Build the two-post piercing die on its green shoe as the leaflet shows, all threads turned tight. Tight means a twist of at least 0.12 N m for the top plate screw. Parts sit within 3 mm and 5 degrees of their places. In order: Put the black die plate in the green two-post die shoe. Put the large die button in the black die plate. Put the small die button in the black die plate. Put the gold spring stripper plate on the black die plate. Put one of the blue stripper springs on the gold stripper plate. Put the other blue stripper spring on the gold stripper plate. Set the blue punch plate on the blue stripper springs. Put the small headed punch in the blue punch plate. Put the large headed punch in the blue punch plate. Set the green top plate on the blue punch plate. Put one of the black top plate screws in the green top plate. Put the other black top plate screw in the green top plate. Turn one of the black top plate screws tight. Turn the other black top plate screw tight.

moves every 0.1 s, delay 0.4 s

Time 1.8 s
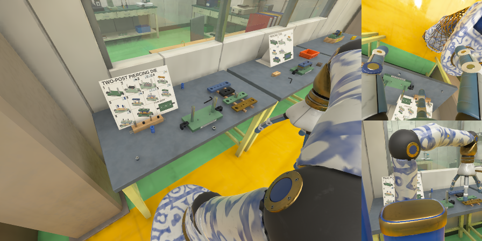C546 R584594315499600500410499457142t500418647i571541647m429541647e532537253

hold
B501498500
B503492501
B505484503
B507476504
B510469505
B513462506
B515456507
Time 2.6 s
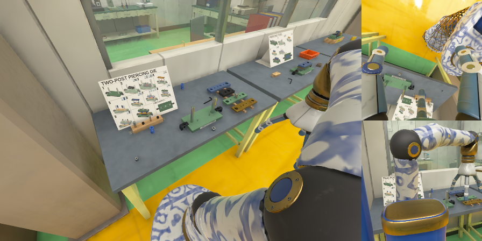C546 R584594315499600500410499457142t500418647i571541647m429541647e533537253

B517450508
B518444508
B519440509
B521437510
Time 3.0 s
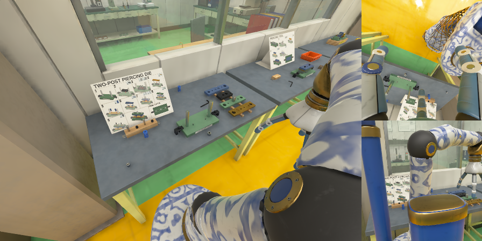C546 R584594315499600500410499457142t500418647i571541647m429541647e533537253

B522434511
B523433510
B523432510
B522433510
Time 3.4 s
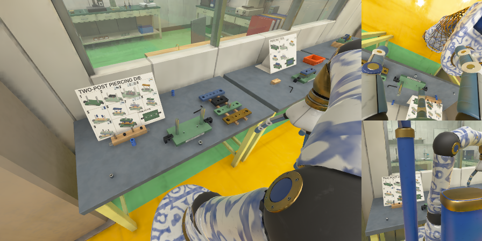C546 R584594315499600500410499457142t500418647i571541647m429541647e532537253

B521434511
B521437510
B520441509
B518445508
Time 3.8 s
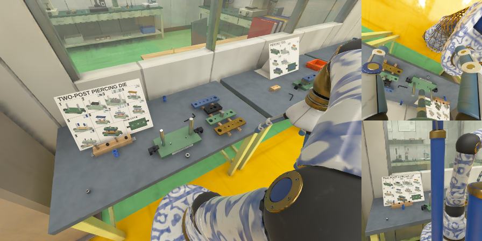C546 R584594315499600500410499457142t500418647i571541647m429541647e533537253

B516451508
B514457507
B512463506
B510469505
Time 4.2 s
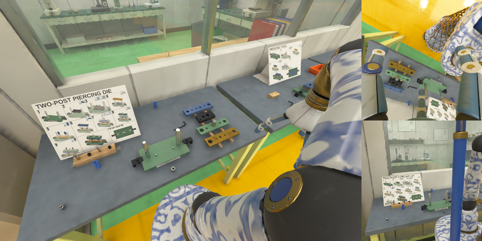C546 R584594315499600500410499457142t500418647i571541647m429541647e532537253

B508478503
B505486502
hold
hold
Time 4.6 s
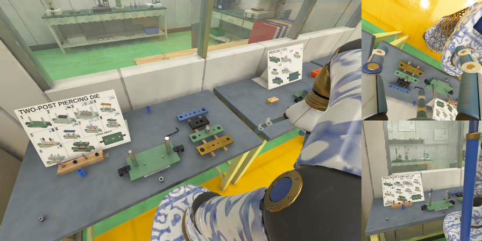C546 R584594315499600500410499457142t500418647i571541647m429541647e532537253

hold
hold
hold
hold
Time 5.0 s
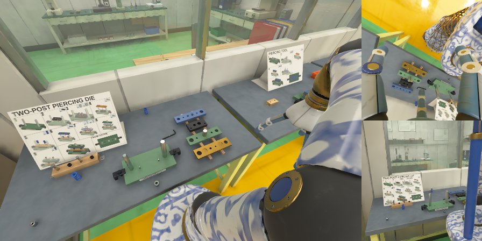C546 R584594315499600500410499457142t500418647i571541647m429541647e532537253

R496495505500502500500t500502500i498499500m502499500
R493493512500506500500t500508500i493496500m507496500
R486500522499511500500t500512500i490494500m510494500
R480511530499514500500t500511500i491495500m509495500
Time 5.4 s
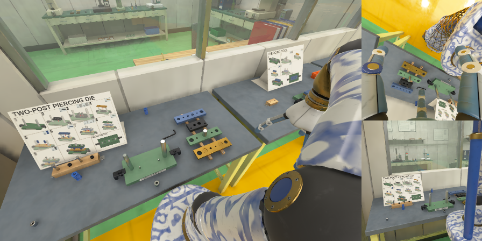C546 R584594315499600500410499457142t500418647i571541647m429541647e532537253

R477517536500517500500t500509500i491495500m509495500
R476518537500518500500t500506500i491495500m509495500
R475518537499518501500t500505500i491495500m509495500
R476518537500518500500t500505500i491495500m509495500
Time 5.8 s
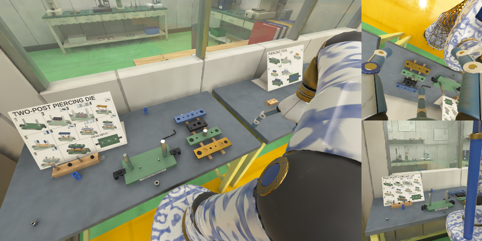C546 R578594323499600499404499471125t500429647i561535647m439535647e531536258

R476518537500518500500t500506500i491495500m509495500
R475518537500518500500t500507500i491494500m509494500
R475519538500518500500t500508500i490494500m509494500
R476519538500518500500t500508500i490494500m510494500
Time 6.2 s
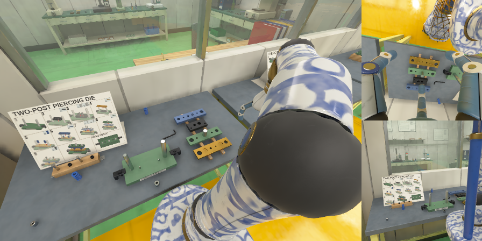C546 R568602339499600497400499497105t500437647i551530647m449530647e529535270

R476518537500518500500t500508500i490494500m510494500
R475518537500518500500t500508500i489494500m511494500
R475518537500518500500t500509500i489494500m511494500
R476518538500518499500t500511500i489494500m511494500
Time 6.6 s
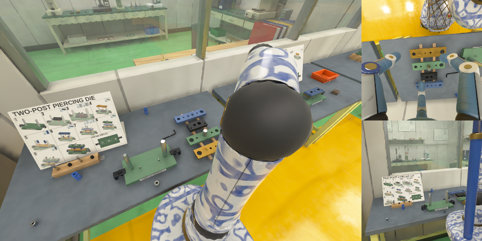C546 R557610355499600496403500524082t500446647i540523647m459523647e527535284

R476518538500519499500t500512500i489493500m512494500
R475518537500518500500t500513499i490494499m510494499
R475518537500518500500t500513499i494497499m506497499
R476519538500518499500t500513500i496498500m504498500
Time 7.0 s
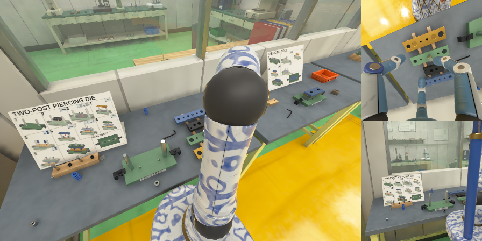C546 R547618371499600494413502550057t500456647i528516647m471516647e523539299

R476520537500518499500t500504500i498499500m502499500
R476522537500518499500t500505498i489494496m511494496
R478527535500517499500t500502500i499500500m500499500
R480533532500516499500t500504499i496498498m504497498
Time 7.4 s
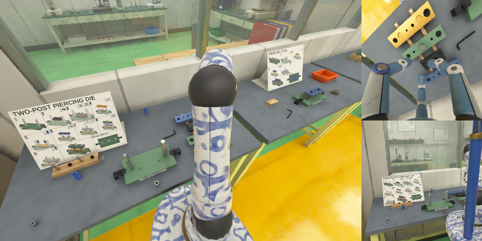C546 R536626387498600493430504571033t500472646i519511647m480512647e517546315

R484539525501512500500t500510497i491495495m509494495
R489543517501508500500t500502501i504502501m497502501
R495537509501504500500
R498527504501502500500
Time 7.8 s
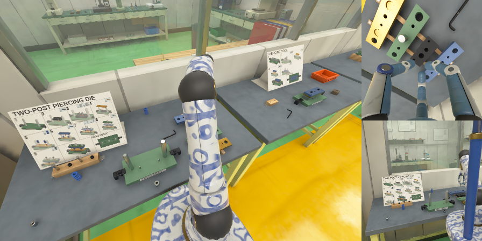C546 R527637401498600491450507587023t500477646i515509645m485509646e512558329

R500514500
hold
R500500500
hold
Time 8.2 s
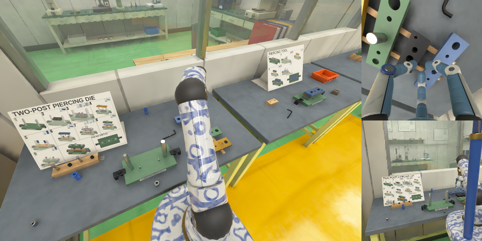C546 R524653406498600492458507590024t500479647i517510646m483510646e510565336

hold
hold
R501499500
hold
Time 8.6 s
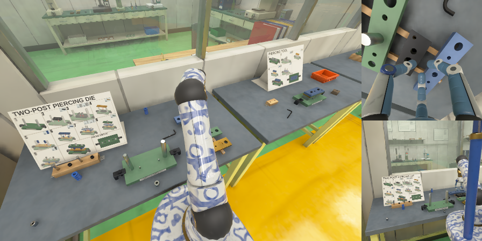C546 R524654406498600492458506590026t500479647i518511646m482510646e510565336

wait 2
Rt500485500i501500500m498501500
Rt500476503
Rt500475503
Rt500475500
Rt500474498
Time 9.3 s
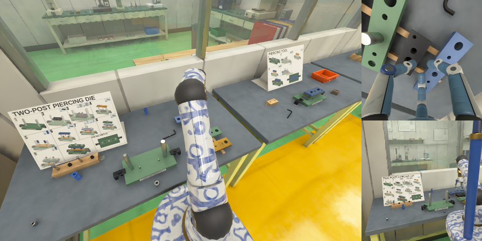C546 R524654406498600492458506590028t500476647i519511646m482511646e510565336

Rt500478497
hold
hold
hold
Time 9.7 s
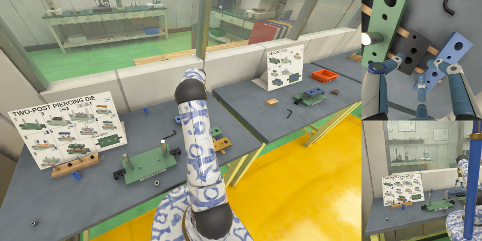C546 R524654406498600492458506590051t500444649i519511646m480511646e510565336

R503509499500501500500e497503502
R505520498500502500500
R503526497
R500526497
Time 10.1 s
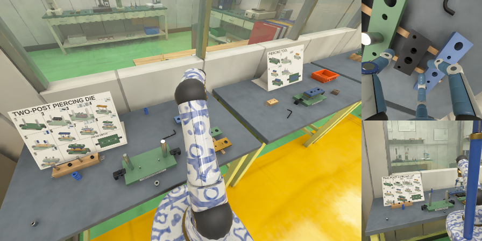C546 R524654406498600492458506590061t500430647i519511646m480511646e510565336

R499521498
R500517499
R500509499
hold
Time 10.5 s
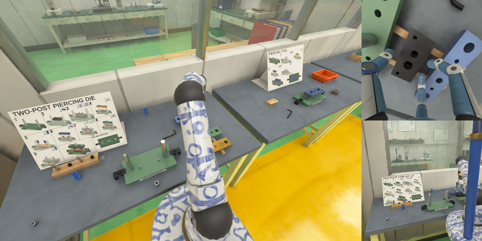C546 R525664406498600492459506591061t500430647i519511646m480511646e509568338

hold
hold
Rt500511500i508505500m492504500
Rt500517500
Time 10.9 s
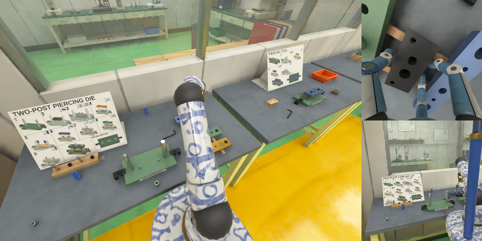C546 R525668405498600492459506591061t500430647i519511646m480511646e509570339

Rt500520500
Rt500504500i501500501m500500501
Rt500509500i492494498m508494498
Rt500518498i480487491m520488491
Rt500530495i470482481m530482481
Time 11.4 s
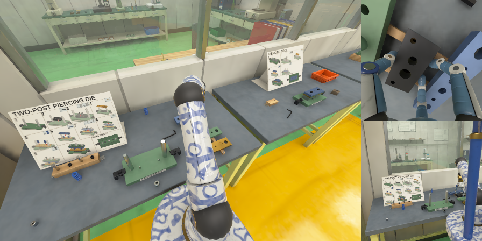C546 R525668405498600492459506591058t500442647i522514645m477514645e509570339

Rt500531494i473483480m527483480
Rt500534493i478482483m522482483
Ri483483486m517483486
hold
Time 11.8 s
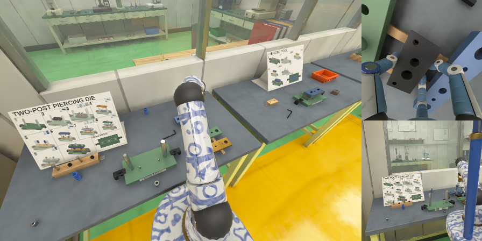C546 R525668405498600492459506591041t500445647i510511642m490511642e509570339

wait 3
R500492501
R500482500
R498468497i482482484m518482484
R495454494
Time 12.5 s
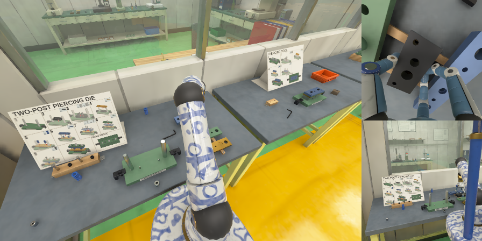C546 R525668405498600492459506591036t500445646i506510641m494510641e509570339

R488450489
R482452482
R475460475
R470466471
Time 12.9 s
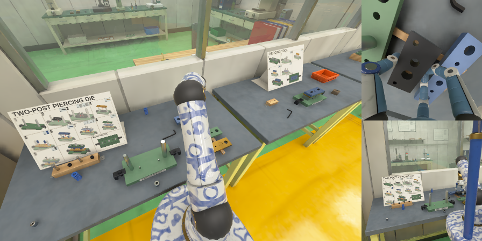C546 R524657404498600493459505591037t500445646i505511641m494511641e509564335

R467474468e488480468
R465479466
R464483465
R464483464
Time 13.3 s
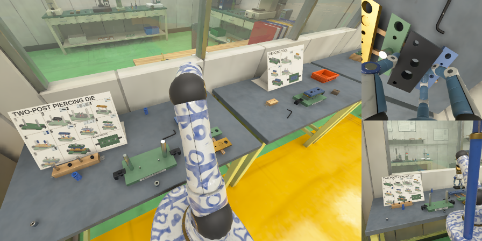C546 R514641394497600494459505591037t500445646i505511641m494511641e507553322

R463483464499499500500
R463483464
R464483464
R464483464
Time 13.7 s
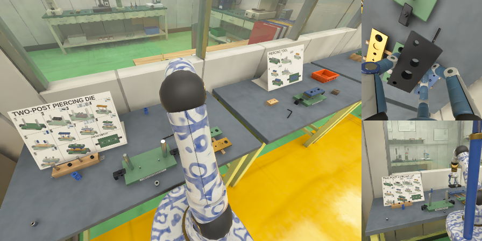C546 R499634380498600494459505591037t500445646i505511641m494511641e504545307

R464484464
R464484465
R464484465
R464486465
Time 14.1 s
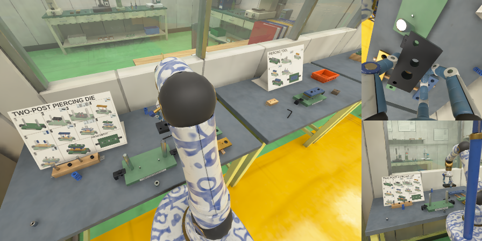C546 R483628364498600494459505591036t500445646i505511641m494511641e506539295

R468498468
R474511474
R484517485499499500500
R494516494
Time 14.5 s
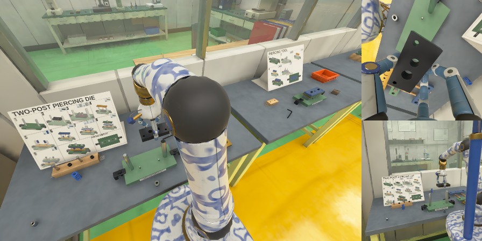C546 R468622350498600494459505591036t500445646i505511641m494511641e509537287

R500509499
hold
R500497499
hold
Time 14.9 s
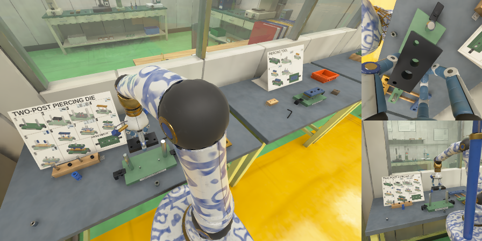C546 R460629342498600493458505591036t500445646i505511641m494511641e507537286

hold
hold
Ri483481483m518482483
hold
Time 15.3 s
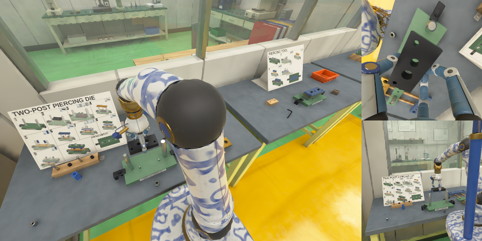C546 R460630342498600493458505591036t500445646i505511641m494511641e506537286

hold
R502508499501500498500
R502520497502500497500
R501533497
R501540499501499499500
R501543500
R501539500e477510512
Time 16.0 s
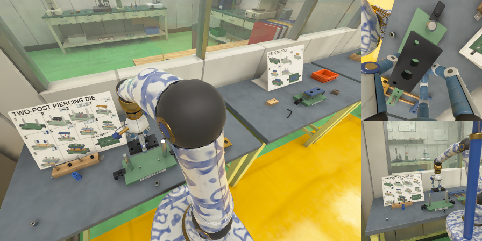C546 R460634342499600494458505591036t500445646i505511641m494511641e505538287

R501529500
R501519499
R501508499
R500500500499500500500
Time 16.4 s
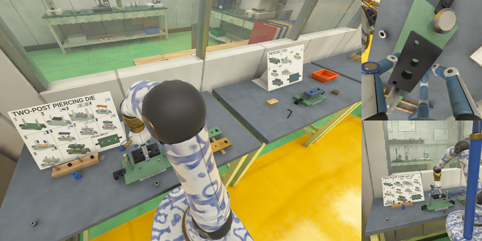C546 R461652341501600496457504590036t500445646i505511641m494511641e496541291

hold
hold
hold
hold
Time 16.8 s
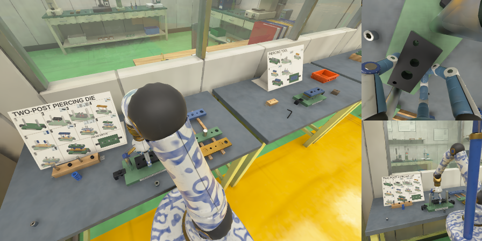C546 R461660341501600496457504590036t500445646i505511641m494511641e493543293

hold
R501498500
R501500500
R500501500499501500500
R500500500
R500499500
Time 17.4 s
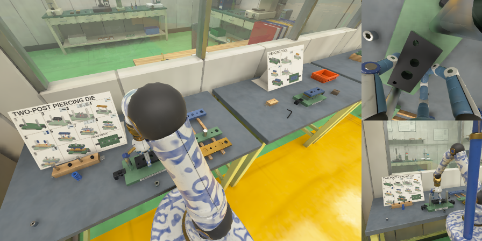C546 R461660341500600496457504590036t500445646i505511641m494511641e493543294

R500500499i483480482m519481482
R500501499
R501502500
R501502500
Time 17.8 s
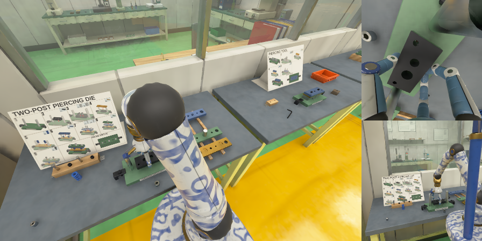C546 R461662342500600495458504591036t500445646i505511641m494511641e492544294

R500502500
R500500500
hold
hold
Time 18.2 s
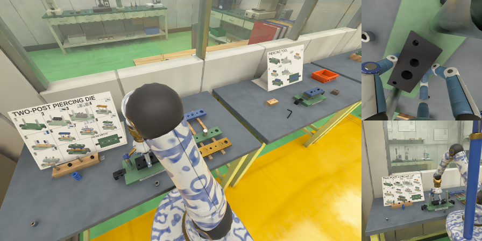C546 R461663341500600495458504591036t500445646i505510641m494510641e491544295

Rt500487500i507504499m493504499
Rt500483498i507503499m493503499
Rt500479497i508503499m492503499
Rt500484497i508503498m492503498
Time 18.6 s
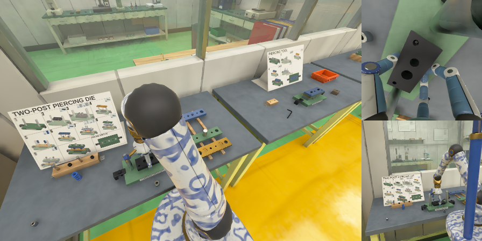C546 R461664341500600495458504591036t500445646i505510641m494510641e491545296

R500503500t500494500i509505500m492505499
Rt500500502i510505503m491505502
Rt500503502i506501504m494501504
Rt500504502i502497504m498496504
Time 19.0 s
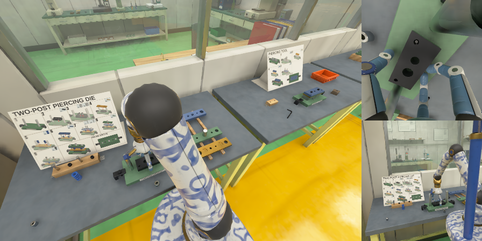C546 R461664342500600495458505591058t500425644i513513639m487513639e491544296

Rt500504501i500496503m500495503
Ri501497503m500497503
Rt500501500i501497503m499498503
Rt500499500i501496503m500497503
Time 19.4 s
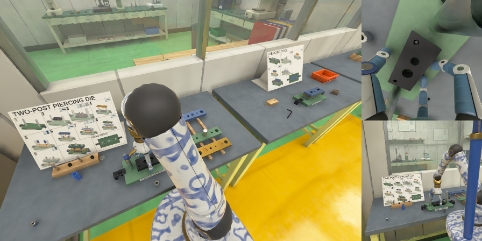C546 R461664342500600495458505591069t500426646i521516643m479516642e491545296

R501500499t500510500i503500502m496501502
R501492498t500518500i504501501m496502502
R502482496t500521500
R507474485500500499500t500517499
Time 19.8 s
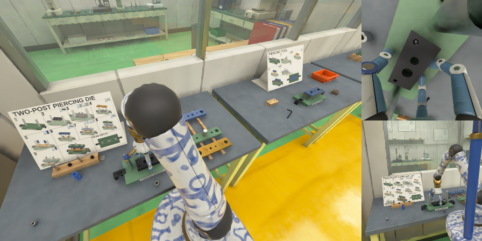C546 R460664342500600495458504591064t500428647i521513645m480512645e491545296

R514472471t500512500
R520480460500501498500t500512500i500499500
R523490454500501497500t500512500
R523499452t500512500
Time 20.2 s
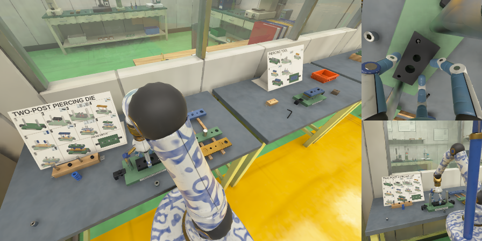C546 R462657339501600495458504591056t500449647i524515647m476515647e496541291

R522504455500500498500t500512500
R515513469t500503499i495497498m505497498
R508519485t500509497i485491494m515491494
R502514495t500503500i501500500m499500500
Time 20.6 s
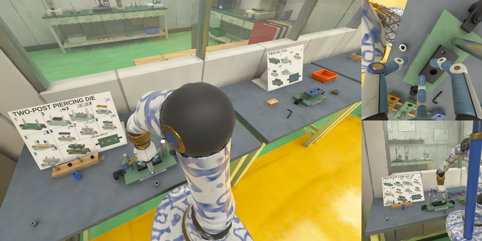C546 R471652320503600496459505591046t500463647i524514646m476514647e512536280

R501505498t500507499i496498499m504497498
Rt500499502i508505503m492505503
Rt500499501i505503502m495503502
hold
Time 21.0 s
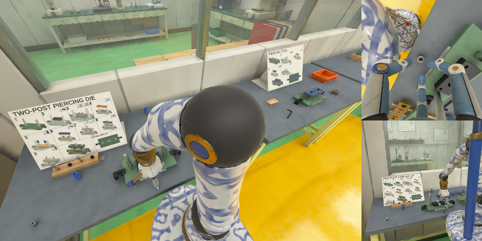C546 R475658312504600496459505591026t500473645i516509643m484509644e514535279

hold
hold
R500511500
R501521499
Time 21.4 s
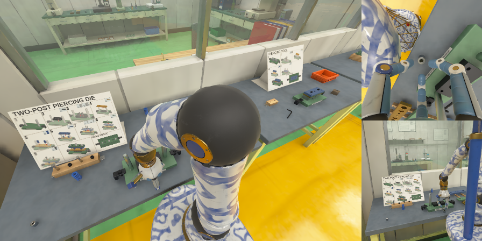C546 R475658312504600496459505591038t500472647i523513646m477514647e514535279

R501523499
R501518500
R501511500
hold
hold
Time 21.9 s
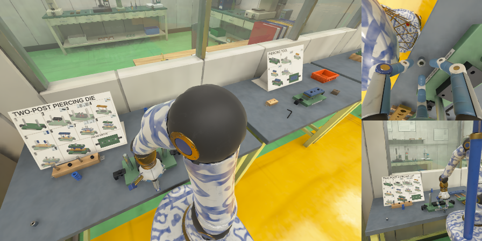C546 R476664311505600496459506591039t500472647i524514647m476514647e507537282

hold
Rt500505500i496498500m505497500
hold
Rt500505500i496497500
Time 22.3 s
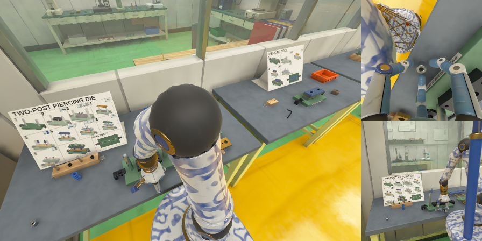C546 R476668311504600496459505591039t500472647i524514647m476514647e504537283

Rt500505500i496497500m505497500
Rt500505500i496497500m505497500
Rt500505500i496498500m505497500
Rt500505500i495498500m505497500
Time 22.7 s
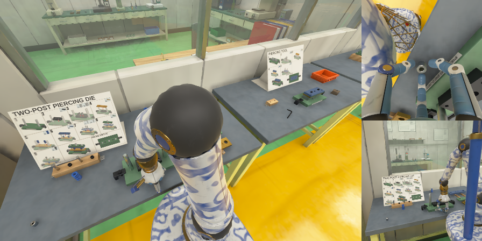C546 R476668311504600496459505591030t500477647i520512647m481511647e504537283

Rt500505500i495498500m503498500
Rt500500499i495497500m501499499
Rt500504498i496497498m506496497
Rt500509496i490494494m513492493
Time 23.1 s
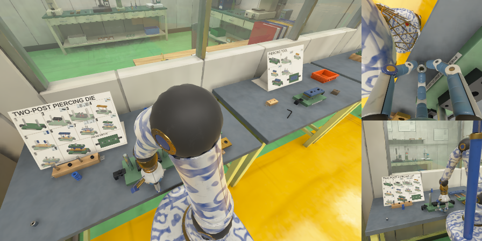C546 R476668311504600496459505591020t500482647i516509647m485509647e504537283

Rt500511495i489494493m514492492
Rm513493493
hold
Rm511492494
Rt500509496
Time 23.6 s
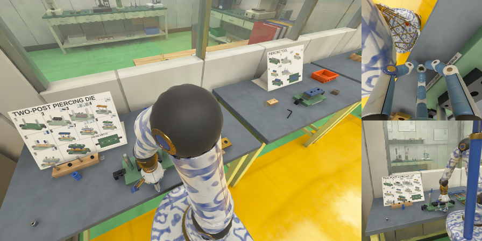C546 R476668311504600496459505591017t500483647i514508647m486508647e504537283

hold
R500496500
R500490500
R500481500
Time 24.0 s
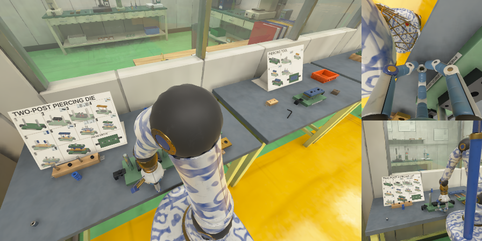C546 R476668311504600496459505591017t500484646i515508646m487509647e504537283

R500473500
R500464502t500510496i487494493m512490493
R499456504t500511495i486493492m513489492
R497452508500501499500t500512494i484492491m515488491
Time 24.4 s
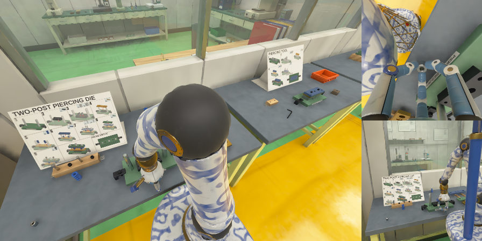C546 R476664311504600496459505591017t500483646i515508646m487509647e509536281

R496452512t500513493m516489490
R494454518
R492457524t500513494
R489464531
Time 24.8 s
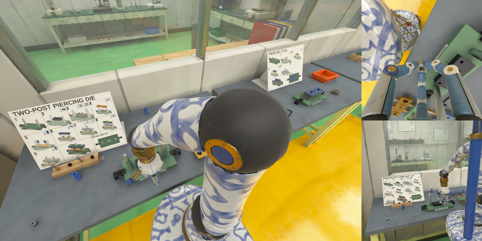C546 R475646313504600496459505591016t500483646i514508646m486508647e523534275

R487472538
R487490539
R489515534
R492535524
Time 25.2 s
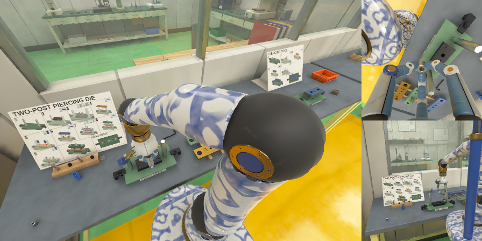C546 R472628323504600496460505591016t500484646i514508646m487508647e525534275

R495546514
R498549506
R500547502501499501500e475508511
R500539501
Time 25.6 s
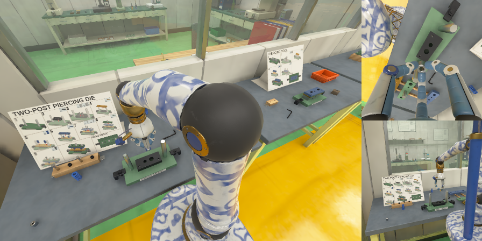C546 R467631337505600495460506591016t500484646i514508646m487508647e511536282

R500529500
R501518500
hold
Rt500511495i486494493m513489492
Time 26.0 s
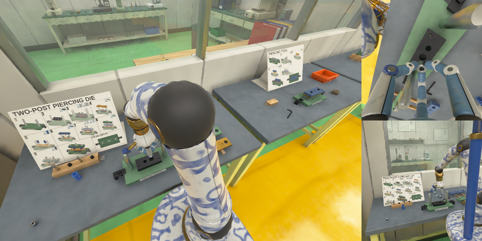C546 R467651338504600496459506591016t500484646i514508646m487508647e501539288

Rt500509496i489495495m511491494
hold
hold
Ri489495494
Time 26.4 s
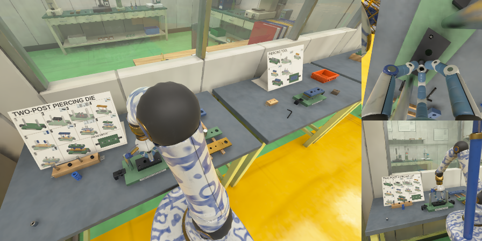C546 R467655338504600496459505591016t500484646i514508646m486508647e498540289

hold
R500500500
hold
hold
hold
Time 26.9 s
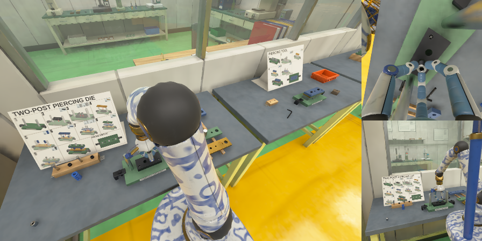C546 R467655338504600496459505591017t500483646i514508646m486508647e498540289

R501501499501500502500
R501502499
R500503500
R499504500
R500504500
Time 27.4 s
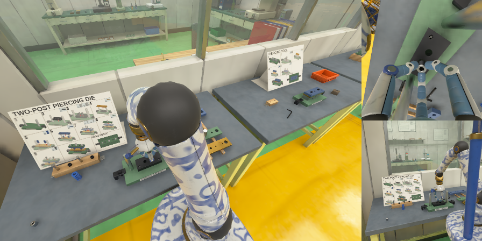C546 R467655338504600496459505591017t500483646i514508646m486508647e499540289

R501504500
R500505500
R500505500
R500504500
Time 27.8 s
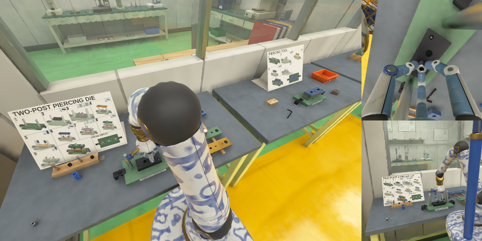C546 R467657338502600497459504591017t500483646i514508646m486508647e498540289

R500500500t500510496i489494495m512491493
Ri488494494m513490493
Rt500511495
hold
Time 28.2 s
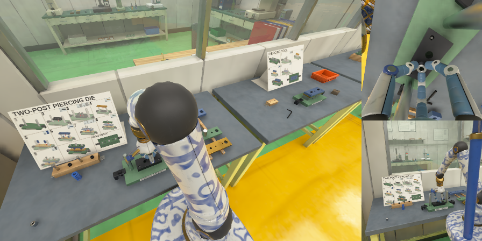C546 R467659338502600497459503591016t500483646i514508646m486508647e497541290

hold
hold
Rt500508497i491496496m509493495
Rt500502499i497499499m503498499
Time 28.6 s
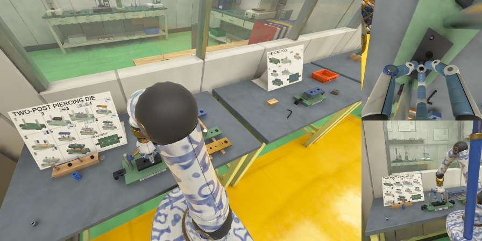C546 R467659338502600497459503591016t500483647i514508646m486508647e497541290

Rt500499500i501500500m499500500
Rt500499500i501501500m499501500
Rt500499500i502501500m498501500
Rt500498500i502501500m498501500
Rt500496499i504503500m494503500
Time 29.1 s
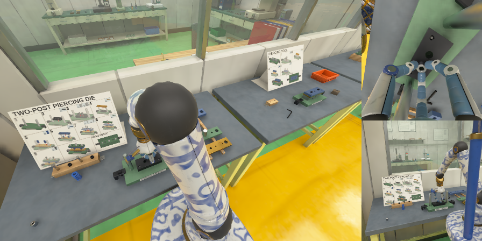C546 R467659338502600497459503591018t500482647i515508646m486508647e497541290

Ri505503500m493504500
Ri505504500
Ri504503500m495503500
hold
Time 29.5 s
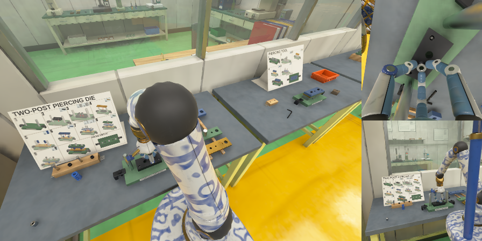C546 R467659338502600497459503591021t500480647i517509646m485509647e497541290

Rm499501500
Ri501501501m502499500
hold
hold
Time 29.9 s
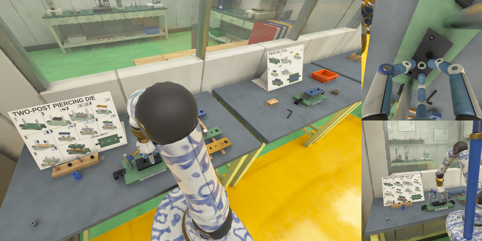C546 R467659338502600497459503591032t500477646i521512646m478512646e497541290

Ri500500501
hold
R500498500t500499500i501501500m499500500
R501489500i501501500
R500477500i499500500
R498463498i499499500
R494453496
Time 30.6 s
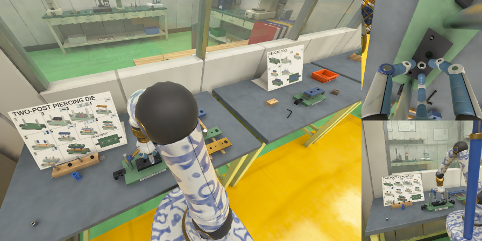C546 R467658338502600497459503591032t500477646i522513647m480512646e498540290

R488451491500501500500
R479454486
R469463480500500500500
R462473474500500501500
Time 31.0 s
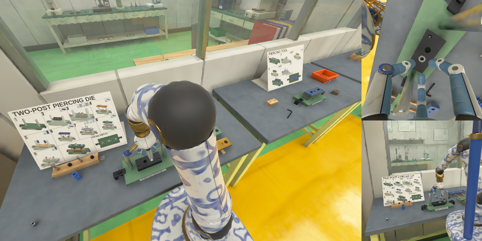C546 R466644337502600498459503591033t500476646i521513647m479512646e506537285

R457485470
R455493469
R454499469500500501500
R454501469
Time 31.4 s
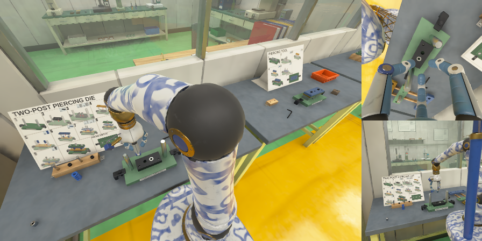C546 R454628329501600498460502591033t500476646i521512647m479512646e510536280

R455502469500500502500
R455502469
R455502468
R455502468500499502500
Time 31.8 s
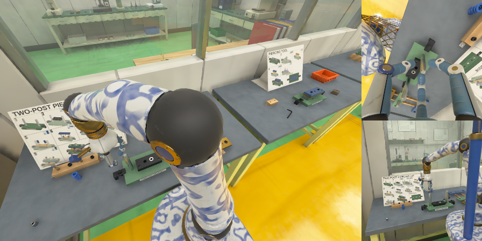C546 R434626316501600499460501592033t500476646i521512647m479512646e501538280

R455502468e470513491
R455501469500500502500
R454502469
R455502469500500502500
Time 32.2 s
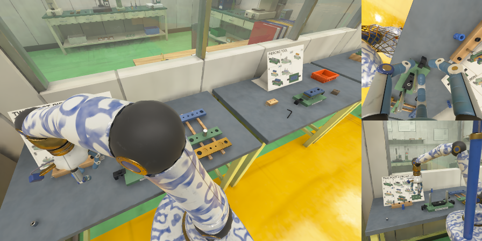C546 R415627303500600499459501591033t500476646i521512647m479512646e489542278

R455504470
R455507470500500502500
R456514472500500502500
R458521475500500502500
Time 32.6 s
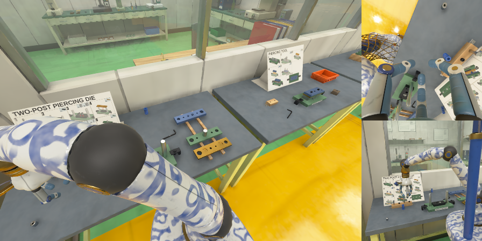C546 R396627289499600500459500591033t500476646i521512647m479512646e475550274

R462530479
R466539483500500502500
R474544489
R480546494
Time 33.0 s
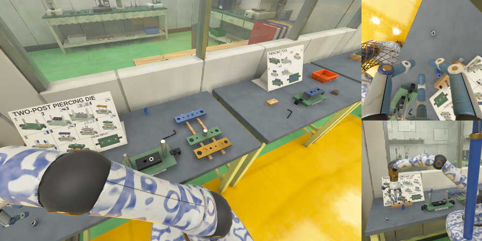C546 R377633277498600500459499591033t500476646i521512647m479512646e459565271

R486539499
R492529501
R497514502
R499504501
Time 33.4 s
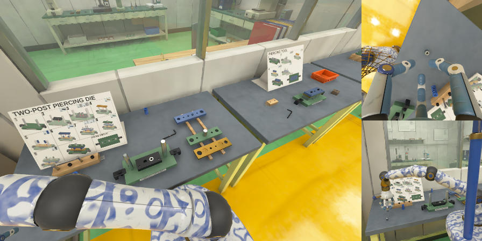C546 R365650271497600500460499591033t500476646i521512647m479512646e448582269

hold
hold
hold
hold
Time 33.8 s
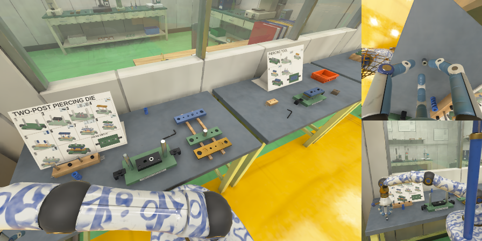C546 R363658271496600500459498591033t500476646i521512647m479512646e446587269

hold
R500505506
R499510510
R499515508
R499518503
R499517500
R500513500
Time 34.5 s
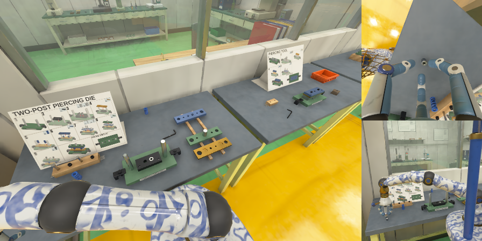C546 R363660273496600500460498591033t500476646i521512647m479512646e445587271

R500507500
hold
hold
hold
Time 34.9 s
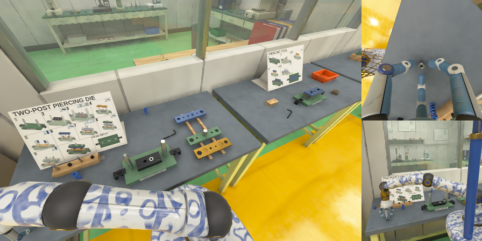C546 R362667275496600500459498591033t500476646i521512647m479512646e444590271

Rt500504500i495497500m504498500
hold
Rt500504500m504498500
Rt500504500i495497500m504498500
Rt500504500i495497500m504498500
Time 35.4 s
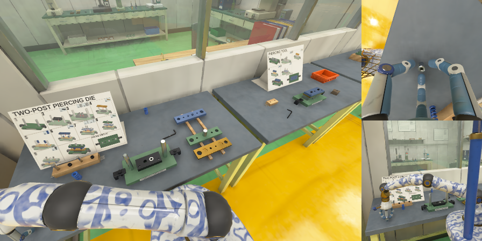C546 R362668275496600500459498591031t500476646i521512647m479511646e444590271

Rt500504500i495497500m504498500
Rt500504500i495497499m504498500
Rt500504500i495497499m504498500
Rt500502500i499499500m504498500
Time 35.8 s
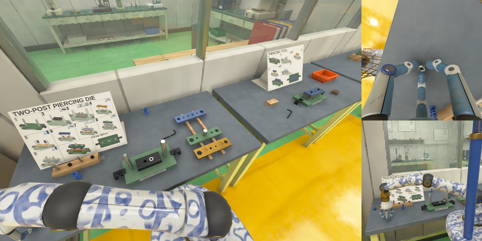C546 R362668275496600500459498591020t500482646i515508647m484509647e444590271

R501500500t500502499i496498498m504498498
Rt500507496i490494494m510494494
Rt500511494i485491490m514492491
Rt500509496i488493493m510494494
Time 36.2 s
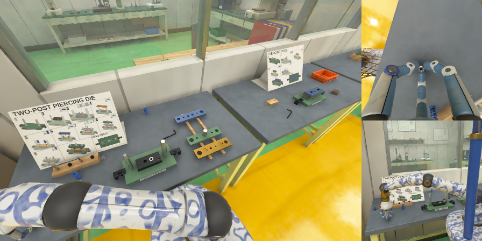C546 R362668275496600500459498591013t500485647i512507647m487508647e444590271

Rt500508496i489494494
hold
Rm509493494
hold
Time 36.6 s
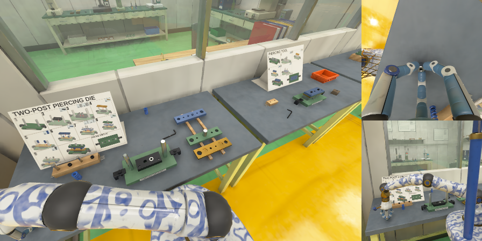C546 R362668274496600500459498591010t500485646i510506646m489507646e444590271

R500496500
R501488500
R504478501
R507467502
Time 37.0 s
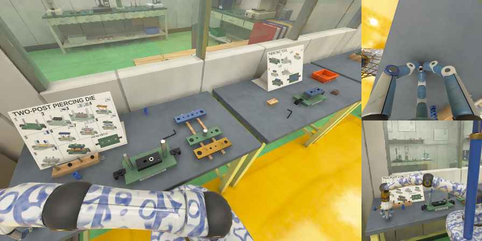C546 R362668274496600500459498591011t500485646i510506646m488507646e444590271

R513459505i491494495
R520455510t500509495i490493494m510493494
R528456516
R534462520t500511495i488493493m512492493
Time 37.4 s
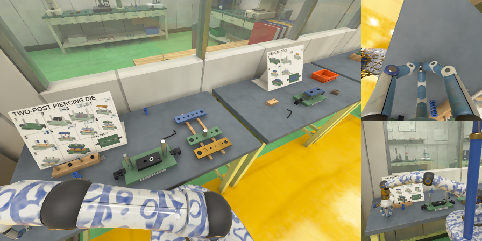C546 R364659275496600500459498591011t500485646i510506646m488507646e447585271

R539469524t500512495i487492492m513491492
R542476527t500512494i486491491m514490491
R543481528
R545483529
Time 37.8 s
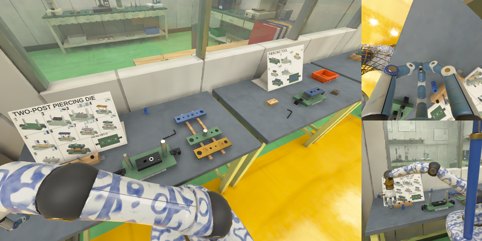C546 R375642281495600500460498591010t500485646i510506646m488507646e457566273

R545483529e535475504
R544483529
R544483529
R545483530
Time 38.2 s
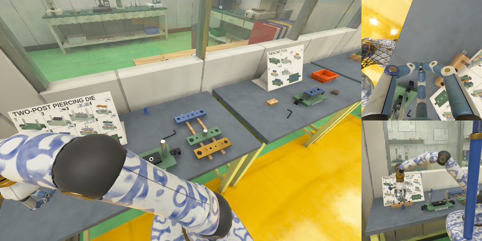C546 R393633292495600500460498591010t500486646i510506646m488507646e473551276

R545484529
R545484529
R544484530
R545484530
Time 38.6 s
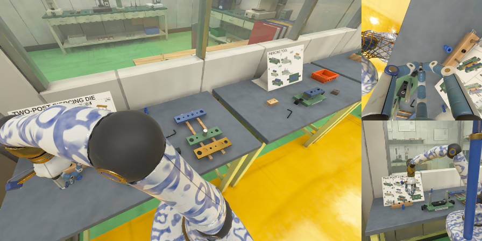C546 R412625304495600500460498591010t500486646i510506646m488507646e489542278

R545484530
R545486530501500499500
R545493529
R545503529
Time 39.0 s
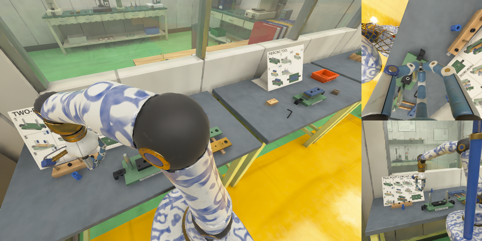C546 R431619317495600499459498591010t500486646i510506646m488507646e504537279

R539518526
R530534521t500512494i487491492m513489492
R520545514
R511551507
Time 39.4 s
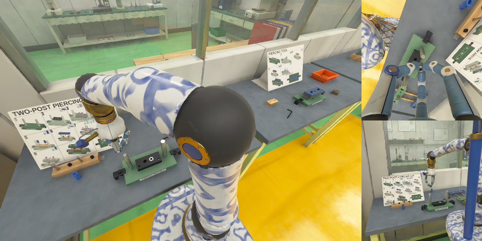C546 R450616329495600500459498591010t500486646i510506646m488507646e514535279

R504553502
R501552500
R500545500
R500533500e478506508
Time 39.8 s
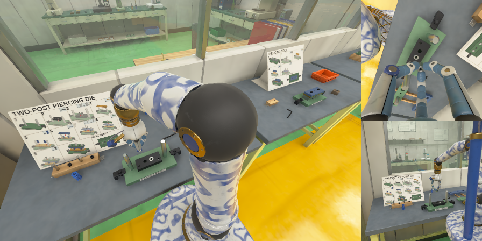C546 R460634335495600500459498591010t500486646i510505646m488506646e511536282

R500520500500500500500e485504504
R500509499
Rt500511495i490493494m511491493
R500499500t500509496i492494496m509493495
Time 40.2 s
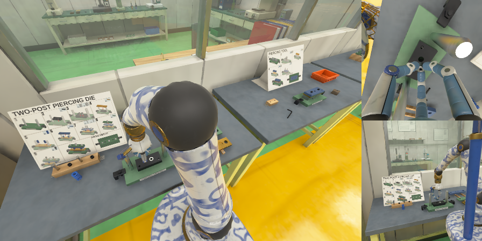C546 R460653335496600500460498591010t500486646i510505646m488506646e501539286

hold
Rm509493494
hold
hold
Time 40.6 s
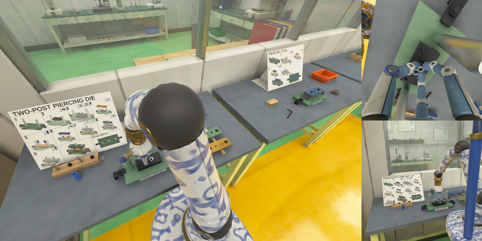C546 R460656335496600500460499591010t500485646i510505646m488506646e499539287

R499500500
R498501500501500500500
hold
R499501500
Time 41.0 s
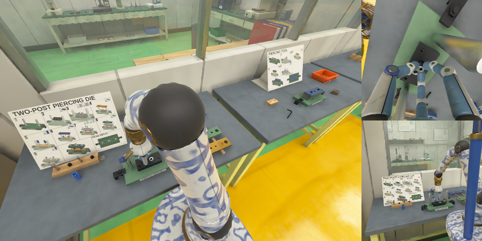C546 R460656335496600500460499591011t500485646i510505646m488506646e500539287

R500502500
R500503500
R500504500
R500505500
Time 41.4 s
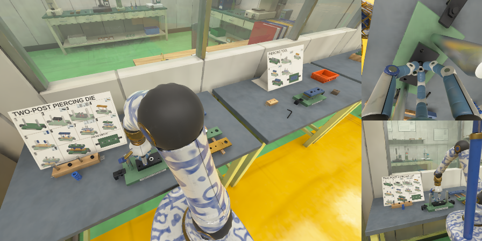C546 R459656335496600501460498591011t500485646i510505646m488506646e499539287

R500505500
R500505500t500510495m508493495
R500504500
R500500500i490493494m509493495
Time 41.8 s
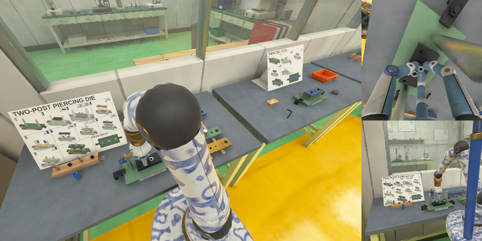C546 R459658335496600501460498591011t500485646i510505646m488506646e498540288

Rt500510495i490492493m511492494
hold
hold
hold
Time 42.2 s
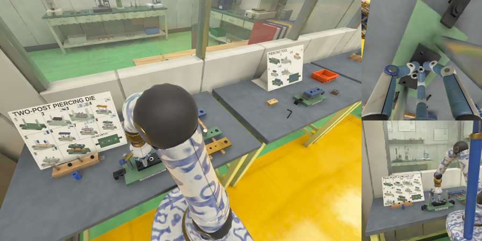C546 R459659335496600501460498591011t500486646i510505647m487506646e497540288

hold
Rt500508496i492495495m508494495
Rt500503499i497498499m503498499
Rt500499500i501500500m499500500
Rt500499500i501500500m499501500
Rt500498500i502501500m498501500
Rt500498500m498501500
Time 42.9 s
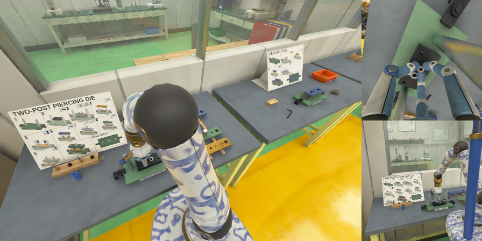C546 R459659335496600501460498591011t500485646i510505646m487506646e497540288

Rt500496500i503502500m496502500
Rt500496500
Rt500496500
Rt500497500m499500500
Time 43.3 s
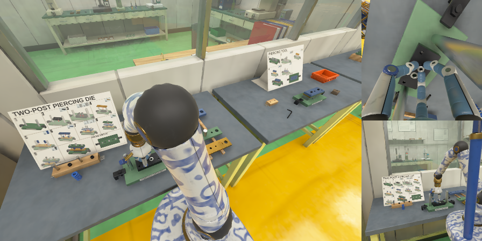C546 R459659335496600501460498591015t500484646i512506647m486507646e497540288

hold
hold
hold
hold
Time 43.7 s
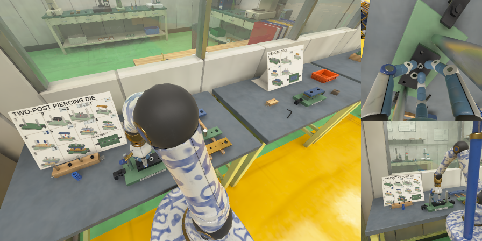C546 R459659335496600501460498591022t500479646i515508647m483509646e497540288

hold
Rt500501500
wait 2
R500490500t500499501i503502500m498501501
R500478500m498502501
R503463500500503500500t500500501i503502500
R507453501500507499500m500501500
R515450503499515499500
R524453506499524499500
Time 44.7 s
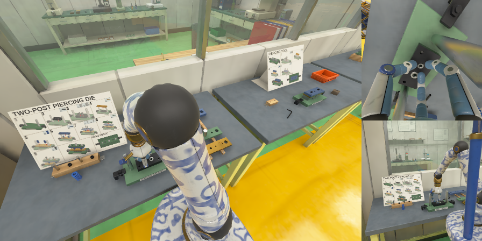C546 R459657335496600501460498591022t500479646i515508647m483509646e499540287

R530465507499530499500
R533477507499532499500
R534486507499533498500
R534492507500534498500
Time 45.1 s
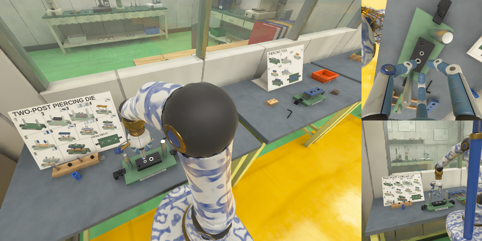C546 R464637336496600501475498597026t500479647i518510647m482511647e515535280

R534497507500534499500
R534500507500533499500
R534501507500533499500
R533501507500533499500
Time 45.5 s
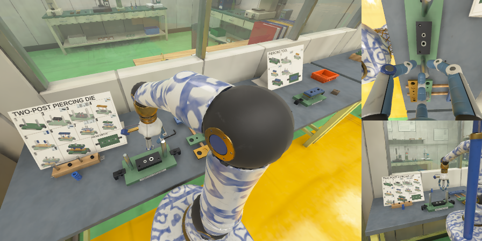C546 R478627339498600501522499598026t500479647i518510647m482511647e524534277

R533501507501533499500
R533502507501533499500
R534502506501534499500t500499500
R534502507501533499500
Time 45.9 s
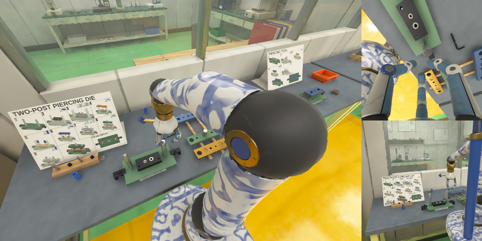C546 R492627342499600502566499575026t500479647i518510647m482511647e529534274

R533502507501533499500
R533502507501533499500
R533502507502533499500
R534502507502533499500
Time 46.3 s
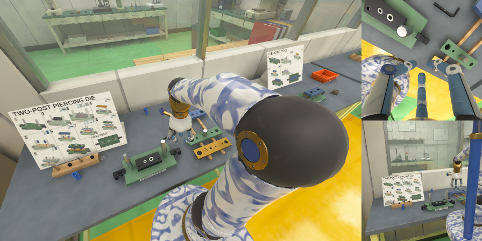C546 R507628344501600502594498534026t500479647i518510647m482511647e531535272

R534503506502533499500
R534505507502533499500
R533508507502533499500
R533512507502533499500
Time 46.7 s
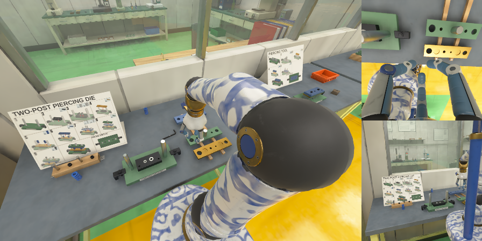C546 R521629347503600503599497485026t500478647i518510647m482511647e531535272

R533520507503532499500
R532528507503531499500
R527539505502526499500
R519547504502519499500e479508542
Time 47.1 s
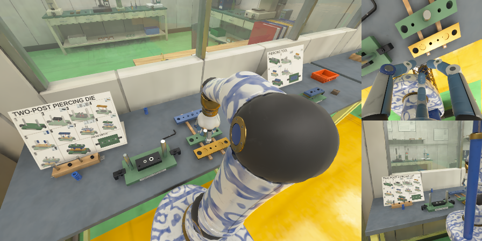C546 R535632350505600503579498439026t500478647i518510647m482511647e528534276

R510542502502510499500e481509537
R504531501501503499500e488508526
R501516500
R500506500
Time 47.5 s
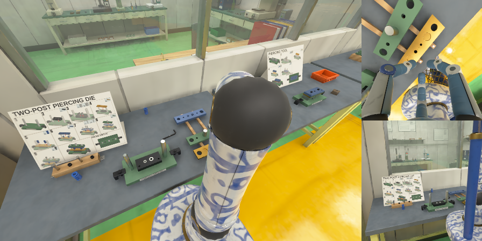C546 R548646353507600503547499412026t500478647i518510647m482511647e521537291

R499501499501500500500
hold
R500499500
hold
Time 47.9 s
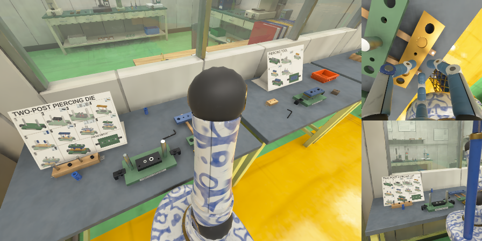C546 R550657353508600503542499409026t500478647i518510647m482511647e518539299

hold
Rt500484500i505503500m495503500
Rt500476504
Rt500475503
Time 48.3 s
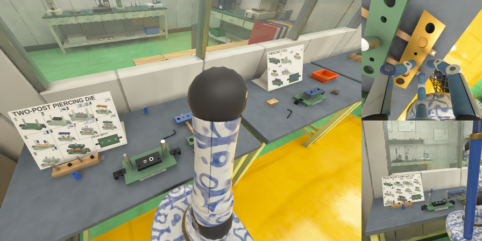C546 R550657353508600504542500409026t500478647i518510647m482511647e518539298

Rt500475500m498501500
Rt500475498
Rt500478497
hold
hold
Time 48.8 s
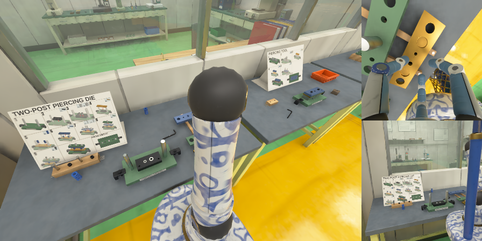C546 R550657353508600504542500409049t500454650i523513647m477513647e518539298

hold
R498508499
R496517497500501500500
R497521498
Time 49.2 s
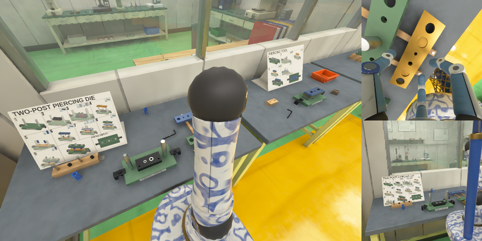C546 R550657353508600504542500409066t500430647i523513647m477513647e518539298

R500520499
R502518501
R502514501
R500508500
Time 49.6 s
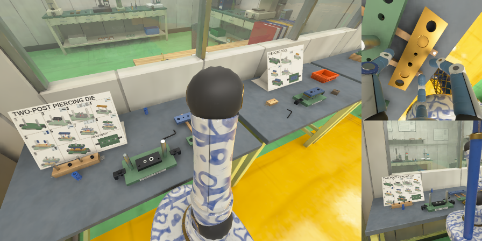C546 R549662352508600503541500409066t500430647i523513647m477513647e516540303

hold
Ri502501501
R500501500i502501501m495501502
Rt500511500i506503500m493503501
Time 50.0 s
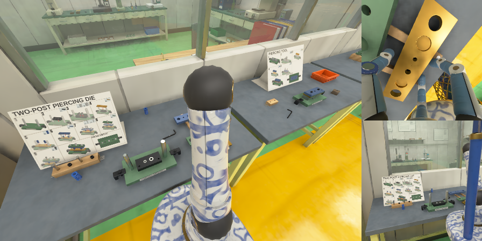C546 R549668353508600503541500409065t500430647i522513646m478513646e516543308

Rt500517500
Rt500520499i506503500
Rt500516500
Rt500504500i499498500m501498500
Rt500512499i487491495m512491495
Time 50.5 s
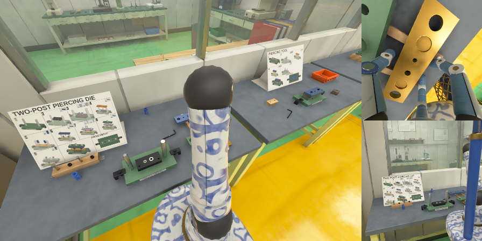C546 R549669353508600504541500409059t500438647i522514646m479513646e516543308

Rt500523496i475484486m524484486
Rt500532494i470481481m529481481
Rt500532494i479483485m522482484
Rt500536492i487482490m514481489
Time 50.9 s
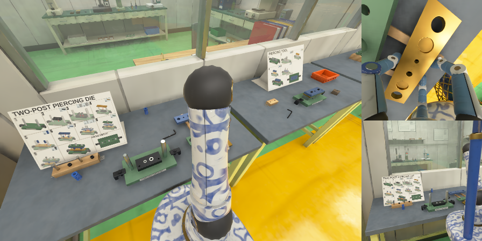C546 R549669353508600503541500409053t500445647i521514645m480514645e516543308

Rt500534493i490482491m511481490
Ri490481491m511480490
Ri491480490m510479489
hold
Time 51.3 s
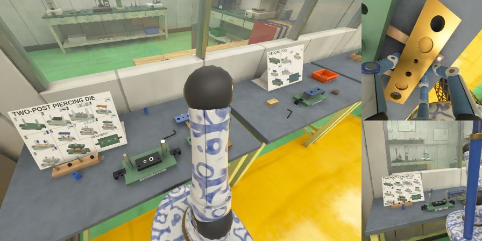C546 R549669353508600504541500409037t500446646i507512641m494512641e516543308

Ri492479490m509478489
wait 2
R500491500i494479491m508477490
R499480500500499500500
R496465500500496500500i495478491m507477489
R491451499500491500500
R482448498499482501500t500535492i495478491m505477489
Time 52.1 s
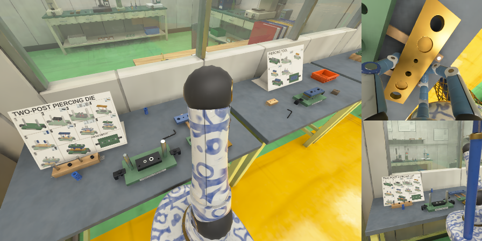C546 R549668352508600503541500409037t500445647i507511642m493511642e516543307

R474453497498474501500i496479491m504477490
R470463497497470501500
R468471497497469501500i497479492m503477491
R468479497498468501500
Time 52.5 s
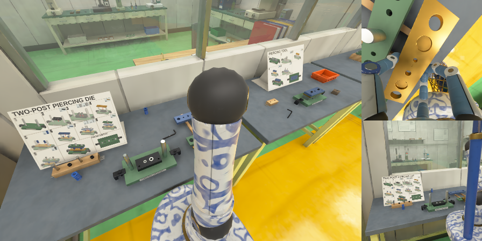C546 R545651352507600503554499416037t500444647i508509642m494509642e519537291

R468483497498468502500i498479492m502478491
R468487496498468502500
R468488496498468502500
R468489496498468502500
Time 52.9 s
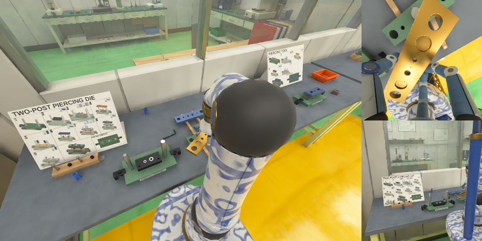C546 R532640350506600502585496448037t500443646i508508642m493508642e525535280

R468489496499468503500
R468488496499468503500
R469488496499468503500
R469488497499468503500t500536492i499480493m502478492
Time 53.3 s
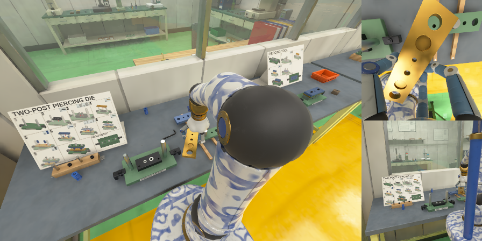C546 R519636349504600501600496493037t500443646i508508642m493508642e526535278

R469488496499469503500
R469488496499469503500
R469489496499468503500
R469489496499468503500
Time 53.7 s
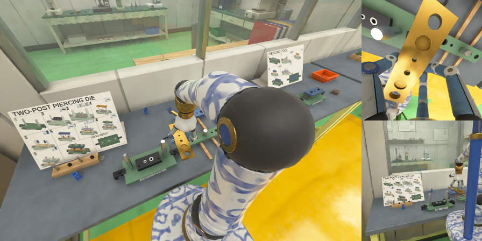C546 R505632347501600501591499541037t500443646i508508642m493508642e526534277

R468488496499469503500
R469488496500469503500
R469489496500469503500
R470488496500468503500
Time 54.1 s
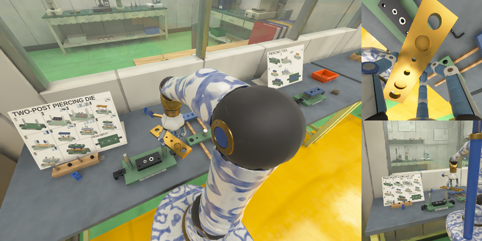C546 R492628346498600500562501578037t500442646i509507642m493508642e524535278

R469488496500468503500
R469490495500469503500
R470494496500469503500m501479492
R472504496500471503500
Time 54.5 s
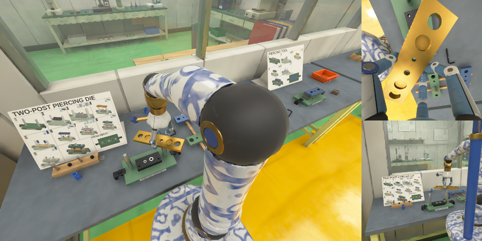C546 R478625344496600499520502598037t500442646i509507642m493508642e520535279

R476514497500474503500
R485519498500484502500
R495518499500494501500
R500510499499499501500
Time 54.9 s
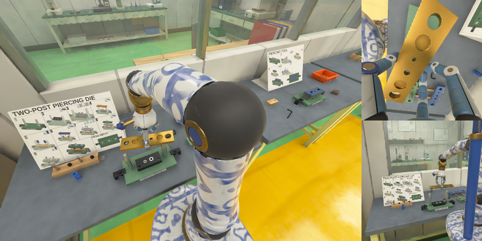C546 R465624343493600498474500597037t500442646i509507642m493508642e514535282

hold
R501497500499500500500
hold
hold
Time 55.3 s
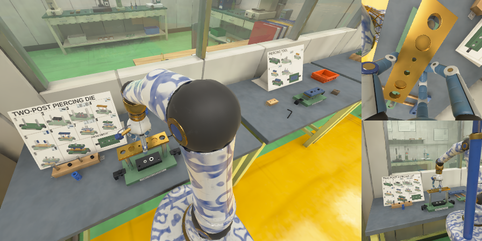C546 R461632342491600497460499592037t500442646i509507642m493508642e510536284

hold
hold
Ri499481494m500479493
hold
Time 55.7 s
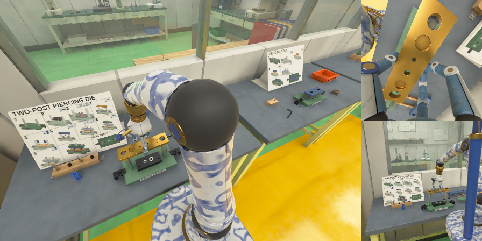C546 R461632342491600497460499592037t500442646i509507642m493508642e510536284

R501496499
hold
hold
R500496500
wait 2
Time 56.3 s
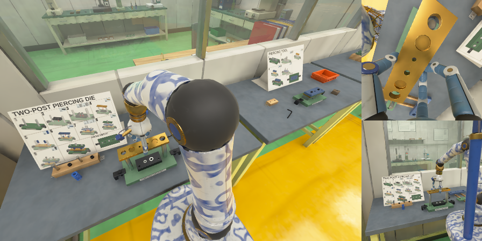C546 R461632342491600497460499592037t500442646i509507642m493508642e510536284

R501498499499500501500
R502500499498501501500
R502500499498501501500
R501500500
R501500500
R501501500
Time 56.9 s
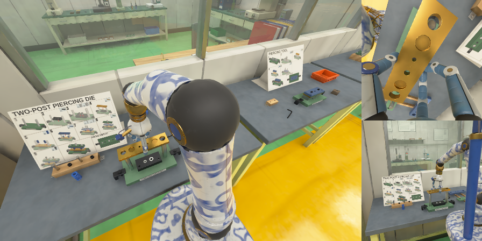C546 R461633342490599497460499592037t500442646i509507642m493508642e510536284

R500502499
R500502499
R500502499
R501502500
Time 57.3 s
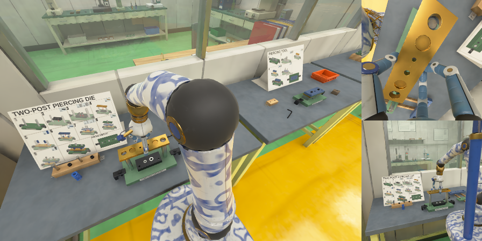C546 R461634342489599496461499592037t500442646i508507642m493508642e510537285

R501502500
R501502500
R501500499
hold
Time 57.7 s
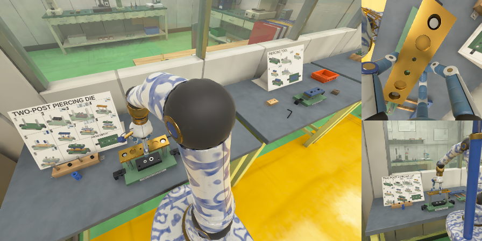C546 R461637342489599496460499592037t500442646i509508643m493508642e509537286

hold
R501506499
R501517499
R501525499
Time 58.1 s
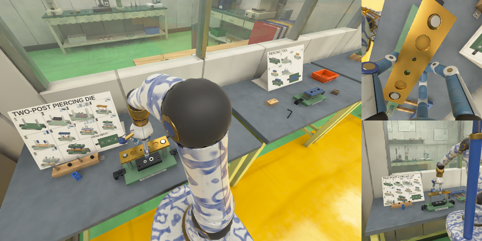C546 R461638342489599496460499592037t500442646i509508643m493508642e508537286

R501527499i498480492e482506510
R501527499499500500500e481507510
R500525499e484508511
R501519499
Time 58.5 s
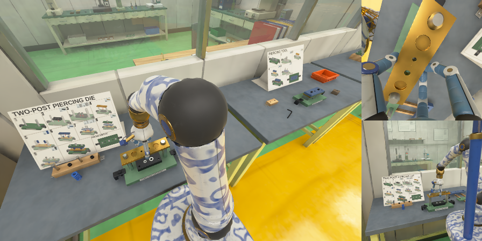C546 R461644342489599496460499592037t500442646i509508643m493508642e505538288

R502512499
R501508499
R501506499
R501503499
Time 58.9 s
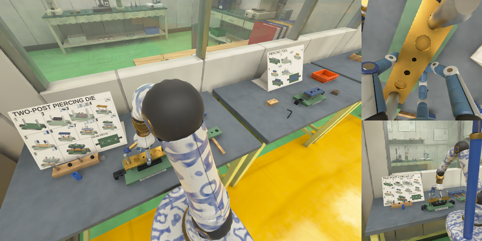C546 R461657342489599496460500592037t500442646i509508642m493508642e498541292

hold
Rm499480495
hold
Rt500512500i504497498m495496500
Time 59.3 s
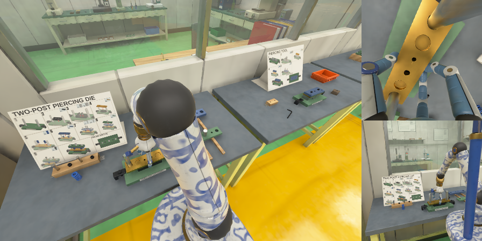C546 R461660342489599496460499592036t500442646i509507642m494507641e497542294

Rt500485498i507504499m493504499
Rt500481497i507504499
Rt500478495i508503499m492503499
Rt500489498i508503498m492503498
R500503500t500496501i508504499m492502498
Rt500501503i508505500m491504500
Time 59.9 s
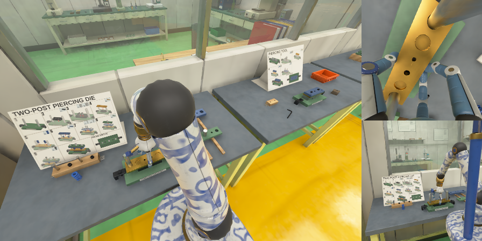C546 R461660342489599496461499592041t500441646i511509641m492509641e497542294

Rt500504503i504502504m493503505
Rt500506502i499499503m499500503
Rt500506502i497497503m502497503
Ri498498503m502497503
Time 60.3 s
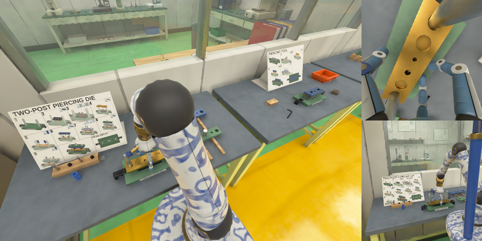C546 R461661342489599495460500592068t500421643i521513639m482513638e496542295

Ri500499503
Ri501500503m499500503
R500498500t500511500i505503502m494503503
R500490500t500518500m494503502
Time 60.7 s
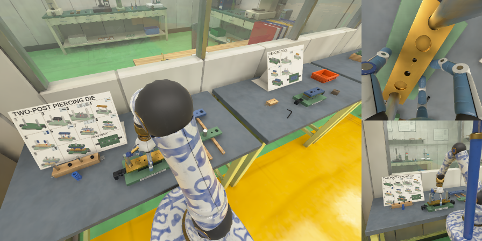C546 R461661342489599495460500592067t500427646i522513643m479513642e496542295

R500479500t500521500
R500466499t500517500
R498456500t500504500i496497499m504498499
R492451498t500504499i492495497m508496497
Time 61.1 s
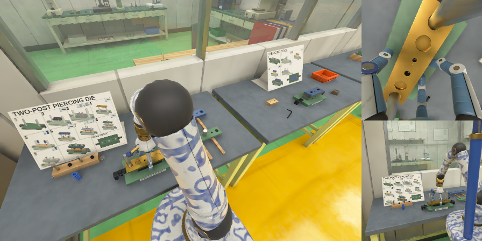C546 R461661342489599495460500592066t500433647i524514646m476514646e497542294

R485451495500500499500t500504499i491494497m509495497
R474457492500500498500t500506500i504502501m497502501
R464465489t500510500
R455477486500500498500t500512500m493504502
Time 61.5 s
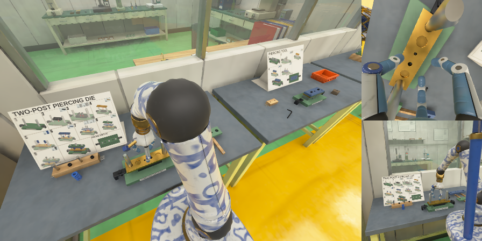C546 R461648342489599495460500592058t500451647i526516647m473515647e503539289

R451488484501500498500t500512500
R448497483t500506499i492495497m508495497
R448502483501499499500t500514495i479488490m521488490
R448504483501499499500t500502500i501501500m498501500
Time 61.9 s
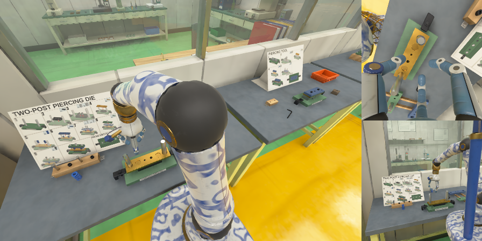C546 R448628338491600496460500592051t500458646i525515646m475515646e504538285

R449505483501500499500
R449505483500500499500
R448505483501500499500e461523499
R449508484501500499500m498501501e460526498
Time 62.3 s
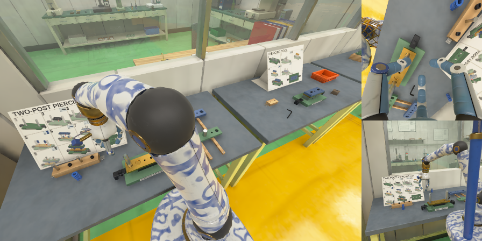C546 R427627331495600497460500592026t500472644i515509642m485509642e490543286

R450511484
R453519486501500500500
R458528487501500499500
R469538490
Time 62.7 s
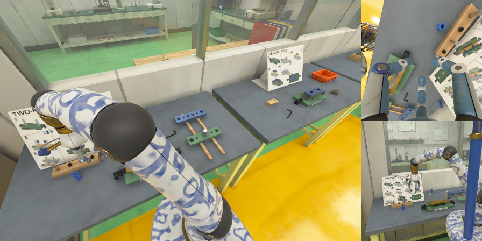C546 R405629324498600499460500592046t500469646i526515646m473516646e473552286

R479543494
R489538497
R496529499
R501516500
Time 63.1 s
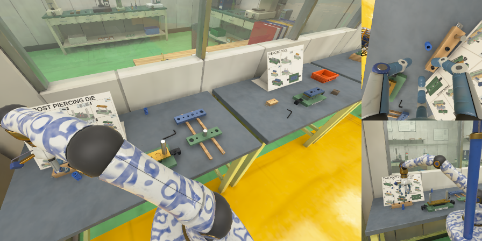C546 R386638318501600500460501592047t500468646i527516646m473516647e459567287

R501505500
hold
hold
hold
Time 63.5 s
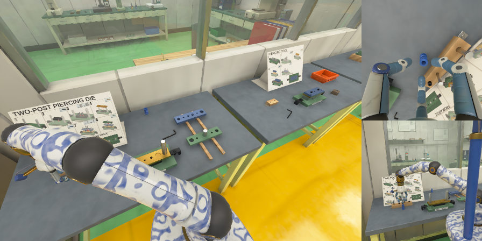C546 R382653317500600500460500592047t500468646i527516646m473516647e455572288

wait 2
R501505505
R501511509
R501516507
R500518503
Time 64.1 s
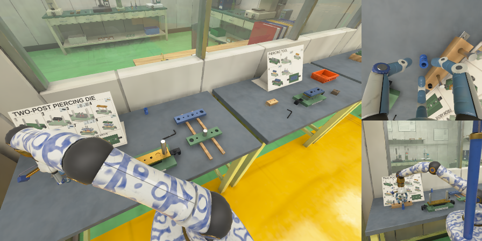C546 R382653317500600500460500592047t500468646i527516646m473516647e455572288

R500517501
R500513500
R501507500
hold
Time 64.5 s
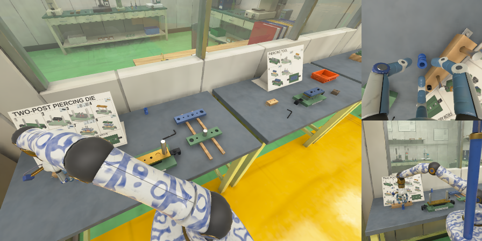C546 R382659319500600500460500592047t500468646i527516646m473516647e454575289

hold
hold
Rt500504500i496498500m504498500
hold
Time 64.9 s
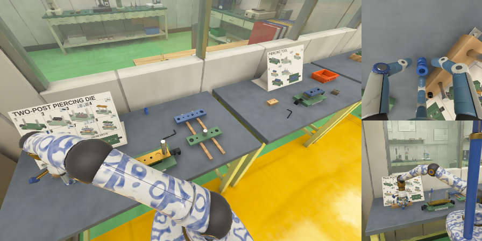C546 R382663320500600500460500592047t500468646i527516646m473516647e453576289

Ri496498500m504498500
Rt500504500i496498500m504497500
Rt500504500i496498500m504497500
Ri496498500m504497500
Rt500504500i496497500m505498500
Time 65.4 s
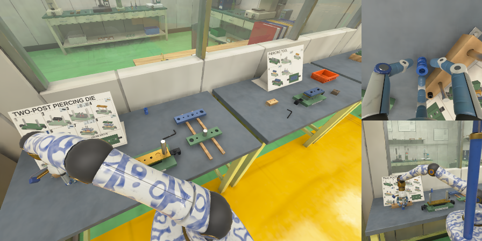C546 R382663320500600500460500592039t500472646i524514646m476514647e453576289

Rt500504500i496497500m505498500
Ri496497500m505498500
Rt500504500i496498500m505497500
Rt500504501i496498500m505497500
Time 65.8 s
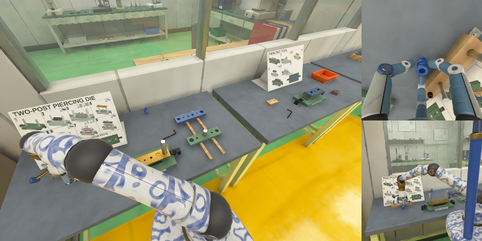C546 R382663320500600500460500592030t500476646i519512646m480511647e453576289

Ri500501500m500500499
Rt500501499i496498498m504497498
Rt500507496i489494494m512493494
Rt500512493i482489490m519489489
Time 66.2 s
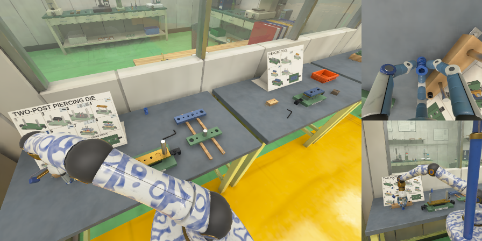C546 R382663320500600500460500592022t500481647i517509647m484509647e453576289

Rt500514493i481489489m520489488
Rt500514493
hold
Rm519490489
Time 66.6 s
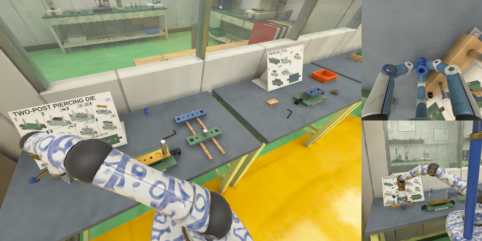C546 R382663320500600500460500592019t500482646i516509646m485508647e453576289

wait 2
R500493500
R501484500500499500500
R503474502500498500500
R508466504500496500500
R518461510500491500500
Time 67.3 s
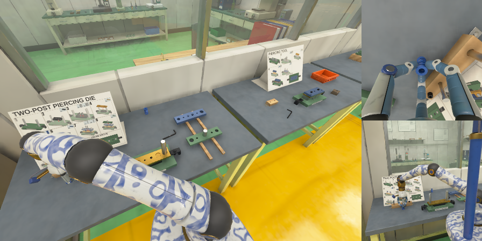C546 R382663320500600500460500592018t500482646i515508646m486508646e453575289

R528460515500486499500
R537466521500482499500
R542473524500479499500
R546478526500478499500
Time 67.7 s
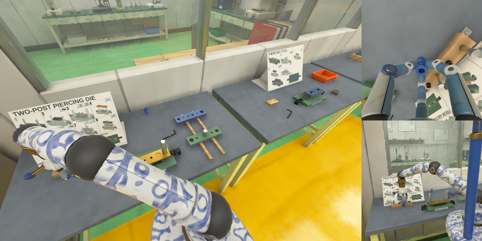C546 R384653320499600500457500590018t500482646i515508646m486508646e456571289

R547480526500477499500
R547480526500477499500
R547480526500477499500
R547480526500477499500e528485501
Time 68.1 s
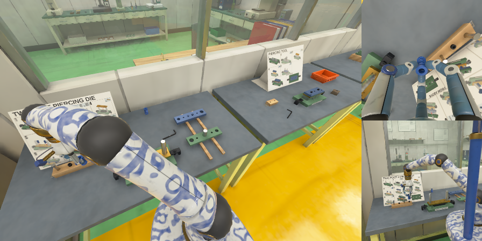C546 R400638330499600500433500574018t500482646i515508646m486508646e472555293

R546480526500477499500
R547480525500476499500
R548479523500475499500
R546476512500473499500
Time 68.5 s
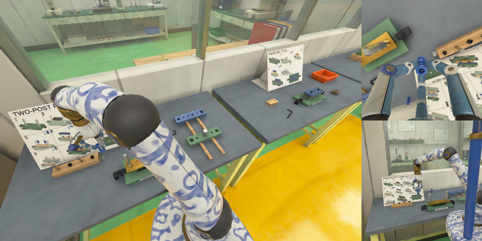C546 R420629341499600500412499547018t500482646i515508646m486508646e486547294

R541475499500471499500
R530477479500471499500
R518484463500473499500
R508506458500478499500
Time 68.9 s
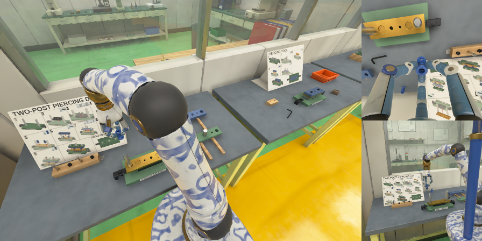C546 R440620350499600499401499512018t500482646i515508646m486508646e498541293

R503529465500484499500
R501545478500490499500
R500551489499495499500
R500551495
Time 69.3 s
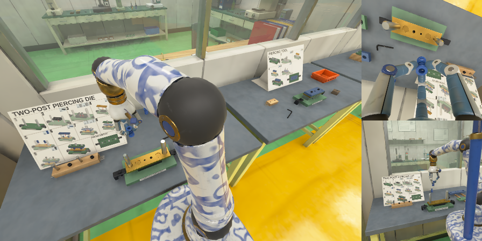C546 R452613340499600500404499472018t500482646i515508646m486508646e510536284

R500546499500500500500
R501535499
R501524500
R500512500
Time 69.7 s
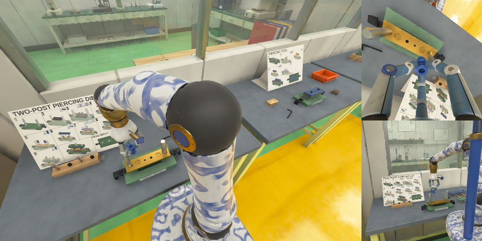C546 R452633332501600499409500460018t500482646i515508646m486508646e507537285

hold
hold
hold
hold
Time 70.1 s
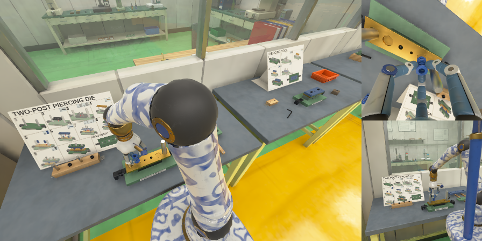C546 R452647331501600500408501460018t500482646i515508646m486508646e503539289

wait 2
R501500500500500501500
R501501500501500502500
R501502501
R501503500
R500504500
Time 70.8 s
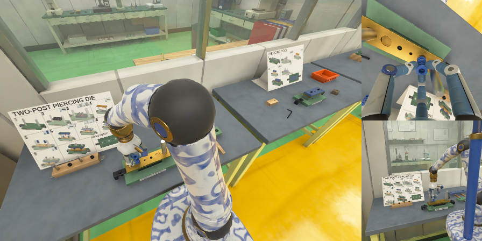C546 R452647331500600500408500460018t500482646i515508646m486508646e503538288

R500505500
R500505500
R500504500
R500504500
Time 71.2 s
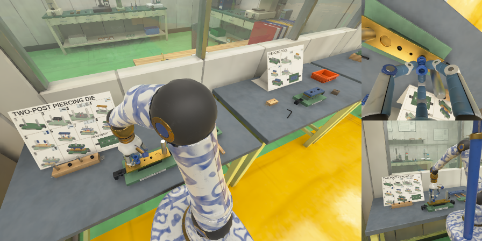C546 R453648331499600501408499460018t500482646i515508646m486508646e504538288

R500504500
R500503500
R500500500
hold
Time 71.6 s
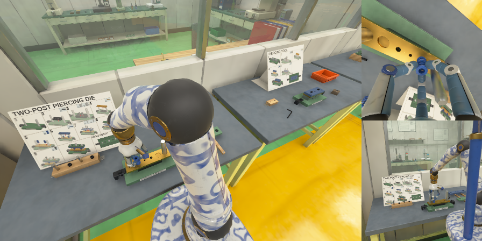C546 R452650331499600501408499460018t500482646i515508646m486508646e502539289

R500500500t500514493i481491490m519490489
hold
hold
hold
Rt500512494i484492491m516492491
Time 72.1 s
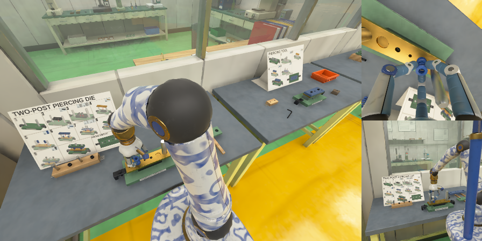C546 R452651332499600501408499460018t500482646i515508646m486508646e502539289

Rt500505498i493496497m507496497
Rt500499500i501500500m499500500
Rt500499500
Rt500498500i501501500m499501500
Rt500498500i502501500m499501500
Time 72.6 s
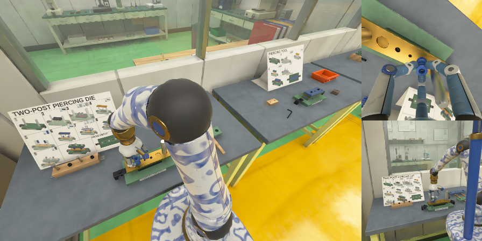C546 R452650332499600501408499460019t500482646i515509646m486508646e502539289

Rt500496500i504503500m496503500
Rt500494500i505503500m494504500
Rt500496500
hold
hold
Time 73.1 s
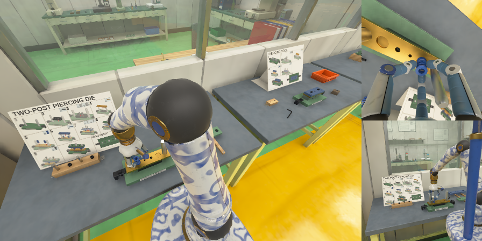C546 R452651332499600501408499460025t500478646i518510646m483510647e502539289

hold
hold
Rt500500501
hold
hold
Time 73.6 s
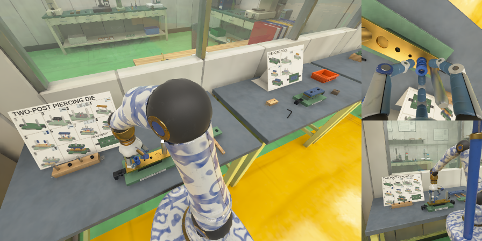C546 R452651332499600501408499460035t500474647i522513646m478513647e502539289

hold
R500490500t500499500i501501500m499500500
R500478500t500494500i505503500m495503500
R501465500
R501456501
R500449505500502500500
R499447510500505500500
R498454522501511501500
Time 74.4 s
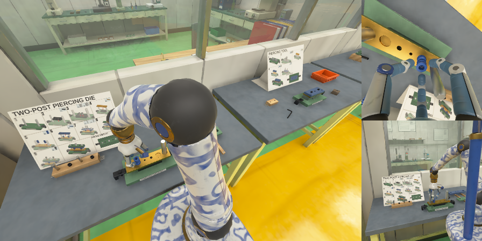C546 R452644332499600501408499460040t500471647i524514646m476514647e506537286

R497465535502517502500
R497484547502522502500
R497502553503525503500
R496510556503527503500
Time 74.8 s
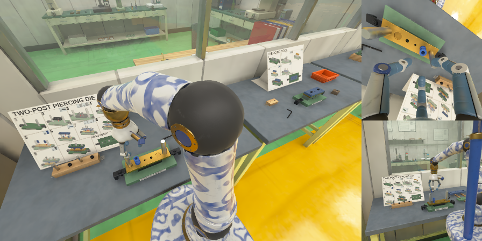C546 R452623335498600502406499465047t500468647i527516646m473516647e511536283

R497511556503527504500
R497512556504527505500
R498512556504527505500
R498511556503527506500
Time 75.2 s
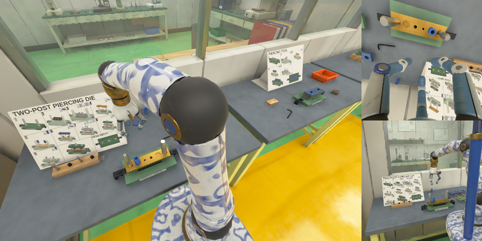C546 R451618355496600506400496497047t500468647i527516646m473516647e504539293

R498512557503527506500
R498512556503527506500
R497513556503527507500
R497515556503526508500
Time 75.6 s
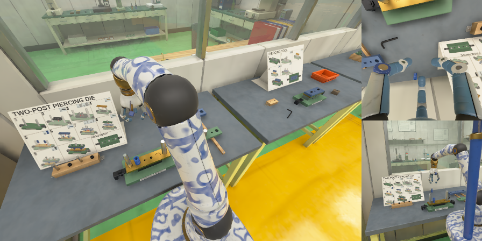C546 R449622378493599512407490536047t500468647i527516646m473516647e496547306

R497519554503524507500
R497527549503522507500
R497535544503519506500
R497541534502514505500
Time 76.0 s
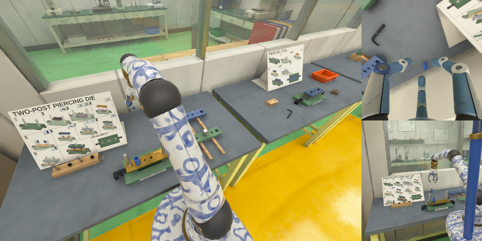C546 R448627402491598517429481568047t500468647i527516646m473516647e489559321

R497544524501509504500
R497538514501505503500
R499529507
R499516503
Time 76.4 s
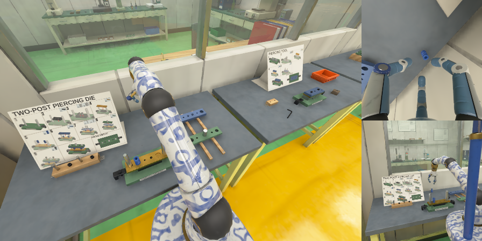C546 R447639422489597523454475585047t500468647i527516646m473516647e486576334

hold
R500500500
hold
R500500500
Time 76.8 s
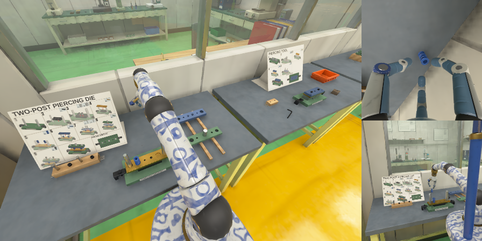C546 R446653427487596524460473588047t500468647i527516646m473516647e485583338

hold
hold
hold
R498504505502501501500
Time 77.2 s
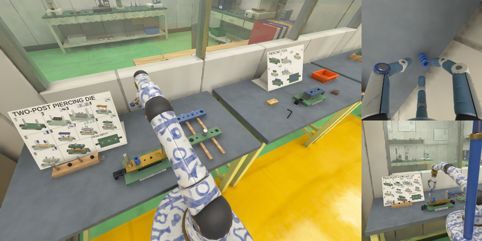C546 R446654427487596524460473588047t500468647i527516646m473516647e485583338

R496509509504501502500
R496515509503500501500
R497519507
R498518506
R498513504
R499506502
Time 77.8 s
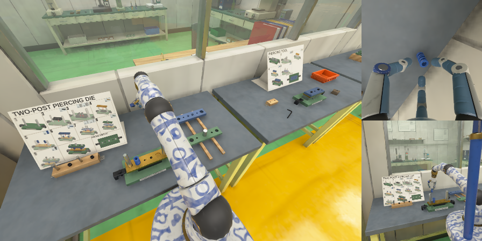C546 R445656430486595528462469587047t500468647i527516646m473516647e484586339

hold
R500500500
hold
Rt500504500i498499500m503498500
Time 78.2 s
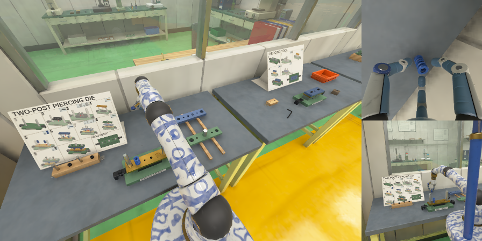C546 R444663432486595528461469587047t500468647i527516646m473516647e484591341

Rt500506500i496498500m505497500
hold
Rt500506500i496498500m505497500
Rt500506500i496498500m505497500
Rt500506500i496498500m505497500
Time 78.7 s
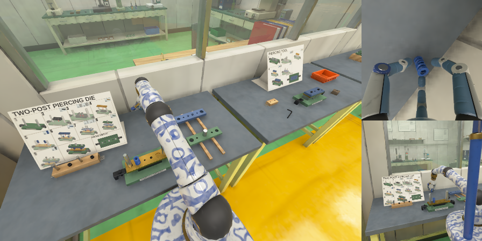C546 R443663432486595528461469587044t500470647i526515646m474515647e484591341

Rt500506500i496497500m505497500
Rt500506500i496497500m505497500
Rt500506499i496497500m505497499
Rt500500499i496498500m501500499
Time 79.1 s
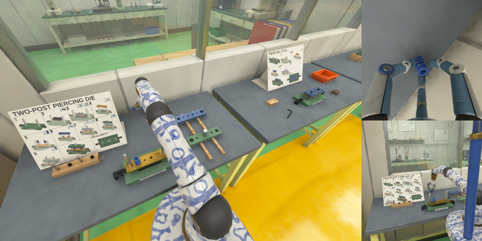C546 R443663432486595528461469587031t500478647i522513646m480512647e484590341

Rt500504498i495497498m506496497
Rt500510495i488493493m513492493
Rt500515493i484491490m518490490
Rt500511495i487493493m515493493
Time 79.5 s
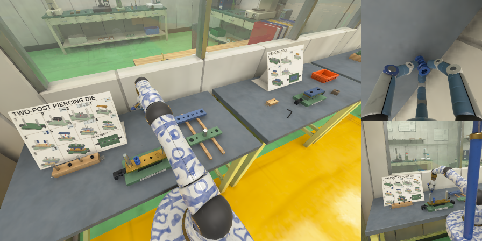C546 R443663432486595528461469587022t500483647i519511647m483510647e484590341

hold
hold
R501493499
R501485498
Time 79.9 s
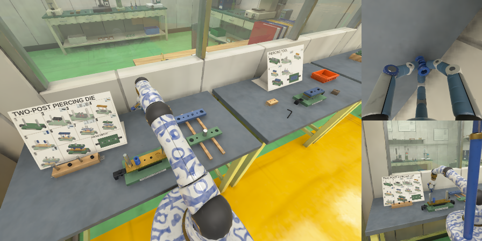C546 R443663432486595528461469587019t500485646i517509646m484508646e484591341

R502476495
R502469491500499500500
R503464481500497500500e500466481
R504463471500496500500i486493493m515493492e501456473
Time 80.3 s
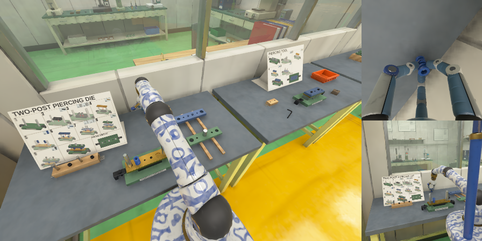C546 R444661432486595528461469587019t500485646i517509646m484508646e484589340

R504469461499495499500
R505478455499494499500t500512495i485492492m517492491
R504487451499493499500t500513494i483491491m519491490
R504492448499492499500t500514493i482490490m520491489
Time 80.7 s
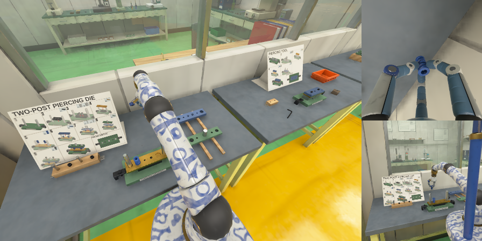C546 R445648426485595528459468585019t500485646i517509646m484508646e485574332

R504495448499492499500
R505496448498493499500
R504496449498493500500
R504496449499492500500
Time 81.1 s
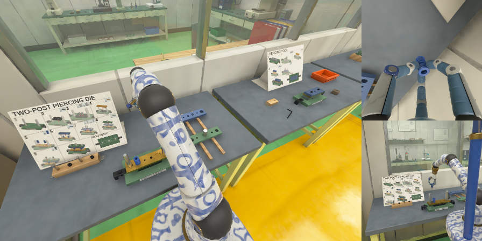C546 R447640407483595527451468581019t500485646i517509646m485508646e489556317

R506495449499492499500
R509495448499492499500
R513496450499492499500
R518495453499492500500
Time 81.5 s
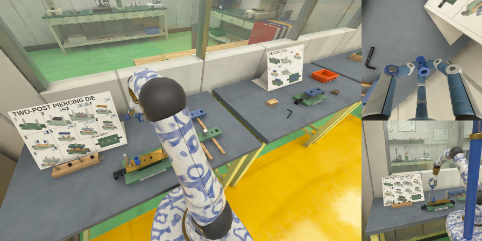C546 R448638385480595524443469576018t500485646i517509646m485508646e497545302

R525495457499492500500
R532496460499491500500
R538498466499492499500
R541502472499493499500i481491490m520491489
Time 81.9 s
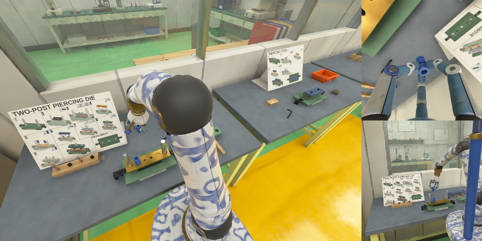C546 R453636363477595522434469568018t500485646i517509646m485508646e508537289

R535515479499494499500
R525527485499495500500
R513527492
R505520497
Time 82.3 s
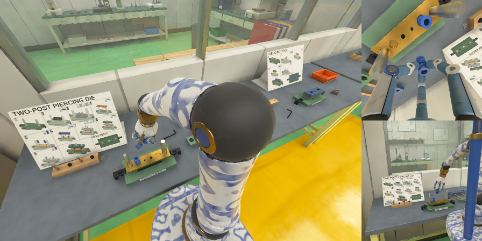C546 R467635347475595519426468560019t500485646i517509646m485508646e523534276

R502512499500500499500
Rt500509496i486494494m515495493
hold
hold
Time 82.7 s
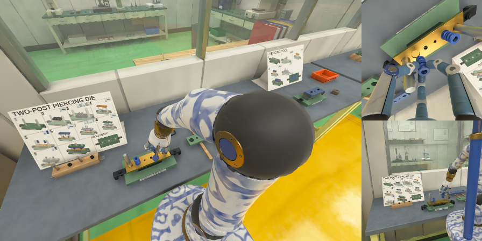C546 R476645341473595517423468556018t500485646i517509646m485508646e523534276

Ri485494493
hold
hold
hold
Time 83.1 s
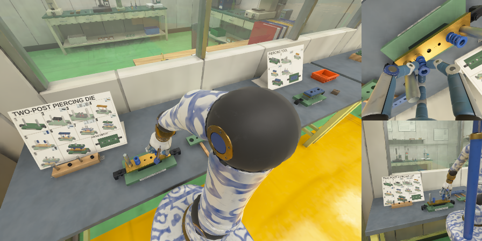C546 R476647341474595517423469556019t500485646i518510646m485509646e523534277

hold
R499500501
hold
hold
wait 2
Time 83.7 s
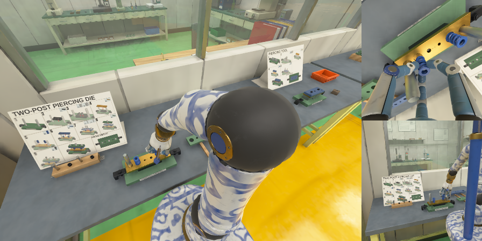C546 R476647341474595517423469556019t500485646i518510646m485509646e522534277

R500500500499500498500
R499501500498500496500
R499503500
R500504500
R501504500
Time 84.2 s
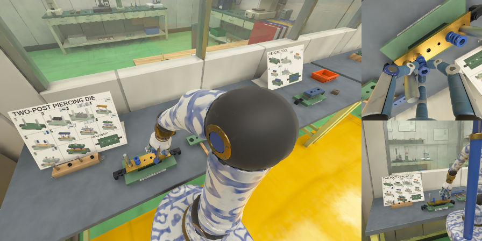C546 R476647341475595517423470556019t500485646i518510646m485509646e522534278

R500505500
R500505500
R500504500t500508496i484494492
R500499500t500510496i482493491m516493492
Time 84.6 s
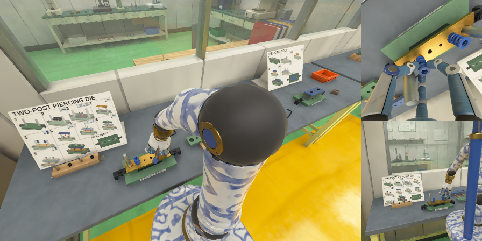C546 R476649341477596516422472556019t500485646i518510646m485509646e520535279

R500499500t500510495m517493491
Ri482493491
Rm518493491
hold
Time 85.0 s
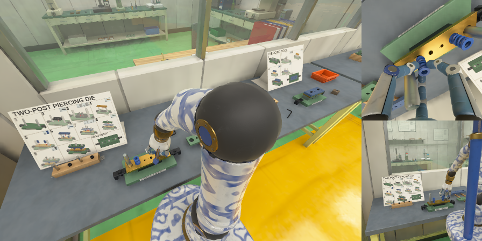C546 R476650341477596515422472556019t500485646i517510646m485509647e520535280

hold
R500501500t500507497i485494493m515495493
hold
R499501500t500508496i484493492m516494492
Rt500510495i482492490m518493490
R499501499t500512494i480491489m520492489
Ri479491489m521492489
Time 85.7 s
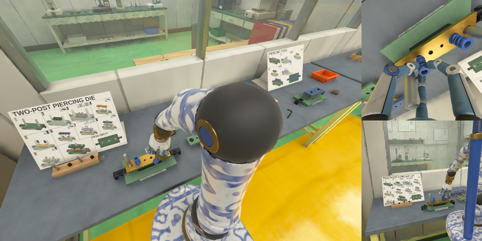C546 R476650341477596516422472556019t500485646i517510646m485509647e520535280

R500501498
R501501498i480491489
R501501499
R501501501
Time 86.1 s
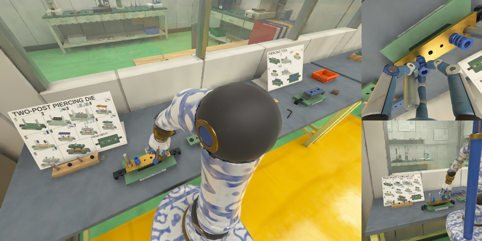C546 R475650341477596516422472556019t500486646i517510646m485509646e519535280

hold
R500501502
hold
R499501502
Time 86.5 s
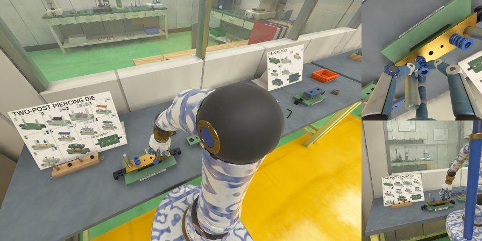C546 R476650341477596516422472556019t500486646i517511646m485509646e520535280

R499501500
R499501499
hold
hold
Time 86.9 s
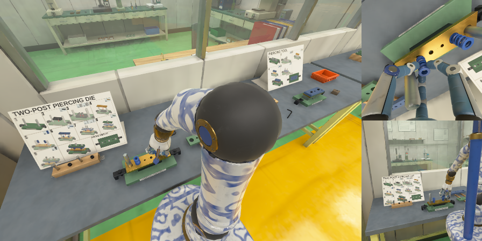C546 R476650342477596516422472556019t500486646i517510646m485509646e519535280

hold
R500502500
R500503500
R500504499
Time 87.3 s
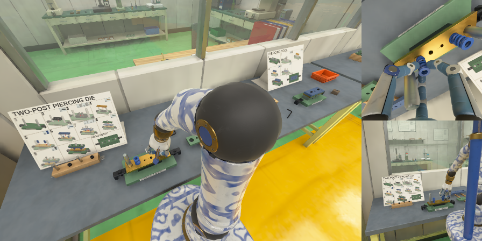C546 R476650342477596516422472556019t500486646i517510646m485509646e519535280

R500500500
R499499500
hold
R500500500
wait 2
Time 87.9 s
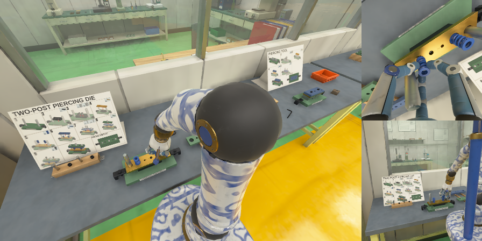C546 R476650341477596516422472556019t500486646i517510646m485509646e520535280

R499501501t500506498i485494493m516495493
hold
R498501501t500507497i484493492m517494492
R498501500t500509495i481492490m519494490
R498501498t500511495i479491489m521493489
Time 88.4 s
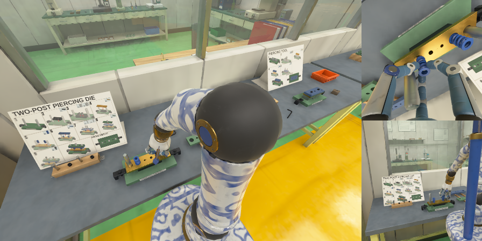C546 R476650341477596516422472556019t500486646i517510646m485509646e519535280

R499501497t500511494i479490488m522492488
R501501497i479491489
R503501498m521492488
R504501500
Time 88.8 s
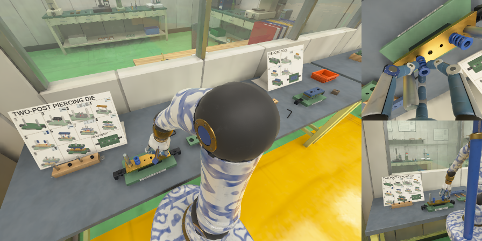C546 R475650342477596516422472556019t500486646i517511646m485510646e519535280

R503501501
R502500503
R501500504t500508496i481491490m520493489
R498500503t500506497i483492491m518494491
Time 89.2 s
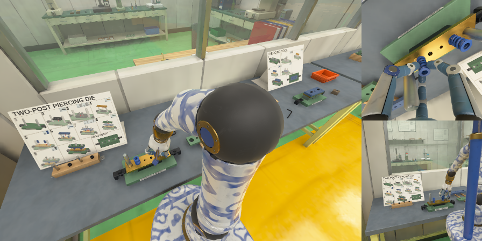C546 R476650341477596516422472556018t500486645i517511646m485510646e520535279

R497500502t500506498i484493492m517494492
R498501500t500508497i482492491m519493491
R499501499t501510496i479491489m521493489
R499501499t501511495i478491488m521493488
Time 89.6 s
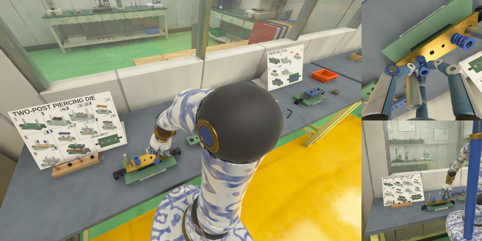C546 R476650342477596515422472556019t500486646i517510646m485510646e519535280

hold
Ri479492489
hold
hold
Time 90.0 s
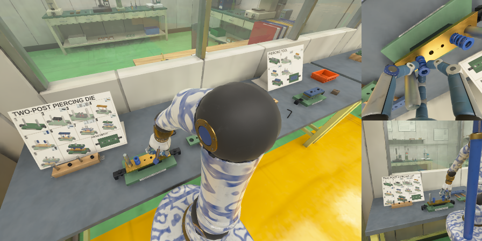C546 R476650341477596515422473556019t500485646i517510646m485509646e519535280

R499501500
R499502500
R499503500
R499504500
R499500500
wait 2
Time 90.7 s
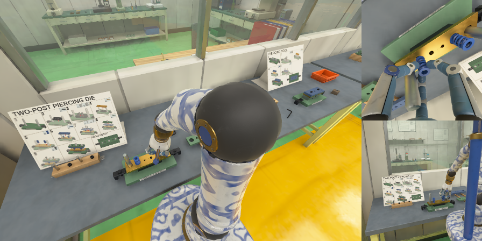C546 R476650341477596516422472556019t500485646i517510646m485509646e519535280

hold
hold
R499500500
R499497500
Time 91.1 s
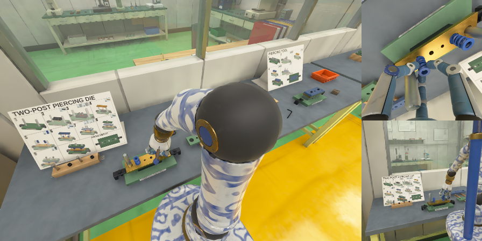C546 R476650341477596515422472556019t500485646i517510645m485509646e519535280

R499491500
R499490500t501508497i481493491m518494491
Rt501505498i484494493m515496493
hold
Rt501506497i482493491
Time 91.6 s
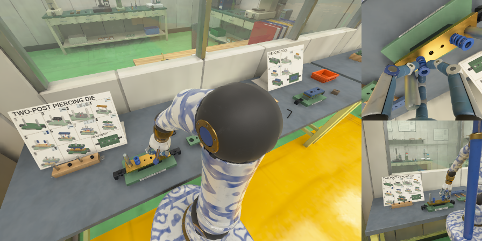C546 R476649341477596515422472556019t500485646i517510645m485509646e521535279

Rt501506497
hold
hold
hold
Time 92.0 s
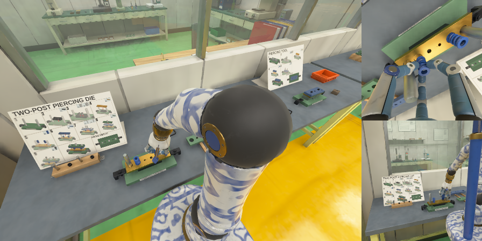C546 R476647341477596515422472556019t500485646i518510646m485509646e521535278

R501499500499500498500
R501499500498500497500
R500500500498500497500
R500501500498500497500
hold
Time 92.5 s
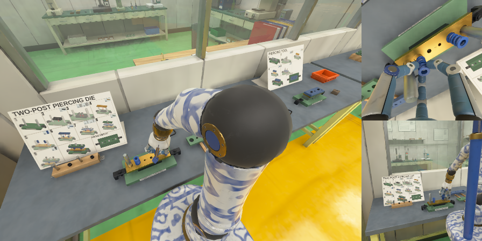C546 R476647341477596515422473556019t500485646i517510646m485509646e521535278

hold
hold
hold
hold
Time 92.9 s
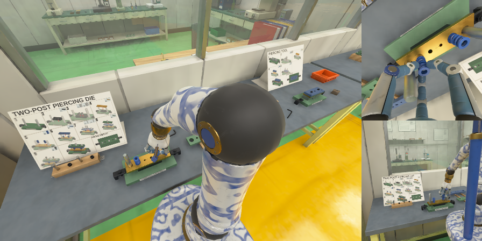C546 R476647341482598512421478557019t500485646i517510646m485509646e519535280

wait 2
R500500500500500499500
R500501500501500499500
R500502500501500499500
R500503499
R500504500
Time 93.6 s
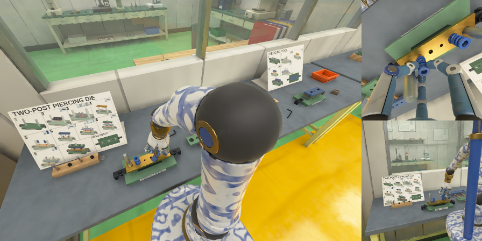C546 R476647341482598512421478557019t500485646i517510646m485509646e519535280

R500504500
R500504500
R500504500
R500504500
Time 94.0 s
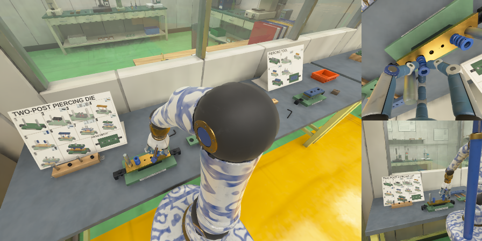C546 R476649341483598513420479557019t500485646i517510646m485509646e519535280

R500504500t501508497i480492490m517494492
R500503500t501510495i479492488m519494490
Rt501511495i477491487m521493489
R500499500t501511495i479491489
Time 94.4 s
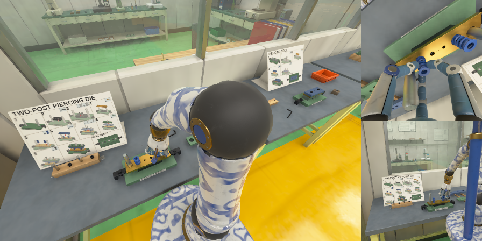C546 R476651341483598513420479557019t500485646i517510646m485509646e517535281

R500499500t501510495
Rt501510495
hold
hold
hold
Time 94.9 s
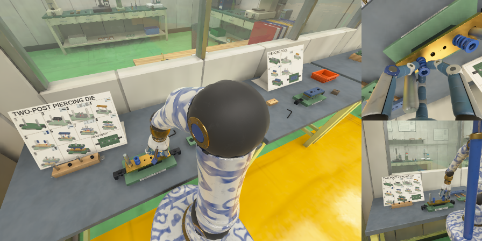C546 R476651341483598513420479557019t500486646i517510645m485509646e517535282

Rt500505498i489496495m511496495
Rt500501500i499500500m501500500
Rt500499500i501500500m499500500
Rt500498500i501501500m499501500
Rt500498499i501501499m499501499
Rt500497500i502501500m498502500
Rt500492500i506503500m495503500
Rm495503500
Rt500494500i503502501
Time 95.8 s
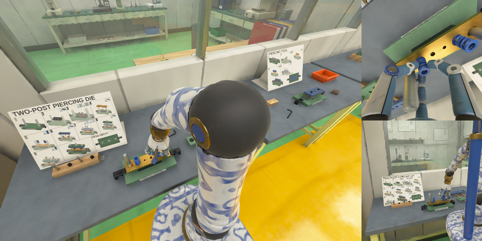C546 R476651341483598513420479557024t500483646i519512646m483510646e517535282

Ri500500501m498500500
Ri498499500
Ri498499500
Ri499499500
hold
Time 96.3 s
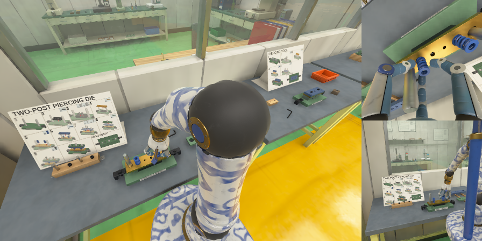C546 R476651341483598513420479557036t500475646i524514647m478513646e517535282

hold
R500491500t500493500i505503500m495503500
R500479500t500488500i510506500m490506500
R501466499t500483500i514508500m486508500
R501457501t500482500i516509500m484510500
R503453507499502499500t500482500i517509500m484510500
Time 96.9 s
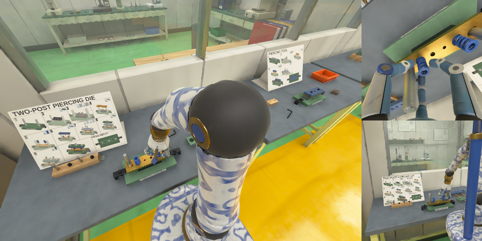C546 R476650341483598513420479557037t500474646i523513647m477513647e518535281

R507456516498503499500t500482500i517509500m484510500
R514471529497505499500i512507500m488507500
R520488540496507498500
R523502546496509497500
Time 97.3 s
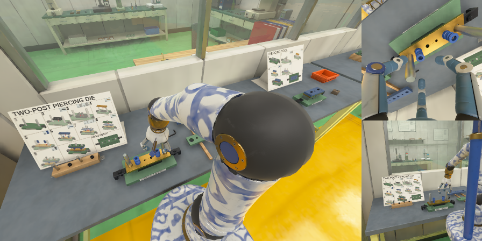C546 R477633342484598513421479558077t500453646i540523647m460523647e526534273

R524511547497509497500
R524514546497508497500
R524514546497508497500
R523514546497509497500
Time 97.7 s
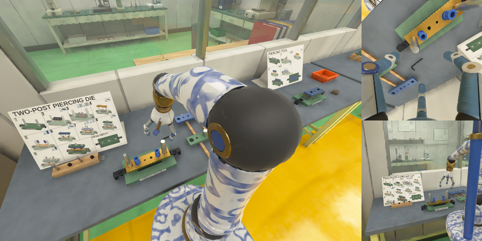C546 R484625357487599509427484566102t500441646i551529647m449530647e520535281

R524515546497509498500
R524515545498508498500
R524514545498508497500
R523514546498509497500
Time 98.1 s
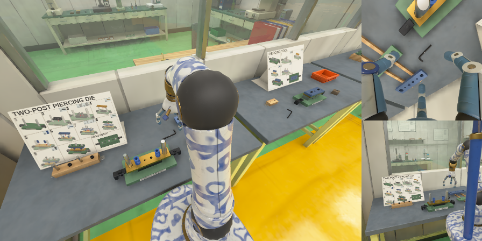C546 R494631377492600505435491575103t500440646i552530647m449530647e511540299

R523515546498509497500
R524516546498508497500
R522518544498508497500
R519525539499507497500
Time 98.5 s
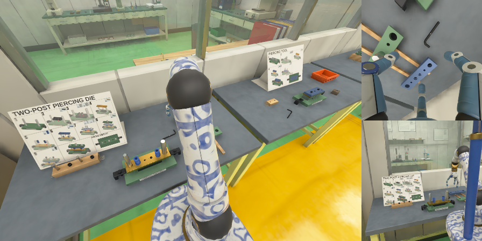C546 R505637396496600500444497583103t500440646i552530647m449530647e507550318

R516531531500506498500
R510531519500504499500
R504526509
R501516502
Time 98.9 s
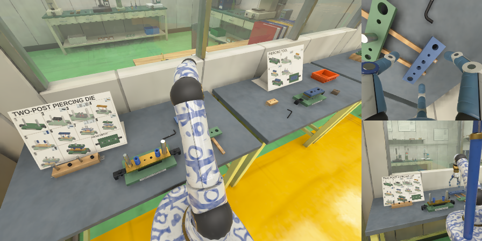C546 R514645414500600496454504589103t500440646i552530647m449530647e508567337

hold
hold
hold
Rt500513500i509505500m491505500
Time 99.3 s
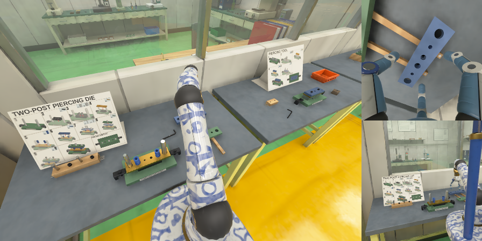C546 R517655419501600496458505590103t500440646i552530647m449530647e509575343

Rt500515500i508505500m492505500
Ri508505500m492504500
Rt500505500i507504500m493504500
hold
hold
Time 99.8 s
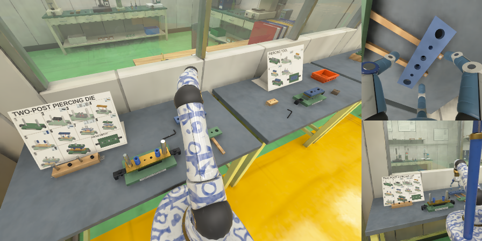C546 R517655419501600496457504590105t500446647i555532647m445532647e509575343

hold
hold
hold
hold
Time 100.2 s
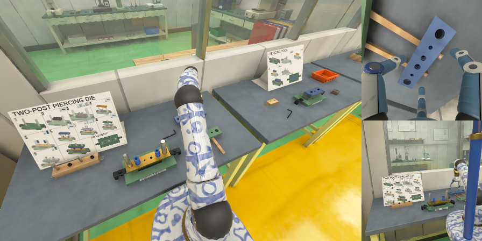C546 R517655419501600496457504590113t500455647i564537647m436537647e509575343

Rt500501500
hold
R500501501
R502509502500501500500
R504518502500502500500
R504522502
R502522500e495509504
R500520499e495507503
R499516499
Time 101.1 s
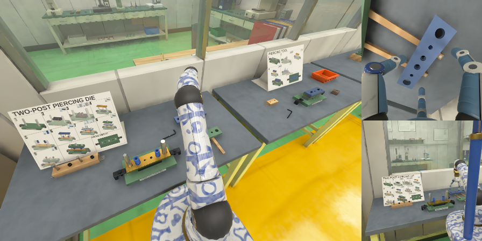C546 R517658420501600496458504591113t500456647i564537647m436537647e510577344

R501509500
hold
hold
Rt500498500i495497500m505497500
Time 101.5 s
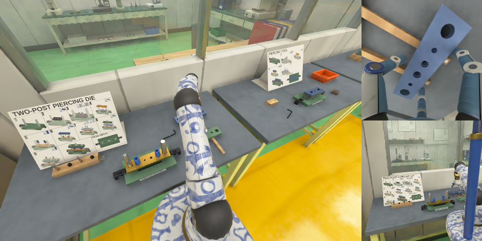C546 R518667420501600496459504591113t500456647i564537647m436537647e509580346

Rt500517500
Rt500508505i495497500m505497500
Rt500508504i495497499m505497499
Rt500508503i496497499m504497499
Rt500514501
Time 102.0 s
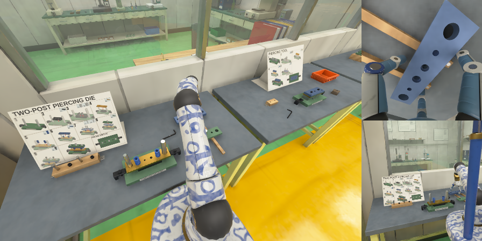C546 R518669420501600496459504591109t500455647i562536647m438536647e508581346

Rt500516499i496498500m504497500
Rt500520496i495497500m505496500
Rt500525493i493494501m507494501
R499500501i493492501m508492501
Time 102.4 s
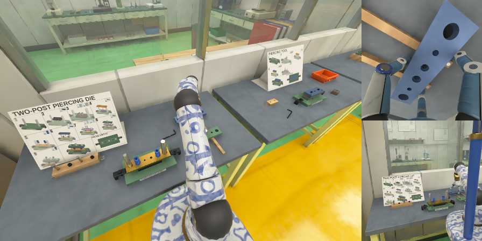C546 R518669420501600496459504591094t500465651i557533646m443533646e508581346

Ri493488502m509488502
Ri493484502m510485502
Ri500495501m501495501
Rt500526492i500492501m502492501
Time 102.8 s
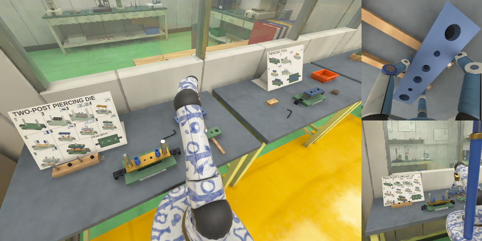C546 R518669420501600496459504591092t500470652i555535646m444535646e508581346

Rt500526491i499489500m503489500
Ri498484500m505485500
Ri496482500m506481500
Ri494481500m508480500
Ri492480500m510478500
hold
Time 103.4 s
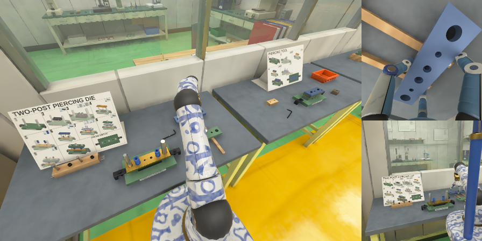C546 R518669420501600496459504591092t500472652i556536646m444536646e508580346

hold
hold
R499492500
R499483499
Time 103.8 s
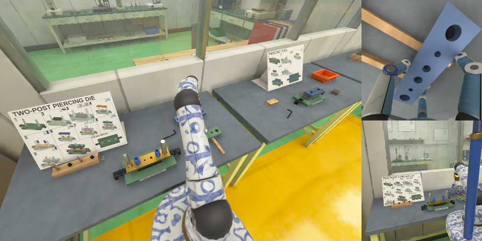C546 R518669420501600495459505591091t500471652i555535646m444534646e508581346

R498471497
R497462494
R493453488
R488453481
R483460474
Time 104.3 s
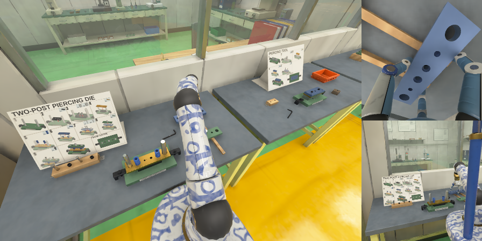C546 R518664419501600496459504591091t500470653i555535646m444534646e508578344

R480469468
R477476464
R475481462
R474484462
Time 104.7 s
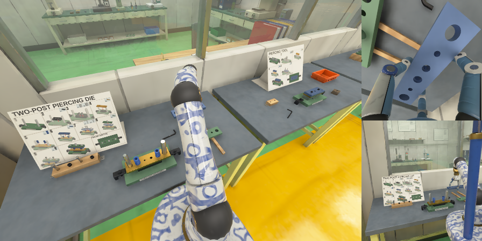C546 R513648412501600497459504591091t500470653i555534646m444534646e506566335

R475484462
R475484461
R475484461
R475484461
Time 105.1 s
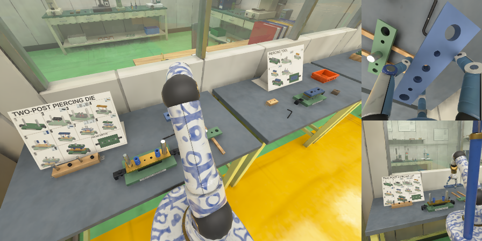C546 R503641396501600497459503591091t500470653i555534646m444534646e502554321

R475483462
R475484462
R475484462
R475484461
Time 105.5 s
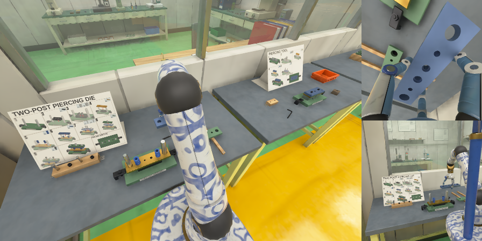C546 R492637380501600497459503591091t500470653i555534646m444534646e502545307

R475484462
R475484462
R475484462
R475484461
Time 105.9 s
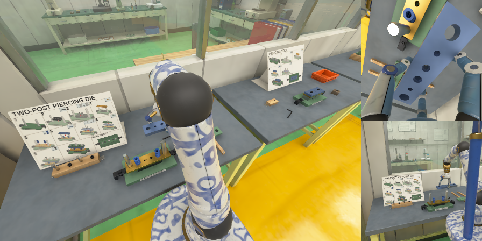C546 R481632364501600497459504591091t500470653i555534646m444533646e505539294

R476487463
R479496469
R484505476
R491510486
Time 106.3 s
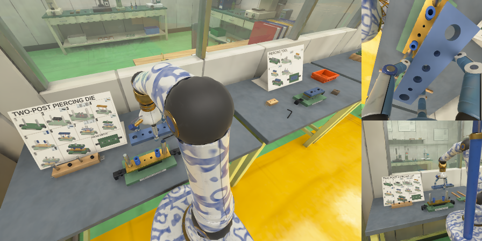C546 R470627347502600496459504591091t500470653i555534646m444534646e510536285

R497511494
R500506499
hold
hold
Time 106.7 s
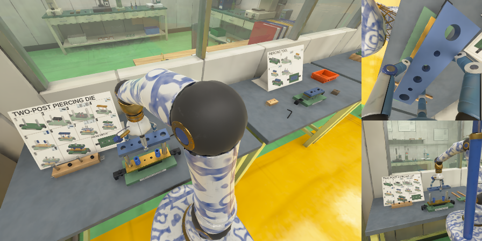C546 R463630337502600496459504591091t500469653i555534646m445533646e511536283

hold
hold
hold
hold
R500497499
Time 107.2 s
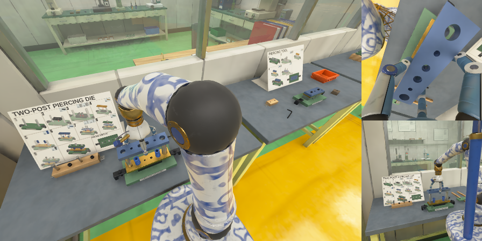C546 R463633337501600496459504591091t500469653i555534646m444533646e510536283

R500499498499500499500
R501500498
R501499499
R501498499
R500499499
R500500499
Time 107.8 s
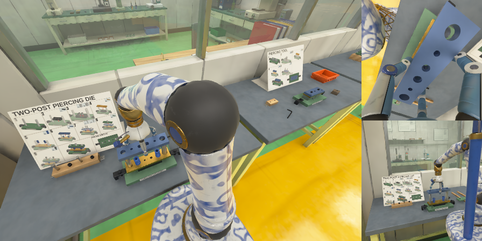C546 R463634336503600495459506591091t500469653i555534646m445533646e509536284

R500500500
R500500500
R500501499
R500501499
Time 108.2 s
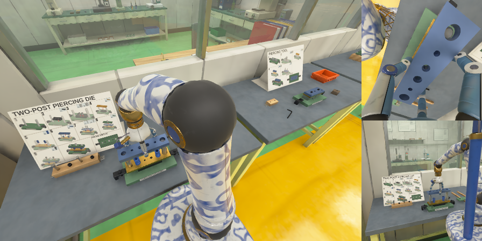C546 R463636336503600495459506591091t500469653i555534646m444533646e509537284

R500501499
R500501499
hold
hold
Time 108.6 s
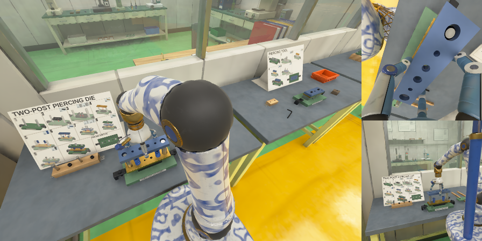C546 R463638336502600495459506591091t500470653i555534646m444534646e508537285

hold
R500504499
R500512499
R500514500
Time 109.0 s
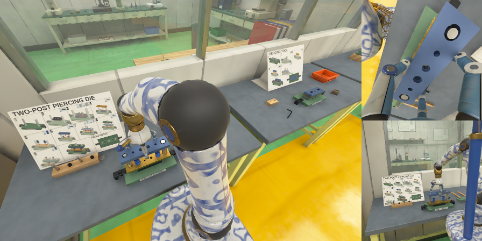C546 R463639336502600495459506591091t500470653i555534646m444534646e507537285

R500511499e490503502
R500509499e491503501
R500506499
hold
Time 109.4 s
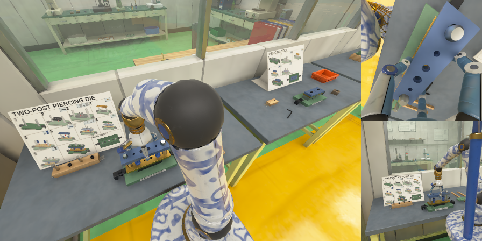C546 R463645336503600495459506591091t500469653i555534646m444533646e505538287

hold
R500499500t500507497i505503500m495503500
Rt500484499i505503501
Rt500486499i505503501
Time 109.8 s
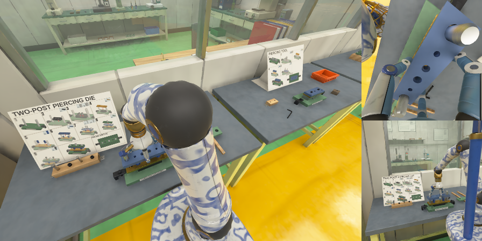C546 R463648336502600495459506591090t500470653i555534646m444533646e502539287

Rt500484498i506502500m494502500
R501504499t500482498i506503500
Rt500483497m495502501
Rt500489497i503501500m497501500
Rt500499497i501499500
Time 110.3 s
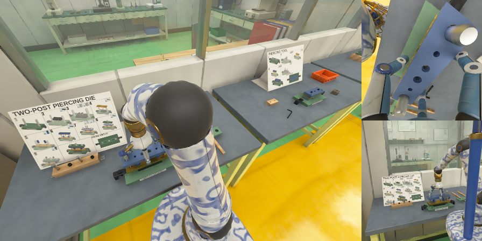C546 R463648336502600495459505591108t500456651i560537647m440537646e502538287

Rt500505498i501499500
Rt500505499m499500500
Rt500505499
Rt500505499
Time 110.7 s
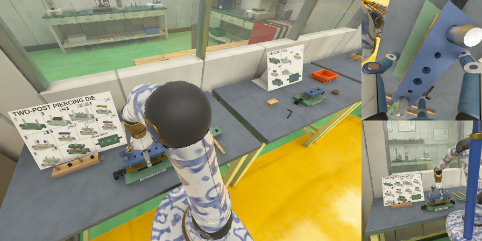C546 R463649336502600495459506591124t500442648i565539647m435539646e502539287

R500498500
R500491500
R500481501
R500469501
R500461500
R500463499
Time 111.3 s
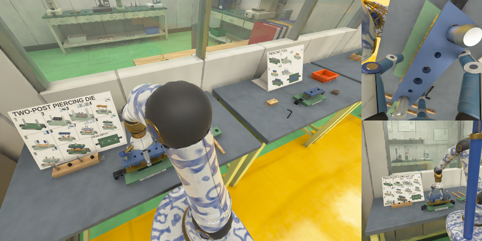C546 R463648336502600495459506591120t500450646i566539647m434539646e503538287

R500471500
R500484500
hold
hold
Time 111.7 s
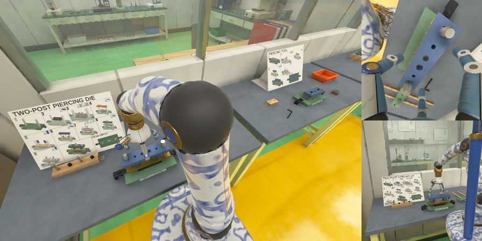C546 R463633336502600495459505591120t500450646i566539647m434539646e510536283

hold
B500503500
B500511500
B500521501
B500531501
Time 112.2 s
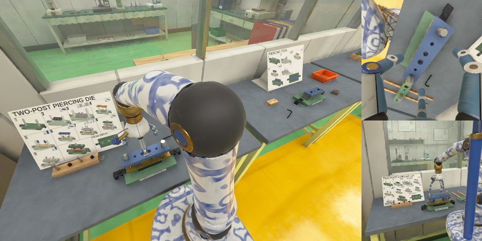C546 R463629336502600495459505591119t500450646i566539647m434539646e511536282

B500538501
B500542501
B501542501
B501539501
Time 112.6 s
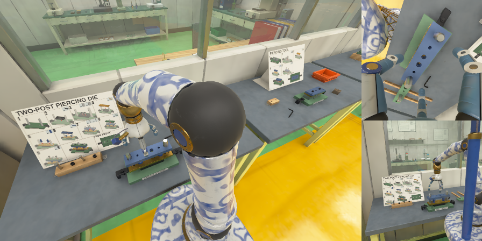C546 R463629336502600495459506591119t500450646i566539647m434539646e509536281

B500533501
B500523501
B500512501
hold
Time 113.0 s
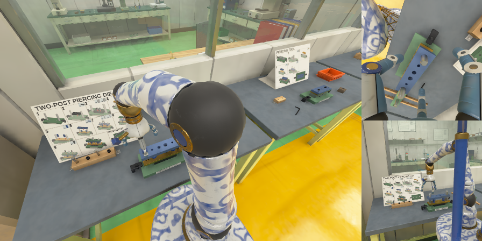C546 R463629336502600495459506591119t500450646i566539647m434539646e509536282

hold
R500499500
hold
hold
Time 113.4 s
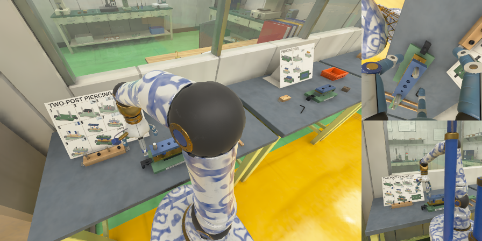C546 R463629336503600495459506591119t500450646i566539647m434539646e511536282

R500491500t500493500i499499500m501499500
R497482501t500492500i494496500m506496500
R486479504t500498500i490493500m511493500
R473483508501500500500i490494500m511494500
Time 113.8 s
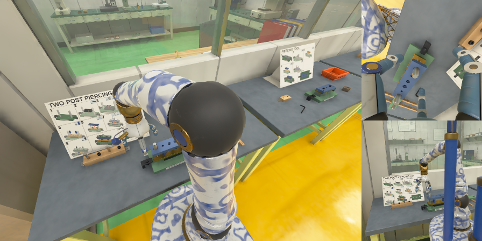C546 R463629336502600495459506591119t500450646i566539647m434539646e511536282

R461496511t500503501i490494500m511494500
R456508512501500501500i489494500m511494500
R454515514t500488500i490494500m511494500
R453516514502501501500i490494500m511494500
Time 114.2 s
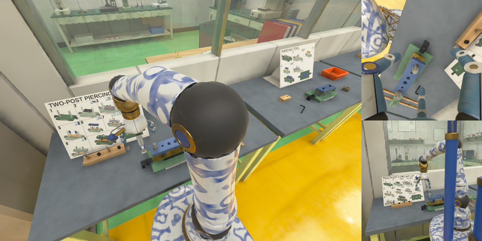C546 R459622337502600495459505591111t500445646i559534647m441534646e508536283

R453515513502501502500i490494500m511494500
R453515513i489494500m510494500
R453516514502500502500i490494500m510494500
R455519513i490494500m510494500
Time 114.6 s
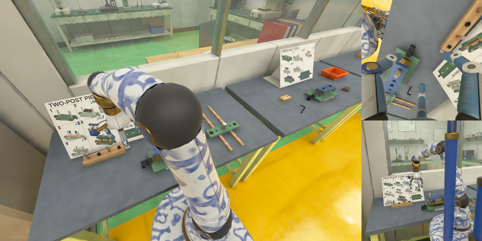C546 R441625343502600496459504591095t500441647i547527647m454527646e492543290

R462526511i490494500m510494500
R470532509501500502500i489494500m510494500
R482531506t500506501i495498500m504498500
R493524503t500518500i492496497m508495497
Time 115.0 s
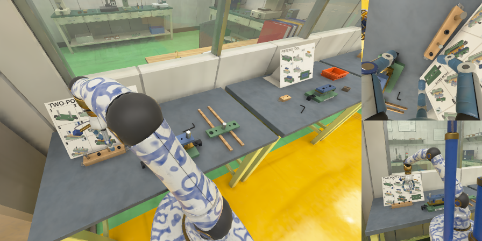C546 R421631348502600499460502592082t500435646i536520647m465520647e477553298

R499514501t500509500i498499500m501499500
Rt500509499i496498500m503498500
R500500500t500508500
Rt500512500
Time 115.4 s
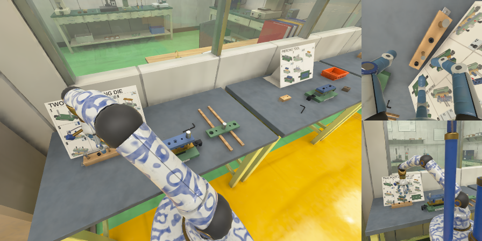C546 R410642351501600499460501592067t500436646i526515647m474515647e470561301

Rt500512500
Rt500512500
Rt500512500
Rt500512500
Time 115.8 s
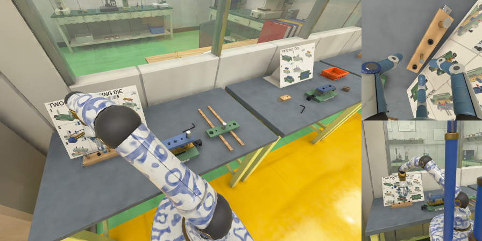C546 R409646352500600500460500592051t500452646i522513646m478513646e469562302

Rt500505499i496497499m503498499
Rt500512495i483490492m517490492
Rt500502500i501500500m500500501
R500504500t500502501
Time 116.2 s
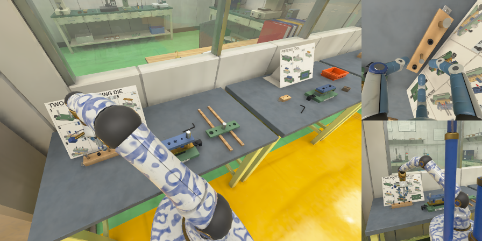C546 R409646352500600500460500592040t500467647i521513646m478513646e469562302

R500514500t500497503i508505504m492504504
R500521500t500501501i505503502m495503501
R500522499m498501500
R500516499
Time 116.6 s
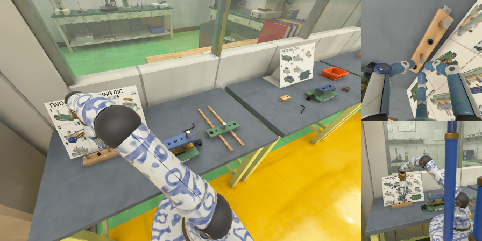C546 R409646352500600500460500592022t500475645i514508643m485508644e469562302

R500508499
R500502500
hold
hold
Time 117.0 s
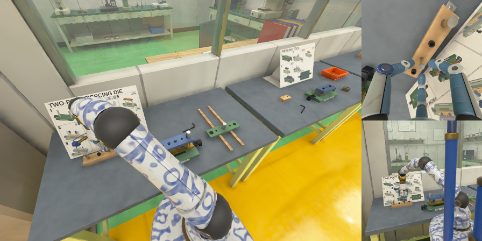C546 R409655352500600499460501592034t500475646i521512646m478512646e467564303

Rt500504500i496498500m503498500
Rt500505500m504498500
Ri496497500
Rt500505500i496497500m504498500
Rt500505500i496497500m504498500
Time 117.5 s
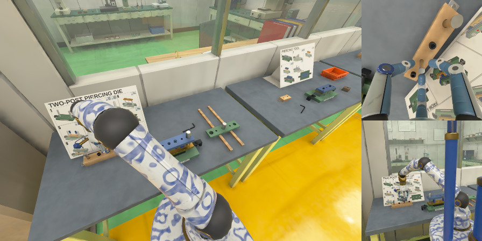C546 R409656352500600500460500592033t500476646i521512647m479512646e467564303

Ri496498500m504498500
Rt500505500i495498500m504498500
Rt500505500i496498500m504498500
Ri496497500m504498500
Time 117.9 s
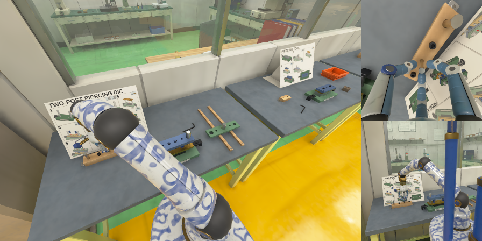C546 R409656352500600500460500592021t500482646i516509647m483510646e467564303

Rt500505500i496497500m504497500
Rt500503500i495497500m504497500
Rt500504498i494497497m505497497
Rt500508495i489494492m511494493
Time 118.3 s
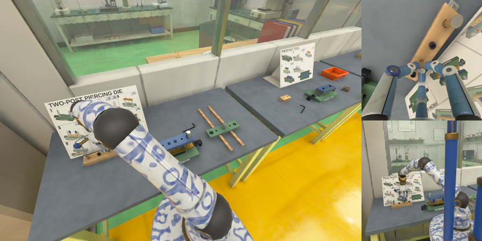C546 R409656352500600500460500592011t500488647i512507647m487508647e467564303

Rt500512492i484491488m516491488
Rt500511494i485492490m515492490
hold
hold
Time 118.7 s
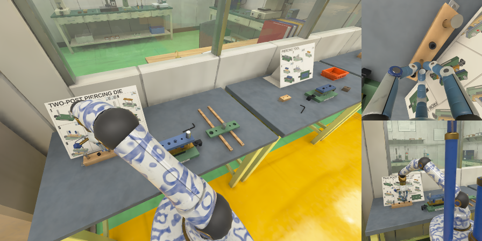C546 R409656352500600500460500592006t500490646i509505647m489506646e467564303

R500493500i486493491
R500487500
R501484500
R501483500
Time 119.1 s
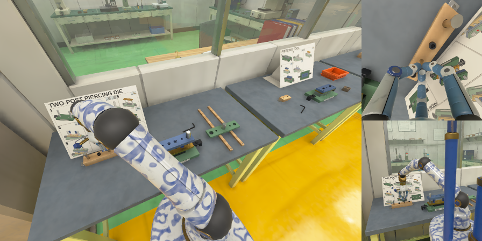C546 R409656352500600500460500592004t500491645i509505645m490506645e467564303

R501477500
R503470500
R512463500
R523461500
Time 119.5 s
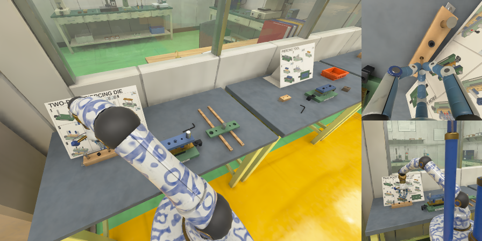C546 R410650352500600500460500592004t500491645i509505645m490506645e469562302

R535467499e525476487
R544477499
R549483498
R551486499
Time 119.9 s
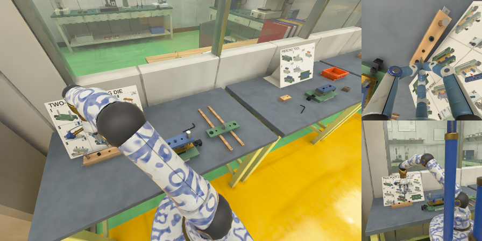C546 R415635352499600500460500592004t500491645i509505645m490506645e475556300

R551487499
R552487499
R551486498
R551486498
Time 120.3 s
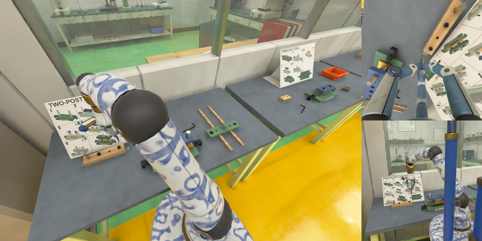C546 R434627351499600500460500592004t500491645i509505645m490506645e489545294

R552487499
R552487499
R551487499
R550488499500500498500
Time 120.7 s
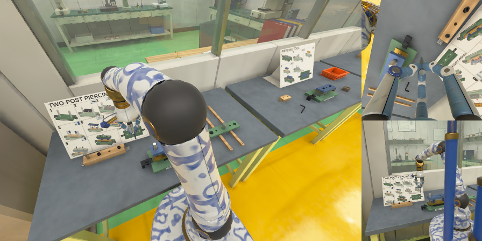C546 R456621350499600500460500592004t500491645i509505645m490506645e504538288

R547497499
R540508499
R524516500
R510518500
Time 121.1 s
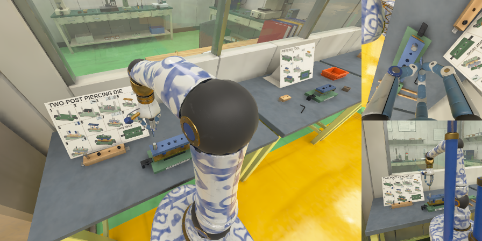C546 R478616349499600500460500592004t500491645i509505645m490506645e518535281

R502511500
R501504500
hold
hold
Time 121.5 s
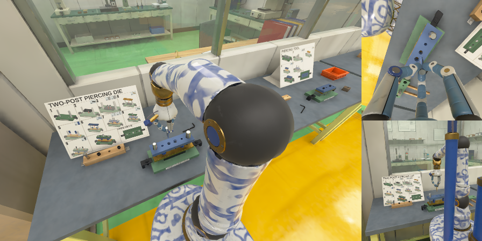C546 R489621349500600500460500592004t500491645i509505645m490506645e522535279

hold
R500499500
hold
hold
hold
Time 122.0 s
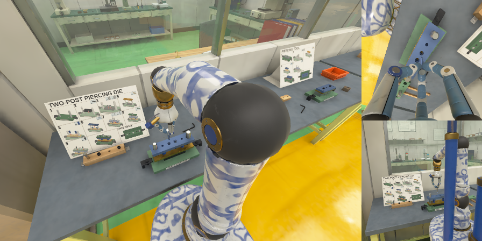C546 R489622349500600500460500592004t500491645i509505645m490506645e521535279

R500501499i486494491
R500503498501500501500
R500503497
R500502498501500501500
R500502499
R500503500
R500504500
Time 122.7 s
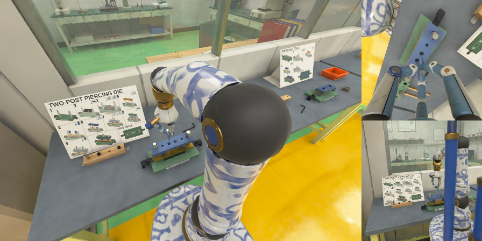C546 R489623348500600500460499592004t500491645i509505645m490506645e522535279

R500505500
R500505500
R500505500
R500505500
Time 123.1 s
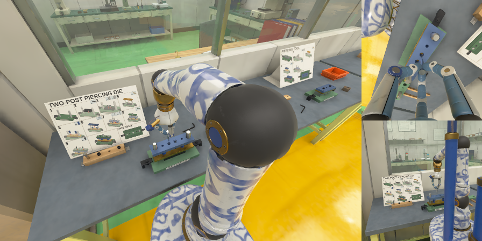C546 R489624348499600501460499592004t500491645i509505645m490506645e522535279

R500505500
R500505500
R500505500
R500506500
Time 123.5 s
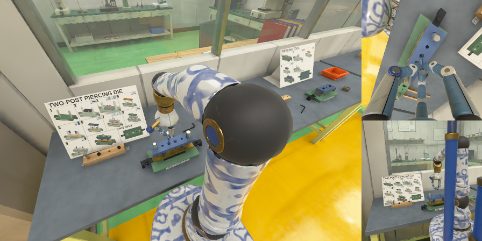C546 R489627348499600501460499592004t500491645i509505645m490506645e522535279

R500506500
R500505500
R500505500
R500505500
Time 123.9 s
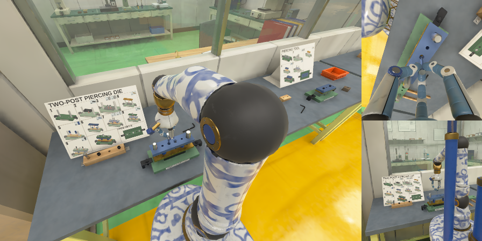C546 R489629348499600501460499592004t500491645i509505645m490506645e521535280

R500505500
R500505500
R500505500
R500506500
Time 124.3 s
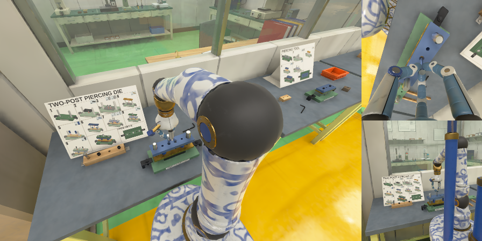C546 R489632348499600501460499592004t500491645i509505645m490506645e520535281

R500506500
R500505500
R500505500
R501505500
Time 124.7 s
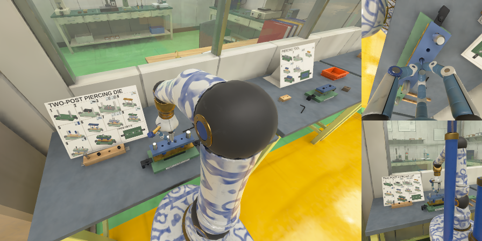C546 R489634348499600501460499592004t500491645i509505645m490506645e519535281

R500505500
R500505500
R500505500
R500506500
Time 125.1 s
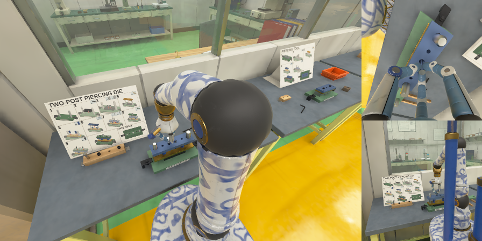C546 R489636348499600501460499592004t500491645i509505645m490506645e518535282

R500506500
R500505500i486494492
R500505500
R500505500
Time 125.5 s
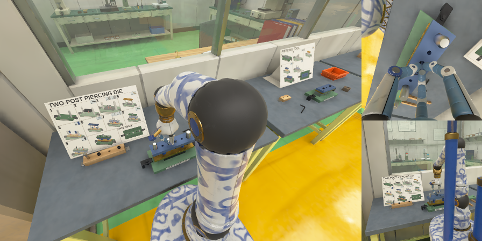C546 R489639348499600501460499592004t500491645i509505645m490506645e517535283

hold
R500500500
hold
hold
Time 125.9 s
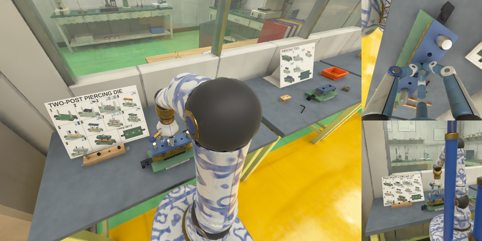C546 R489641348499600501460499592004t500491645i509505645m490506645e516536284

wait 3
Rt500508496i488495494m512493493
Rt500503498i495498497m505497497
Rt500499500i501500500m499500500
Rt500499500i501501500m499501500
Rt500498500i501501500m499501500
Rt500498500i502501500m498501500
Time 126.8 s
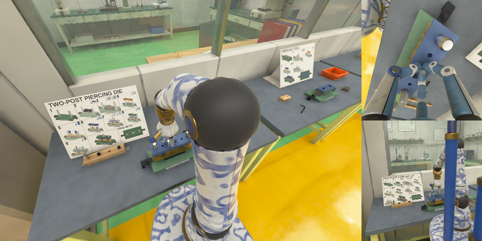C546 R489641348499600501460499592005t500491645i509505646m490506645e516536284

Rt500496500i503502500m497502500
hold
Rt500497500i503502500m497502500
Rt500498500
Rt500498500i501501500
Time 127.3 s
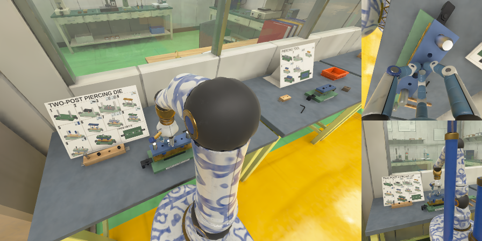C546 R489641348499600501460499592009t500489645i511506646m488507646e516536284

Rm501500500
Rt500496502i502501501m499501501
Rt500498501i500499500m500499500
Rt500502499i496497498m504497498
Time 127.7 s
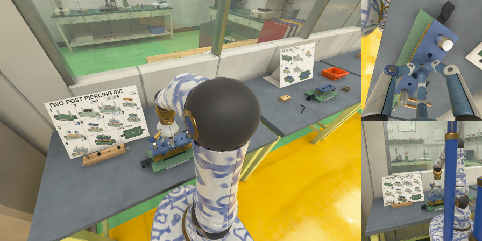C546 R489641348499600501460499592016t500485645i514508645m485509645e516536284

Rt500506498i491495496m508495496
Rt500498501i501501501m499500501
Rt500496502
Rm495503503
Rt500496502
Rt500496502i502501501
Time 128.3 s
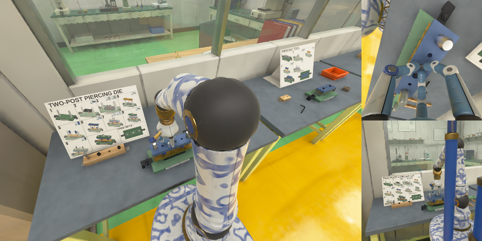C546 R489642348499600501460499592007t500488644i509505643m490506643e516536284

R500500500t500495502i503502501m497502501
R500493499t500488502i508505501m493505501
R499483499t500486501i508505500m493504500
R491473499t500492500i506503500
R480467499t500499499
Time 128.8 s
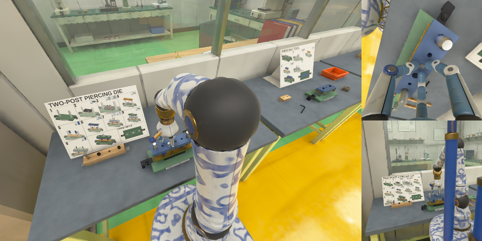C546 R489641348499600501460499592018t500483646i515509646m485509646e516536284

R466474498t500503499
R455487497
R448497497
R447501497
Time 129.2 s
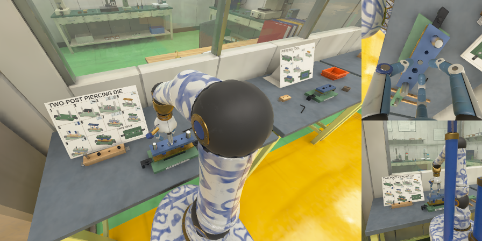C546 R485631348499600501460498592036t500472647i522513647m478512646e519535281

R447503497
R446503496
R447503496
R448503497
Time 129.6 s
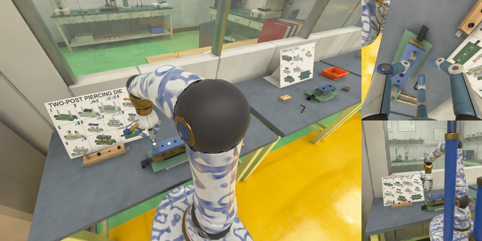C546 R465628347500600501460499592035t500474646i522513647m478513646e510536285

R447503497
R447503497
R448503496500500501500
R447503496
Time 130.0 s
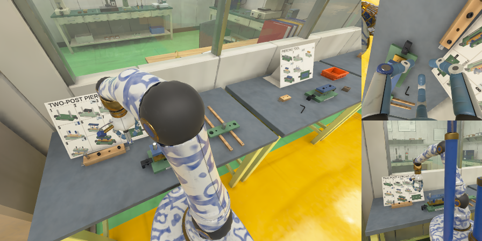C546 R442629345500600501460499592035t500474646i522513647m478513646e496541290

R447503497
R448503497
R448505497500500502500
R449509497
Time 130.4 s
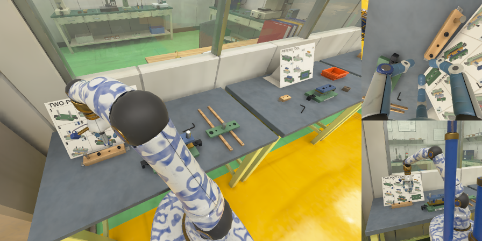C546 R419630344500600501460500592035t500474646i522513647m478513646e481549295

R456520498
R465531498500500501500
R478533499
R491529501
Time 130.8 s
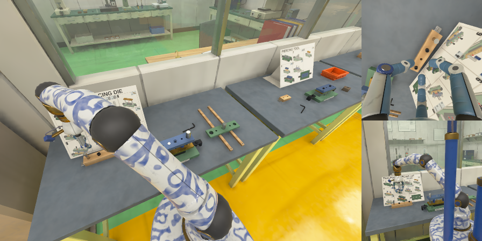C546 R397632342500600500460500592035t500474646i522513647m478513646e466564299

R498517501
hold
hold
hold
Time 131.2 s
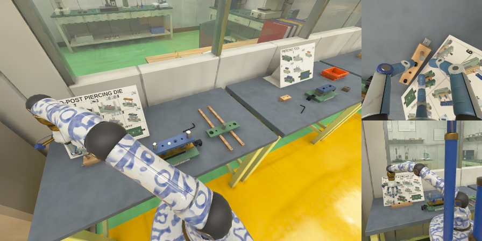C546 R387645342500600500460500592035t500474646i522513647m478513646e458576302

hold
hold
R501500500
hold
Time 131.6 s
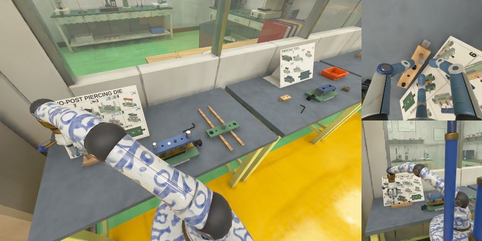C546 R386646342499600500460499592035t500474646i522513647m478513646e457576302

hold
R500511500
R500521499
R500523499
R500518499e496504497
R501510500
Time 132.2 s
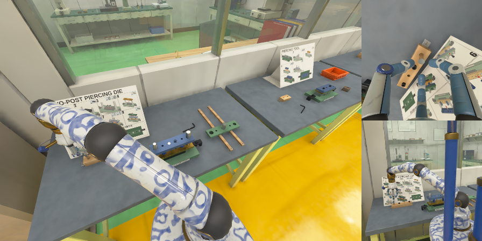C546 R387647342499600501460499592035t500474646i522513647m478513646e457576302

hold
hold
R500500500
Rt500502500i497499500m502499500
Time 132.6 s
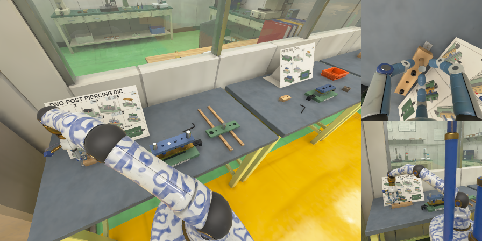C546 R387656342499600500460499592035t500474646i522513647m478513646e456578301

Rt500505500i495497500m504498500
hold
Rt500505500i495497500m504498500
Rt500505500i495497500m504498500
Ri495497500m504498500
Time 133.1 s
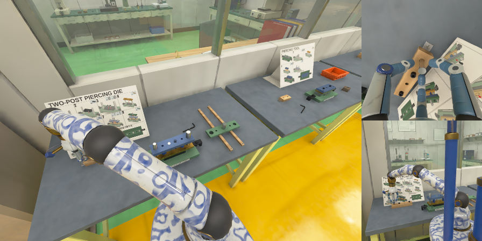C546 R387656342499600500460499592033t500475646i521512647m479512646e456578301

Rt500505500i495497500m504498500
Rt500505500i495497500m504498500
Ri495497500m504498500
Rt500505500i495497499m504497500
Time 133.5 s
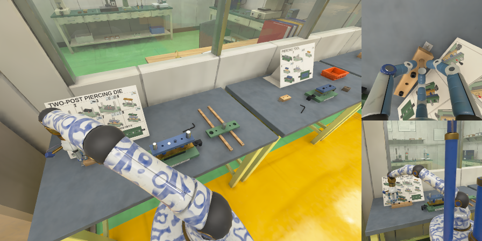C546 R387656342499600500460499592021t500482646i516509647m483510646e456578301

Rt500503500i499499499m504497500
Rt500503498i495497497m504497497
Rt500507495i489493493m510494493
Rt500509495i486492492m511494492
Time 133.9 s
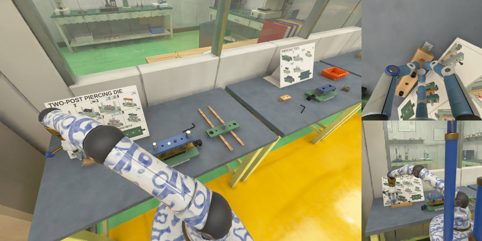C546 R387656342499600500460499592012t500486647i511506647m487508647e456578301

Ri488493493m511494494
hold
Ri488494494
hold
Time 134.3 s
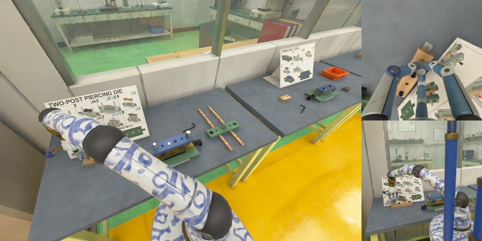C546 R387656342499600500460499592008t500488646i510505646m488507646e456578301

hold
R501493500
R501486500
R501482499
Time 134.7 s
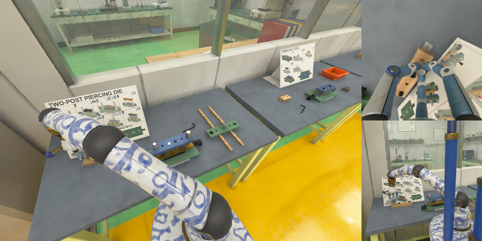C546 R387656342499600500460499592008t500488646i509505646m488507646e456578301

R501480499i488493493m512494494
R503472499t500509495i486492491m513493492
R506463500t500511494i484491490m515492491
R514456500
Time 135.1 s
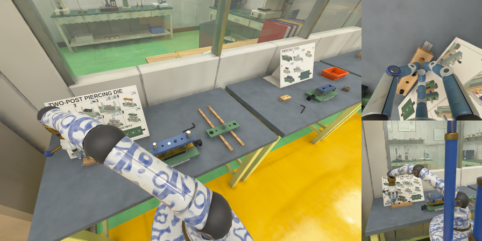C546 R387652342499600500460499592008t500488646i509505647m488507646e457576301

R523455501
R535461503
R545471504
R552481505
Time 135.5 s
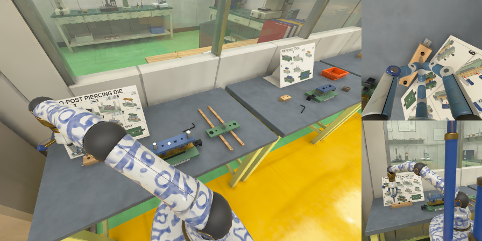C546 R389639341499600501460499592007t500488646i509505647m489507646e461570300

R554488505
R555491506
R555492506
R555493506
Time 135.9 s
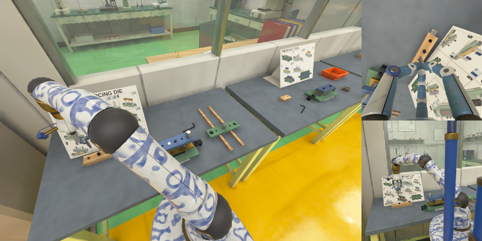C546 R405624342498600501460499592007t500489646i509505647m489507646e475554296

R555493506
R555493506
R556493506
R555493506
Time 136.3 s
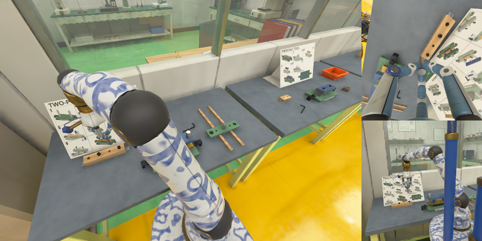C546 R428621345498600501460499592007t500489646i509505647m489507646e492543292

R555493506
R555493506
R556493506
R556493506500500498500
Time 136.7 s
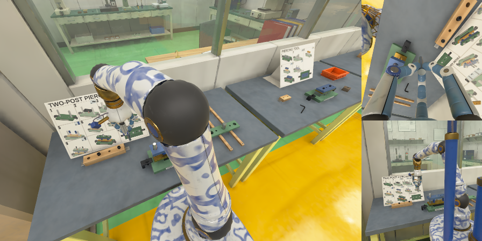C546 R452618347498600501460499592007t500489646i509505647m489507646e507537287

R555494506
R551502506
R543511505
R527518503
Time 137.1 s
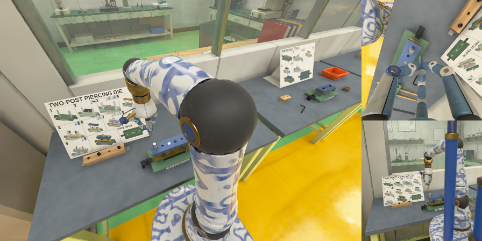C546 R475615349498600500460499592007t500489646i509505647m489507646e518535281

R512520502
R503513501
hold
hold
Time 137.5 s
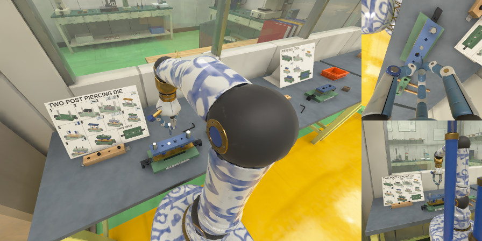C546 R495617351498600500460499592007t500489646i509505647m489507646e523534278

hold
hold
hold
hold
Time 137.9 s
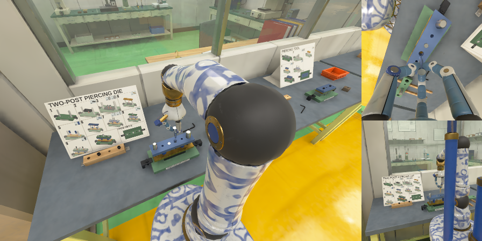C546 R496622352499600500460499592007t500489646i509505647m489507646e523535279

R500501499501500501500
R499503499502500503500i483492490
R499504499
hold
R499502499500500501500
R500503499
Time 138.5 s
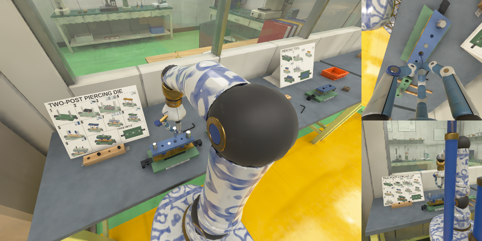C546 R496623352497600502460497592007t500489646i509505647m489507646e523534278

R501504500
R500504501
R500505500
R500505500
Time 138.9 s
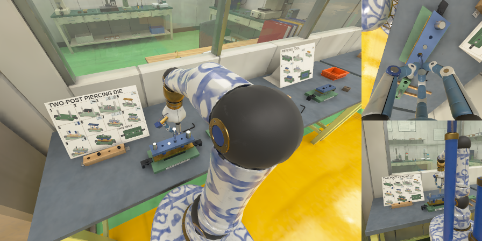C546 R496624351496600502460496592007t500489646i509505647m489507646e524534278

R500505500
R500505500
R500505500
R500505500
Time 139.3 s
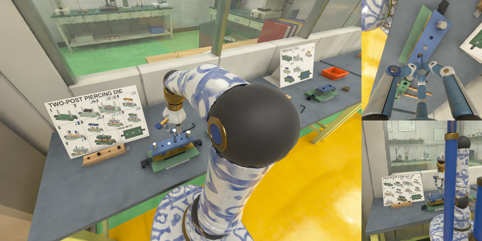C546 R496626351496600502460496592007t500489646i509505647m489507646e523535279

R500505500
R500505500
R500505500
R501505500
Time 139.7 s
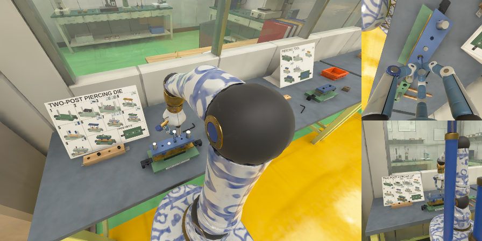C546 R496629351496600502460496592007t500489646i509505647m489507646e522535279

R501505500
R500505500
R500505500
R500504500
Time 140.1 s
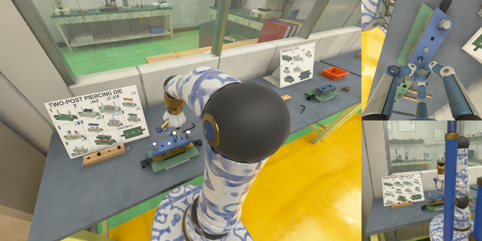C546 R496631351496600502460496592007t500489646i509505647m489507646e522535280

R500504500
R500505500
R500505500
R500505500
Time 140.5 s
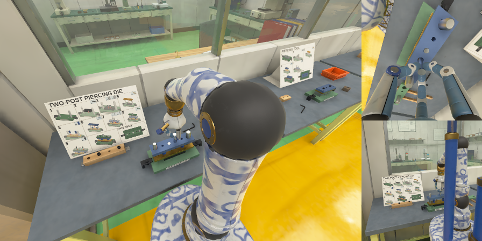C546 R496633351496600502460496592007t500489646i509505647m489507646e521535281

R500505500
R500505500
R500505500
R500505500
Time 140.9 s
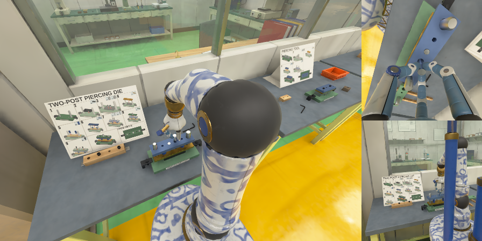C546 R496635351496600502460496592007t500489646i509505647m489507646e520535282

R500505500
R500505499
R500505499
R500505500
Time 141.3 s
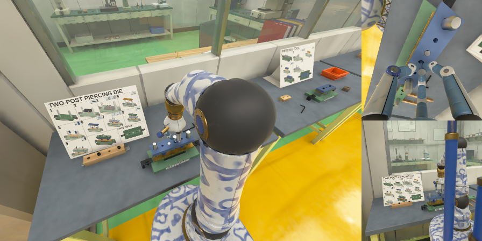C546 R496638351496600502460496592007t500489646i509505647m489507646e519535283

R500505500t500506497i488494493m511494494
R500505500
R500504500
R500500500t500508496i487493492m512494493
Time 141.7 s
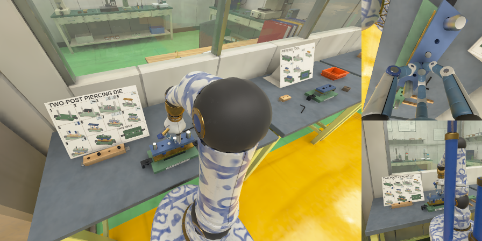C546 R496640351496600502460496592007t500489646i509505647m489507646e518535284

Rt500509496i486492491m513493492
hold
hold
hold
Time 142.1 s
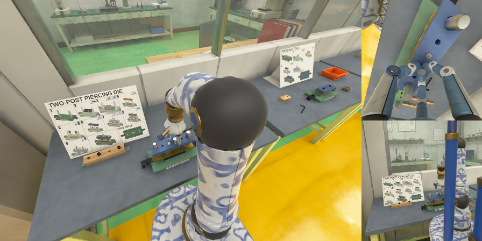C546 R496641351496600502460496592008t500488646i509505647m488507646e518535284

hold
Rt500508496i487493492m512494493
Rt500504499i494497497m505497498
Rt500499500i501500500m499500500
hold
Rt500498500i501501500m499501500
Rt500497500i502501500m499501500
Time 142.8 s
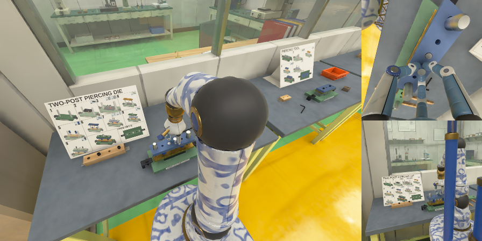C546 R496641351496600502460496592007t500488646i509505646m489507646e518535284

Rt500495500i503502500m497502500
Rt500495500i504502500m496502500
Rt500495500m496502499
Ri503501499
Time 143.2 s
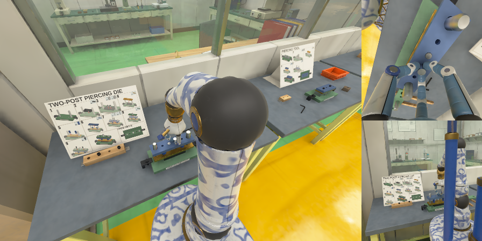C546 R496641351496600502460496592012t500486646i511506647m487508646e518535284

Ri501500500m499500500
Rm502499501
Rt500499501
Rt500496502i501502500m499501501
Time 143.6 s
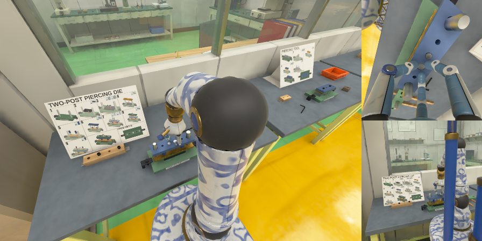C546 R496641351496600502460496592020t500481645i515508646m483510645e518535284

Rt500499501i499500499m501500500
Rt500503499i495498497m505497497
Rt500505498i493496496m508496496
Rt500500501i503501501m499501501
Ri505503502
hold
Rt500497501
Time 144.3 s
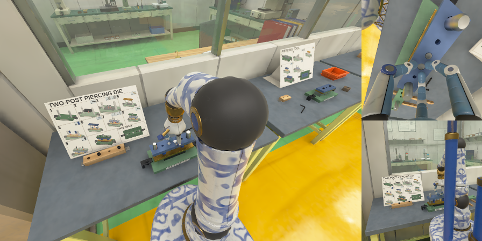C546 R496641351496600502460496592014t500483645i512507644m488507644e518535284

R500500500t500496501m498501500
R500493500t500490501i506503500m492504500
R501483501t500483501i511506500m487507500
R506471504500503500500t500487500i511506500
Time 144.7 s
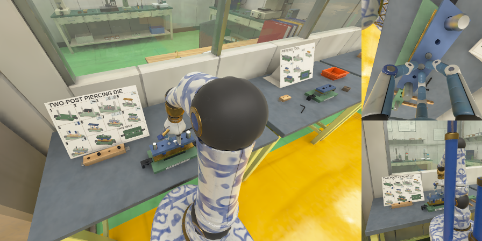C546 R496641351496600502460496592020t500483646i516509646m485509646e518535284

R514463508500507500500t500493499
R527469515499511499500m497502500
R539483522498515499500t500501500
R544497526498518499500
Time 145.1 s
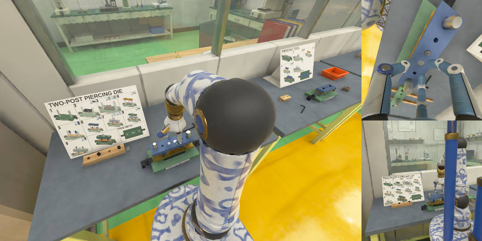C546 R497634352496600503462496592043t500468647i524514646m475514647e521535281

R546504527499519499500
R546508527500519499500
R547509527500519499500
R547509526500519499500
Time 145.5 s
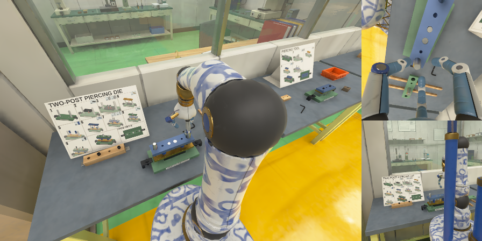C546 R511626360496600501482498598049t500467646i528516646m472516647e521535284

R546509526500519499500
R546509527500519499500
R546509527500519499500
R547509526500519498500
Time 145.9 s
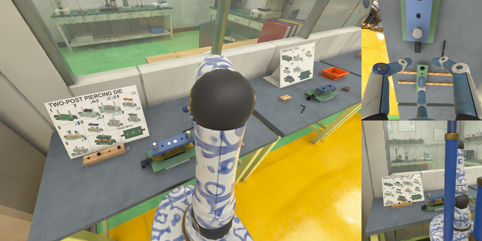C546 R531629372497600501510499600049t500468647i528516646m472516647e517538297

R546510526500519498500
R542517525500518499500
R537526522500515499500e510526536
R525529514501510499500e506521526
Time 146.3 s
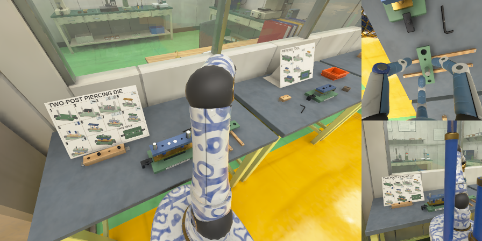C546 R551633383499600500537500593049t500468647i528516646m472516647e518545314

R512528507501505499500
R503519501
hold
hold
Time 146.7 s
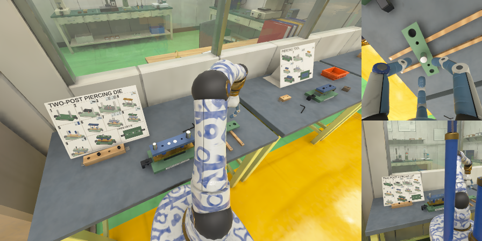C546 R566642392499600499557501582049t500468647i528516646m472516647e522556328

hold
hold
hold
R500500500
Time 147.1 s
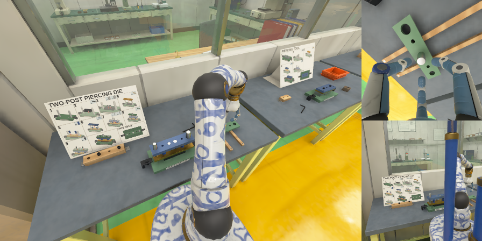C546 R567647392500600500558500582049t500468647i528516646m472516647e522558330

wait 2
R500509500
R499518500500501500500
R499522500
R499521499501501500500
R499518499
R499514499500501500500
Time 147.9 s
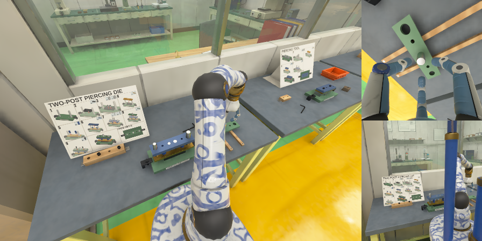C546 R567650392500600500558500582049t500468647i528516646m472516647e522559332

R500508500
hold
hold
hold
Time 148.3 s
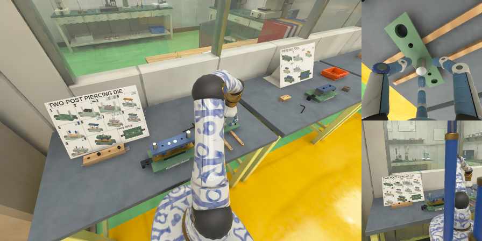C546 R567658392500600500559500581049t500468647i528516646m472516647e523561334

Rt500505500i496498500m504498500
hold
Rt500505500m504498500
Rt500505500i496498500m504497500
Rt500505500i496498500m504497500
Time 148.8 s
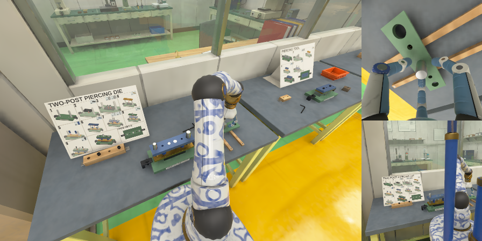C546 R567659392500600500559500581048t500468647i528516646m472516647e523561334

Rt500505500i496498500m504497500
Rt500505500i496498500m504498500
Rt500505500i496498500m504498500
Rt500505500i496498500m504498500
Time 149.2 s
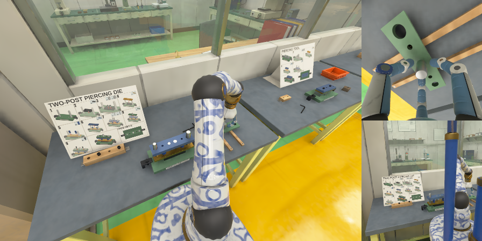C546 R567659392500600500559500581037t500474647i523513646m476514647e523561334

Rt500505500i496498500m504498500
Rt500500499i496498500m502499500
R500500500t500499499i496497500m500500499
Ri496497500m500500499
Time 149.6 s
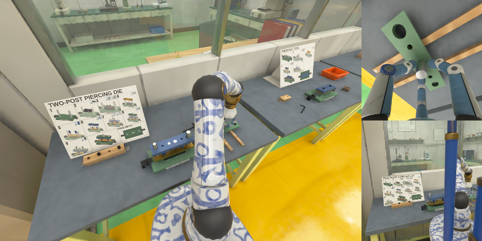C546 R567659392500600500559500581026t500480647i519511646m481511647e523561334

Rt500505498i495497497m507496497
Rt500514494i485491490m518490491
Rt500518492i480488486m523487487
Rt500519491i477487485m525486485
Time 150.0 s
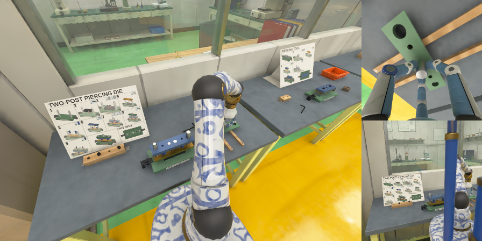C546 R567659392500600500559500581023t500480646i515509647m481511647e523561334

Rm524486485
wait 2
R500491500
R499481500500499500500
R497465498501496500500t500519489i476487483m526485483
R492449495500491500500t500522488i473485481m529483480
R485447491500482500500t500524485i471484477m531481476
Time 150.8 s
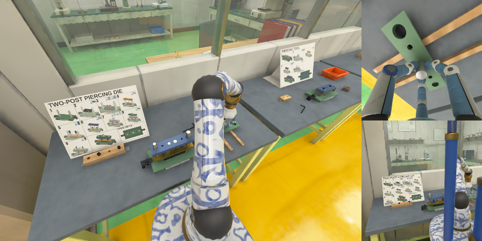C546 R567659392500600500559500580019t500483646i514508646m484510646e523561334

R478453487500473500500t500525485i470483476m533481475
R475464485500469500500
R474472485499469500500
R474480485499469500500
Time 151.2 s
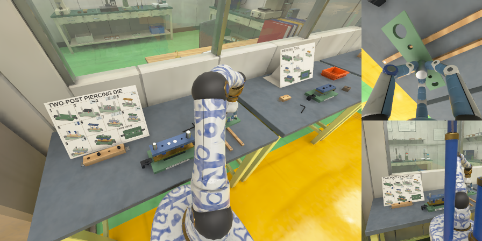C546 R563643390500600500547500588018t500484646i513508646m484510646e521553325

R473483485499468500500
R474486485500468500500
R474488485500469500500
R474489485499469500500
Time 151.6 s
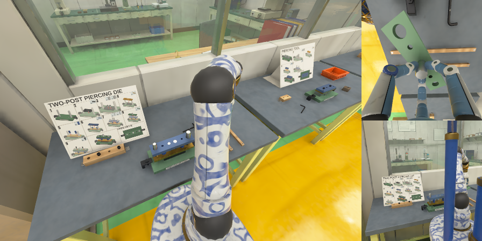C546 R552632384500600500503500600018t500484646i514508646m484510646e520545313

R473488485499468500500
R474488485500469500500
R474488485500469500500
R475489485500469500500
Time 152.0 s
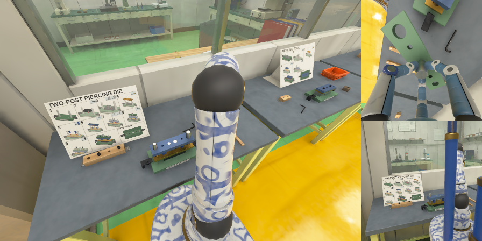C546 R541628377500600500457500590018t500484646i514508646m484510646e520540303

R474489485499468500500
R474489485499469500500
R474488485500469501500
R474488484500469501500
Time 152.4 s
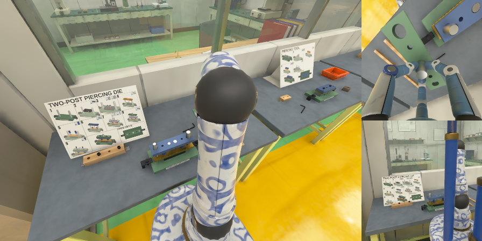C546 R530625371500600501420500560018t500484646i514508646m484510646e520537294

R474488484500469500500i470484477m532480474
R474489485500469500500
R475489485499469500500
R475489485499469500500
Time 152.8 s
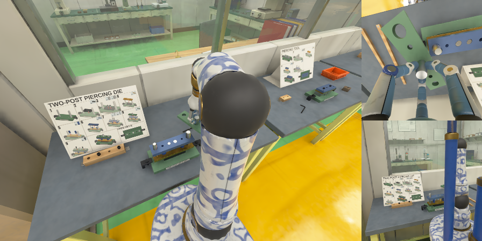C546 R519622365500600500402500517018t500484646i514508646m484510646e521536287

R474488485500468500500
R474489485500468501500
R474490485500469501500
R476497485500471500500
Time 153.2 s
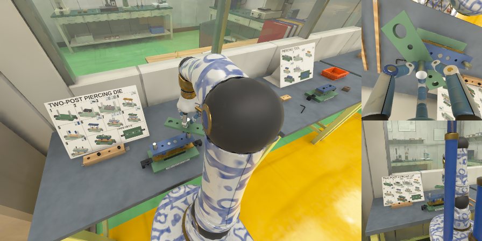C546 R508619358500600500404500471018t500484646i514508646m484510646e522535282

R479503487500474500500
R486510491500483500500
R494514496500492501500
R498509499500497501500
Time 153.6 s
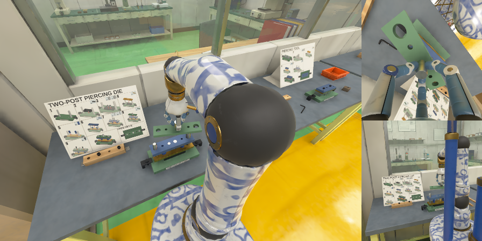C546 R497617352500600500428501431018t500484646i514508646m484510646e523535278

R500500499
hold
hold
Ri470485478m533481474
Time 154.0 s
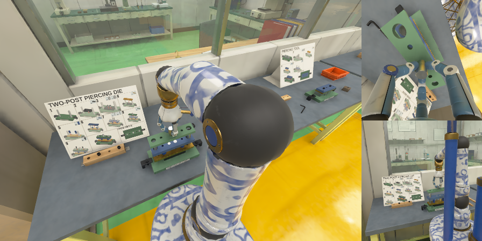C546 R493623350500600500441500420018t500484646i514508646m484510646e522535278

hold
hold
hold
hold
hold
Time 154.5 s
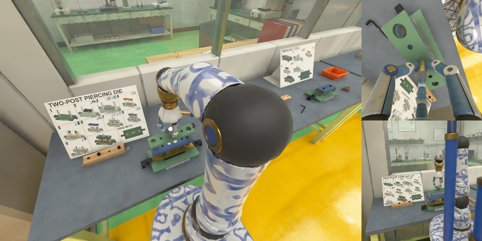C546 R493623350500600500440500420018t500484646i514508646m484510646e522535278

hold
R501496500500500501500
R503498500501500503500
R503500499501499503500
R502499499
R501499500
R500500500
R500501499
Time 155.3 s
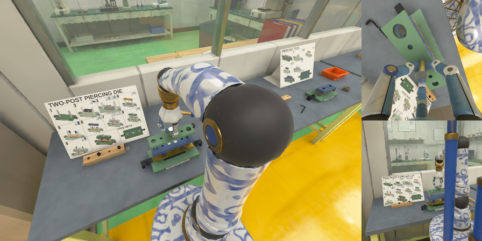C546 R494624350497600501441499420018t500484646i514508646m484510646e522534278

R500501499
R501501499
R501501500
R500501500
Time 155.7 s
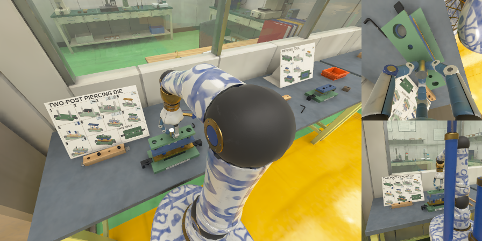C546 R494626350497600501441499419018t500484646i514508646m484510646e522535278

R500501500
R500500499i470486479m533480473
hold
Rt501525485
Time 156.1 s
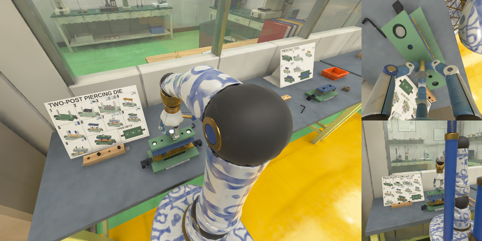C546 R494628350497600501441499419018t500484646i514508646m484510646e522535279

hold
hold
R501502500
R501508500
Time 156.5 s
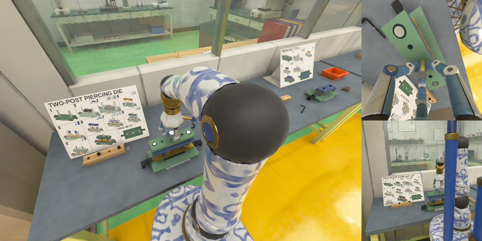C546 R494630350497600501441499419018t500484646i514509646m484510646e521535279

R500509499
R500505499
R500501499
hold
hold
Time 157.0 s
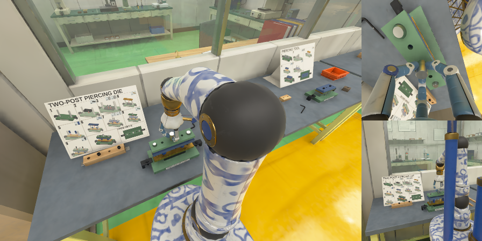C546 R494633350497600501441499419018t500484646i514509646m484510646e521535281

R500496500
hold
Rt501525484m534480472
hold
R500500499t501516492i481491489m523487486
Rt500503499i496498499m504497499
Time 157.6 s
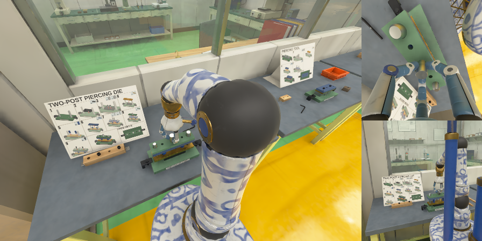C546 R494635350497600501441499419018t500484646i514509646m484510646e520535282

Rt500499500i501500500m499500500
Rt500499500i501501500m499501500
Rt500499499i501501499m499501499
Rt500498499i502502499m499501499
Rt500492500i508505500m494503500
Rt500490501m494503500
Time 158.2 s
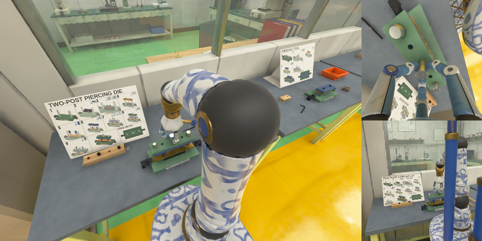C546 R493635350497600501441499419023t500482646i515509647m482511647e520535282

Rt500493501i506503501m495502500
Rt500498500m499500500
hold
hold
hold
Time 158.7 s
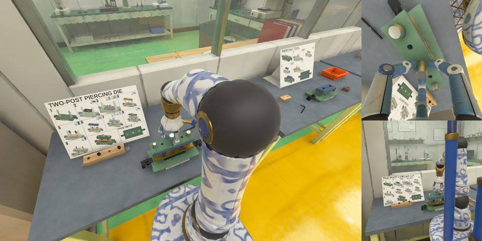C546 R493635350497600501441499419037t500474646i522513646m477514647e520535282

hold
R500491500t500504500i496497500m504497500
R499481500
R492471501t500504500i495497500m504497500
R483466502t500500501i499499499m501499499
R468476503t500505498i492496497m508496497
R456490504t500502500i499499500m502499500
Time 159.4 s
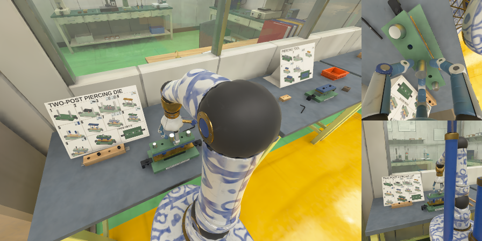C546 R493632350497600501441499419034t500475646i522513647m478513647e521535280

R450503505499500499500t500504499i496498499m504498499
R449511505t500508497i491495496m509495496
R450514504t500500501i502501501m498501501
R450515504
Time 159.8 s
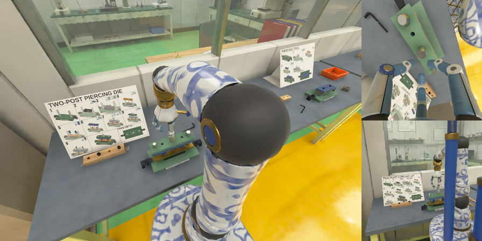C546 R484621351497600501441499419024t500479646i516510645m483510645e518535282

R450515504500500500500
R450515504
R450515505
R451515505
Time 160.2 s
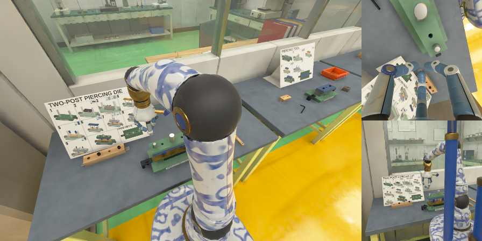C546 R462625353499600500441500419015t500483645i513507644m487507644e508538292

R452519504500500500500
R455524504
R463532503
R473537502
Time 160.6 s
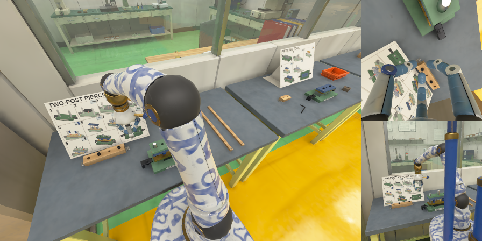C546 R441632355500600500441500419025t500480647i518510647m482510647e494545302

R485534502
R494527501
R500514500
R501504500
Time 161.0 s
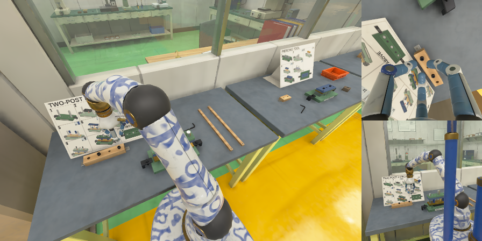C546 R424643356501600500441500419025t500480647i518510647m482510647e482556309

hold
R500500500
hold
hold
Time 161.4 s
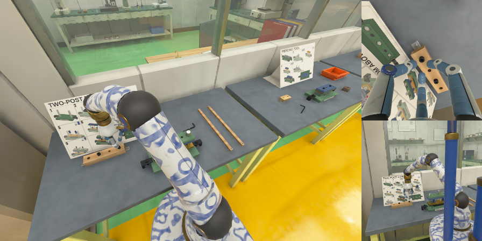C546 R421652357500600500441500419025t500480647i518510647m482510647e479558311

hold
R500508500
R501517500
R501520501
R501517501
R500510500
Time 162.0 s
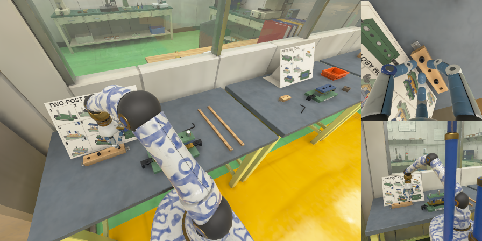C546 R421653357500600500441500419025t500480647i518510647m482510647e479558311

hold
hold
hold
R501501500
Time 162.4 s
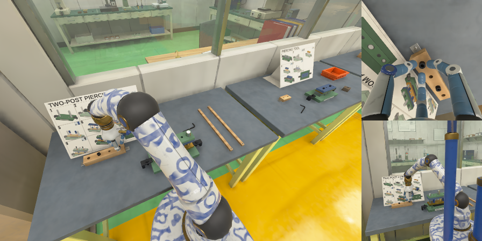C546 R421660357500600500441500419025t500480647i518510647m482510647e478561312

R501502500
R500504500
R500504500
R500504500
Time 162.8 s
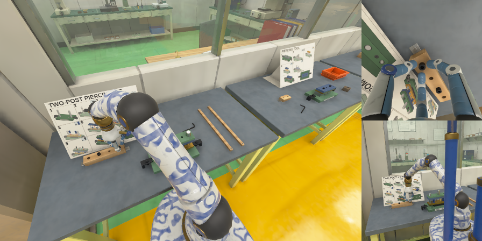C546 R421661357500600500441500419025t500480647i518510647m482510647e478561313

R500500500
hold
Rt500499500
hold
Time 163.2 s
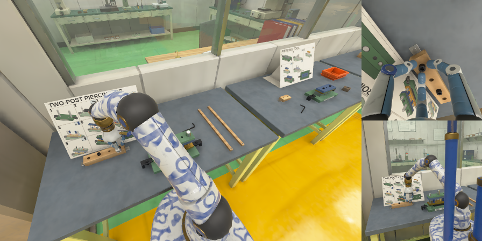C546 R421662357500600500441500419025t500480647i518510646m482510647e477561313

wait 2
Rt500504500i497498500m503498500
Rt500505500i496498500m504498500
Rt500505500m505498500
Rt500505500i496498500m505497500
Rt500505500i496498500m505497500
Rt500505500i496497500m505497500
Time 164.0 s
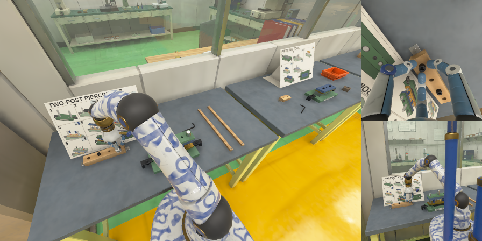C546 R421662357500600500441500419023t500481647i517510647m483510647e477561313

Rt500502499i496498498m504498498
Rt500506496i491495494m509495494
Rt500510494i486492491m514492491
Rt500511494
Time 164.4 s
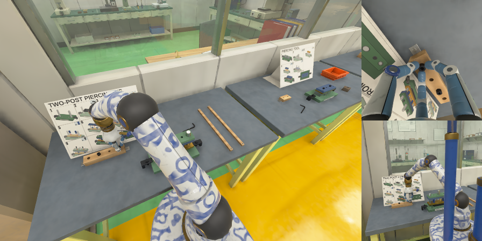C546 R421662357500600500441500419014t500486647i514508647m487508647e477561313

Rt500510495
hold
Rm514495493
Ri489492494
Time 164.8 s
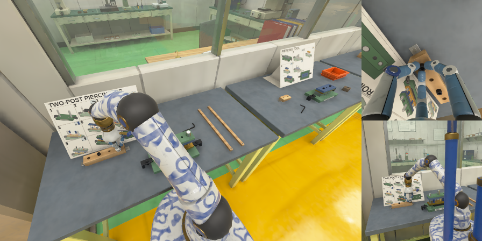C546 R421662357500600500441500419011t500487646i512507646m488506646e477561313

hold
hold
R500493500
R500486500
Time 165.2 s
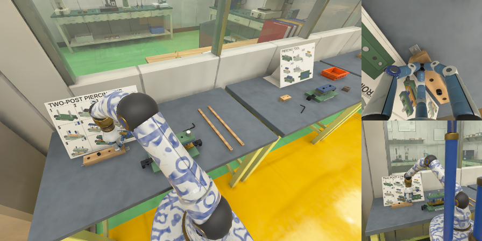C546 R421662357500600500441500419010t500488646i511508646m488505646e477561313

R501482500i489491493m514496493
R502480500500501500500
R505472499500503500500
R511464498500506500500
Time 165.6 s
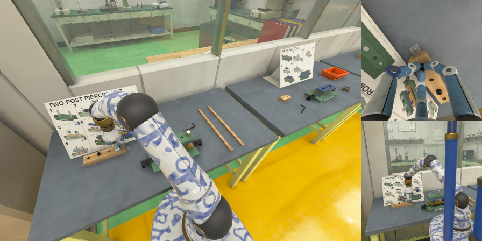C546 R421660357500600500441500419010t500488646i511508646m488506646e478560312

R522460496499511500500
R532463494499515500500
R537471493500518499500
R539479492500519499500m512493493
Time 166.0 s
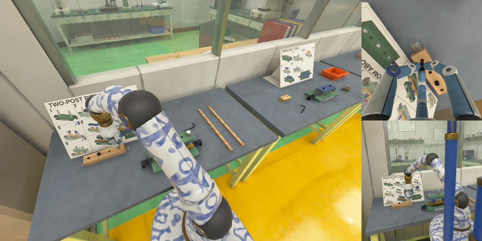C546 R423650357500600500439500421010t500488646i512507646m489507646e483555309

R539483493499520499500
R540484493499520499500
R539485493499519499500
R539486493500519500500
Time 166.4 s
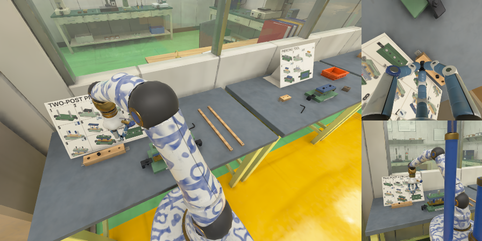C546 R436636354500600501422500437010t500488646i512507646m490507646e494545301

R540486493500520500500
R540485493499520499500
R540485493499520499500
R539487493499519499500
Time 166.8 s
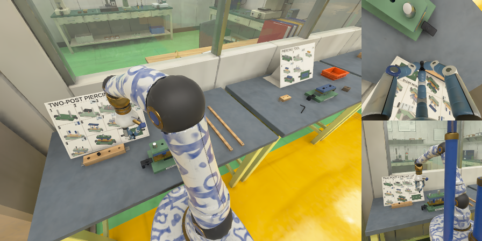C546 R453629351500600500408500462009t500488646i512507646m489507646e505539292

R538495493500518499500
R534504494500517499500
R522513496499511499500
R509517498499505499500
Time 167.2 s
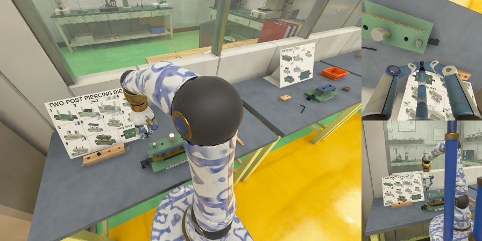C546 R470623348499600500400499490009t500488646i512507646m489507646e516535283

R502513500
hold
hold
hold
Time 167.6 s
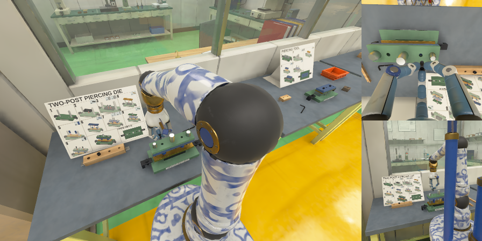C546 R481626345500600500401500510009t500488646i512507646m489507646e519535280

hold
hold
hold
hold
hold
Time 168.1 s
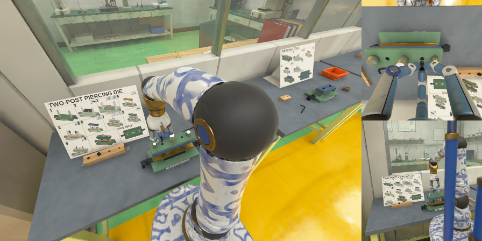C546 R482628345500600500401500511009t500488646i512507646m489507646e519535281

hold
R500500501
hold
R500500500
hold
R500500500
R501502501499500502500
R501504501499500504500
R501505500499500504500
R500505500
R500505500
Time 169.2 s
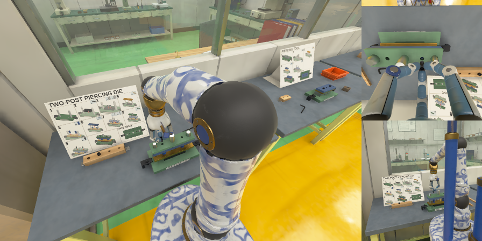C546 R482628346500600500401500511009t500488646i512507646m489507646e519535281

R500505500i489491493m511493493
R501505499
R500505500
R500504500
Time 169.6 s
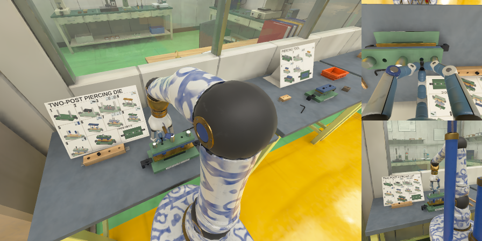C546 R482631346496600498401496511009t500488646i512507646m489507646e519535281

R500504500
R500505500
R500505500
R500505500
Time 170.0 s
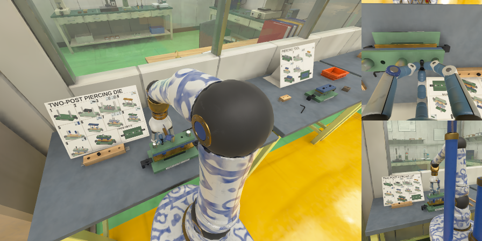C546 R482633346496600498401496511009t500488646i512506646m489506646e518535282

R500505500
R500505500
R500504500
hold
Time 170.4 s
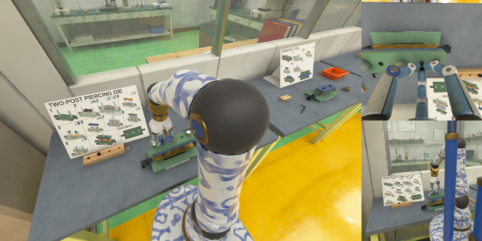C546 R482635346496600498401496511009t500488646i512506646m489506646e518535283

R500500500
hold
hold
Ri487492492m510494495
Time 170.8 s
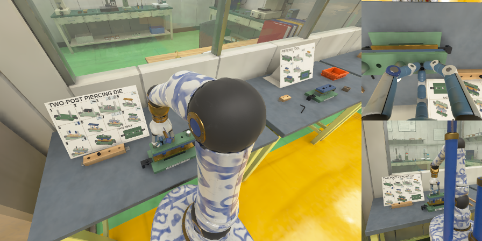C546 R482636346496600498401496511009t500488646i512506646m490506645e517535283

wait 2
Rt500504498i493496496m505497497
Rt500499500i500499500m500500499
Ri501500500m499500500
Rt500498500i501500500m499501500
Rt500498500i502501500m498501500
Rt500497500i502501500
Ri502501500m498501500
Rt500498500m498501500
Rt500498500i501501500m498501500
Rt500498501m498501501
Rm498501501
Ri500501500
hold
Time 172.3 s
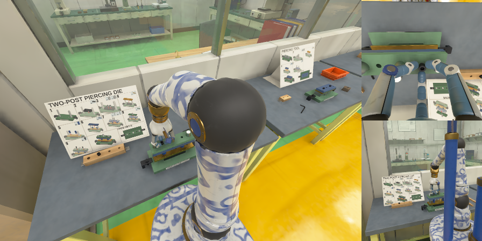C546 R482637345496600498401496511020t500482646i516509646m485509646e517535283

hold
R500490500t500498500i502501500m498501500
R497481500500499500500
R484477500500496499500
R470480500500492499500
R458492501501489500500
R451504501501486500500
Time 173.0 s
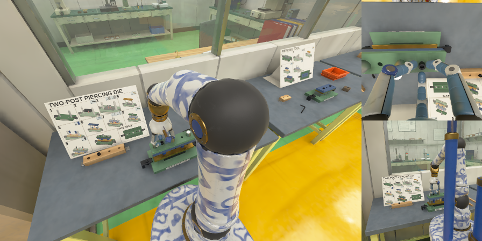C546 R481633346496600498401496511023t500480647i517510646m483510646e518535282

R448510501500486500500
R447511500500486500500
R448510500501486500500
R448510500501486500500
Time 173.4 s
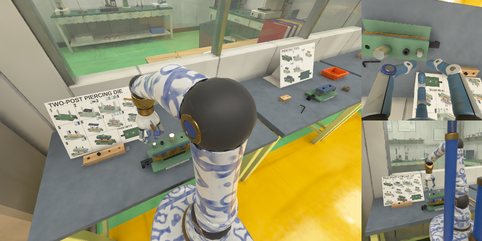C546 R465628346497600499400497495025t500479647i518510646m482510646e512536286

R448511500501486501500
R448511500501486501500
R448510500501486501500
R447511501501486500500
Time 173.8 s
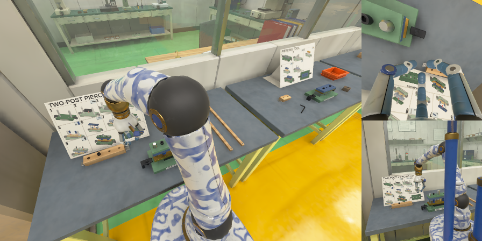C546 R443633346499600499403499475025t500479647i518510646m482510646e499542295

R448512501501486500500
R450513501501486501500
R456520501501487501500
R464528501500490500500
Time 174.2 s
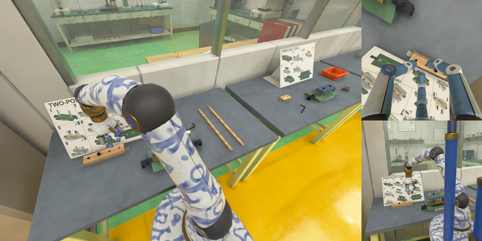C546 R420637346500600499411500455025t500479647i518510646m482510646e484551303

R477530500500494501500
R490526501501497501500
R498515501
hold
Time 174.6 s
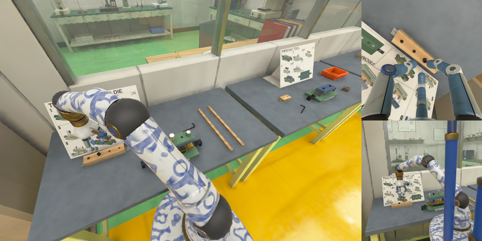C546 R401645346501600499421500439025t500479647i518510646m482510646e470565308

hold
hold
R501500500
hold
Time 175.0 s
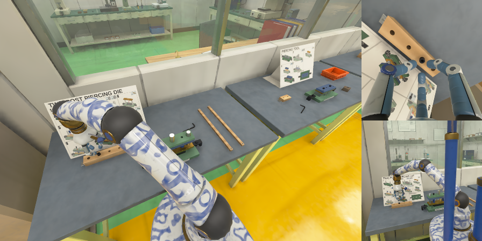C546 R399653347500600500422500437025t500479647i518510646m482510646e467569309

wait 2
R500508500
R500517500
R499520500
R500517500
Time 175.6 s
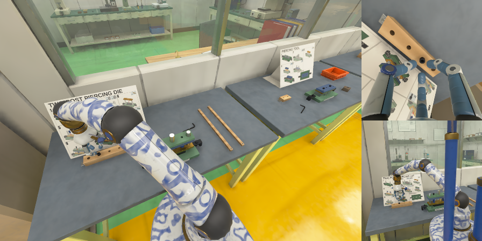C546 R399653347500600500422500437025t500479647i518510646m482510646e467568309

R500510500
hold
hold
hold
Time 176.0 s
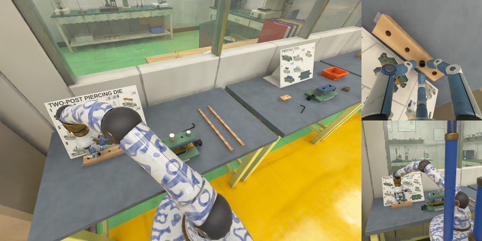C546 R398659347500600500422500437025t500479647i518510646m482510646e466571310

R500501500
R500502500
R500504500
R500505500
R500504500
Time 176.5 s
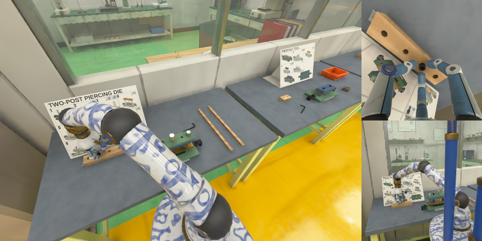C546 R398661347500600500422500437025t500479647i518510646m482510646e466571311

R500500500
hold
hold
hold
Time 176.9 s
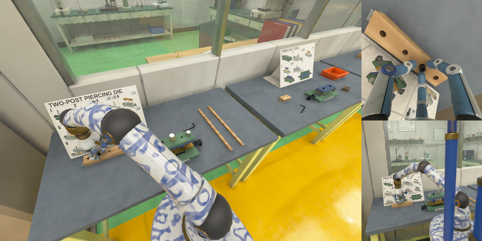C546 R398662347500600500422500437025t500480646i518510646m482510646e465572311

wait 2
Rt500504500i497498500m503498500
Rt500505500i496498500m504498500
Rt500505500
Rt500505500i496498500m504498500
Rt500505500i496498500m504498500
Rt500505500i496498500m504498500
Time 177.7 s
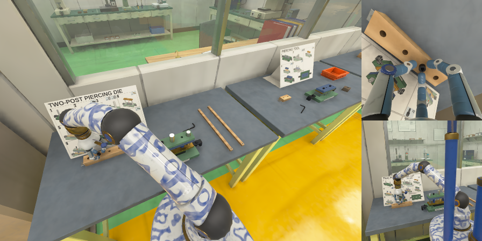C546 R398662347500600500422500437023t500481647i517510646m483509646e465571311

Rt500505500i498499500m501500500
Rt500503498i495497497m505497497
Rt500507496i490494494m510494494
Rt500510494i486492491m514491491
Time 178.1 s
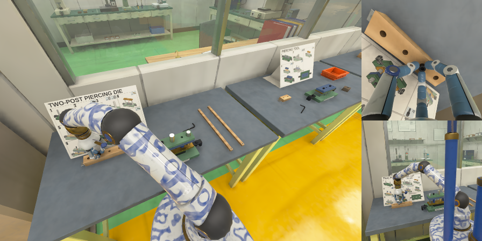C546 R398662347500600500422500437013t500487647i513508647m487507647e465571311

Ri487493492
Ri487494493m512492493
hold
hold
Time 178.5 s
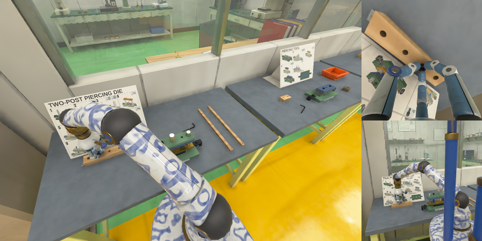C546 R398662347500600500422500437010t500488646i512506646m489507646e465571311

R500494500
R500487500
R501483500
R502481500
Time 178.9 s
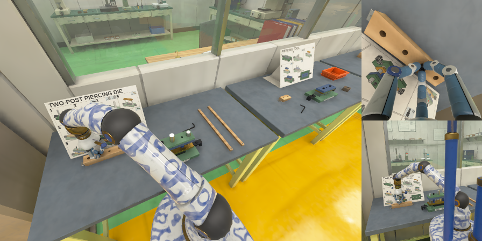C546 R398662347500600500422500437009t500488646i512506646m489507646e465571311

R506474501500501500500
R513468501500503500500
R526466502500506500500
R538470503499508500500
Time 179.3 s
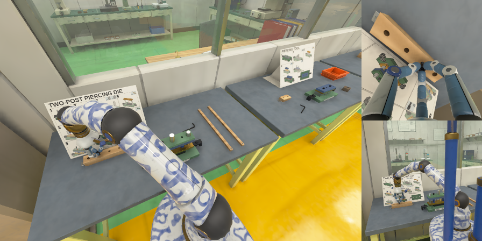C546 R399657347500600500422500437009t500488646i512506646m489507646e467569310

R546476504499510500500
R550481505500511499500
R552483505500511499500
R551483505499511499500
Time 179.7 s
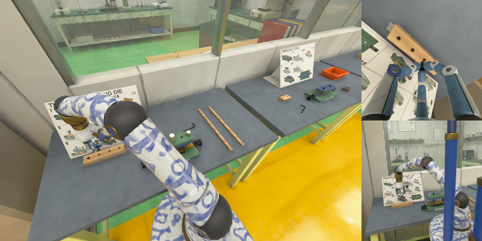C546 R407644347499600500418500442009t500488646i512506646m489507646e476558307

R552484505499511499500
R552484505500511499500
R552484504500511499500
R552483505499511499500
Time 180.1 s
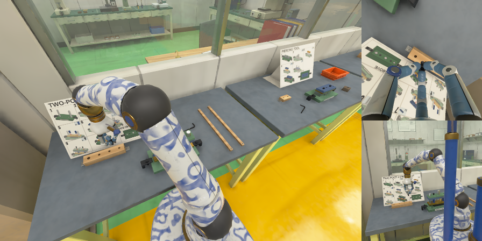C546 R428636349499600501410499456009t500488646i512506646m489507646e491547302

R551484505499511499500
R552484505500511498500
R552484504500511498500
R552484505500511499500
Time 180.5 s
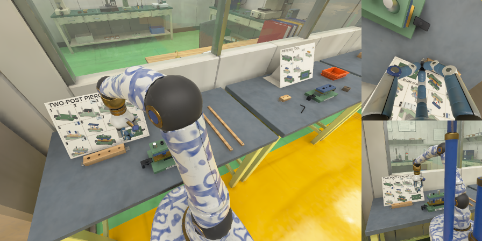C546 R450629351499600500404499471009t500488646i512506646m489507646e505540294

R552484505499511499500
R552484505499511499500
R552488505500511499500
R551495505500510499500
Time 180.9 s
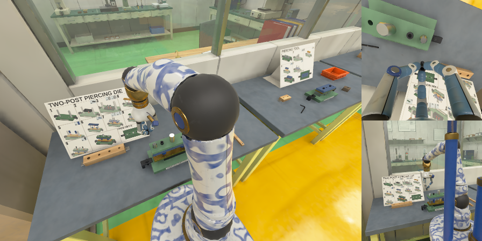C546 R472622353500600501401500487009t500488646i512506646m489507646e515536286

R542512504500508499500
R530528503500507499500
R516530502
R506523501
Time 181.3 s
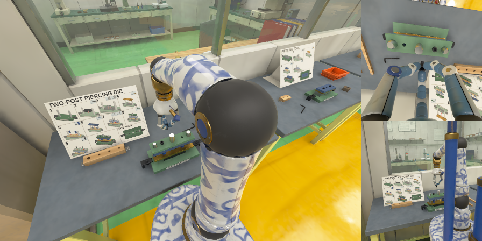C546 R494616355499600500400499503009t500488646i512506646m489507646e521535280

R501512500
R500504499
hold
hold
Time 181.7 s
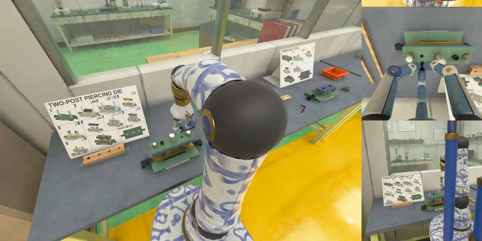C546 R505627356500600500401500511009t500488646i512506646m489507646e521535282

hold
hold
hold
R500501500500500499500t500510494i488495494m511492493
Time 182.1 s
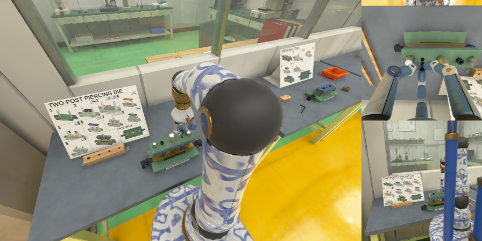C546 R505629355500600500401500511009t500488646i512506646m489507646e521535282

R499503500500500498500
R498505500500500498500
R499505500
R500505500
R500505500
R500506500
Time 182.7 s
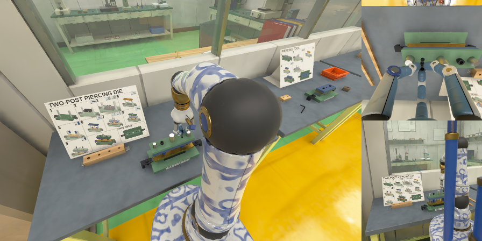C546 R504630355502600500401502511009t500489646i511507646m489507646e521535283

R500506500
R501505500
R500505500
R500505500
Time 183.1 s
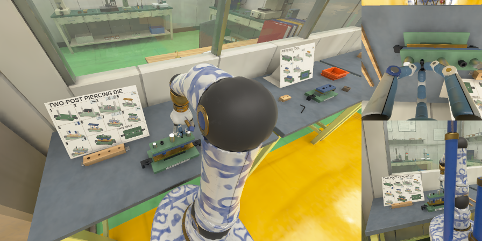C546 R504632355503600500401502511009t500489645i511507646m488507646e520535284

R500506500
R500506500
R500505500
R500504500
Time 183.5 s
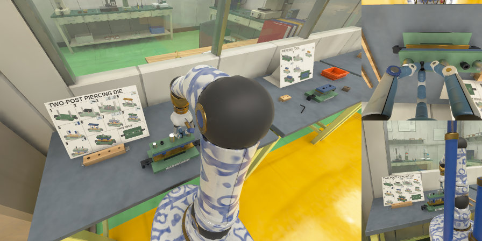C546 R504635355503600500401502511009t500489645i511507646m488507646e520535285

R500500500
hold
Ri488494494m512494494
hold
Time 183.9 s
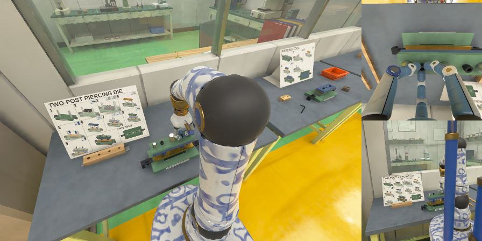C546 R504637355502600500401502511009t500489646i511507646m489506645e519536286

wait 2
Rt500508496i490495495m510495495
Rt500503499i496498498m504498498
Rt500499500i501500500m499500500
Rt500499500i501501500m499501500
Rt500498500i501501500m498501500
Rt500498500i502501500m498501500
Rt500497500i502502500m497502500
Rm498501500
Rt500497500m499501500
Ri501500500m499501500
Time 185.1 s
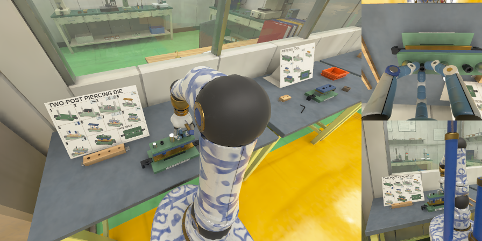C546 R504636355503600500401502511014t500486646i513508646m486507646e519536286

Rt500498500i501500500
hold
Rm499501501
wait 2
R500489500t500494501i506503501m495503500
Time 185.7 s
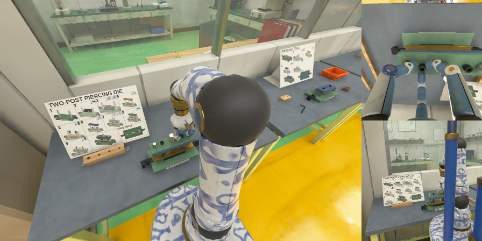C546 R504637355503600500401502511021t500482646i516510646m483510647e519536286

R499477500500501500500t500488501i510506501m491505500
R496465501500505500500t500484500i514508500m486508499
R491459503500510500500t500482500i516509500m484509500
R484460505500519501500t500482500i517509500m483510500
R479466506500526501500t500481500i517510500m483510500
R476477507500528501500t500482500i517510500m483510500
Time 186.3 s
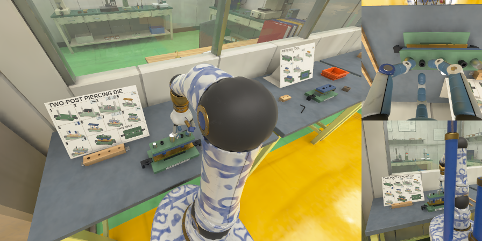C546 R504628355503600500401502514040t500471647i524514647m476514647e521535282

R475487507500529501500t500482500i517510500m483510500
R475494507500530501500t500483500i516509500m484509500
R476500507500530501500
R476510507501529502500
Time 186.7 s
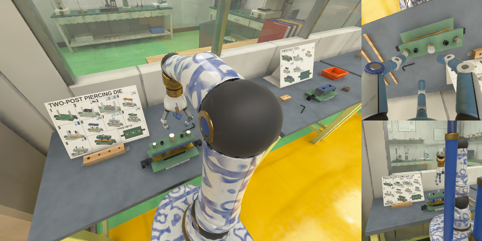C546 R496613358502600500411501546085t500449647i543525647m457525647e520535282

R477521507501528502500
R482532505500522501500
R488540503500514501500
R494536501500506501500
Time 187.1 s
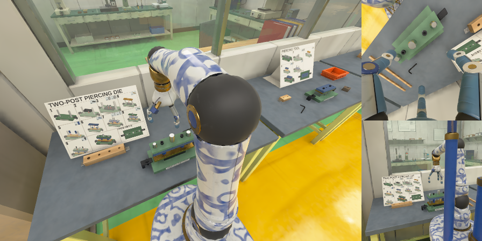C546 R485613361501600500439501580119t500432647i558534647m441534647e516536288

R499526500
R501513500501500500500
R500504500
hold
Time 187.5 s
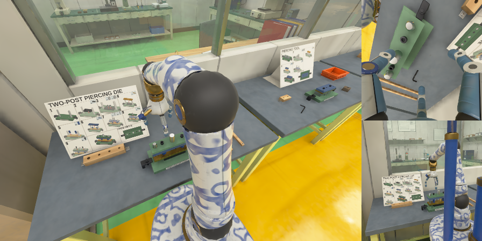C546 R479628362500600499460501591120t500432647i559534647m441534647e511538294

R500500500
hold
hold
hold
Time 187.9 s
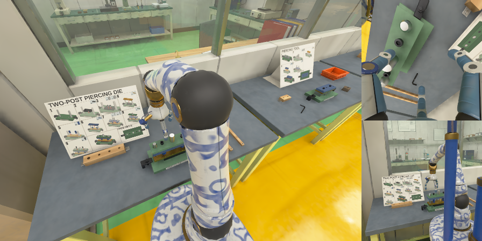C546 R479632363500600500460500592120t500432647i559534647m441534647e511538294

R501509500
R501517499
R501513500
hold
R500500500
hold
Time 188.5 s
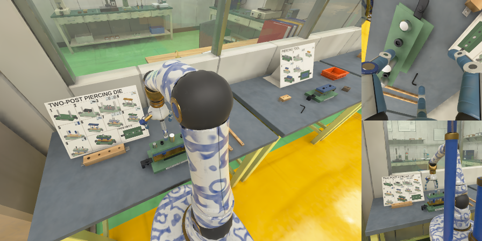C546 R480634363500600500460500591120t500432647i559534647m441534647e510539296

R499500500
R494499499
R489499498
R491500497
R494500495
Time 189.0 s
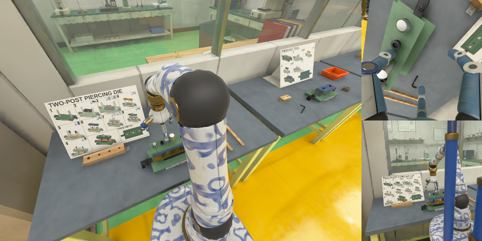C546 R480637362500600500460500591120t500432647i559534647m441534647e510539296

R493500494t500501500
R492500494
R491500496
R491500499t500505501
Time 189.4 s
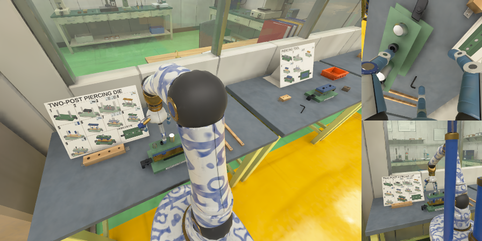C546 R477636362501600500459500591121t500431647i559534647m441534647e509539296

R492500501t500508501
R491500501t500510502
R491500497t500511502
R493500493t500512502
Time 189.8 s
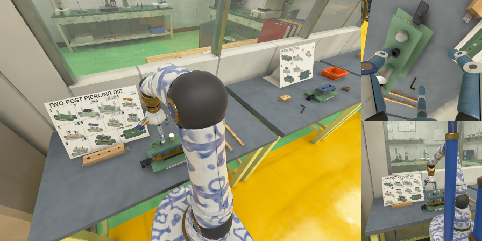C546 R475636360501600500458500591124t500425645i559534647m441534647e509539296

R504500490
R515499490t500501500
R522499498t500496500
R522500509t500495500
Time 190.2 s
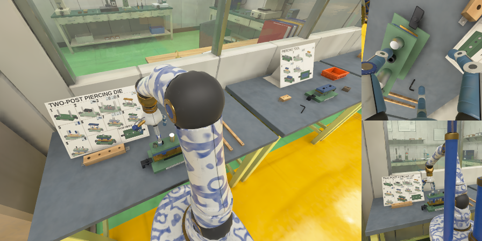C546 R472636359500600500459500591120t500432647i559534647m441534647e508539295

R512500518
R501500520
R499500512
R501500503
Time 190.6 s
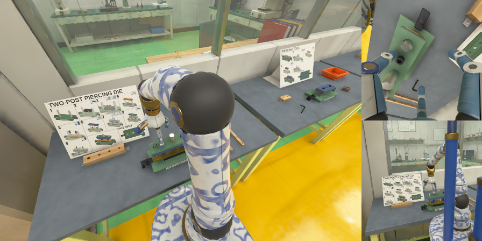C546 R478636357500600501460500591118t500434647i559534647m441534647e511538293

hold
hold
hold
hold
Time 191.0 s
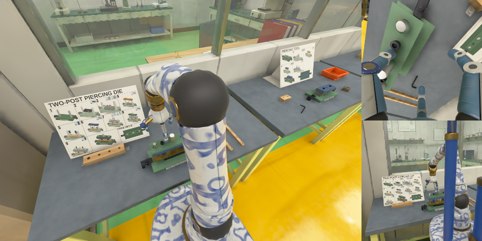C546 R480636362500600500460500591120t500432647i559534647m441534647e510539296

hold
hold
hold
R495500499
R489500498
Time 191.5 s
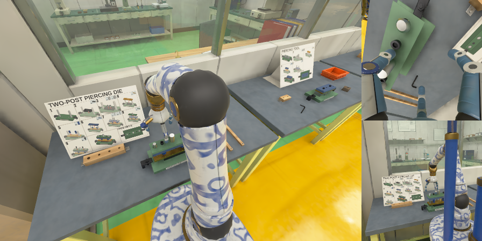C546 R480636362500600500460500591120t500432647i559534647m441534647e510539296

R490500497
R494500495
R494500494t500500499
R493500494
R491500495
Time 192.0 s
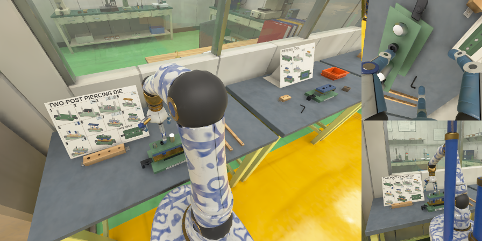C546 R477636362501600500459500591120t500431647i559534647m441534647e509539296

R489500495
R486500496t500498500
R486500498500504501500t500504501
R489500497t500508502
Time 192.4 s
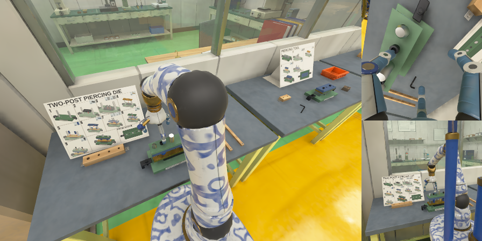C546 R476636361501600501457500590120t500432646i559534647m441534647e509539295

R494500493t500509502
R504499489t500508502
R515499489t500502501
R522500498t500499500
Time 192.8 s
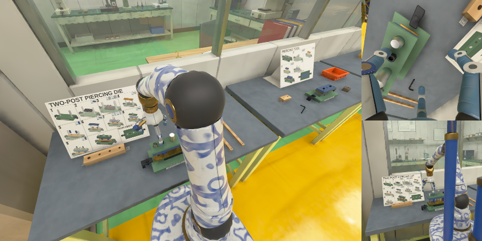C546 R472636359500600500459500591123t500427646i559534647m441534647e508539295

R521500510
R512500518
R501500520
R493500512
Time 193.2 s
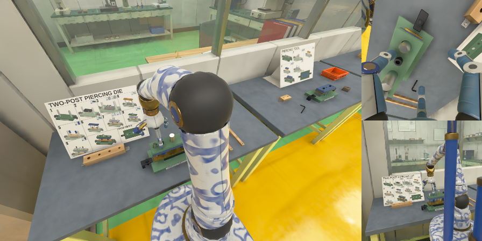C546 R477636356500600501459499591119t500433647i559534647m441534647e511538292

R490500501
R492500495
R494500494
R494500494
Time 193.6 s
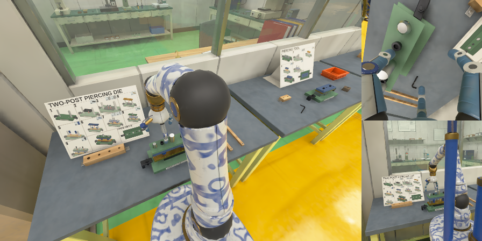C546 R478636363500600500460500592120t500432647i559534647m441534647e510539296

R493500493t500498500
R491500494t500497499
R489500495t500495499
R486500495
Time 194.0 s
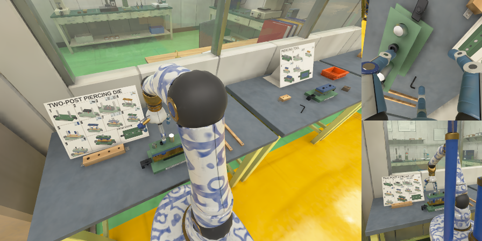C546 R477636361500600500458500591119t500434647i559534647m441534647e509539295

R484500494t500495499
R481500489
R481500484
R488500480
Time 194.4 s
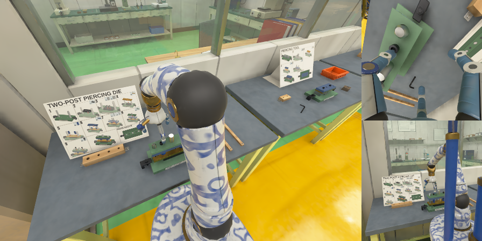C546 R475636361501600501455500590120t500432647i559534647m441534647e508539295

R497499480
R519500497t500503501
R525500511t500503501
R512500518
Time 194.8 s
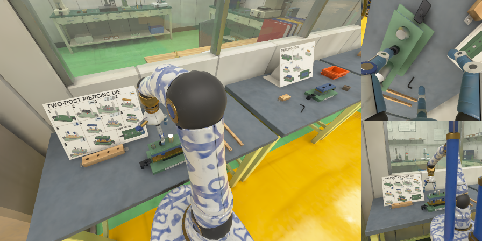C546 R473636357500600501454500589124t500426645i559534647m441534647e509538294

R500500520
R494500512t500501500
R491500501
R492500495
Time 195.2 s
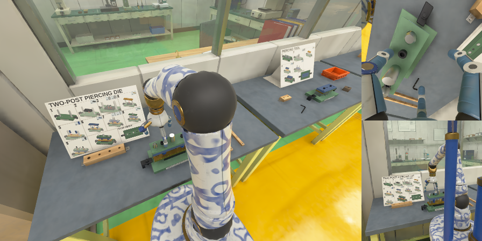C546 R479636360500600500459500591121t500430647i559534647m441534647e511538294

R494500494
R493500494
R492500494
R491500495
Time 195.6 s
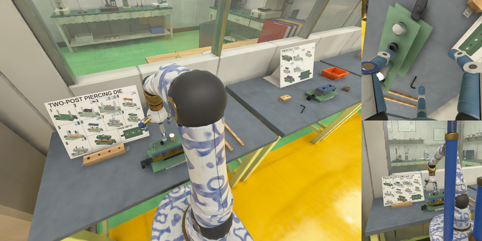C546 R477636362500600500459500591120t500431647i559534647m441534647e509539296

R489499496
R489499499t500506501
R490500500t500509502
R491500497t500511502
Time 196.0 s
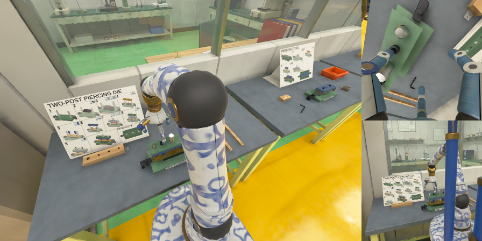C546 R476637360500600500457500590124t500426646i559534647m441534647e509539296

R493500493t500511502
R504500490t500509501
R515499490t500501500
R522499498t500497500
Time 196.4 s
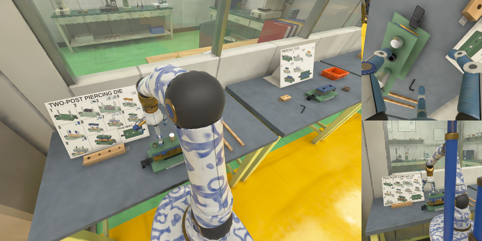C546 R472636359500600500459500591122t500429646i559534647m441534647e508539296

R521500509t500495500
R512500518
R501500520
R493500511
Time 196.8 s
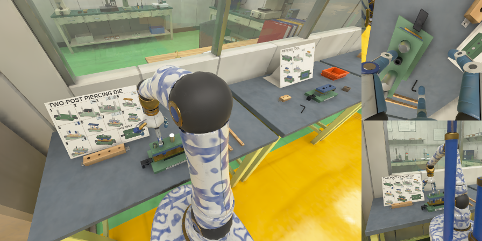C546 R477636356500600500460499591118t500435647i559534647m441534647e511538292

R490500501
R492500496
R494500495
R494500494t500499499
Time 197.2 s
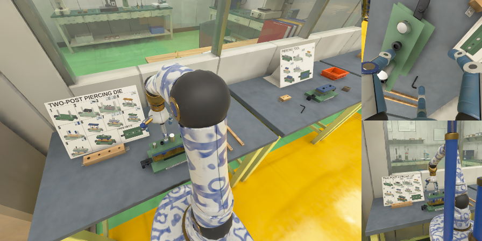C546 R478636362500600500460500592120t500432647i559534647m441534647e510539296

R493500493t500499499
R491500494
R489500495
R486500495t500497500
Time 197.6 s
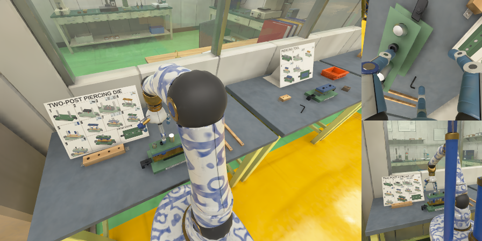C546 R477636361500600500458500591119t500433647i559534647m441534647e509539296

R483499494t500497500
R481499490
R481500485
R488500481
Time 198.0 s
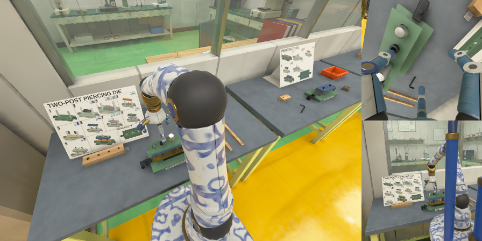C546 R475637361501600501455500590120t500432646i559534647m441534647e508539295

R509500488t500507501
R524499500
R523499509
R511500518
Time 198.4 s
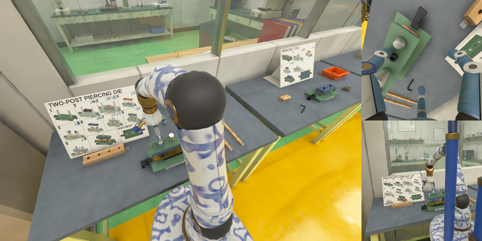C546 R472636357500600501457500590122t500428646i559534647m441534647e510538294

R501500520
R498500513
hold
R500500500
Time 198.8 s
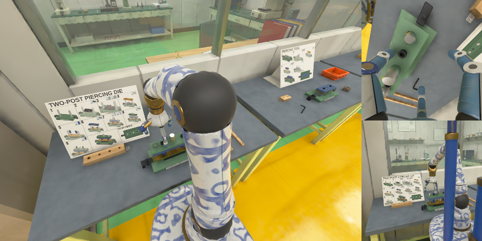C546 R479636360500600500459500591121t500431646i559534647m441534647e511538294

hold
R499500500
R496500498
R492500497
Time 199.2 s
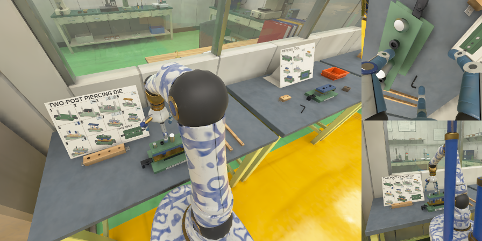C546 R479636363500600500460500592121t500431646i559534647m441534647e510539297

R492500496
R494499495
R493499493
R492500493
R490500494t500498500
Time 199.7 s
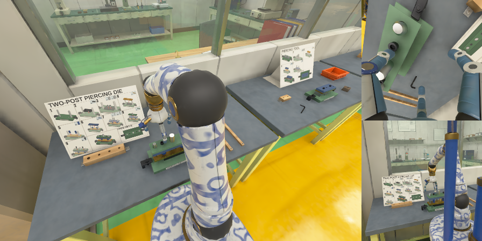C546 R477637362500600500459500591121t500431646i559534647m441534647e509539296

R488500495
R487499497
R489499500t500507502
R491500498t500509502
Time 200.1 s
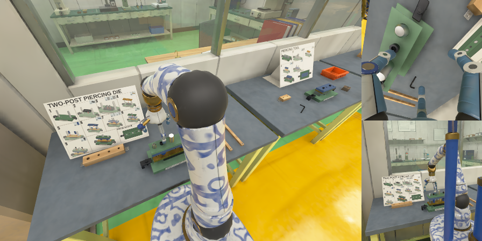C546 R476637361501600500457500590120t500432647i559534647m441534647e508539295

R493500493t500510502
R504500489t500509502
R515500489t500502500
R522499499t500498500
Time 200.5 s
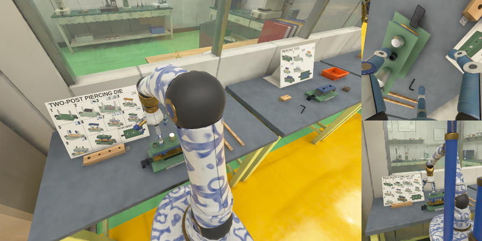C546 R472636360500600500459500591124t500426646i559534647m441534647e508539296

R521499510t500497499
R512500518
R501500520
R493500512t500499500
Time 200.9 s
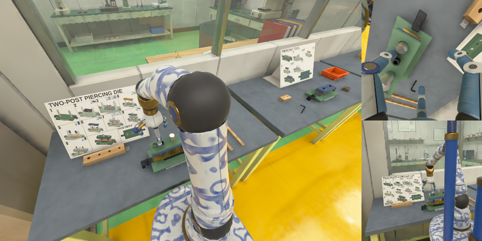C546 R475636356500600500460499591118t500435647i559534647m441534647e511538292

R490500501
R492500495
R494500495
R494500494
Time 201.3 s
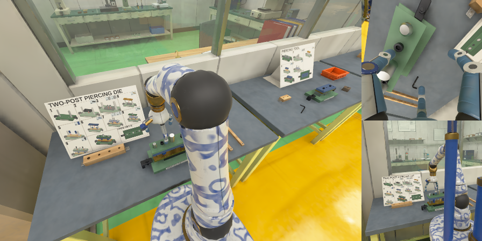C546 R479636363500600500460500592120t500432647i559534647m441534647e510539296

R493500493
R491500494
R489500495t500497499
R486500495
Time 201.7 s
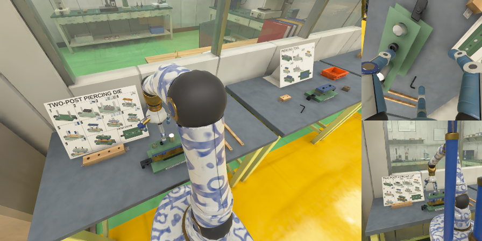C546 R477636362500600500458500591120t500432647i559534647m441534647e509539296

R484500494t500497499
R481500490
R481500484
R488500480t500498500
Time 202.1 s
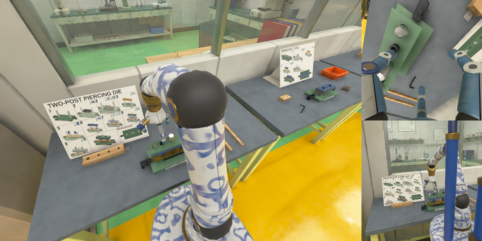C546 R476636361501600501456500590120t500433647i559534647m441534647e508539296

R497500479
R509499492
R523499510t500502501
R515500519t500502500
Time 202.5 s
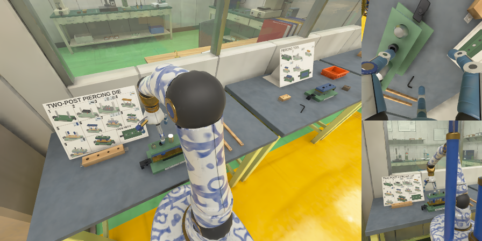C546 R474637359501600501452500588119t500433647i559534647m441534647e508539293

R500500519
R493500512
R491500502
R492500495
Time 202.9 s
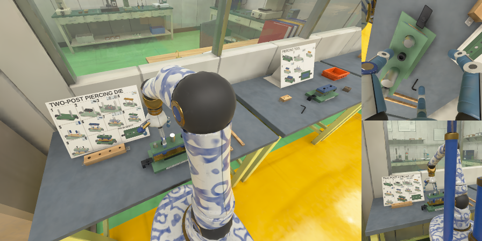C546 R479636359500600500459500591121t500430647i559534647m441534647e511538294

R494500494
R494500494
R493500494
R491500494t500498500
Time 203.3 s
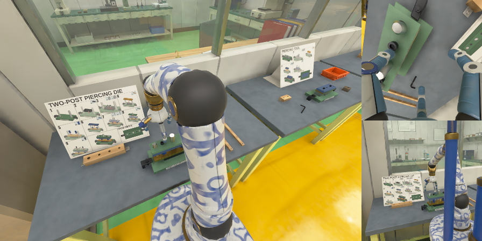C546 R477636363500600500459500591120t500432646i559534647m441534647e509539296

R489500495t500497500
R486500495
R484500494t500497500
R481500489t500497500
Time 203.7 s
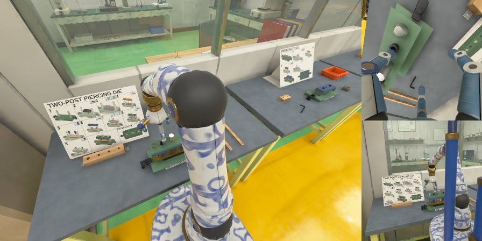C546 R476636361500600500457500590119t500433647i559534647m441534647e509539295

R481500484
R488500480
R497500479t500496499
R509499492
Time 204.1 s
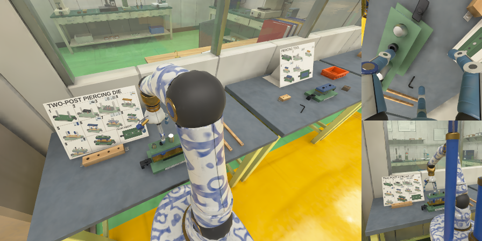C546 R475636361501600501454500589120t500431647i559534647m441534647e507539295

R523500510t500502500
R514501519t500502500
R501500519t500502500
R499499512
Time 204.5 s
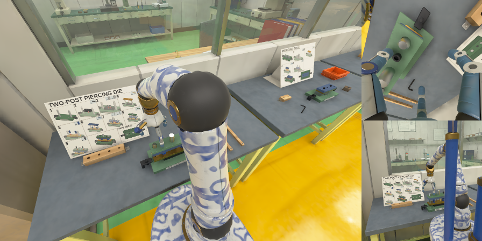C546 R475636356501600501456500590122t500429647i559534647m441534647e512538293

R502498503
hold
hold
hold
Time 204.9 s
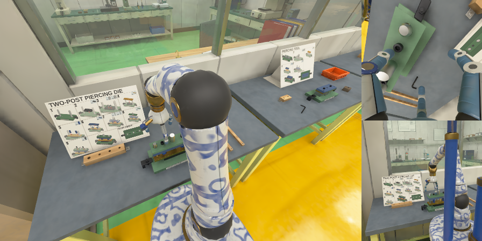C546 R479636363500600500459500591121t500431646i559534647m441534647e510539296

R500499500
hold
hold
hold
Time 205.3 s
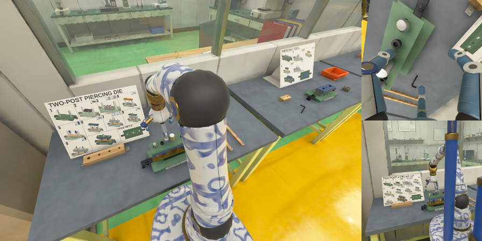C546 R480636363500600500460500592121t500431646i559534647m441534647e510539296

R494502499
R489503497
R490502496
R494500495
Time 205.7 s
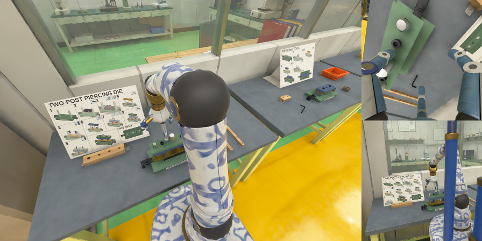C546 R480636363500600500460500592121t500431646i559534647m441534647e510539296

R494500494
R493500493
R491500494
R489500496
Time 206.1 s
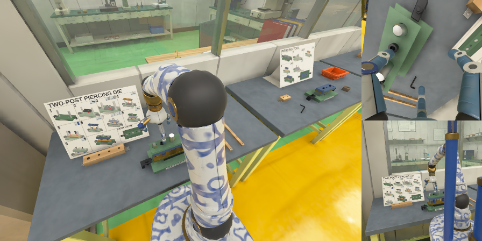C546 R477637362500600500458500591120t500431646i559534647m441534647e509539296

R490500500t500507502
R492500501t500508502
R491500497t500510502
R493500493t500510502
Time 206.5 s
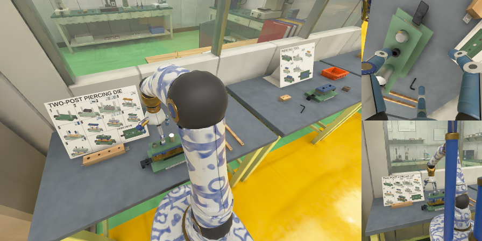C546 R475637360500600500458500591124t500425645i559534647m441534647e509539296

R504500490t500508501
R515499490t500501500
R522499498t500497500
R522500509t500496500
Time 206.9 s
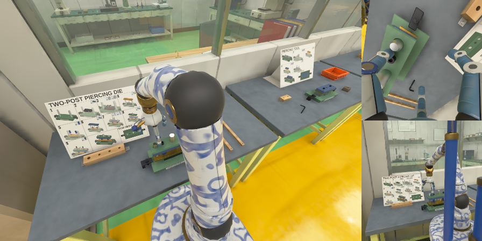C546 R471637358500600500460500591119t500433647i559534647m441534647e508539295

R512500518t500497500
R500500520t500498499
R493500512
R491500501
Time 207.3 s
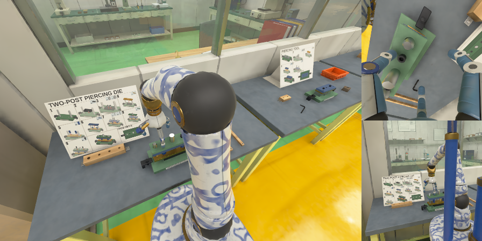C546 R479637357500600500460500591119t500433647i559534647m441534647e512538292

R492500495
R494500495
R494500494
R493500493
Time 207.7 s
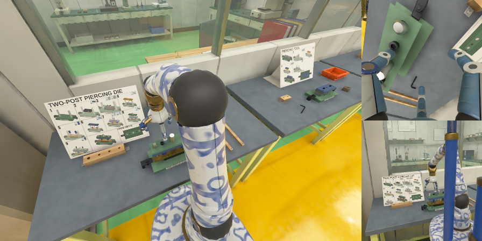C546 R477637362500600500460500591120t500431647i559534647m441534647e509539296

R491500494
R488500495t500498500
R487500497
R489500500t500507502
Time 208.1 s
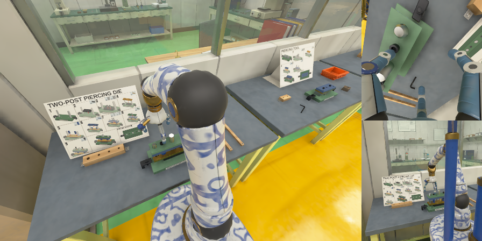C546 R476637361500600500457500590119t500433647i559534647m441534647e509539295

R491500497t500509502
R493500492t500510502
R503500489t500508502
R515499490t500501500
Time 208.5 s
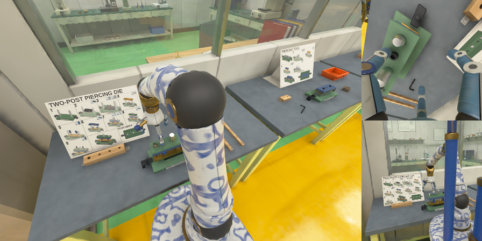C546 R473637360500600500459500591125t500425645i559534647m441534647e508539296

R522499499t500498500
R522500509t500497499
R512500518
R501500520
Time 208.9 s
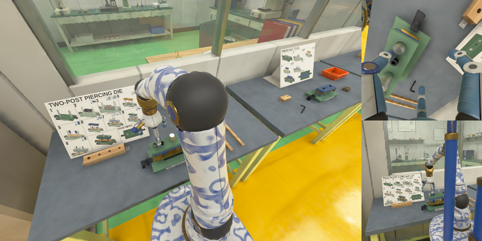C546 R474637356500600500460500591118t500434648i559534647m441534647e510538293

R493500512
R490500501
R492500495
R494500494
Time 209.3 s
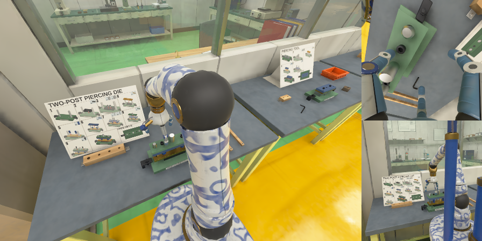C546 R479637362500600500460500591120t500432647i559534647m441534647e510539296

R494500494
R493500494
R491500494t500498500
R489500495t500497500
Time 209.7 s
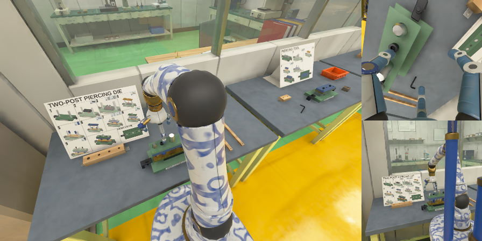C546 R477637362500600500459500591120t500432647i559534647m441534647e509539296

R486500495
R484500494t500497500
R481500490t500498499
R481500484
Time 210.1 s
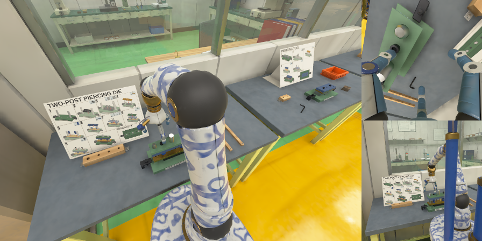C546 R476637361501600500456500590119t500433647i559534647m441534647e508539295

R488500480
R509500488t500507501
R524500500
R522500510
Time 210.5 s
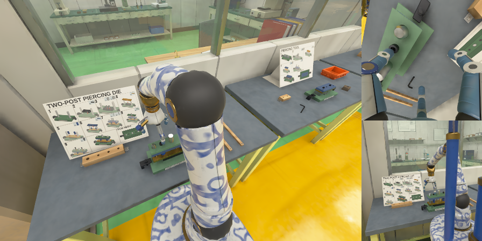C546 R472637358500600500454500589125t500424645i559534647m441534647e508539295

R511500518
R501500520
R494500511
R490500501
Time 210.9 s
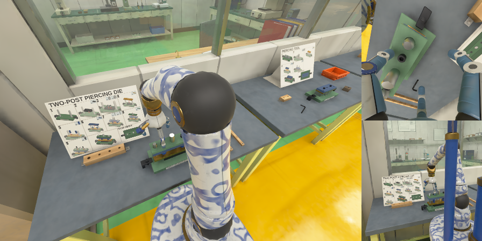C546 R479637358500600500459500591121t500431646i559534647m441534647e511538293

R492499496
R494500494t500500501
R493500493
R492500493
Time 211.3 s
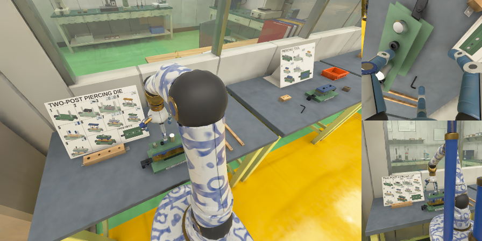C546 R478637362500600500460500591120t500431646i559534647m441534647e509539297

R491501495
R491501498t500505501
R491501501t500508502
R491501501t500510502
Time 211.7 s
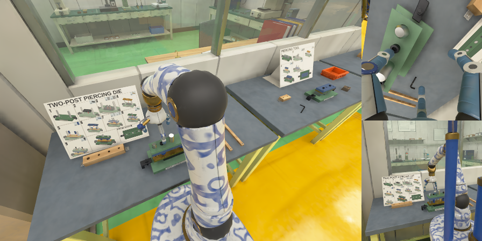C546 R476636360500600500458500591123t500427646i559534647m441534647e509539296

R491501497t500511502
R493501492t500511502
R504500489t500509501
R515500489t500501500
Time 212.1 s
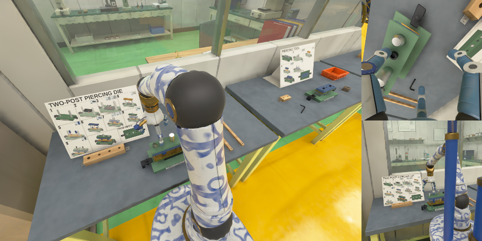C546 R473636360500600499459501591124t500425646i559534647m441534647e508539296

R522499499t500497500
R521499510t500495499
R512500518t500496499
R502500520
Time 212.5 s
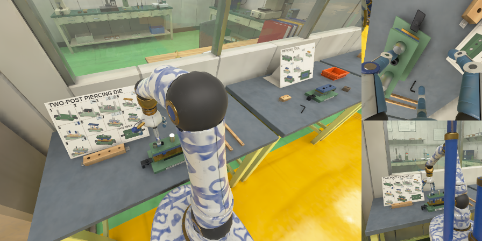C546 R474637356500600500460500592117t500437648i559534647m441534647e510538293

R498500513
hold
hold
hold
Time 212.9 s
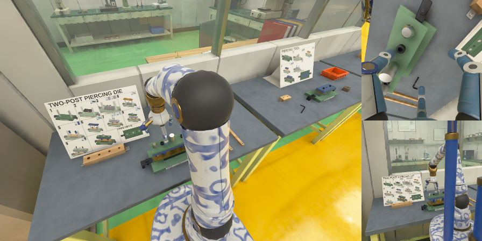C546 R479637362500600500460500592120t500432647i559534647m441534647e510539296

R495500499
R491500497
R491500495
R494500494
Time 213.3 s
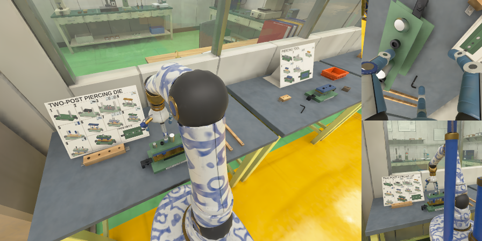C546 R479637363500600500460500592120t500431647i559534647m441534647e510539296

R494500494
R493501494
R491501496
R491502498
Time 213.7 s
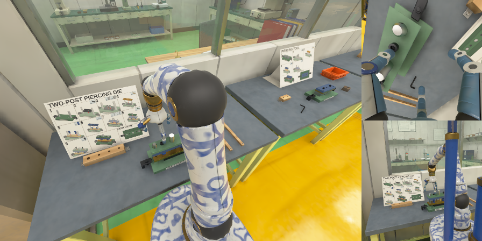C546 R477637362500600500458500591120t500431646i559534647m441534647e509539296

R492503500t500505502
R493503499t500506502
R491502496t500507502
R493502492t500508502
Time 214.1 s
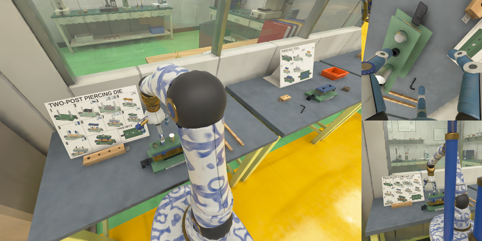C546 R474636360501600499459501591123t500427645i559534647m441534647e509539296

R504501489t500506502
R515500489t500500499
R521499499t500497499
R521499510
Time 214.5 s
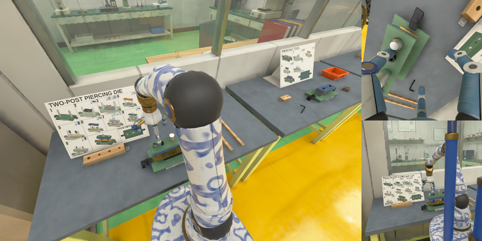C546 R471637358501600499460501591119t500433647i559534647m441534647e508539295

R512500518
R501500520
R493500512
R491500501
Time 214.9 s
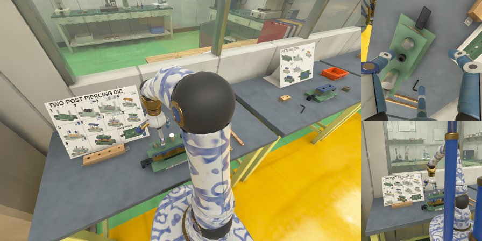C546 R479637358500600500460500591120t500432647i559534647m441534647e511538293

R492500495
R494500495
R494500494
R493500493
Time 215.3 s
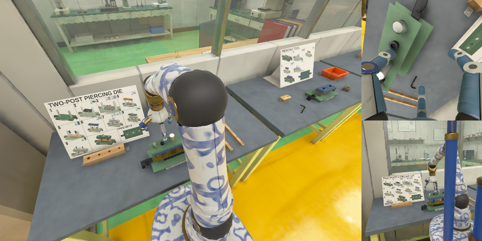C546 R477637362500600500460500591120t500432647i559534647m441534647e509539297

R491501494t500498500
R489501495t500496500
R487502496t500496500
R490504498t500499500
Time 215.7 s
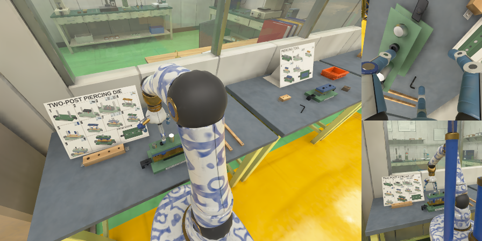C546 R476636361501600500457500590119t500434647i559534647m441534647e509539296

R492503495
R493503491t500502501
R503501489t500504501
R515500489
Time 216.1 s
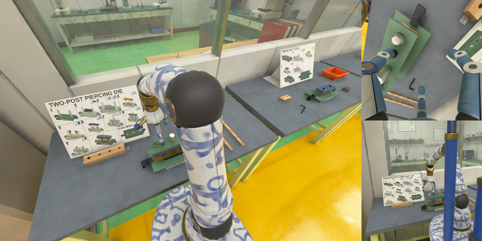C546 R473636360501600499458501591123t500428646i559534647m441534647e508539297

R521499498
R521499510
R512500519
R501500520
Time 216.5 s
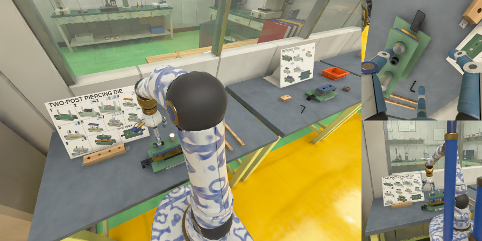C546 R474637356500600500460500591121t500431647i559534647m441534647e510538293

R493500511
R490500501
R492500496
R494500495
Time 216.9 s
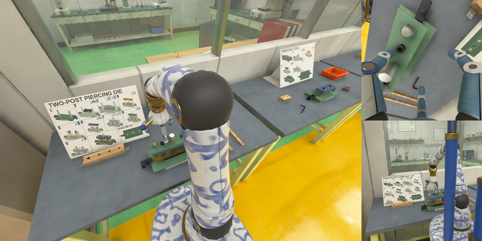C546 R479637362500600500460500591120t500431647i559534647m441534647e510539296

R494500494
R493500493
R491501494
R490503496
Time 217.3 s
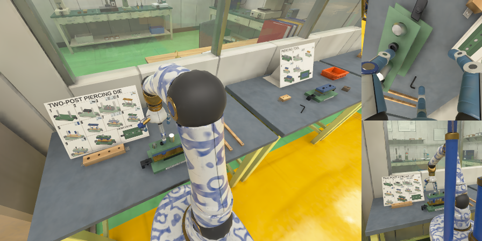C546 R477637362500600500459500591120t500432647i559534647m441534647e509539296

R492504499
R492503499
R491503495
R493503491t500503501
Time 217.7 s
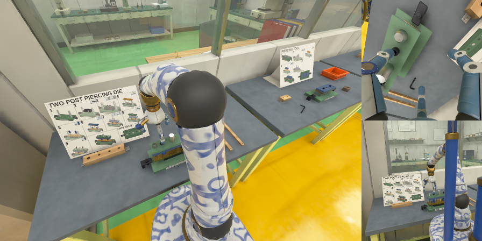C546 R474636360501600499458501591121t500430646i559534647m441534647e509539296

R504501489t500504501
R515499490t500501500
R521499499
R521500509
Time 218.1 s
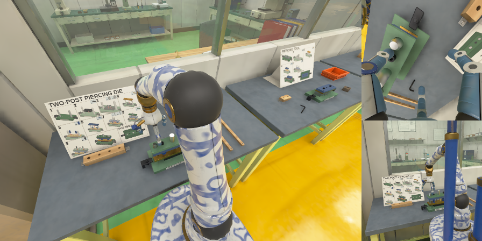C546 R471637358501600499459501591121t500431647i559534647m441534647e508539295

R512500518t500499500
R502500520
R499499512
R501498503
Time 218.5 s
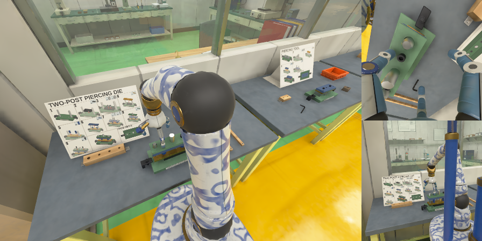C546 R479637358500600500460500591120t500432647i559534647m441534647e511538293

hold
hold
hold
hold
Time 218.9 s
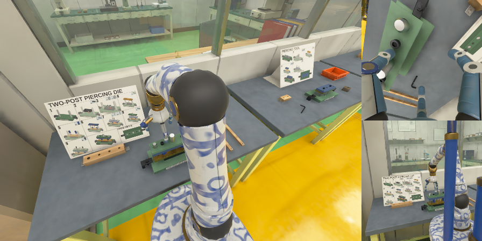C546 R480636363500600500460500592120t500431647i559534647m441534647e510539296

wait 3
R494501499
R489502498
R490502497
R494501495
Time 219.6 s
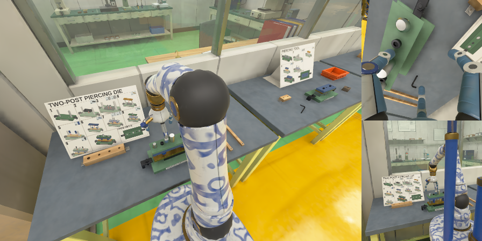C546 R480636363500600500460500592120t500431647i559534647m441534647e510539296

R494501494
R493501494
R491501495t500502500
R490500498
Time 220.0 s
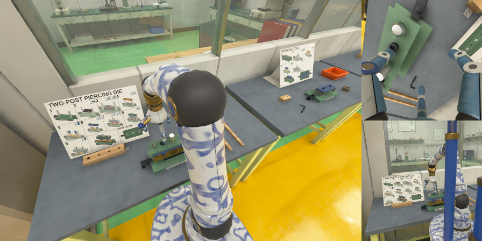C546 R477637362500600500459500591121t500430647i559534647m441534647e509539296

R491500501t500508502e494501500
R491501501t500510502
R490501497t500512502
R493501493t500512502
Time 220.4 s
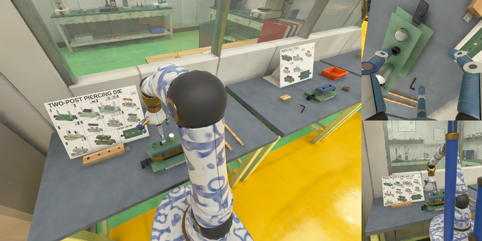C546 R475637360500600500458500591125t500425645i559534647m441534647e509539296

R504501489t500510501
R515500489t500501500
R521499499t500497500
R522499510t500494500
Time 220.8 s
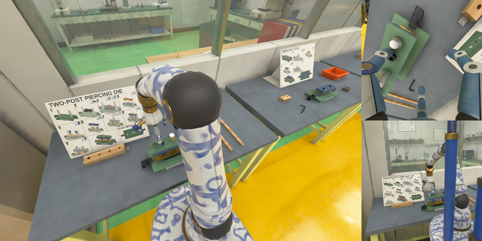C546 R471637359500600500459500591120t500432647i559534647m441534647e507539295

R512500518
R501500519
R493500512
R491500502
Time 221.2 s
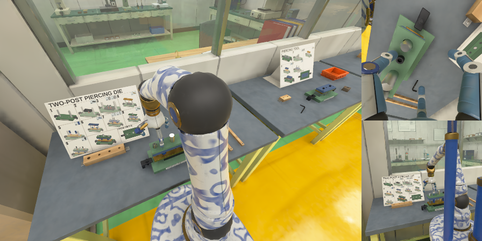C546 R478637357500600500460500591118t500435647i559534647m441534647e511538293

R492500496
R494500494
R493500493t500499499
R492500493
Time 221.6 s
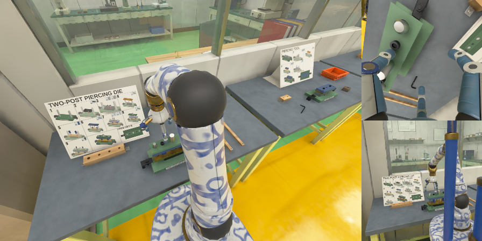C546 R478637363500600500460500592120t500432647i559534647m441534647e508539296

R491500494t500498499
R489500495t500497499
R486501495
R485503495t500499500
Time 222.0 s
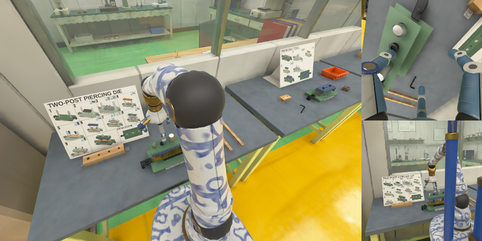C546 R476637361500600500458500591119t500433647i559534647m441534647e508539295

R490503495
R493502491t500502502
R503501488
R515500489t500502501
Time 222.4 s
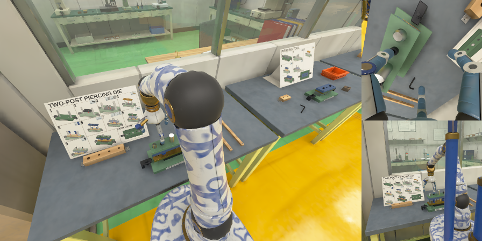C546 R473636360501600499458501591122t500429645i559534647m441534647e507540296

R522499499
R521500510
R511500518
R501500520
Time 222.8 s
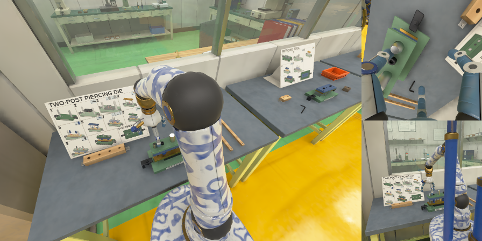C546 R473637356500600500459500591121t500430647i559534647m441534647e510538293

R494500512
R491500501
R492500495
R494500494
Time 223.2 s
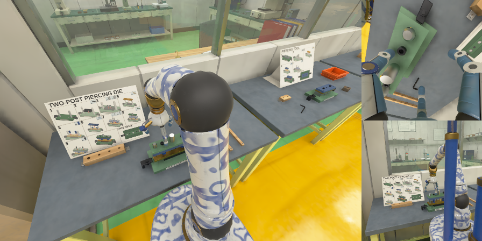C546 R479637361500600500460500592121t500431647i559534647m441534647e509539296

R493500494
R492500493
R490500493t500497499
R488500494
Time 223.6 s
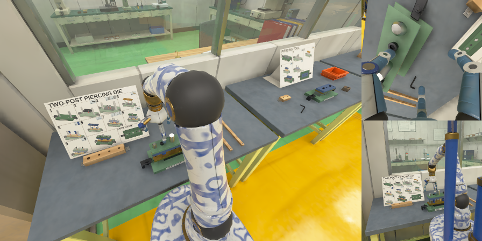C546 R477637362500600500459500591120t500432647i559534647m441534647e508539296

R486501494t500495499
R484501493t500493499
R481501488t500493499
R480500483
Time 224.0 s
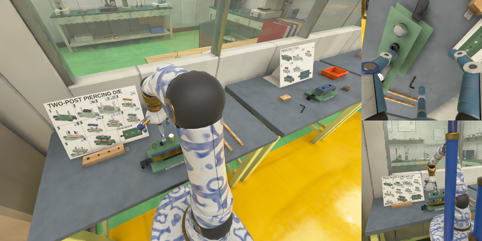C546 R476637361501600501456500590118t500435647i559534647m441534647e507539295

R488500479t500493499
R497501477t500491498
R505501485t500487498
R514502504
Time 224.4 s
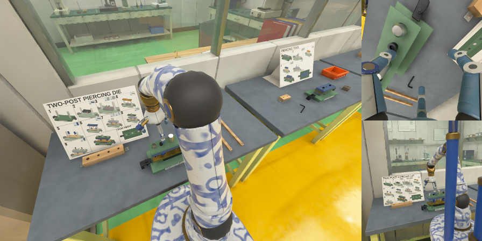C546 R474637361502600501453500588118t500435647i559534647m441534647e506539294

R514501519t500502501
R503500521t500505501
R497500512
R499500505
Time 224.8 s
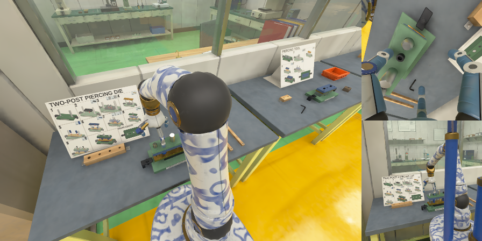C546 R478637357501600501456500590124t500426646i559534647m441534647e511538294

hold
Rt500501500
hold
R496499498
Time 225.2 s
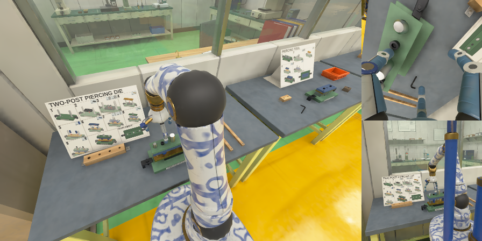C546 R479637363500600500459500591121t500430647i559534647m441534647e509539297

R492499496
R492500495
R494500495
R493500494
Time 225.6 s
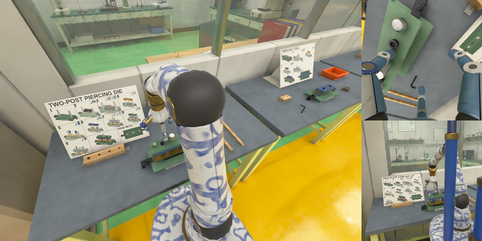C546 R478637363500600500460500592120t500431647i559534647m441534647e509539297

R492500493
R490501493t500497500
R488501494
R486501495t500495500
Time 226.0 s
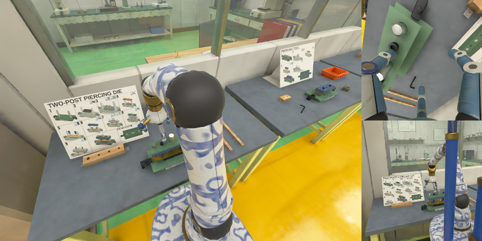C546 R477637362500600500458500591119t500433647i559534647m441534647e508539296

R483501494t500495499
R481501489t500495499
R481502484
R495503484
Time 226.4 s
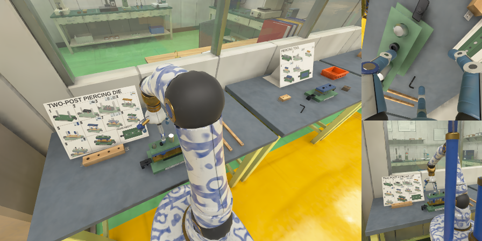C546 R475637361501600500455500589119t500433647i559534647m441534647e507539296

R514501490t500502501
R523499499t500503501
R521500509
R511500518t500502500
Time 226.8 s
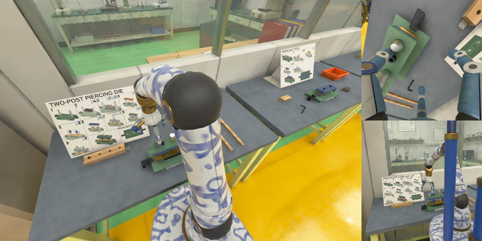C546 R472637357501600500458501591122t500428646i559534647m441534647e509539294

R502499520
R499498512
R501497503
hold
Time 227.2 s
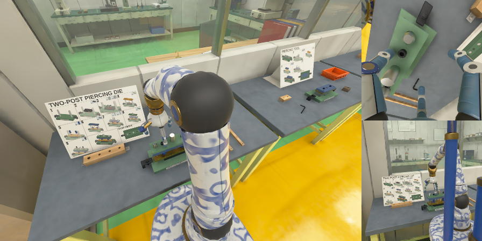C546 R479637360500600500459500591121t500431647i559534647m441534647e510538294

R501499500
hold
hold
hold
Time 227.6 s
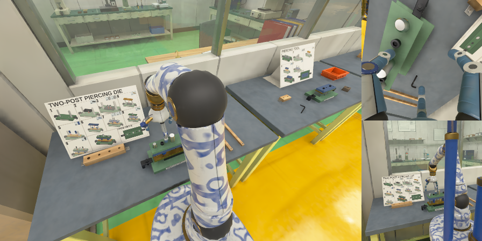C546 R479636363500600500460500592120t500432647i559534647m441534647e509539296

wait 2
R495502498
R490504496
R490504495
R494502495
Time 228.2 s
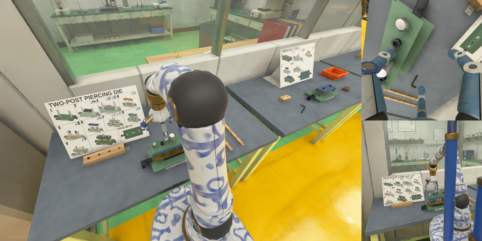C546 R480636363500600500460500592120t500432647i559534647m441534647e509539296

R494501494
R493500494t500499500
R491500494
R489500495t500499500
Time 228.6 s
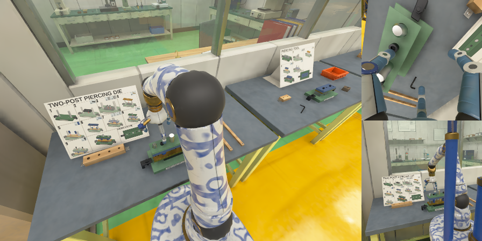C546 R477637362500600500459500591120t500432647i559534647m441534647e508539296

R488500498
R489501500t500507502
R490501497t500509502
R493500493t500510502
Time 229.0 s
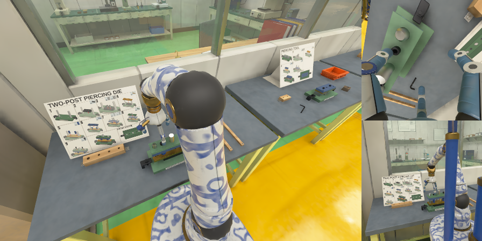C546 R475637360501600500458500591125t500425645i559534647m441534647e508539295

R503500489t500509501
R515500489t500501500
R522499499t500498500
R521499510
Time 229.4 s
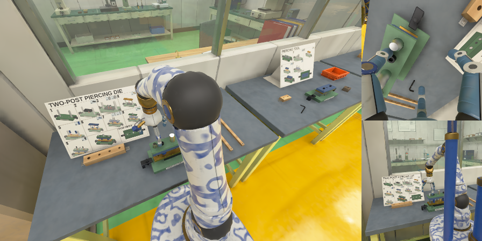C546 R471637358500600500459500591120t500432647i559534647m441534647e507539295

R511500518t500498500
R501500520
R494500512
R491500501
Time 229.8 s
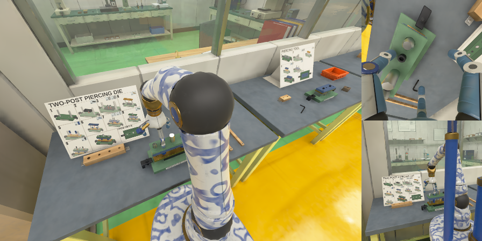C546 R479637357500600500460500592120t500433647i559534647m441534647e511538293

R492500495
R495500494
R494500494t500498499
R493500493
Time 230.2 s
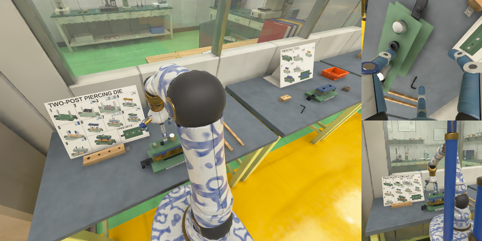C546 R477637362500600500460500591120t500432647i559534647m441534647e508539296

R491500494
R489500495t500495499
R486500495t500494499
R484500494
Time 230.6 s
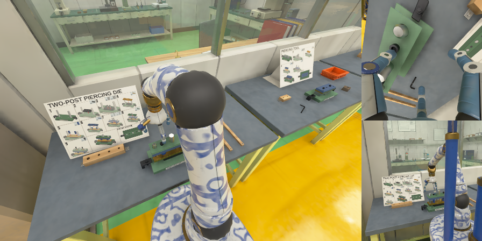C546 R477637361500600501458500591118t500435647i559534647m441534647e508539295

R481500489
R481500483t500496499
R488500479
R497500478
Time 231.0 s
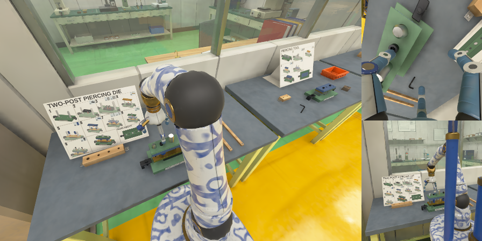C546 R475637361501600501455500589120t500432647i559534647m441534647e507539295

R506500487
R519499507t500500501
R515500520t500503501
R501500520
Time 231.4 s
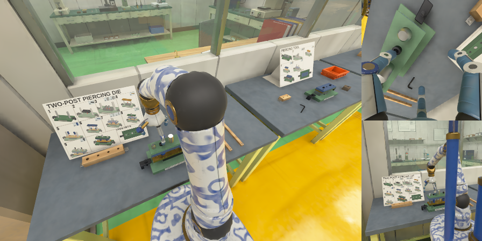C546 R475637356500600501454500589122t500429646i559534647m441534647e509538293

R498498512
R502497503
R503497499
hold
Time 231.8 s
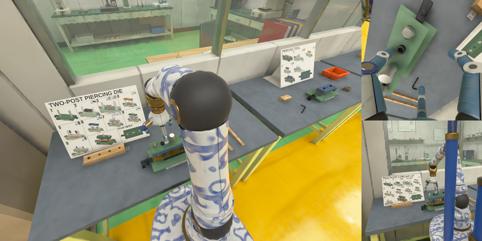C546 R479637362500600500459500591121t500430647i559534647m441534647e510539296

hold
hold
hold
hold
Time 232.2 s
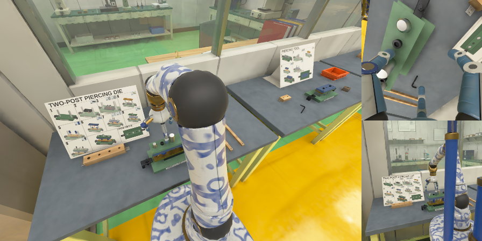C546 R480636363500600500460500592121t500431647i559534647m441534647e510539296

hold
R498494498500497500500
R496490496500493500500
R493492494500488500500
R491497492500483500500
R490500490500481500500
R491500490500481500500
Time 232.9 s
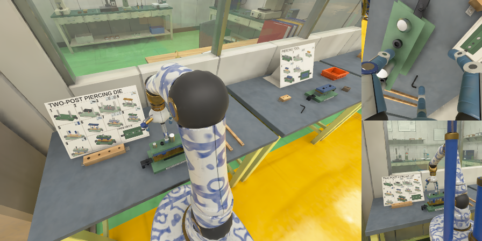C546 R479635362500600500457500590121t500431647i559534647m441534647e510538294

R490500490499481500500
R490500490499481500500
R490500490500480500500
R490499490500480500500
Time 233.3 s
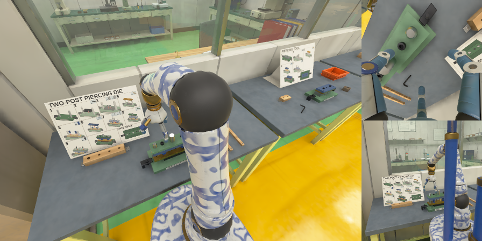C546 R475634358500600501436499577121t500431647i559534647m441534647e511538293

R490500490500481500500
R489500490500481500500
R490500490500481500500
R490500490500481500500
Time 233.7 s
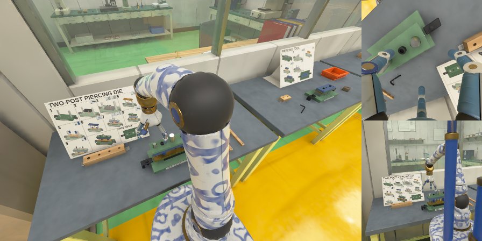C546 R471634354500600500416500555121t500431647i559534647m441534647e511538291

R492503492500484500500
R494506494500488500500
R496506497500494500500
R499502499500498500500
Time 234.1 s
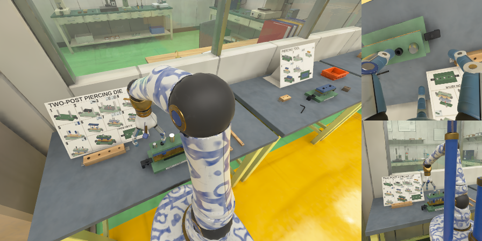C546 R467634350500600500404500529121t500431647i559534647m441534647e510537290

Rt500501500
hold
R500501500
R500504500
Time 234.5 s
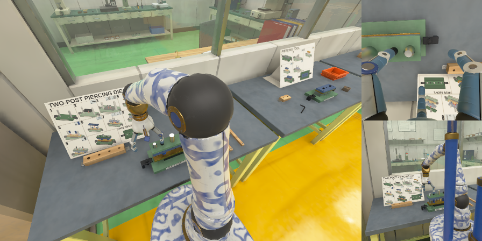C546 R464636348500600500401500514121t500430647i559534647m441534647e510538290

R500508499
R500511499
R501513498
R501515498
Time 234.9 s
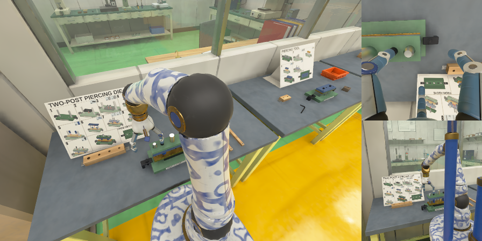C546 R464636348500600500401500514121t500431646i559534647m441534647e510538291

R501516498t500502502
R501517498
R502518498t500503503
hold
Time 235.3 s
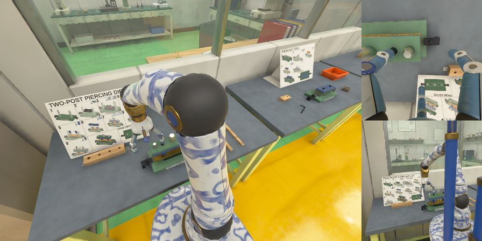C546 R465637348504600501401504514121t500430645i559534647m441534647e508538292

Rt500504503
Rt500504503
hold
Rt500504503
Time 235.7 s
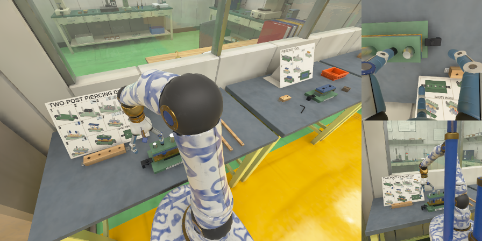C546 R465637348508600501401508514121t500430645i559534647m441534647e507539293

hold
R502517498499502511500t500504503
R503517502500509511500
R504517506500516511500
R504517508500519511500
R505517508501520511500
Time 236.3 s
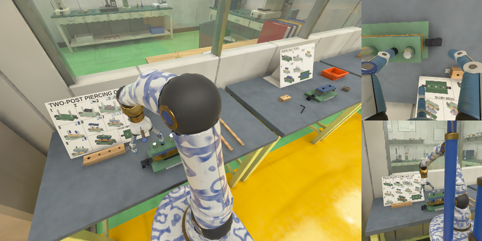C546 R465637348509600500401509514121t500431646i559534647m441534647e506539294

R506517508502521510500
R506517507503521511500t500506503
R506517507503521511500
R506517506503519510500t500506502
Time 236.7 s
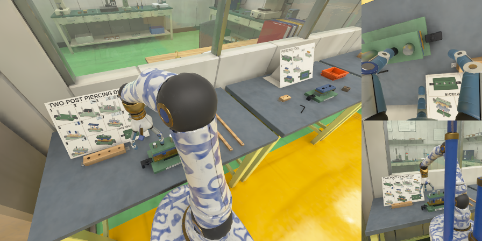C546 R466637352509600499408509538122t500430647i559534647m441534647e505540296

R503518503504513509500t500506502
hold
hold
Rt500507502
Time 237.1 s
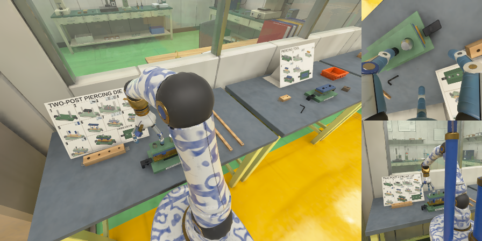C546 R468637356508600496422509562121t500431647i559534647m441534647e504541298

hold
hold
R502516500506510509500
R506516504506518508500t500508503
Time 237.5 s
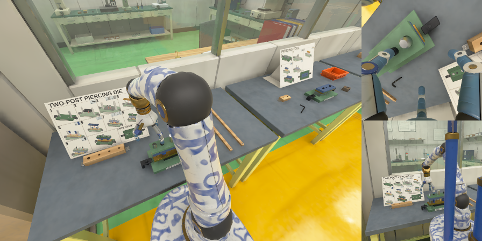C546 R469637357508600495425509565121t500430647i559534647m441534647e504541299

R507517505506521508500
R507517505507522507500
R508517504507522507500
R508517503507521506500
R509517502508522506500
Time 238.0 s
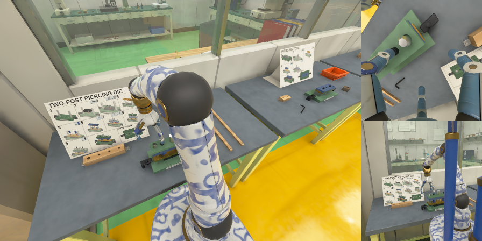C546 R471637358507600495435509575120t500431646i559534647m441534647e504541299

R508517501508521505500t500508503
R504517499508514505500t500509503
R500517498508507504500
hold
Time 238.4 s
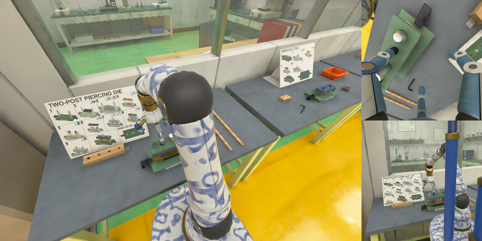C546 R475637361505600493459508591121t500430646i559534647m441534647e505541300

hold
hold
R501517500510510503500
R505517501510518502500
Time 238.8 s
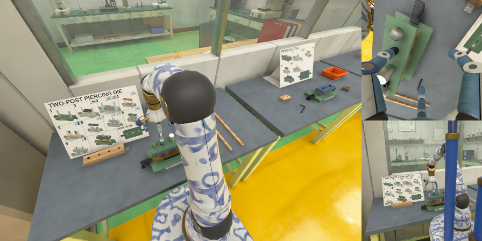C546 R477637362503600492472508596120t500431647i559534647m441534647e505541300

R507517501509521502500
R506516501509521502500
R508516500510521501500
R508516499510521500500
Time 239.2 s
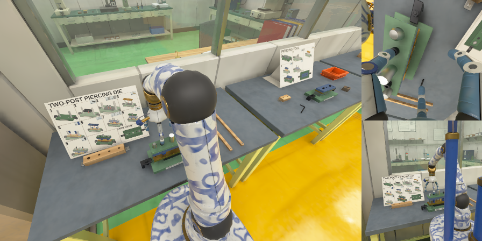C546 R479638362502600492482508598120t500432647i559534647m441534647e506541300

R508516499509521499500
R507516499509520498500
R503516499510513498500
hold
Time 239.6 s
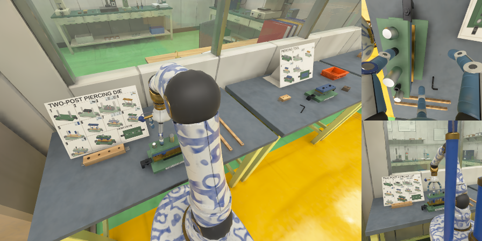C546 R483638362499600492509508599120t500432647i559534647m441534647e507540299

R497516500509503497500
Rt500506502
Rt500505502
hold
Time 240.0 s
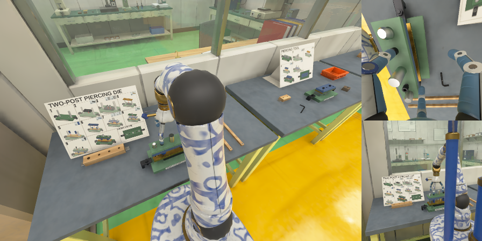C546 R485638362497600492525508596120t500433647i559534647m441534647e509539298

hold
R498509500t500504502
R499502500509503496500
R500497500
R500494500t500503501
R500493501
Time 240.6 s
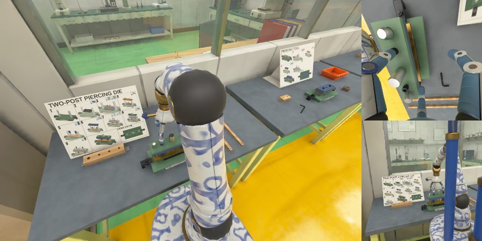C546 R486638362497600493525508596119t500433647i559534647m441534647e509539297

R500493501t500502500
Rt500499499
R500499500t500497498
Rt500496499
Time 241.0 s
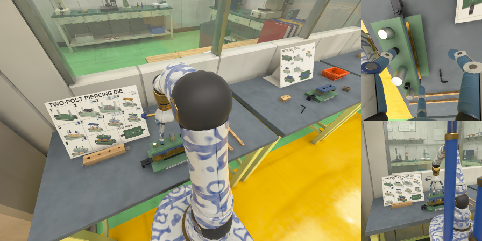C546 R486635362500600498527502596119t500434649i559534647m441534647e511538294

Rt500497499
hold
hold
R497500498500493500500
R493500496500485500500
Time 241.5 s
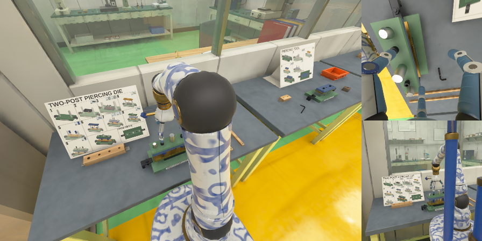C546 R487634362500600500528500596120t500431647i559534647m441534647e511538292

R489500493500477500500
R487500491500471500500
R486500491500468500500
R486500491500468500500
R486500491500468500500
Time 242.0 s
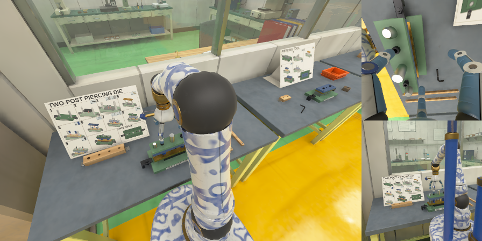C546 R485634361500600500513500599121t500431647i559534647m441534647e512538292

R485500490500468500500
R485500490499468500500
R486500491499468500500
R486500491500469500500
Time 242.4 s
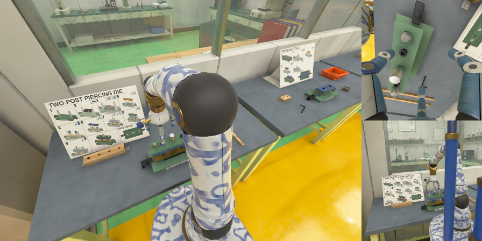C546 R479634357500600500467500594121t500431647i559534647m441534647e512537290

R486500491500468500500
R486499491500468500500
R486500491500469500500
R488504492500474500500
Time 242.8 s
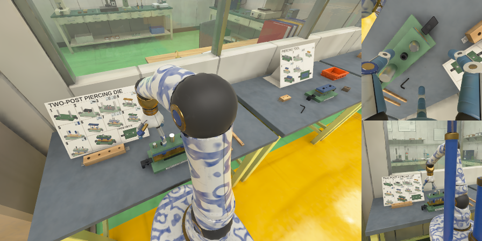C546 R472634353500600500427500568121t500431647i559534647m441534647e511537290

R491507494500480500500
R495505497500489500500
hold
hold
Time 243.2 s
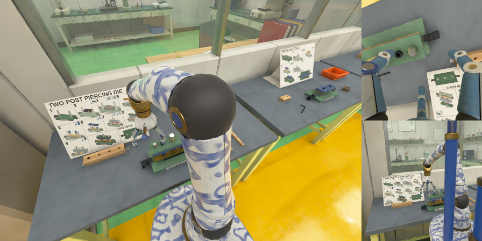C546 R466634349500600500404500528121t500431647i559534647m441534647e510537290

hold
R500504500
R500508499
R501511499t500501500
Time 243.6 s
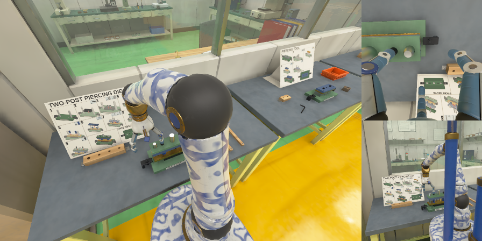C546 R465636348500600500401500514121t500431647i559534647m441534647e509537290

R501513499e495502500
R501515498t500502501
R501517498
R502517498t500503502
R502518498
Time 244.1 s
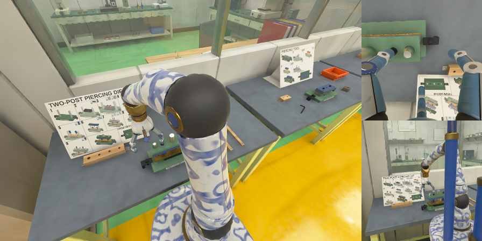C546 R465636348503600500401503514121t500430646i559534647m441534647e508538291

Rt500503503
hold
hold
R503517502500508510500t500504504
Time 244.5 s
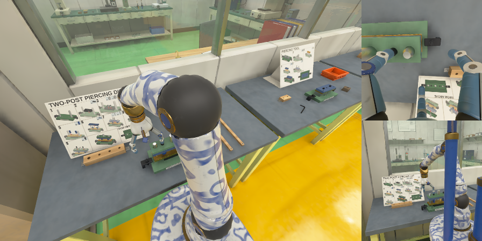C546 R465637348507600501401507514121t500430645i559534647m441534647e506539292

R504517507500516511500
R505517509500520511500
R505517509501521511500
R506517508502521511500t500506503
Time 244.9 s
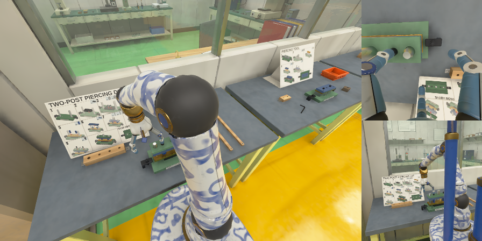C546 R465637348509600501402509515121t500430646i559534647m441534647e505539293

R506517507503520511500t500506502
R507517507503520510500t500507502
R506517506503519510500
R504517503504513510500t500506502
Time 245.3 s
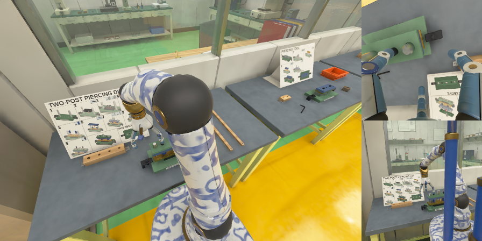C546 R466637353509600498410509542122t500429647i559534647m441534647e503540295

hold
Rt500506502
Rt500506502
hold
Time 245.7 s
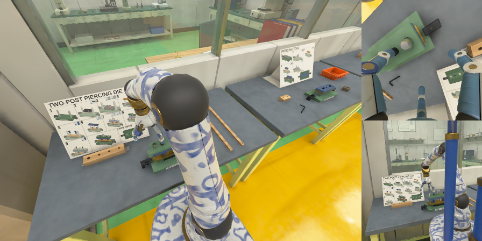C546 R469637356508600496424509564121t500430647i559534647m441534647e502541297

hold
R501517501506510508500
R505517504507518508500
R507517505507521508500
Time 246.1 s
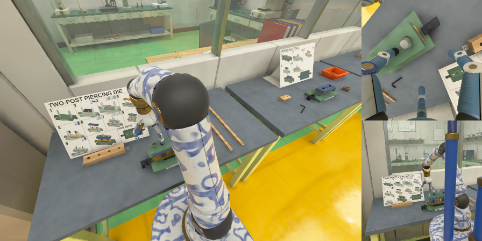C546 R469637357507600495424509565121t500431646i559534647m441534647e502541297

R507517504506522507500t500507503
R508517504506522507500
R508517503507522506500
R509516502508522505500
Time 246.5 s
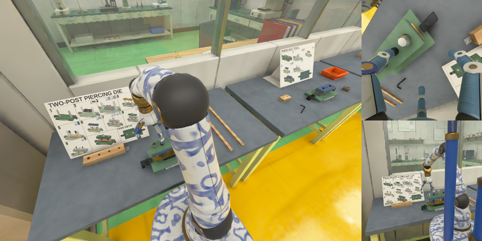C546 R471637359506600495438508578121t500431646i559534647m441534647e502541298

R508517501508521505500
R504516499509514505500
Rt500507503
hold
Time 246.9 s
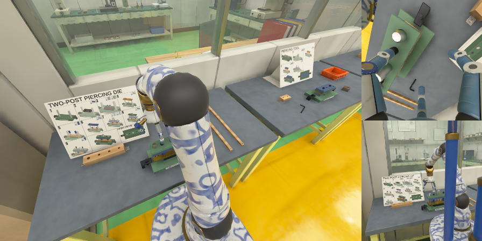C546 R475637362505600493463508592121t500431646i559534647m441534647e502542299

hold
hold
hold
R498510498
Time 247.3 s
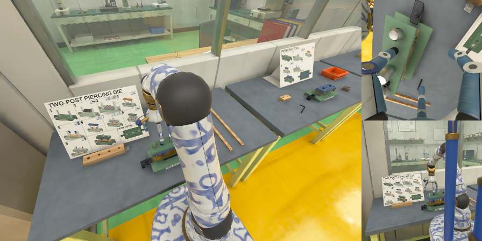C546 R477637362502600493472508596120t500432647i559534647m441534647e503541299

R499504499t500505502
R499499500
R499495500
R499493500
R498493500t500503500
R499496501t500500499
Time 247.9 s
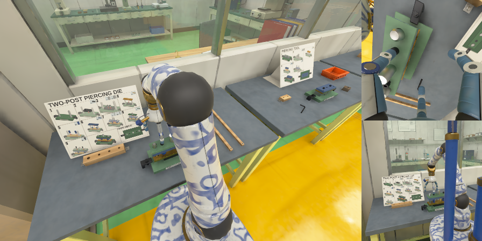C546 R477636362502600494472506596119t500433648i559534647m441534647e505540297

Rt500496498
hold
Rt500497499
hold
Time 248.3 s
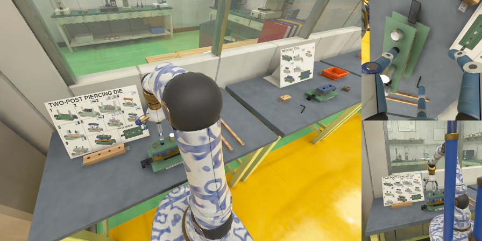C546 R477634362500600500473500596117t500436649i559534647m441534647e507539294

hold
R501490500
R503479501
R513471504500498500500
R524471508499496500500
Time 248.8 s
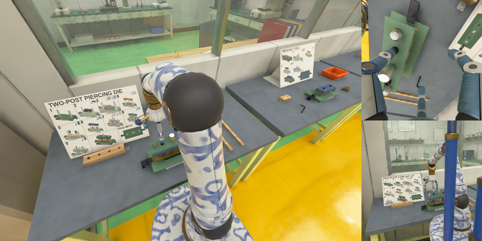C546 R477634362500600500474500597120t500432647i559534647m441534647e507539294

R536483512499494500500
R543499515500493499500
R543511515500493499500
R537518513500493499500
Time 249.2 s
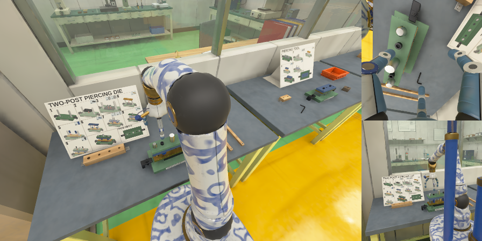C546 R481624363500600501472499596120t500432647i559534647m441534647e511537291

R524522508
R511521504500498500500
R503512501
R501505500
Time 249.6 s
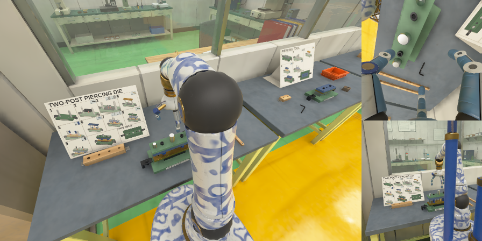C546 R498625369500600500462500593120t500432647i559534647m441534647e514538294

hold
hold
hold
hold
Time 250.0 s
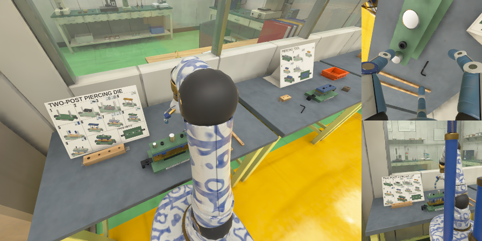C546 R503632370499600500459500591120t500432647i559534647m441534647e513539296

hold
R499509500
R498517500
R498513500
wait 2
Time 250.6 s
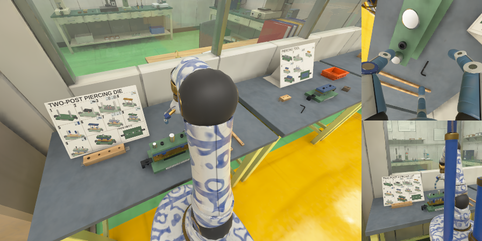C546 R503632371500600500460500591120t500432647i559534647m441534647e513539297

hold
R495500502
R489500503
R490500501
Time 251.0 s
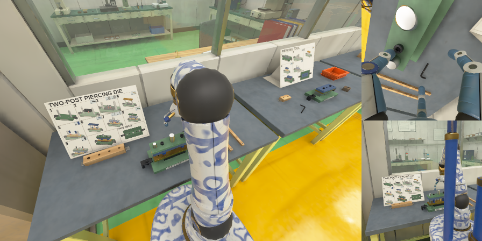C546 R502636370500600500460500591120t500432647i559534647m441534647e512539298

R492500498
R491500496
R491500497t500505501
R492500499t500508502
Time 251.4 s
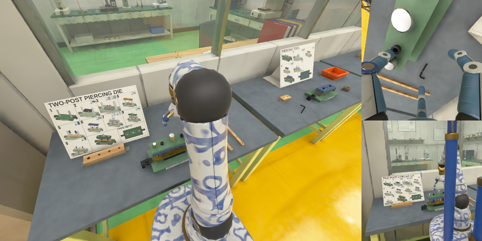C546 R500636371500600500459500591122t500429646i559534647m441534647e511540299

R493500502t500510502
R492499504t500512502
R491499504t500514502
R490500501501501500500t500515502
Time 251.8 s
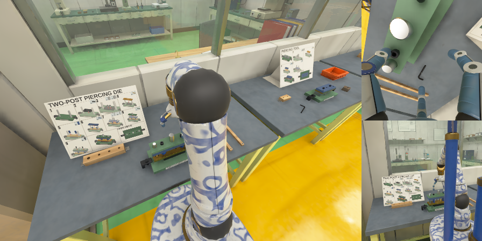C546 R497636370500600500458500591125t500425645i559534647m441534647e511539298

R491500497t500514502
R499500489t500504501
R509499485t500495500
R520499491t500493499
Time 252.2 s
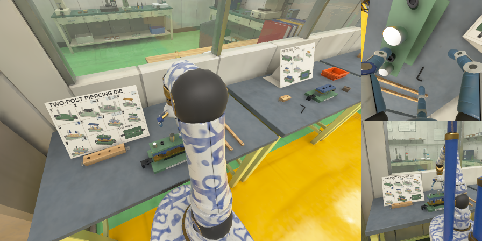C546 R494636370500600500460500592121t500430646i559534647m441534647e510540299

R525500500t500494499
R518500511
R509500518
R504500513t500499500
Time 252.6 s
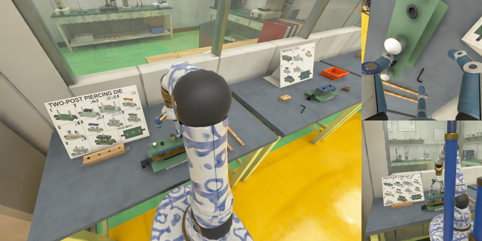C546 R495636366500600501460499592117t500436648i559534647m441534647e513538295

R502500503
hold
hold
R500500500
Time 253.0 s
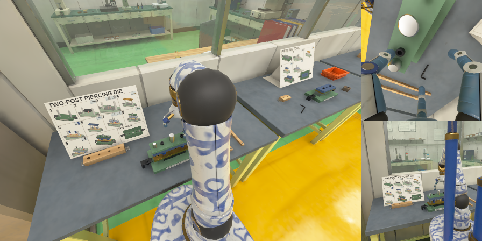C546 R502636371500600500460500592120t500432647i559534647m441534647e512539298

hold
hold
hold
hold
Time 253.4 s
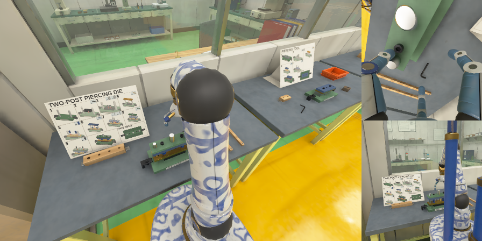C546 R502636371500600500460500592121t500431647i559534647m441534647e512539298

R494500502
R489500503
R490500500
R492500498
R492500497t500505501
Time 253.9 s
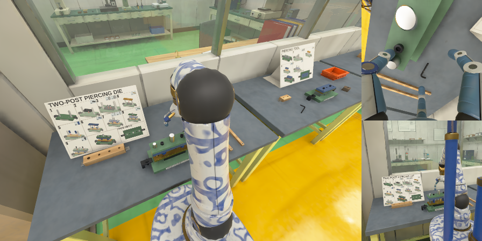C546 R501636371500600500460500592121t500431647i559534647m441534647e512539298

R492500497t500507501
R492499499t500509502
R493499502t500511502
R492500504t500512502
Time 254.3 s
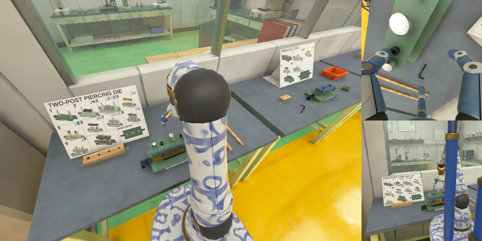C546 R498636370500600500459500591125t500425645i559534647m441534647e511539298

R492500504t500514502
R490500502t500515502
R491500497t500513502
R499500489t500503501
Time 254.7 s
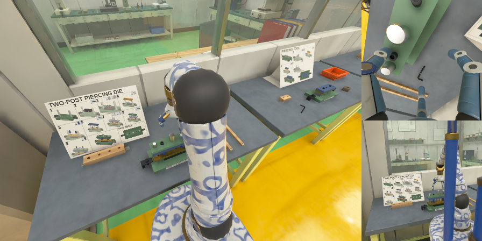C546 R496636370500600500460500592125t500425645i559534647m441534647e510540299

R510499484t500495500
R520499490t500493499
R524499501t500494499
R518500512
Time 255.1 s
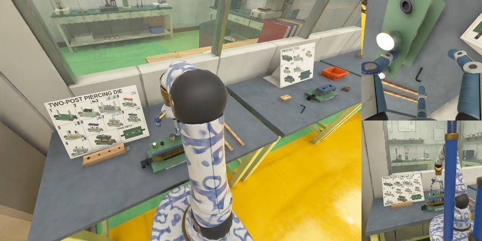C546 R493637368500600500460500592115t500439648i559534647m441534647e510539297

R508500518
R498500514
R492500505
R491500499
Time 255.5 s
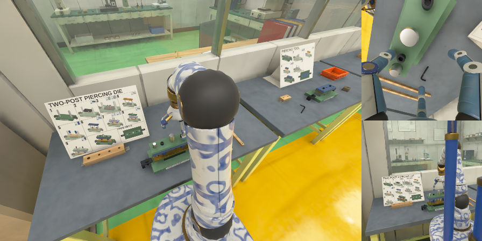C546 R501636368500600500460499592120t500432647i559534647m441534647e513538296

R491500497
R492500497t500504501
R492499497t500507501
R492499499t500509501
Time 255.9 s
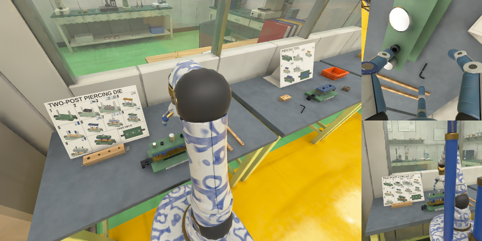C546 R499636371500600500459500591123t500428646i559534647m441534647e511540299

R492500502t500510502
R492500504t500512502
R491500504t500514502
R489499501t500516503
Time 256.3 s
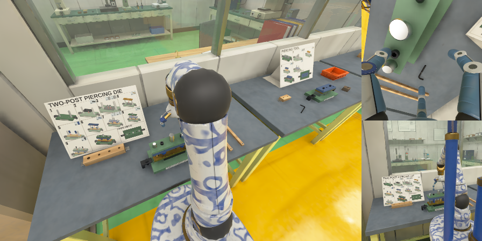C546 R497636370500600500459500591125t500425645i559534647m441534647e511539298

R490499497t500516502
R499500490t500508501
R509500485t500496500
R519499490t500492500
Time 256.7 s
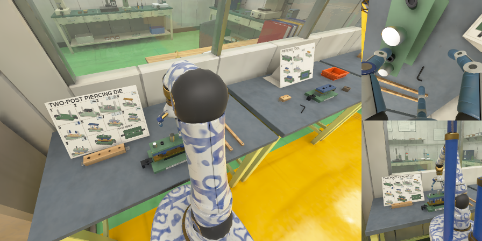C546 R494636370500600500460500592120t500433647i559534647m441534647e510540299

R524499500t500492499
R518500512
R508501518
R498501513
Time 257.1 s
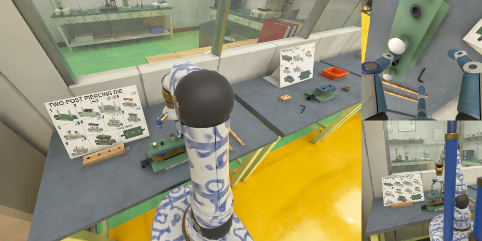C546 R497636366500600501460499592118t500436648i559534647m441534647e513538295

R492500505
R491499499
R492499497
R492499497t500504501
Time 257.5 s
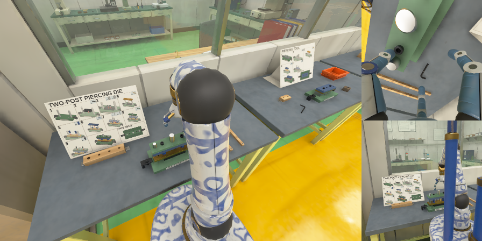C546 R501637371500600500460500592120t500431647i559534647m441534647e512539298

R491500497
R491500499t500507502
R492500502t500510502
R492500504t500512502
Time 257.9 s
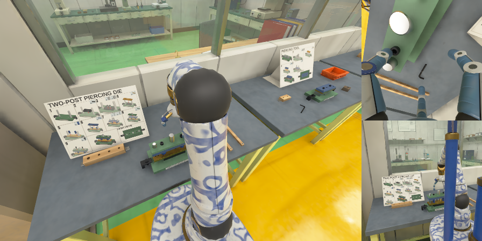C546 R499636370500600500459500591124t500426646i559534647m441534647e511539298

R491500504t500514502
R489499501t500516502
R490499497t500516502
R499500489t500508501
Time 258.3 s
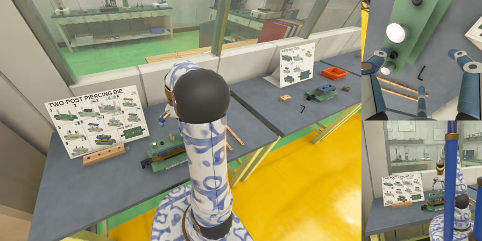C546 R496637370500600500460500591126t500423645i559534647m441534647e510540299

R509500485t500496500
R519499491t500492500
R524499501t500492499
R518500511t500496499
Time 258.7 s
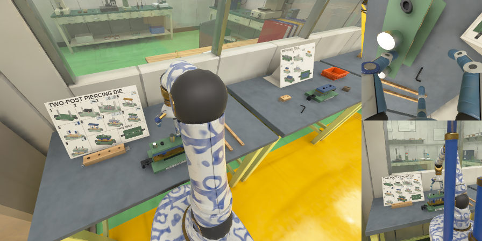C546 R493636368500600500460500592115t500440647i559534647m441534647e511539297

R508500517
R498500514
R492500505e492502505
R491500499
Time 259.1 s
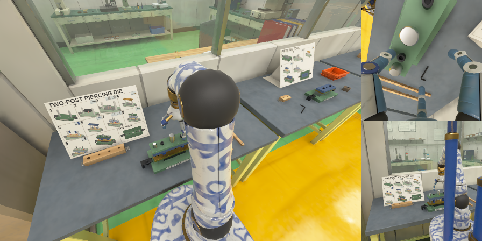C546 R501636368500600500460499592120t500432647i559534647m441534647e513538296

R492500497
R492500497t500504501
R491499497t500506502
R492499499t500508502
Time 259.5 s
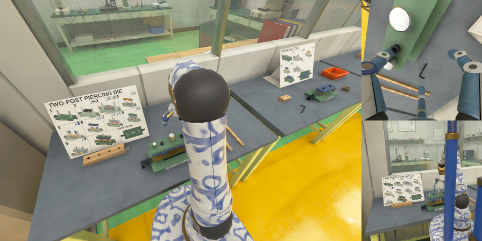C546 R500637371500600500459500591123t500428646i559534647m441534647e510540299

R492500501t500510502
R492500503t500512502
R491500504t500513502
R490500502t500515502
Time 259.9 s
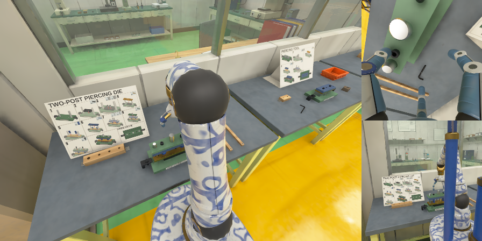C546 R497637370500600500459500591125t500424646i559534647m441534647e510539298

R491500497t500515502
R499500489
R509499485t500496500
R519499491t500492499
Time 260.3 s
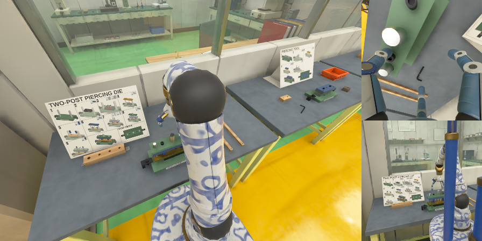C546 R494637370500600500460500592120t500432647i559534647m441534647e509540299

R524500501
R518500512t500496499
R509500517
R502500513
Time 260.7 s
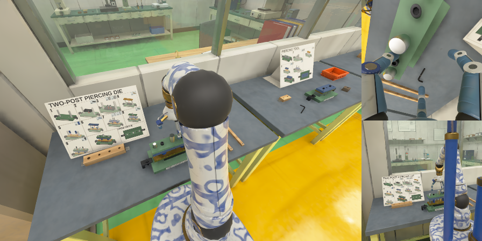C546 R497636366500600501460499592118t500435647i559534647m441534647e512538295

hold
hold
hold
R495500500
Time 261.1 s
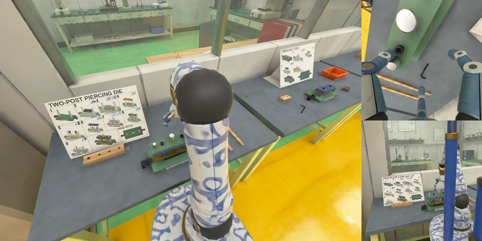C546 R502637371500600500460500592120t500432647i559534647m441534647e511539298

R491500500
R491500499
R492500498
R492500497t500504501
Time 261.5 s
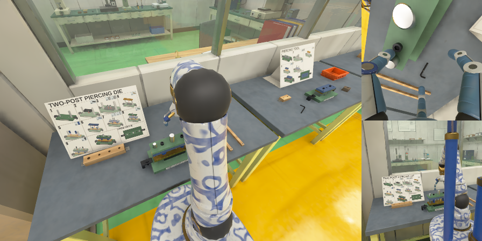C546 R501637371500600500460500592120t500431646i559534647m441534647e511540298

R492500497t500506502
R492499499t500508502
R493499502t500510502
R492500504t500512502
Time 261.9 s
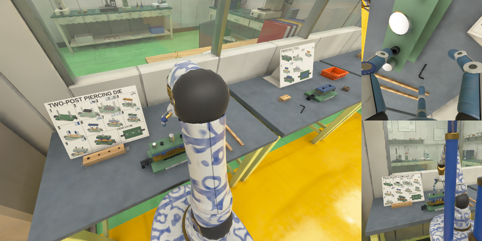C546 R498637370500600500459500591124t500426645i559534647m441534647e510540298

R491500504t500514502
R490500501t500515503
R491501497t500515502
R499501489t500507501
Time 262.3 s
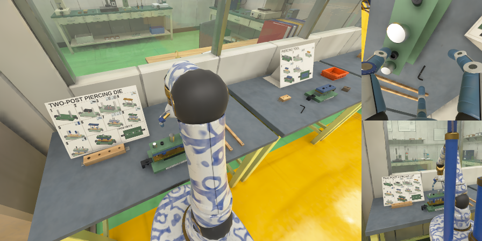C546 R496636370500600500460500591125t500424645i559534647m441534647e510540299

R509499485t500496499
R520499491t500492499
R524500501
R518500512
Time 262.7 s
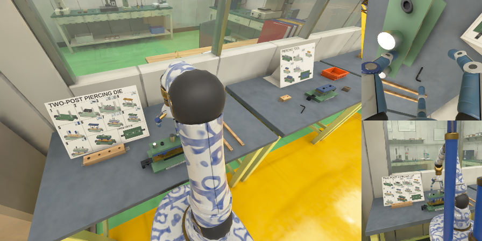C546 R493637368500600500460500592115t500440648i559534647m441534647e510539297

R508500518
R498500513
R492500505
R491500499
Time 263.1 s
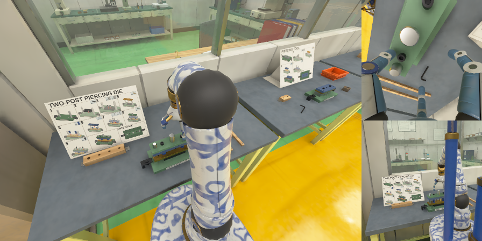C546 R501637368500600500460500592120t500432647i559534647m441534647e512538296

R492500497
R492499497
R492499497t500506501
R492500499
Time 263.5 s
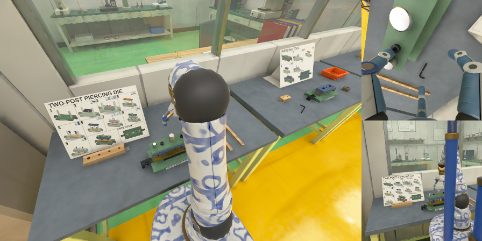C546 R500637371500600500459500591122t500428646i559534647m441534647e510540299

R492500501t500509502
R492500504t500511502
R491501504t500513502
R489501501t500515503
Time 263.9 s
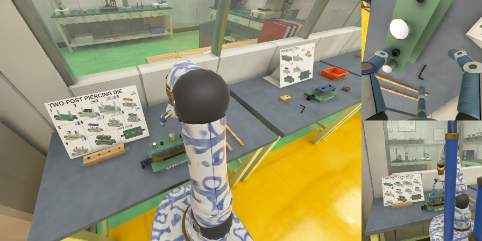C546 R497636370500600500459500591125t500425645i559534647m441534647e510539298

R490501496t500515503
R499501489t500510502
R509500485t500497500
R519499491t500493499
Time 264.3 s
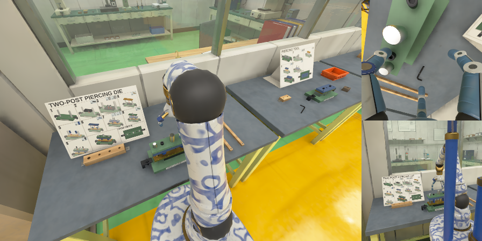C546 R494636370500600499460501592121t500430646i559534647m441534647e509540299

R524499501
R518500512t500496499
R508501517
R498501513
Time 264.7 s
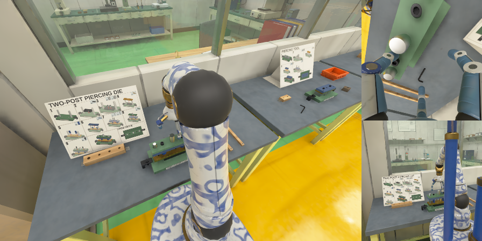C546 R497637366500600501460499592118t500436648i559534647m441534647e512538295

R492500505
R491499499
R492499497
R492499497
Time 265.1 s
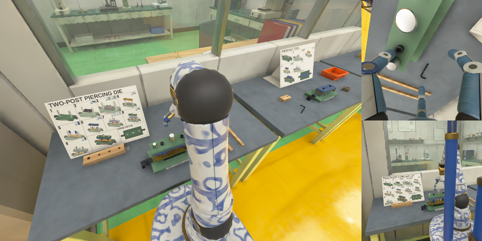C546 R501637371500600500460500592120t500432647i559534647m441534647e511540298

R492500497t500505501
R492500499t500507501
R492500501t500509502
R491501503t500510502
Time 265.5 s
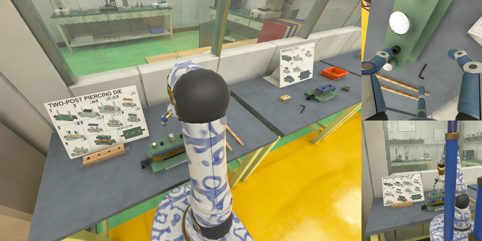C546 R499636371500600500459500591124t500426646i559534647m441534647e510540298

R491501504t500512502
R489501501t500514502
R490502496t500514502
R498502489t500510502
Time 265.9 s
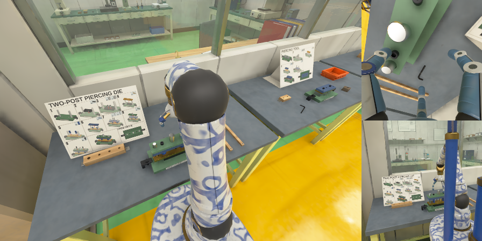C546 R496636370500600499459501591125t500424645i559534647m441534647e510540299

R509499485t500498500
R520498490t500494500
R524500501t500493499
R518501512
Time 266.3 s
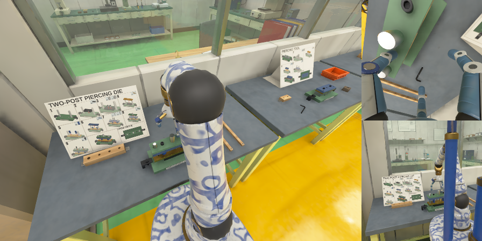C546 R493637368500600500460500592116t500438647i559534647m441534647e510539297

R509500518
R504499512
R502498502
hold
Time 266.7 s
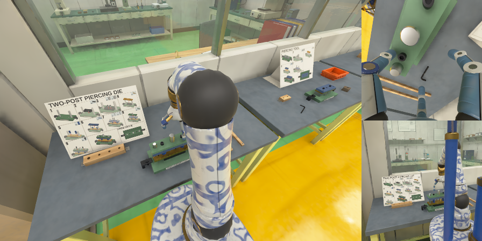C546 R501637368500600500460500592120t500432647i559534647m441534647e512539296

hold
hold
hold
hold
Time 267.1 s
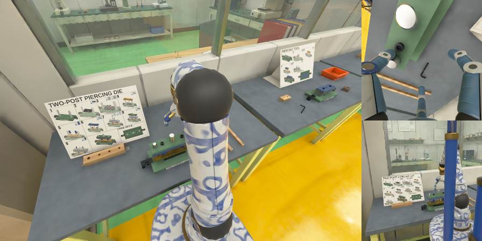C546 R502636371500600500460500592120t500431647i559534647m441534647e512539298

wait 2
R495501502
R490502503
R490502501
R492500498
R492500496
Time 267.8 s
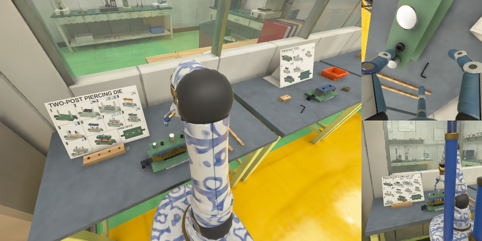C546 R502636371500600500460500592120t500431647i559534647m441534647e512539298

R491500496t500504501
R491500499t500506501
R492501501t500508502
R492501503t500510502
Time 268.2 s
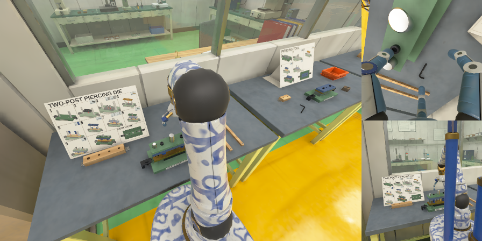C546 R499637371500600500459500591123t500428646i559534647m441534647e510540298

R491501504t500512502
R489501501t500514503
R489501496t500515503
R499501489t500512502
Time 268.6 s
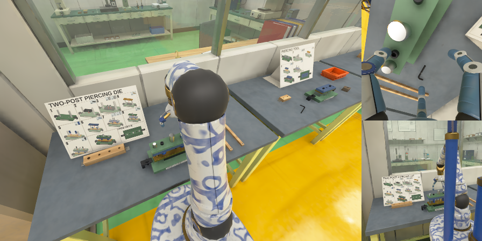C546 R497637370500600500459501591125t500424645i559534647m441534647e510540299

R510499485t500499500
R520499491t500494499
R524500501t500493499
R518500512
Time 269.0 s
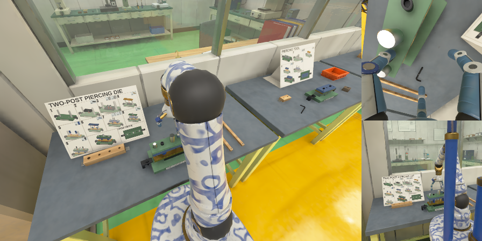C546 R493637369500600500460500592117t500437648i559534647m441534647e510539297

R508500517
R498500513
R492500505
R491499499
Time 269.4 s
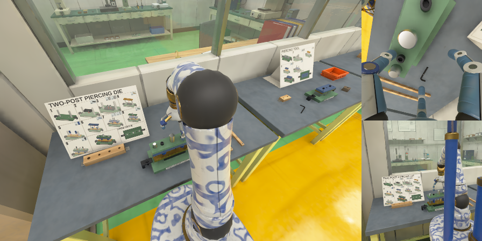C546 R501637367500600500460499592119t500433647i559534647m441534647e513539296

R492500497
R492500497t500502500
R491500497
R491500499t500506501
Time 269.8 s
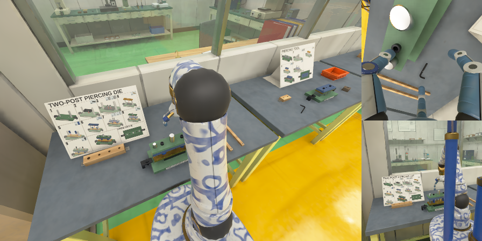C546 R500637371500600500460500592121t500430647i559534647m441534647e511540299

R492501501t500508501
R492501503t500510502
R491501503t500512502
R489501500t500513503
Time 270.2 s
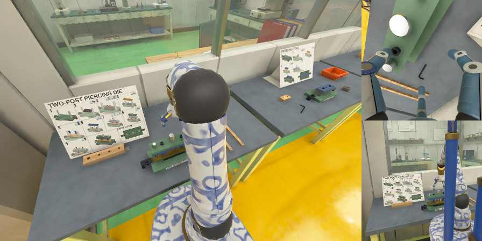C546 R498637370500600500459500591124t500426645i559534647m441534647e510540298

R489502496t500513503
R498502489
R510500485t500498500
R520499490t500494499
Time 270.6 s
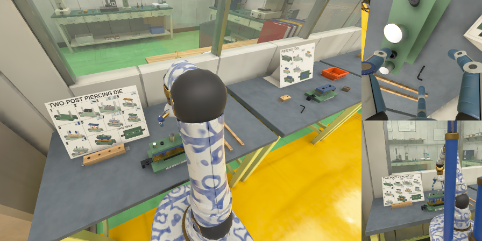C546 R495636371501600499460501592123t500428645i559534647m441534647e509540299

R524499501
R517500512t500496499
R508500518
R498500513e490505510
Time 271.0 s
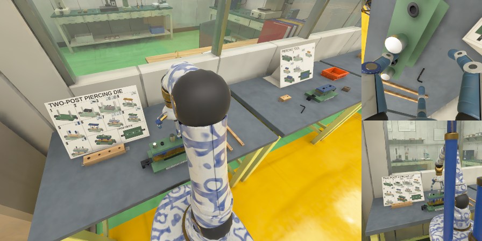C546 R496637366500600500460500592117t500436648i559534647m441534647e512538295

R492500505e492503504
R491500499
R493500497
R492500496
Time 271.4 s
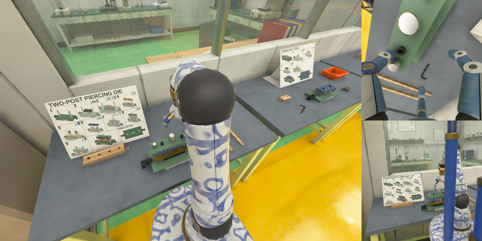C546 R502637371500600500460500592120t500431647i559534647m441534647e511540298

R491500496t500503501
R492501499
R493501501t500508502
R492501503t500510502
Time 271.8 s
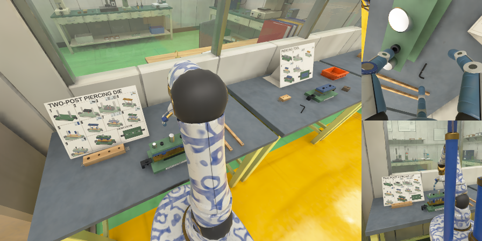C546 R499637371500600500459500591123t500428646i559534647m441534647e510540298

R491501503t500511502
R489502500t500512502
R490503495t500510501
R499502489
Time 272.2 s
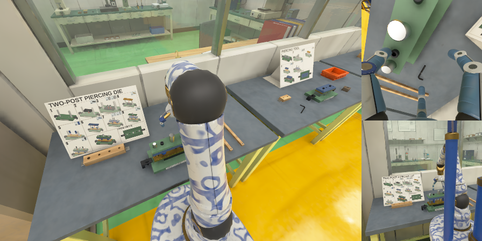C546 R497636370500600499459501591125t500425645i559534647m441534647e509540299

R510499485t500498500
R519499490t500494500
R523500500
R518500512
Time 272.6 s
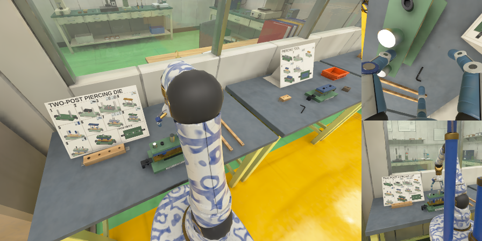C546 R493637369500600500460500592117t500437647i559534647m441534647e509539297

R509500518
R504498512
R502497503
hold
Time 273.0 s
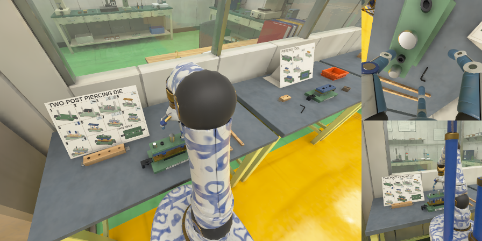C546 R501637367500600500460499592120t500432647i559534647m441534647e512539296

R501499499
Rt500500499
hold
hold
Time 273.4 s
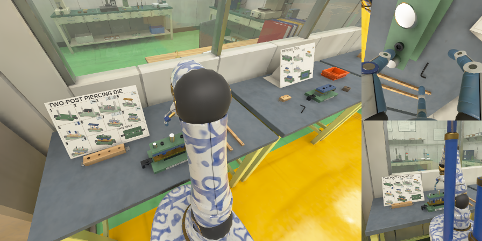C546 R502636371500600500460500592120t500431647i559534647m441534647e511539298

hold
hold
R497495499500496500500
R495492497500492500500
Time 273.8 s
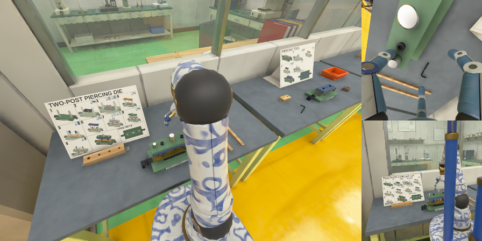C546 R503636371500600500460500592120t500431646i559534647m441534647e512539297

R491494495500488500500
R488498494499484500500
R487500493499482500500
R487500493500481500500
R487499492500481500500
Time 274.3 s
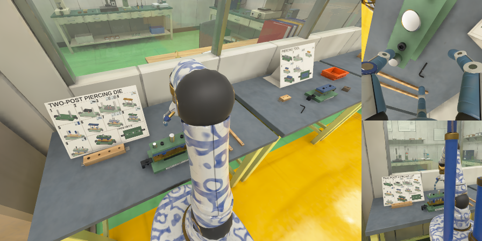C546 R500634370500600500451499587120t500431646i559534647m441534647e512539296

R486499492500481500500
R487500493500482500500
R487501493500482500500
R489504494500485500500
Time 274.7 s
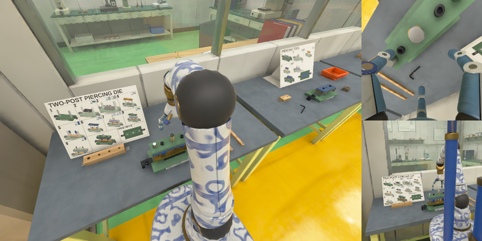C546 R495634366500600500429500570120t500431646i559534647m441534647e512538294

R492506495500489500500
R496505498500494500500
hold
hold
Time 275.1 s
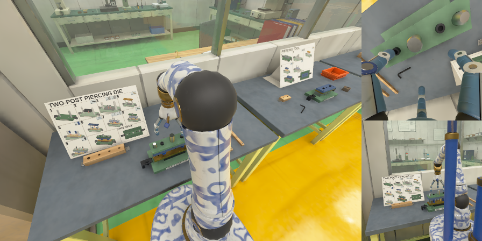C546 R490634364500600500413500549120t500431646i559534647m441534647e512538293

Rt500501501
R500501500
R500504500
R500508499
R500512499500500501500
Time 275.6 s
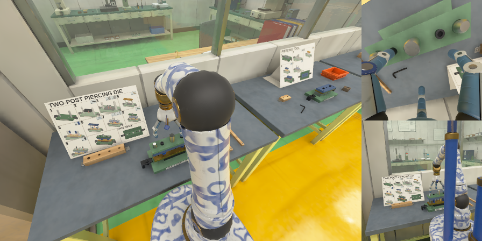C546 R488635363501600500410501545121t500431646i559534647m441534647e511538294

R500514499t500502501
R501516498
R501517498t500503502
R502518498
R502519498t500504503
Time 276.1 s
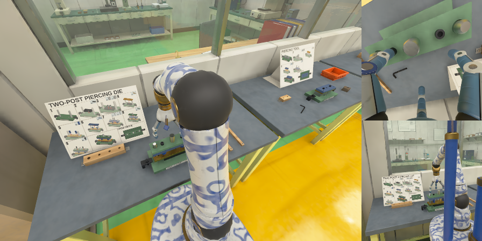C546 R488636363503600499410503544121t500430646i559534647m441534647e510539295

hold
hold
Rt500505503
R502517497
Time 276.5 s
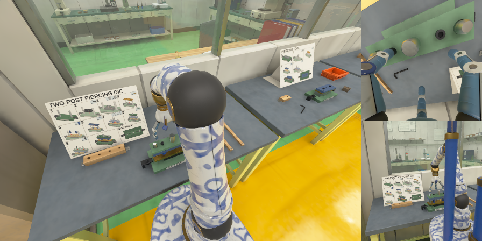C546 R488637363508600498410508544121t500430645i559534647m441534647e509539297

hold
Rt500505503
R502517498503502511500t500505503
R504517502504508511500
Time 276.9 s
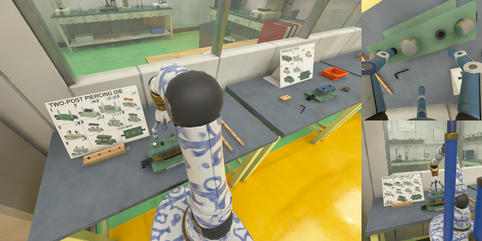C546 R488637363509600497411510544121t500430646i559534647m441534647e508540297

R506516505504516511500t500506503
R508516507504520510500
R508517507505521510500
R508517507506520510500
R509517506506521509500
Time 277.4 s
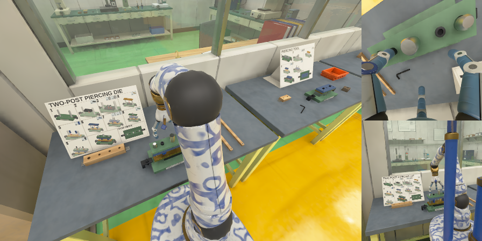C546 R489637365509600497416509553121t500431647i559534647m441534647e508540298

R510517505506521509500
R509518504507519508500
R506518502508513508500
hold
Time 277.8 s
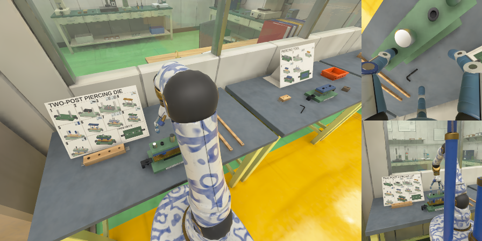C546 R492637368508600495435509575120t500431647i559534647m441534647e506541301

hold
R501518495507501506500
Rt500508503
Rt500509503
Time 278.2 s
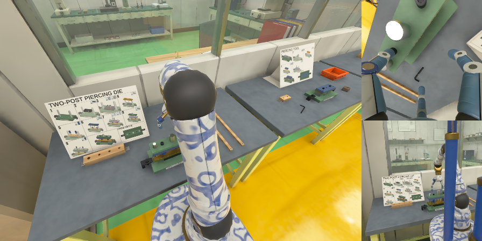C546 R495637371505600494449508586122t500429647i559534647m441534647e506542302

Rt500509503
Rt500510502
R502518495507502506500
R505517497507509506500t500511502
R509517500508517505500
R511517501508520505500t500510503
R511517501509520505500
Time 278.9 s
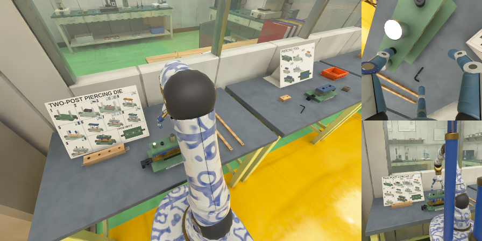C546 R495637371505600494449508586122t500429646i559534647m441534647e506542303

R511517500509521504500
R511518498508521503500
R511518497508521502500t500511503
R510518497509520502500
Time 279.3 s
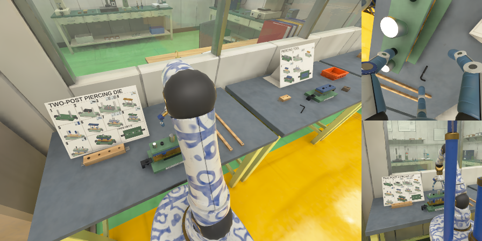C546 R498637372504600493469508595121t500431646i559534647m441534647e507542304

R506517496509513501500
hold
R499518495t500513504
hold
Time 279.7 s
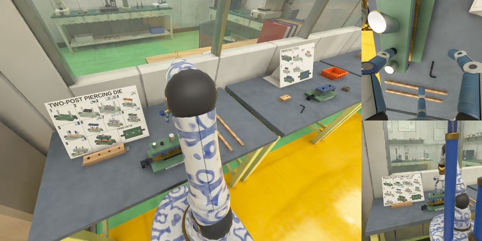C546 R503637374501600493497507600121t500430646i559534647m441534647e507542304

hold
R503518495508510499500t500513503
R508518494508518499500t500514503
R510518493509522498500
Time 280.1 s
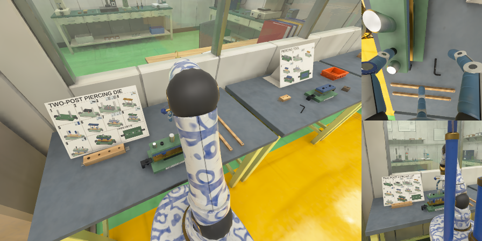C546 R504637374500600493504507600121t500430646i559534647m441534647e508542304

R510518493509522498500t500514503e501494484
R509518493508522497500
R509518493508522496500
R509518493509522496500
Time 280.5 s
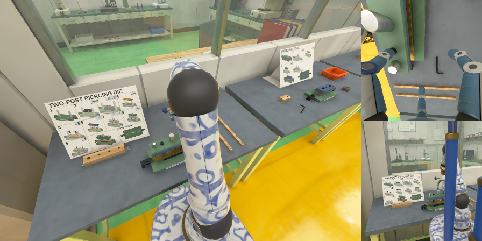C546 R506637373498600492518508598121t500430647i559534647m441534647e508542304

R508518493509520495500
R505518496508514494500
Rt500508503
hold
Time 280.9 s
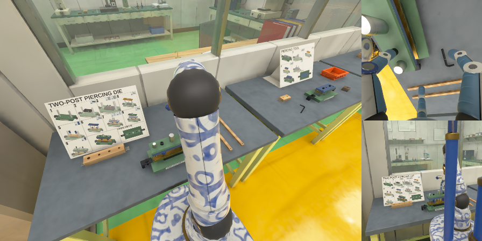C546 R510637371496600492542509590119t500433647i559534647m441534647e508541303

Rt500506503
Rt500506502
Rt500505502
hold
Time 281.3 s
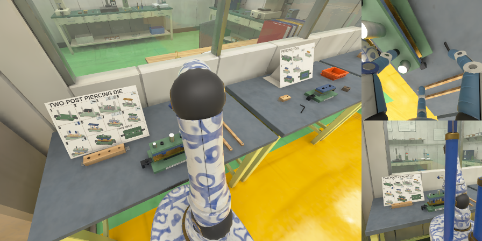C546 R513637370494600493558510581118t500435647i559534647m441534647e510541301

Rt500504502
R499517500
R499512500
R500505499t500503501
R501500499t500502501
R502497500
R502495500t500499500
R501495500
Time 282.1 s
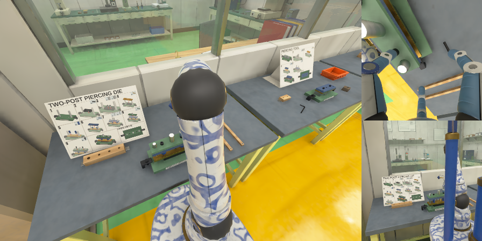C546 R513636369495600494558508581118t500434648i559534647m441534647e510540300

R500497500t500497499
Rt500497499
Rt500497499
hold
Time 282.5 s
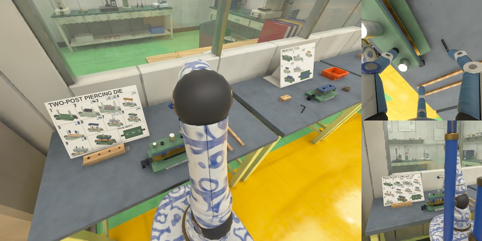C546 R514634369499600498559502581118t500435648i559534647m441534647e512539296

hold
R496500499501493500500
R492500498500484500500
R488500497500476500500
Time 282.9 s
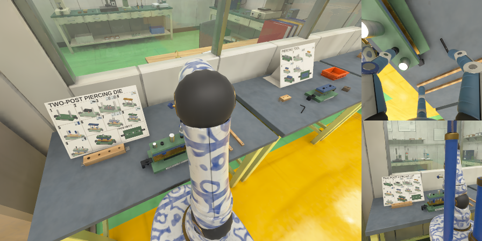C546 R514634369500600500559500581120t500432647i559534647m441534647e512538295

R485500497500471500500
R484500496500468500500
R483500496499467500500
R483500496499467500500
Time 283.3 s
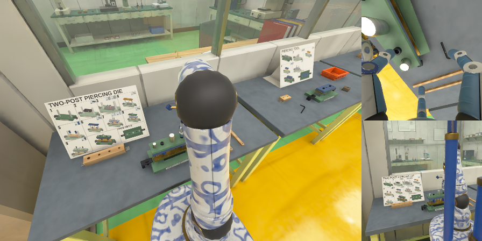C546 R511634368500600500541500591120t500431647i559534647m441534647e512538294

R483500496500468500500
R483500496500468500500
R483500496500467500500
R483500496500468500500
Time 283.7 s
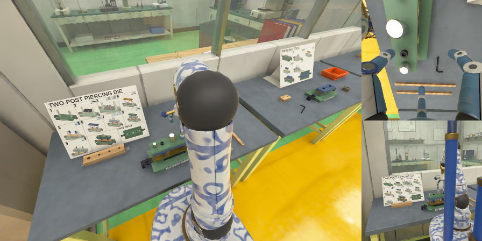C546 R504634367500600500493500600120t500431647i559534647m441534647e512538293

R483500495500468500500
R483500496499467500500
R484501496499468500500
R487504497500474500500
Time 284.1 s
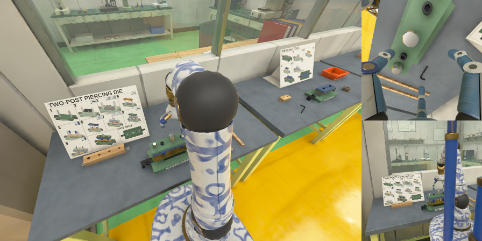C546 R497634365500600500447500585120t500431647i559534647m441534647e512538293

R490506497500480501500
R494505498500489501500
hold
R500501500500500500500
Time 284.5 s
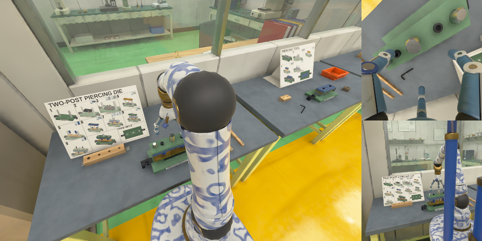C546 R490634363501600500415500553120t500431647i559534647m441534647e511538293

Rt500501500
hold
R500504500
R500508500
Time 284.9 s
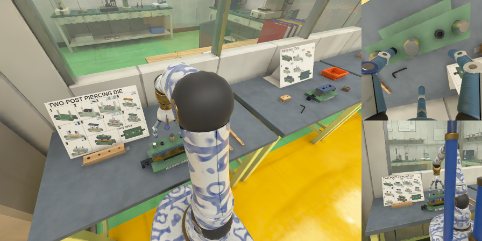C546 R488635363500600500410500544121t500431647i559534647m441534647e511538293

R500511499
R501513499t500502501
R501515498t500503501
R501517498
R501518498
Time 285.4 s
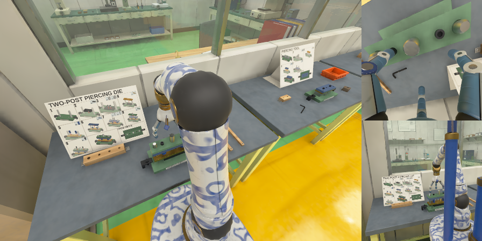C546 R488636363502600499410502544121t500430646i559534647m441534647e510538294

R501518497t500504503
hold
hold
Rt500505504
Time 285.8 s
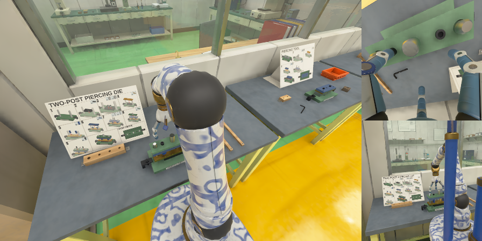C546 R488637363506600498411506544122t500430645i559534647m441534647e508539296

hold
hold
R504517502503509510500t500505503
R506517506504517510500
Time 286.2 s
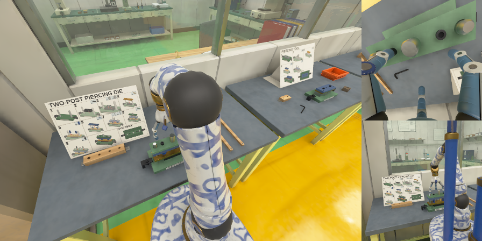C546 R488637363509600497411509544121t500430645i559534647m441534647e507539297

R508517507504520510500t500506503
R508517506505520510500
R508517506506520510500
R509517506506520510500
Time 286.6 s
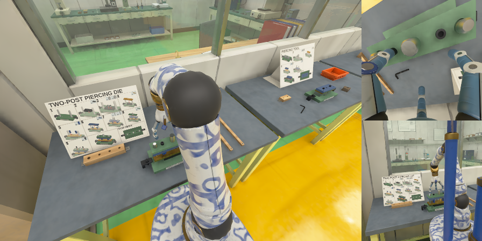C546 R489637364509600497414510551121t500430647i559534647m441534647e507540298

R510517505506521509500t500507503
R509517504507519508500t500507502
R505517501508512508500t500507502e505496492
R502517498t500508502
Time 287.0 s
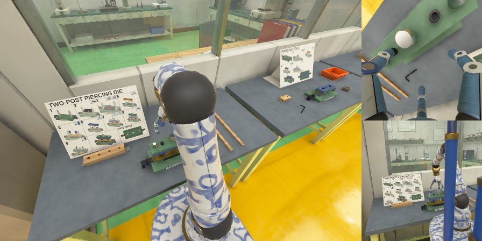C546 R492637368508600495432509573121t500430647i559534647m441534647e505541301

Rt500509502
hold
hold
R504517499508510506500t500510503
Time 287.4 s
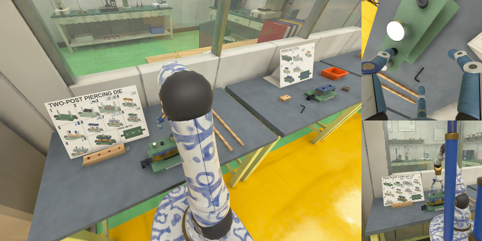C546 R495637370506600494449509585122t500429647i559534647m441534647e504542302

R508517501508518506500
R510517502508521506500t500510503
R510517500508520505500t500511503
R511517499508520504500t500512503
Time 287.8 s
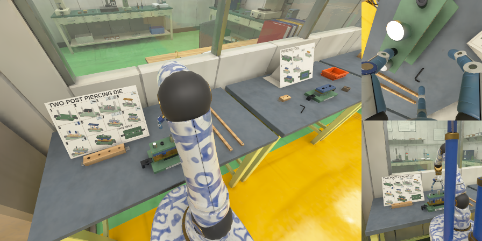C546 R495637371505600493450508586122t500430646i559534647m441534647e504542302

R511517498509521503500t500513503
R511517497509521503500
R510517496509519502500t500515504
R506518495508513501500
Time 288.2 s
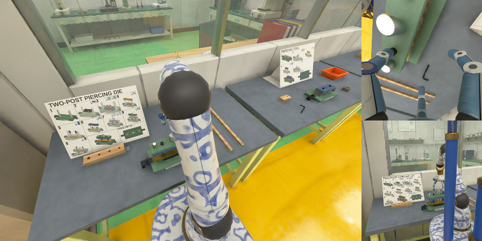C546 R499637373503600493476508597122t500429646i559534647m441534647e504543304

R501518495t500516504
Rt500517504
Rt500518503
Rt500519503
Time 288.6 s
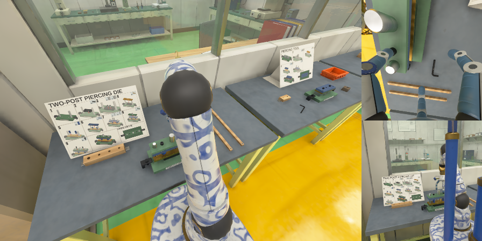C546 R504637374500600493503507600123t500428646i559534647m441534647e505543304

Rt500520503
Rt500521503
hold
R499517495509503499500t500521503
R503517495509510499500t500522503
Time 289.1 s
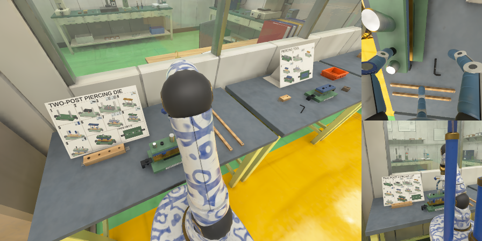C546 R504637374499600492504508600123t500428646i559534647m441534647e505543305

R507518495509517499500
R509518495509520498500
R509518494508521498500t500522503
R510518494508522497500
R510517493509522496500
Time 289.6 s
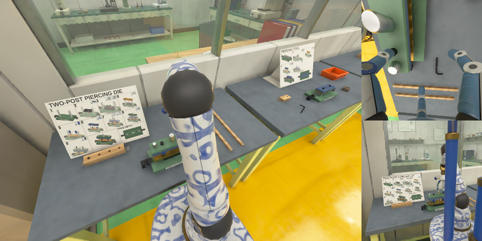C546 R506637373498600493515508599122t500430646i559534647m441534647e506542304

R509517493509521496500
R508517494509520495500
R506518497509513494500t500518503
hold
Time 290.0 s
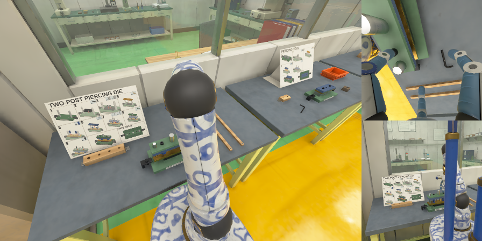C546 R511637371496600492543508590120t500432646i559534647m441534647e507542303

R501518502t500515504
R501518502508502493500
Rt500514503
Rt500513503
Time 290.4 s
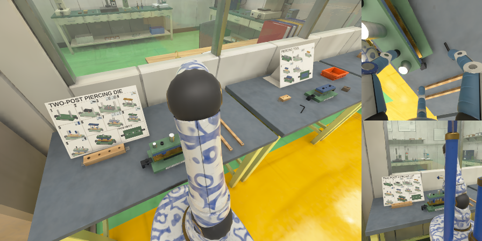C546 R513637369494600493558509581118t500435647i559534647m441534647e508541301

Rt500512502
Rt500511502
R500517502t500510502
R500512501t500509502
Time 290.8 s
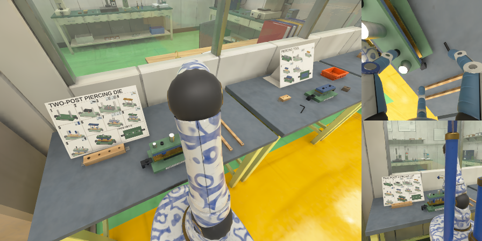C546 R513637369493600493558510581118t500435648i559534647m441534647e509541301

R501505501t500509502
R502500500t500508502
R502496500t500507502
R502495501t500505501
R501495501t500501500
Rt500493498
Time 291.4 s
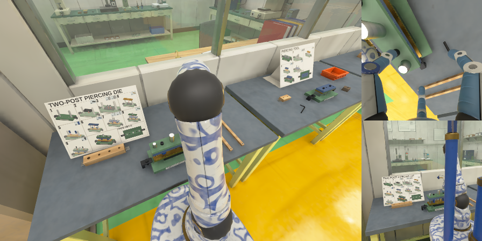C546 R513636369496600495559507581118t500434648i559534647m441534647e510540298

Rt500492498
Rt500493498
hold
Rt500498499
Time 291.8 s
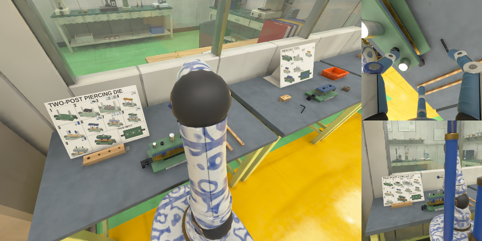C546 R514634369499600499559501580115t500440649i559534647m441534647e511539295

hold
hold
R496500499500492500500
R492500498500484500500
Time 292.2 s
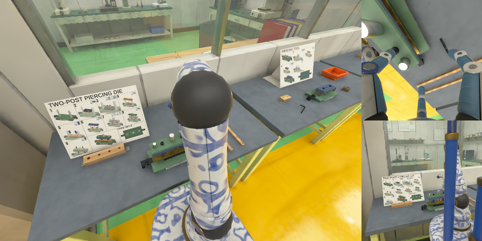C546 R514634369500600500559500580120t500431647i559534647m441534647e511539295

R488500497500477500500
R485500497500471500500
R483500496500468500500
R483500496500467500500
R483500496499467500500
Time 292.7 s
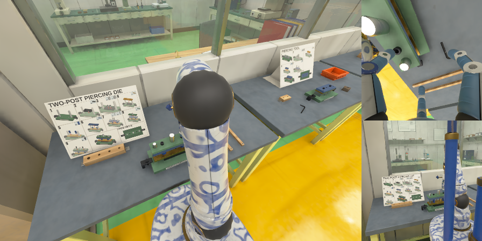C546 R511634368500600500541500591121t500431647i559534647m441534647e511538294

R483500496499468500500
R483500496500468500500
R484500495500468500500
R484500495500467500500
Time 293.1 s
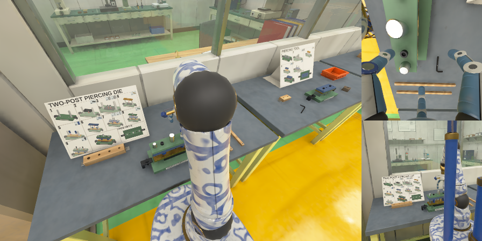C546 R504634367500600500493500600121t500431647i559534647m441534647e511538293

R483500496499467500500
R483499496499468500500
R483500496500469500500
R486504497500473501500
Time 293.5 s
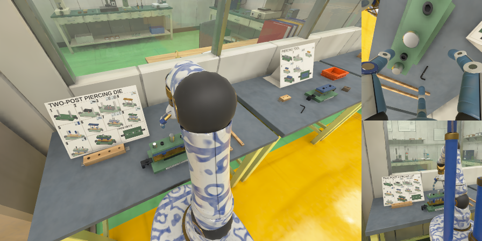C546 R497634365500600500447500585121t500431647i559534647m441534647e511538292

R490507497500480500500
R495505499500489500500
hold
R500500500
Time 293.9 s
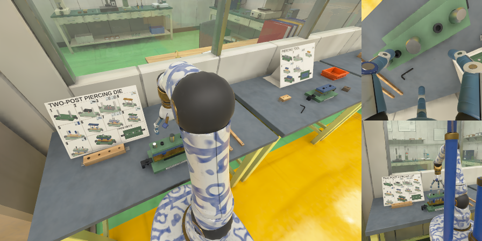C546 R490634363500600500415500553121t500431647i559534647m441534647e511538293

hold
R500501500500500500500
R500504500
R500508499
R500511499t500501500
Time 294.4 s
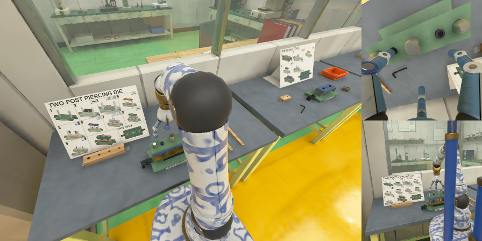C546 R488635363500600500410500544121t500431647i559534647m441534647e510538293

R500513498
R501515498t500502501
R501516498
R501517498
R501518498t500503503
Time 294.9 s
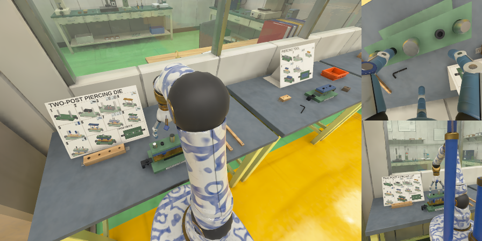C546 R488637363503600499410503544121t500430645i559534647m441534647e509539295

Rt500504504
Rt500505504
R502516497
Rt500506503
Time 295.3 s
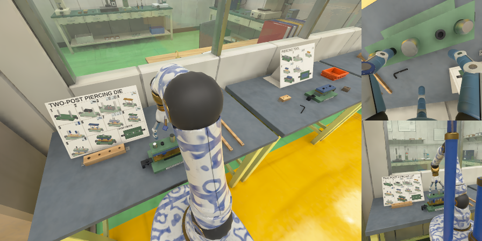C546 R488637363507600498410507544122t500429645i559534647m441534647e507539296

hold
Rt500506503
R502516498503502511500
R504516501503509510500t500507503e505498497
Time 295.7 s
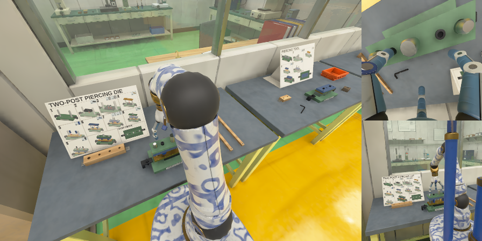C546 R488637363509600497411509544122t500430646i559534647m441534647e506540296

R507517505504516510500e503499499
R507517507504519510500
R508517507505520510500t500507502
R508517506506521510500
R508517505506521509500t500508502
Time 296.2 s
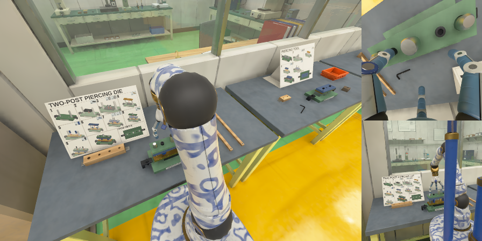C546 R489637365509600496416510554121t500430647i559534647m441534647e505540297

R508517505507521509500
R508517505507520509500
R505517502507513508500t500508503
Rt500509503
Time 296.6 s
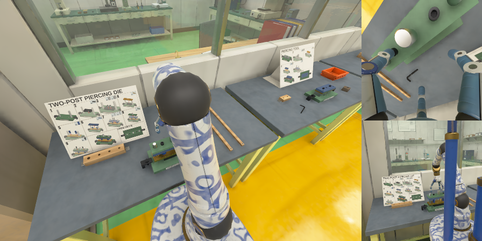C546 R493637368508600494435510575121t500430646i559534647m441534647e503542300

hold
Rt500511503
Rt500512503
hold
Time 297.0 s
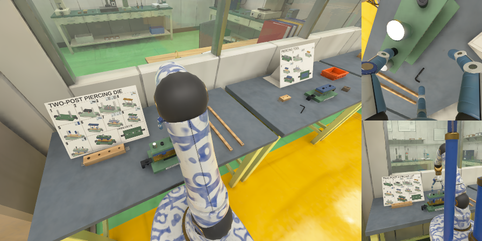C546 R495638370506600493449509585122t500429646i559534647m441534647e503543302

Rt500513503
hold
Rt500514503
R501516497508505506500
R504516499509512506500t500515503
R507516501509518506500t500515503
R509517502509521505500
R509517501508521505500t500515503
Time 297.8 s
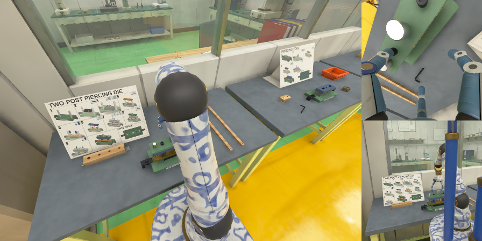C546 R495637371505600493449509586122t500429646i559534647m441534647e503543302

R509517500508521504500t500516503
R509517499509522503500t500517503
R509517498509522502500
R507517498509519502500t500518504
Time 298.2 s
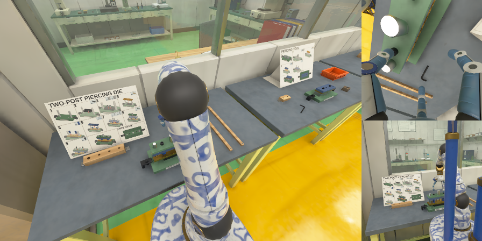C546 R499637372504600493471508595122t500429646i559534647m441534647e503543303

hold
R498517497509505501500t500519504
hold
Rt500521503
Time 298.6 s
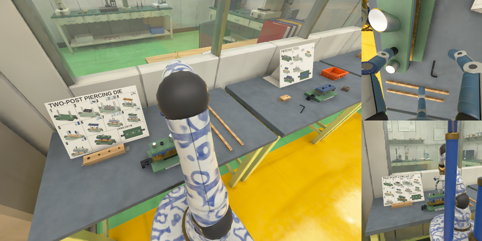C546 R504637373501600492498508600122t500429646i559534647m441534647e503543304

hold
Rt500522503
Rt500522503
Rt500522503
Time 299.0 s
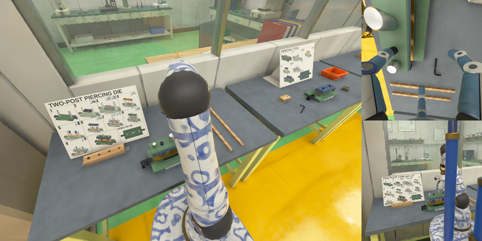C546 R504637373499600492502508600122t500429646i559534647m441534647e504543304

R498517497509507499500t500523503
R502518497509514499500
R506518497509520499500t500523503
R507518496509522498500
R507518495509523498500t500524503
R507518494509523497500
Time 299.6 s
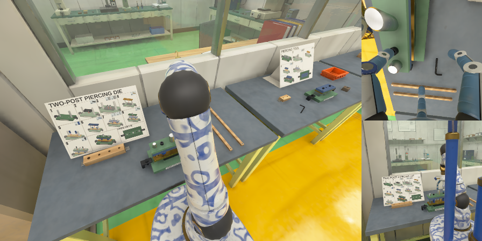C546 R506637373499600492509508599122t500430646i559534647m441534647e504543304

R506518494509523497500
R506518494509524496500
R506516496509520495500
R502516500509512494500t500518502
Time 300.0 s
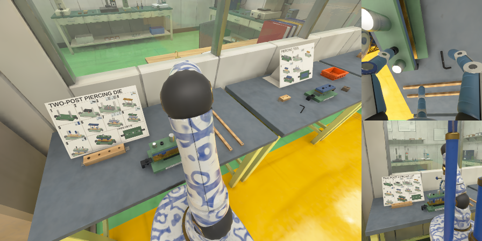C546 R510637372497600492536508593121t500430646i559534647m441534647e505542304

R500517503509506494500t500516502
Rt500514502
Rt500513503
Rt500511503
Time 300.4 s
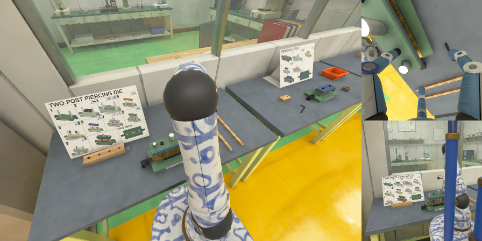C546 R513637369495600493556509582117t500437647i559534647m441534647e507541301

Rt500509503
Rt500506502
Rt500504502
R499513503t500503502
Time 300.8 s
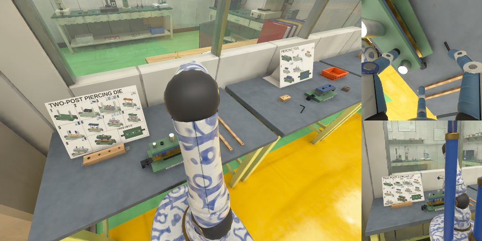C546 R513638369495600494557508582115t500439648i559534647m441534647e507541301

R500507503t500501502
R501501502t500500502
R501497502t500499501
R501495501t500499501
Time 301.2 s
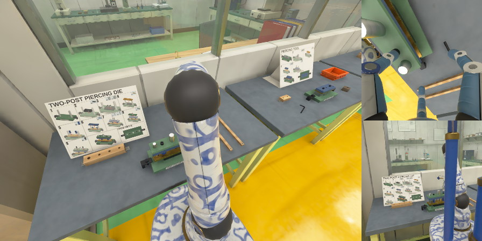C546 R513638369495600495558507581116t500439648i559534647m441534647e507541300

R501494501t500498500
R500495500t500497499
Rt500496498
hold
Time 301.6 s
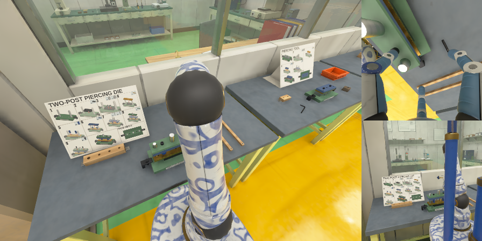C546 R514635369499600498558502581117t500436649i559534647m441534647e509539296

hold
Rt500499499
hold
hold
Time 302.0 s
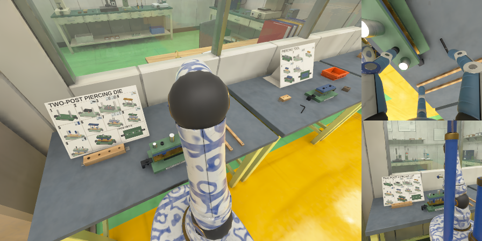C546 R514634369500600500559500581120t500432647i559534647m441534647e510539295

R496500500500493500500
R492500498500485500500
R488500497500476500500
R485500496499471500500
R484500496499468500500
R483500496500467500500
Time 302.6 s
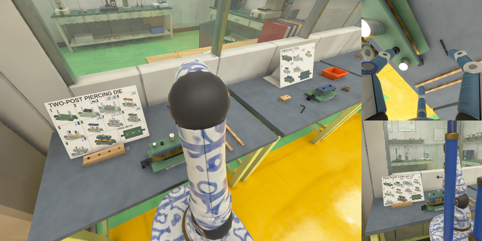C546 R512634369500600500550500586120t500431647i559534647m441534647e510538294

R483500496500467500500
R483500496500468500500e496500497
R483500496500467500500
R483500495499467500500
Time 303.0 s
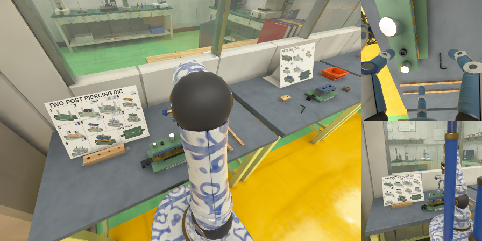C546 R506634367500600500506500600120t500431647i559534647m441534647e511538293

R483500496499468500500
R483500496500468500500
R483500496500468500500
R484500496500468500500
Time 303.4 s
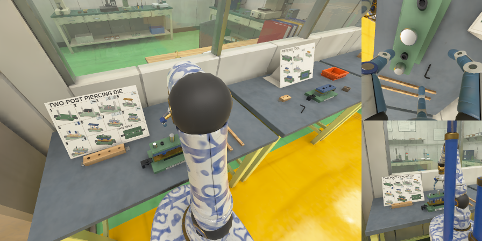C546 R499634365500600500458500591120t500431647i559534647m441534647e510538292

R486503497500473500500
R490506497500480500500
R495505498499489500500
R498502500
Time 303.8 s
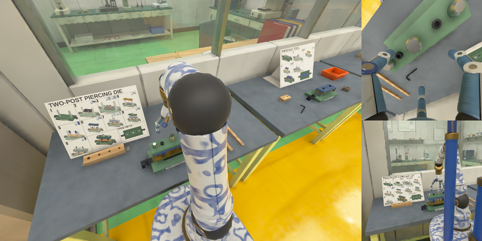C546 R491634364500600500421500561120t500431647i559534647m441534647e509538292

hold
hold
R500504499
R500508499
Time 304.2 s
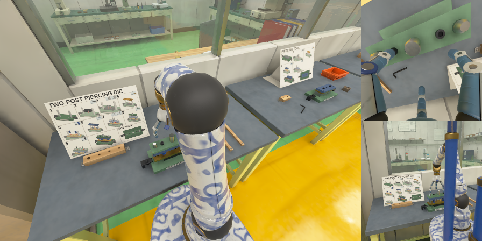C546 R488635363501600500410501544120t500431647i559534647m441534647e508538293

R500510499
R500513498
R501514498501500503500
R501516498t500502502
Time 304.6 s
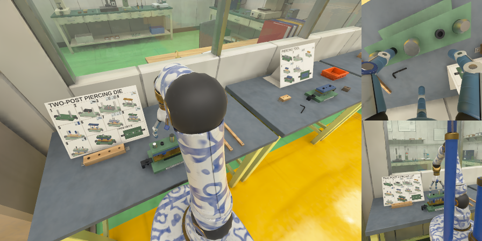C546 R488636363501600499410501544121t500431646i559534647m441534647e508539293

R501517498
R502518497t500503503
R502517497
Rt500504503
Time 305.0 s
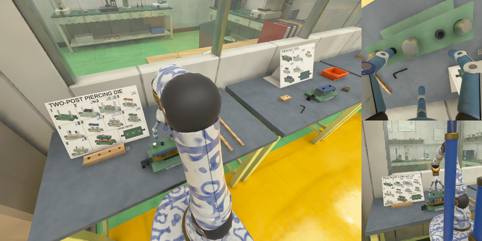C546 R488637363505600498410505544122t500430645i559534647m441534647e506539295

hold
Rt500504503
hold
hold
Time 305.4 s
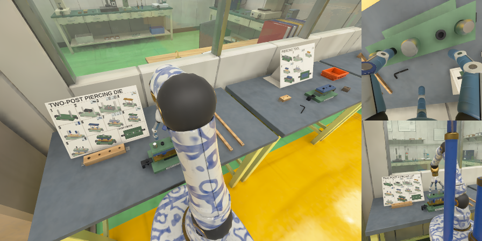C546 R488638363508600497410509543121t500430646i559534647m441534647e505540295

R504516502503509510500t500505503
R506517506504517510500
R508517507504520510500
R508516506505521510500t500506503
R509516506506521510500t500507503
R509516505506521509500t500508503
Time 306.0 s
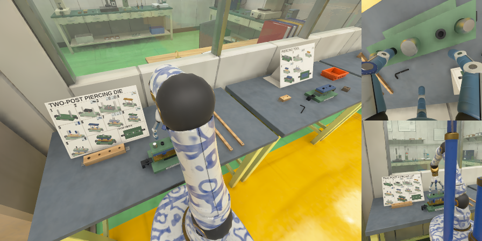C546 R489637364509600497414509550122t500430646i559534647m441534647e504540297

R509517505506521509500
R508517504507520509500t500508503
R504517502507513508500
hold
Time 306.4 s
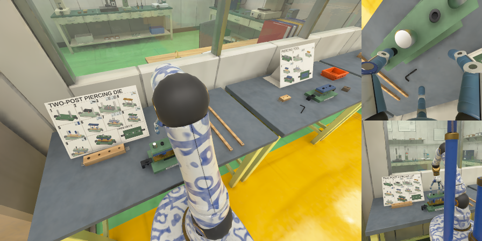C546 R492637368508600495432509573122t500429647i559534647m441534647e502542299

R499517498
Rt500509503
Rt500509502
Rt500510502
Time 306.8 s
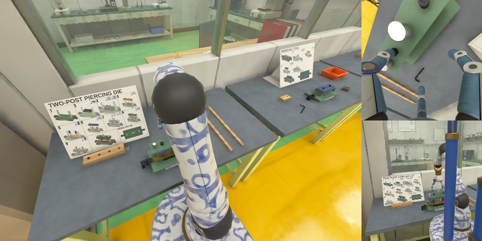C546 R495637370506600493448509585121t500430647i559534647m441534647e501543302

hold
hold
R502516500509510506500
R506516503509518506500t500509503
R508517503509521506500
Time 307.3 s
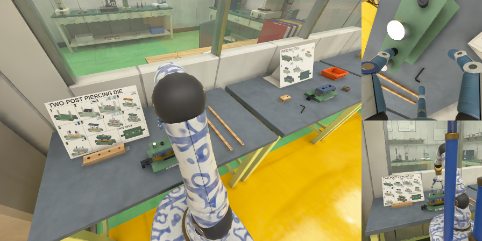C546 R495638370506600493448509585121t500430646i559534647m441534647e502543302

R509517503509522505500t500509503e504496492
R509517502508522504500
R509517500508521504500
R509517498509521503500
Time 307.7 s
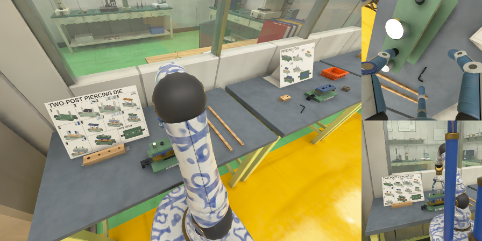C546 R497637371505600493462508592121t500431646i559534647m441534647e502543302

R509517497509520502500t500511503
R505517497509514502500
Rt500512503
Rt500513503
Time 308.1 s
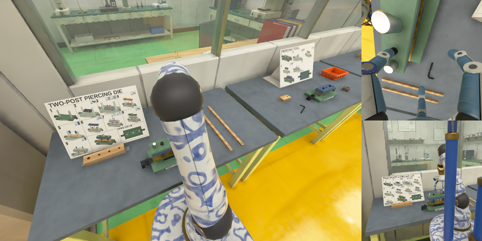C546 R502637373502600492489508599122t500430646i559534647m441534647e501544304

Rt500514503
hold
Rt500515503
Rt500516503
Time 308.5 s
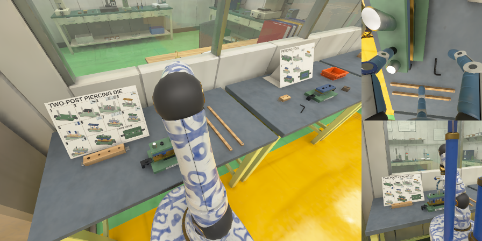C546 R504637374500600493503507600122t500429646i559534647m441534647e502544304

hold
R498517495509504499500t500517503
R502517495509511499500
R506517495508518499500t500517503
R508518495508522499500t500517503
R508517495509522498500t500517503
R507517494509522497500
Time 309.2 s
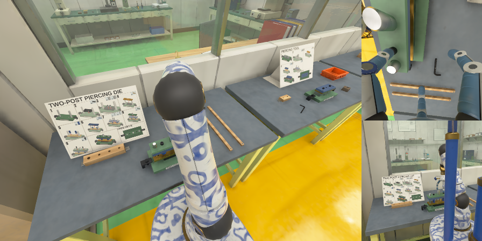C546 R505637374500600493505507600122t500429646i559534647m441534647e502543304

R507517494509522497500
R507517494509523496500t500517503
R506517494509522495500
R502517498509515495500t500515503
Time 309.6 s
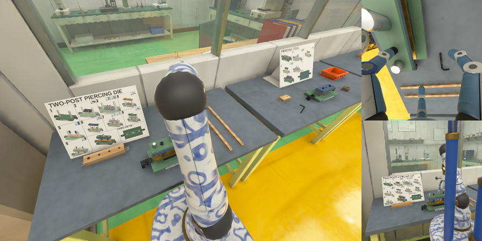C546 R509637372498600492532508595121t500431646i559534647m441534647e503543304

R499518501
Rt500512503
hold
Rt500511503
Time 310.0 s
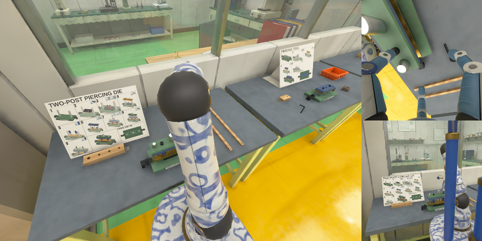C546 R513637369495600493556509583119t500434647i559534647m441534647e504542302

hold
Rt500510503
hold
R497517503t500509503
R498511503
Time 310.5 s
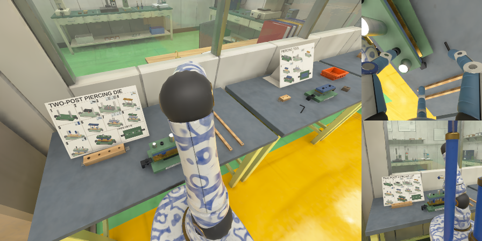C546 R513637369493600493557509582119t500434647i559534647m441534647e505541301

R499505502t500508503
R499500502t500508502
R500496502t500507502
R500495502t500505501
R501495501t500501500
R500497500502501498500t500494498
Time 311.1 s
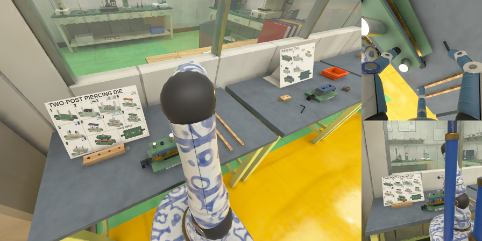C546 R514636369496600496557506582118t500435649i559534647m441534647e506540298

Rt500492497
hold
hold
hold
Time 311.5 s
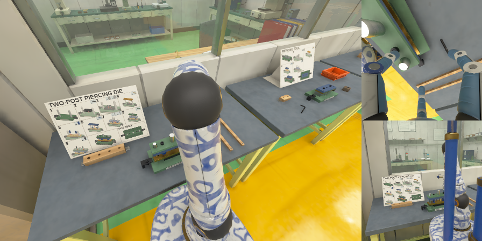C546 R514634369499600500559500581116t500438649i559534647m441534647e507539295

R497500500500493500500t500499500
R492500498500484500500
R488500497500476500500
R485500496500471500500
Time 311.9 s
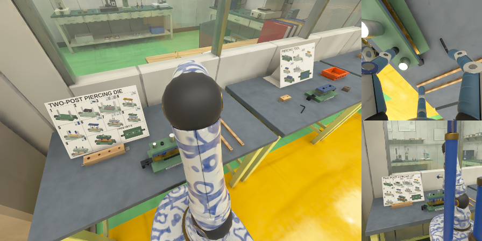C546 R514634369500600500559500581120t500432647i559534647m441534647e507539295

R484500496499469500500
R483500496499468500500
R483500496500467500500
R483500496500467500500
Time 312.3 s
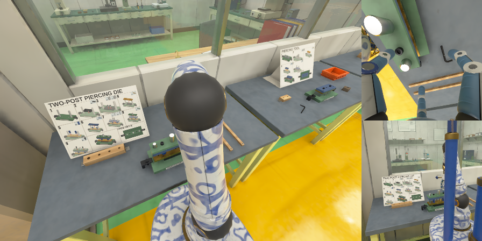C546 R509634368500600501530499595121t500431647i559534647m441534647e509538293

R483500496500467500500
R483500496499468500500
R483500495499468500500
R483500496500467500500
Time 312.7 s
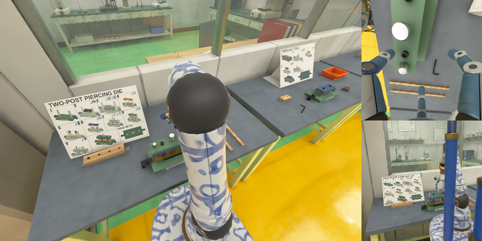C546 R502634366500600500482500598121t500431647i559534647m441534647e509538292

R483500496500467500500e496501498
R484500496500469500500e495501499
R486504497500474500500
R490507497500479500500
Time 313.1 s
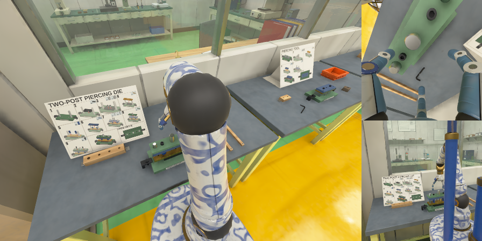C546 R495634364500600500437500578121t500431647i559534647m441534647e509538292

R495506498499488500500
hold
hold
R500503500
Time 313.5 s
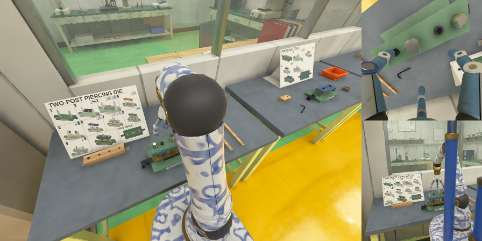C546 R489635363501600500412500547121t500431647i559534647m441534647e507538292

R500507499
R500510499t500501500
R500513499
R500515498
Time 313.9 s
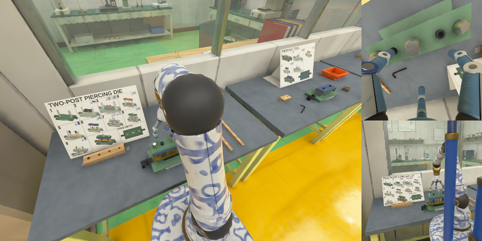C546 R488636363501600500410501544121t500431647i559534647m441534647e507539292

R501516498
R501517497t500504502
R502517497
Rt500505503
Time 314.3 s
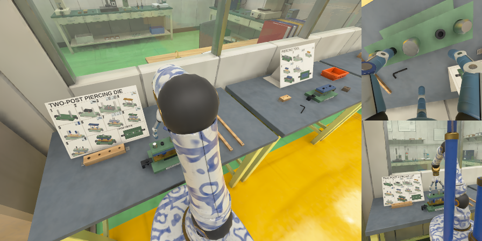C546 R488637363505600498410505544122t500429645i559534647m441534647e505539294

R501516497503501509500
Rt500505504
Rt500506504
hold
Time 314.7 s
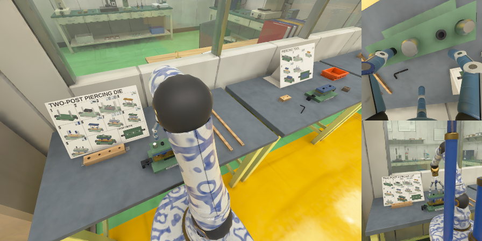C546 R488638363508600497410509543122t500429645i559534647m441534647e503540295

R502516497t500507504
R502516498503503510500
R504516501504509510500t500508504
R506516505504516510500t500508503
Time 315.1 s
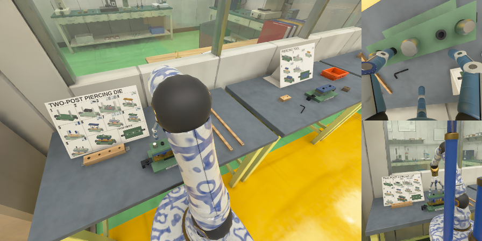C546 R488638363509600497410509543122t500429646i559534647m441534647e503540295

R508516506504520511500
R508517507505521510500t500509502
R508517506506521510500
R508517505506521510500
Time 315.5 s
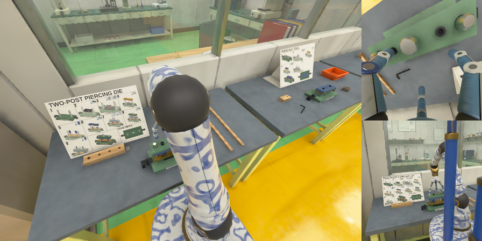C546 R489637365509600497416510553122t500430647i559534647m441534647e502541296

R508517505506521509500t500509502
R507517504507520508500t500509502
R504516502508513508500
R500516500508506508500
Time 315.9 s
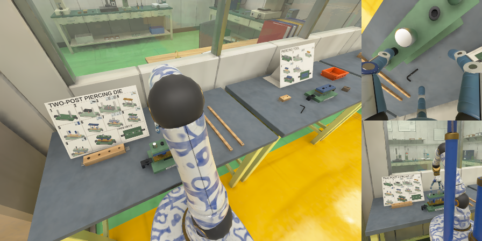C546 R493637368508600494434509575121t500430647i559534647m441534647e500542299

hold
hold
hold
R502516501508510506500
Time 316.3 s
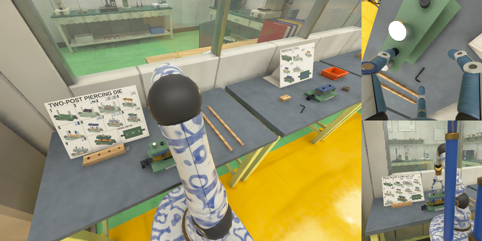C546 R495637370506600493448509585120t500431646i559534647m441534647e500543301

R506516503508518506500
R508516503509522505500
R508516503509522505500
R508517502509522504500
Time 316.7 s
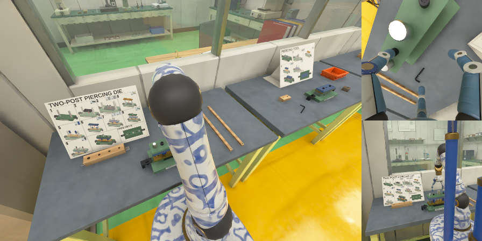C546 R496637370505600493452509587120t500431646i559534647m441534647e500543301

R508517502509522504500e503496491
R508516502510523503500
R508516501510521502500t500508503
R503516500510514501500
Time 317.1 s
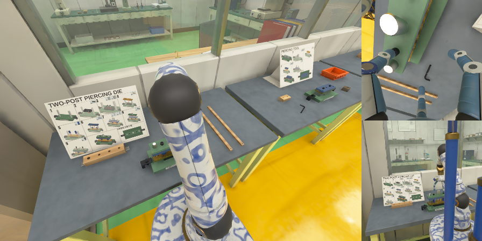C546 R500637372503600492478509597120t500431646i559534647m441534647e500544303

R499516500509507501500
hold
Rt500509503
hold
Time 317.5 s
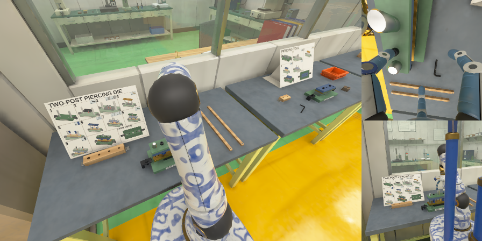C546 R504637373501600492503508600121t500431646i559534647m441534647e499544303

hold
R501516500510510499500
R506516500510518498500
R508516499510522498500
R508516499509522498500t500508503
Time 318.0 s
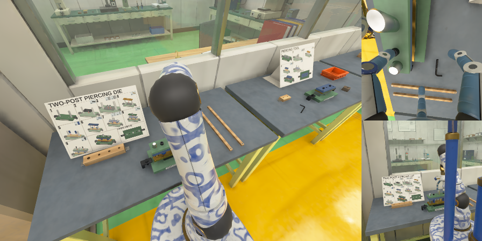C546 R505637372499600492503509600120t500432647i559534647m441534647e500544303

R508515498509522498500
R508515497509523497500
R507515496509522496500
R506515497509520496500t500506502
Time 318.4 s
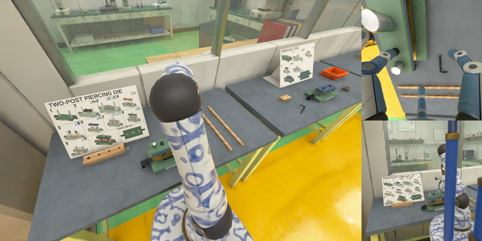C546 R508638372498600492525508597120t500432647i559534647m441534647e500543303

R503515498508514495500t500505502
hold
Rt500504502
Rt500504502
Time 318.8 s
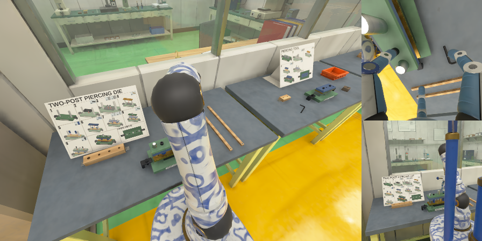C546 R512638370496600493551508585119t500434647i559534647m441534647e502542301

Rt500503501
hold
hold
R497509501t500503501
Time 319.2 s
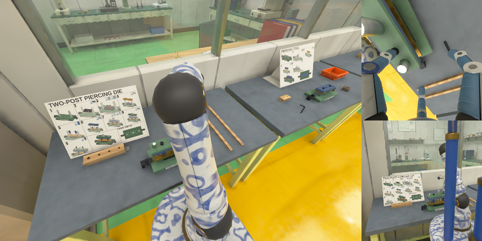C546 R514638369495600494557508582119t500433647i559534647m441534647e502542301

R498502501t500502501
R499497501
R500493501
R500493501t500501500
R501493501
Rt500498499
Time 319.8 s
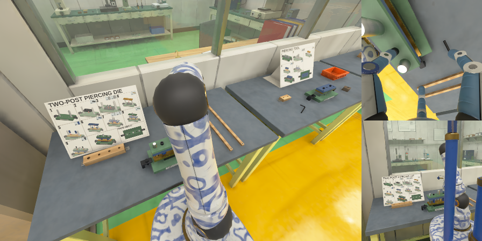C546 R514636369498600496558504581120t500433647i559534647m441534647e503541298

hold
hold
hold
Rt500499500
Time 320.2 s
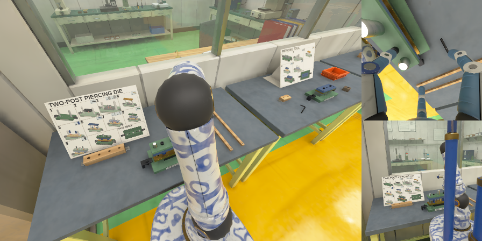C546 R514634369500600500559500581119t500434647i559534647m441534647e504540295

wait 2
R496500499500493500500
R492500498500484500500
R488500497500476500500
R485500496500471500500
R483500496500468500500
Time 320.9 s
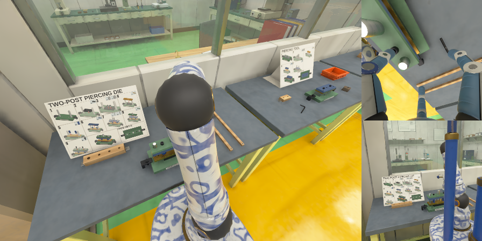C546 R514634369500600500558500581121t500431647i559534647m441534647e505540295

R483500496500468500500
R483499496499468500500
R483499496499467500500
R483500496500467501500
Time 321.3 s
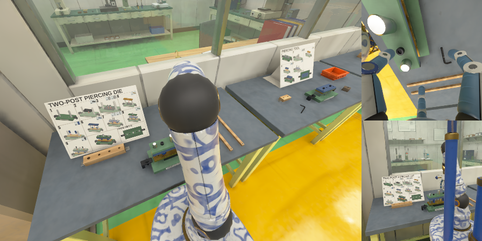C546 R509634368501600500524500597121t500431647i559534647m441534647e507539293

R483500496500468501500e498500498
R483500496500468500500
R483500496500467500500
R484500496499467500500
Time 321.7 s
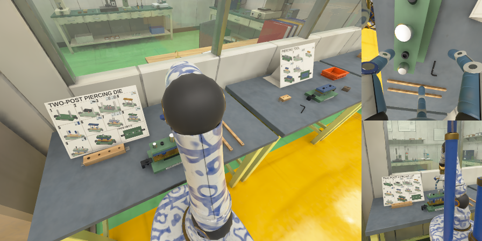C546 R501634366501600500475500597121t500431647i559534647m441534647e508538292

R484500496499469500500
R485504497500474500500
R489506497500480500500
R495505498500489500500
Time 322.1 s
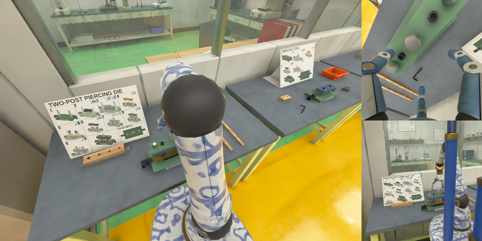C546 R494634364500600500432500574121t500431647i559534647m441534647e507538291

R499502499500496500500
R500500500
hold
R500501500
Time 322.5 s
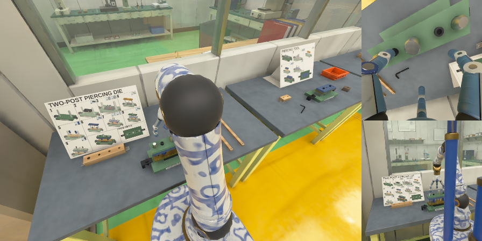C546 R488635363500600500411500545121t500431647i559534647m441534647e506538292

R501504500
R500507499
R500510499
R501513498
R501515498
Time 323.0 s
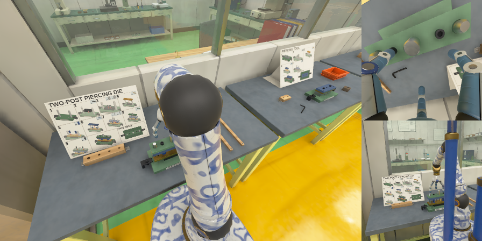C546 R488636363500600500410500544121t500431647i559534647m441534647e506539292

R501517498t500501501
R501517498
R501518497t500502502
hold
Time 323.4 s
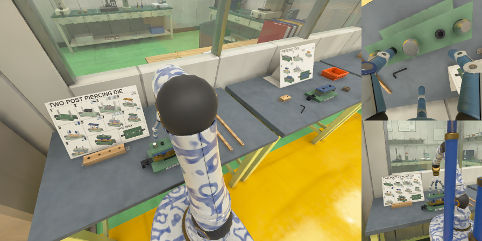C546 R488637363504600499410504544121t500431646i559534647m441534647e504539293

R502516497t500503503
Rt500504503
hold
hold
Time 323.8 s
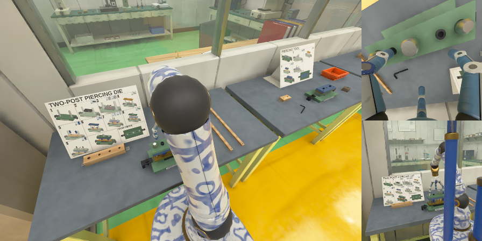C546 R488638363508600497410508543122t500430645i559534647m441534647e502540294

R504516501504509510500t500504504
R506516506504517510500
R508516507504521510500t500505504
R508516507505521510500t500508503
R509516506505520510500
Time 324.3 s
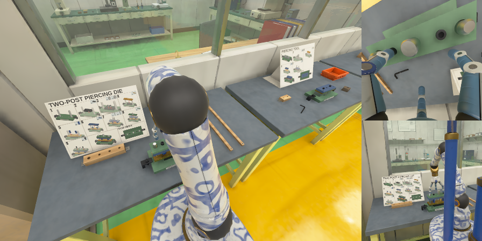C546 R488638363509600497411509544121t500430645i559534647m441534647e502540295

R509516505506520509500t500509502
R508516506506521509500t500508502e505498498
R508516505507520509500t500508502e504498497
R504516502507513508500e507496495
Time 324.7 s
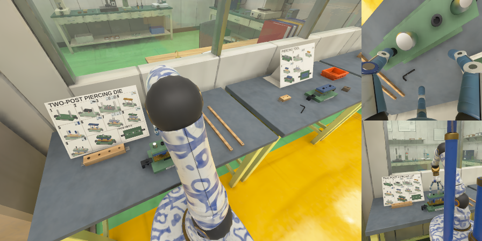C546 R491638367508600496427509568122t500429647i559534647m441534647e499542298

hold
hold
R498516499508502506500t500507503
hold
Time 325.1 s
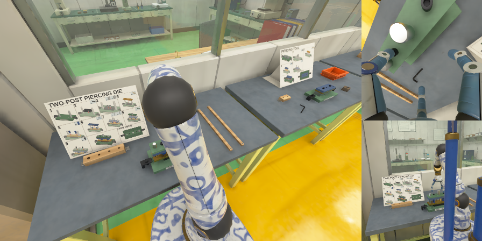C546 R495637370506600493447509585121t500430646i559534647m441534647e497543300

hold
R502516501509510506500
R506516503509518506500
R508516503509521505500t500508503
R508517503509522505500
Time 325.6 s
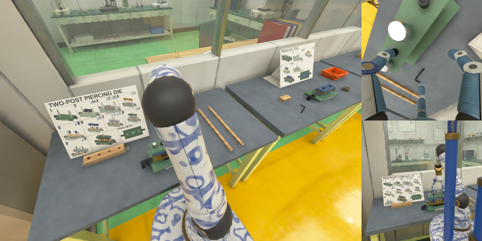C546 R495638370505600493448509585121t500431647i559534647m441534647e497544300

R509517502509522504500
R509517501509522504500
R509517499509522503500
R509516497509520503500t500510502
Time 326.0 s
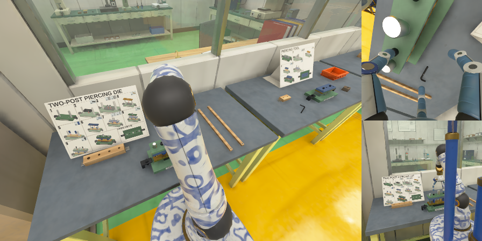C546 R499637372504600493468508594121t500431647i559534647m441534647e497544302

R504516497509513502500
R500516497
hold
hold
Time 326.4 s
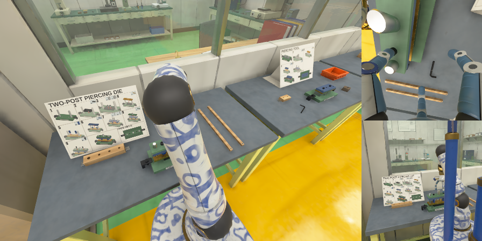C546 R503637373502600493497507600121t500430647i559534647m441534647e497545303

hold
R502516498509510500500
R507516498509518500500
R509516497509521499500
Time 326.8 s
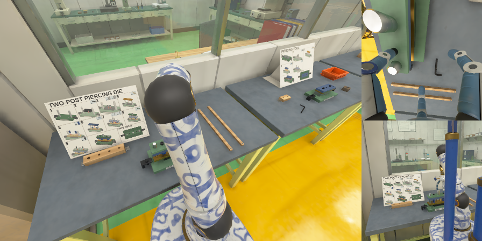C546 R504637373500600492504508600120t500432646i559534647m441534647e498544303

R508516497509521498500
R508516496509521498500t500506503
R508516496509522497500e498495486
R508516496509522496500t500505503e497495485
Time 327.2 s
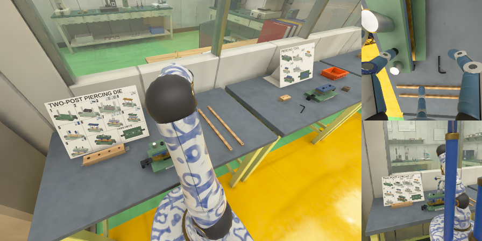C546 R508637372499600492522508597119t500433646i559534647m441534647e498544303

R507517496509520496500e498495485
R503517497509513496500t500504503
hold
Rt500503502
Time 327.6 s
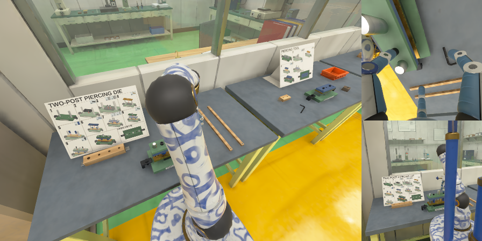C546 R512637370497600492549508587119t500433647i559534647m441534647e498544302

R497517501508502494500
Rt500502501
Rt500502501
Rt500501501
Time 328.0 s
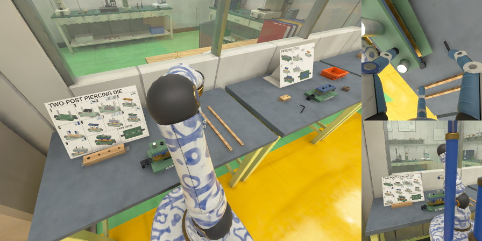C546 R514637369494600493558509581119t500433648i559534647m441534647e499543302

hold
R496516501
R497510500
R498503500t500500502
R499498500t500500501
R500495500
R499494501t500498500
R500494500t500498499
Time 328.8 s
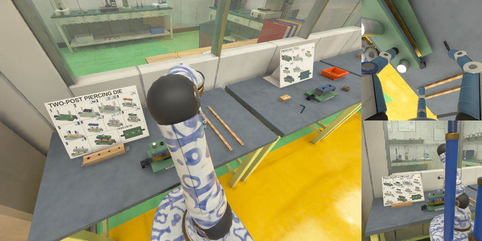C546 R514637369495600494558508581119t500434647i559534647m441534647e500543300

R500496500
R500499500
Rt500499499
hold
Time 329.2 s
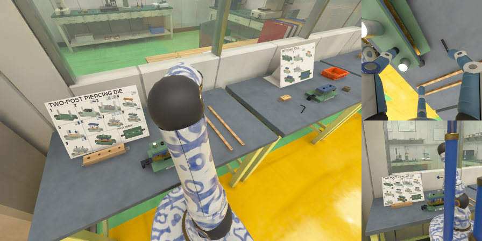C546 R514634369499600499559501581119t500433648i559534647m441534647e501541296

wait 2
R496501500500493500500
R492500498500485500500
R488500497500476500500
R485500496500471500500
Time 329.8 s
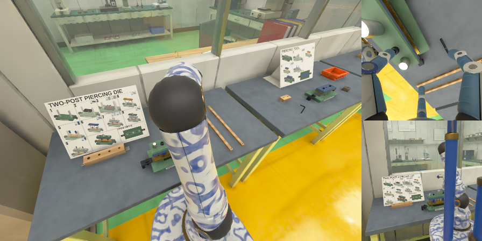C546 R514634369500600500559500581121t500431647i559534647m441534647e501541295

R484500496500468500500
R483500496500468500500
R483500496500468500500
R483500496500467500500
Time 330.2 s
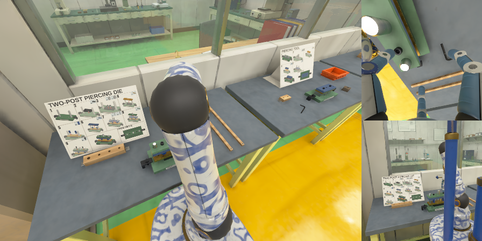C546 R510634368500600500536500593121t500431647i559534647m441534647e503540293

R483499496499467500500
R483499496499468500500
R483500496500468500500
R483500496500467500500e498500497
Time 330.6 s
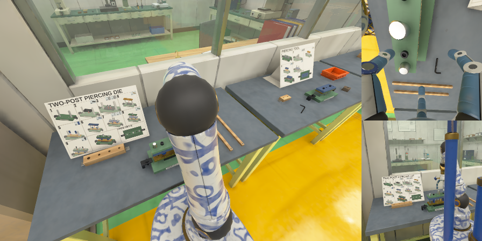C546 R503634366500600500488500599121t500431647i559534647m441534647e506539292

R483500496500467500500
R483501496500468500500
R487504496500473500500
R490506497499480500500
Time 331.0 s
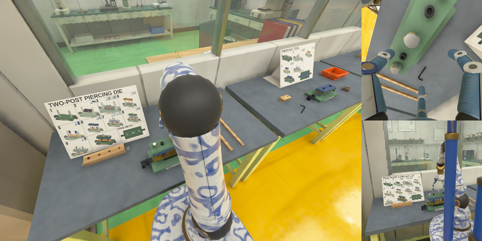C546 R496634365500600500442500582121t500431647i559534647m441534647e506538291

R494505499499489500500
hold
hold
hold
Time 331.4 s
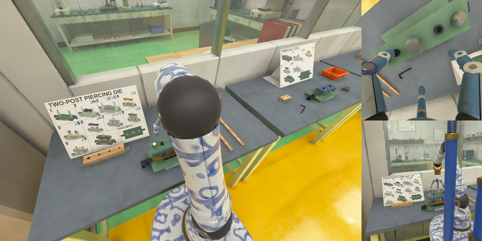C546 R489635363500600500413500550121t500431647i559534647m441534647e505539291

R500504499
R500508499
R500510499
R501513498
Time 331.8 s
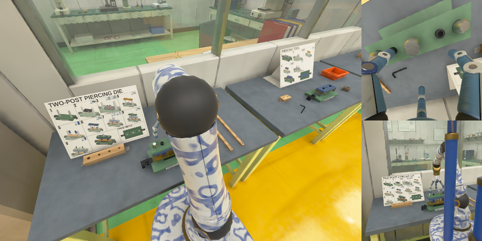C546 R488635363500600500410500544121t500431647i559534647m441534647e505539291

R501514498
R501516497t500502502
R501517497
R501517497
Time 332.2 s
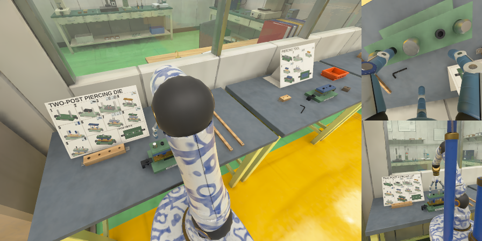C546 R488637363503600499410504544121t500430645i559534647m441534647e503539293

R501517497
Rt500503503
hold
hold
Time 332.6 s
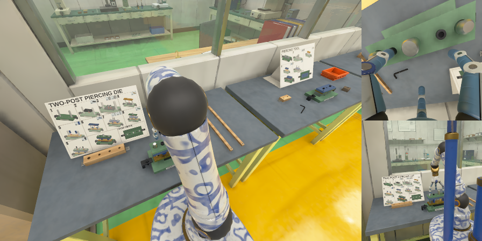C546 R488637363508600497410508543121t500430645i559534647m441534647e501540294

R505516501504510510500t500504504
R507516505504518510500t500505503
R508516507504521510500
R508514508505520510500t500507503
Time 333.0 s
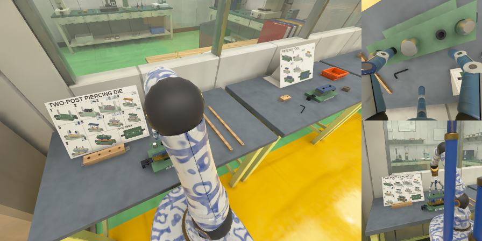C546 R488638363509600497410509543122t500430646i559534647m441534647e500541294

R508514507505521510500t500507503
R509514506506521509500t500508503
R509515506506521508500e503498499
R508515505507519507500t500508502
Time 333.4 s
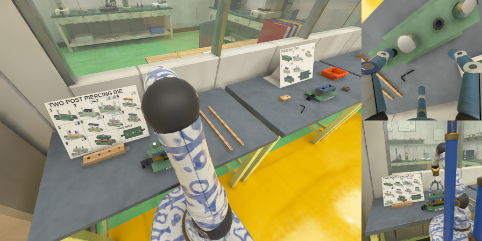C546 R491638366508600496425509565122t500429646i559534647m441534647e498542296

R504515502507512507500
hold
R499515499
hold
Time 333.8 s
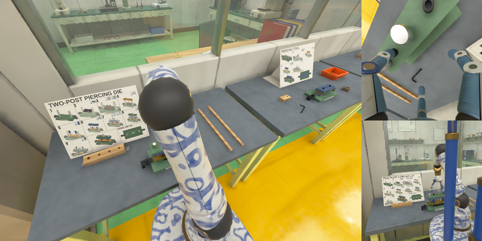C546 R495638370506600494446508583121t500430647i559534647m441534647e496544299

R498515499t500507502
R498515499508502506500
hold
hold
R499508499
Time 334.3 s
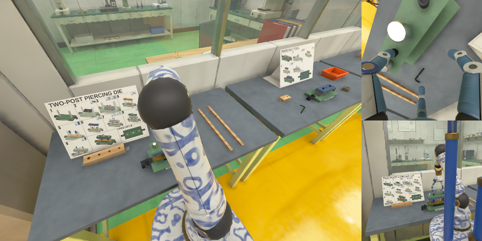C546 R495638370505600493448508585121t500431647i559534647m441534647e496544300

R499501500
R499496500
R500493501t500506501
R500492501
R499493502
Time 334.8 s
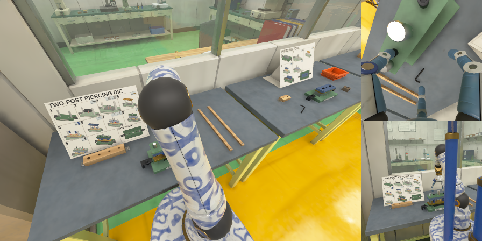C546 R495638370504600494449507586120t500432647i559534647m441534647e497543298

R500496501t500498499
R500499500t500495499
Rt500494499
hold
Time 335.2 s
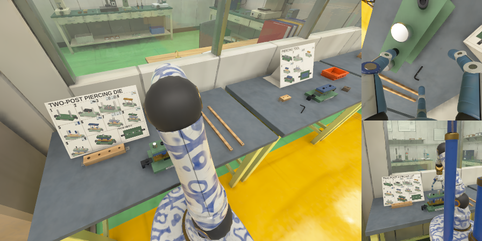C546 R495635370501600499449501586117t500437648i559534647m441534647e500541296

hold
R498500498500496500500
R496500496500491500500
R495500494500486500500
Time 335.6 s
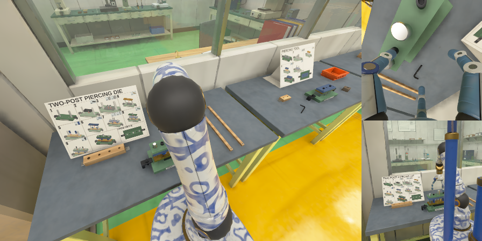C546 R495634370500600500450500586120t500432647i559534647m441534647e501541295

R494500493500483500500
R493500492499482500500
R492499492499481500500
R493499492500481500500
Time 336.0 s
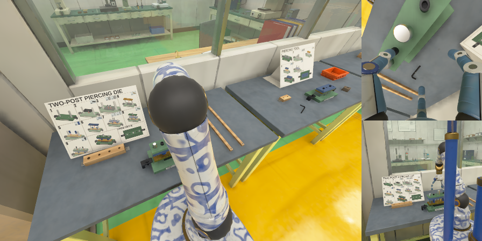C546 R494634369500600500440500580120t500431647i559534647m441534647e502540294

R493500492500482500500
R494504494500485500500
R495507495500488500500
R497505497500493500500
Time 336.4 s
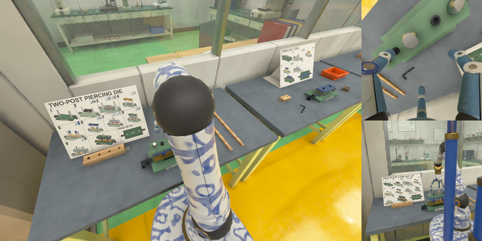C546 R491634365500600500420500560120t500431647i559534647m441534647e505539292

hold
hold
hold
R501504500t500501500
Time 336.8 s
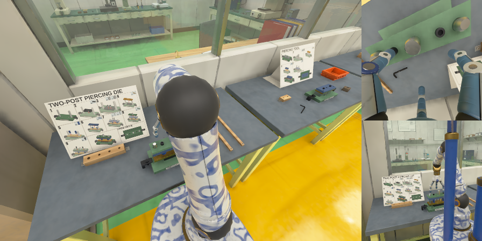C546 R489636363500600500410500544121t500431647i559534647m441534647e505539291

R500508499t500501499
R500511499
R500513499
R501515498
R501516498t500502502
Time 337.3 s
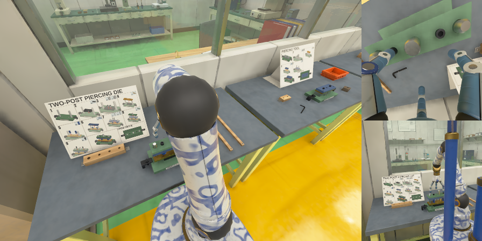C546 R489636363501600500410501544121t500431646i559534647m441534647e504539292

R501517498
R501517497t500503503
R501517497
Rt500504504
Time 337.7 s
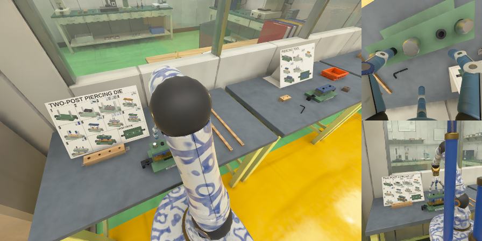C546 R489637363505600498410505544121t500430644i559534647m441534647e502540293

hold
Rt500505504
hold
hold
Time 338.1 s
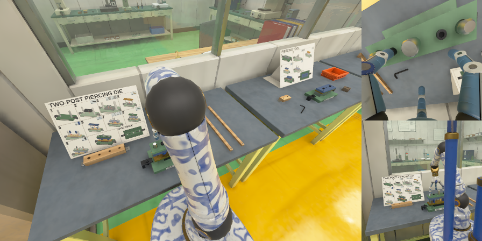C546 R489638363508600497410509543122t500429645i559534647m441534647e501540294

R504516501503509510500t500506504
R507515506504517510500
R508515507505521511500t500507503e504499501
R508515507505521511500t500508503e504499500
R508516506505520510500t500509502
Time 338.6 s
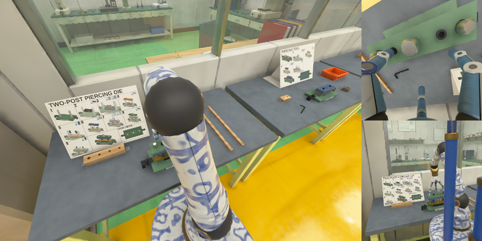C546 R489638363509600497411510544122t500430646i559534647m441534647e500541295

R509515506506520509500
R509515506507521508500t500508502
R508516505507520508500t500508502
R504516503507513508500
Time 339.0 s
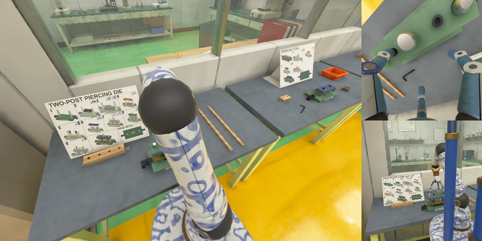C546 R491637367508600495427509568122t500429647i559534647m441534647e496543297

Rt500507502
Rt500507502
hold
Rt500507502
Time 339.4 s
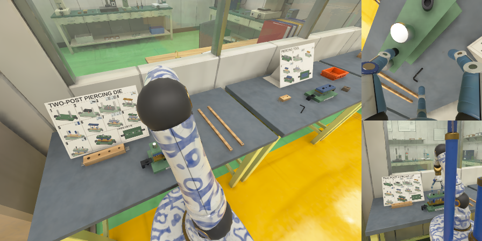C546 R495638370506600494447509585120t500431647i559534647m441534647e495544300

R498515499508502506500
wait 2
R502515501508509506500
R506516503508517505500
R508516504508521505500
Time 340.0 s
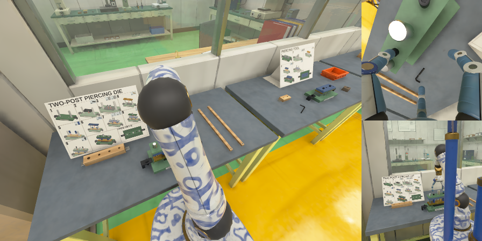C546 R495638370505600493449508585120t500432646i559534647m441534647e495544300

R508515504509522505500
R508515503509522504500
R508516502509522503500t500506503
R508516502510522503500
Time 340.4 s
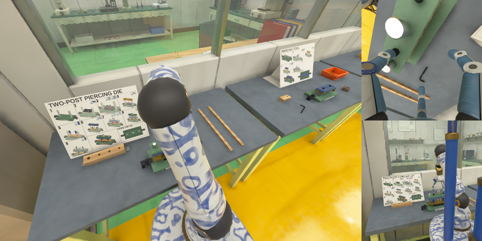C546 R498638371504600492465509593120t500432646i559534647m441534647e495545301

R508516501510521503500
R504516500509515502500t500506503
Rt500507503
hold
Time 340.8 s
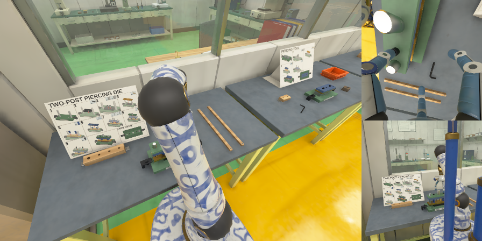C546 R502638372503600492489509599120t500432646i559534647m441534647e495545302

hold
hold
R501515500510510500500e500495486
R506515499510518499500
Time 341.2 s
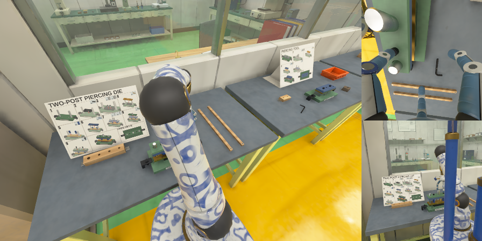C546 R505638372500600491504509600120t500431647i559534647m441534647e495545303

R508515499510521499500t500506502
R508516499510521498500
R508516498509522497500t500505502
R507515497509521497500
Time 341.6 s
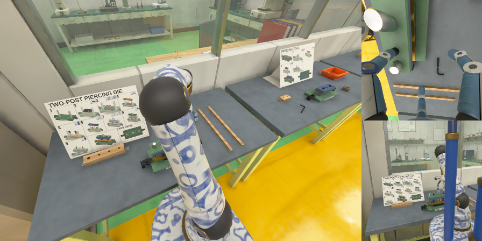C546 R507637372499600492515508598120t500432647i559534647m441534647e495545303

R507515496509521497500
R506515496509520496500
R503515498508513495500t500504502
hold
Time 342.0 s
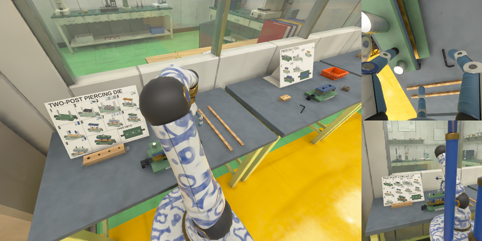C546 R511638371497600492542508590120t500432647i559534647m441534647e495545303

Rt500503502
hold
hold
R498508501
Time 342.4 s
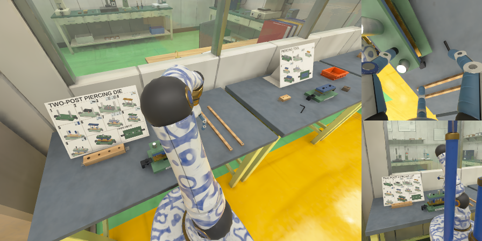C546 R514638369495600494557508582120t500433647i559534647m441534647e496544302

R498502501t500502502
R499497500507502495500t500502501
R500494501
R500493501t500500499e499496490
R500494501
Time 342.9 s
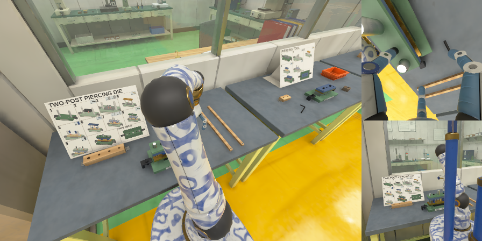C546 R514637369497600495557506582119t500433648i559534647m441534647e497544300

R500497500t500497499
hold
hold
hold
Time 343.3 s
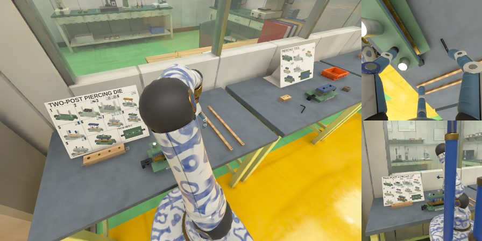C546 R514634369500600499559501581119t500434648i559534647m441534647e497542296

hold
R500490500t500494500i505503500m495503500
R500479500t500489500i510506500m490506500
R501469498t500487500i511507500m489507500
R502462496t500493500m493504500
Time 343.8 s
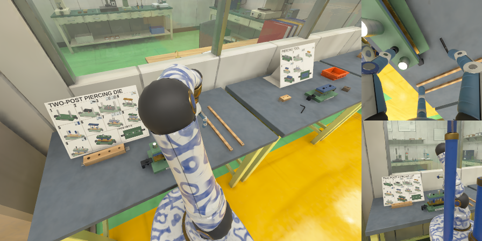C546 R514634369500600500559500581120t500432647i559534647m441534647e497542295

R504458489t500497500
R507460481500501500500i501500500
R510471477
R511482477e588496483
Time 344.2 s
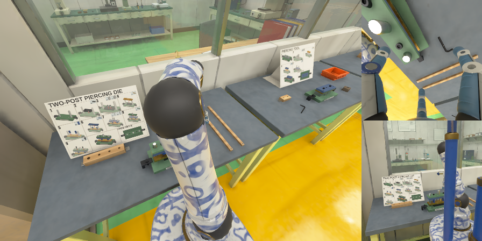C546 R515622368500600500559500581142t500419647i570541647m429541647e502539290

R511488479e575504488
R512486474e557508483
R512486467499500500500e547511478
R514486468
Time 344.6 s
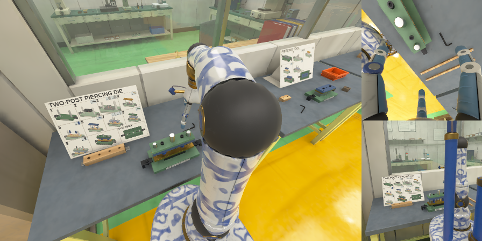C546 R518609360500600500559500581142t500418647i571541647m429541647e530535281

R512490475
R506495485
R502498494
hold
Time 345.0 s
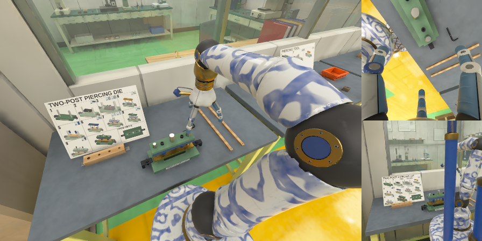C546 R524603348500600501559499581142t500418647i571541647m429541647e552539272

hold
hold
hold
hold
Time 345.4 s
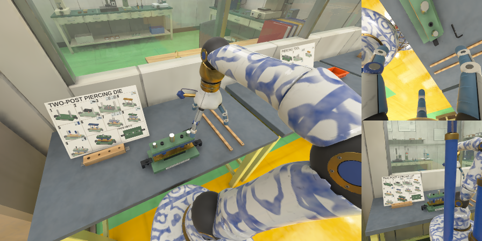C546 R525601344500600500559500581142t500418647i571541647m429541647e556541268

hold
hold
hold
hold
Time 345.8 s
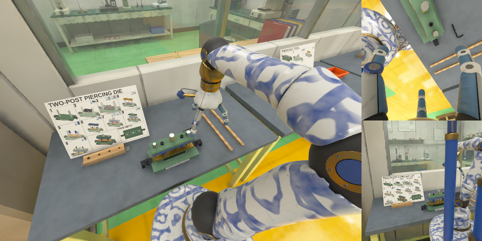C546 R525601344500600500559500581142t500418647i571541647m429541647e555540269

hold
hold
hold
hold
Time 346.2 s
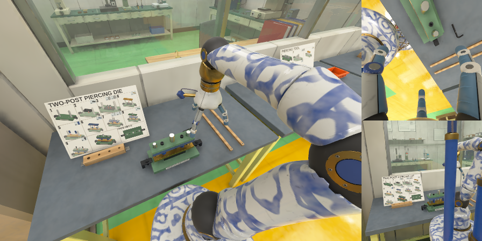C546 R525601344500600500559500581142t500418647i571541647m429541647e555540269

done
